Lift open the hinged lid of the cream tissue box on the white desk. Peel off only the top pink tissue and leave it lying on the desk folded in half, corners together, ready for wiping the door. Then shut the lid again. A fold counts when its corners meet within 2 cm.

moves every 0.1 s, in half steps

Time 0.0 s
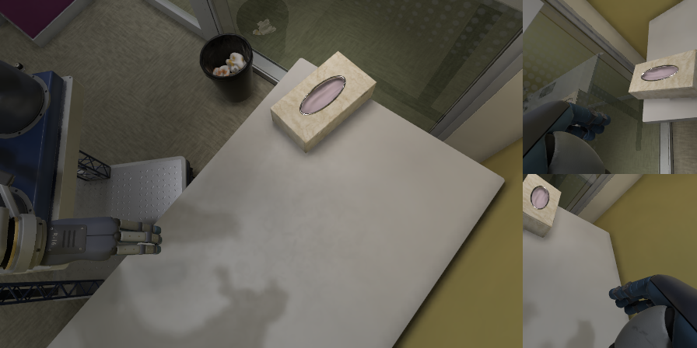C571 R439613265500600500600500509081t513490603i518589604m503590605r489590602e355511268 L445610386500600500400500490080t513510603i518411604m503411605r489410602e366512352

R497498499 L497498499
Lm500501500
Li498500500m500516499r500509501
Li496500500m500537488r500536496
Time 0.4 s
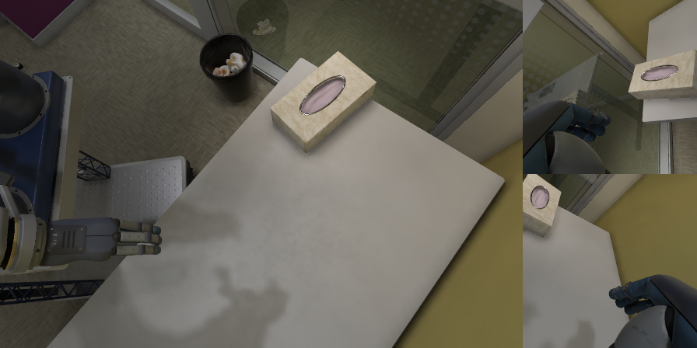C571 R439613265500600500600500509081t513490603i518589604m503590605r489590602e355511268 L445610386500600500400500490080t513510603i517411604m503420605r489415603e366512352

Li496500500m501547468r502554473
Li497500500m502536463r502545457
Lm501517472r502522462
Lm501504488r501504480
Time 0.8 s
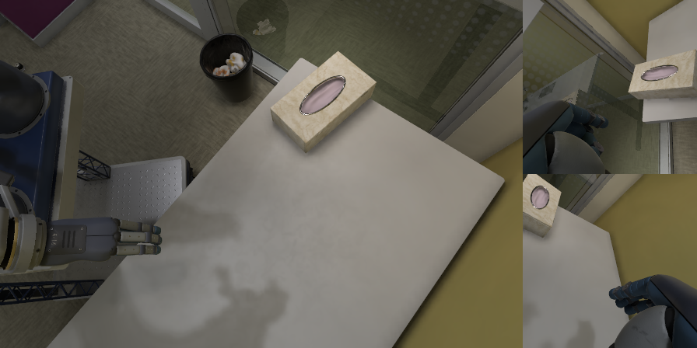C571 R439613265500600500600500509081t513490603i518589604m503590605r489590602e355511268 L445610386500600500400500490060t513510603i513411604m505463567r491467562e366512352

Lm500501494r500501493
Rt500501500i500499500m500499500r500499500 Lt500499500i500501500m500500496r500499495
R507504510500498500500t500505501i500495501m500495500r500495500 L506504499500504500500t500488501i500511501
R518512527501494497500t500504501i500493501 L521514498502508499500t500486501i500514501
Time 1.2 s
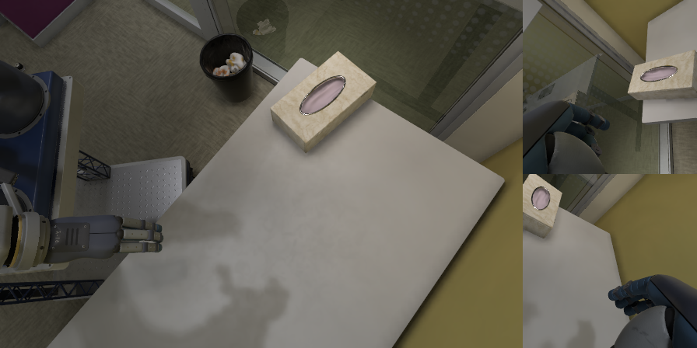C571 R441614267500600500600500510081t513493604i518586605m503587605r490587602e356511268 L447610386500600500400500492051t513504604i513418605m505463563r491466556e367513352

R526518537501492497500t500508501i500493501m500495500r500495500 L532520497502512499500t500494501i500506501
R528518540501492497500i500495500m500495500r500495500 L535520496503512501500t500490501i500510501m500500498r500500498
R536522548501490497500t500505500i500496500m500495500r500495500 L543526495503516501500t500497500i500504500m501500500r501500500
R548530562502486495500t500504500i500496500m500495500r500495500e577512569 L553534492504520500500t500490500i500510500m500500499r500500499
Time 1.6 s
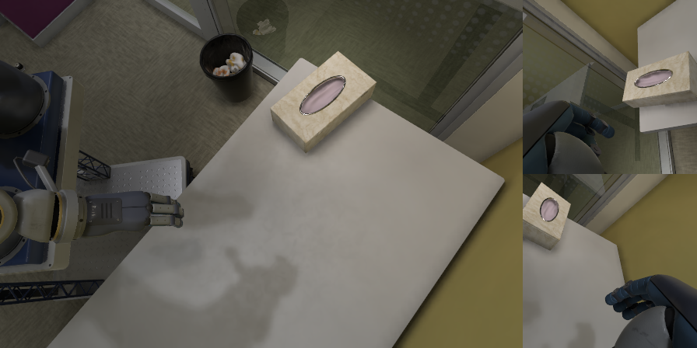C571 R448619277502600501598498517068t513499605i518578605m503581605r490581602e367511275 L456616385499600502400499503036t513495605i513428606m505463562r492466555e375515356

R557536573502484495500t500504500i500496500m500495500r500495500 L562540493504524500500t500500499i500499499m500500501r500500501
R558538575502484495500t500505500i500496500m500495500r500495500 L569542492504524500500
R558538580502484495500t500504500i500496500m500495500r500495500 L570544490504526500500
R560538579502484495500t500504500i500496500m500495500r500495500 L568544491504526500500
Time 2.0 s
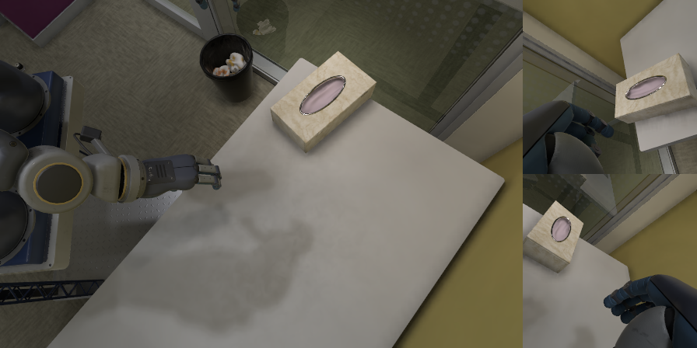C571 R462627293505600502596495529058t513504605i518574605m503575605r490575602e385517292 L470626383499600506402498522037t513495604i513427605m505463562r492466555e390523363

R560538579502484495500t500504500i500496500m500495500r500495500 L569542492504526498500
R560538579502482495500t500504500i500495500m500495500r500495500 L569542492504524498500
R559538577504482494500t500504500i500495500m500495500r500495500 L569542492504524500500
R559538577505484496500t500504500i500495500m500495500r500495500 L570544492504526500500
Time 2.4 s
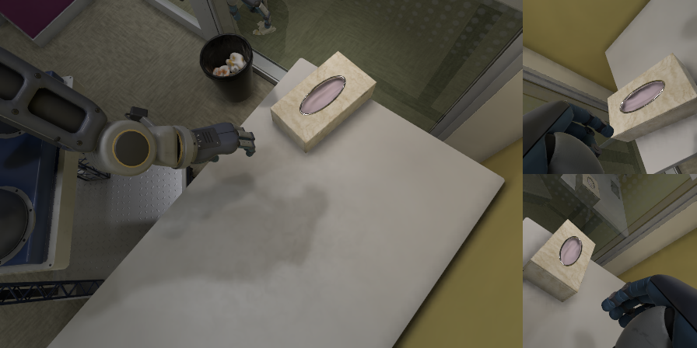C571 R476636310508600505591491541047t513509605i518568605m503569605r490569602e398527305 L486635381500600509408497539037t513495604i513427605m505463562r492466555e404533368

R559538577503484497500t500504500i500495500m500495500r500495500 L569544492504526500500
R559538577502484495500t500504500i500495500m500495500r500495500 L569544492504524500500
R559536577502484495500t500504500i500495500m500495500r500495500 L568542491506524499500
R560536579502482495500t500504500i500495500m500495500r500495500 L568542491506526499500
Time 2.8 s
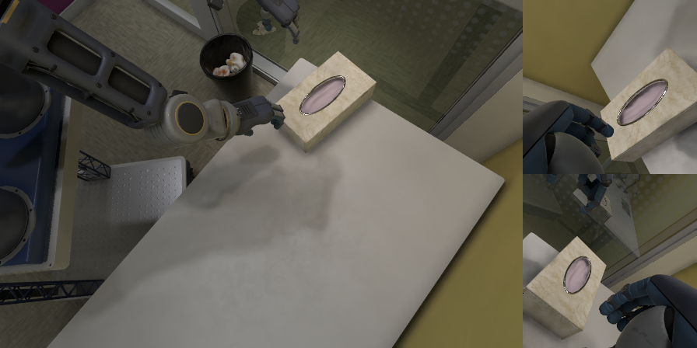C571 R489644326510599507585488551037t513513605i517562605m504563605r490563602e409539314 L501645379502599512417495556037t513495604i513427605m505463562r492466555e417547369

R561538576502484495500t500504500i500495500m500495500r500495500 L569542492504526500500e559580495
R561538576502484495500t500505500i500494500m500495500r500495500 L569544492504524500500e558590493
R561538576504484494500t500505500i500494500m500495500r500495500 L570544492504524500500e554600494
R559538577504482494500t500505500i500494500m500495500r500495500 L569542492504524498500e550610496
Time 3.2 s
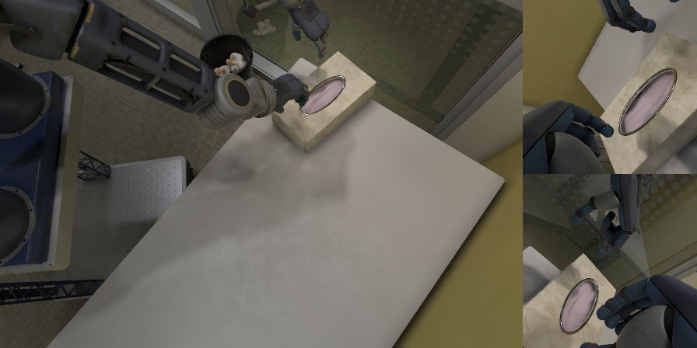C571 R503653343512599510577484561025t513518605i517555606m504557605r490556602e419553319 L516655378503599515429492570037t513495604i513427605m505463562r492466555e429566368

R545528559502486495500t500505500i500494500m500495500r500495500 L553532492504520498500
R521512528t500505500i500494500m500495500r500495500 L524514496
Rt500505500i500494500m500495500r500495500
Rt500505500i500494500m500495500r500495500
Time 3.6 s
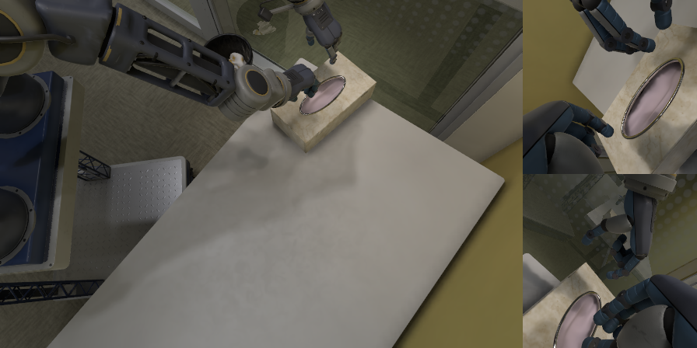C571 R508656349513598511574483565013t513524605i517548606m504551605r490550602e423561320 L521658377505599516434491574037t513495604i513427605m505463562r492466555e433577367

Rt500506500i500494500m500495500r500495500 L498498501
Rt500506500i500494500m500495500r500495500
Rt500506500m500495500r500495500
R497496499t500506500m500495500r500495500
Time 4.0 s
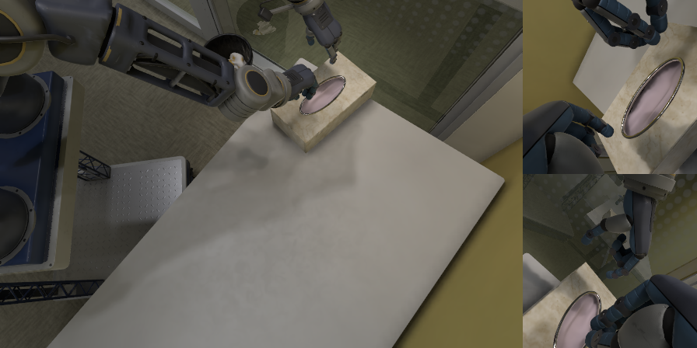C571 R508656349513598511574483565000t513531605i517541605m504545606r490544602e423561320 L521658377505599516434491574037t513495604i513427605m505463562r492466555e433577367

Rt500506500
Rt500504499m500499499
Rt500506498i500498499m500498499
Ri500498499
R500502500t500506498 L498500496
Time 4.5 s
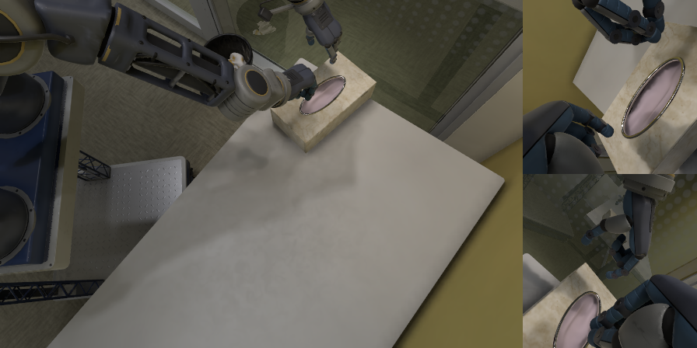C571 R508656349513598511574483565000t512533605i518540605m504541605r490542602e423561320 L521658377505599516434491574037t513495604i513427605m505463562r492466555e433577367

R515524509 L501516491500502500500
R528548521 L502534484
R533560525 L501542482
R532558523 L502536484
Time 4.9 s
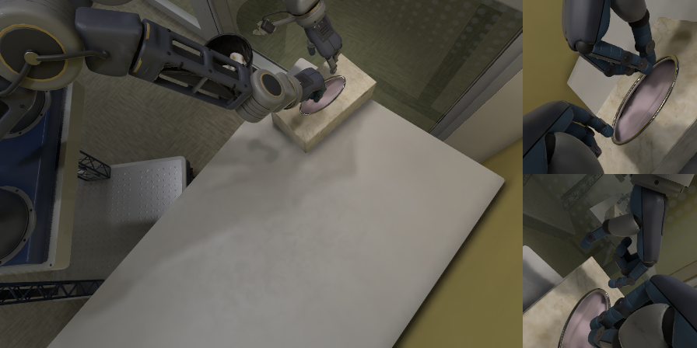C571 R514666353513599511574483565000t512533605i518540605m504541605r490542602e427570321 L522666374505599516434491575037t513495604i513427605m505463562r492466555e435581366

R520550516 L500530489
R509540507t501505499 L499522494
R503532501t501505498 L498518494
R500530500 L496516495
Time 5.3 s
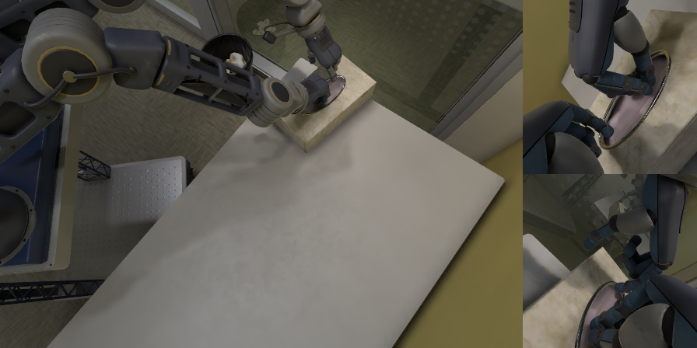C571 R516675354513598511574483565000t512533605i518540605m504541605r490542602e431580322 L522671373505599516434491575037t513495604i513427605m505463562r492466555e436585366

R498530501i501500500 L497512497
R498526501i500496499m500499500r500497500 L497508499
R499516498t501511496i499493497m500498499r500496500 L497504499
Rt503516494i498489495m500496498
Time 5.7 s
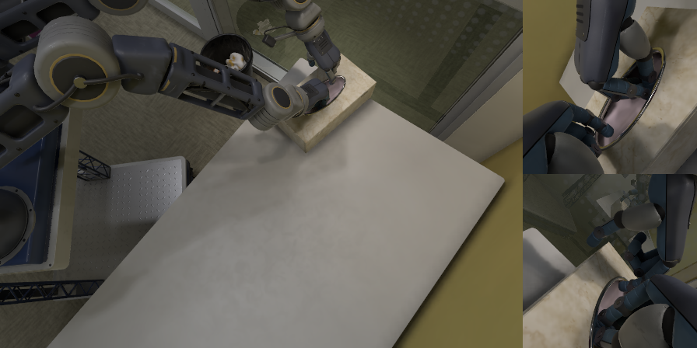C571 R516678355513598512574482565000t512536603i518540605m503541605r490539603e431584322 L522673372505599516434491575037t513495604i513427605m505463562r492466555e436586366

Rt503517494i498488495m500496498
Rt503515494
hold
hold
L497496499
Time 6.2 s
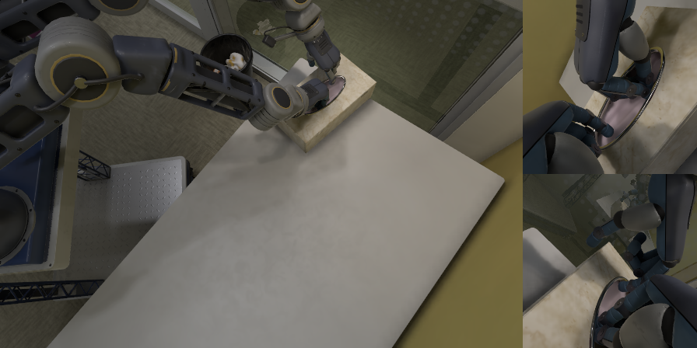C571 R516678355514598512574482565000t510537603i517540605m503540604r490538602e431584322 L522673372505599516434491575037t513495604i513427605m505463562r492466555e436587366

L497494499
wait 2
L497498499
hold
R497510497t505521490i499484492m501494497 L497504497503500501500t500494500i500507500
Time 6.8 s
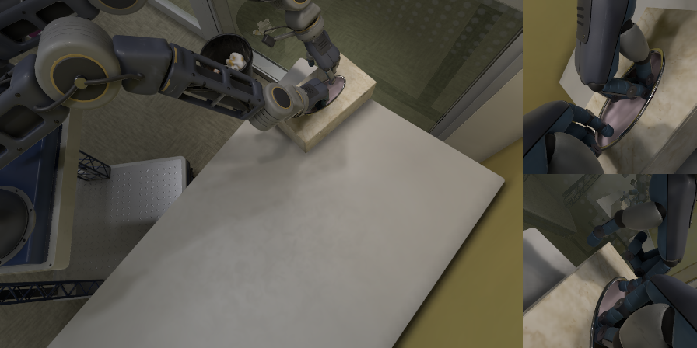C571 R516678355514598512574482565000t510537603i517540605m503540604r490538602e431584322 L522673372505599516434491575037t513495604i513427605m505463562r492466555e436586366

Rt505523488i498483491 L497516497507498506500
Rt506524487m501493496 L496520495507498506500
L498510496t500495500i500505500
Rt505521488 Li499500500
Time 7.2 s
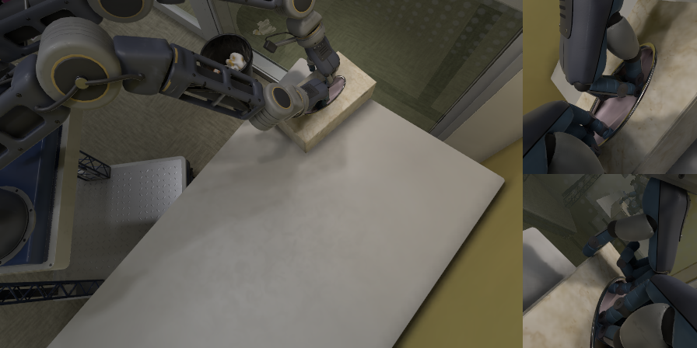C571 R516679355514598512574482565000t511540602i518537604m502540604r490538602e432584322 L521676372502598519434487574027t513488604i513435605m505463562r492466555e437588364

Ri497486492 Lt500496500
Lt500496500i500505500
Lt501485498i502516498m500500498r500500498
Lt502475494i503526493m500500497
Lt502472493i503526492r500500497
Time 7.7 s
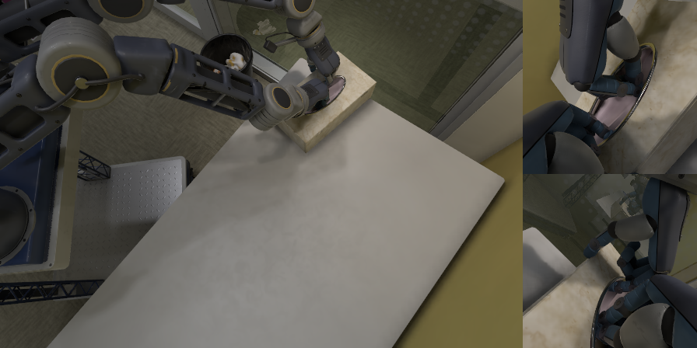C571 R516679355514598512574482565000t511541602i518537604m502540603r490538602e432585322 L521676372502598519434487574023t513486604i513438605m505463561r492466554e437588364

Lt502471491i503527491m500500497
L497494499500500500500r500500498
Li504526492m500500497r500500498
L500490500503500501500t504471492r500500498
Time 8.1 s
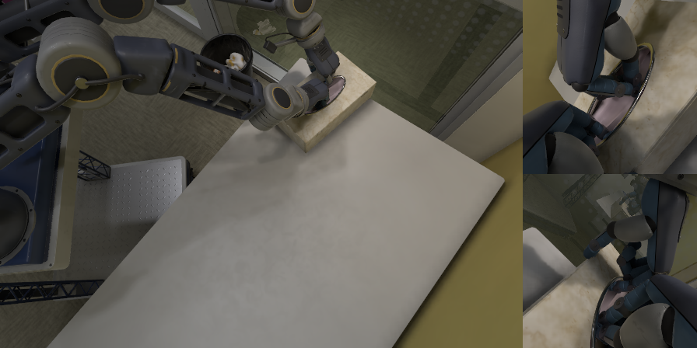C571 R516679355514598512574482565000t511541602i518537604m502540603r490538602e431584322 L521676372501598520434486574021t512485604i512438605m505463558r492466552e437588364

L502488499
L501488497503500501500t503472492i503527491m500500498r500500498
L499486498503500503500
Rt505520489 L499482498503500503500
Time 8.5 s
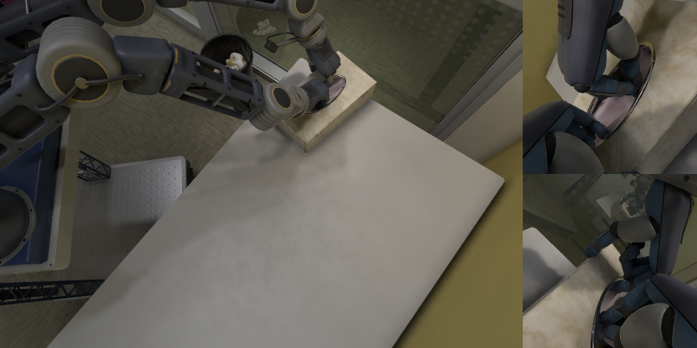C571 R516679355514598512574482565000t511541602i518537604m502540603r490538602e431584322 L521676372499597523435482574022t513485604i512438605m505463555r492466549e437589362

L501482497503500503500m500500498r500499498
L499486498
Rm502494497 L499492498501498502500t503474491i504522493m500499498
Li504521493r500499499
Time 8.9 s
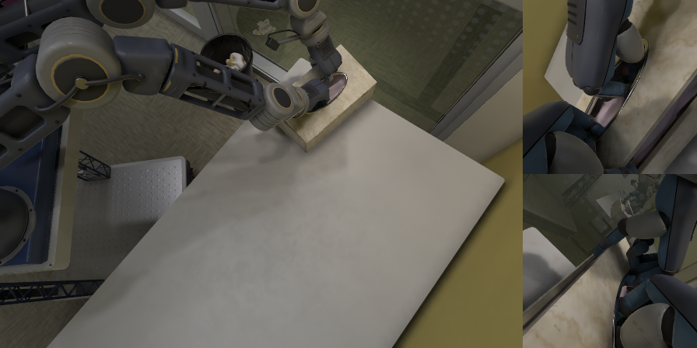C571 R516679355513598512574482565000t511541602i518537604m502540604r490538602e432584322 L522673372497597524435480573010t513477603i514446603m505463553r492465548e437588361

Lt502477493
Li497521491r500499499
L497494497500502500500t503478493i493521491
hold
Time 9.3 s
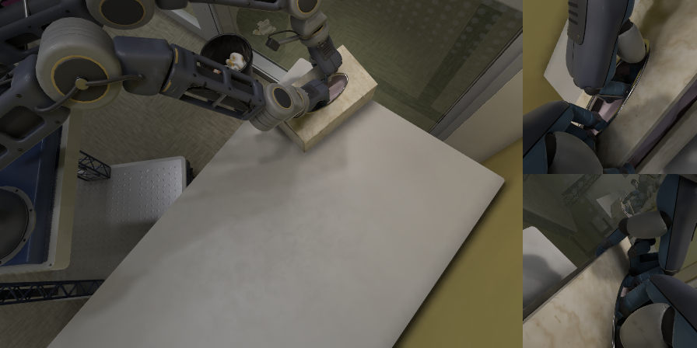C571 R517679355513598512574482565000t511541602i518537604m504540604r490538602e432584322 L521674372496597525435479573008t511476603i516447603m505462553r492464547e437588360

Lt507478492i501520492
Lt507477492i503519493
hold
hold
R494510501
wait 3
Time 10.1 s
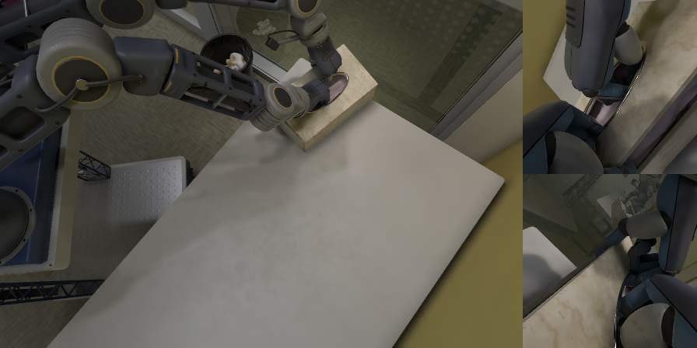C571 R517679354513598512574483565000t511541602i518537604m504541604r490538602e432584321 L521673371497597525436479574008t513476603i513447603m505462552r492464546e437588361

R494484496 L501494502502496499500t505481494i503516495
R494456492 L503494501500494500500t502492498i501507498
R496436491 L504496498t500501500i500499500
R495432489500502500500t504513494i498490495m500495498 L502500495500498500500t499503500i498497500
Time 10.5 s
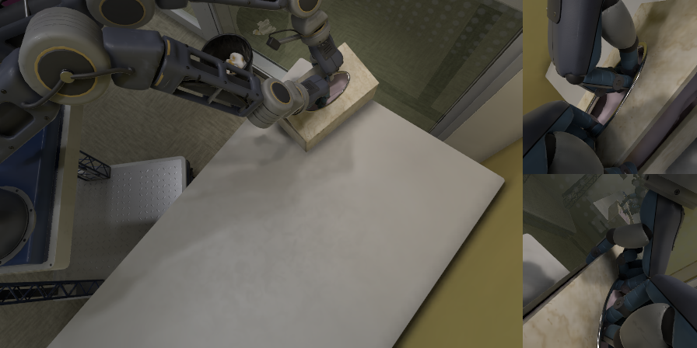C571 R516671353513598511574483565000t511541602i518537604m504541604r490538602e430578321 L522673371497597524434480573010t513477603i514446603m505462552r492464546e438589360

R481434480501508502500t504515492i498489494m500494497 L501496493498500496500t500504500i499496500
R461436469502516504500t504513494i498493497m500495498r500503500 L501492493493500494500t500508501i499492501m500501504r500501503
R435448456501524508500t504514493r500504500 L504486494489500489500t500509501i500489501m500502507r500501504
R417460448502532510500t505520488i499488493m501493496 L503482492483502486500t500509501i500492501r500500506
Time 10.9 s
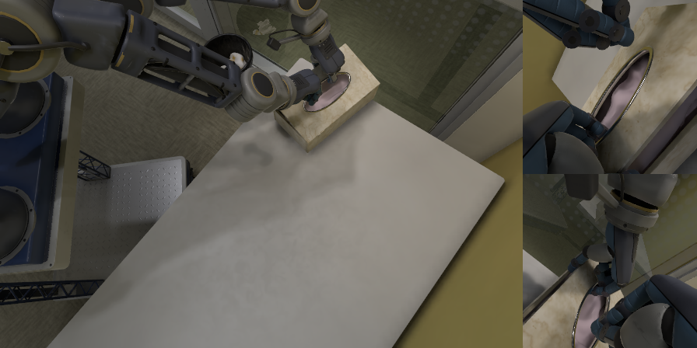C571 R508659347511599511581484556000t509540602i515538604m503542605r490540602e423562321 L523672370501598520434486574022t513485604i513438604m505464556r492465549e437587362

R408468443503536512500t507521489 L502478495479502481500t500507501i500496501m500500505r500501505
R408468443503536512500 L502478495475502478500m500499504r500501504
R408468442503536512500t504513493i500493497m501495498 L500474496474500474500r500501503
R412472446502534510500t502504497i501498499m500498499 L498474496474500474500t500499500
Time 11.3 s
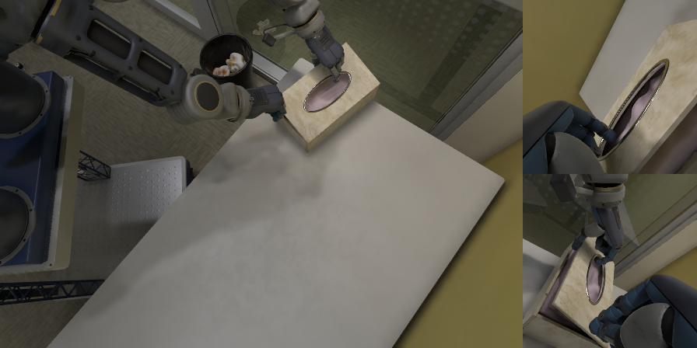C571 R489652336506599512594490532000t511542602i518537604m503541605r490542602e409547324 L525667368517599503434509575032t513493605i513434605m505463562r492466554e433583372

R444482465501520506500t500496500i501503501m500500501 L500472496477496477500t500497500
Rt499495501 L505474496481492482500
L504476494489490489500t500496500
R500498500500500500500 L504482494493492494500t499496500
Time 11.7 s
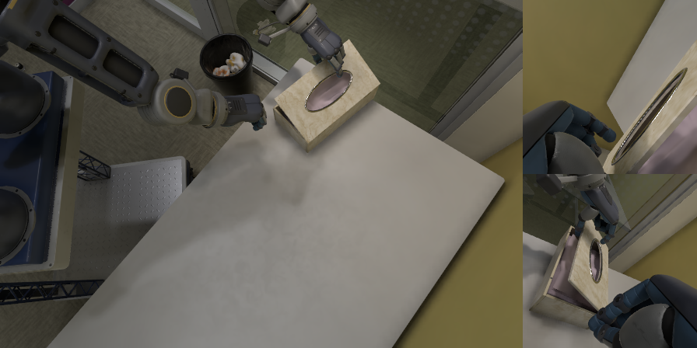C571 R482650331505599512597493523000t511540601i519540604m503541606r490542602e404543324 L526662367529595491433527569030t513491605i513434605m505463562r492466555e429581381

Ri500501501 L502488495t499496500
Lt500496500
Rt499497500
R497498499 Lt500497500
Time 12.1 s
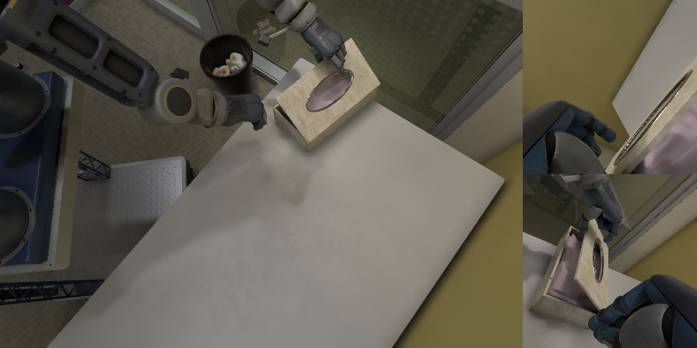C571 R482650331505599512597493523000t511539602i520540605m503541606r490542602e404543324 L526661367530595490432529568027t512488605i513434605m505463562r492466555e429580381

Ri501501500 L497498499
Rt499493502i502507502r500500499
Rt498481504i501524504m501493487r501493493
Rt496464503i499539502m502491471r503487476
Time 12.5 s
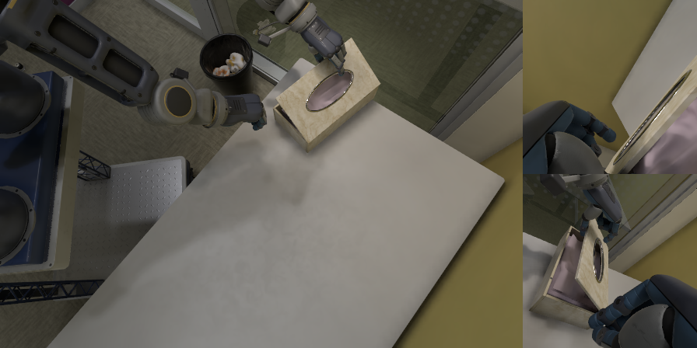C571 R482650331505599512597493523000t512534603i521546607m504539603r490540600e404543324 L526661367530595490432529568025t512487605i513434605m505463562r492466555e429580381

Rt496459500i498541498m501497463r502490462
Rt500468498i496527497m500503471r501498464 Lt501500500
Rt503482498i497518496m501505486
Rt502490498i496510497
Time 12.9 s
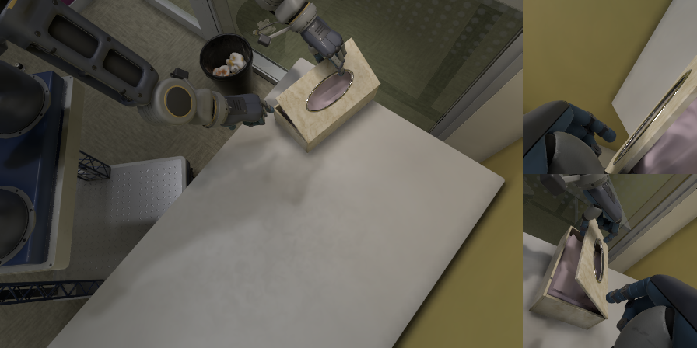C571 R482650331505599512597493523055t509493603i517585606m504536564r492531559e404543324 L526661367530595490432529568026t513487605i513434605m505463562r492466555e429580381

Rt502496499i497505498m500501498r500502497
Ri497502499m500500499r500502498 Lt500501500
Rt501509501i498495501 L499494498502498499500
Rt501518502i499488502 L506480489502494499500
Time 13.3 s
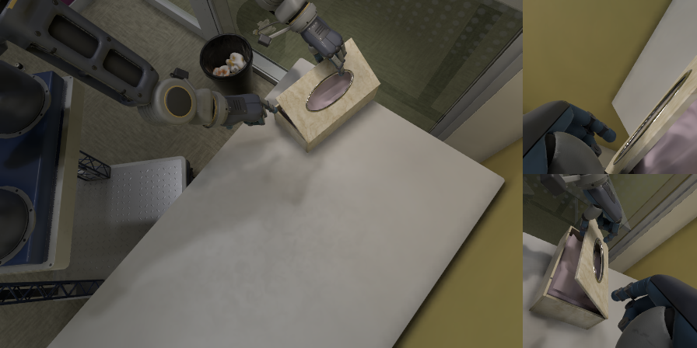C571 R482650331505599512597493523060t511491603i514589604m505537563r492533556e404543324 L526661367531595490432529567026t513488605i513434605m505463562r492466555e429580381

Rt501517501i499487501 L513466479504492500500
Rt501514501i499487500 L521456472506492499500
Rt501511500i499489500 L525454467506490499500
Rt501510500i500488500 L532454462506490499500
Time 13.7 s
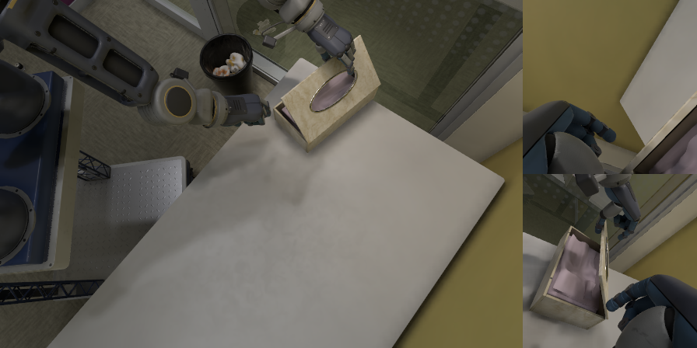C571 R482650331505599512597493523032t512510605i512572605m505537563r492534556e404543324 L531653361531595495428527564027t513488605i513434605m505463562r492466555e429574375

R500500500500502500500t500509500i500488500 L534458457509490501500
R508502503501506502500t500508500i500488500 L537462454509490501500
R515504504503508503500t500508500i500495500 L538470456507490501500
R519506505503510503500t500502500i500495500 L535480459506490499500
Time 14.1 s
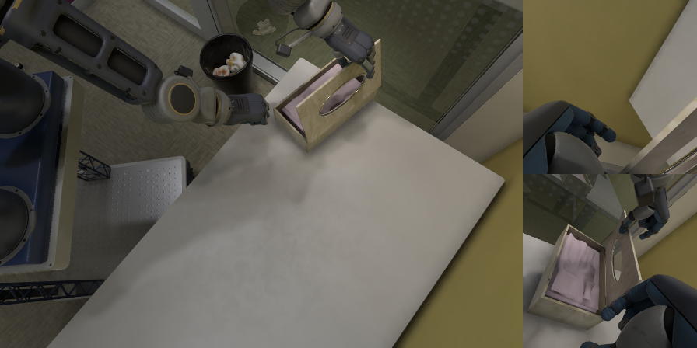C571 R484651332504599512598494520015t513520605i513559606m505537563r492534556e406543324 L539645353531595503423523560027t513488605i513434605m505463562r492466555e433572363

R522508506501512502500t500503500i500497500 L529488461506492499500
R520508507501512502500t500502499i500494499m500500499 L527492467504492500500
R520506507503510501500t500502500i500498500 L522490471504494500500
R522506506503510501500t500505499i501494499r500500499 L510468487505496502500
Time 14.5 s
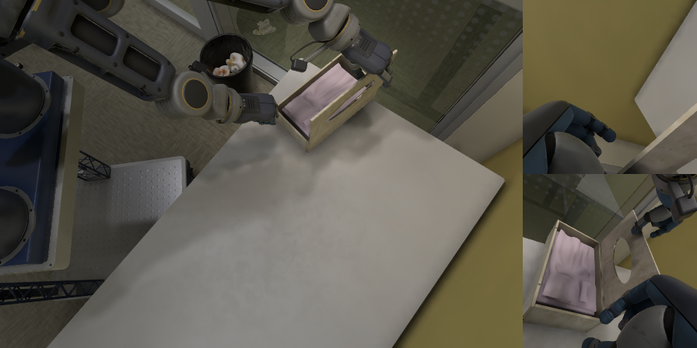C571 R488653333503599514599495512010t513523604i513555605m505537562r492534556e409546324 L545643345530595508420521556027t513488605i513434605m505463562r492466555e436575352

R522506506503512503500t500499500i500501500r499500500 L496446506504498505500
R520506507503512503500t500499500m500500501 L476458541507502506500
R519506505501512502500 L460488569509506507500
R518508507501510502500 L456512584511506506500
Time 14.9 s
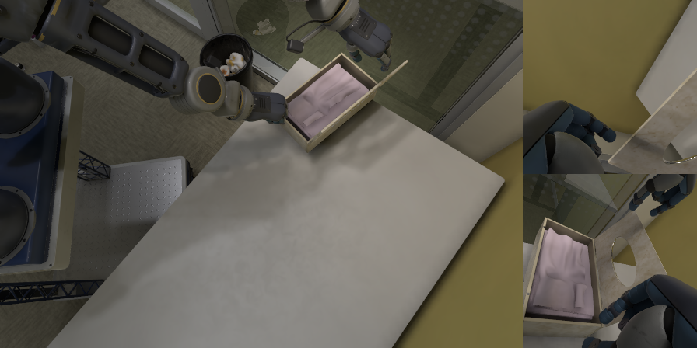C571 R493654335503599515600497503010t513523604i513555605m505537562r491534556e412549323 L541637353527596513420514558027t513488605i513434605m505463562r492466555e433568354

R520506507503510501500 L461530577511508506500
R521506504503510503500 L472554557511508506500
R520506507503510503500 L482574540511508506500
R521506504501512502500 L491582530511506504500
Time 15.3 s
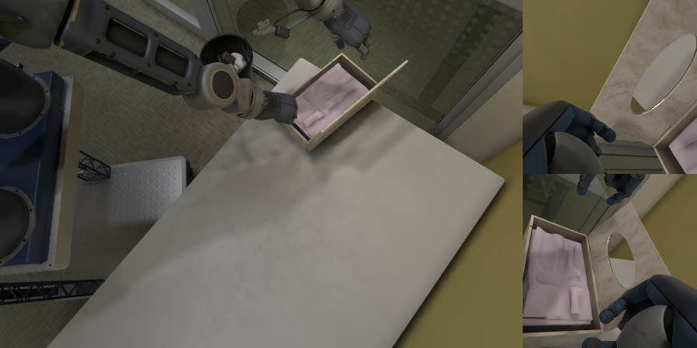C571 R498656336502599517600499495011t513523604i513555605m505537563r491534556e416551320 L536648366523595519423506563027t513488605i513434605m505463562r492466555e433571361

R518506506501512502500 L492578527511506504500
R511504504 L494548518507504501500
R503500501
L497498499
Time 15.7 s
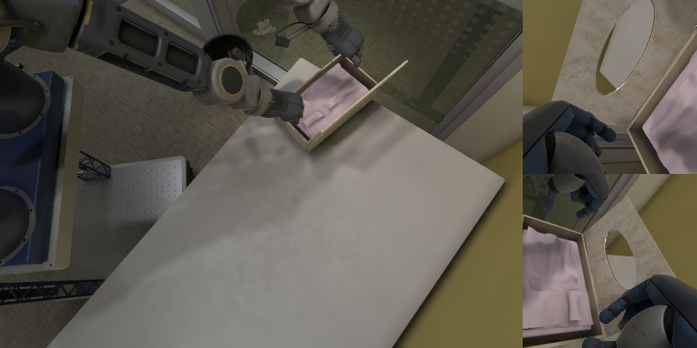C571 R501658337502599517599500490011t513523604i513555605m505537563r491534556e418553320 L535659371523594524425502566027t513488605i513434605m505463562r492466555e435579364

hold
R500500500 L499500498t500494500i500506500
R515516509502508499500 L505514491502502499500t500498500i500502500
R529534516502516499500 L511532485504504498500t501492499i501507499m500500499r500500499
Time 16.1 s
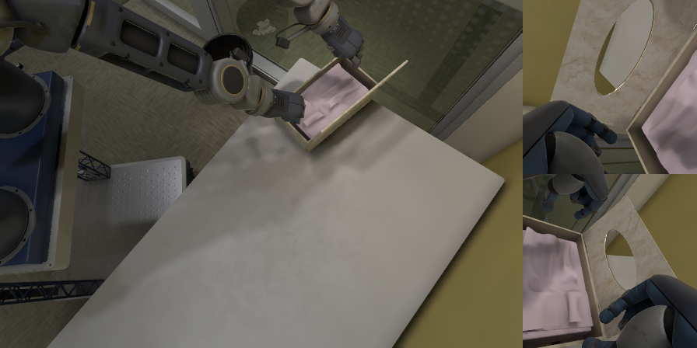C571 R502659338502598518599500488011t513523604i513555605m505537563r491534556e419555321 L535660370523594524425502566022t513485605i513437605m505463562r492466555e435580363

R535544520502518499500 L516540480504506498500t500495500i500505500m500500501r500500501
R537542521502518499500 L514540483504506500500
R531538517502514499500 L512538486t499497500i499503500m500500501r500500501
R523536512502510499500 L506534489502502499500t500496500i500503500
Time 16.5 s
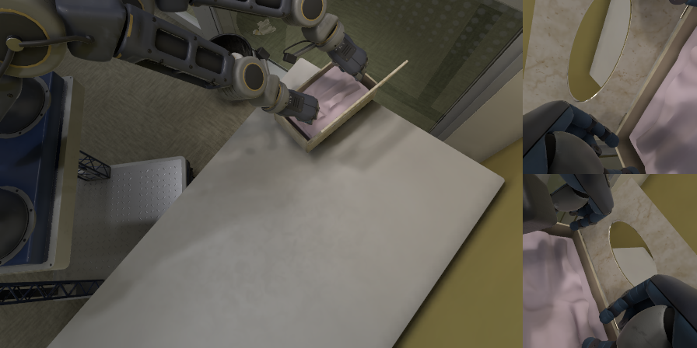C571 R510668342504598518597500476011t513523604i513555605m505537563r491534556e424567324 L539669367524594525427500569015t513480605i513442605m505463563r492466556e438591361

R514532507 L501528493t500494499i501506499m500500499r500500499
R506528504500502500500 L500524496t500498500i500502500
R503522501 L501520497t500495499i500505499
R500520500 L499518498t500502500i500498500
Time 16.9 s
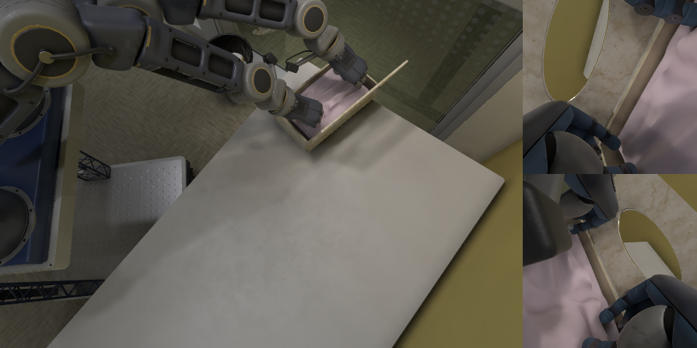C571 R512675343505598518596500473011t513523604i513555605m505537563r491534556e426574325 L540675366524594526428500569009t513476604i513446605m505463562r492466555e438597360

R499516498 L499516498t500495499i500505499
R497514499 L497514499t500502501i500498501m500500501r500500501
Lt500501500
Lt500496499i500503499m500500499r500500499
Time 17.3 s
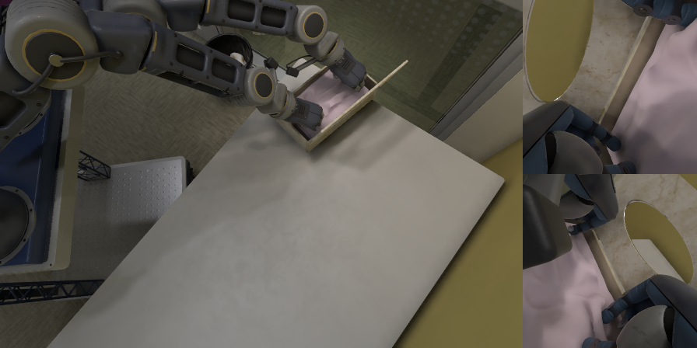C571 R513678343505598518596500473011t513523604i513555605m505537563r491534556e427576326 L540678365524594526428500569008t513475604i513446605m505464562r492466556e438600360

R497498499 Lt501492498i501507498m500500497r500500497
Lt500495499i500505499
Lt500499500i500501500m500500497r500500498
Lt500502501i500498501m500500497r500500498
Rt500502500i500499500 Lm500500498r500499498
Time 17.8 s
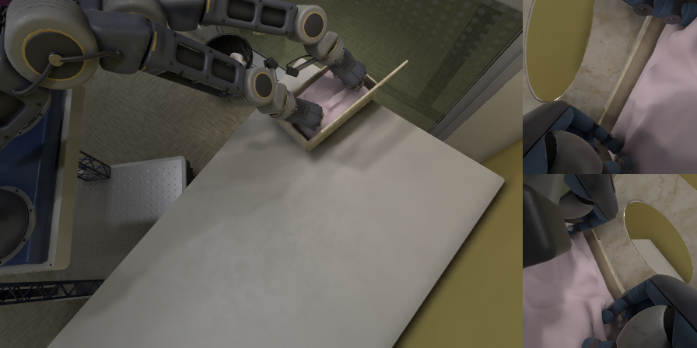C571 R512678343505598518596500473011t513523604i513555605m505537563r491534556e427576326 L540678365524594526428500569001t513471603i514450604m505463558r492466552e438600360

Rt500504500i500496500 L497498499t500496499i500503499
R498500501 L497500499t501489497i502510497m500500499
Rt500504500i500496500 Lt501486495i502513495m500500498r500499498
Ri500495500 Lm500500497
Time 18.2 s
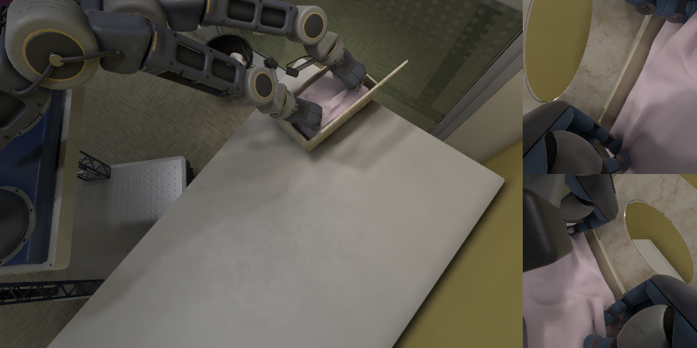C571 R513678343505598518596500473005t513526604i513552605m505537563r491534556e427576326 L540678365524594526428500569000t514466602i514454603m506463556r492465550e438600360

Rt500504500 Lt501490496i501510496r500500498
Rt500504500i501495500 Lm500500498r500499498
Rt500504500i501495500 Lt501489496m500499498
Rt500504500i501494500 Li502511496
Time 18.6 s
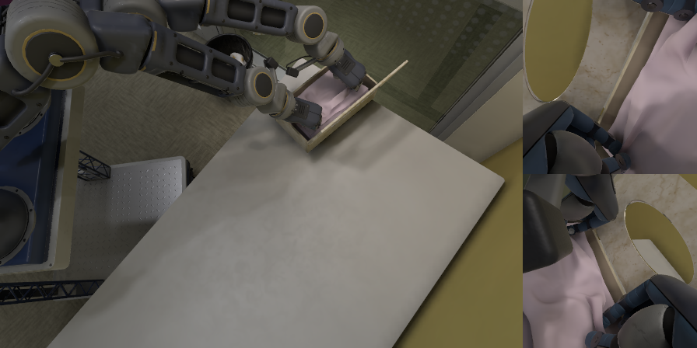C571 R513678343505598518596500473000t513530605i514547606m505537563r491534556e427576326 L540678365524594526428500569000t513466602i514454603m506463553r492464548e438600360

R499500498t500505500i501494499 Lr500500499
Rt500505500i501493498
Rt500505500i501494498 Lt501488495i502511495
Rt499505500i500496499
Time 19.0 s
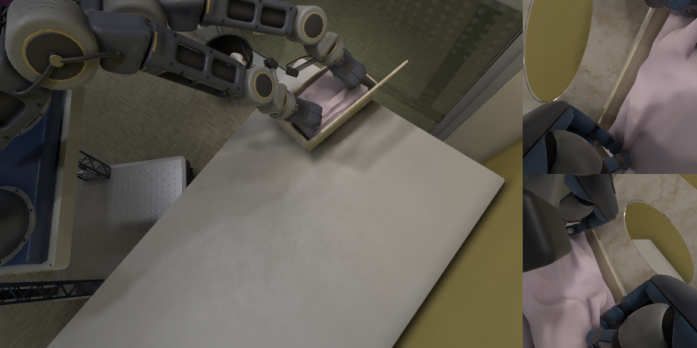C571 R513678343505598518596500473000t513532605i514543605m505537563r491534556e427576326 L540678365524594526428500569000t513467603i514455604m506462553r492464547e438600360

Rt499502499
hold
Rt500510497i501494498m500500499
Rt501517495i502489496m500500497r501500498
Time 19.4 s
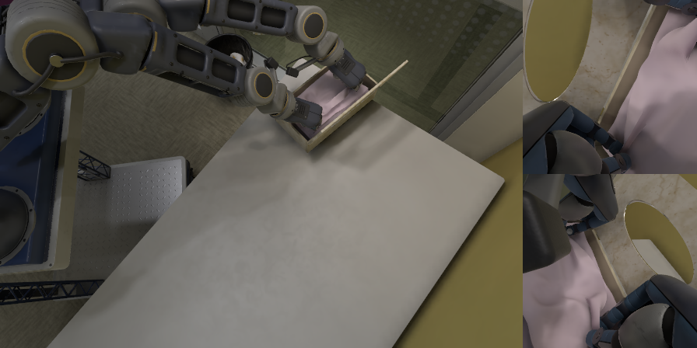C571 R513678343505598518596500473000t513532605i514543605m505537562r491534556e427576325 L540678365524594526428500569000t513466603i514455604m506462553r492464547e438600360

R497500499t502523492i503483492
Rm500500497r500500497
Rt502522491i503481491m500500497
Rr500500498
Rm500500497r500500498
Rr500500498
Rm500500497r500500498
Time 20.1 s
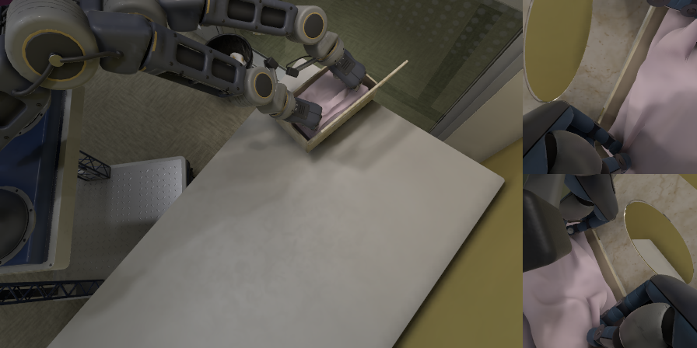C571 R513678343505598518596500473000t513533606i515544606m505537556r491534551e427576326 L540678365524594526428500569000t513466603i514455604m506462553r492464547e438600360

Rr500500498
Rm500500498r500501498
Rm500501498r500501498
hold
R497492499r500501499 L498490501
R496482502r500501499 L496478502
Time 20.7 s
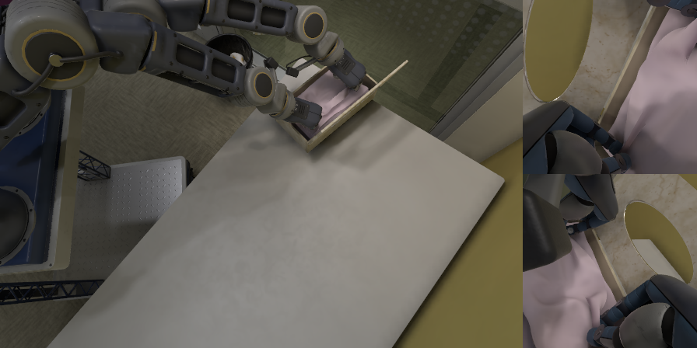C571 R512678343505598518596500473000t513533605i515544606m505538553r491535548e427576325 L540678365524594526428500569000t513466603i514455604m506462553r492464547e438599360

R493472505 L493468505
R492466508r500501499 L492466508
R489464509 L489466511
R486462513 L487464514
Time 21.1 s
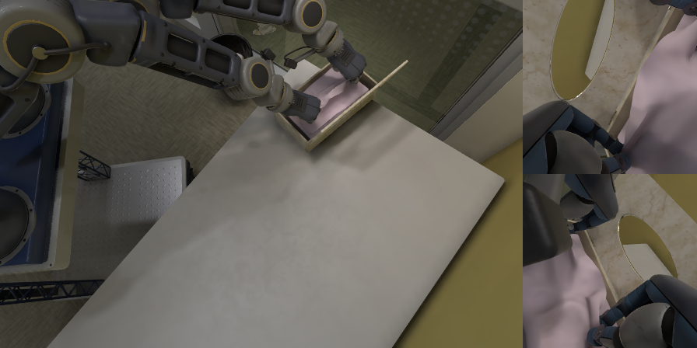C571 R511671345505598518596500473000t513533605i515544606m505538553r491536547e425571325 L538672367524593526428500569000t513466603i514455604m506462553r492464547e438592362

R480462515 L484460518
R481464517 L484462518
R486474513 L486472513
R493488505
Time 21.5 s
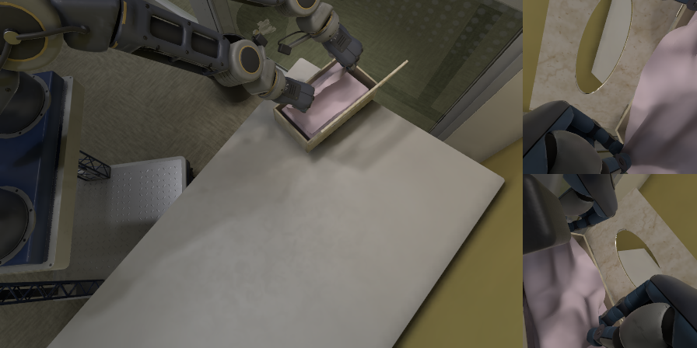C571 R508665348505598518596500473000t513533605i515544606m505538553r491536547e422565326 L536665371525593526428500569000t513466603i514455604m506462553r492464547e436584364

hold
hold
R487474510 L489474511
R476448521 L480450524
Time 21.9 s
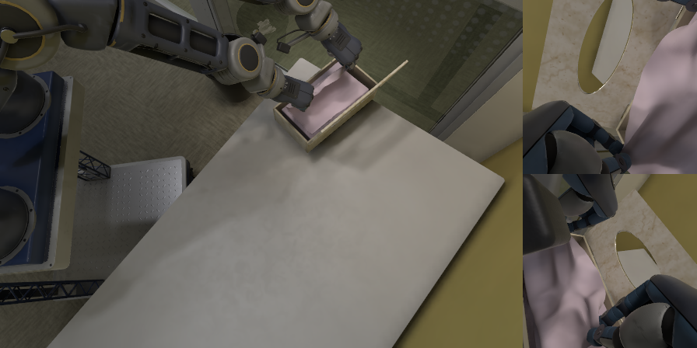C571 R507663349505598518596500473000t513533605i515544606m505538553r491536547e421563326 L535663372524594526428500569000t513466603i514455604m506462553r492464547e435582365

R472434525 L475432528
R471434519 L473434524e480442504
R471430513 L475428517
R471424508 L473424509
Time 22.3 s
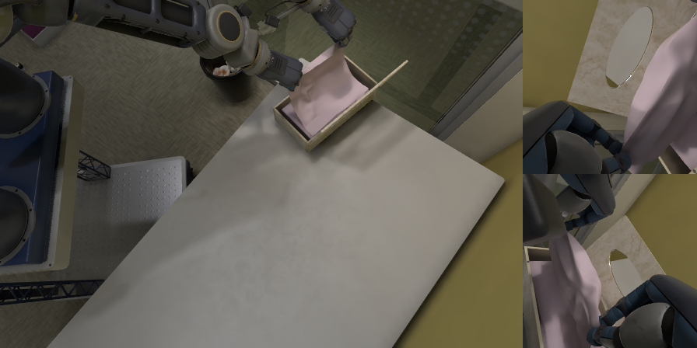C571 R501649353505598519596500473000t513533605i515544606m505538553r491536547e415552324 L530649377525593526428500569000t513466603i514455604m506462553r492464547e431569367

R471422504e468448481 L475422507
R473426503 L476426506
R483454501 L484452503
hold
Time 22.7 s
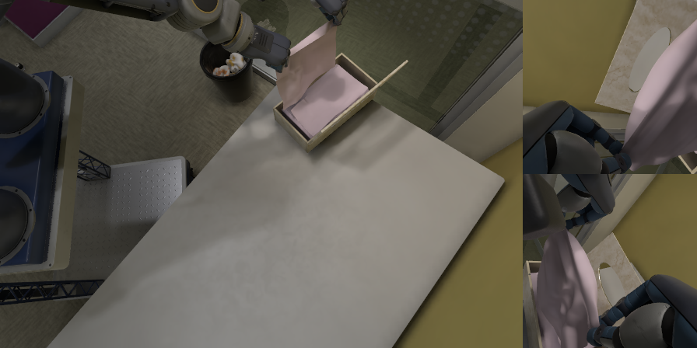C571 R497635354505598518596500473000t513533605i515544606m505538553r491536547e409543320 L526635378525593526428500569000t513466603i514455604m506462553r492464547e426558367

R499498498
hold
hold
hold
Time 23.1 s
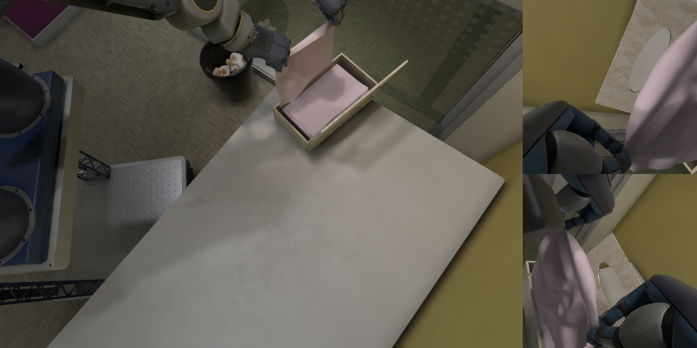C571 R497635354505598518596500473000t513534605i515544606m505538553r491536547e409543320 L526635378524594526428500569000t513466603i514455604m506462553r492464547e426558366

hold
hold
hold
hold
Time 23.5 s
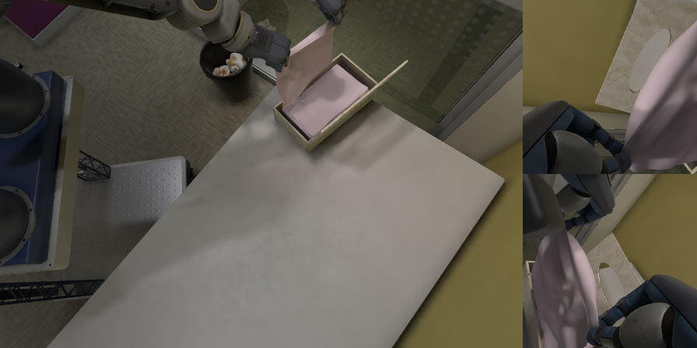C571 R497635354505598518596500473000t513534605i515544606m505538553r491536547e409543320 L526635378524594526428500569000t513466603i514455604m506462553r492464547e426558366

hold
hold
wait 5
Le503502492
hold
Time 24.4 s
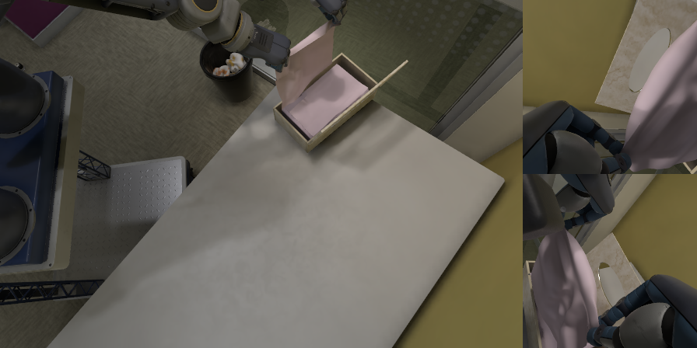C571 R497635354505598518596500473000t513534605i515544606m505538553r491536547e409543320 L526635378524594526428500569000t513466603i514455604m506462553r492464547e426558366

R494498496 L496496495e504498483
R472494475 L475494476e487470484
R448490448 L449490448e467442484
R434488432 L433488435e457432486
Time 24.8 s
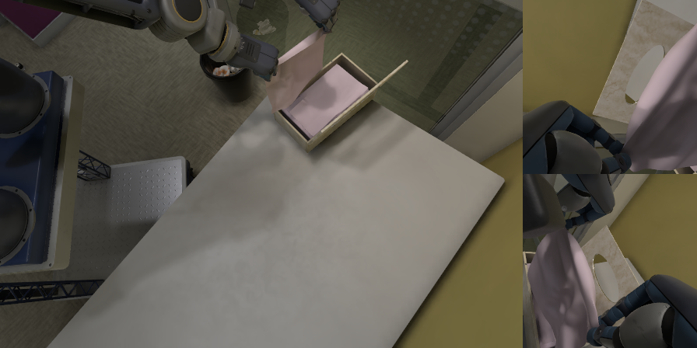C571 R490634347505598519596500473000t513534605i515544606m505538553r491536547e404538319 L519634371525593526428500569000t513466603i514455604m506462553r492464547e423551363

R433490429 L433490431
R437492425 L436492427500498500500
R442494420500496500500 L438494422500496500500
R449498411500494500500 L442496416500494500500
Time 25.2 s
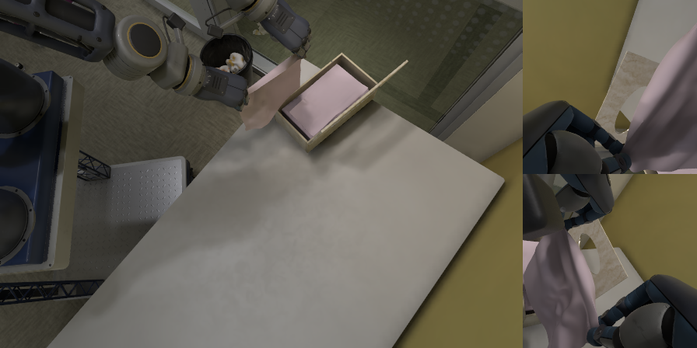C571 R477633331505598519597500475000t513534605i515544606m505538553r491536547e393530318 L505633356524593526426500567000t513466603i514455604m506462553r492464547e413539361

R453500405498492501500 L448500414500494500500
R458502403498492501500e481490497 L451502410500492500500
R463504403500492500500e493492490 L454502409500492500500
R474506404500492500500 L467504412500492500500
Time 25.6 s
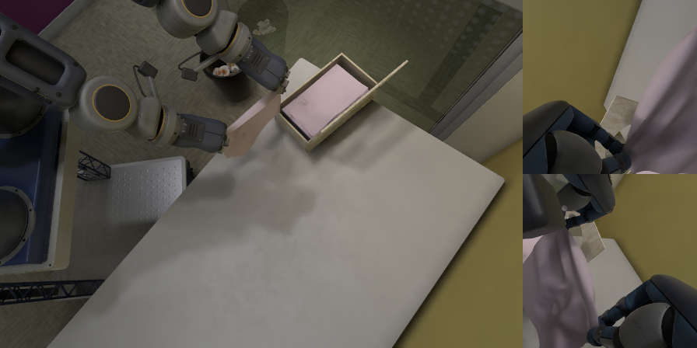C571 R468634310504598519598500481000t513534605i515544606m505538553r491536547e388528318 L495633337523593528423500563000t513466603i514455604m506462553r492464547e408534359

R487508408500492500500 L479508415501492502500
R504510413500494500500 L498510420501492502500e520508461
R519512422500494500500 L514512426500494500500e527518462
R529514431500494500500 L523514436498496501500e531522456
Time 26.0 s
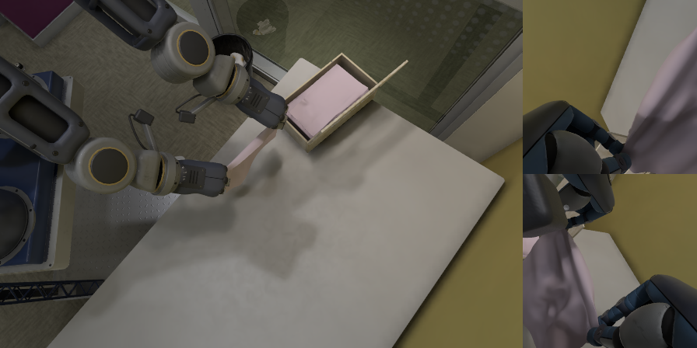C571 R470636293503598519599500486000t513534605i515544606m505538553r491536547e395529314 L496636321521593529419500559000t513466603i514455604m506462553r492464547e412536352

R533514436500494500500 L528514438499496498500e528522449
R536514437500496500500 L529514442499494498500e530526452
R536514437500496500500 L529514442500494500500e529530457
R534514438500496500500 L530514444
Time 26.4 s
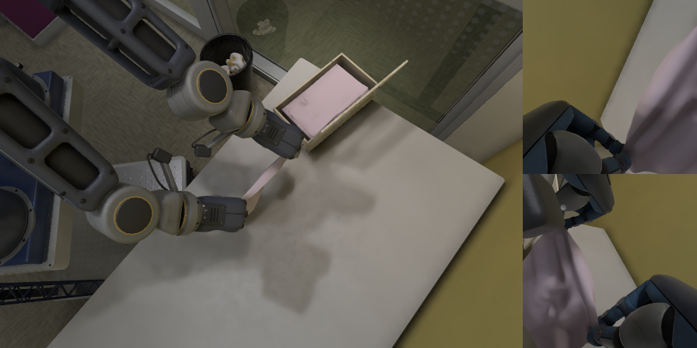C571 R478640279502598519599500489000t513534605i515544606m505538553r491536547e408535308 L502639308520593530417500556000t513466603i514455604m506462553r492464547e418541341

R529518442500496500500 L525518446500496500500
R516526461499496498500 L513526464
R499534483 L497532484499498498500
R487536501 L487534501
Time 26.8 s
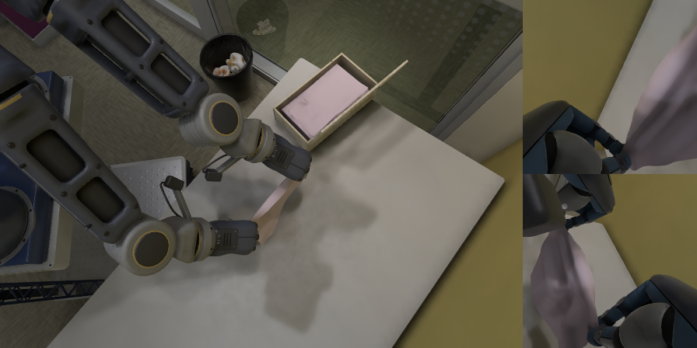C571 R480646272502598519600500492000t513534605i515544606m505538553r491536547e417541305 L504646302520593530416500554000t513466603i514455604m506462553r492464547e422547336

R482532510500500500500 L481532510
R478530516 L478532516
R477530517 L477530518
R474532520 L474532520
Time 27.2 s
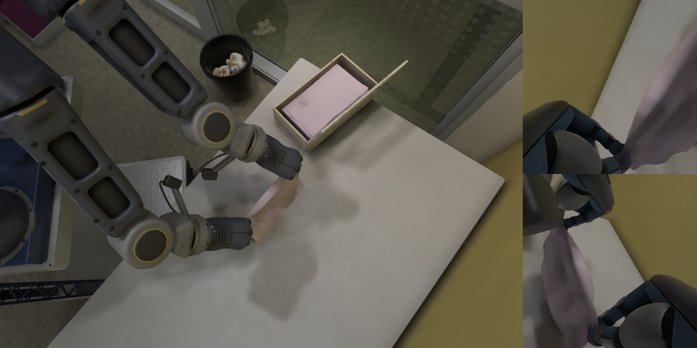C571 R476653275502598519600500491000t513534605i515544606m505538553r491536547e419546309 L500653305520593530416500554000t513466603i514455604m506462553r492464547e424549339

R472532521 L472532521
R470532522 L470532522
R469532524 L469532524
R469534524 L469534524
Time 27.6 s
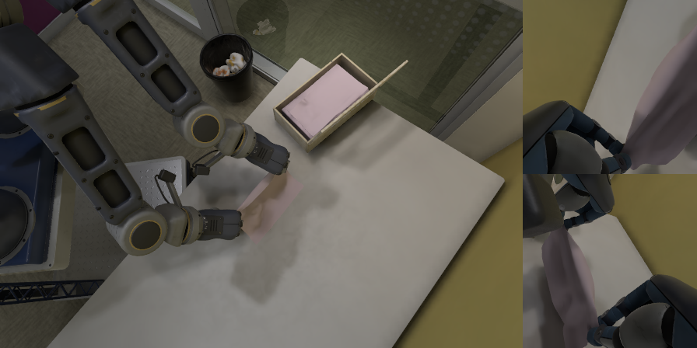C571 R470660280502598519600500492000t513534605i515544606m505538553r491536547e420551315 L494660310520593530416500554000t513466603i514455604m506462553r492464547e426552347

R469534524 L469532524
R466534523 L468532522
R467532525 L468532522
R468532522 L469532524e508524534
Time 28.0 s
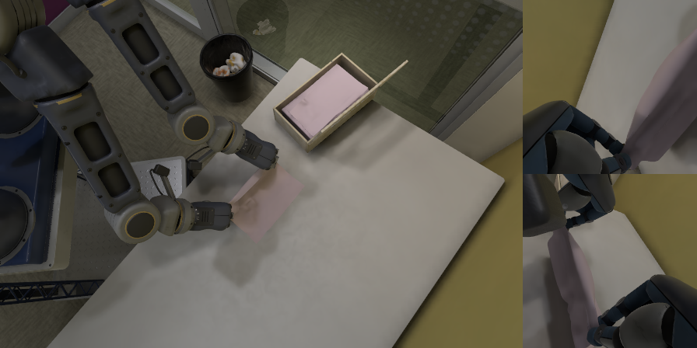C571 R464668286502598519600500492000t513534605i515544606m505538553r491536547e420558322 L488668315520593530416500554000t513466603i514455604m506462553r492464547e428557354

R469532524 L467534525e507526536
R468532522 L467534525e507526532
R469532524 L469532524e506526530
R469534524 L469532524e505528528
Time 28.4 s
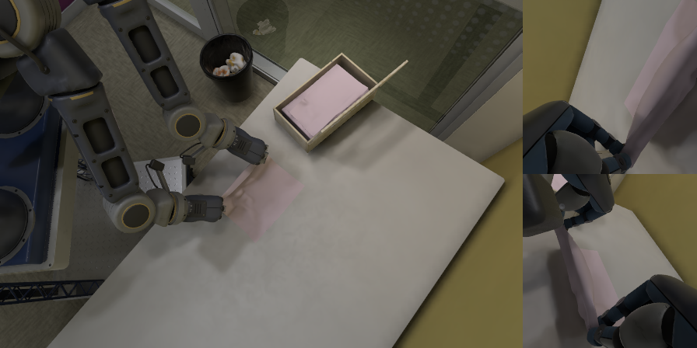C571 R457675291502598519600500492000t513534605i515544606m505538553r491536547e420565328 L481675321520593530416500554000t513466603i514455604m506462553r492464547e429562361

R470532522 L470532522e505528526
R480520513 L480520515e503520518
R492506506 Le501508508
hold
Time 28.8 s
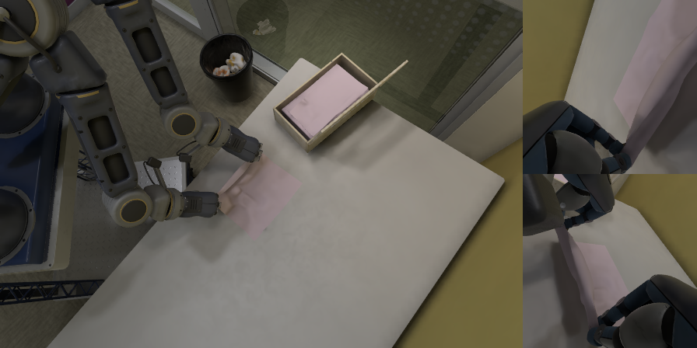C571 R454679294502598519600500492000t513534605i515544606m505538553r491536547e418570332 L478679323520593530416500554000t513466603i514455604m506462553r492464547e430566365

L497498499
hold
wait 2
R515492485 L518492486e504502489
R536486472 L538486473e508504477
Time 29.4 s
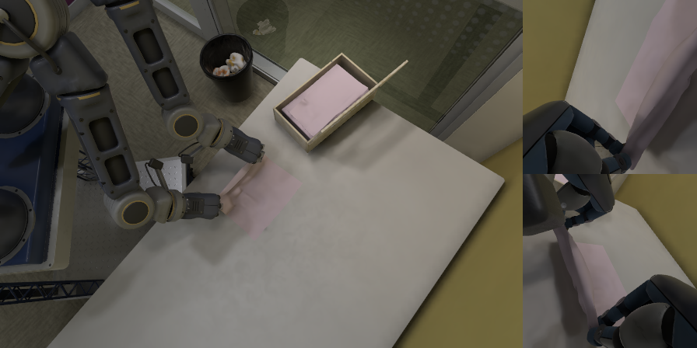C571 R457678291502598519600500492000t513534605i515544606m505538553r491536547e419569331 L481678321520593530416500554000t513466603i514455604m506462553r492464547e430566364

R544488466 L546488465e510504467
R544492466 L546492465e512508462
R542502467 L544502466e516516461
R540512467 L543512469e517524462
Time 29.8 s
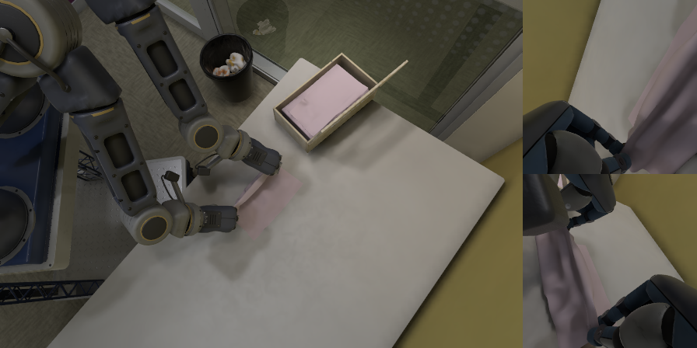C571 R466678284502598519600500492000t513534605i515544606m505538553r491536547e425569324 L491678314519594530416500554000t513466603i514455604m506462553r492464547e432567357

R539518468 L540518472e517530464
R536520472 L538520471e516532467
R531522476 L532520473e515532470
R525524478 L525524478e514536477
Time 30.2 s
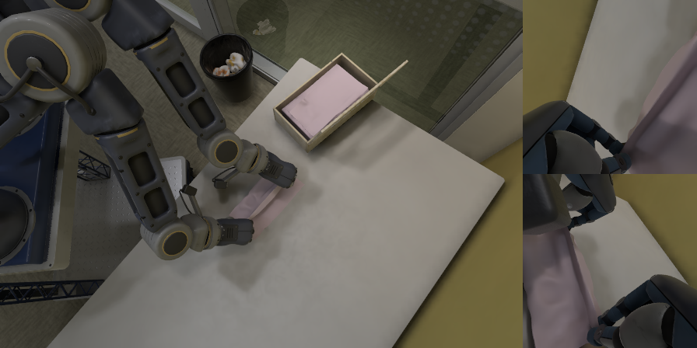C571 R474683278502598519600500492000t513534605i515544606m505538553r491536547e431574318 L499683308519593530416500554000t513466603i514455604m506462553r492464547e436573349

R521524482 L522526484e513540486
R514526487 L514526487e510536493
R506524493 L506524493e508532499
R499520498 L501520497e506526499
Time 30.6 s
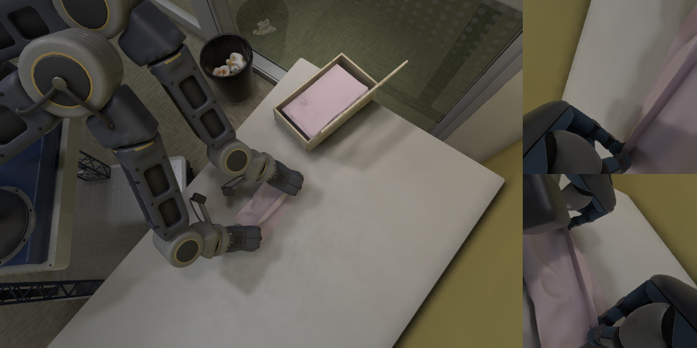C571 R476688276502598519600500492000t513534605i515544606m505538553r491536547e434580316 L501689305519593530416500554000t513466603i514455604m506462553r492464547e438580347

R498510501 L498512501e503514501
Le502506499
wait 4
L498498501
L499498503
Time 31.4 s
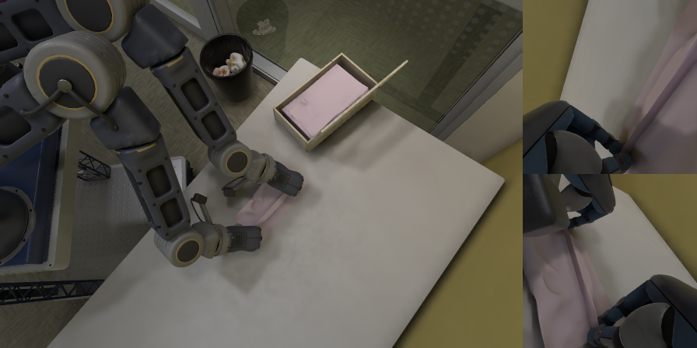C571 R476689276502598519600500492000t513534605i515544606m505538553r491536547e434582316 L501690306520593530416500554000t513466603i514455604m506462553r492464547e438582347

hold
L498498501
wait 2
R504494498 L502494499
R510490498 L508490499
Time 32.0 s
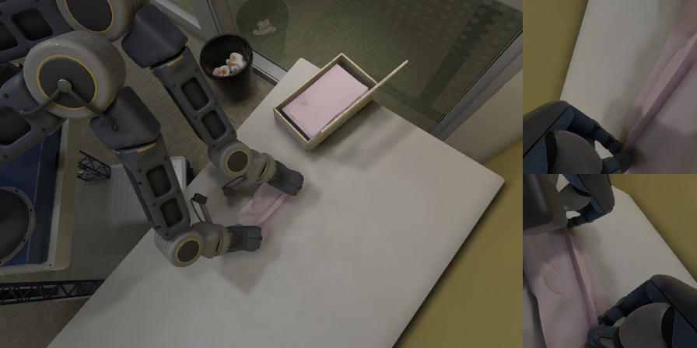C571 R477689276502598519600500492000t513534605i515544606m505538553r491536547e434581316 L502689306520593530416500554000t513466603i514455604m506462553r492464547e438582347

R515492496 L513492499
R515498496 L515496500
R514502496 L513502499
R510504498 L508504499
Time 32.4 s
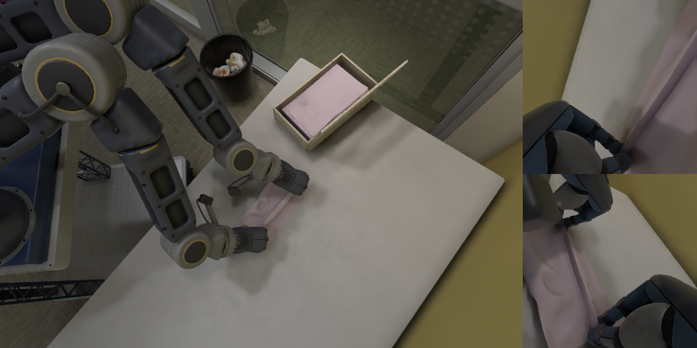C571 R480689275502598519600500492000t513534605i515544606m505538553r491536547e435581314 L505689306520593530416500554000t513466603i514455604m506462553r492464547e438582346

R506504498
L498500501
hold
hold
hold
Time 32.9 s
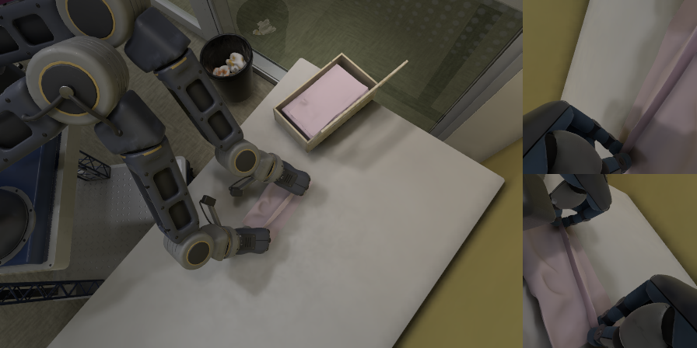C571 R481689275502598519600500492000t513534605i515544606m505538553r491536547e436582314 L505690306520593530416500554000t513466603i514455604m506462553r492464547e438583345

R498500501 L500502500
R498502501 L500504500
L498504501
hold
Lt500493498i501507498
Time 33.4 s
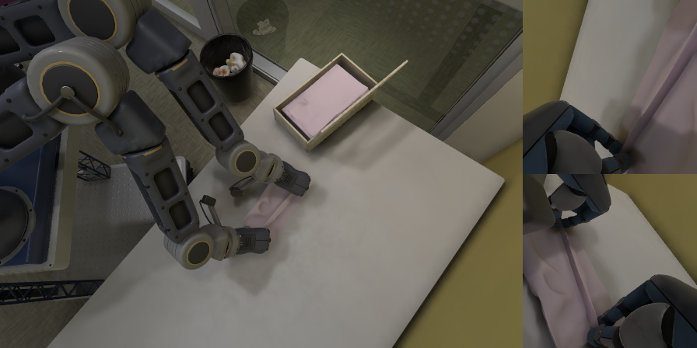C571 R481690275502598519600500492000t513534605i515544606m505538553r491536547e436582314 L505690306520593530416500554000t513467603i514455604m506462553r492464547e439584345

Lt501491497i502508497
Ri503481492 Lt501490497i502509497
R500500500500504500500t501513495i502489495m500500502r500499502 L500500500500498500500t500495498i500504498m500500502r500501502e502506499
R502500499500506500500t500498498i499503499m500500505r500499504 L501502497500496500500t499506500i498494500m500500504r500501504e502508495
R504500498500510500500t500488499i498517501m500499509r500497506 L505502496500494500500t499513501i498488501m500502507r500503506e501508493
R504500498499512498500t499487499i497517499m500499507r500498506 L505500496500494500500t500514502i499486502m500501507r500502507e501508493
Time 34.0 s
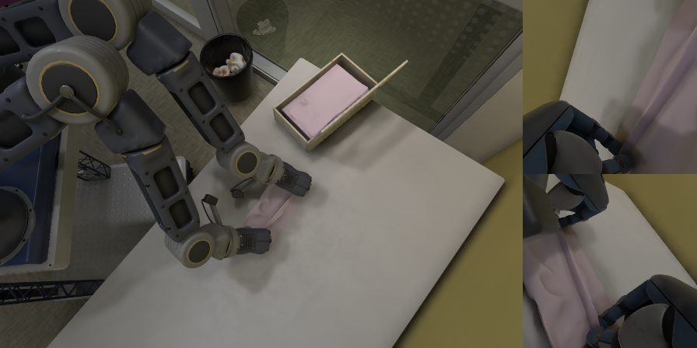C571 R482690275502598519599500487000t513531604i514547606m505537558r492535550e435582314 L506690305519593530415501552000t513470603i514451604m506463557r492465551e439584345

R506500498501512497500t499486499i498514499r500499505 L505500496500494500500t500513502i499487502r500501505e503512497
R506500498501512497500t500494500i499509499 L505500496499494498500t500510501i499490501e502512504
R506498498500514500500t500497500i499504500m500500501 L504502498499494498500t501508501i500492501m500500501e503516503
R504498498500512500500i500499501 L504502498500494500500e502514504
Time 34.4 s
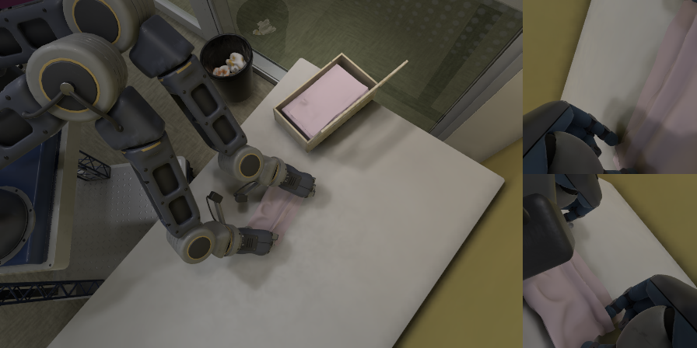C571 R483690274505598518598499478018t512519604i512561605m505537562r491534555e435582315 L507690305518593531413501548018t512482604i512438606m506464562r492466555e439586345

R506498498499512498500 L504502498500494500500i500502500
R503498497499510498500t500501500i500497500 L504502498t501494499i500506499
R501498497499506498500t500506500i500495499 L502502499499498498500t502485497i501513497m500500498r500500498
Rt501512498i501490497m500500498r500500498 L500502500499498498500t503478495i502517496m500500497
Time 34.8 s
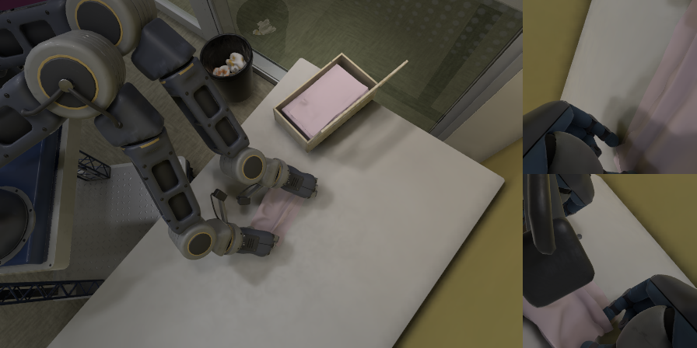C571 R484690274507598518596498471015t513520604i513558605m505536562r491534555e434582316 L508690304518593531411501546014t511480604i513443605m506464561r492466555e439587344

Rt500500501i500501500m500500501r500500501 L498500501t503482495i502513496r500500497
R498498501500500500500t500496501i500503501m500500501r500500501 Lt502491498i501506499m500500497
R498498501m500500501r500500501 Lt500502501i500497501m500500497r500500498
Lt500506503i499493503r500500498
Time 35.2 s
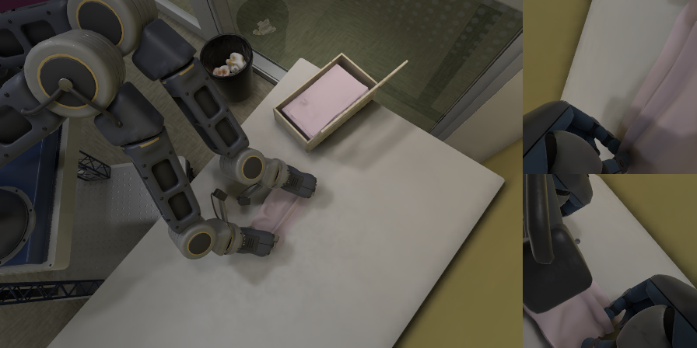C571 R484690274507598518596498471013t513522605i513558605m505536563r491534556e434582316 L508690304518593531411502545000t514466601i514453602m506464558r492466552e439588345

Rt500497500 Lt500505502i499495502r500500498
Rt499497500 Lm500499499r500499498
Lm500499500r500499500
Li499498501m500500501
R500498500500498500500t500505500i500495500 L498498501500502500500t500498500i500502500m500500502
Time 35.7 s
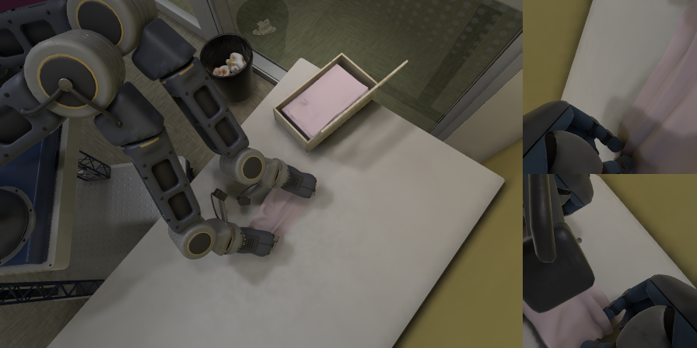C571 R484690274507598518596498471015t513520605i513558605m505536563r491534556e434582316 L508690304518593531411502545001t513470603i513449604m506463556r492465551e439587345

R502494499500496500500 L498496501501504502500t501494499i501506498m500500501
R505494496501494502500t500505500i500494500 L500496500501506502500t501489497i502511496m500499498r500499498
R505494496501494502500t500505500i500494500 L499494498499508503500t501489496i502510496m500500497
R503496497501494502500i500494500 L499496498499508503500t500497499i500503499
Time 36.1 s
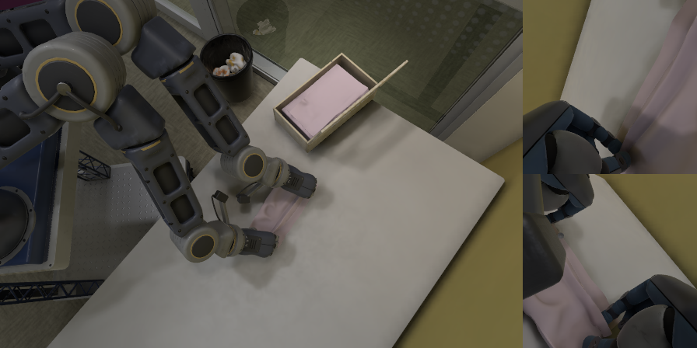C571 R485689273505598518597499475007t513525605i513552606m505536562r491534556e435581314 L508690304518594530413500549000t514465602i514453603m506463556r492464549e439587345

R504498498500494500500t500504500i501494500e506494484 L500496500498506501500t499499500i499500500m500500498r500499498
R503498497500494500500t500505500i501494500e507500486 L499498498500506500500
R501498497t500505500i501494500e504502494 Li500501500r500500499
Rt500505500i501494499 L497498499
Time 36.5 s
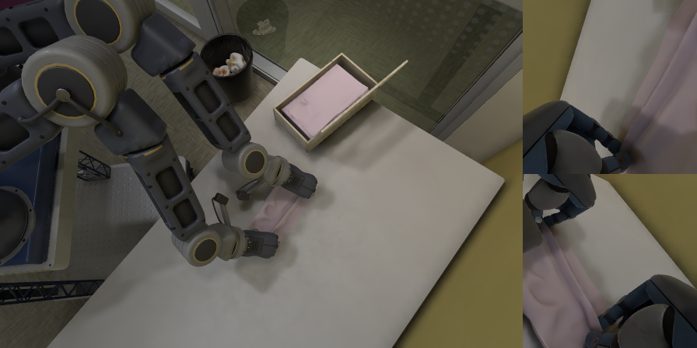C571 R486689273504598519598500478000t513530605i514546606m505536562r491534556e436580312 L509690304518594529415500553000t513465603i514453603m506463554r492464548e439586345

Rt500505500i501493498 Li500502500
Rt500505500 Lt500498500
Rt500507499
Ri500498499 Li500502499
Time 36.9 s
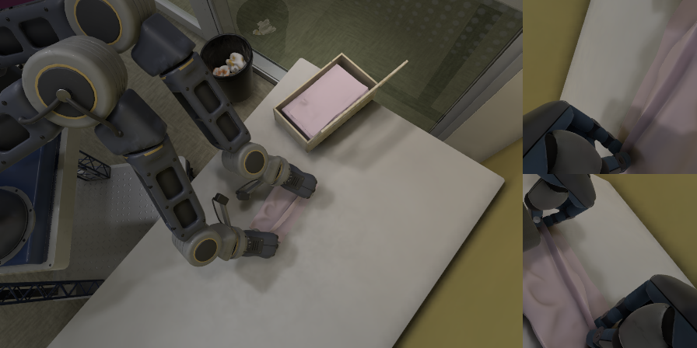C571 R486689273504598519598500478000t513532606i514543606m505536562r491534556e436580312 L509690304518594529415500553000t513465603i514453604m506463554r492464548e439586345

Rt501511496i502491496m500500499r500500499 Lt500497499i500503499
Rt502517493i503484493m500500497r500500497
Rt502522491i503480491
Rt502523491i503481491m500500497
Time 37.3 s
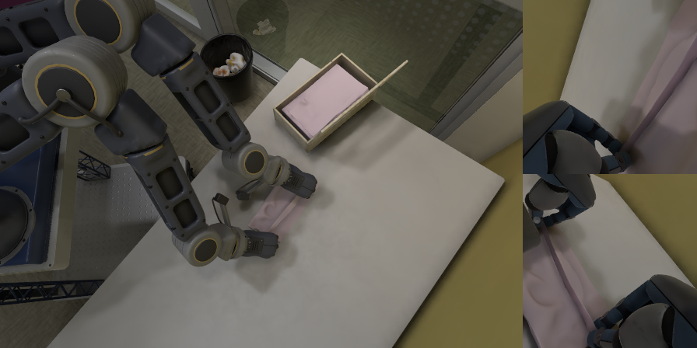C571 R486689273504598519598500478000t511532605i515541605m505536560r491534553e436580312 L509690304518594529415500553000t513465603i514453604m506463554r492464548e439586345

Rm500500497r500500498
Rr500500498
Rm500500497r500500498
Rr500500498
R495490504500498500500m500500497r500500498 L494488502500498500500
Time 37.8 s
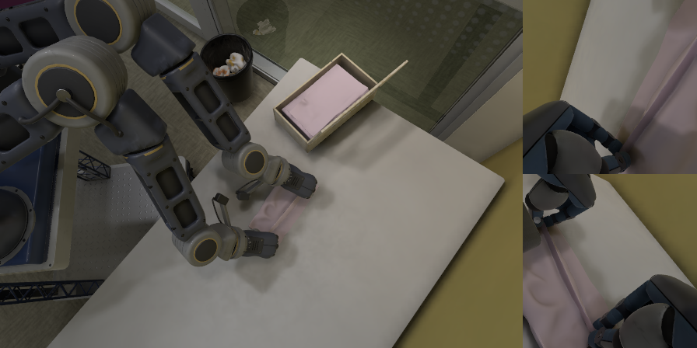C571 R486689273504598519598500478000t511532605i514540605m505537556r492534550e436580312 L508690304518594529415500553000t513465603i514453604m506463554r492464548e439586345

R489476509500494500500r500501498 L487474510
R484464513500490500500m500500498r500501498 L482462514500496500500
R482462514500490500500m500501498 L478460516500496500500
R482460514500492500500r500501499 L480458515500496500500e489464520
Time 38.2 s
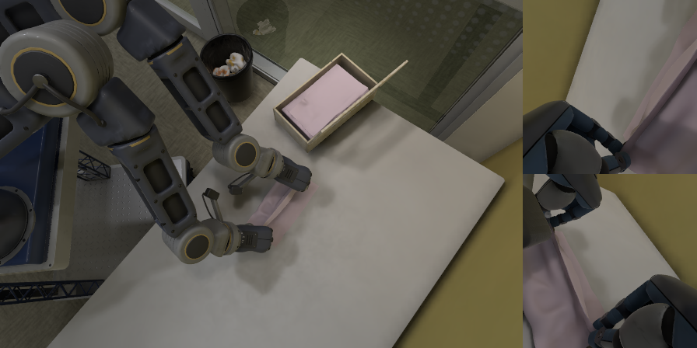C571 R483682276503598519599500485000t511532605i514540605m505537553r491535548e434575313 L505682307518594530414500550000t513465603i514453604m506463554r492464548e437579348

R486460513500494500500r500501499 L483458516
R488458512 L483458516
R489458511r500501499 L485458515
R492466508 L488466512
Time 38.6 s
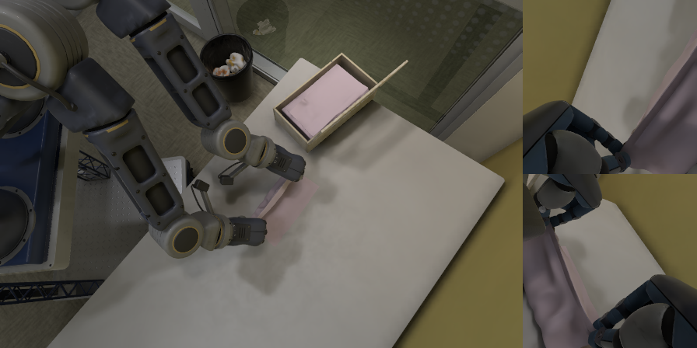C571 R481674278503598519599500487000t511533605i514541605m505538553r491536547e430566315 L502674310517594530413500550000t513465603i514453604m506463554r492464548e435571352

hold
R498496501
hold
R498498501 L497498499
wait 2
L499498498
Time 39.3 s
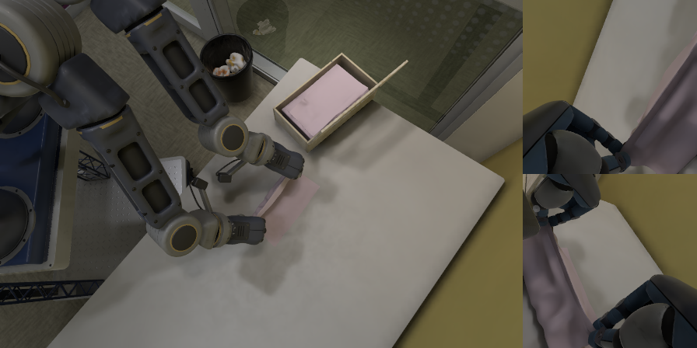C571 R481673279502598519599500487000t511533605i514541605m505538553r491536547e429565315 L502673311517594530413500550000t513465603i514453604m506463554r492464548e434569352

hold
L497498499
hold
hold
R509488492 L511492491
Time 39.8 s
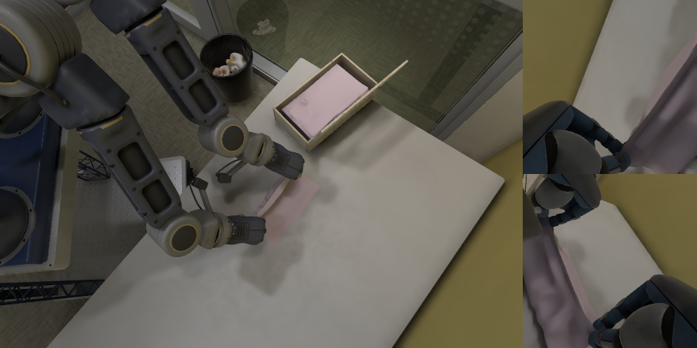C571 R481673278502598519599500487000t511533605i514541605m505538553r491536547e429565315 L502673310517594530413500550000t513465603i514453604m506463554r492464548e434569352

R519482483 L524488481
R524486479 L531488476
R527496482 L530494478
R525508483 L528506479e509524481
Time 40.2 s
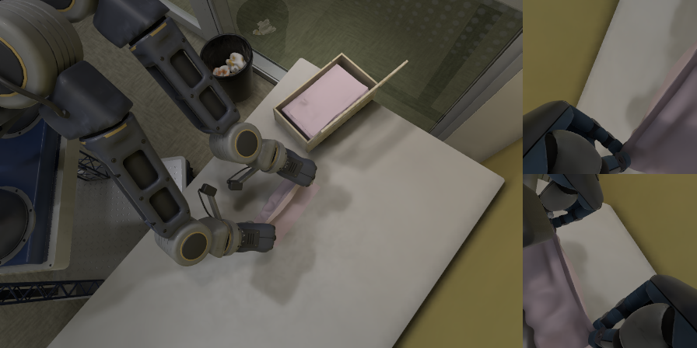C571 R486671274503598519599500487000t511533605i514541605m505538553r491536547e430564311 L508671305517594530413500550000t513465603i514453604m506463554r492464548e435570346

R523516483 L525516483
R520522485 L523522483
R516526487 L520524485
R511528491 L514528487
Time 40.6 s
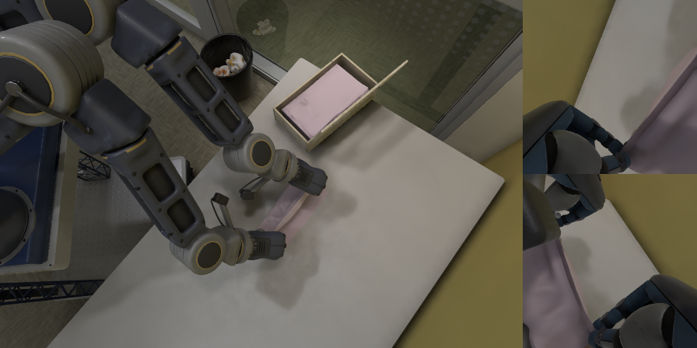C571 R491676271502598519599500487000t511533605i514541605m505538553r491536547e434569308 L513677302517594530413500550000t513465603i514453604m506463554r492464548e437576342

R510528493 L511528491
R507528495 L508528494
R505526496 L507526495
R501516497 L504516498
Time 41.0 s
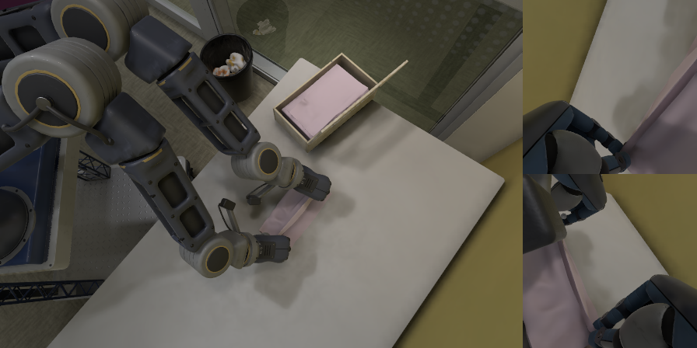C571 R492682270502598519599500487000t511533605i514541605m505538553r491536547e437575307 L515683300517594530413500550000t513465603i514453604m506463554r492464548e438583339

hold
hold
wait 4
L498496501
hold
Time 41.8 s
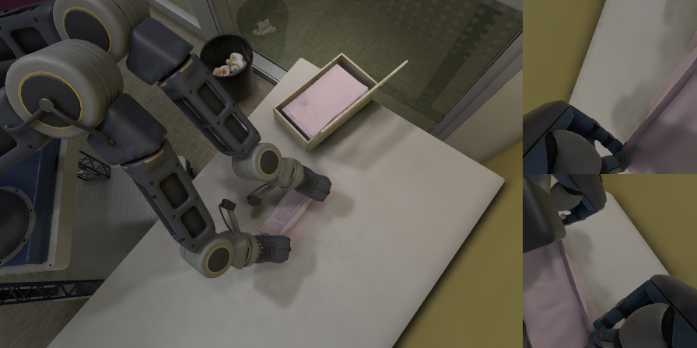C571 R492683270502598519599500487000t511533605i514541605m505538553r491536547e437576307 L516683301517594530413500550000t513465603i514453604m506463554r492464548e439584339

hold
hold
R497498499498498490500 L497500503493498488500
R496500500497496477500 L497502503483500477500
R496502502497494473500 L495504504479500472500
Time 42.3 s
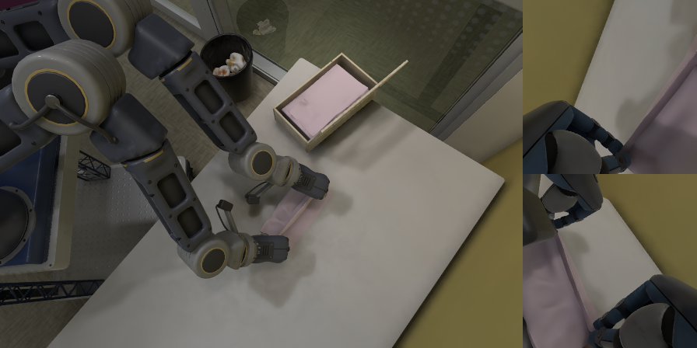C571 R492683270510598518599492488000t511533605i514541605m505538553r491536547e437579309 L516683301525594525413510549000t513465603i514453604m506463554r492464548e439585344

R497504499495494472500 L496504502478500470500t500496499i501504499
R497504499496494476500 L497504499480500469500t500497499
R496506500497494482500e504532505 L497506499484502472500t500495498i501505498
R496512500499496487500 L496510500488502483500t500496499i500505499m500499499r500500499
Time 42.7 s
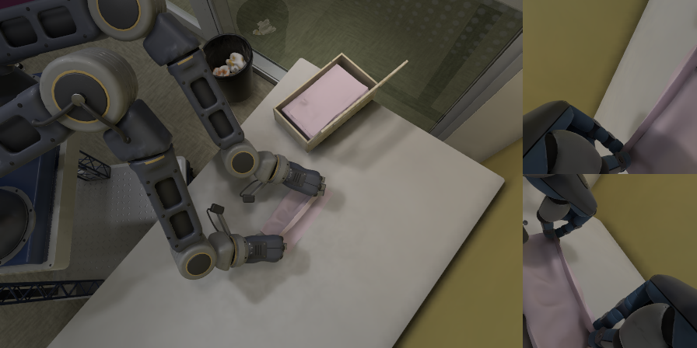C571 R493684270525596515597475493000t510533605i514540605m505538553r491536547e437586313 L516685300543589511418534546000t514465603i514453604m506463554r492464548e439597358

R494516502 L496514502495500493500t500497499i500504499
R494516502500500500500 L496514502500500500500e501518502
R493514505500500504500 L496512502504500505500t500496499e502508495
R496510502498502512500 L500512500511500515500m500501501r500500501
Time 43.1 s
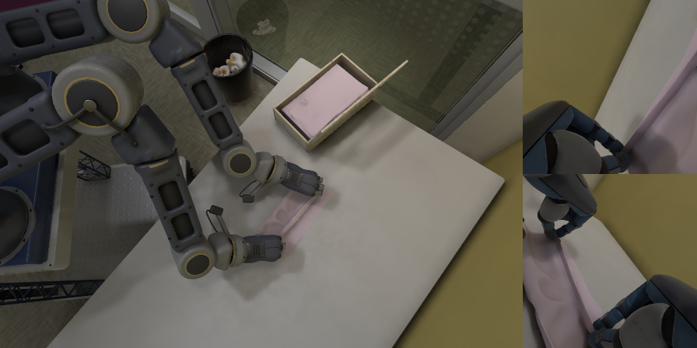C571 R492688270526595515596474494000t510533605i514540605m505538553r491536547e437590313 L515688301544589510418535546000t513465603i514453604m506462553r492464547e439601360

R502506499501506517500 L505508496517500523500
R507502497501510523500 L508504492518500527500t500495498i501505498
R507502497499510524500 L509500492518500527500
R506498498498508516500 L508496492512500517500
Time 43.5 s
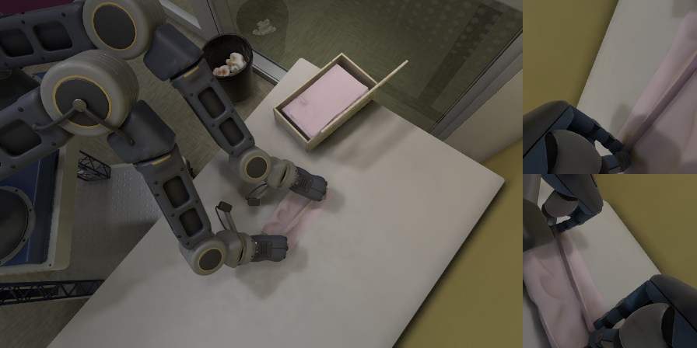C571 R493689270512598514599489488000t510533605i514540605m505538553r491536547e438585311 L517690300528593522414514549000t513465603i514453604m506463553r492464548e440593346

L503494497505500507500
hold
hold
hold
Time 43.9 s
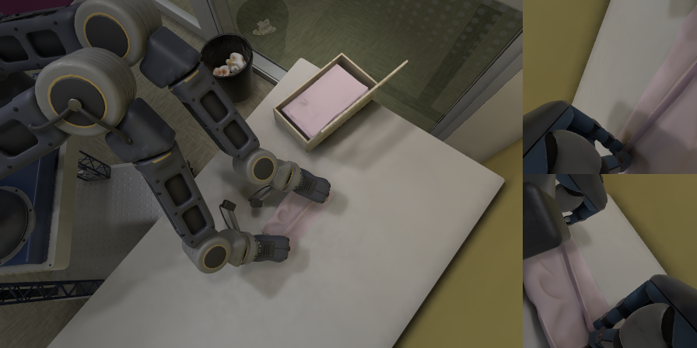C571 R493689270510599514599492487000t510533605i514540605m505538553r491536547e437584311 L517689300525594524414510549000t513465603i514453604m506463554r492464548e440591342

hold
R497496499t504520492i503484492 L497496499t500497499i501503499
R497494499t503509497i501496498m500499503r500499503 L497494499t500504500i500497500m499500502r500501502
R498492501t503492499i499513501m500498506r500499505 L498492501t499513501i499489501m499501506r500501504
R498492501t502484500i498521501m500500506r500498507 L498494501t499517501i498486501m500501505r500501505
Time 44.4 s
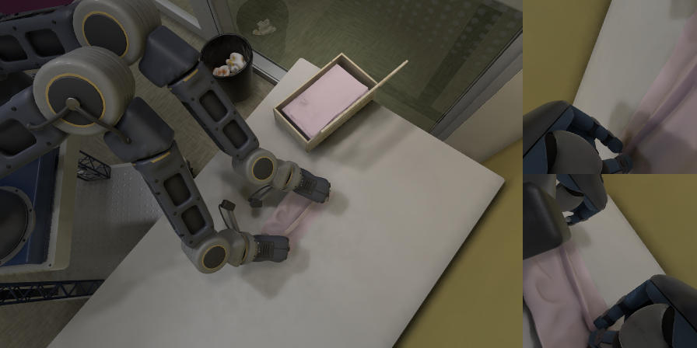C571 R493688270510599514599492487000t512531605i514546605m505536557r492535550e437583311 L517689300525594524414510549004t513472604i514447605m505464557r492465550e440590342

Rt503483499i498522500m500500505r500498506 L498494501m500500503r500501505
R500496500t501488500i499513500m500500502r500499504 Lt500508500m500500502r500501504
R500496500t500496500i499504500m500500502 Li500498500m500500502
Rm500500503 L498496501m500500502
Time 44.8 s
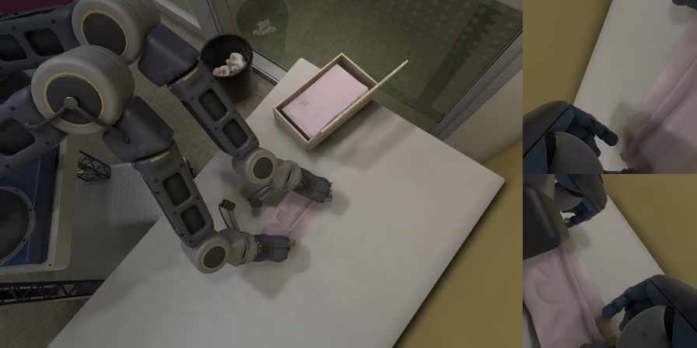C571 R493688270510599514599492487021t513516605i512563606m505536560r492534555e437583311 L517688300525594524414510549018t513482604i512439605m505464560r492466555e440590342

R497496499i500499500 Lm500500502
Lm500500502
R498496501
hold
L499496498
hold
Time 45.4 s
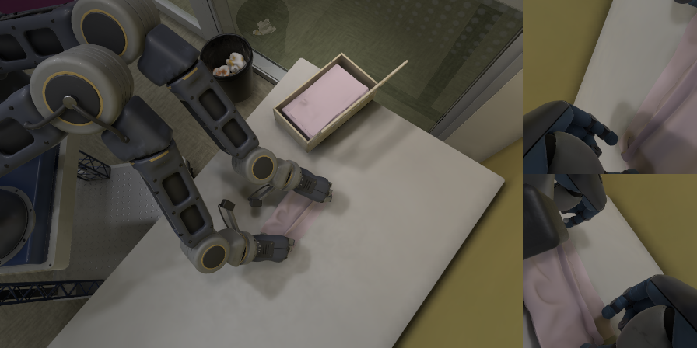C571 R493687270510599514599492487020t513517605i513562606m505536562r491534555e437583311 L517688300525594524414510549019t513483604i513439605m505464562r492466555e440590342

hold
L498498501
Le501516522
Le501530539
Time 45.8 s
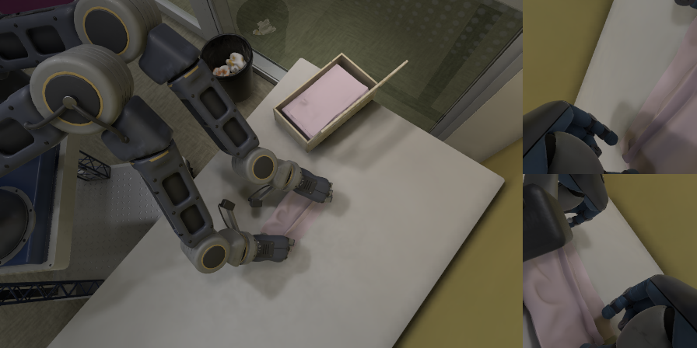C571 R493687270510599514599492487020t513517605i513562606m505536562r491534555e437583311 L517688300525594524414510549019t513483604i513439605m505464562r492466555e440591344

Le502538540
Le498536540
Le499538533
R500498500502502499500 Le497538534
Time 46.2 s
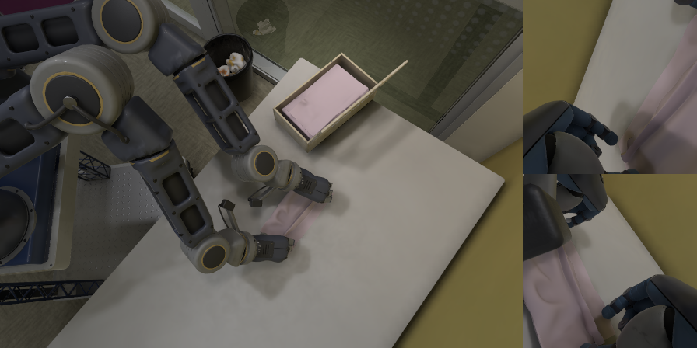C571 R493687270510599514599492486020t513517605i513562606m505536562r491534555e437583311 L517688300525594524414510549019t513483604i513439605m505464562r492466555e440598352

R501498502507514497500 L500498500494504501500
R503502501512526493500 L499500498488510503500
R503498501515532489500 L499498498486512504500
R501500502515534489500 L499498498485512506500
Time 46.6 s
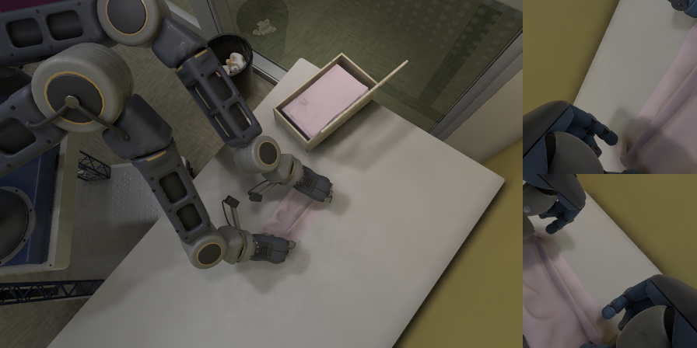C571 R494687270519596520594488467020t513517605i513562606m505536562r491534555e437583311 L517688299524596515417512554019t513483604i513439605m505464562r492466555e439601357

R501504502516534491500e478548560 L501500497485512506500
R503504501514532492500e453604605 L501498497486512504500
R502504504508520494500e452608592 L497504499
R503504503e471568545 L498508501496502502500
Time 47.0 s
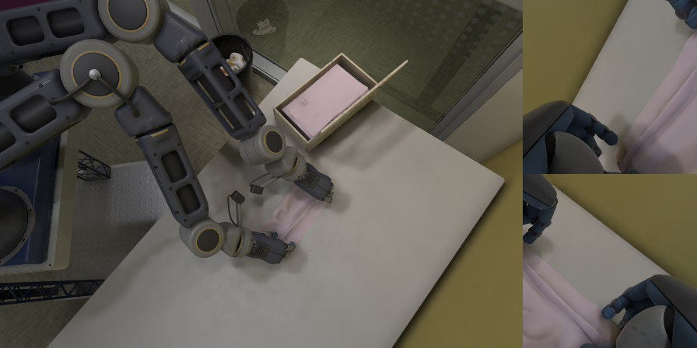C571 R495688271527593523586488450020t513517605i513562606m505536562r491534555e430599327 L517689298522597506420514558019t513483604i513439605m505464562r492466555e439602360

R505506496501502497500e493530509 L503508497
R508502492e504514494 L507504495500500500500
R509500490 L510502493e503514488
R511500489 L512502493e502516488
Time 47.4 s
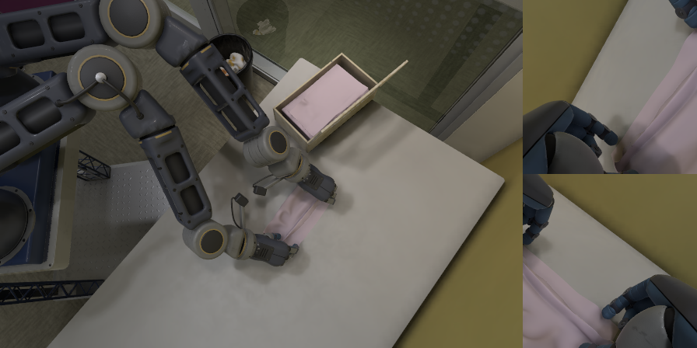C571 R497689269528593524585487450020t514516605i513562606m505536562r491534555e430603327 L519689298521598506420514558019t512483604i513439605m505464562r492466555e439603358

R512500488 L509502492t501500501e503510486
R512500488t498501499 L510502493e504508483
R506500493 L507502495e503510488
Lt501498500
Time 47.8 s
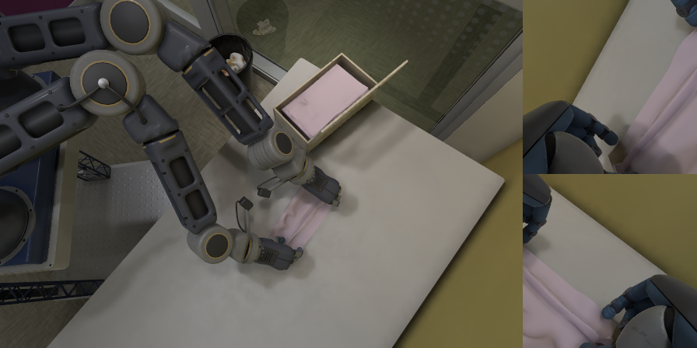C571 R499689268528593524585487450019t513517604i513562606m505536562r491534555e431603325 L521689296521598506420514558021t512485605i513439605m505464562r492466555e439603355

Lt501498500
hold
Lt502497500
hold
Rt498499501
Le500514504
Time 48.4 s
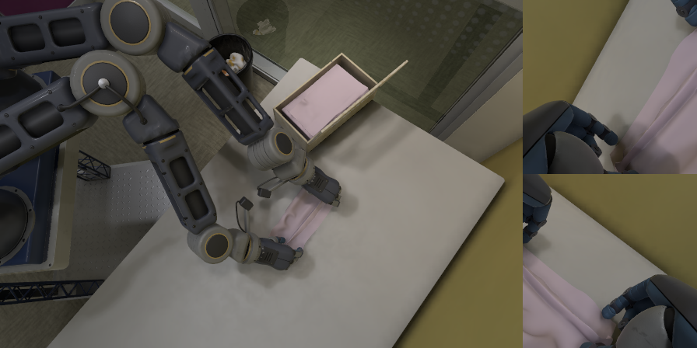C571 R499689268528593524585487449019t513518604i513562606m505536562r491534555e431603325 L521689296521598506420514558019t512483605i513439605m505464562r492466555e439603355

L497504499e497524512
Lt502498500e496528515
R498496501 L498500501t503498500
R498490501t498498500 L498494505
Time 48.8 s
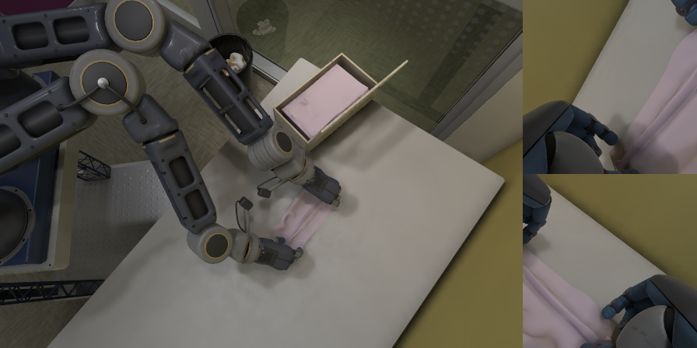C571 R499689268528593524585487449019t512517605i513562606m505536562r491534555e431602325 L521689297521598506420514558018t513482605i513439605m505464562r492466555e439607357

R492490501498508501500 L497492512498500501500e496502517
R481492502494520502500t501500500 L496492521494500502500t500501500e494504527
R479500502494522502500 L495498519494500502500t499501500e495514524
R487508501e486512517 L496504511t498502500e496518515
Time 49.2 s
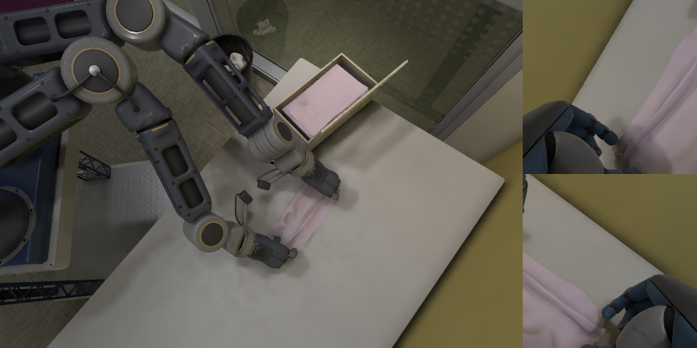C571 R496688268529594518579487440020t512517605i513562606m505536562r491534555e428600329 L521689300520598503420514558018t514482605i513439605m505464562r492466555e438607362

R496510500e494518507 L497508503e499516503
Re499512503 L498504501e501508497
Le501506497
hold
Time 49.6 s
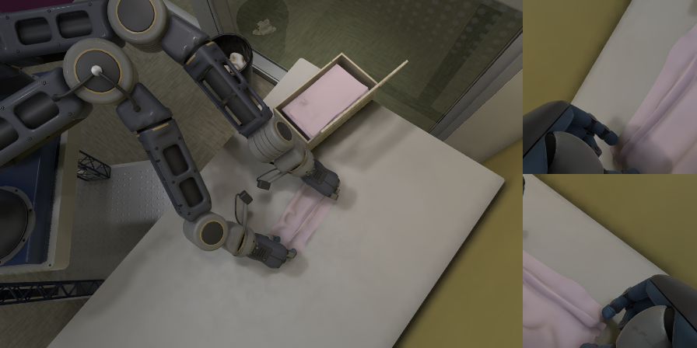C571 R496689268529594518579487440020t513517605i513562606m505536562r491534555e428602330 L521689300520598503420514558018t513482604i513439605m505464562r492466555e438609362

Rt500502500i500498500 Lt499500500i500501500
R498502501t500506500i500494500 Lt500496500i500505500
hold
Rt500506500i500494500 L498502501t500496500i500505500
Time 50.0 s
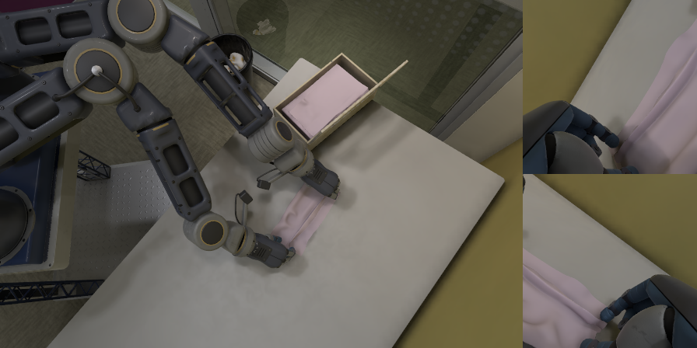C571 R496689268529594518579487440013t514522605i513557606m505536562r491534555e428602330 L521689300519598503420514558013t513479604i513443605m505464562r492466555e438609362

Rt499501499i500498499 Lt500496500i500505500
Rt500508498i501491498m500500499r500500499 Lt500496500
Rt500514496i502486496m500500497r500500497 Lt500498499i500503499
Rt500514496i502486496 Lt501492498i501508498m500500499r500500499
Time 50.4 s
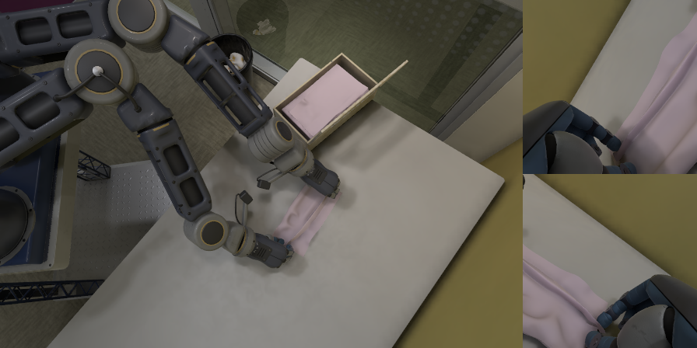C571 R496690268529594518579487440000t514532602i514546603m505536561r491534554e427603330 L521690300520598504420514558007t512475604i513447605m505464562r492466555e438609363

Rt500507498i501493498m500500497 Lt501486496i502514495m500500497r500500497
Rm500500497r500500498 Lt502485496i503514495
Rt500502500i500498500r500500498 Li502510496m500500497
Rt500500501i500500501m500500497r500500498 Lt501495498i501504499m500500497r500500498
Rt500499501i500501501r500500498 Lt500498499i499502500r500500498
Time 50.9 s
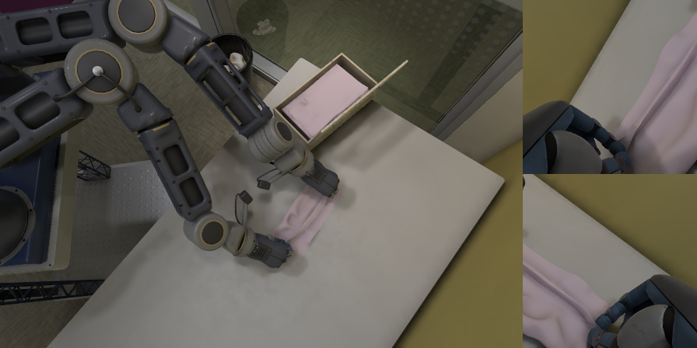C571 R496689268529594517579487440000t513532603i514545604m505536557r492534551e427603330 L521690300520598503420514558000t513465602i515457602m506464558r492466552e438609363

Rm500501498r500501499 Lt500500501i499500501m500500497r500500498
Rm500501500 Lt500502501i499499501r500500498
Rt499499501i499501501m500500501r500501501 Lt500508502i499491502m500500502r500500505
Ri499502501m500500502 Lt500506502i499493502
R500500500501500502500t499498500i499502500r500500502 Lt500507502i499492502m500500503
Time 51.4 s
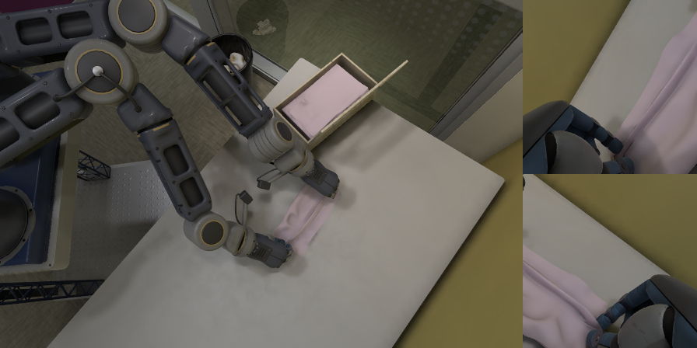C571 R496690268529594518579487440000t513531604i514547605m505537557r491535551e427603330 L521690300520598503420514558002t513471604i513450605m506464558r492466555e437609363

Rt500496500i500505500m500499503r500499503 L500502500m500500502
R501502497502498504500t500493500i499507500m500500504r500499504 L502504499t500505500m500500502
R502502495502498504500t500493501i499507501m500500504r500499504 L501504497501500502500
R504502494502498504500t499493501m500500502 L503504497502500504500t500504501m500500502
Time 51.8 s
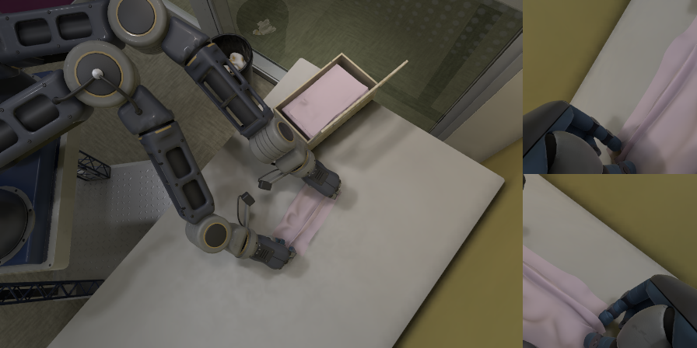C571 R497690267527595519580489441007t514526604i513554605m506537561r492534555e429601328 L521690300519598504420513558007t512475604i513447606m506464560r492466555e438609361

R503502497502498504500t499494501m500500502 L503502497502500504500t500504501
R503502497503500503500t499494501i500501500 L503502497t500503501m500500502
R503502497503500503500t498495501 L503502497503500501500
R502502499
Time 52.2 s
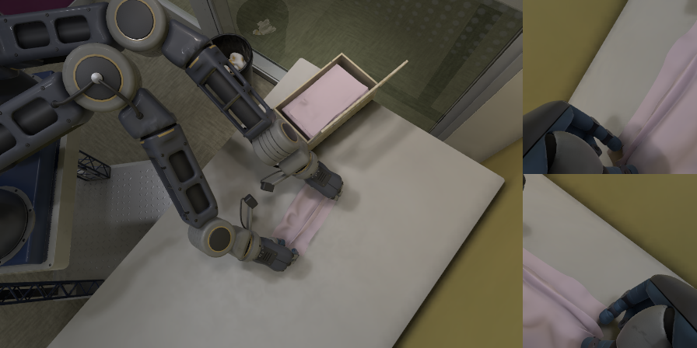C571 R498689267524595521580492441012t513522605i513555605m506537563r492534556e431599326 L522690299517598505419511558010t512478605i513446606m506464562r492466555e439608358

L502504499t500499500
hold
L498504501500500500500t500498500
hold
Rt499498500 Lt501498500
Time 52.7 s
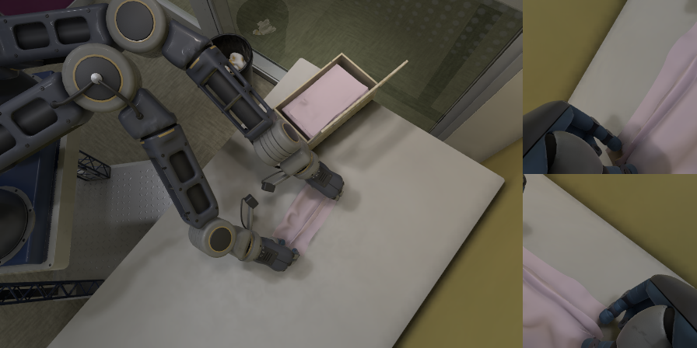C571 R498689267524595521580493441012t513522605i513555605m506537563r492534556e431599325 L523690299517598506419510558009t512477605i513446606m506464562r492466555e439608358

R497492499500498500500t499499500 L497500499t501498500
R498474496501496502500 L497494499t501498500
R500470489501486502500t499500500 L496488500t501498500
R504480483504474505500t500502500 L496484502502498499500t500499500
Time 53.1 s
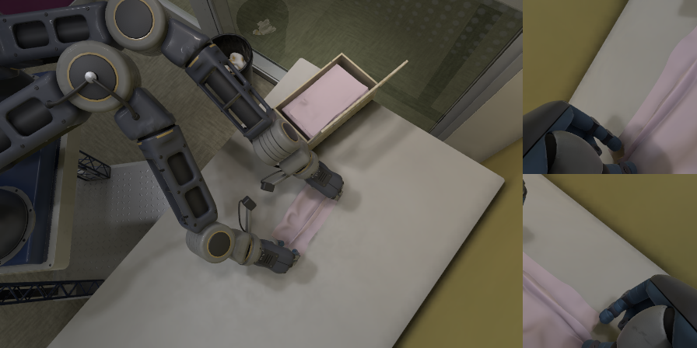C571 R498686265521595523585494447012t512521605i513555605m506537563r492534556e432596324 L522688299517598506419510558007t513475605i513446606m506464562r492466555e439607358

R503494477507466506500t501502500 L498484501
R504496474508464508500 L497484499t500501500
R503500477508464508500 L494486501502500499500
R503500477507464506500 L490486502503498497500
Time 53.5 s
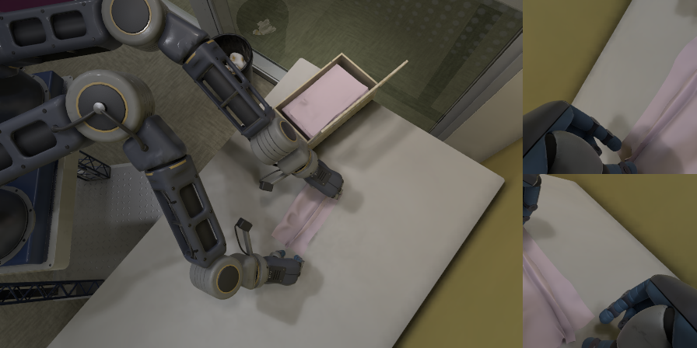C571 R499685261508594532596501471011t513523605i513555605m506537563r492534556e439596312 L522686299517598507419510557008t513476605i513446606m506464562r492466555e439604359

R503500477507464506500 L488488503505496496500
R505498476508464508500 L486488504507496497500
R505498476508464508500 L486488504509496496500
R503500477507464506500 L485488504508496494500
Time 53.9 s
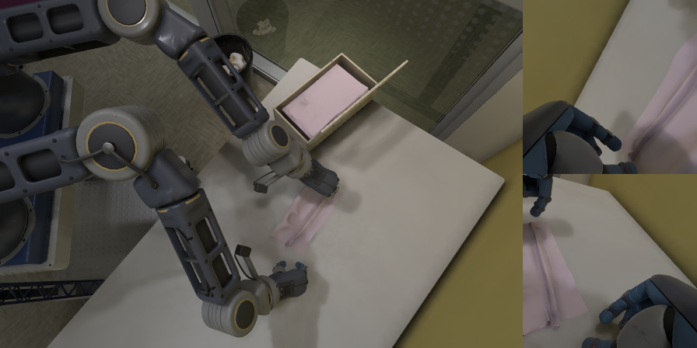C571 R499686256494592538600507498011t513523605i513555605m506537563r492534556e443598298 L520683300520597513417510555008t513476605i513446606m506464562r492466555e438602361

R504500479507464506500 L485490504508496494500
R504500479507464506500 L485488504508494494500
R506498478508464508500 L486488504507494497500
R504500479508464508500e506532439 L485488506507496497500
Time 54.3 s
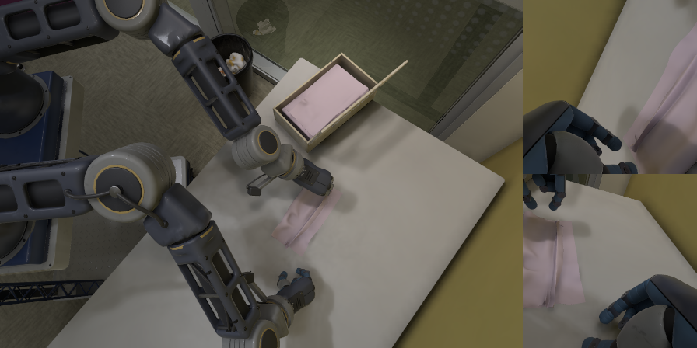C571 R500686251479590539596512525011t513523605i513555605m506537563r492534556e446602285 L517681302523595519416509553008t513476605i513446606m506464562r492466555e438600362

R504500479505466507500 L485488506508496494500
R504500479507466506500 L485490504508494494500
R506498478507464506500 L486488502508494494500e499498503
R504500479507464506500 L486488504508496494500
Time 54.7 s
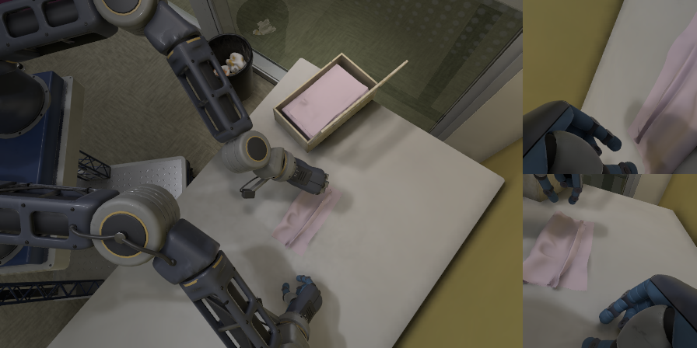C571 R501686247465587535585515550011t513523605i513555605m506537563r492534556e446609270 L514679303526593526414510550008t513476605i513446606m506464562r492466555e438598363

R503500486504474505500 L489492505
R499500492 L492496501502498499500
hold
R498496501500500500500 L498498501
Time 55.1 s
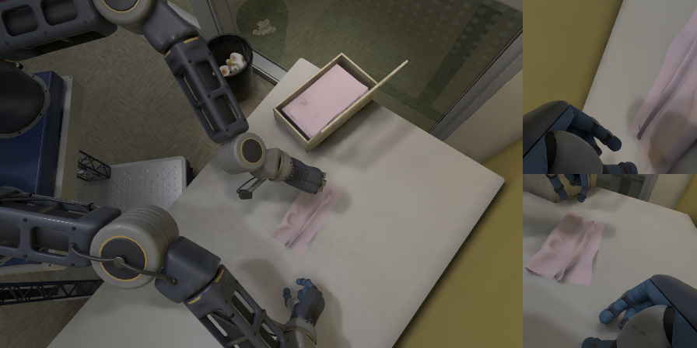C571 R501686245460585533581515557011t513523605i513555605m506537563r492534556e445612263 L513678303527592528414510549008t513476605i513446606m506464562r492466555e438598363

hold
R498498501
hold
hold
R499498503 L498500501
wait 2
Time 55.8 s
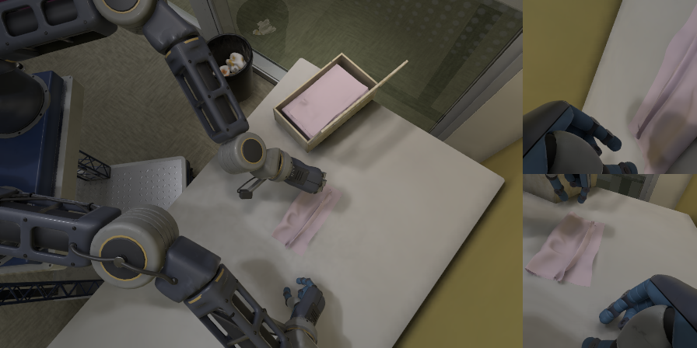C571 R501686245460585533581515557011t513523605i513555605m506537563r492534556e445612263 L513679303527592528414510549008t513476605i513446606m506464562r492466555e438598363

R497498508499500498500t500499500i500501500 L500500500500502500500
R496494537489500489500t500487500i500513500e507480571 L513510494491506504500t500511500i500488500
R493488570479498481500t500480500i500520500e508464625 L524520490479510507500
R491482586475498476500e497456645 L530524489471512508500
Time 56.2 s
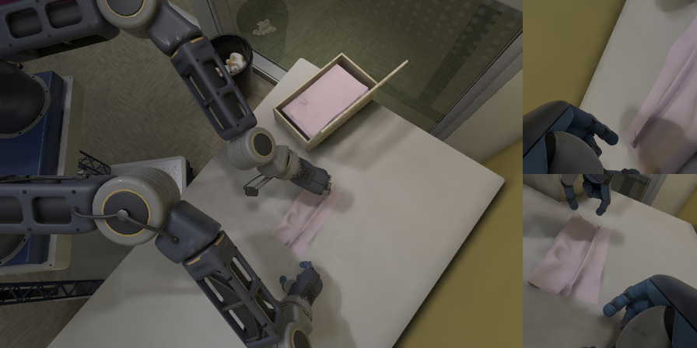C571 R500685255468592524582514556031t513510605i513570606m506537563r492534556e446608277 L517682302524595517416512553021t513484605i513437606m506464563r492466555e438601364

R491484586475498478500e482460636 L532522488472514505500
R497490584480498483500e475476615 L527522491477512503500
R505494578486498488500 L517522495484508503500
R514500574493500494500 L507524497490504502500
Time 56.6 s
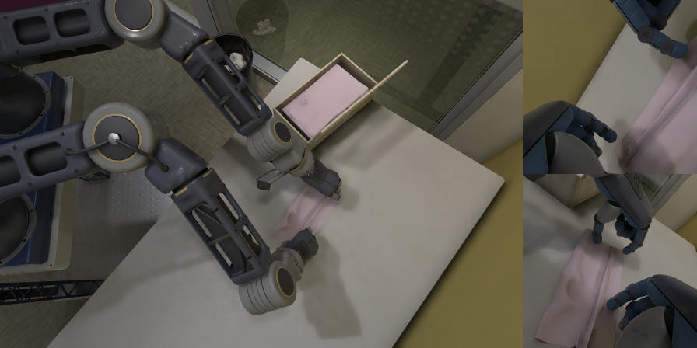C571 R502684272479597512583512555041t513503605i513575605m506537563r492534556e443602301 L522688299522598501419517557025t513486605i513435606m506464563r492466555e438607362

R520502568 L503516497
R513510540 L497510499
R504514514
R502514499500500500500
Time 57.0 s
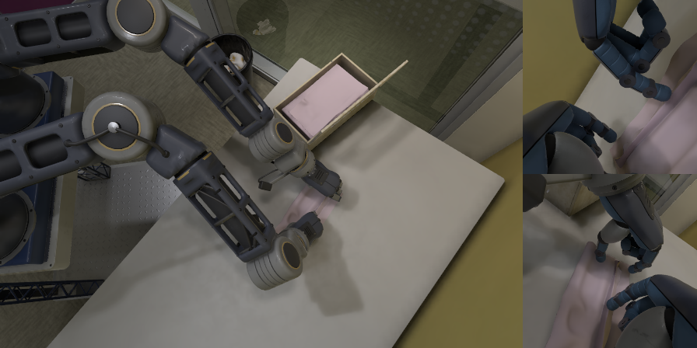C571 R504687279479597511583512555041t513503605i513575605m506537563r492534556e441602306 L522689299521598500419518557024t512486605i513435606m506464563r492466555e438608361

R505510496
R505506491 Lt501501500
R502504490 L498504501
R496502485e503514492
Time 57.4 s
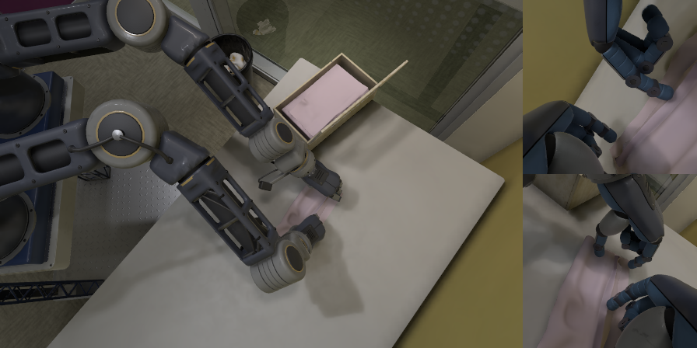C571 R505688277479597511583512555041t513503605i513575605m506537563r492534556e442604304 L522689299521598500419517557025t512487604i513435606m506464563r492466555e438608361

R487500480 Lt501501500
R481498476
R481498476 Lt501501500
R479498476
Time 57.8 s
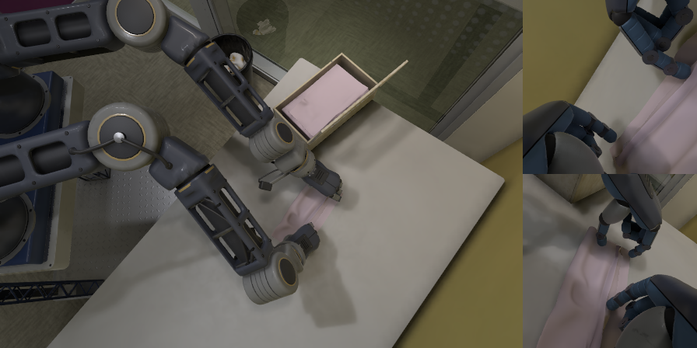C571 R502688272479597511583512555041t513503605i513575605m506537563r492534556e442605303 L522689299521598500419517557025t512487604i513435606m506464563r492466555e438608361

R479498476
R477498477 Lt501502501
R479498481
R486498488
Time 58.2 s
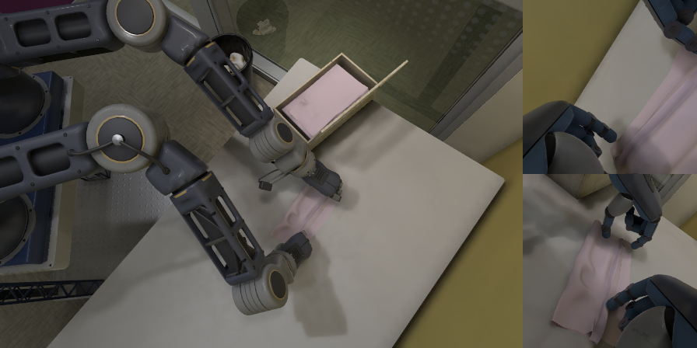C571 R498688268479597511583512555041t513503605i513575605m506537563r492534556e442604302 L522689299521598500419517557025t513487605i513435606m506464563r492466555e438608361

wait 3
Lt501502500
hold
R499498498
hold
hold
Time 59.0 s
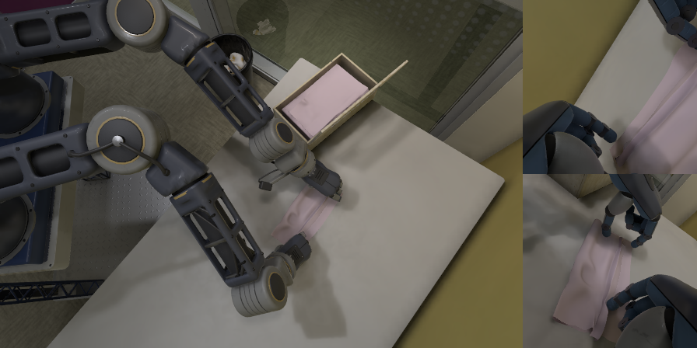C571 R497688268479597511583512555041t513503605i513575605m506537563r492534556e442604301 L522689299521598500419517557025t513487604i513435606m506464563r492466555e438608361

hold
R502488506
R504482514
R500484535
R493492551e486496539
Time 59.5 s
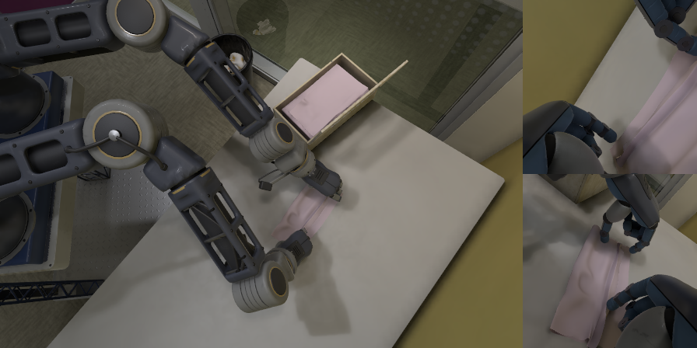C571 R498686271479597511583512555041t513503605i513575605m506537563r492534556e442602304 L522689299521598500419517557025t513487604i513435606m506464563r492466555e438608361

R494504542
R499514518
R508512499
R513504490 Lt501502500
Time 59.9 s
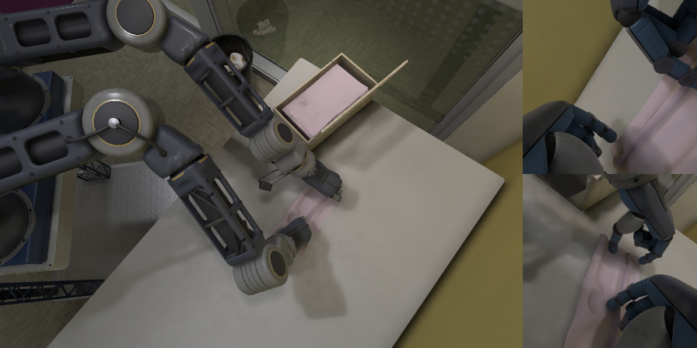C571 R498688276479597511583512555041t513503605i513575605m506537563r492534556e440603307 L522689299521598500420517557025t512487604i513435606m506464563r492466555e438608361

R514500487
R514500487
hold
R503498497
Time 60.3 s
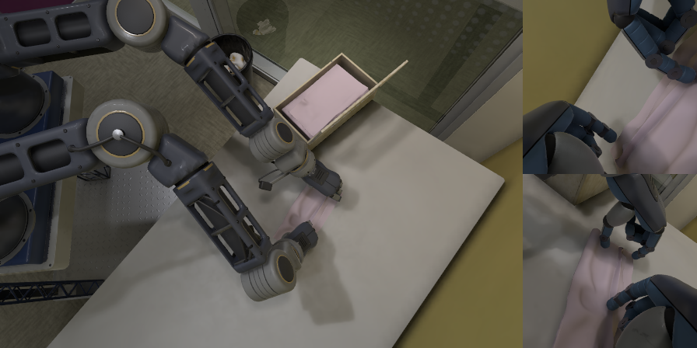C571 R501689274479597511583512555041t513503605i513575605m506537563r492534556e442604304 L522689299521598500419517557025t513487604i513435606m506464563r492466555e438608361

hold
hold
R497484499500502500500t500505500i500495500 L496498502t501497501i500506500
R497474499502508499500 L496494502t500496500
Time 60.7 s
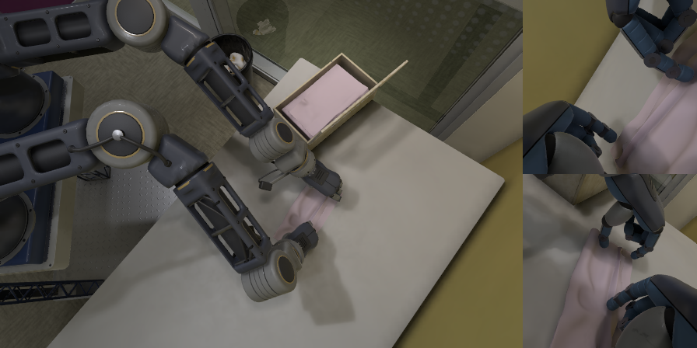C571 R501688274479597511583512555040t513504605i513574605m506537563r492534556e442603304 L522689299521598500419517557024t513487604i513436606m506464563r492466555e438608361

R498478494503520497500i500495500 L498488501500498500500t500496500i500506499
R496490491505532496500t500504500i500495500e494488516 L500486500t500495500
R495496489505538496500e494492516 L501488497505496502500t500497500i500505499
R496498491506538498500t500503500i500498500e494492516 L501492497508492503500t500493499i500509499m500500498r500500498e504492483
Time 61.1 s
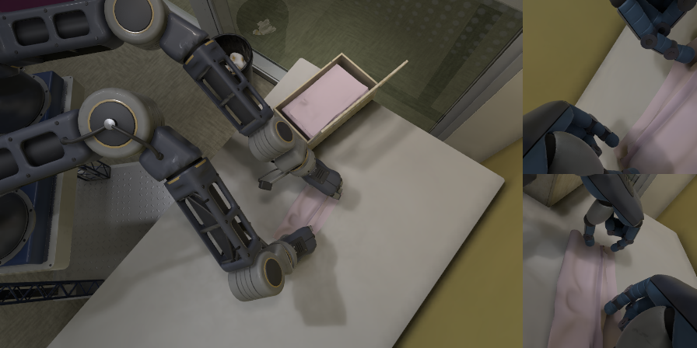C571 R501685272484597518593508537031t513509605i513568605m506537563r492534556e441600307 L522687299520598502418516556016t513481605i513442605m506464563r492466555e438606360

R495498489507538497500i500497500 L503492497510490502500t500497500i500502500m499500500r499500500e505498481
R495500489507536495500t500507499i500492499m500500498r500500498 L504496498510488502500t499500500i500497501r500500501
R495500489505536496500t500502500i500497500m500500499r500500499 L506496498511488504500r500500501
R496498491505538496500i500503500m499500500r500500501 L504496498511490504500
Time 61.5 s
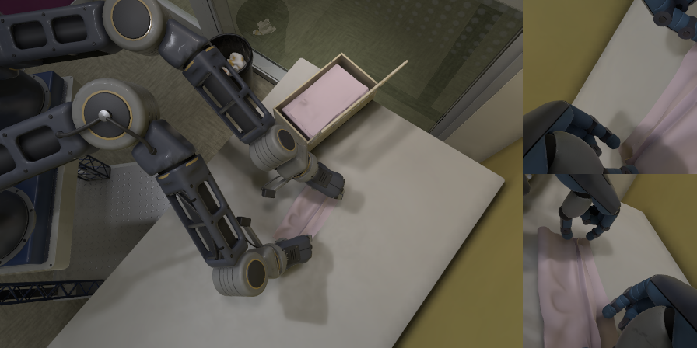C571 R501685270493596526599505511023t513514604i513562605m506537561r492534555e440598309 L523686299518598510414510550013t512479604i513443605m505464562r492466556e439605356

R495498489505538496500t500498500m500500501r500500501 L504496498510490502500t500501500
R495498489505538496500m500500501 L503498497510488502500
R494500492505538496500t500499500i500501500 L506498498511488504500
R494500492507538495500 L506498498511490504500
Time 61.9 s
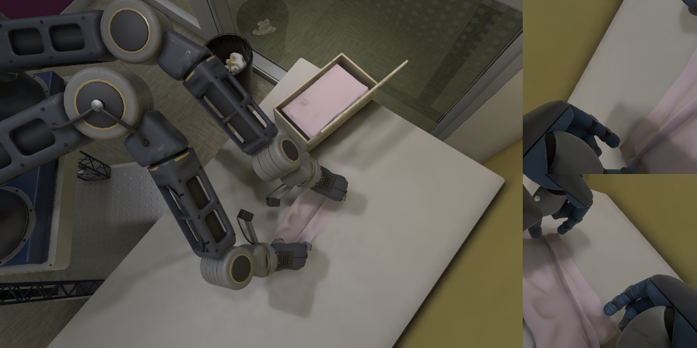C571 R501685268504595530598502482028t512512604i513567605m505537562r492534556e438595313 L525686299514597519410504543014t512480604i513442606m505464562r492466556e440604349

R495500489507536495500 L506496498510490502500
R496498491505534496500e492498517 L503498497508490503500e502514475
R496498495504522498500e493502514 L499498498505494502500
hold
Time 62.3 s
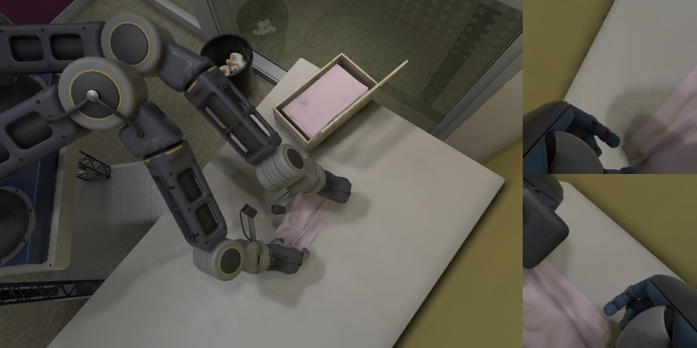C571 R500685267514594532592500460028t512511604i513567605m505537562r492534556e436594316 L525686298510596525407500537014t512480604i513442606m505464562r492466556e440606345

hold
hold
hold
R503510501501508502500e502492495 L503508501498502505500
R503520503502516506500e507492486 L505516502495504509500
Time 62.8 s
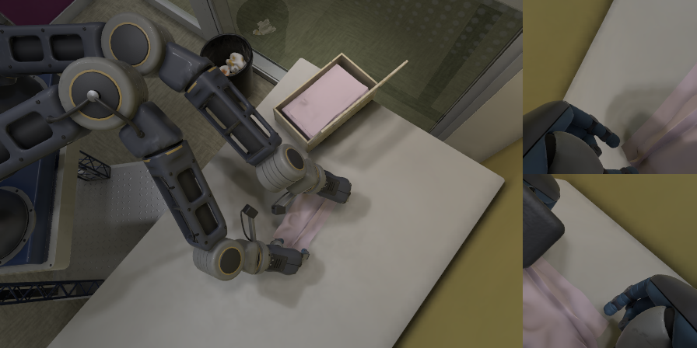C571 R500686267514594532591501458028t512511604i513567605m505537562r492534556e437593315 L526687299509596525407499538014t512480604i513442606m505464562r492466556e440606344

R503522501 L503518501
R500516500501504502500 L498514501498502501500
R497510499 L497508499
hold
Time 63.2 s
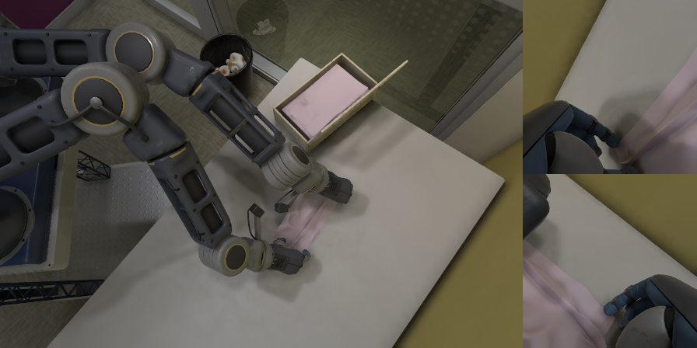C571 R501690267514594532588503453028t512511604i513567605m505537563r492534556e437594314 L526690299507597523408498539014t512480604i513443605m505464562r492466556e440609344

Li499499500
Li499498500
Rt500505500i499495500 Lt500495500i500505500
hold
Rt500505500 Lt500495500
Rt500504500i500495500 Lt500496500i500507500
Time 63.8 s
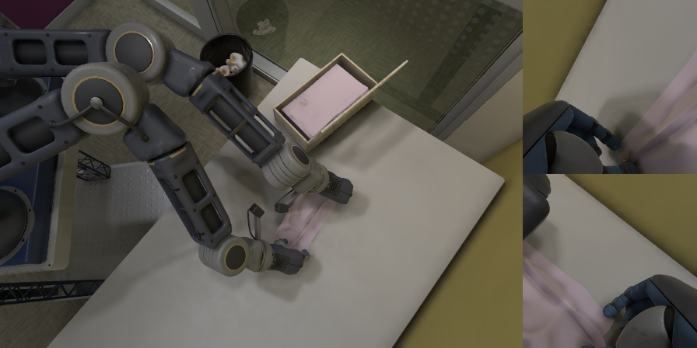C571 R501690267514594532588503453022t512516604i512564605m505537562r492534556e437594314 L526690298508597523408498540008t512476604i513445606m505464562r492466556e440609343

Rt500504500i500495500 Lt500496500i501507500
Rt500504500i500495500 Lt500496500i501507499
Rt500504500i500495500 Lt500496500i501508499
Rt500504500i500494500 Lt500496500i501507499
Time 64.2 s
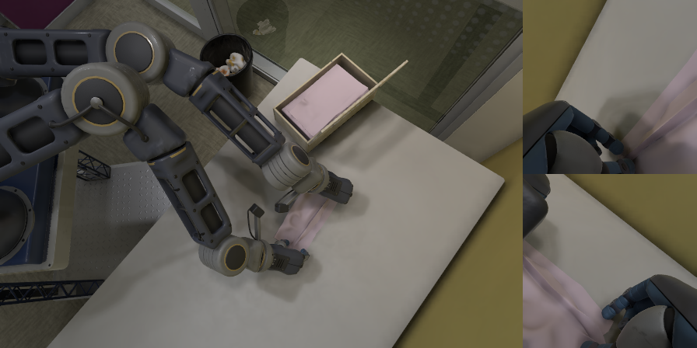C571 R501690266514594532588503453017t513520604i513561606m505537562r492534556e437594314 L526690299508597523408498539001t513471604i513452606m505464562r492466556e440609343

Rt500504500i500494500 Lt500496500
Rt500504500i500494500 Lt500496500i501506499
Rt500504500i500493500 Lt500495500
Rt500504500i500493500 Lt500495500i501505499
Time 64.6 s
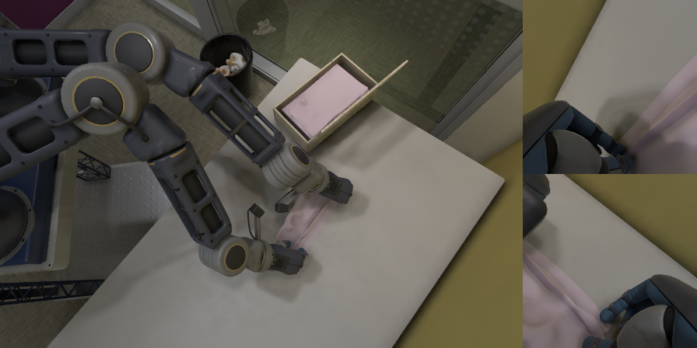C571 R501690266514594532588503453010t513524605i513556606m505537562r492534556e437594314 L526690299507597523408498539000t513468605i514457606m505464562r492466556e440609343

Rt500504500i501492500 Lt500493500
Rt500504500i501492499 Li500502499
Rt500504500i501492499 Lt500490497i501509497m501500499r500500499
Rt500505500i501493499 Lt502483494i503517493m501500497r500500497
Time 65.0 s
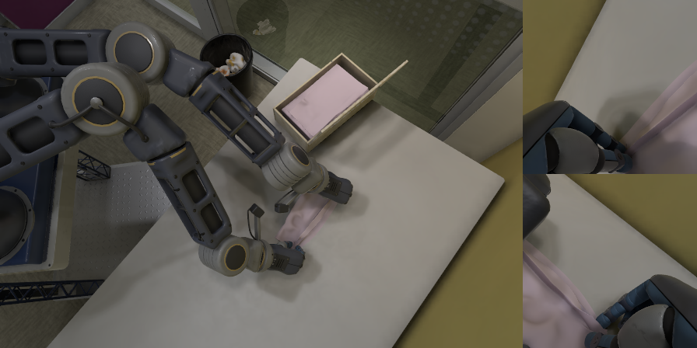C571 R501690267514594532588503453000t513529605i514547606m505537562r492534556e437594314 L526690298507597523408498539000t512466606i514455606m505464562r492466555e440609343

Rt500505500 Lt502478491i504522490
Rt499505500i500495500 Lm500500497
Rt499506499 Lm500500497r500500498
Rt500507500i501495499 Lr500500498
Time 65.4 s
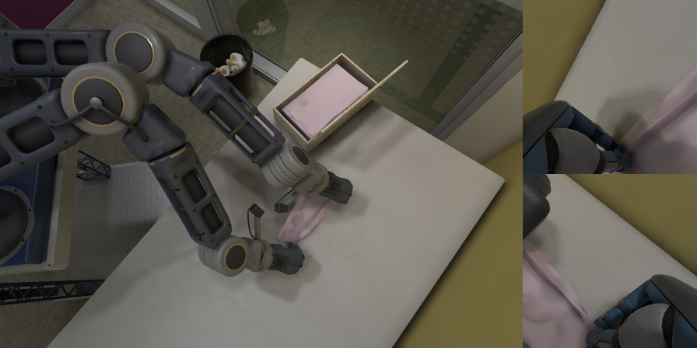C571 R501690267513594532588503453000t513531605i514544606m505537562r492534556e437594314 L526690299507597523408497539000t512466606i514456606m505464558r492466552e440609343

R498502501i501497499 Lm500500497r500500498
Rt500511497i502491497m500500499r500500499 Lr500500498
Rt501519493i503482493m500500497r500500497 Lm500500497r500500498
Rt502523490i504477489 Lr500499498
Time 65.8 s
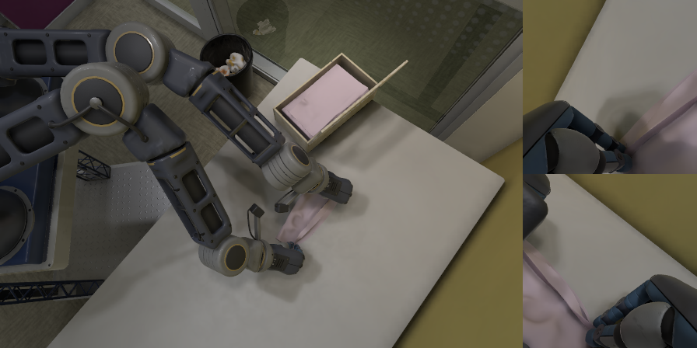C571 R501690267513594532588503453000t513532606i515544606m505537561r492534555e437594314 L526690299507597523408498539000t512466606i514456606m506464555r492466550e440609343

Rm500500497 Lr500499498
Rm500500497r500500498 Lm500499499
Ri504479490r500500498 Lm500499499r500499499
Rm500500497r500500498 Lr500499499
Rr500500498 Lm500499499
Rm500500497r500500498 L497502499r500499499
Rr500501498
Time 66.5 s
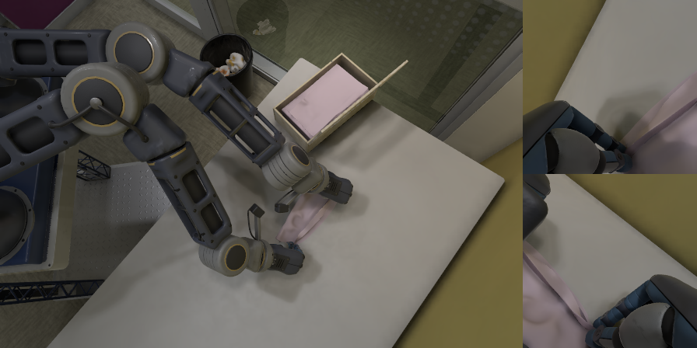C571 R501690267513594532588503453000t513532606i514543605m505537555r492534550e437594314 L526690298507597523408497539000t512466606i514456606m506462553r492464547e440609343

Rm500500498r500501498
Rm500501498
Rr500501499
Rr500501499
hold
Rr500501499
R496504502
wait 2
L496498502499500498500t502481492i503519491m500500501r500501501
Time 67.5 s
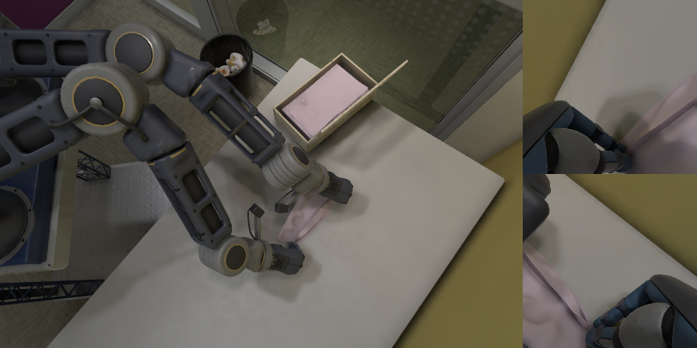C571 R501690267513594532588503453000t513532606i514543605m505538553r492536547e437594314 L526690298507597523408497539000t512466606i514456606m506462553r492463547e440609343

L496494500498502496500t501492496i501508496m500501504r500502504
L497492499t500504498i499494499m500502507r500502507
L500490500501500502500t500509499i498490500m500501506
L503492501503498507500t501510499i499488500m500500503r500500505
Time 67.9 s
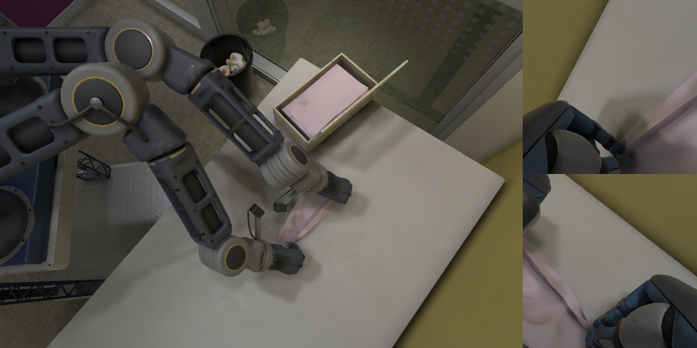C571 R501690267513594532588503453000t513532606i514543605m505538553r492536547e437594314 L526689298508597523408498540000t512469604i514453605m506464559r492466553e440608344

L502496499504496509500t500507500i499492500m500500502r500500503
L501498497505496511500i500497500m500500502
L499498498505496511500
L497498499503498507500m500500502
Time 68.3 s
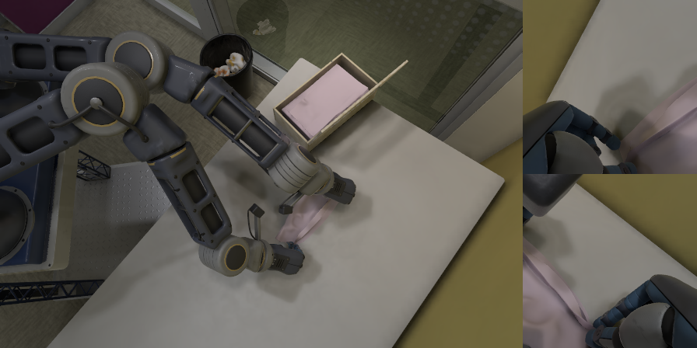C571 R501690267513594532588503453000t513532606i514543605m505538553r492536547e437594314 L527689298500597526408490537009t513476604i513445605m506463561r492466556e440610339

Lt500499500i500501500
hold
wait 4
L499496498
hold
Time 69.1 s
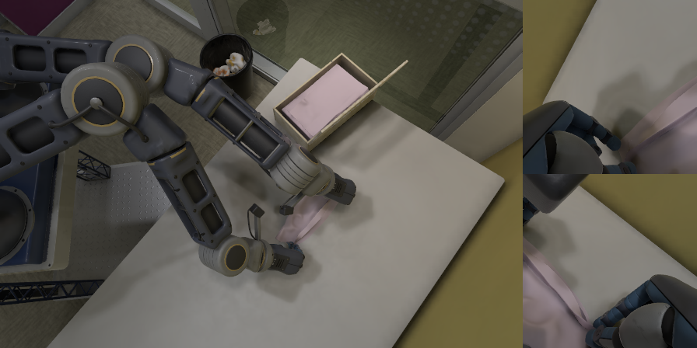C571 R501690267513594532588503453000t513532606i514543605m505538553r492536547e437594314 L527689298499596527408489537008t513475604i513446605m506464562r492466556e440611338

hold
hold
L498500496502502504500
L498502496503506507500
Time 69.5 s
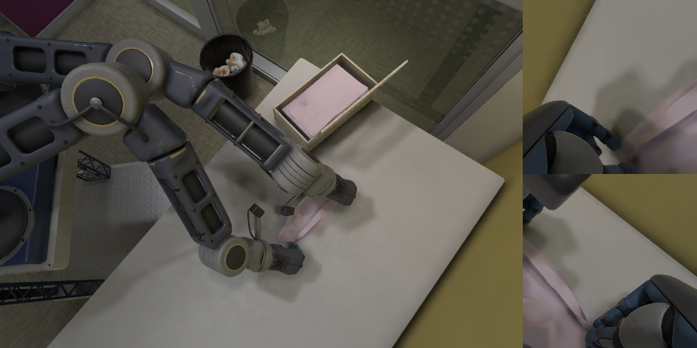C571 R501690267513594532588503453000t513532606i514543605m505538553r492536547e437594314 L527689298497596527409487538008t513475604i513446605m506464562r492466556e439611337

L498506496
L498508501
hold
hold
Lt500496500i500503500
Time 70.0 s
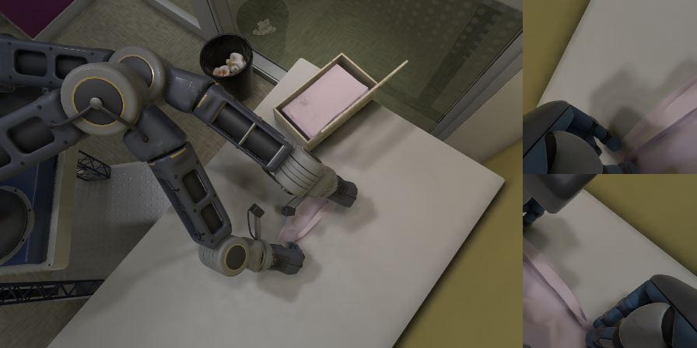C571 R501690267513594532588503453000t513532606i514543605m505538553r492536547e437594314 L527690298497596528409485539007t513475604i513447605m506464562r492466556e439613335

hold
Lt500496500
Lt500496500i500503500
Lt500496500i500503500
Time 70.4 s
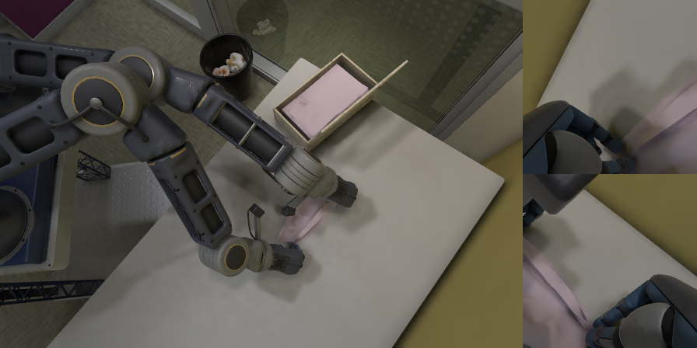C571 R501690267513594532588503453000t513532606i514543605m505538553r492536547e437594314 L527690297497596528409485539001t513470604i513450605m506464562r492466556e439613335

Lt500496500i500503500
Lt500496500i500504500
Lt500496500
Lt500496500i501504500
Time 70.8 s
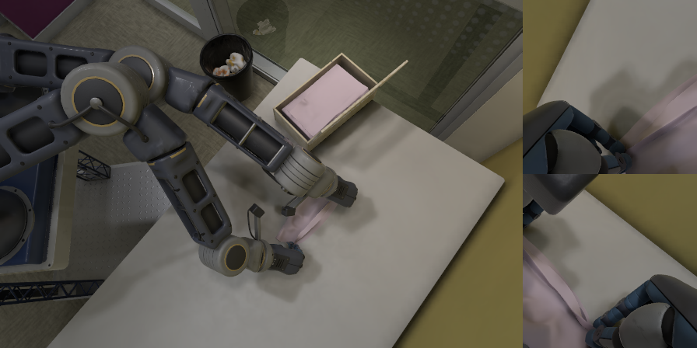C571 R501690267513594532588503453000t513532606i514543605m505538553r492536547e437594314 L527690297497596528409485539000t513466604i514454605m506464562r492466556e439613335

Lt500496500i501504500
Lt500495500i501504500
Lt500494500i501505499
Li501506498
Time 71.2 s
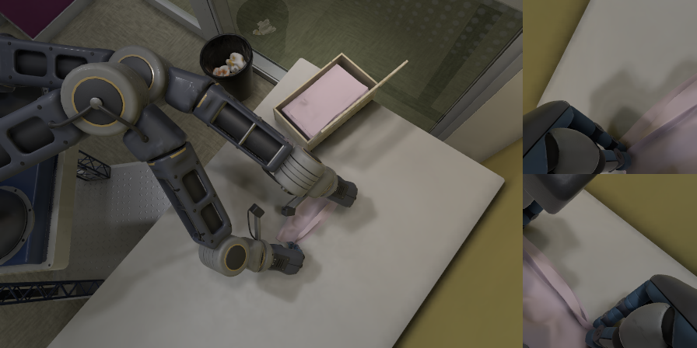C571 R501690267513594532588503453000t513532606i514543605m505538553r492536547e437594314 L527690298497596528409485539000t512464605i514455606m506464562r492466556e439613335

Li500504499
Lt501490497i501509497m500500499r500500499
Ri504480490 Lt501486495i502513495m500500497r500500497
R496500502t501515495i502488495m500499502r500499502 Lt502484494i503515494
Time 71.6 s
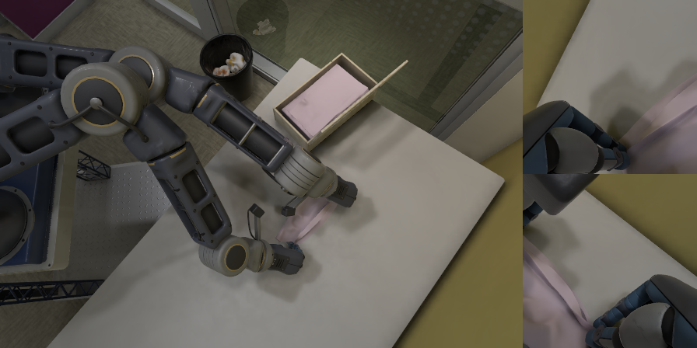C571 R501690267513594532588503453000t513532606i514543605m505538553r492536547e437594314 L527690297497596528409485539000t512463605i514456606m506463561r492466554e439613335

R496496502t500499498i500505499m500498506r500498505 Lm500500497
R498494501t500487499i499516500m500499506r500499505 Lm500500497r500500498
R498492501t500485499i499518500m500500505r500499505 Lr500500498
Rr500499505 Lm500500497r500500498
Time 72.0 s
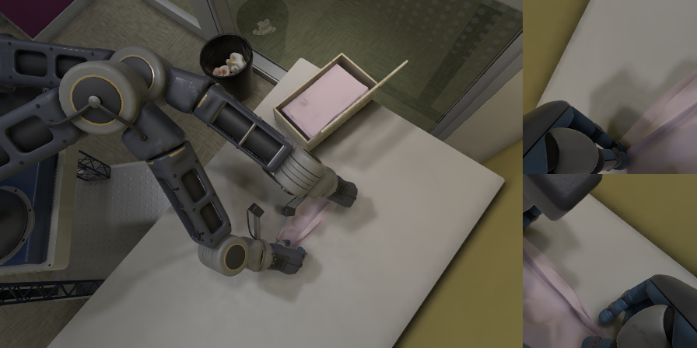C571 R501689267513594532588504453014t513521605i513558605m505537559r492534553e437593314 L527690297496596528409485539000t511463605i514456606m506463557r492466551e439613335

R498496501t499494500i499506500m500500502 Lr500500498
R500496500m500500503 Lm500500497r500500498
R500492500 Lr500500498
R497482499 Lm500500498r500499498
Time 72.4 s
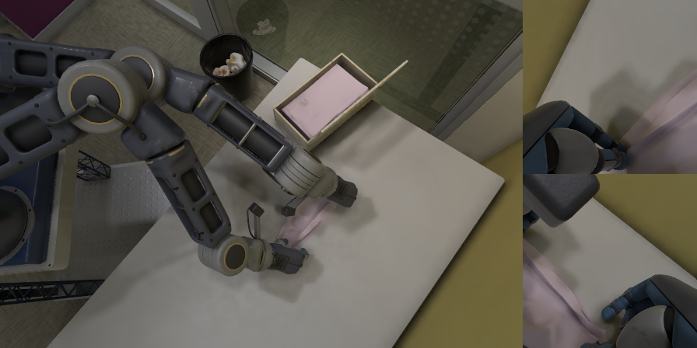C571 R501688267513594532588504453019t512517605i512561605m505536562r492534556e437593314 L527690297496596528409485539000t511463605i514456606m506463555r492466549e439613335

R497472499500496500500i500499500 Lm500499498
R499474494500484500500 Lr500499499
R499482487501472502500 Lr500499499
R499490483503466503500
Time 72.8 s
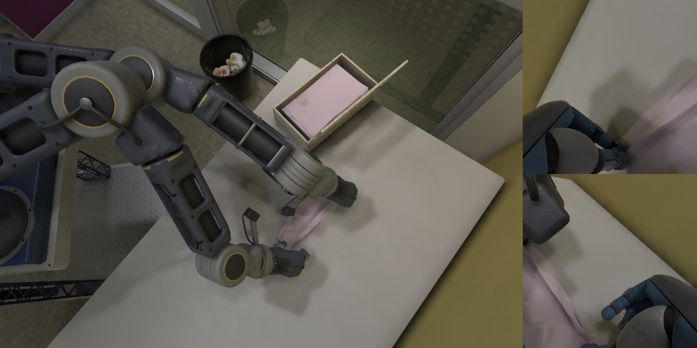C571 R501684265508594534594505466019t512517605i513561605m505536562r492534556e438590311 L527690297497596528409485539000t511463605i514456606m506462553r492464547e439613335

R499494483503466503500
R497498484503466501500
R498498486503464501500
R497498484503464503500
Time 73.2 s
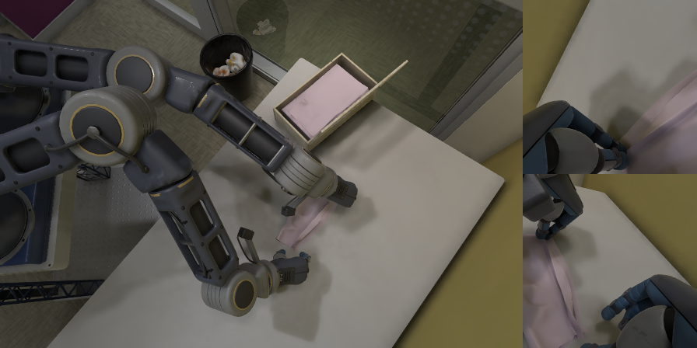C571 R500684262497593536599507492019t512517605i513561605m505536562r492534556e442592302 L527690297497596528409485539000t511463605i514456606m506462553r492464547e439613335

R497498484503464503500
R498498486503464501500
R498498486503466501500e510522463
R498498486503466501500e509524461
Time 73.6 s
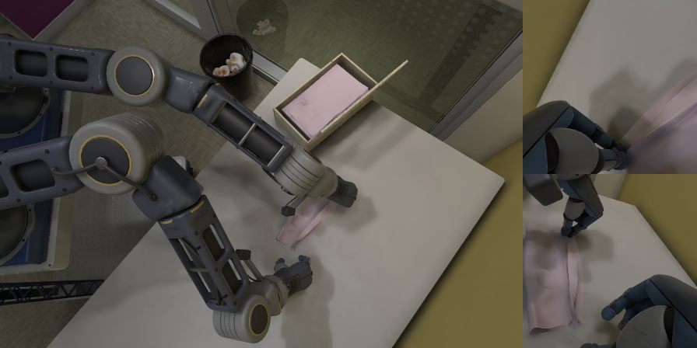C571 R500684259486592536598508518019t512517605i513561605m505536562r492534556e445595293 L527690297497596528409485539000t511463605i514456606m506462553r492464547e439613335

R498498486502464504500e509522459
R498498486502464504500e508522457
R498498486503466501500e508524457
R498498486503466501500e507526456
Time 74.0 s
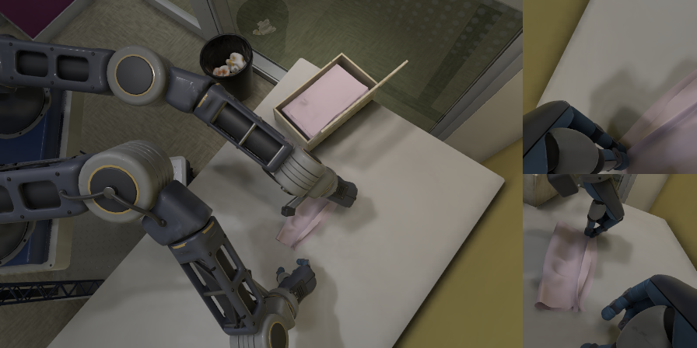C571 R499684255475591532590509543019t512517605i513561605m505536562r492534556e446600284 L527690297496596528409485539000t511463605i514457606m506462553r492464547e439613335

R497498488503468501500e504520459 Lt503485495
R497498493503478501500e502516473
hold
hold
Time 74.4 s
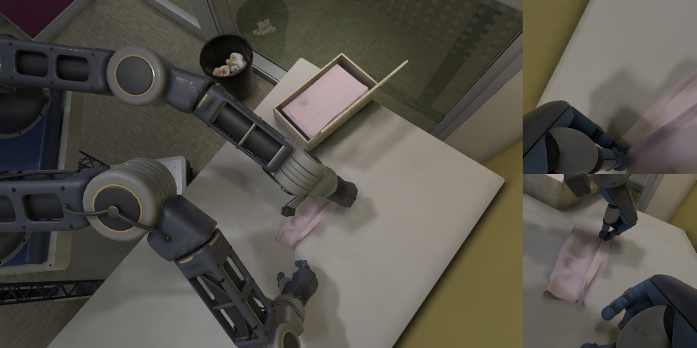C571 R499684254470591530583509554019t512517605i513561605m505536562r492534556e446603279 L527690297496596528409485539000t510463605i514457605m506462553r492464547e439613335

hold
L496496502t503485495i502513495
L496492500498500496500t503492497i501507497m500500502r500501501
L498490501497502493500t503505500i500496500m500501503r500502505
L498490501497502493500t503512499i499487500m500501508e499494524
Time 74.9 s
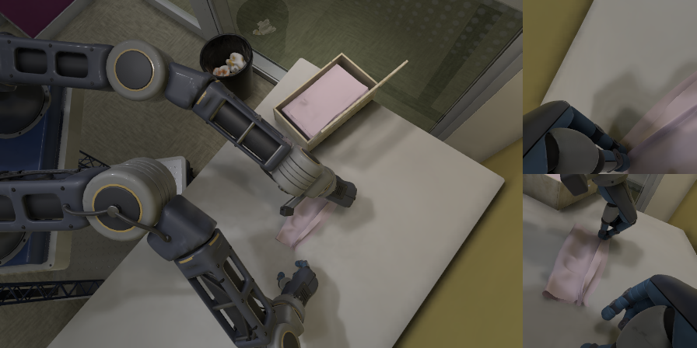C571 R499683254471591530584509554019t512517605i513561605m505536562r492534556e446602279 L527689297499596527409488540000t511466606i514458605m506462554r492465549e440612337

L498492501496498491500t501512499i498485501m500501505r500501505
L496492502495496489500t500510499i499489499m500500505r500500505
L496488502498494490500m500500503
L494486502497494493500r500500502
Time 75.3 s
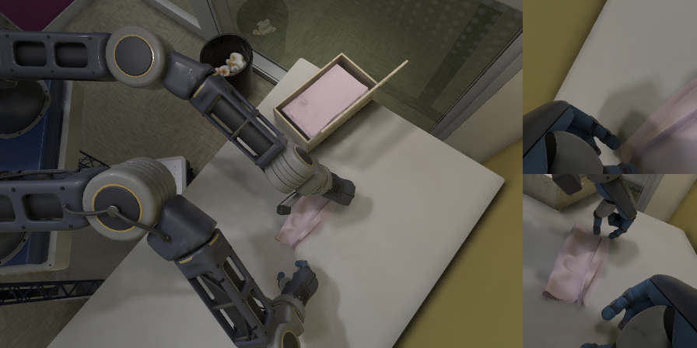C571 R499683254471591530584509554019t512517605i513561605m505536562r492534556e446602279 L527688297505597525408495538011t512477604i513444605m506463561r492466555e440609342

L496490502498496494500
hold
hold
hold
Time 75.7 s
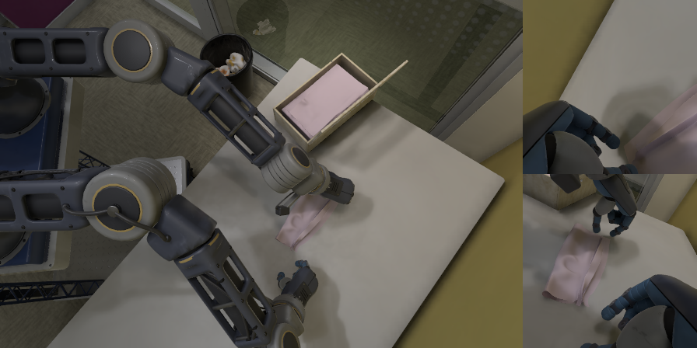C571 R499683254471591530584509554019t512517605i513561605m505536562r492534556e446602279 L527687298507597524407498537012t513478604i513444605m506463562r492466556e440608343

L490502487499510498500
L483508475498518494500
L488516481498514496500
L495518493
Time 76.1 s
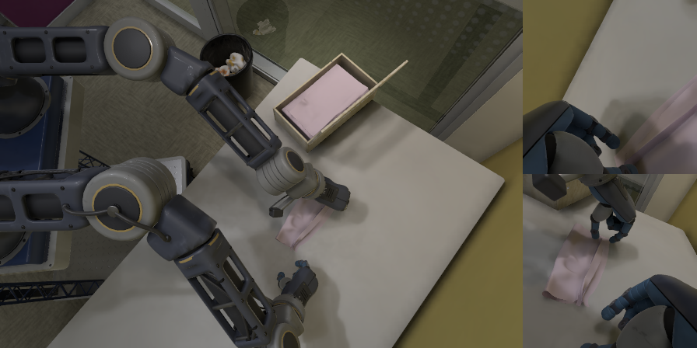C571 R499683254471591530584509554019t512517605i513561605m505536562r492534556e446602279 L525689294511597522410500544012t513478604i513444605m506463562r492466556e440608344

L497512499
hold
hold
L502502499t500495500i500504500
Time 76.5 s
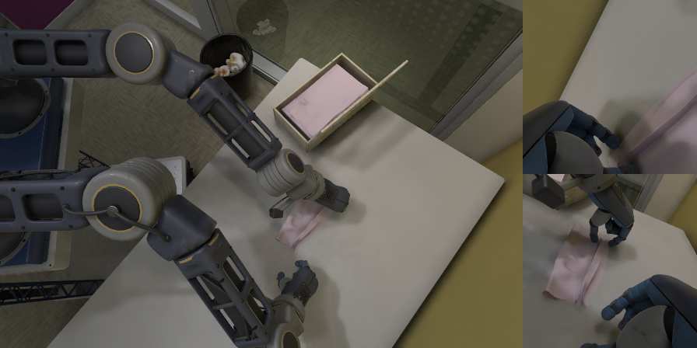C571 R499683254471591530584509554019t512517605i513561605m505536562r492534556e446602279 L525690294511597522411500545011t512478604i513444605m506463562r492466556e440609343

L504502498
L505502496
L505502496t501495500i500503500
L505502496i500503501
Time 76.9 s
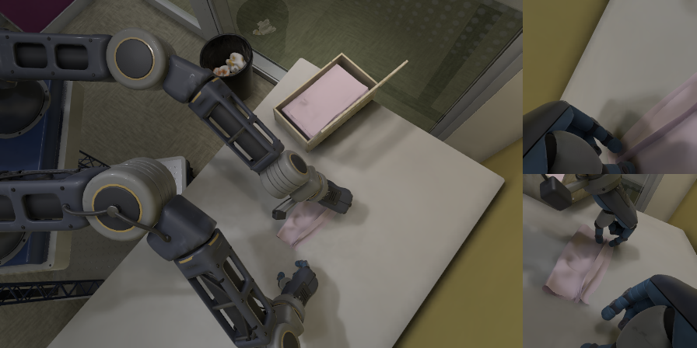C571 R499684254471591530584509554019t512517605i513561605m505536562r492534556e446602279 L526690293511597522410500545004t512474605i513450605m506463562r492466556e440610341

L506502498t501495500
L506502498t501495500i500503501
L505502496t501495500i501504500
L505502496t501495500i501503500
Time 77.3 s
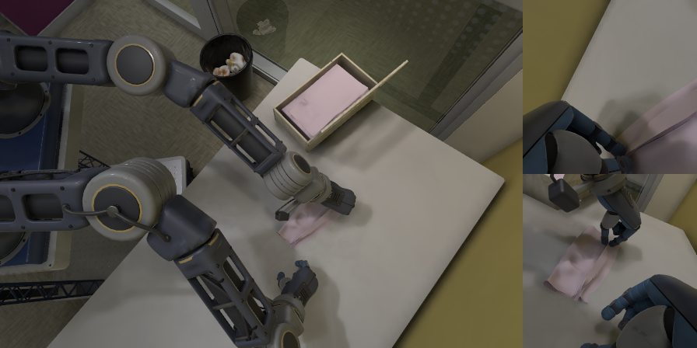C571 R499684254471591530584509554019t512517605i513561605m505536562r492534556e446603279 L528690292511597522411500545000t512469605i514456605m506463562r492466556e440612339

L505502496t501494500i501503500
Lt501493500i500503500
Lt501492499i500504499
Lt501491498i500502499
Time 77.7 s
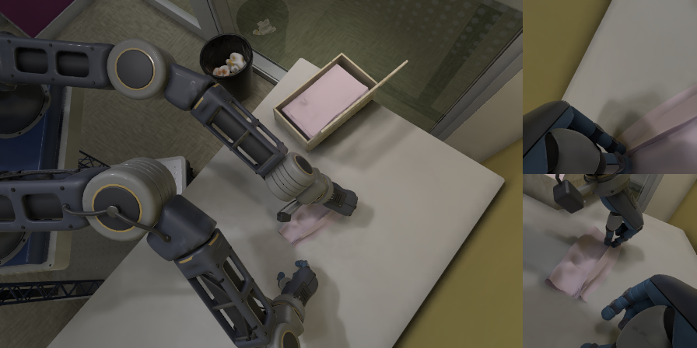C571 R499684254471591530584509554019t512517605i513561605m505536562r492534556e446603279 L529690292511597522411500545000t511468606i514456606m506463562r492466556e439612338

Lt502488496i501510497m500500499r500500499
Lt503481493i503516494m500500497r500500497
Lt504477491i504520491
Lm500500497
Lt503477491m500500497r500500498
Lr500500498
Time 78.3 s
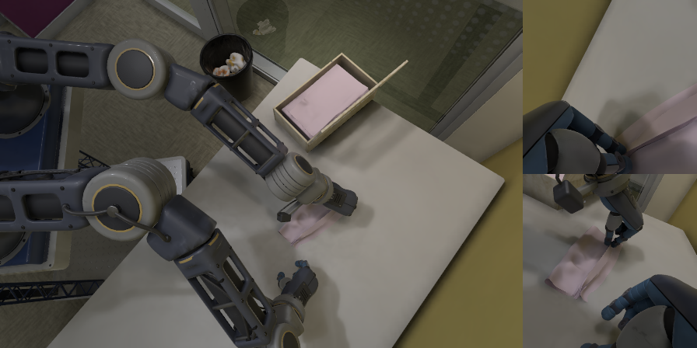C571 R499683254471591530584509554019t512517605i513561605m505536562r492534556e446602279 L529690292511597522411500545000t511468606i514457606m506463558r492466552e439612338

Lm500500497r500500498
Lr500500498
Lm500500498r500500498
Lm500500498r500500498
Lm500500498r500499498
hold
Lm500499499r500499499
Lm500499499r500499499
hold
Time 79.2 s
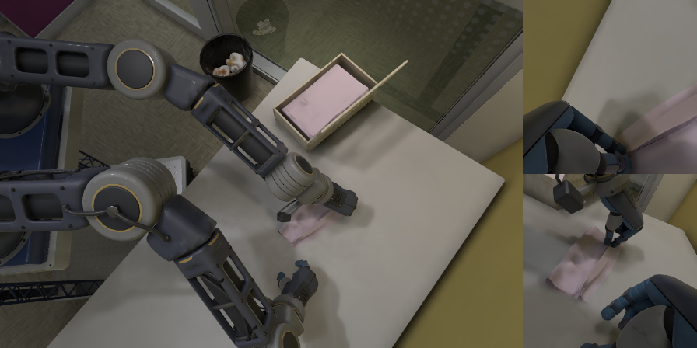C571 R499683254471591530584509554019t512517605i513561605m505536562r492534556e446602279 L529690292511597522411500545000t511468606i514457606m506462553r492464547e439612338

Lr500499499
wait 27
L496496502t503479492i503518492
L496492500t502490496i501507497m500501503r500501503
L497490499t501506499i499492500m500502506r500502506
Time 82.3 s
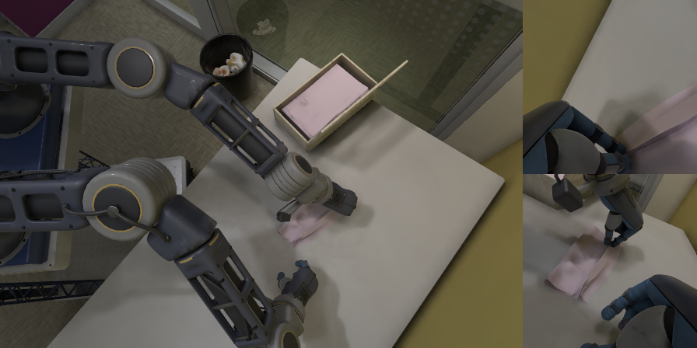C571 R499684254471591530584509554019t512517605i513561605m505536562r492534556e446603279 L528690292511597522411500545000t512467606i514456606m506462553r492464547e440612338

L499490498t501513499i498483500m500500505r500501506
L500492500500504500500t502515499i499483499m500500505r500501505
L502490499501508502500t500511500i499489500m500500502r500501504
L505488496504514505500t500504500m500500502
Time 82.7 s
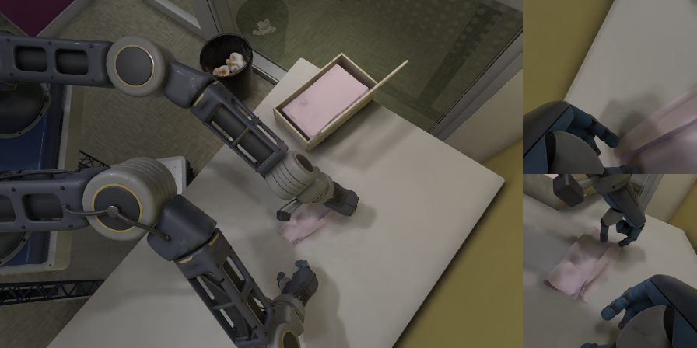C571 R499683254471591530584509554019t512517605i513561605m505536562r492534556e446602279 L529688292511597522412499547016t513480605i513441605m506463560r492466554e440611338

L506486493507518506500m499500503
L504488494508520503500i500501500m499500502
L502490495507516501500e500498480
L501494497504510500500m500500501e499494483
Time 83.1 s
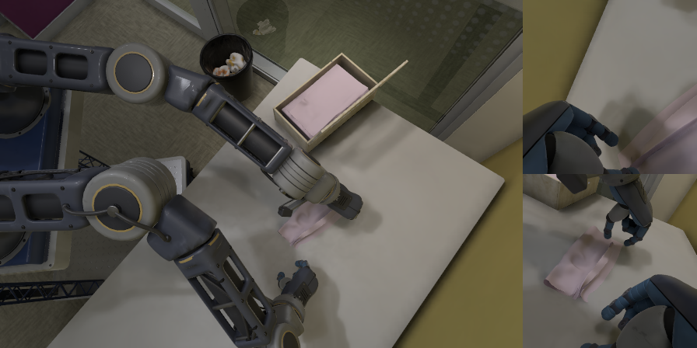C571 R499684254471591530584509554019t512517605i513561605m505536562r492534556e446602279 L530686290511596526419494558017t513481605i513440605m505464562r492466556e439612335

hold
hold
hold
R515500524501502497500t500498500i500503500 Lt500496500i500504500
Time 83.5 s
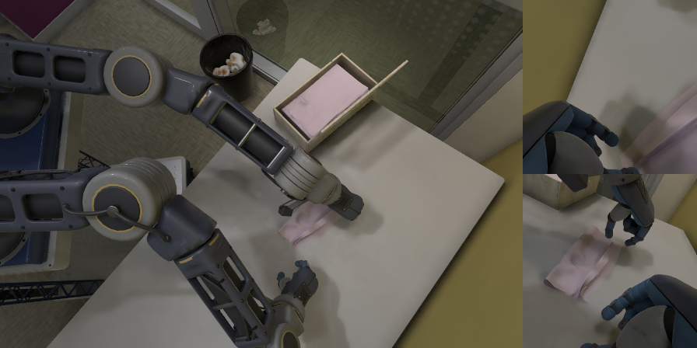C571 R499684254471591530584509554019t512517605i513561605m505536562r492534556e446602279 L531686290512596526420493559016t513481605i513440605m505464562r492466556e439612334

R531502548504502494500 L496496502t500494499i500505499r500500499
R540502557505502491500 L496496502498500501500t500497500i500504500r500499500
R539502555503502492500 L494498502496500502500t500494499i500505499m500500499r500500499
R537502556504502494500 Lt500501500i500499500m500499500r500500501
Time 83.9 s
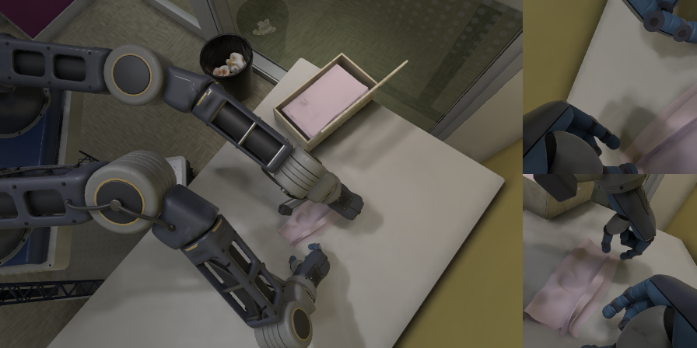C571 R507684265475591532585504553022t512516605i513563605m505537562r492534556e446603282 L530686290511596525420494559009t513476604i513445605m505464562r492466555e439611335

R536502554504502494500e496514517 L494498501496500502500t500501500i500499500
R531510543502502495500e499526509 L494498501m500500501
R524516531 L493498503499500503500
R512510517 Li500501500
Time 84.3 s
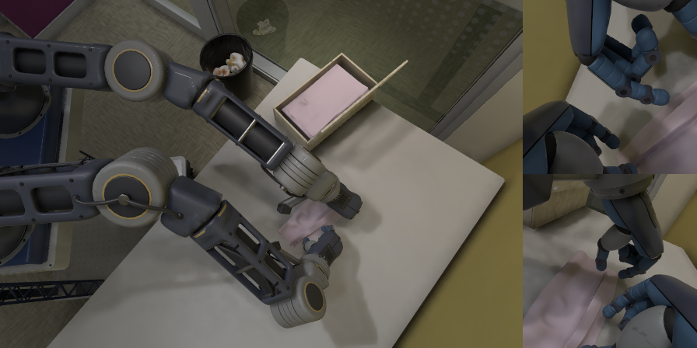C571 R514687274478591534585501552022t512516605i513563605m505537562r492534556e446607284 L529686291510597524420493560011t513477604i513444605m505463563r492466556e440611336

R502502506
Lr500500499
hold
hold
R500502500 L496502500499498498500
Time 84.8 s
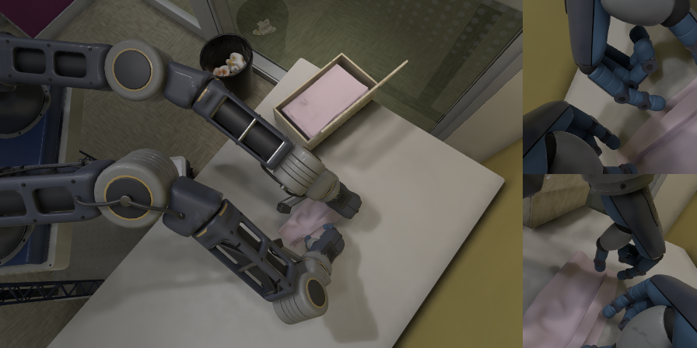C571 R515687275479591534585500552022t512516605i513563605m505537562r492534556e446607284 L529686291509597524420493560010t513477604i513445605m505464563r492466555e440611336

R500506500 L495506498501498497500
R497508499 L492508497502496499500
R497508499 L491508495504496498500
R497508499 L492508497
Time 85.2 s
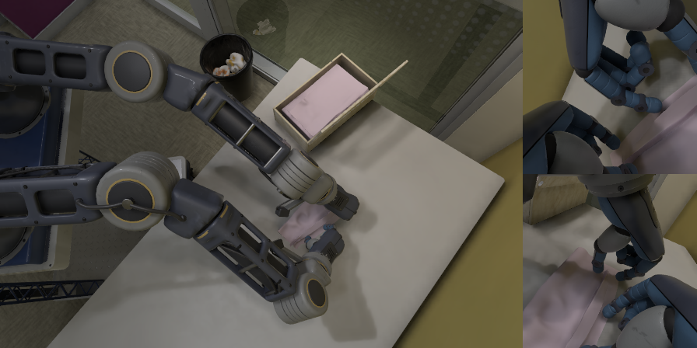C571 R515689274479591534585500552022t512516605i513563605m505537562r492534556e446609283 L528688290510596525418493557010t513477604i513445605m505464563r492466555e439611335

R497506499 L493508499502498499500e499510498
R498502501 L494506501502498499500e498508501
R498502501 Le500506500
Rt500499499
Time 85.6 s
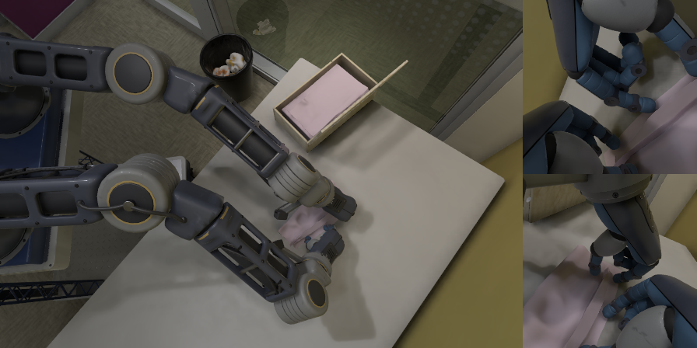C571 R515690274479591534585501552022t513515605i513563605m505537562r492534556e446610282 L527690290510596526418493557010t513477604i513445605m505464563r492466555e439612335

hold
Lt500495500i500504500
L498498501498502496500
L498498501495502493500i500504500
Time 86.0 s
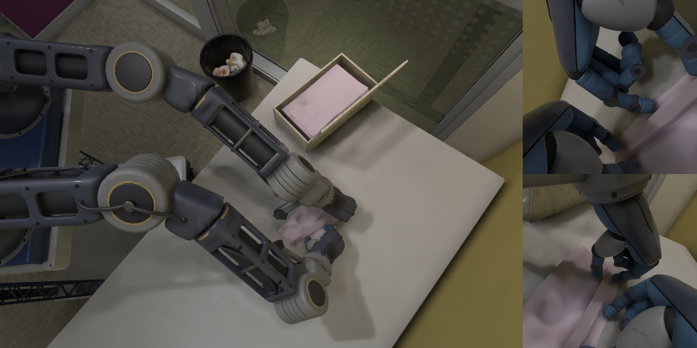C571 R515690274479591535585500552023t513515604i513563605m505537562r492534556e446610282 L528690290512596526418495557005t513473604i513448605m505464563r492466555e439612336

L496498502495502493500t500496500i500504500
Ri500501500 Lt500496500i500504500
L496498500499500498500t500496500i501504500
Lt500496500i501505500
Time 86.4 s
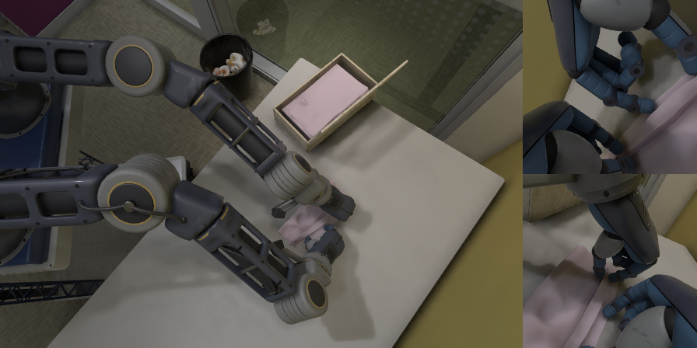C571 R515690274479591535585500552023t513515604i513563605m505537562r492534556e446610282 L527690290514596524418498558000t513469604i514452605m505464563r492466555e440611338

L498498501t500496500
Rt500501501 Lt500496500i500505500
Lt500496500i500505500
Lt500495500i501505499
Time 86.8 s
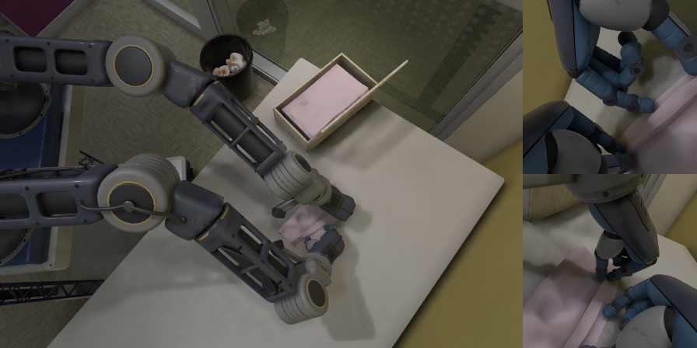C571 R515690274479591534585500552023t513515605i513564605m505537562r492534556e446610282 L527690290514596524418498558000t513467605i514455606m505464563r492466555e440611338

Rt499500500 Lt500494499i501506498
Lt500492499
Lt500491497i501509497m500500499
L502496499497502499500t501484494i502515494m500500497r500500498
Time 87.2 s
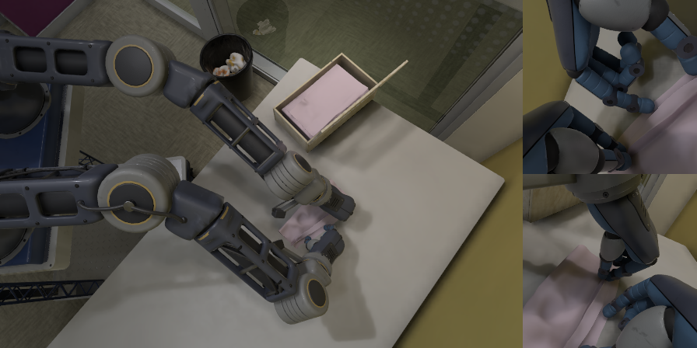C571 R515690274479591534585500552023t513515605i513564605m505537562r492534556e446610282 L527690290514596523418498558000t512464605i514457605m505464562r492466555e440611338

L503492497497502497500t502479491i504519491
L505492496494502496500m500500497r500500497
L508494494494502496500t503480492m500500497
L508496494494500496500r500500498
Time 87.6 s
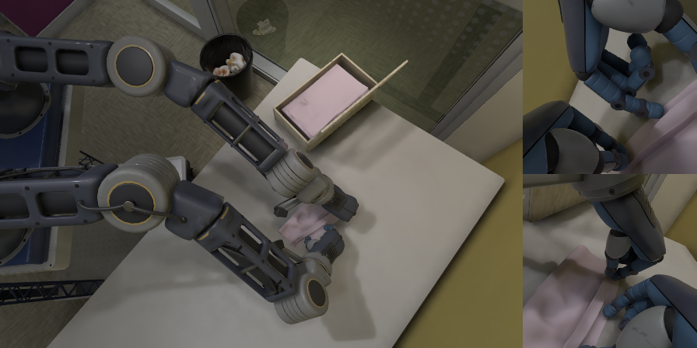C571 R515690274479591534585500552023t513515605i513564605m505537562r492534556e446610282 L529689289517597519419502559000t509463605i514458605m505463558r492466552e440611339

Ri500499500 L508496492494500496500m500500497r500500498
Lr500500498
L499498498497502499500t505488495i502513495m500500497r500500498
Lt505491496i502510496r500500498
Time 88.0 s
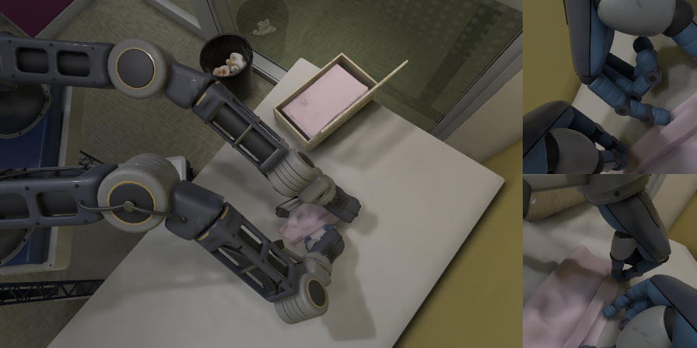C571 R515690274479591534585500552023t513515605i513563605m505537562r492534556e446610282 L530689288518597516420505559000t510461604i517459605m505463555r492466550e439613338

L498498501t503498499i500503499m500500498r500499498
Lt503503501i497497501m500500501r500499501
Lm500500504r500500503
Lt503500500m500500506r500500505
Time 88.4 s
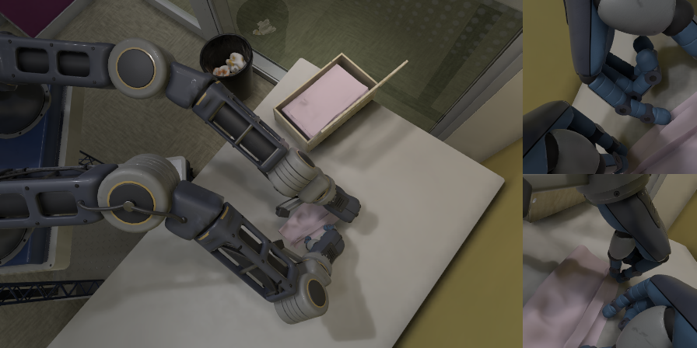C571 R515690274479591534585500552023t513515605i513563605m505537562r492534556e446610282 L531689288518597516420505559000t509465605i515457605m505463557r492466551e439613338

Lt503497499i500502500
Rt499501500 Lr500500502
Ri499500500 Lt503496499i501503499
L498496501502500499500m500500499
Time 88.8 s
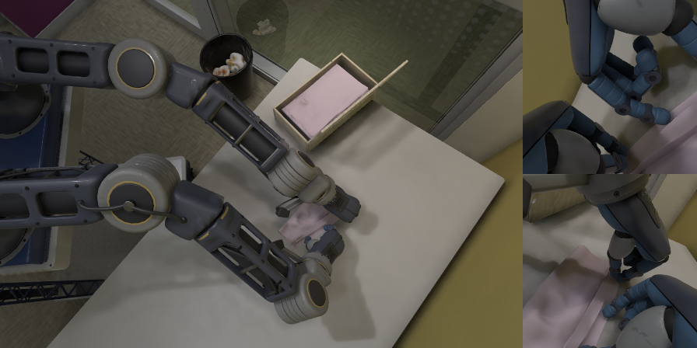C571 R515690274479591534585500552023t513515605i512563605m505537562r492534556e446610282 L531689288518597516420505559000t509464604i516458605m505463560r492466553e439613338

L499492503506498499500t503505500i500495501m500501500
L500490504510496498500t503519501i499481502m500500501r500500501
Rt499501500 L501488506514496498500t502526500i498475501m500500502r500500502
L501490508514496498500t501522500i498478500
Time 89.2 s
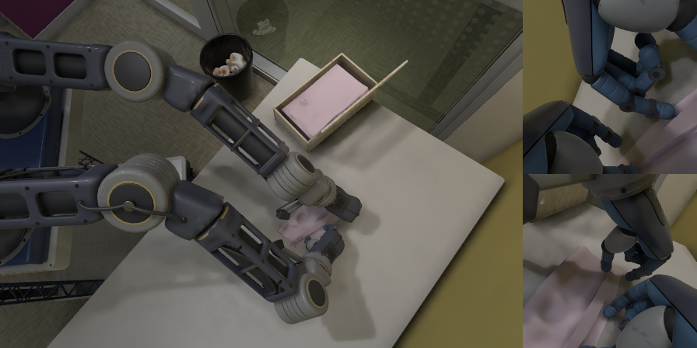C571 R515690274479591534585500552023t513515605i512563605m505537562r492534556e446610282 L531687289519595525418501558018t511482605i514439607m505464561r492466555e440611336

L502494510514496498500
L502498510514494498500i499495499m500500501
L501500508517494499500t501501500
Ri501500500 L500502511517496499500
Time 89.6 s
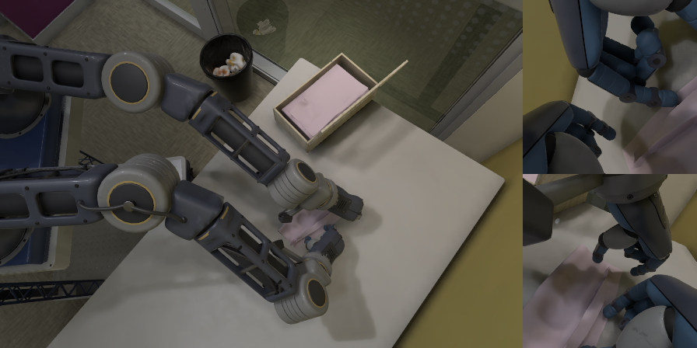C571 R515690274479591534585500552023t513515605i512563605m505537562r492534556e446610282 L532687291519591536416496554030t512490604i513431606m505464562r492466555e439611332

L500502511514496498500t501499500i499501499
L502504510513496499500
L500506504508498499500
L498508501504498498500
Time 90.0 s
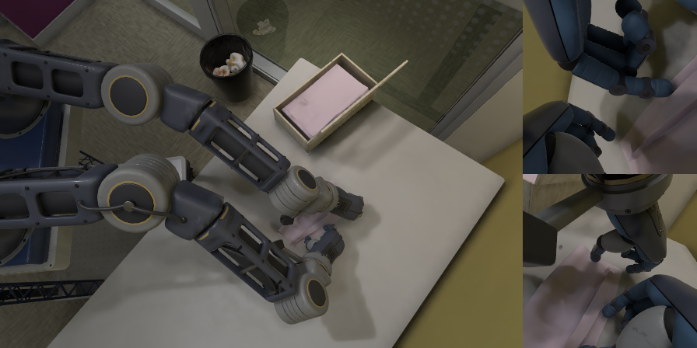C571 R515690274478591534585501552022t513515605i513563605m505537562r492534556e446610282 L533688293519588543415492552029t512490604i512432605m505464562r492466555e438613327

L498508501
L498508501
hold
hold
L496500502t500499500i500501501
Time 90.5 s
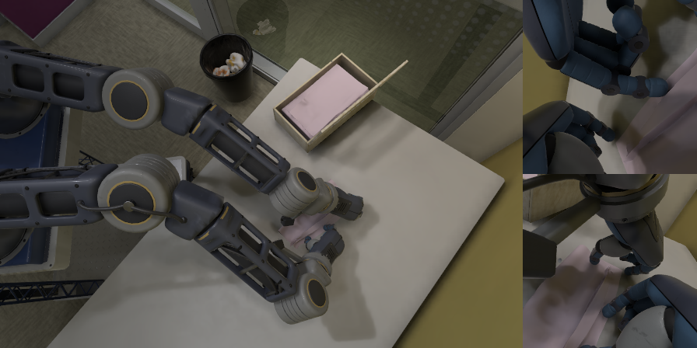C571 R515690274478591534585501552022t513515605i513563605m505537562r492534556e446610282 L533690293519588544415493552029t512490604i512433605m505464562r492466555e438615326

L496500502503500501500t500495500i500505500
L494500502
L494500501503498503500t500495500i501505500
L494500502t500496500i501505500
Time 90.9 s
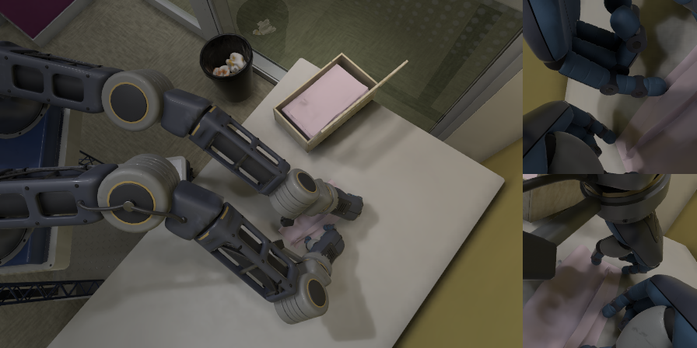C571 R515690274478591534585501552022t513515605i513563605m505537562r492534556e446610282 L532690293518587546414491551022t513485604i512436605m505464562r492466555e438615325

Rt498500499 L494500501503498501500t500496500i501505500
L493502503503498501500t500496500i501505500
Ri499500500 L493502503503498503500t500496500i501505500
L493502503503498503500t500496500i501505500
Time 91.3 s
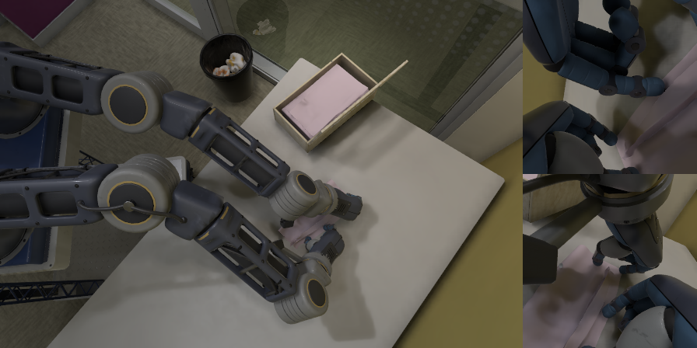C571 R515690274479591534585500552022t512515604i513563605m505537562r492534556e446610282 L532690294516587547414489550016t513480605i512439605m505464562r492466555e438615325

Rt499500500 L494502502503500503500t500496500i501505500
Rt499500501 L494502502503500503500t500496500i501500500
Ri500501500 L496502500503498503500t500496500
Rt500500501 Lt500496500
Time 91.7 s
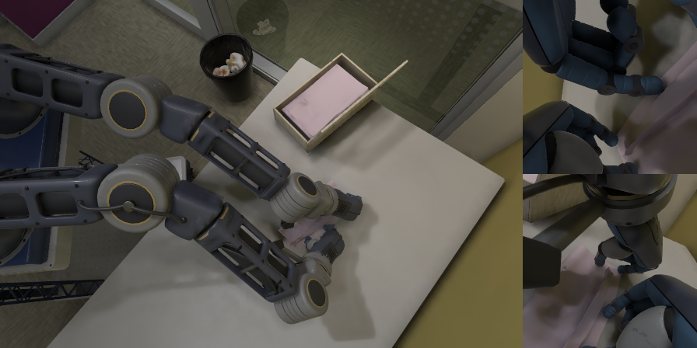C571 R515690274479591534585500552022t512515604i513564605m505537562r492534556e446610282 L532690294515586549414487549011t513476605i512440605m505464562r492466555e437616323

Lt500496500i500499500
L494504502502498504500t500496500
Lt499496500
Lt500496500
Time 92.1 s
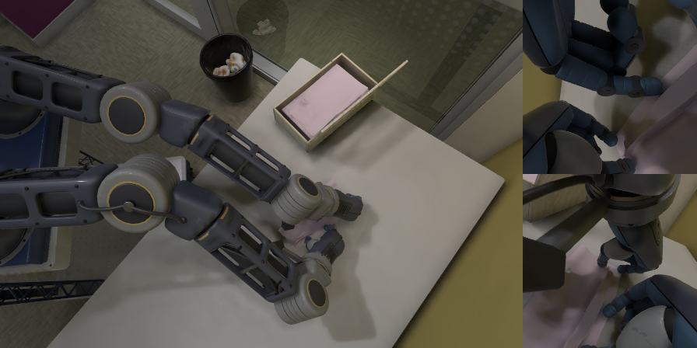C571 R515690274478591534585501552022t512515605i513564605m505537562r492534556e446610282 L532690294514585550413486548007t513471605i512439605m505464562r492466555e436617321

L496504502t500496500
Lt500496500
Lt500496500
Lt500495500
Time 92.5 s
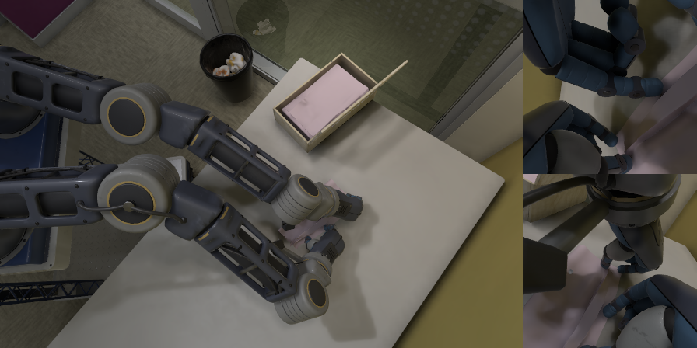C571 R515690274478591534585501552023t512515605i513564605m505537562r492534556e446610282 L532690294514586550413486548002t513467605i512440605m505464562r492466555e436617320

Lt500498499i501500500
Rt500499500 Lt500495498i501505500m500500499r500500499
Lt501490496i502512498m500500497r500500497
Lt502485494i503517496
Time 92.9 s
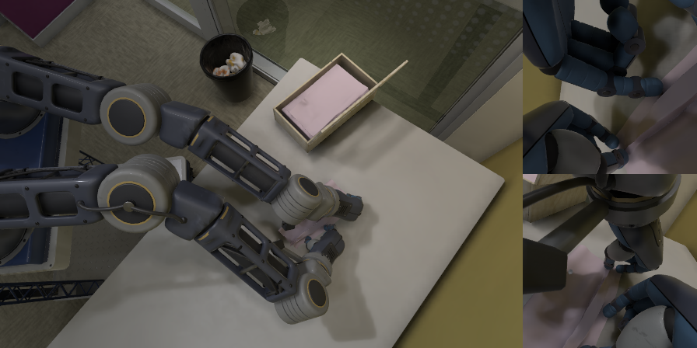C571 R515690274478591534585501552023t513515605i513564605m505537562r492534556e446610282 L532690294514585550413486548000t513459602i513446604m505464560r492466554e436617320

Lm500500497
Lt501491496i502510497m500500497r500500498
Lr500500498
Rt500499499 Lm500500497r500500498
Lt499504503i499499502m500500505r500501504
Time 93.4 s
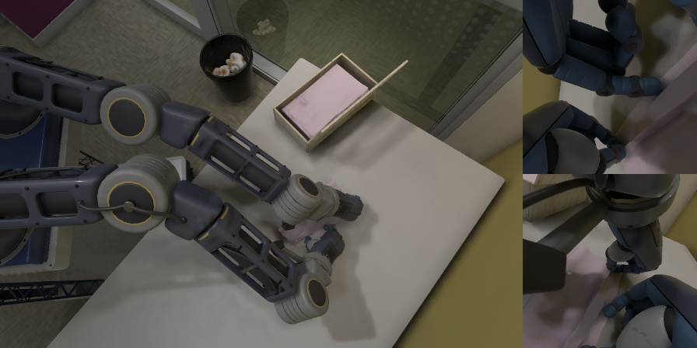C571 R515690274478591534585501552023t513515604i513564605m505537562r492534556e446610282 L532690294513585550413486548000t514456602i514449604m505464557r492466551e436618320

hold
Lt499502502i499500501r500500504
Rt500500501i500499500 Li500502501
Lt500498500i500503501
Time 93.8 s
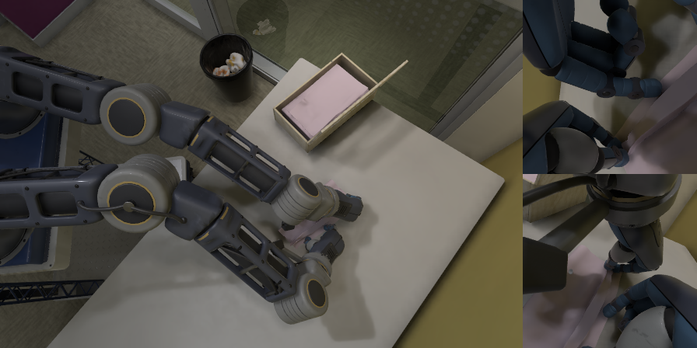C571 R515690274479591534585500552024t512514604i513564605m505537562r492534556e446610282 L532690294514586550413486548000t513461605i513450605m505463562r492466555e436617320

Rt500504500i500496500 L497502503500500500500i500504501
Rt501509499i501491499m500500498r500500498 L497500503497502499500i501506500
Rt501509499i501491499m500500497 L498498501495502498500i501507499
Rt500506499i500495499r500500497 L502496499495502498500i501508498
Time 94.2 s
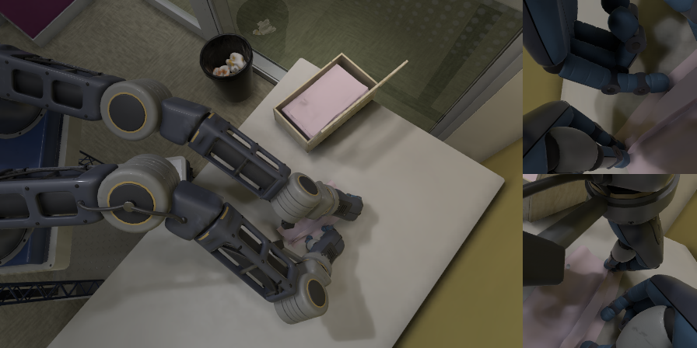C571 R515690274479591534585500552014t514520604i513557605m506537561r492534554e446610282 L532690294515586548414487549000t513462605i513453606m505463562r492466555e437616322

Rt499498501i499503501m500500497 L503494497493504499500t500496499i501507498
Rt499497501i499504501r500501498 L505492496492504497500t501489497i502510497m500500499r500500499
Rt499498501m499500500r500501500 L506494498491504495500t502483494i503515494m500500497r500500497
Ri500501500m500500502r500500501 L507496495491504495500t503477491i504520491
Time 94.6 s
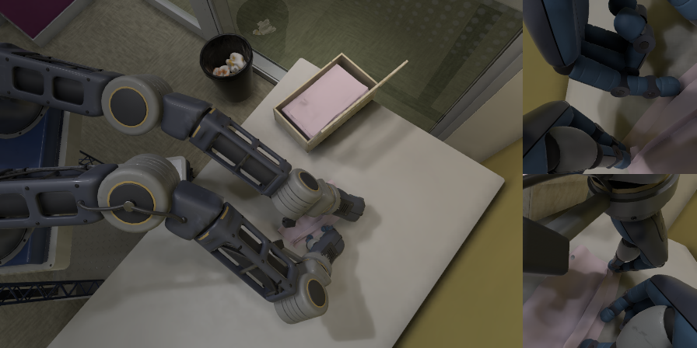C571 R515690274479591534585500552014t514520604i513557605m505537558r492534552e446610282 L533689292518588543415492552000t513463605i515455606m505462561r492466554e437616324

Rt499500500 L506496498492504497500t500500499i499502499
Rm500500502r500500502 L501496497495502498500m500501500r500500501
Rr500500501 Lm500501501
Lt502488495i502514495m500501500r500499500
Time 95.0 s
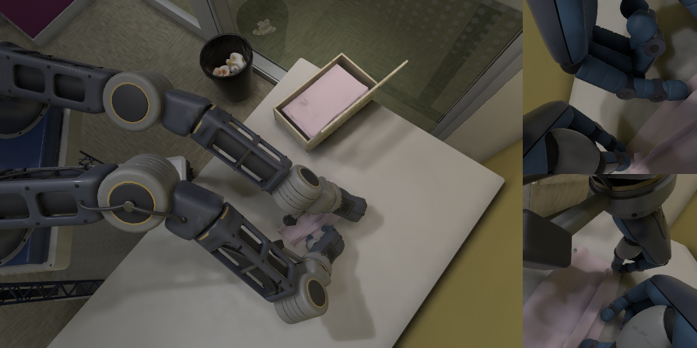C571 R515690274479591534585500552014t514521604i513558605m505536561r492534554e446610282 L534689292520590539415495553000t512464605i514455606m505463560r492466554e438616326

Lt501494498i500507498m500500497r500500498
Rm500500501 L496496502t501496498i500505498m500500497
Rt499497500i500503500r500500501 L496492502497502499500t502503500i499498500m500499500r500501500
Rt499494500i500506500m500500501 L494488502493502499500t501513500i499487501m500500504r500500503
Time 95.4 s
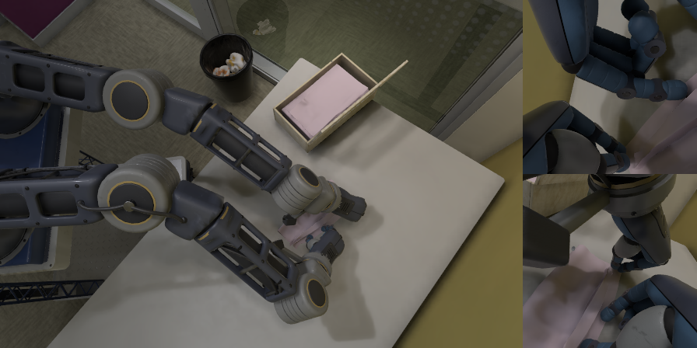C571 R515690274479591534585500552014t514521604i513558605m505536561r492534554e446610282 L534689292520590539416496554000t511465605i514456606m505463558r492466552e438615327

Rt499492500i500507500m500500501 L491486504490504498500t501517500i499483500m500500505
Rt499492500i499507500 L489490505486504497500
Rt499493500 L487492506483504496500i499492499r500500501
Ri500504501 L485498504481504497500
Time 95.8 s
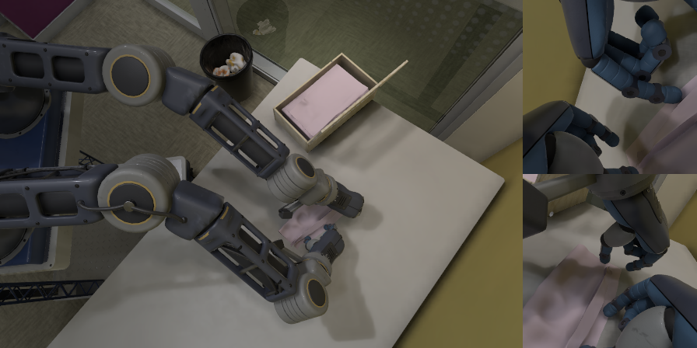C571 R515690274479591534585500552024t513514604i513565605m505536562r492534555e446610282 L533687292523593529417502556016t512481605i513440606m505463563r492466555e440609336

Ri500503501 L485500504480506498500
Rt499497501 L486504504481506497500
Rt499500500 L491506504488502497500
Rt500502500i499503500 L494506501
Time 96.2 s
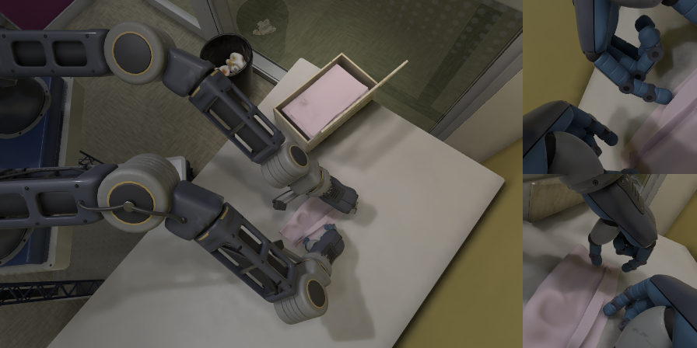C571 R515690274479591534585500552028t513511605i513566606m505536562r492534555e446610282 L530688293525595517419511558018t512482604i513439605m505463563r492466555e440608344

Rt500501500i499501500 L496508500
Rt500506500i500495500 L498506501
Rt501511499i501489499m500500498r500500498 L498502501500502500500
Rt500513498i501487498m500500497
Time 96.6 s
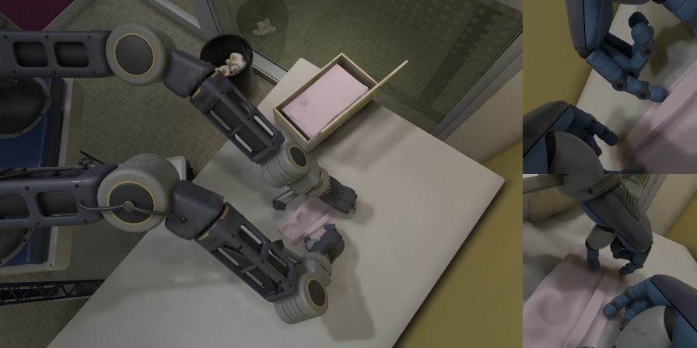C571 R515690274479591535585500552022t513515604i513563606m505536562r492534555e446610282 L530689293525595516419511558018t512482604i513439605m505463563r492466555e440609344

Rt500509499r500500498
Ri500496499m500500497r500500498
Rt499491501i499509501m500500502r500500502
Rt499487501i499512501m500500502
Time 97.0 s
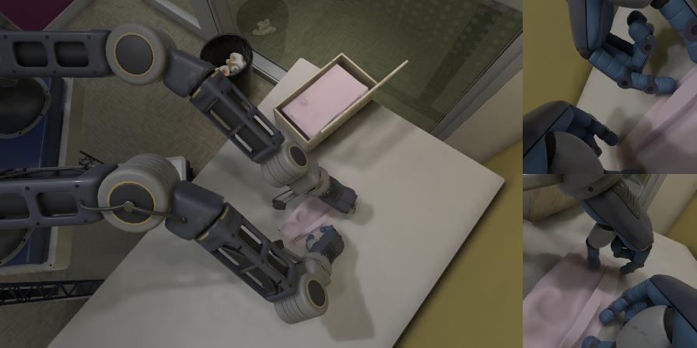C571 R515690274479591534585500552011t514523603i513556604m505536559r492534553e446610282 L530689293525595516419511558018t512482604i512439605m505463563r492466555e440609344

Rt498486501i499510501m500501503
Rt498489501i499507501m500500502
Rt498492500
Ri500504500m500500501
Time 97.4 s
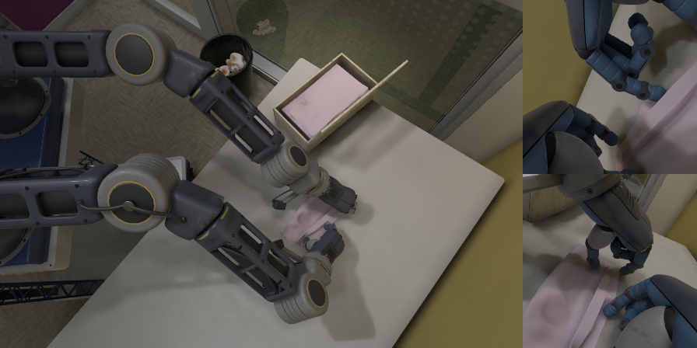C571 R515690274479591534585500552029t513509605i513565605m505536562r492534555e446610282 L530689293525595516419511558018t512482604i512439605m505463563r492466555e440609344

Rt499498500i500503500
Rt499500500
Rt499502500
hold
Rt499504500
L500500500
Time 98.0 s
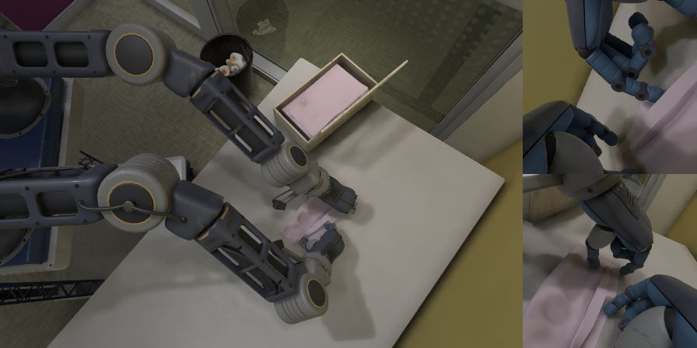C571 R515690274479591534585500552031t513508605i513567605m505537562r492534555e446610282 L530689293525595516419511558018t512482604i512439605m505463563r492466555e440609344

Rt499505500i499500500 L502500499
Rt499506500 L504500498
Rt499506500 L504500498
Rt499506500 L506500498
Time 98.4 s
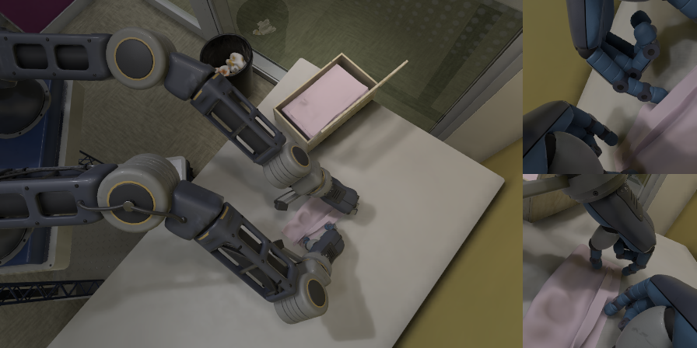C571 R515690274478591534585500552028t513512605i512567605m505537562r492534555e446610282 L531689292525595516419511558019t512483604i512439605m505463563r492466555e440610342

Ri500499500 L506500498t501499500
L506500498
Ri500498500 L506500498t502499500
hold
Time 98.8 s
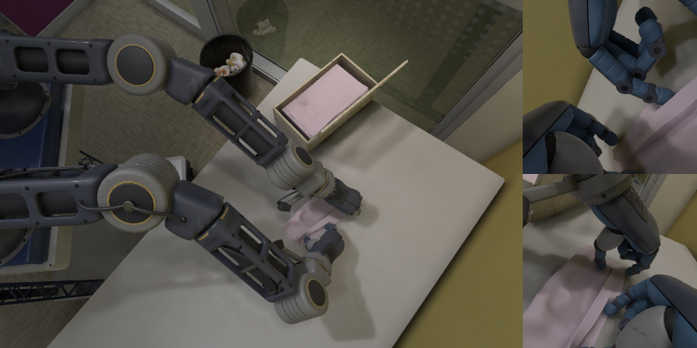C571 R515690274478591534585501552026t513513605i512567605m505537562r492534555e446610282 L533689292525595516419511558019t512483604i512439605m505463563r492466555e440611340

Rt498503499
Lt502498500
Ri500498500
Lt501495500i500504500
Rt499500500 L498490501497500499500t501495500i500505500
Rt499499500 L496476500496500500500t500495500i500505500
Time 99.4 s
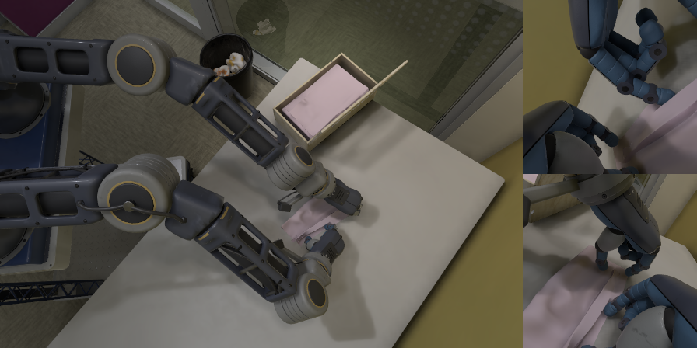C571 R515690274479591534585500552023t512516604i512566605m505537562r492534555e446610282 L533689292525595516419512558014t513479604i513442605m505463563r492466555e440611340

L485468500495502498500t500498500e503476532
Rt499498500 L468470496495506498500t500496499i501505499m500500499
Ri500498500 L447482499493508499500t500499500i500503500m500500499
Rt499497500 L430492495492510501500t500496499i500504499
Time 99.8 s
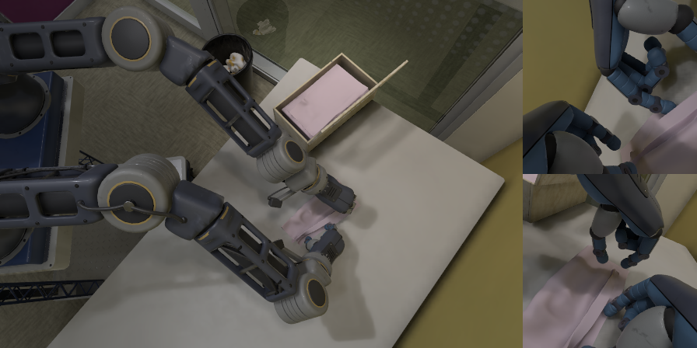C571 R515690274479591535585500552024t512515604i512566605m505537562r492534555e446610282 L527684291527596511422515560008t513475604i513446605m505463562r492466555e440604350

L421498494492512501500t500500501i499500500m500500501e488500575
L423498494491514499500t500497499i500504499m500500501
Rt500498501 L424500495491514499500t500501501i500499501
Rt500498501 L425502493492512501500
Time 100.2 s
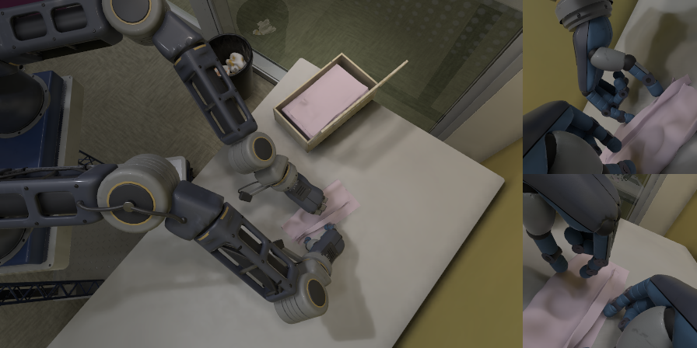C571 R515690274479591535585500552025t512514604i512565605m505537562r492534555e446609282 L511684290527596502428519566005t513474604i513449605m505464563r492466555e437605365

L442508492494508501500
Ri500501500 L466516491e491530519
Rt500497500 L483522490498502501500
L492520491500502500500
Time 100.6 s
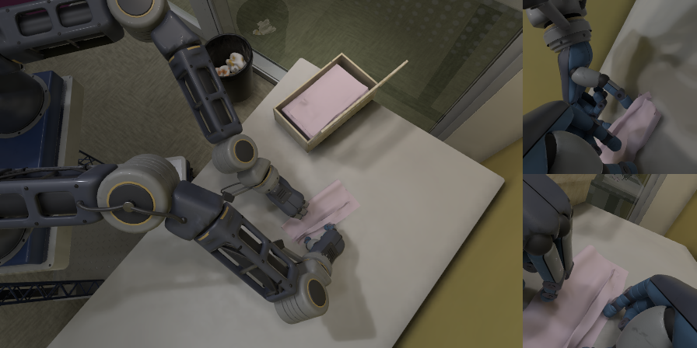C571 R515690274479591534585500552025t512514605i512565605m505537562r492534555e446609282 L502687288527596498430520569007t513475605i513447606m505464563r492466555e435610370

L499512492
Rt500498500 L505504491
L507500491
Ri500501500 L505498491
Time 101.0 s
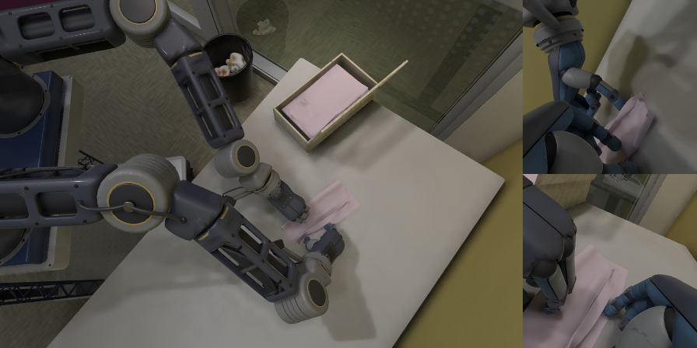C571 R515690274479591534585500552026t513512605i513565605m505537562r492534555e446609282 L503689286527596499431520569007t513475605i513447606m505464563r492466555e436611368

L506498493
L506498493
L506496493
L507496495
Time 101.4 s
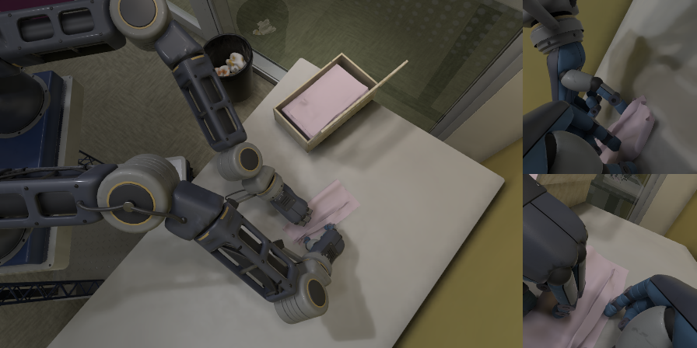C571 R515690274479591534585500552026t513512605i513565605m505537562r492534555e446609282 L505689285527596498431520569007t513475605i513447606m505464563r492466555e437611366

L506496493
Rt499499500 L506496493
L506496493
Ri500501500 L504496494
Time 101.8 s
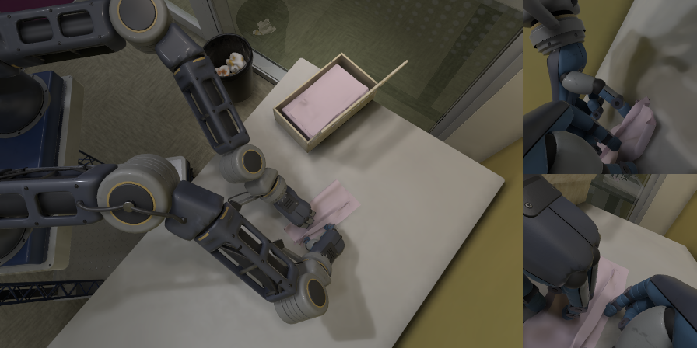C571 R515690274479591534585500552026t513512605i513565605m505537562r492534555e446609282 L506689283527596499431520569007t513475605i513447606m505464563r492466555e437610363

Rt499500500 L502498495
hold
hold
hold
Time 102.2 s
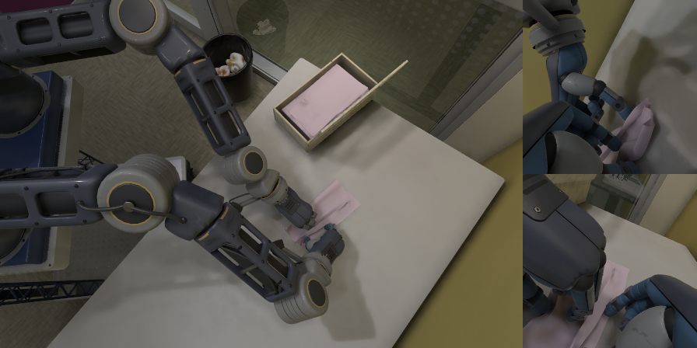C571 R515690274479591534585500552026t513513605i513566605m505537562r492534555e446609282 L507689283527596499431520569007t513475605i513447606m505464563r492466555e437610362

R497498499 L490492507t500504500i500496500
R497496499 L484488513
R499494498 L482484519e490498533
R500492500 L482482519e490496533
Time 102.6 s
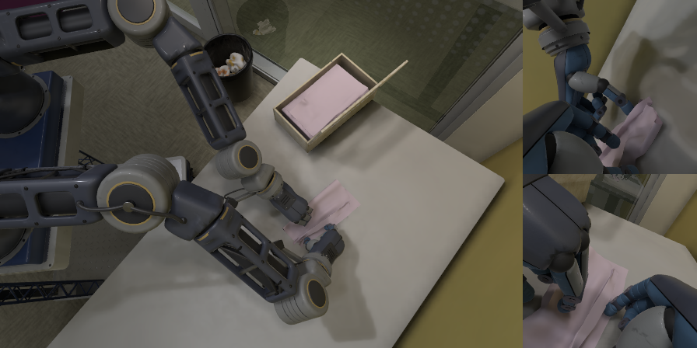C571 R515690274479591534585500552026t512513605i513566605m505537562r492534555e446609282 L504686286527596498431520569013t513479605i513443606m505463563r492466555e436609366

R499490498 L493474520
R499488498i500499500 L511464521500498500500
R499486494499498498500t501500500 L535470520500490500500
R499488492499496498500 L555486516502482499500
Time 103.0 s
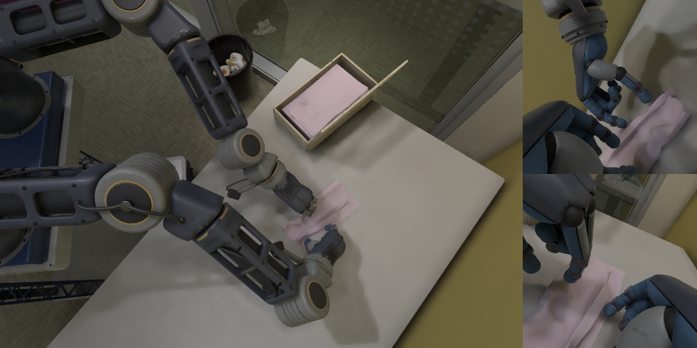C571 R516688273479592534585500553026t512513605i513565605m505537562r492534555e446608282 L509681290527596500427520566013t513479605i513443606m505463563r492466555e436604369

R499488487497494499500 L567498510502476499500e514508452
R497486484497492497500 L573502508502472499500e515522444
R497486477495488493500 L575506507502470499500
R495486472493484494500 L575506507503470497500
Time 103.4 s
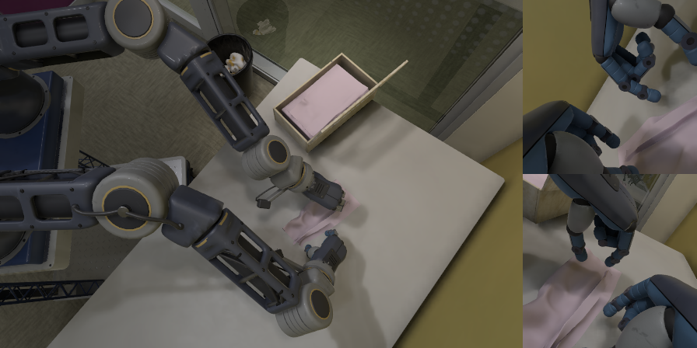C571 R515685269479593530581499559026t513513605i513565605m505537562r492534555e446607280 L525682292526596507415520550013t513479605i513443606m505463563r492466555e439607357

R493488468491482495500 L571510509503472497500
R495488467492482492500 L561512506503476497500
R496488469492482492500 L539514505502484499500
R494490470493484494500 L514518503
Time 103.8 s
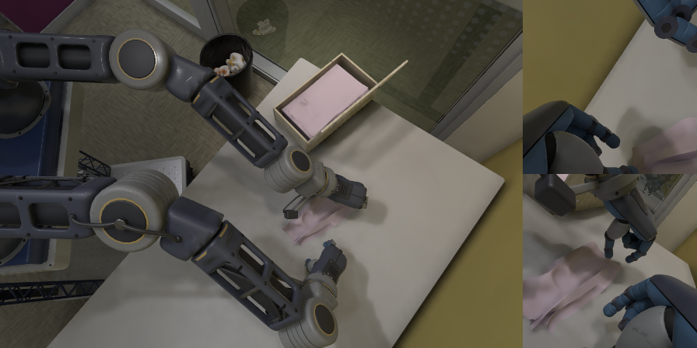C571 R515683262480596521572500569026t513513605i513565605m505537562r492534555e446607275 L536685293526596512409520537013t513479605i513443606m505463563r492466555e440612342

R495492483497490497500 L503510501
hold
hold
hold
R500498504497498499500 L498504501
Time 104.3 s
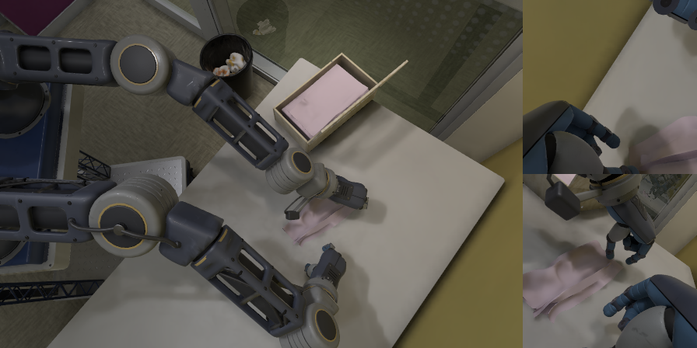C571 R514683260480596520570500571026t513513605i513565605m505537562r492534555e446607273 L536686293526596512409520537013t513479605i513443606m505463563r492466555e439614341

R499498509497494497500 L498510501
R500498511498492494500 L496512502500498500500
R500498511498492494500 L494508502500496500500
R501498513497492497500 L487504506498490501500e499508509
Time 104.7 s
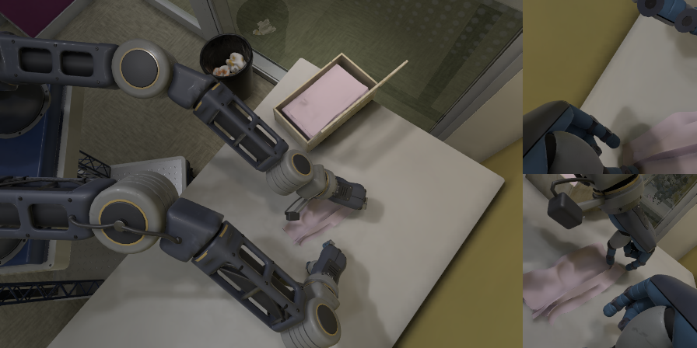C571 R515683262482597517567500575026t513513605i513565605m505537562r492534555e446607275 L536689293526596512409520536013t513479605i513443606m505463563r492466555e439615340

R501496513497492497500 L480500509499486503500
R498498512497492497500 L479500511499484503500
R500498511498492494500 L479500511499484503500t500501500
R500498511498492494500e499508509 L479500511499484503500
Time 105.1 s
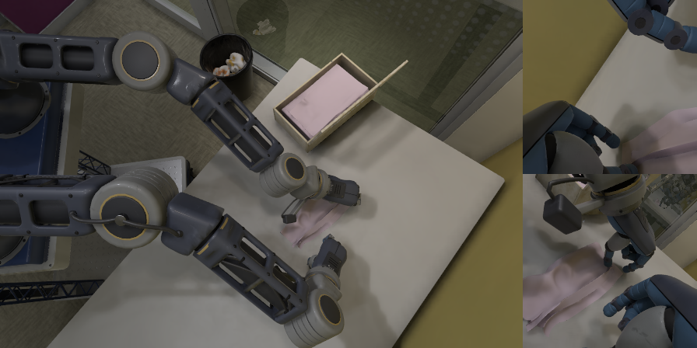C571 R515683265483598513562500578026t513513605i513565605m505537562r492534555e446607277 L532689295522596514405518525012t513478605i513443606m505463563r492466555e439614343

R500498511497492497500 L479500511499484503500t500502500
R498498512497492497500 L479498511499482503500t500503500
R499496509498494496500 L479498511499482503500
R499496507498496496500 L479498511499484503500t500503500
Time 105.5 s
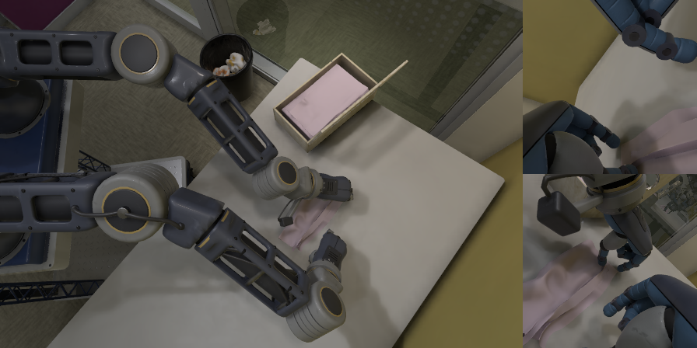C571 R516683267485598510558500582026t513513605i513565605m505537562r492534555e446608278 L528689297518597516402517513013t512479604i513443606m505463563r492466555e439613345

R499498503 L479498511499486503500
hold
L494498502500496500500
hold
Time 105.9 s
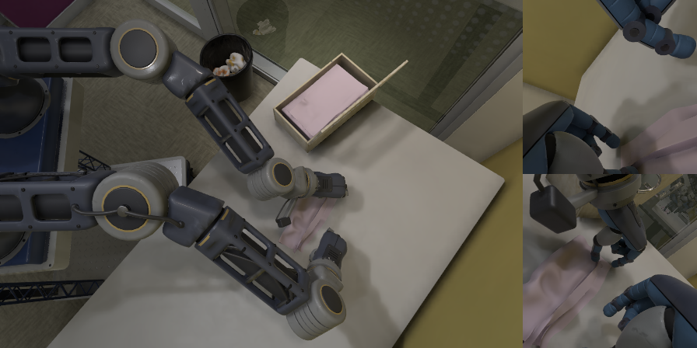C571 R516683267486599510557500582026t513513605i513565605m505537562r492534555e446607279 L525689299516597517401515506014t512480604i513443606m505463563r492466555e439612347

hold
L500500500498500510500
L503502501495500519500
L503504501496500521500t501501501
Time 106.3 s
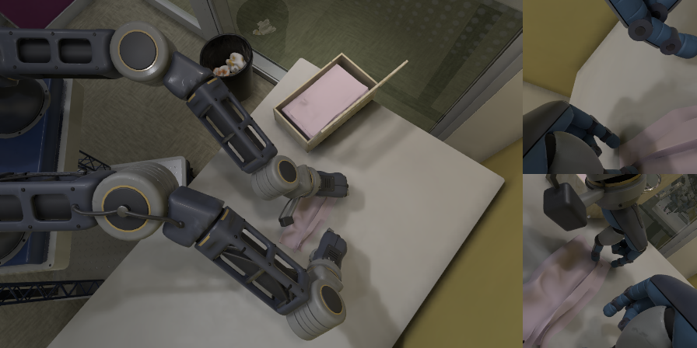C571 R516683267486599510557500582026t513513605i513565605m505537562r492534555e446607279 L526690299509598515401509505014t512480604i513443606m505463563r492466555e440612345

L500504500497500519500t501500501
hold
L497502499497500503500
hold
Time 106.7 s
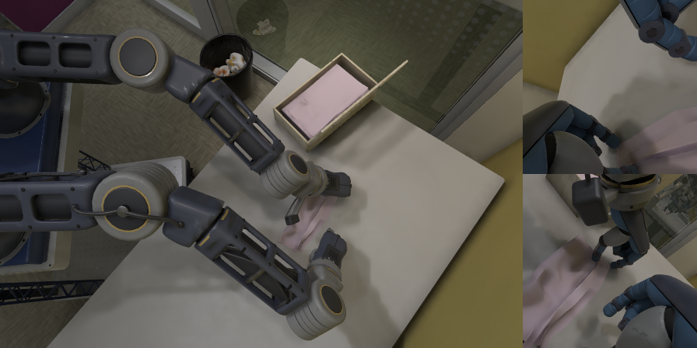C571 R516683267486599510557500582026t513513605i513565605m505537562r492534555e446607279 L526690299501599514400500505013t512479605i513443606m505463563r492466555e439613343

L497502499500500500500
hold
hold
L498502501500498504500i499499499
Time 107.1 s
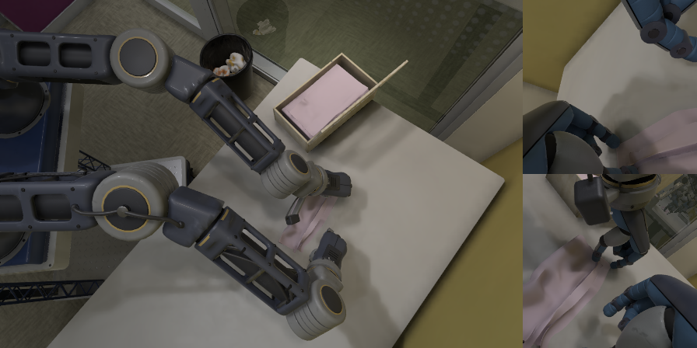C571 R516683267486599510557500582026t513513605i513565605m505537562r492534555e446607279 L526690299500599514400500505013t512479605i513443606m505463563r492466555e439613343

L498502501500498511500t501500499
hold
hold
hold
Li500500501
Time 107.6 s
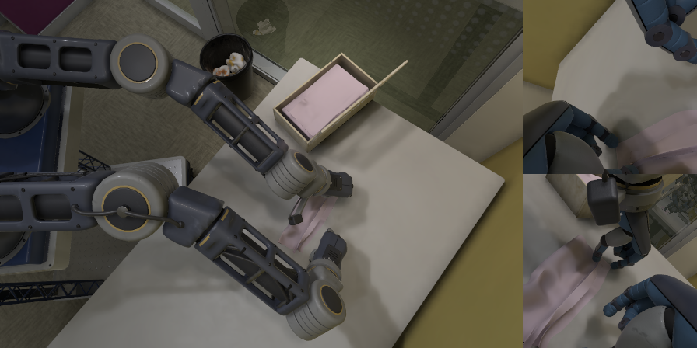C571 R516683267486599510557500582026t513513605i513565605m505537562r492534555e446607279 L526690299496599514400495504014t513479604i512442605m505463563r492466555e439614340

Lt499497501i500502501
Li500503501
L498504501501500497500t499496500i500504500
L501506502t500495500i501506500
L501506502501500502500t500494500i501506500
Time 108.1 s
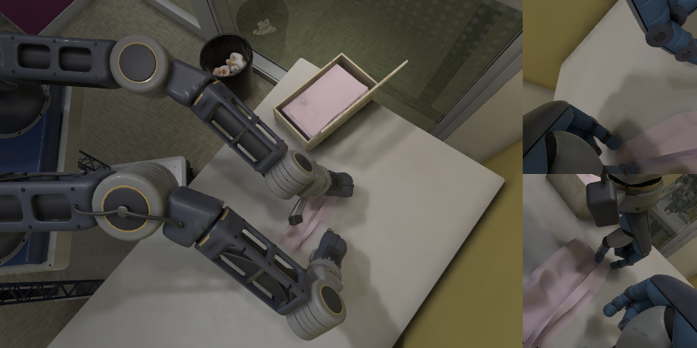C571 R516683267486599510557500582026t513513605i513565605m505537562r492534555e446607279 L526690299497599514400497504008t512475605i513445605m505463563r492466555e439614340

L501506502
L500506500500500504500t500495500i501506500
L500506500501500506500t500495500i501506500
L498506501501498506500t500495500i501506500
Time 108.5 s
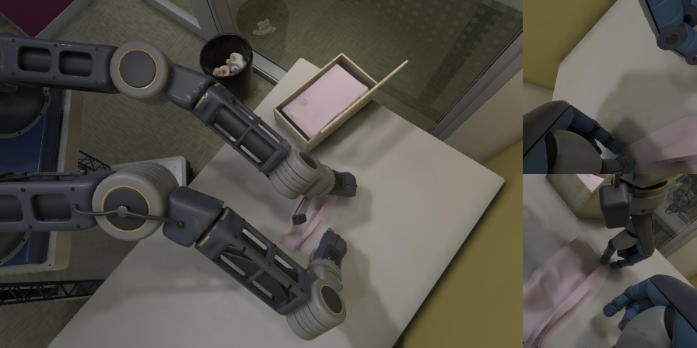C571 R516683267486599510557500582026t513513605i513565605m505537562r492534555e446607279 L528690299495599514400494504000t512469605i513451606m505463563r492466555e439615337

L498506501t500494500i501507500
L496506500502500504500t500494500i501507499
L496506500t500494500i501508498
Lt500494499
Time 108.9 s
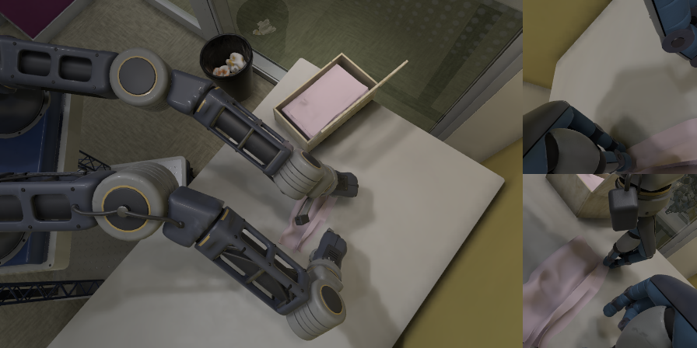C571 R516683267486599510557500582026t513513605i513565605m505537562r492534555e446607279 L528690299493599514400492504000t512465606i514455606m505463563r492466555e439616335

Lt501489496i502512496m500500498r500500499
Lt502481493i504519492m500500497r500500497
Lt502479491i504521490
Lt503479492m500500497
Lm500500497r500500498
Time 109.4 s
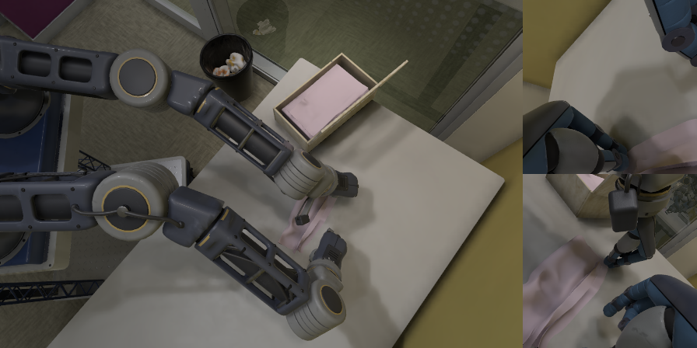C571 R516683267486599510557500582026t513513605i513565605m505537562r492534555e446607279 L528690299492599514400492504000t509463605i514459605m505463560r492466552e439616334

Lr500500498
Lm500500497r500500498
Lr500500498
Lr500500498
Lm500500497r500500498
Lr500499498
hold
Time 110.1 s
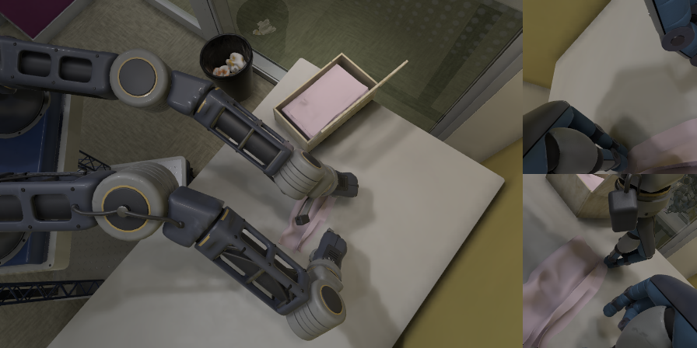C571 R516683267486599510557500582026t513513605i513565605m505537562r492534555e446607279 L528690299492599514400492504000t509463605i515459605m505462555r492466548e439616334

Lm500500498
Lm500500498r500499499
hold
Lr499499499
Lm500500499
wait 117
R493498499503516501500t500508500i500492500 L496500500t506482493i503517492
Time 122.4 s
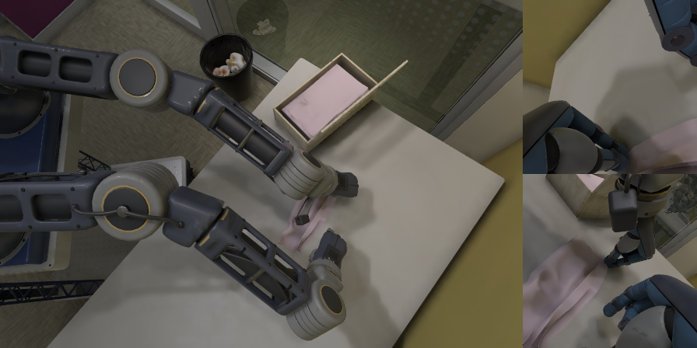C571 R516683267486598510558500582026t513513605i513565605m505537562r492534555e446607279 L528690299492599514400492504000t509463605i515459605m505462553r491464546e439616334

R487498499503530503500t500503500i500497500 L496498500t505494497i501505497m500501502r501501503
R485496500505536502500t500509499i501492499m500500498r500500499 L496494500t504513500i499486501m500501503r501501504
R485496500504538500500t500504500i500495500m499500500r500500501 L496492502500500500500t504519500i498477501m500500505r501503506
R486498497504538500500t500504500m500500501e494480537 L498490501t502522500i498478500m500500505r500502506
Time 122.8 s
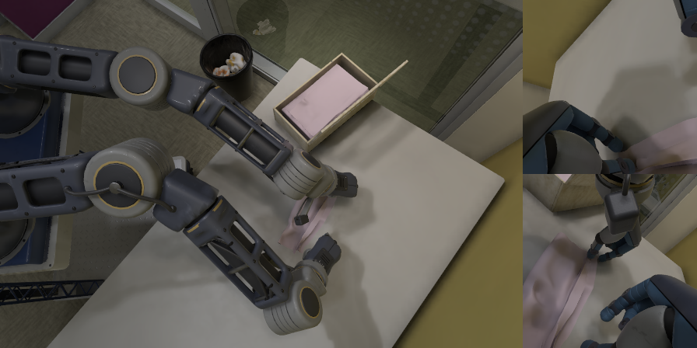C571 R513683267489598517578498563014t513520604i513557605m505536562r492534555e446602286 L528689299492599514400491504010t513476605i513444606m505463557r492466551e439615335

R486498497505538502500t500503500i500497500m500500501r500500501e492484536 L498488501m500500503r500500505
R486498497505538502500t500501500i500499500 L497488499500504500500m500500502r500499503
R485496500504536500500t500507498i501492498m500500499r500500499 L496486502499508498500m500501503
R484498498503536501500t500502500i500499500m500501500 L496486500499512498500
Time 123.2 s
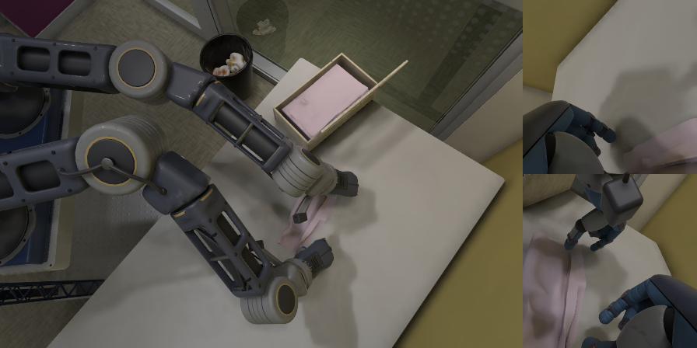C571 R510683266494597523592497539008t513524604i513553604m505537562r492534555e445597293 L528687299493599514401492507025t513487605i512434605m505463561r492466555e439614337

R485498500505538502500t500505499i500496499m500500499 L496484500501514497500
R486498497505538502500t499499501i499503501m500500501e491488530 L497484497500518496500m500500501
R486496497505536502500t500503499i500496499m500499500e489486531 L495486498500522496500
R485498500504536500500t500498501i500502501m500500501r500500501 L495488498500524496500
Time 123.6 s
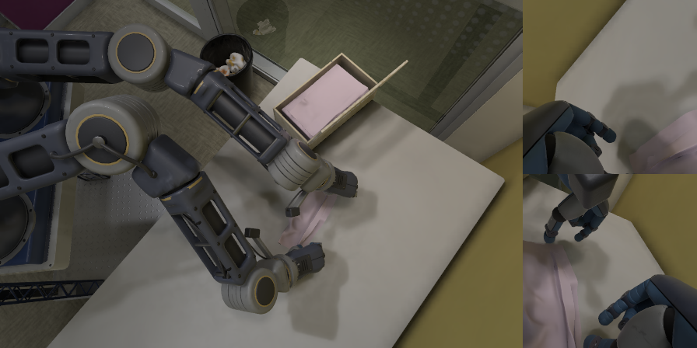C571 R508682266499596528599497512005t513526604i513552605m505536562r492534555e443594300 L527685299498599516403494522026t513487605i512434605m505464562r492466555e440611343

R485498500504538500500 L495488498500522496500e498498527
R485498500503538503500 L495488498500522496500e497500528
R486498497503536503500t500499500 L495488498500524496500e498498525
R484498498504536500500 L495486498500524496500e501500522
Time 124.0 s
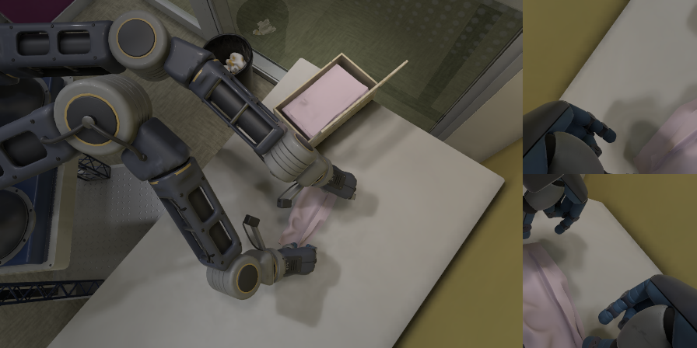C571 R505683266506595530599498484009t513524604i513554606m505537563r492534556e441590305 L527682298504599516408497538026t513487605i512434605m505464562r492466555e440610348

R484496498504538500500 L494486496500522496500
R485498500505538502500 L495488498500522496500
R487498499505534502500 L495488498500522496500
R491498499503522501500 L497492499
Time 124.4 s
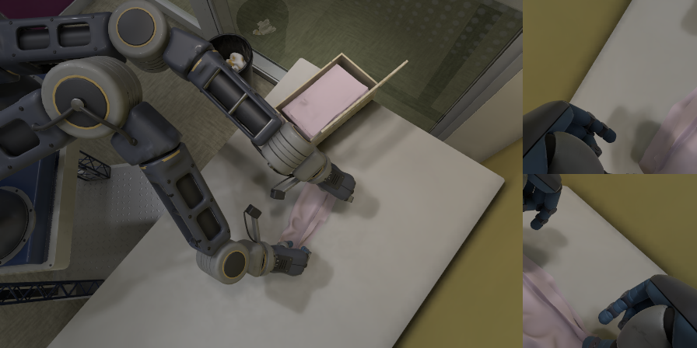C571 R503682266514594532591500460009t513524604i513554606m505537563r492534556e438586310 L526680298509598515415500552026t513487605i512434605m505464562r492466555e439610353

hold
hold
L497498499
R498500501499500498500
R496516502496504491500
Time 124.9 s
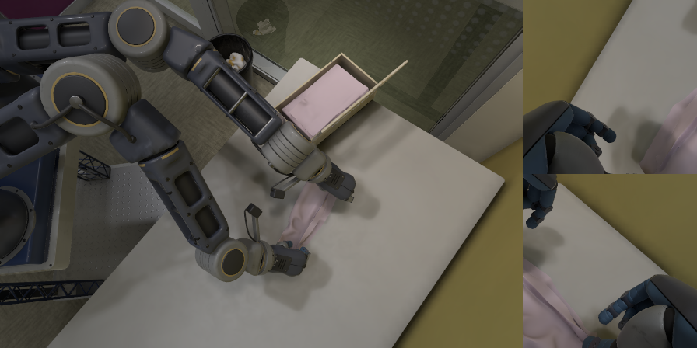C571 R503682266514594531591500458009t513524604i513554606m505537563r492534556e438586311 L526680297509598515415500552026t513487605i512434605m505464562r492466555e439610353

R496532502493506483500
R496532500494504485500 L498498501
R497522499497502493500
R497510499
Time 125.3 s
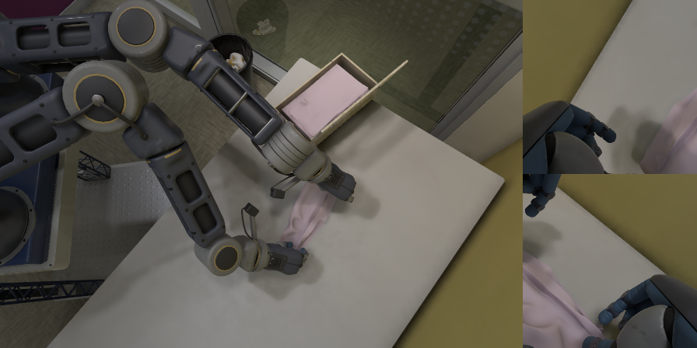C571 R502689266523594527589490455009t513524604i513554606m505537563r492534556e437596316 L526680297509598515415500552026t513487605i512434605m505464562r492466555e439610353

hold
hold
hold
R507494506512500503500 L503498501497502499500
R515488511525500507500 L507498501497502497500
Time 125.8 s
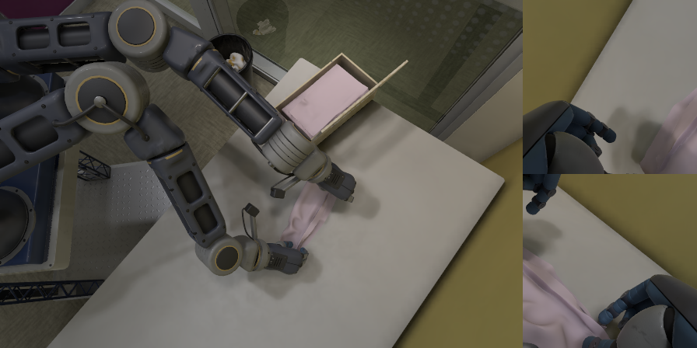C571 R503689267523593530589493455009t513524604i513554606m505537563r492534556e437595314 L527680297509599514415501553026t513487605i512434605m505464562r492466555e439610353

R520488516529498507500 L510498502496502495500
R520494522529496507500 L511498500496502495500
R519498524530496504500 L512498502496500495500
R518500523528498503500 L509498501496500495500
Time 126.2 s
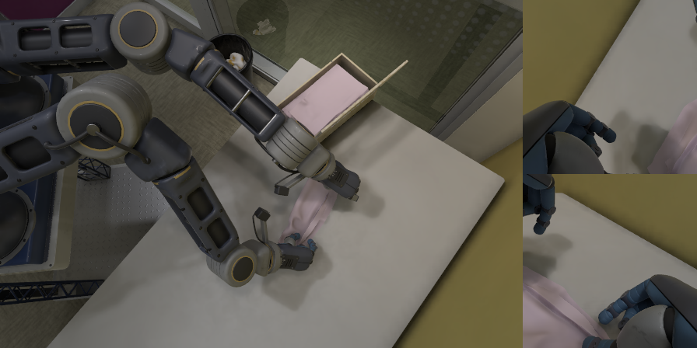C571 R507688271518585549590506457009t513524604i513554606m505537563r492534556e441590303 L529680298513599511415505553026t513487605i512434605m505464562r492466555e439611353

R510504519519498503500 L510498502496500495500
R502508514509500501500 L510498502498500494500
R497506508504500500500
hold
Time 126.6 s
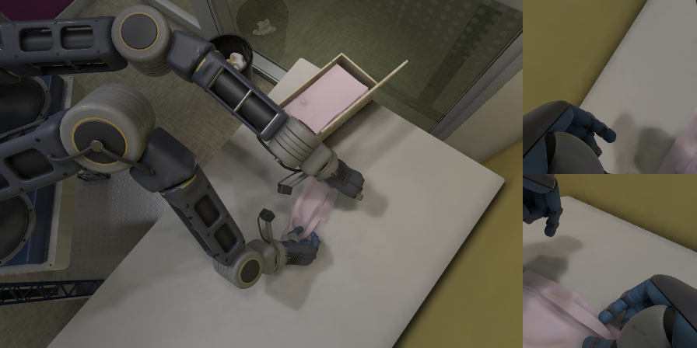C571 R509689275517580557590511458009t513524604i513554606m505537563r492534556e442591300 L532680298516598509416508553026t513487605i512434605m505464562r492466555e439612353

hold
hold
Rt500505500i500495500
hold
Ri500494500
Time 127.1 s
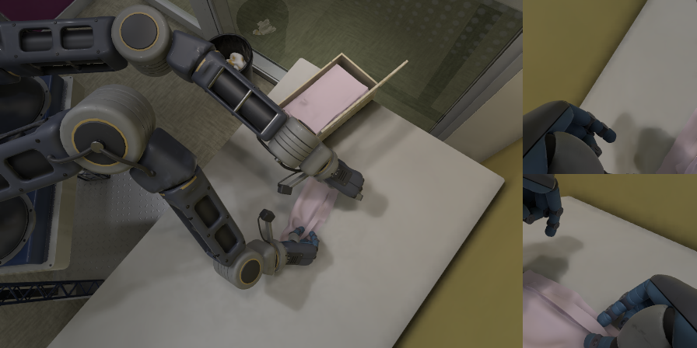C571 R509689275516580558590512458003t513528604i513550606m505537563r492534556e442591300 L532680298516598509416508553026t513487605i512434605m505464562r492466555e439612353

Rt500504500i501494500
Rt500504500i501494500
Ri501494499
Rt500504500i501494498
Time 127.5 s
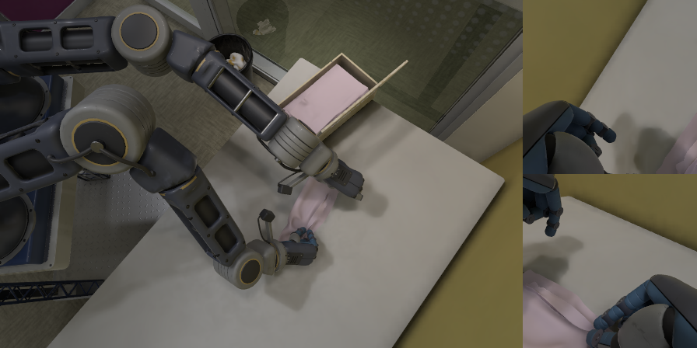C571 R509689275516580558590512458000t513531604i514544606m505537563r492534556e442591300 L532680298516598509416508553026t513487605i512434605m505464562r492466555e439612353

Rt500504500i501494498
Rt499505500i500496499
Rt500506500
Rt500508499
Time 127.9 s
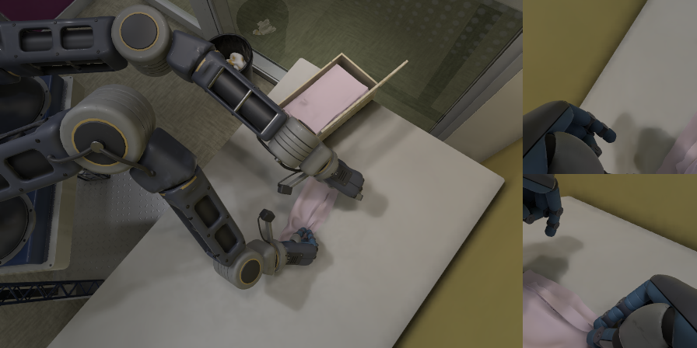C571 R509689275516580558590512458000t512532606i514544606m505537563r492534556e442591300 L532680298516598509416508553026t513487605i512434605m505464562r492466555e439612353

Rt500509499i501495499
Rt501511496i501492497m500500499r500500499
Rt502517494i503485494m500500497r500500497
Rt503523491i504481491
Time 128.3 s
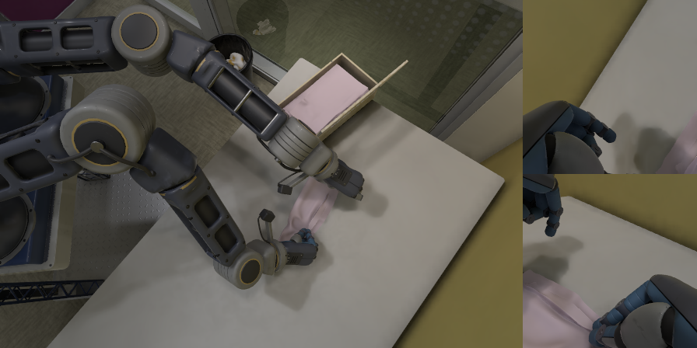C571 R509689275516580558590512458000t510534606i514540604m505537561r492534554e442591300 L532680298516598509416508553026t513487605i512434605m505464562r492466555e439612353

Rt504524491i504482491m500500497
Rm500500497r500500498
R500496500r500500498
R500494500m500500497r500500498
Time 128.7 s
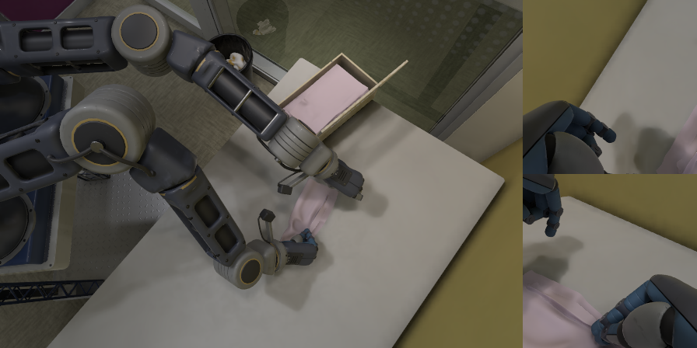C571 R509689275516580558590512458000t507539604i515538604m505537558r492534552e442591300 L532680298516598509416508553026t513487605i512434605m505464562r492466555e439612353

R498492501i503485492r500500498
R497492499r500500498
Rm500500497r500500498
R497496499r500501498
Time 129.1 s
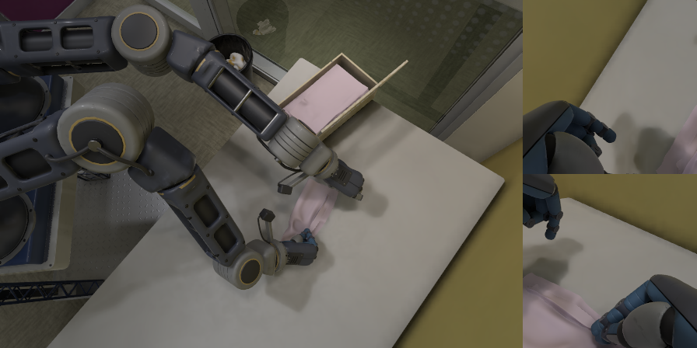C571 R509688275516580558590511458000t507539604i515537604m505538557r492534549e442590300 L532680298516598509416508553026t513487605i512434605m505464562r492466555e439612353

R498496501r500501498
Rm500500498
Rt506498501i499504502m500499499r500500501
Rt505497501m500498502r500499504
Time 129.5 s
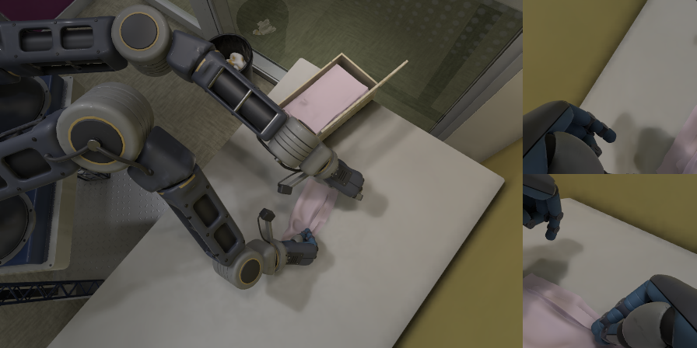C571 R509688275516580558590512458000t507538604i515540604m505538556r492535548e442590300 L532680298516598509416508553026t513487605i512434605m505464562r492466555e439612353

Rt505498500i500504501m500498504r500499505
Rt505503499i501499500m500499504r500499504
Rt504504498i501498499r500500502
Rt504504498m500501500r500501500
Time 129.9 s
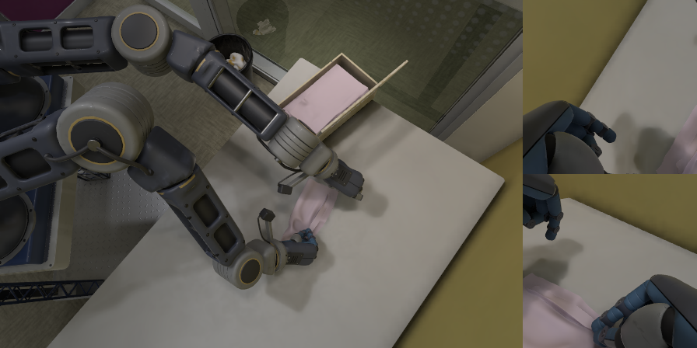C571 R509688275516580558590512458000t508537604i516540604m505536560r492534553e442590300 L532680298516598509416508553026t513487605i512434605m505464562r492466555e439612353

Rt504503499m500500499r500500499
Ri501499500r500500499
R499496498t504500500i501502501
R500494496t503492501i499509502m500500502r500500502
R500492496t503485500i498516501m500500503r500500503
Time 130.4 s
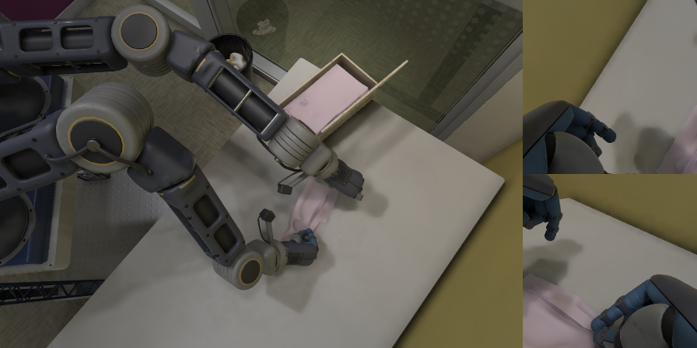C571 R509687274516580558590512458000t509535604i516542605m505536559r492534552e442589300 L532680298516598509416508553026t513487605i512434605m505464562r492466555e439612353

R500494496t502485500i498516501m500500503
Rt501490500i498510500m500500502r500500502
R499496498
hold
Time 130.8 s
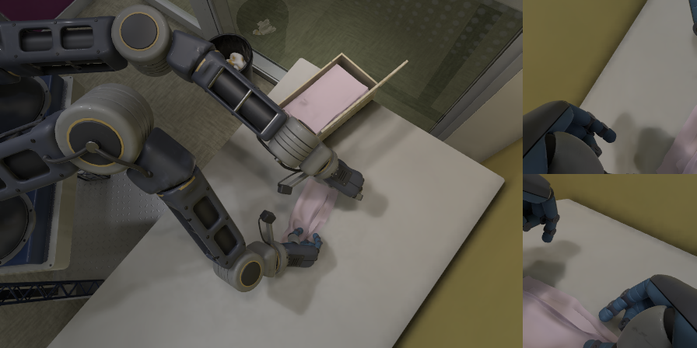C571 R509687274516580558590512458013t511521604i514557606m505536562r492534555e442589299 L532680298516598509416508553026t513487605i512434605m505464562r492466555e439612353

Rt501500500
hold
hold
Ri499500500
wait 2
R497504499
R497510499
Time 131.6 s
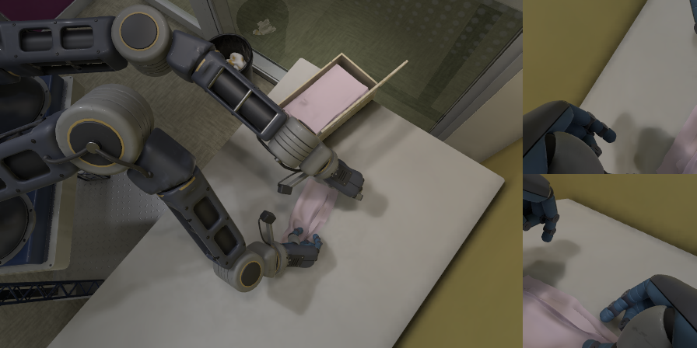C571 R509687273516580558590512458013t512521604i513557606m505537562r492534556e442589299 L532680298516598509416508553026t513487605i512434605m505464562r492466555e439612353

R496512502
R494508502
R494502502
R496498502
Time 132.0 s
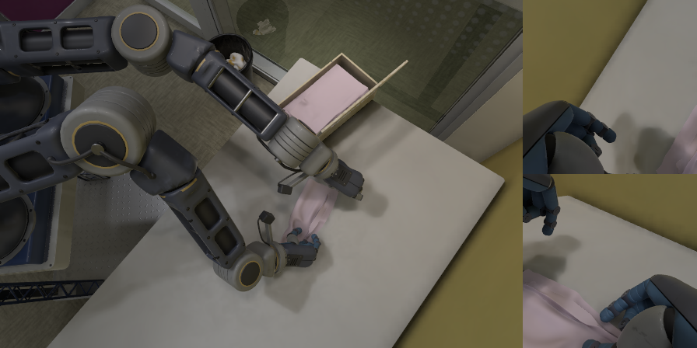C571 R509689274516580558590512458013t512521604i513557606m505537562r492534556e443591299 L532680298516598509416508553026t513487605i512434605m505464562r492466555e439612353

hold
hold
R497480508506494498500 L498500496494488501500
R495468519511484495500 L496502491487474501500
R491476539515476496500 L493502490485466500500
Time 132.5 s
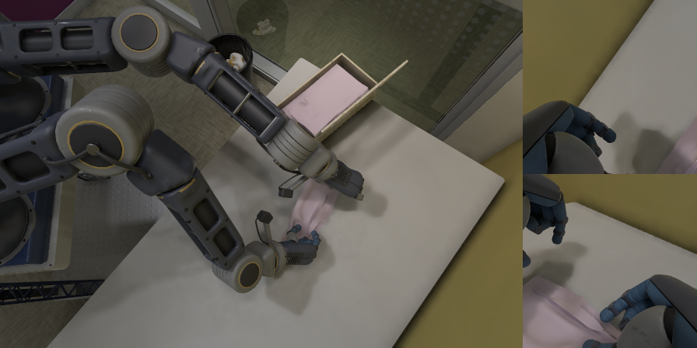C571 R508686276515578561592511464013t512521604i513557606m505537562r492534556e443589298 L531681297514599506411510545026t513487605i512434605m505464562r492466555e439612352

R488494558518472497500 L495504493485466500500
R487502566518470497500 L495508498485468500500
R487506566518470497500 L496514500483468501500e497522499
R489512550514476496500 L494514502480468500500e497526503
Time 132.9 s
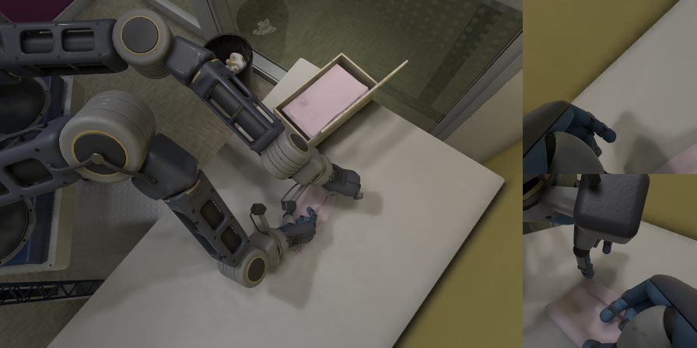C571 R506686290502569573598512486013t512521604i513557606m505537562r492534556e443591297 L531683296513599498403513521026t513487605i512434605m505464562r492466555e439614352

R494518531508486499500 L495514504478470501500e496526506
R497520512504494498500 L496514506480470500500
R497520503 L494516502481472502500
R498510501500500500500 L496508502489482500500
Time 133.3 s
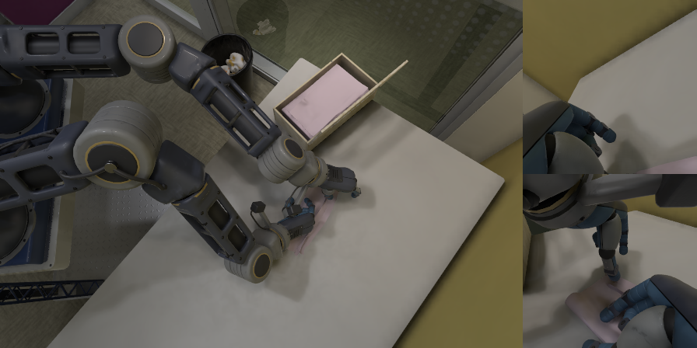C571 R505690294498566575599511493013t512521604i513557606m505537562r492534556e444596296 L530687296514598486401514497026t513487605i512434605m505464562r492466555e438619353

Ri500499499 L498500501496494500500
L497498499
hold
Ri499500500
hold
R497502499 L498500501
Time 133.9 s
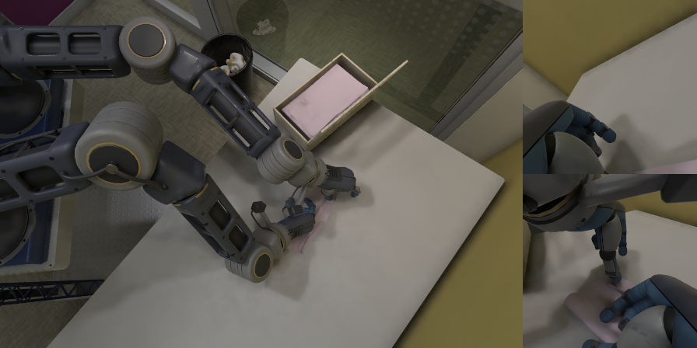C571 R505690294498566575599511493013t512521604i513556605m505537562r492534556e444596296 L530687296515598485401514494026t513487605i512434605m505464562r492466555e438619353

L498506501
Ri499501500 L498510501
L498508501
L498504501
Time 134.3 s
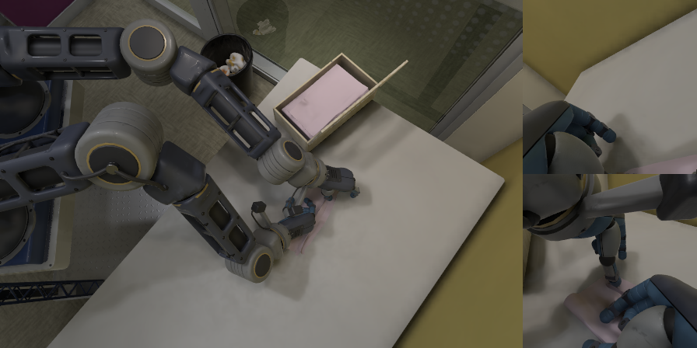C571 R505690294498566575599511493012t512521604i513556605m505537562r492534556e444596296 L530689297514598485401514494026t513487605i512434605m505464562r492466555e438620353

hold
Ri499502501 L501500502
L505500502
L509500501
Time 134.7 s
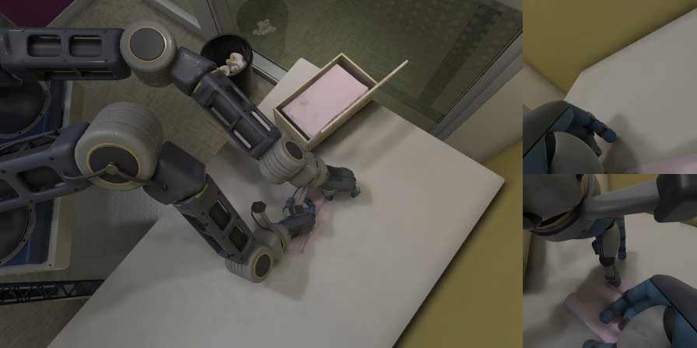C571 R505690294498566575599511493012t512521604i513556605m505537562r492534556e444596295 L531689297514598485401514494026t513488605i512434605m505464562r492466555e438620352

Ri498502501 L509500501t499499499
L509500501
R496504500i498503500 L511498500
L511498500
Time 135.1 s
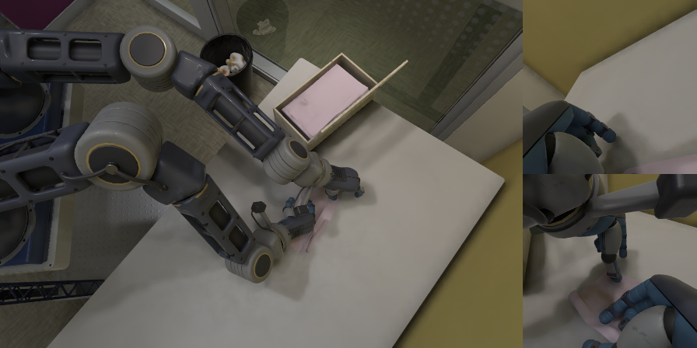C571 R505690294498566575599511493012t512521604i513555606m505537562r492534556e444596295 L533689297514598485401514494025t512487604i512434605m505464562r492466555e438621349

L511498500
L509498501
Ri499504500
Lt500499501
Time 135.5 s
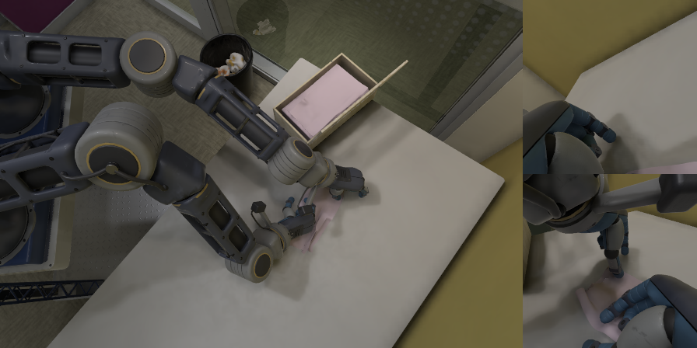C571 R505690294498566575599511493013t512521604i513556605m505537562r492534556e444596296 L535689297514598485401514494025t512487604i512434605m505464562r492466555e438621347

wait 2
Ri498504501
hold
L500496500
Ri498504501 L500488500
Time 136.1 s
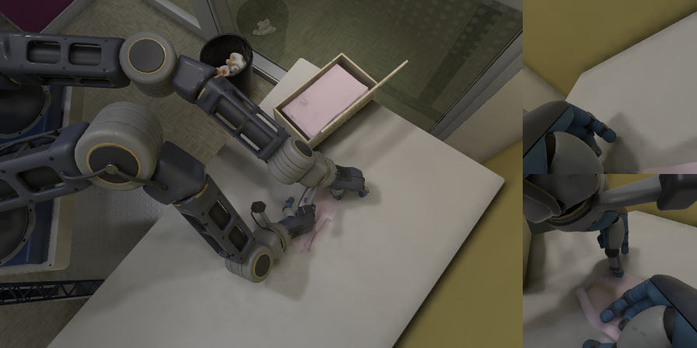C571 R505690294498566575599511493013t512521604i513556605m505537562r492534556e444596296 L535689297514598485401514494025t512487605i512434605m505464562r492466555e438621347

L505484502502500499500
L517484510506500499500t500500499
L528488514510500498500
L535492516512500497500t500501500
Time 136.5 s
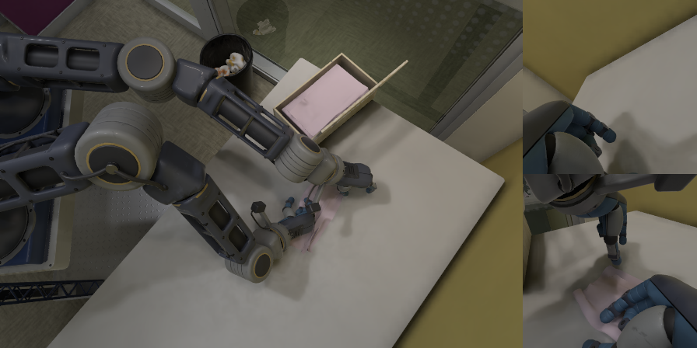C571 R505690294498566575599511493013t512521604i513556605m505536562r492534556e444596295 L540686299515598490401515495024t512486604i512434605m505464562r492466555e438620343

L527496512510500498500
L511496506506500499500
hold
Ri499505501 L498498501
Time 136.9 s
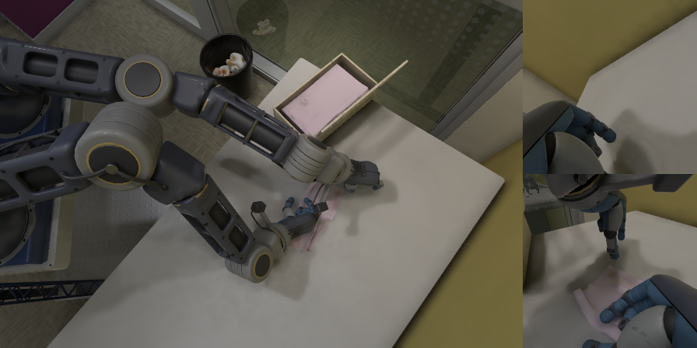C571 R505690294498566575599511493013t512521604i513556605m505536562r492534556e444596296 L543686300515599494401515495025t512487605i512434605m505464562r492466555e438621335

hold
hold
Ri498505501 L484500503497498499500
L472502505
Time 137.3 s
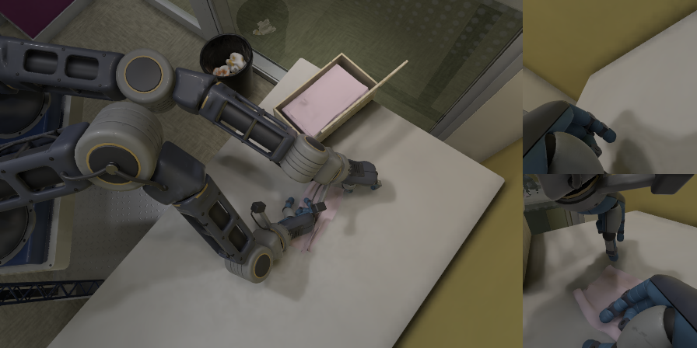C571 R505690294498566575599511493013t512521604i513556606m505536562r492534556e444596296 L541687301516598493401516494025t512487605i512434605m505464563r492466555e438621337

Ri498506501 L476504506497500499500
L486510502
L493512499
R497504499 L496508500
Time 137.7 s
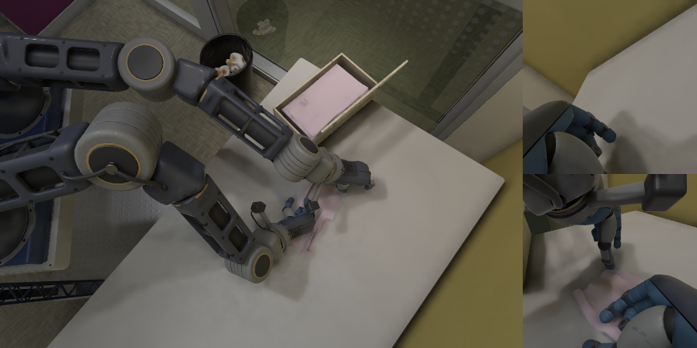C571 R505690294498566575599511493013t512521604i513556606m505536562r492534556e444596295 L539689301516598492401516495025t512487605i512434605m505464563r492466555e438620343

Ri498506500
L496500500
L493498499e497508508
L490498498e498506510
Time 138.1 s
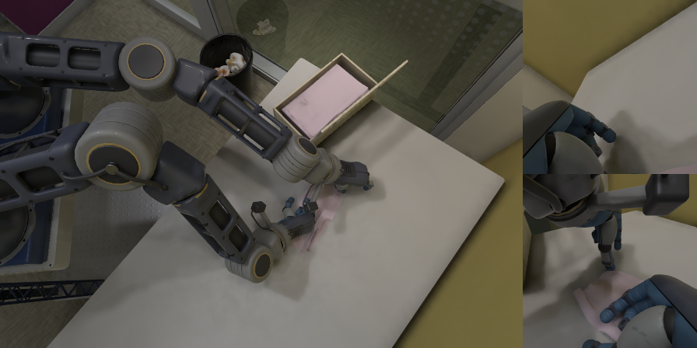C571 R505690294498566575599511493013t512521604i513556605m505537562r492534556e444596295 L538689301516598492401516494025t512487605i512434605m505464563r492466555e438621344

Ri498506501 L490498498
L487498495
L488498497
L488498497
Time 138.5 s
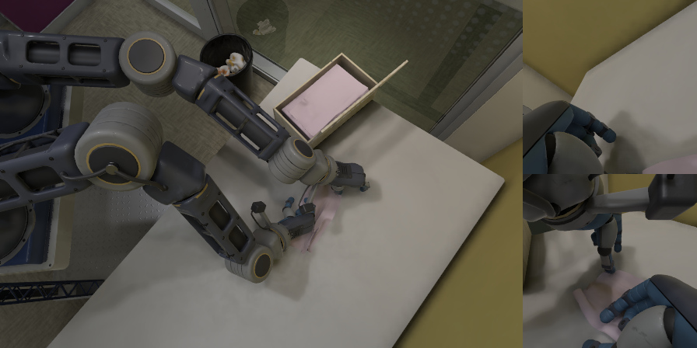C571 R505690294498566575599511493013t512521604i513556605m505537562r492534556e444596295 L536689300516598492401516495025t512487605i512434605m505464562r492466555e438620347

Ri498507501
hold
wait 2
L497492499t501501499
L498486501
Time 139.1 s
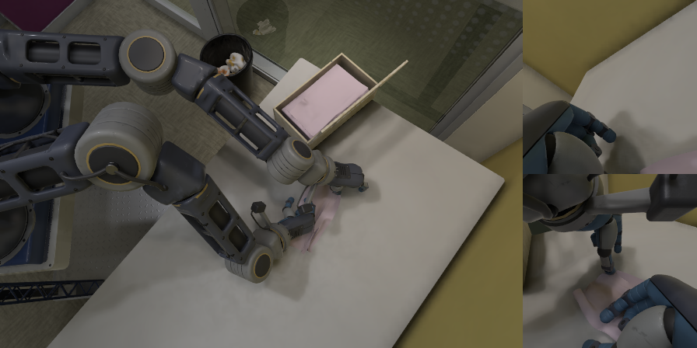C571 R505690294498566575599511493013t512521604i513556605m505537562r492534556e444596295 L535689300516598492401516495025t513487605i512434605m505464563r492466555e438620348

L502480506t500501500
L506478508503500501500
L509480511514500503500t499500500
L509484511524500505500t500499500
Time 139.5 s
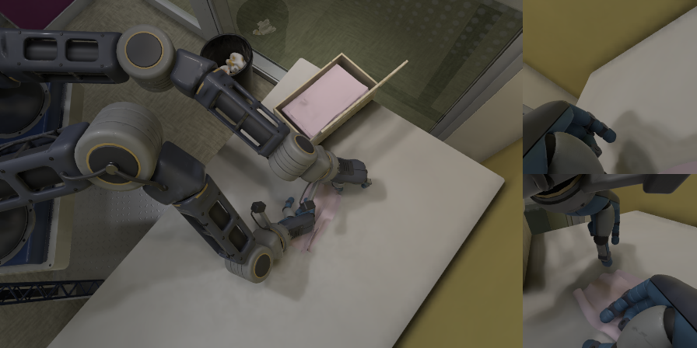C571 R505690294498566575599511493013t512521604i513556605m505537562r492534556e444596295 L537685302515599496401515495026t513488604i512434605m505464563r492466555e439617347

L505490507517500504500
L502494504507500501500
L499498503
hold
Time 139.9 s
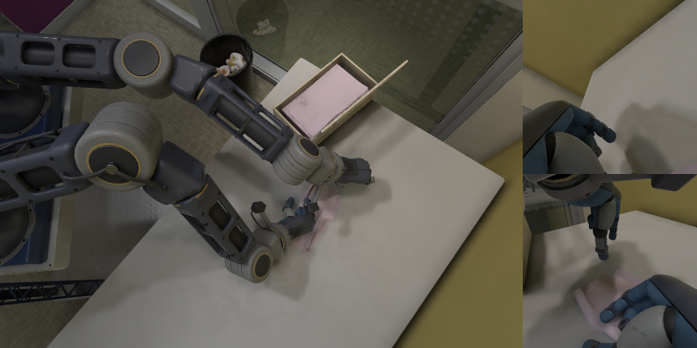C571 R505690294498566575599511493013t512521604i513556605m505537562r492534556e444596295 L538684303514599504401514497025t513487604i512434605m505464562r492466555e439616343

hold
hold
R497496499e499504507
R497486499i497508501
R497476499
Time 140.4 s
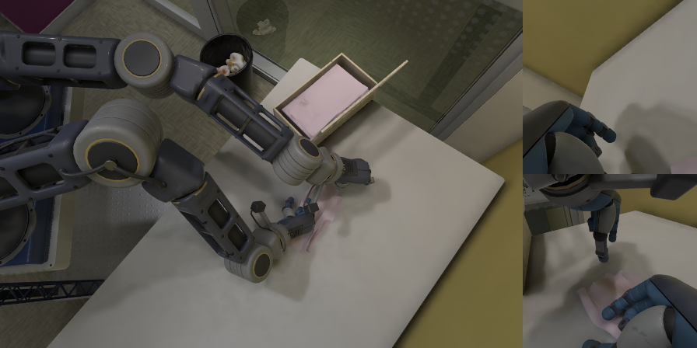C571 R505688294498566575599512493016t512521604i511563606m505537562r492534556e444596297 L538684303514599504401514497025t513487604i512434605m505464563r492466555e439617343

R498472490500498500500i500499500
R501480462499488498500i501494499
R506490432499482498500i501493499
R508494418499478498500
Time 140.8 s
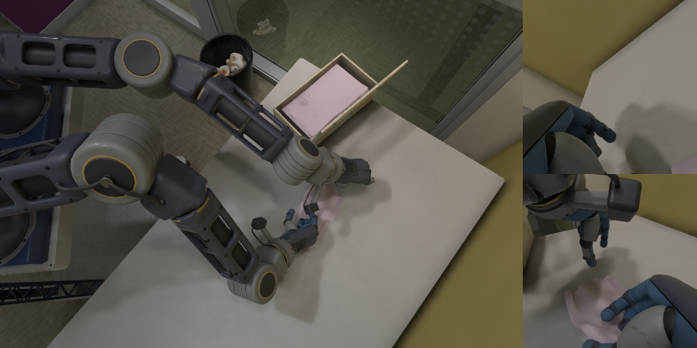C571 R506685284492566574599511502014t512521604i512558606m505536562r492534556e445595290 L538684303514599504401514497025t513487604i512434605m505464563r492466555e439616343

R508494416499476498500e513538425
R505496415499476498500e510542426
R505498415499476498500e503544420
R508498416499476498500e498548414
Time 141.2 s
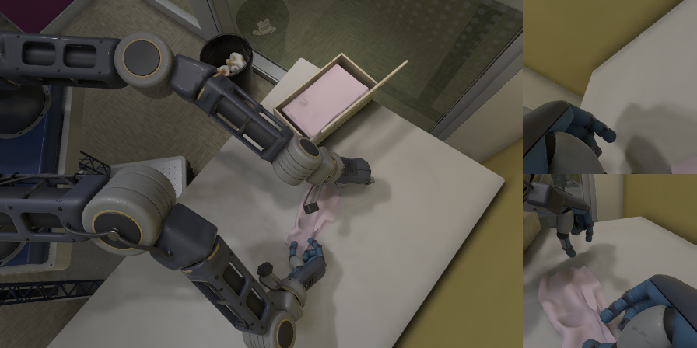C571 R507685266479567571598510520013t512521604i512557606m505536562r492534556e447603274 L538684303514599504401514497025t513487604i512434605m505464562r492466555e439616343

R506496423499478498500
R501498452499486498500
hold
hold
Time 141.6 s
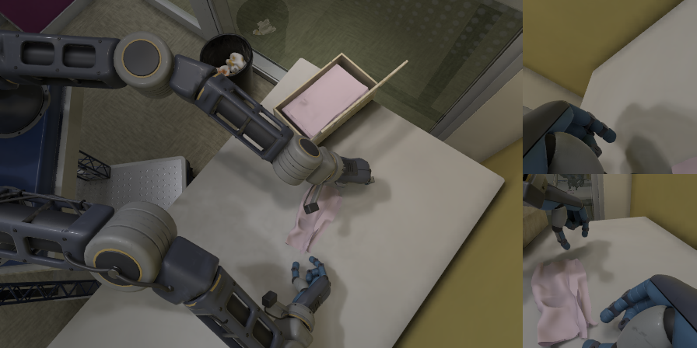C571 R507685258473567569596509528013t512521604i512557606m505536562r492534556e445609262 L538684303514599504401514496025t513487604i512434605m505464563r492466555e439616343

hold
R499498503498496501500 L473490472490504498500
R501498506496494502500 L449484446482508494500e496488556
R501498506494492502500 L436482438478510494500e497496558
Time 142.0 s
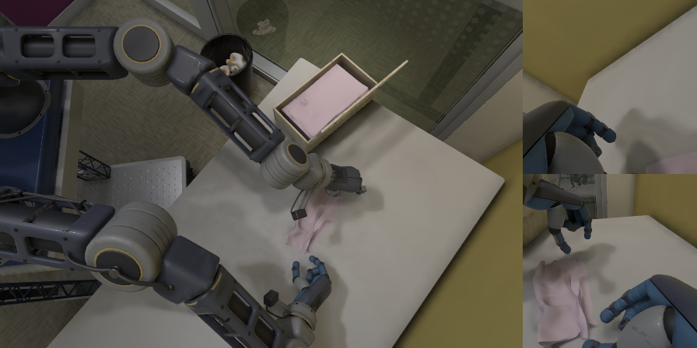C571 R507685258471568567595511531013t512521604i512557606m505536562r492534556e445609262 L531682295516599495401516499025t513487604i512434605m505464563r492466555e439615349

R501498506494492502500 L438488437474512496500e493506549
R501500506496492502500 L442494440472512495500e491516541
R501500508496492502500 L444502441468510496500e487530536
R500500504496492502500 L447506442466510497500e488540527
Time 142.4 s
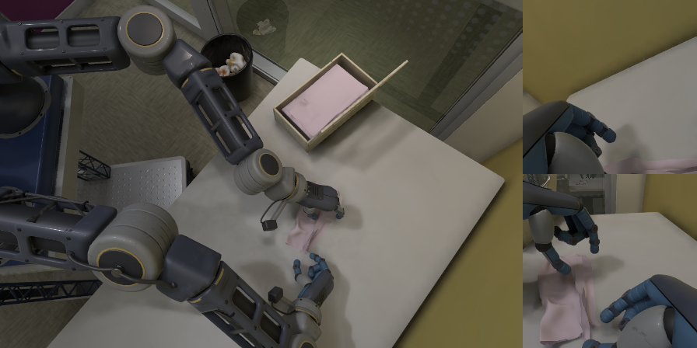C571 R508685259465570563592513536013t512521604i512557606m505536562r492534556e445611262 L519682282517595473402519503025t513487604i512434605m505464563r492466555e437618358

R500500504498494501500 L448506444466510497500
R500502504498496501500 L449508448468510496500e486536519
R500504504 L454510454472508497500e492526508
R501504502500498500500 L470518470482506499500e496516500
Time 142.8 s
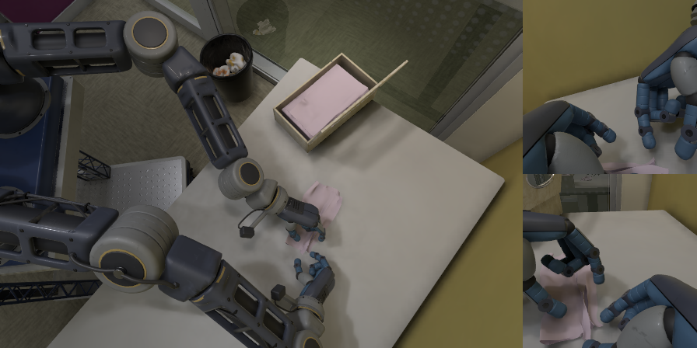C571 R508686260463570561591514538013t512521604i512557606m505536562r492534556e445613262 L509684271516586452402521505025t513487604i512434605m505464563r492466555e435625362

R500504500500498500500 L486524488e498514494
R499504503498498501500 L497524499e501508491
L498522501e501506491
R499500503 L498512501e501502493
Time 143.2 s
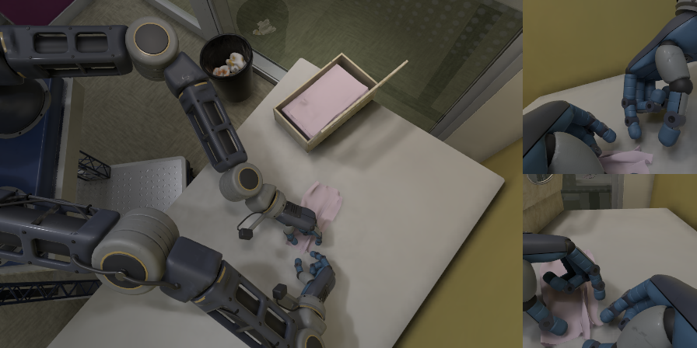C571 R508687260462570560591515539013t512521604i512557606m505536562r492534556e445614261 L508689270516586451402521505025t513487604i512434605m505464563r492466555e434627361

R498500501 Le502500495
hold
Lt499501500
R497496499
R490494491 Lt498501500
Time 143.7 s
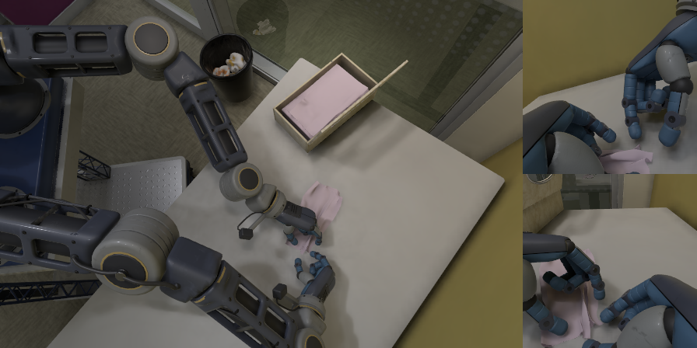C571 R508688260462570560591515539013t512521604i512557606m505536562r492534556e445614261 L508689270516586451402521505025t514486604i512434605m505464563r492466555e435627361

R481494486
R472496495
R469500509 Lt498501501
R477506512
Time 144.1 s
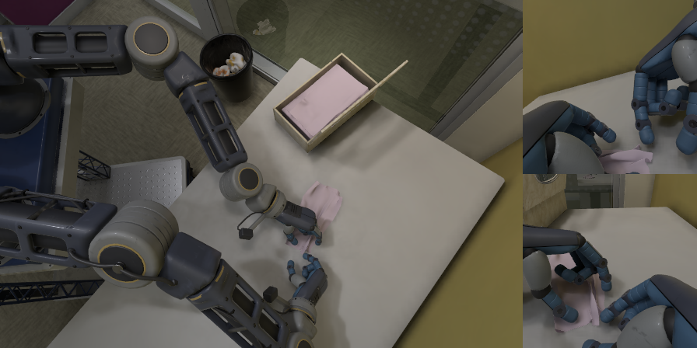C571 R503687260462571560591515539013t512521604i512557606m505536562r492534556e445610264 L508689270516586451402521505025t513486604i512434605m505464563r492466555e435627361

R490512507
R497512503 Lt497502500
R498508501
R497504499
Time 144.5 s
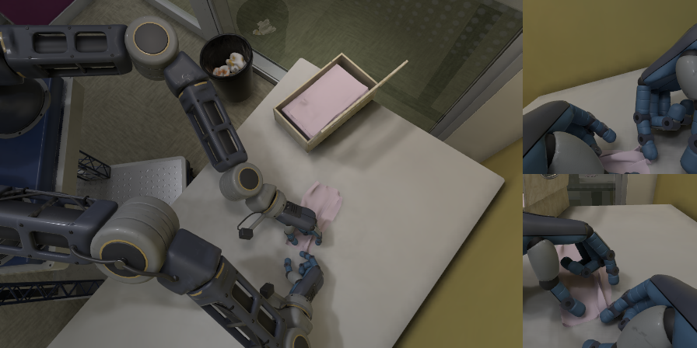C571 R502690260462571560591515539013t512521604i513556605m505536562r492534556e445611265 L508689270516586451402521505025t513486605i512434605m505464563r492466555e435626361

R497502499
R499502498
R503502497 Lt497503500
R507502495
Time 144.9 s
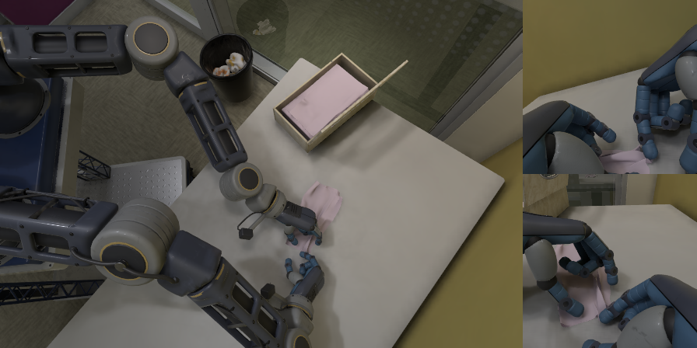C571 R503690260462570560591515540012t512521604i513555605m505536562r492534556e445612264 L508689270516586451402521505025t513486605i512434605m505464563r492466555e435626361

R509500496i499502500
R509500496i499504500
R508500494500500500500
R510500493i499505501 Lt496503499
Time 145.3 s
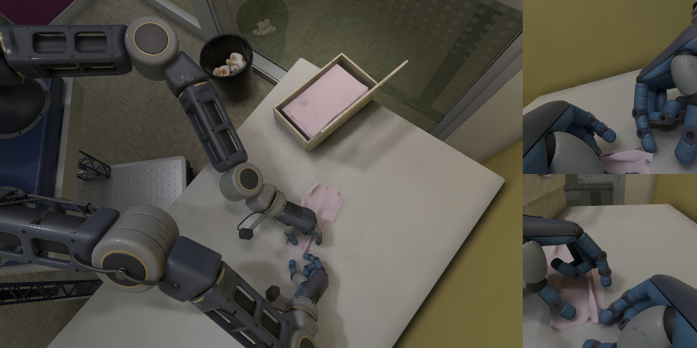C571 R505690259462570560591515540012t512521604i513555604m505537562r492534556e445614261 L508689270516586451402521505025t513486605i512434605m505464563r492466555e435626361

R509500496
Ri499505501
hold
hold
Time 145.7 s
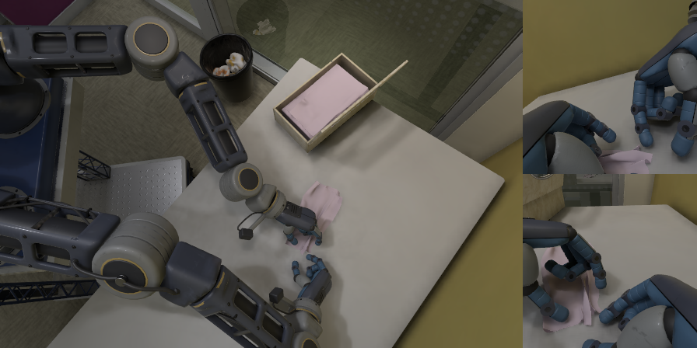C571 R506690259462570560591515540012t512522604i513555605m505537562r492534556e444615259 L508689270516586451402521505025t513487604i512434605m505464563r492466555e435627361

R499488498i498506501 L498502501497500497500t497503500
R500476500497502499500 L499502503491500495500e492516508
R500478504494510492500i499502501 L497502503489500494500
R501486506489520485500i501498500e510454559 L497502503491500493500t497502501e491520510
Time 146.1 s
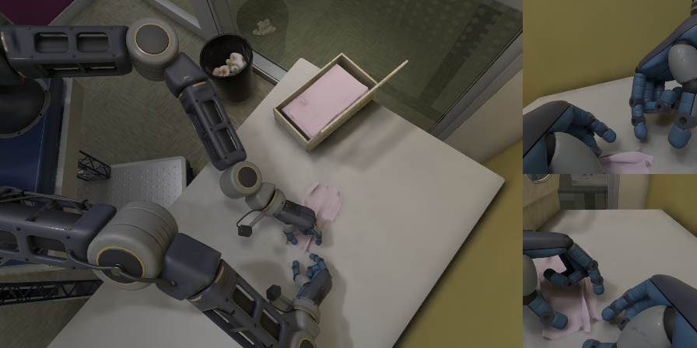C571 R507687259468573560593512535014t512522604i512560606m505537562r492534556e445611263 L508689270518582445403524504026t512487604i512434605m505464563r492466555e433629362

R499492509488524483500i501496500 L497502503491502493500
R499496509486524482500i501497499 L498502501489502494500e489522509
R499498509486524482500 L498504501489500494500
R500498511486524482500 L496504502491500493500e487526506
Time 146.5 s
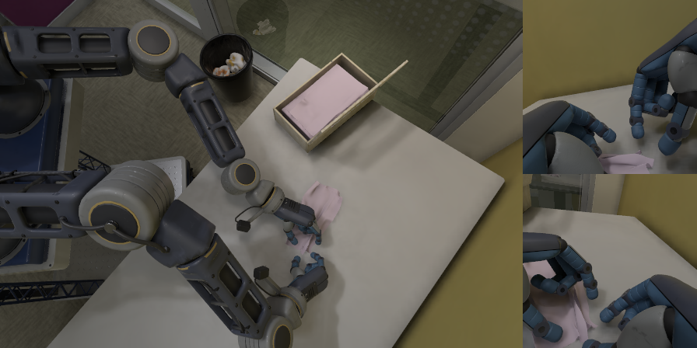C571 R508687261489582556599503516013t512521604i513557605m505536562r492534556e447601276 L508688270520577439404528503026t512488605i512434605m505464563r492466555e431633365

R500498511487524484500 L496504502491500493500
R499498509487524484500 L498504501491502495500
R501498508488526481500 L498504501494500496500
R499498509488524483500
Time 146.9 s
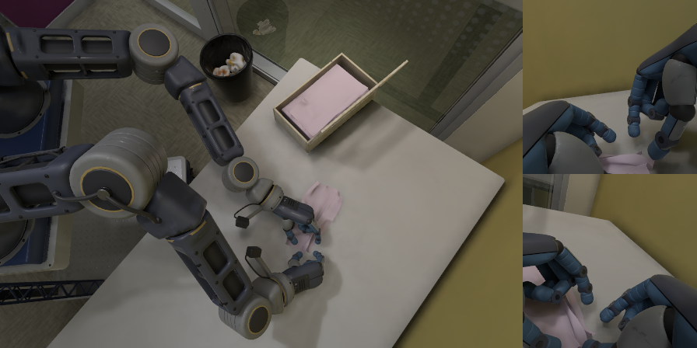C571 R509687262509587548600491498013t512521604i513557605m505536562r492534556e446595286 L508688271522573435405530502026t512487605i512434605m505464563r492466555e429637366

R501498506492514491500 L497504499499500498500
Lt497502499
hold
R497498499
hold
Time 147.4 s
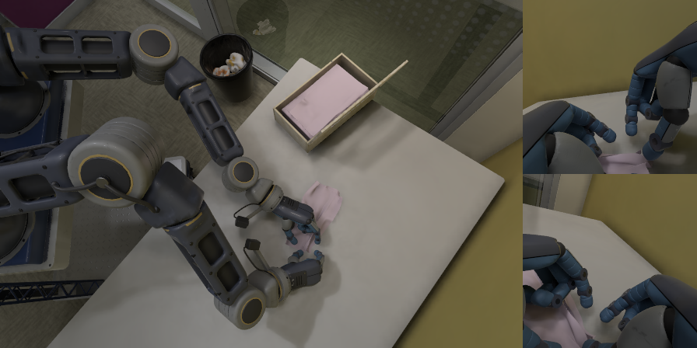C571 R509687263513588545599488494013t512521604i513557605m505536562r492534556e445594289 L508688271522573435405531502025t513487604i512434605m505464563r492466555e429637366

R500504500
R502510504e500516504 L500502500
R502514504 Le503498497
R501512502 Lt497502501
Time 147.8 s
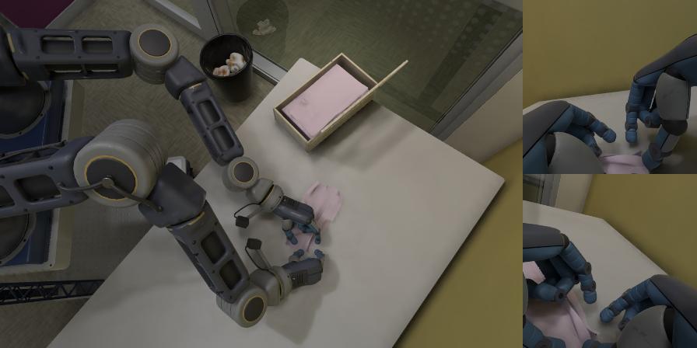C571 R510689263513588545599488495013t512521604i513557605m505536562r492534556e445597289 L508688271522572435405530502026t513487604i512434605m505464563r492466555e429637366

Lt497502501
hold
R502502499t500501501
R505502496
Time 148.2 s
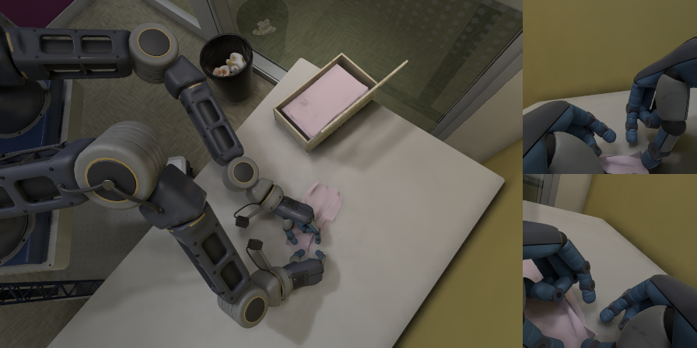C571 R510690263513588545599488495013t514521604i513557605m505536562r492534556e445597289 L508688271522572435405530502025t513487605i512434605m505464563r492466555e429636366

R506502493 Lt497502500
R506502493t498501500
R505502496t497501500
R502502499499500498500t496501500
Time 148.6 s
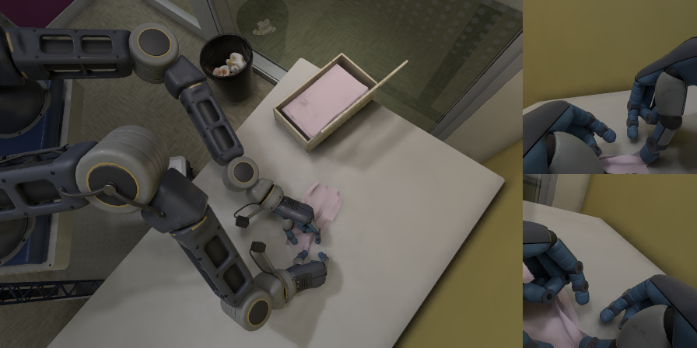C571 R512690262513588545599488494013t515522605i513557605m505536562r492534556e446598288 L508688271522572435405530502025t513487605i512434605m505464563r492466555e429636366

R498502501
Rt495501499
Lt497501500
R501502497t495501499
R504502494t495500500
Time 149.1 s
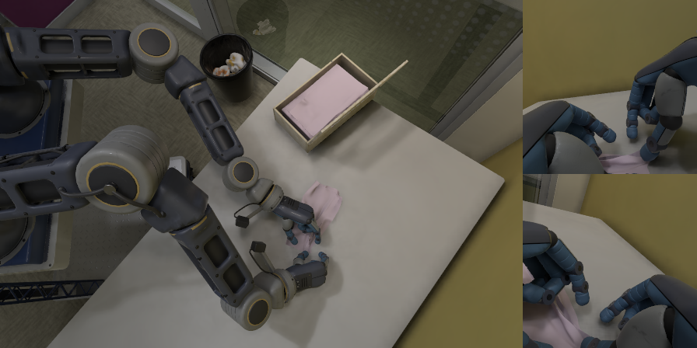C571 R512690262514588545599488494012t514523604i513557605m505536562r492534556e446598287 L508688271522572435405530502025t513487605i512434605m505464563r492466555e429636366

R503502492
R504502494
R503502497
R503502497t495500500 Lt497502499
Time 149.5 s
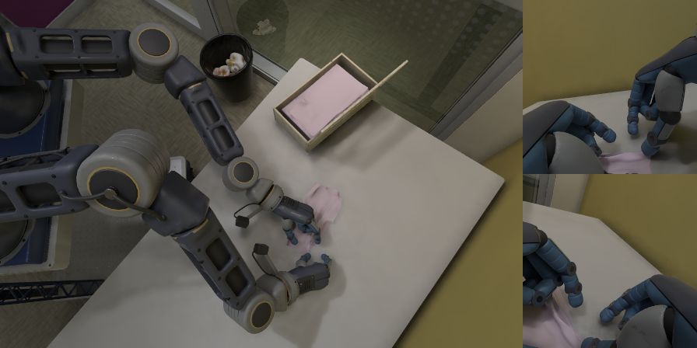C571 R513689261514588545599488494012t513522605i513557605m505536562r492534556e446598286 L508688271522572435405530502025t513487605i512434605m505464563r492466555e429636366

hold
hold
R497496499t495500499
R497490497
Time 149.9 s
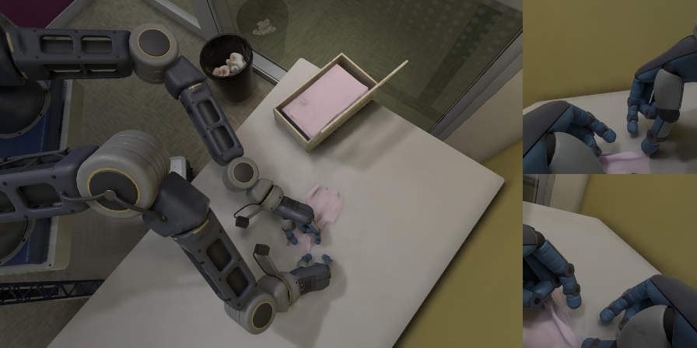C571 R514689260513588545599488494012t511523605i513557605m505536562r492534556e446598286 L508688271522572435405530502025t513487604i512434605m505464563r492466555e429637366

R493482494
R491478489503500501500t502499500
R490482482511494504500t504500500 Lt497501501
R489490479517486510500
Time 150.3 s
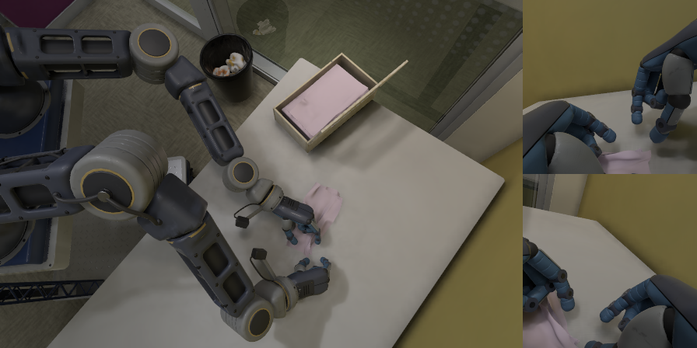C571 R512686258512587548599489495012t510522604i513557605m505536562r492534556e446596284 L508688271522572435405530502025t513487604i512434605m505464563r492466555e429637366

R490498481521482513500
R491500484521484513500
R493500490515490509500
hold
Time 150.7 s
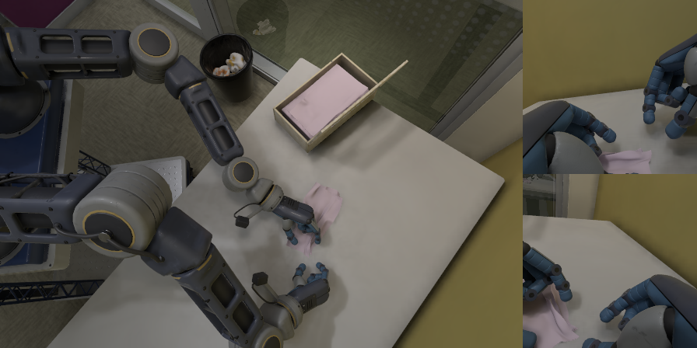C571 R510686255499580560600497505012t512522604i513557605m505536562r492534556e447599273 L508688271522572435405530502025t513487605i512434605m505464563r492466555e429637366

hold
hold
R507498510487506495500
R513498520475510491500e498488562
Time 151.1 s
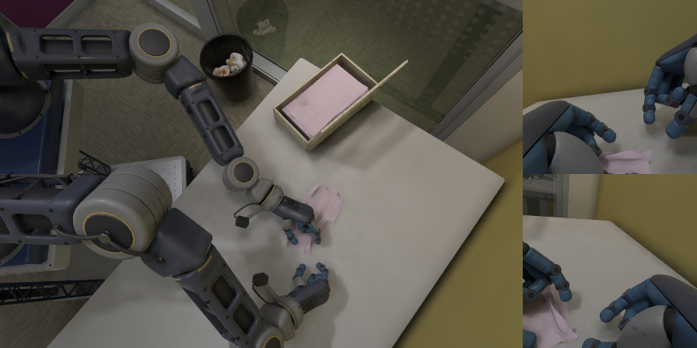C571 R511686256500582558600497504012t512522604i513557605m505536562r492534556e447599274 L508688271522572435405530502025t513487605i512434605m505464563r492466555e429636366

R516496528469510489500 Lt496502500
R515500526469510489500
R515498526469510489500
R515500524470510491500
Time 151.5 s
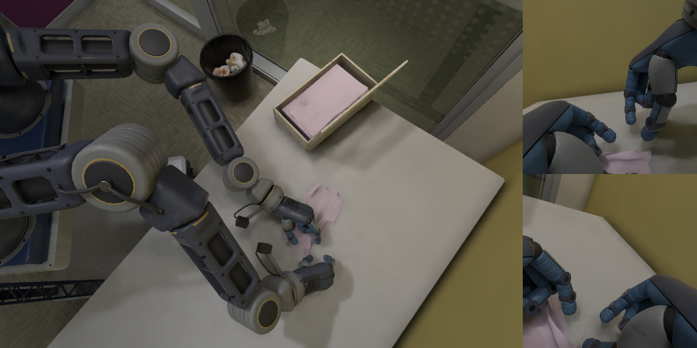C571 R515686261510592538599490498012t512522604i513557605m505536562r492534556e445596290 L508688271522572435405530502025t513487605i512434605m505464563r492466555e429636366

R509508516480506493500
R501516506
R497516499
R497512499 Lt496502499
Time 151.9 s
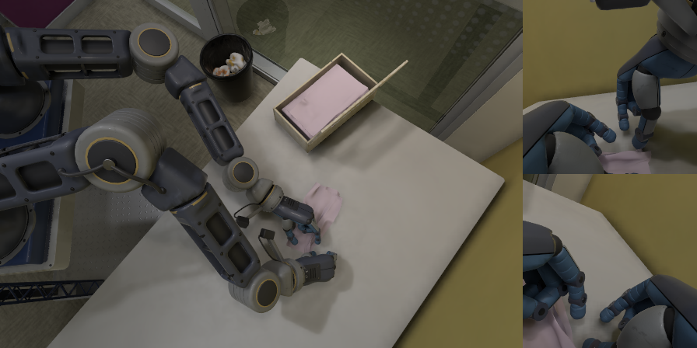C571 R516689262514595529599487497012t512522604i513557605m505536562r492534556e444597295 L508688271522572435405530502025t513487605i512434605m505464563r492466555e429637366

hold
R496502500
R492502501t500499501 Lt496503500
R490502502
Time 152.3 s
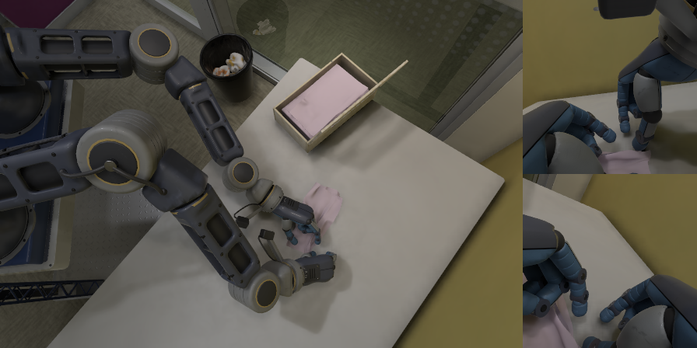C571 R516690262514595529599487497010t513524604i513557605m505536562r492534556e444598295 L508688271522572435405530502025t513487604i512434605m505464563r492466555e429637366

R488502503
R488502503t500496501
R491502504t499495501
R494502502t499494501
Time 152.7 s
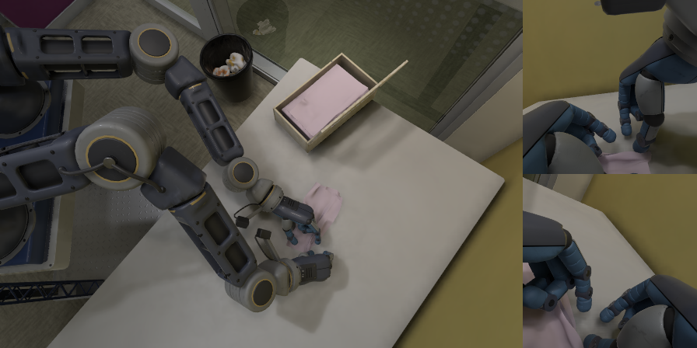C571 R514690263514595529599487497009t513525604i513557605m505536562r492534556e444597296 L508688271522572435405530502025t513487604i512434605m505464563r492466555e429637366

Rt499493501
hold
Rt499492501
R496500502
R498496501
R501490497t499493501
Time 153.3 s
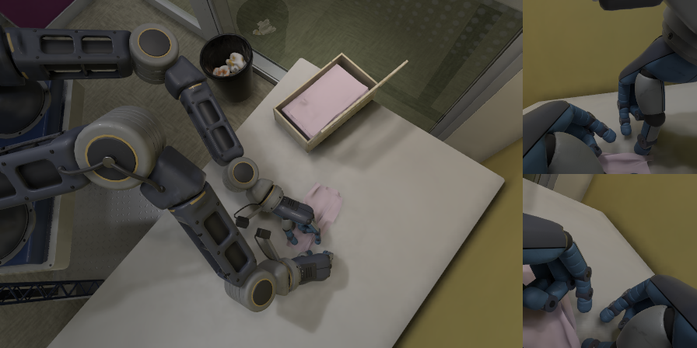C571 R514689263514595529599487497014t513521604i513557605m505536562r492534556e444597296 L508688271522572435405530502025t513487604i512434605m505464563r492466555e429637366

R504482494
R505478487505494502500t500501500
R504480479511488506500t500505499 Lt496503501
R499488477517484510500
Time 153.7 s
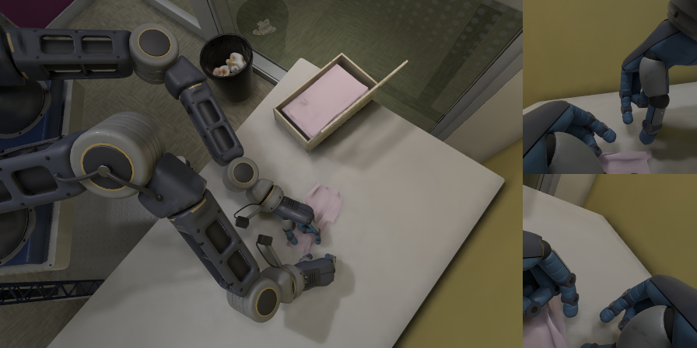C571 R515686260510594533599489500016t512518605i513557605m505536562r492534556e445595291 L508688271522572435405530502025t513487604i512434605m505464563r492466555e429637366

R494494481521478513500
R493498483522476515500
R493500483522476515500
R494500485522476515500
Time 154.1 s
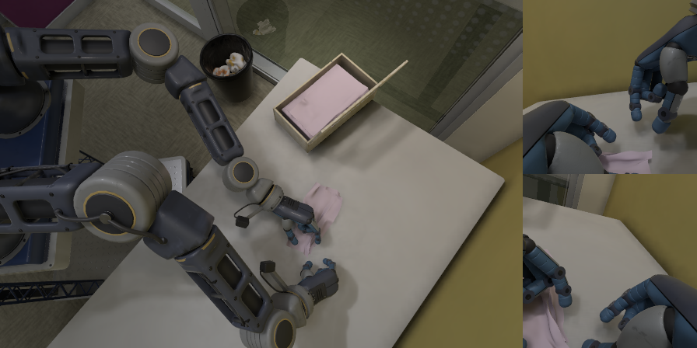C571 R514685257494588547599498516013t512521604i513557605m505536562r492534556e447599276 L508688271522572435405530502025t513487605i512434605m505464563r492466555e429637366

R494500485522476515500 Lt496503499
R494500485521478513500
R492500486521480513500
R494498492514486507500
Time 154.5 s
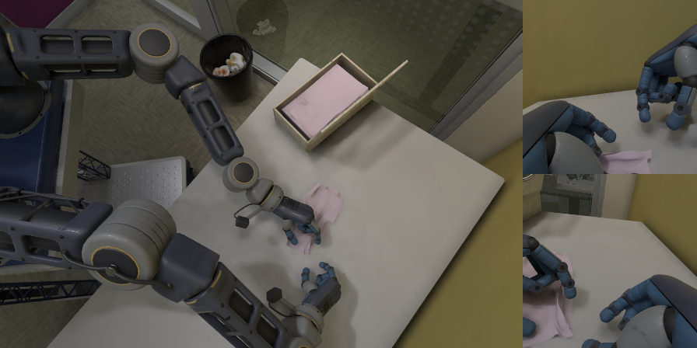C571 R512686254477578558595504532013t512521604i513557605m505536562r492534556e445609261 L508688271522572435405530502025t513487604i512434605m505464563r492466555e429637366

R497498497505494502500
hold
hold
L498492501
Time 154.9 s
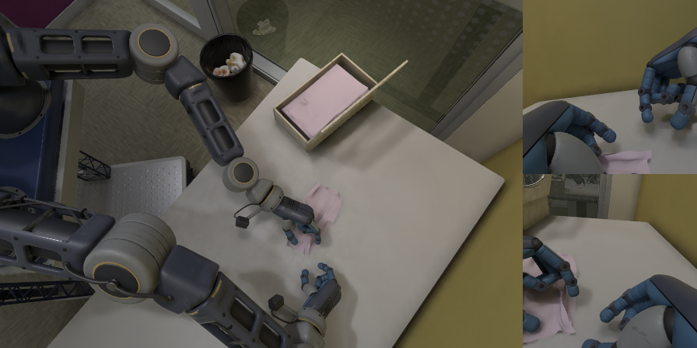C571 R512686254475576559594504535013t512521604i513557605m505536562r492534556e445611258 L508688271522572435405530502025t512487604i512434605m505464563r492466555e429637366

L498480501e510476502
L502468504502500499500e517456504
L505466507506500499500t502499500e519444503
L515474520518502501500t503498500e523428497
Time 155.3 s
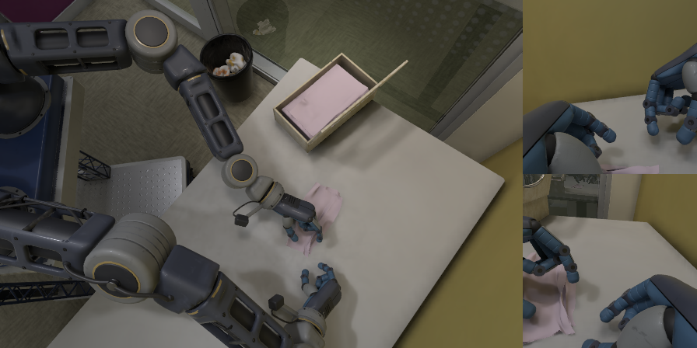C571 R512685254475576559594504535013t512521604i513557605m505536562r492534556e445611258 L509683272522575437405531503027t510489604i512434605m505464563r492466555e432629367

L524482531529504503500e527410486
L529486538534506503500e529404472
L529488538536506502500t501499500
L529488538536504502500
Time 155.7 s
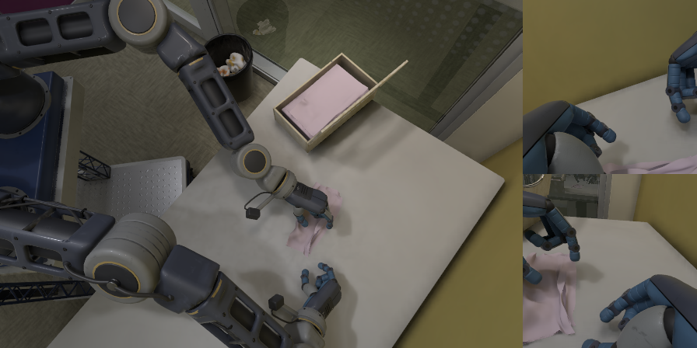C571 R512686254475576559594504535013t512521604i513557605m505536562r492534556e445611258 L515681280519588457405527514026t512487604i512434605m505464563r492466555e438609362

L531488537536504502500
L531490537536504502500
L529490538534504503500
L529490538534506503500
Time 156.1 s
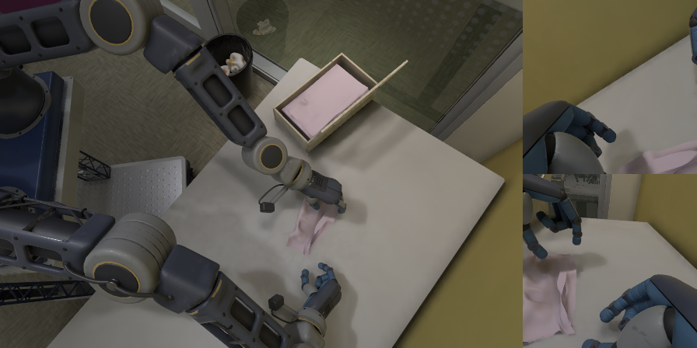C571 R512686254475576559594504535013t512521604i513557605m505536562r492534556e445611259 L522680289516597480405521523025t512487604i512434605m505464563r492466555e440592349

L529490538533506501500
L525490533530504500500
L520496531527502502500
L517492523522502501500
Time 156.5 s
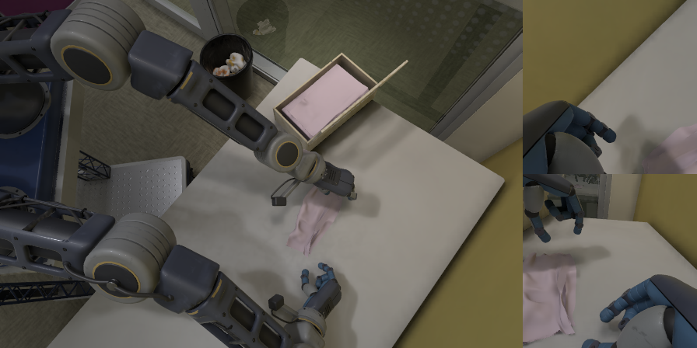C571 R512686254475576559594504535013t512521604i513557605m505536562r492534556e445611259 L528679296515599500406515530025t512487604i512434605m505464563r492466555e438585330

L512490512515502500500
L503492507506500499500
hold
hold
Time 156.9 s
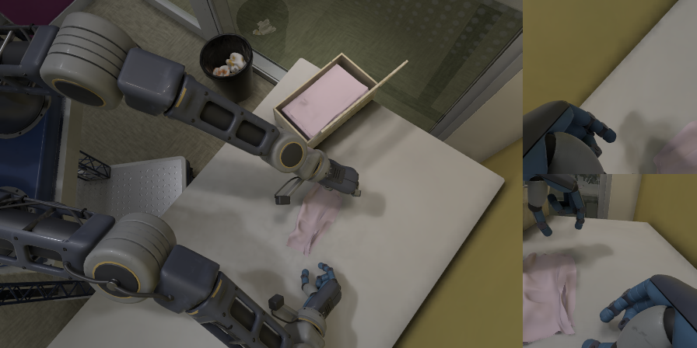C571 R512686254475576559594504535013t512521604i513557605m505536562r492534556e445611259 L529677297516599504406514531025t512487604i512434605m505464563r492466555e436584321

hold
hold
L496502502
L494504502
hold
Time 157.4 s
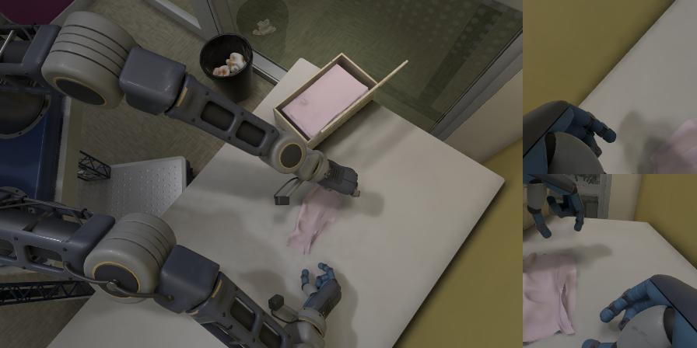C571 R512686254475576559594504535013t512521604i513557605m505536562r492534556e445611258 L529678297516599504406514531025t512487604i512434605m505464563r492466555e436584322

hold
hold
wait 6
Le499502494
hold
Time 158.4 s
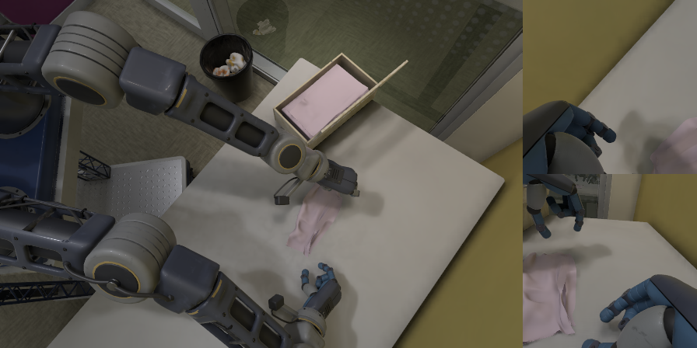C571 R512686254475576559594504535013t512521604i513557605m505536562r492534556e445611259 L529678297516599504406513531025t512487604i512434605m505464563r492466555e436584322

hold
R481470497492504497500e509458537 L493466503t500497500i500503500
R466444493484508494500e513416571 L486432504500502500500t501495500i501505500m500500499
R456426493479510492500 L483412505502504499500t500499500i500501500m500499500
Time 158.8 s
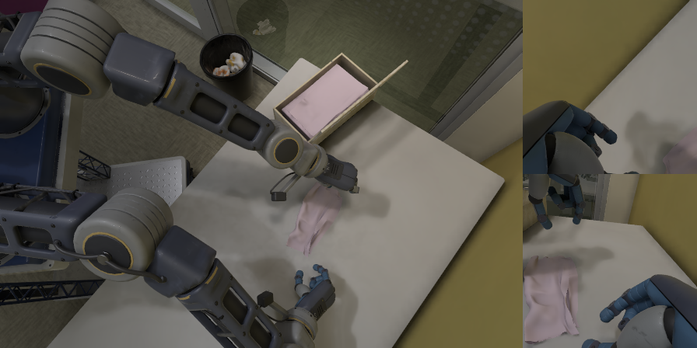C571 R508678253479581554595504531013t512521604i513557605m505536562r492534556e446602266 L527669298516599504406514532021t513484604i513437605m505464562r492466555e435578322

R448422490476512491500 L481406506503504501500t501493499i501507499m500500499r500500499e472424497
R439418494476512489500 L481394506501504502500t500501500i500499500m500500501r500501500e467420499
R427426507476510491500 L477378508503504503500t500501500e459410500
R415440521480508493500 L479380511503504503500
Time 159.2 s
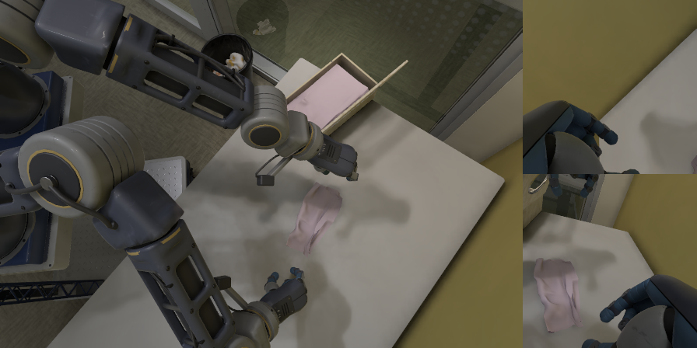C571 R495663253490591540598501522013t512521604i513557605m505536562r492534556e444580283 L523647299515599506407512535020t513484604i513437605m505463563r492467555e428560322

R408460533483504496500 L489406526503504503500
R405470538486502497500e465446571 L504424550503506503500
R404472541488502498500e463454570 L519458575503508503500
R404472541488502498500e458454564 L530488591505508502500
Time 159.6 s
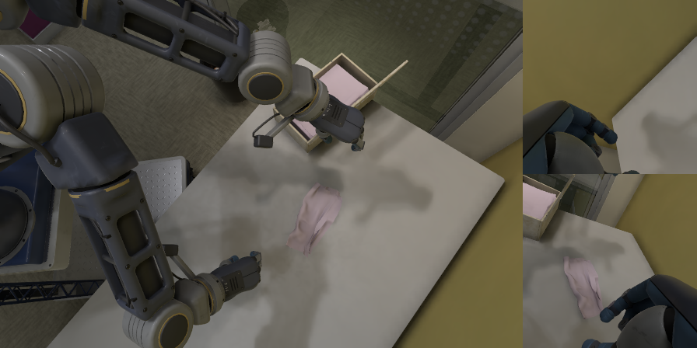C571 R475656261493595531598501519013t512521604i513557605m505536562r492534556e436567299 L526635311513599508409509540021t513484604i513437605m505463563r492467555e425552330

R404474541488502497500e452454562 L534504594505508502500
R415478536490502498500e457462551 L528510586503506503500
R450486521495502498500 L514528564501504502500
L501544539
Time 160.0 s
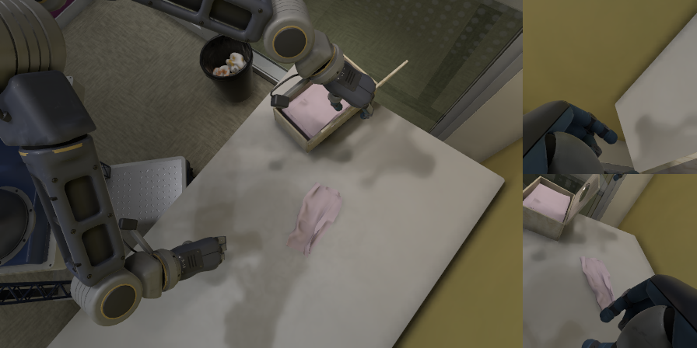C571 R462653267496597525598499518013t512521604i513557605m505536562r492534556e428559309 L531639327512599509410507544021t513484604i513437605m505463563r492467555e430559342

L493552520
L488546514502500499500
L485524515
L480506519
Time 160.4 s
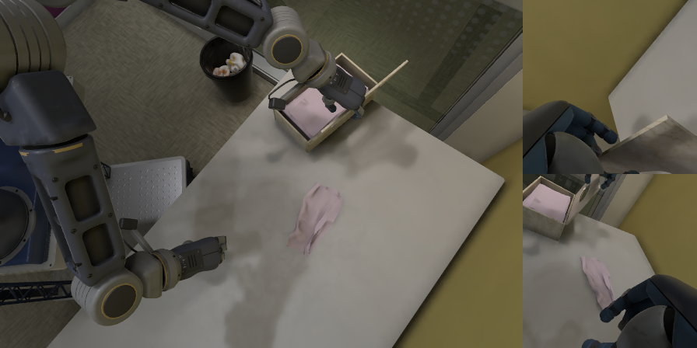C571 R462653267496597525598500518013t512521604i513557605m505536562r492534556e428559310 L529647331512599510410507544021t513484604i513437605m505463563r492467555e431562347

L474498526498502496500
R498498501 L469500535498502494500
L465502539494504492500
L462506538493506490500
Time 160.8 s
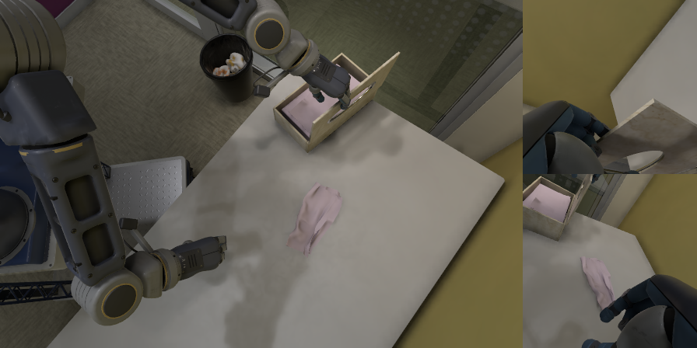C571 R462653267496597525598500518013t512521604i513557605m505536562r492534556e428558310 L523648338517598507412512546022t513484604i513437605m505463563r492467555e428558358

L462508543493506488500
L461514541493506488500
R497498499 L459522541492506486500
L460530539493508483500
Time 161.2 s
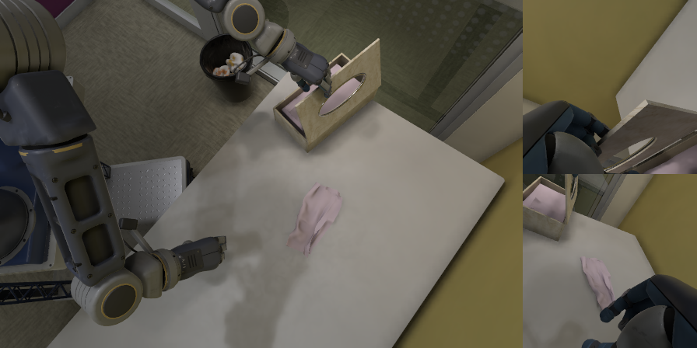C571 R462653267496597525598500518013t512521604i513557605m505536562r492534556e428558309 L515651347527596501416523549022t513484604i513436605m505464562r492467555e422562381

L463540535492508486500
L466550528492508486500
L473552523492508486500
L479548522493506488500
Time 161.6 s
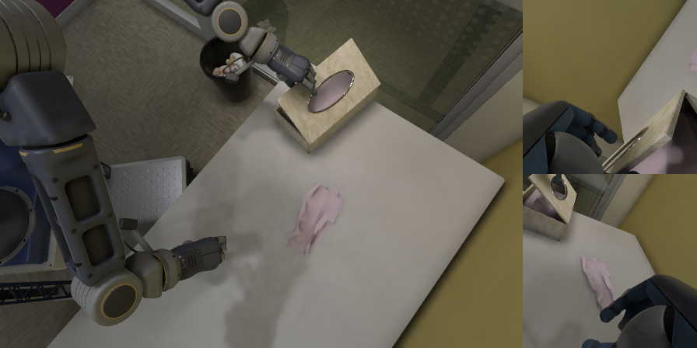C571 R462653267496597525598500518013t512521604i513557605m505536562r492534556e428559309 L510661353537593493422535551022t513485604i513436605m505463563r492467555e414579401

L483544516497504493500
L486540513
L489532509
L491526508t500499501
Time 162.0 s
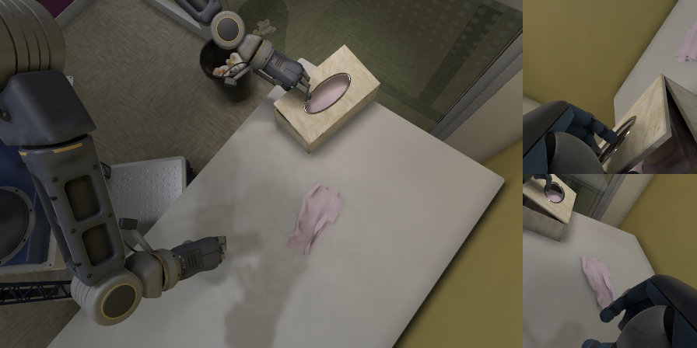C571 R462653267496597525598500518013t512521604i513557605m505536562r492534556e428558309 L507669356539592492423537552022t513485604i513436605m505463563r492467555e411590408

L491516508
L491508508
L488502512
L483496516
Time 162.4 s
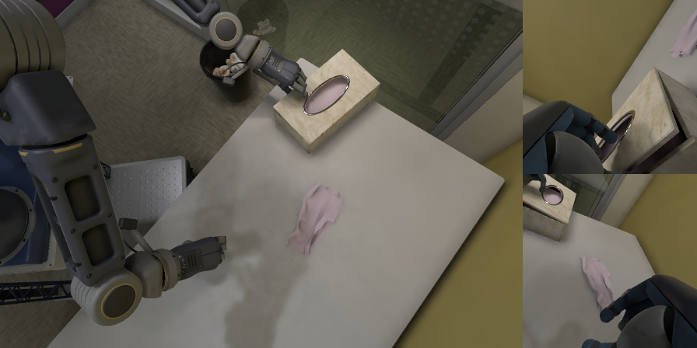C571 R462653267496597525598500518013t512521604i513557605m505536562r492534556e428558309 L505671358539592492423537552022t513484605i513436605m505463563r492467555e409593410

L477482523
L475462528t500500499
L475430528
L478406525
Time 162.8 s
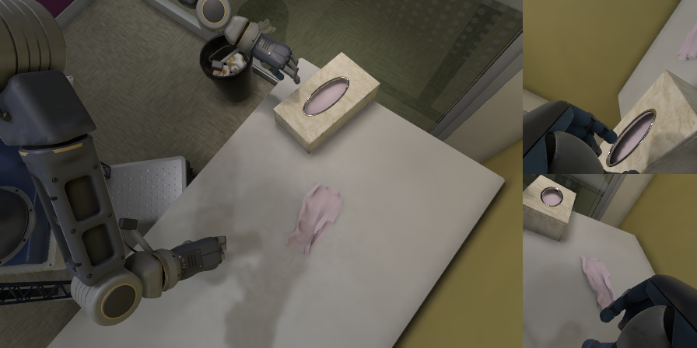C571 R462653267496597525598500518013t512521604i513557605m505536562r492534556e428558309 L501661364539592492423537552021t513484604i513436605m505463563r492467555e403586414

L479396522
L480408519
L487446510
L494482502
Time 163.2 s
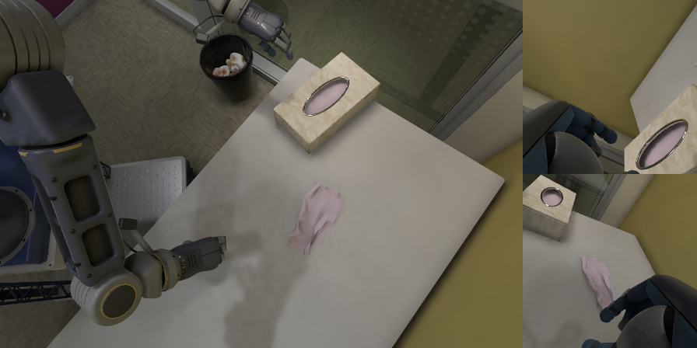C571 R462653267496597525598500518013t512521604i513557605m505536562r492534556e428558309 L498646367539592492423537552022t513484604i513436605m505463563r492467555e396571414

hold
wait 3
L499496498
L501496497
hold
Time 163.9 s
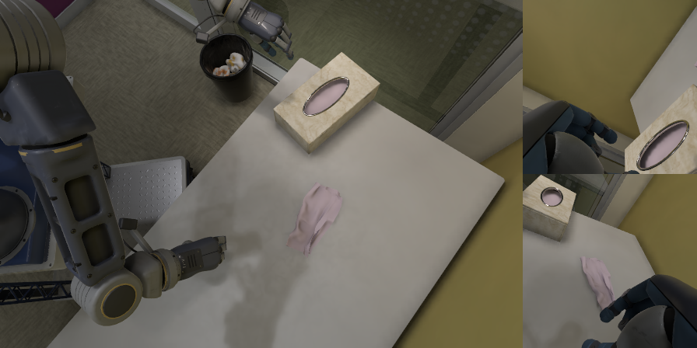C571 R462653267496597525598500518013t512521604i513557605m505536562r492534556e428558309 L498646367539592492423537552022t513484604i513436605m505463563r492467555e396571414

hold
hold
hold
hold
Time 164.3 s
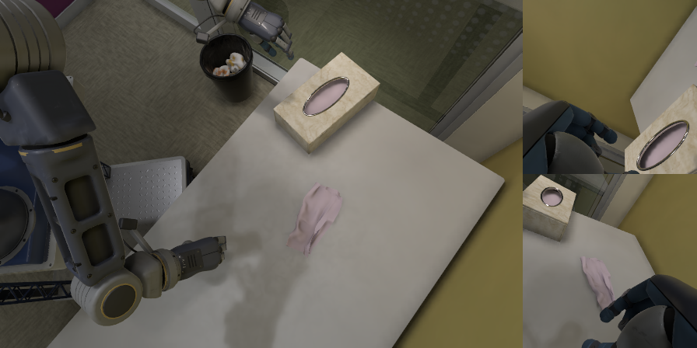C571 R462653267496597525598500518013t512521604i513557605m505536562r492534556e428558309 L498646367539592492423537552022t513484604i513436605m505463563r492467555e396571414

hold
hold
hold
hold
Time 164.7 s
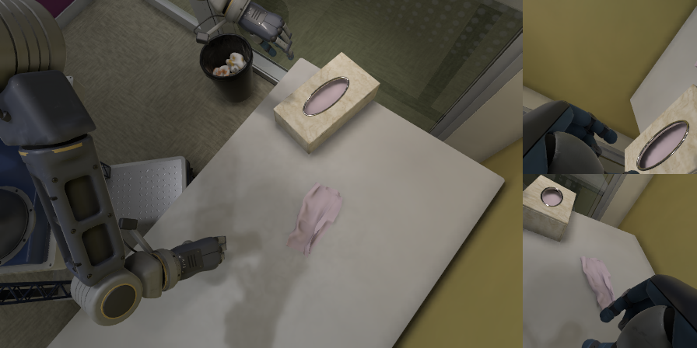C571 R462653267496597525598500518013t512521604i513557605m505536562r492534556e428558309 L498646367539592492423537552022t513484604i513436605m505463563r492467555e396571414

done
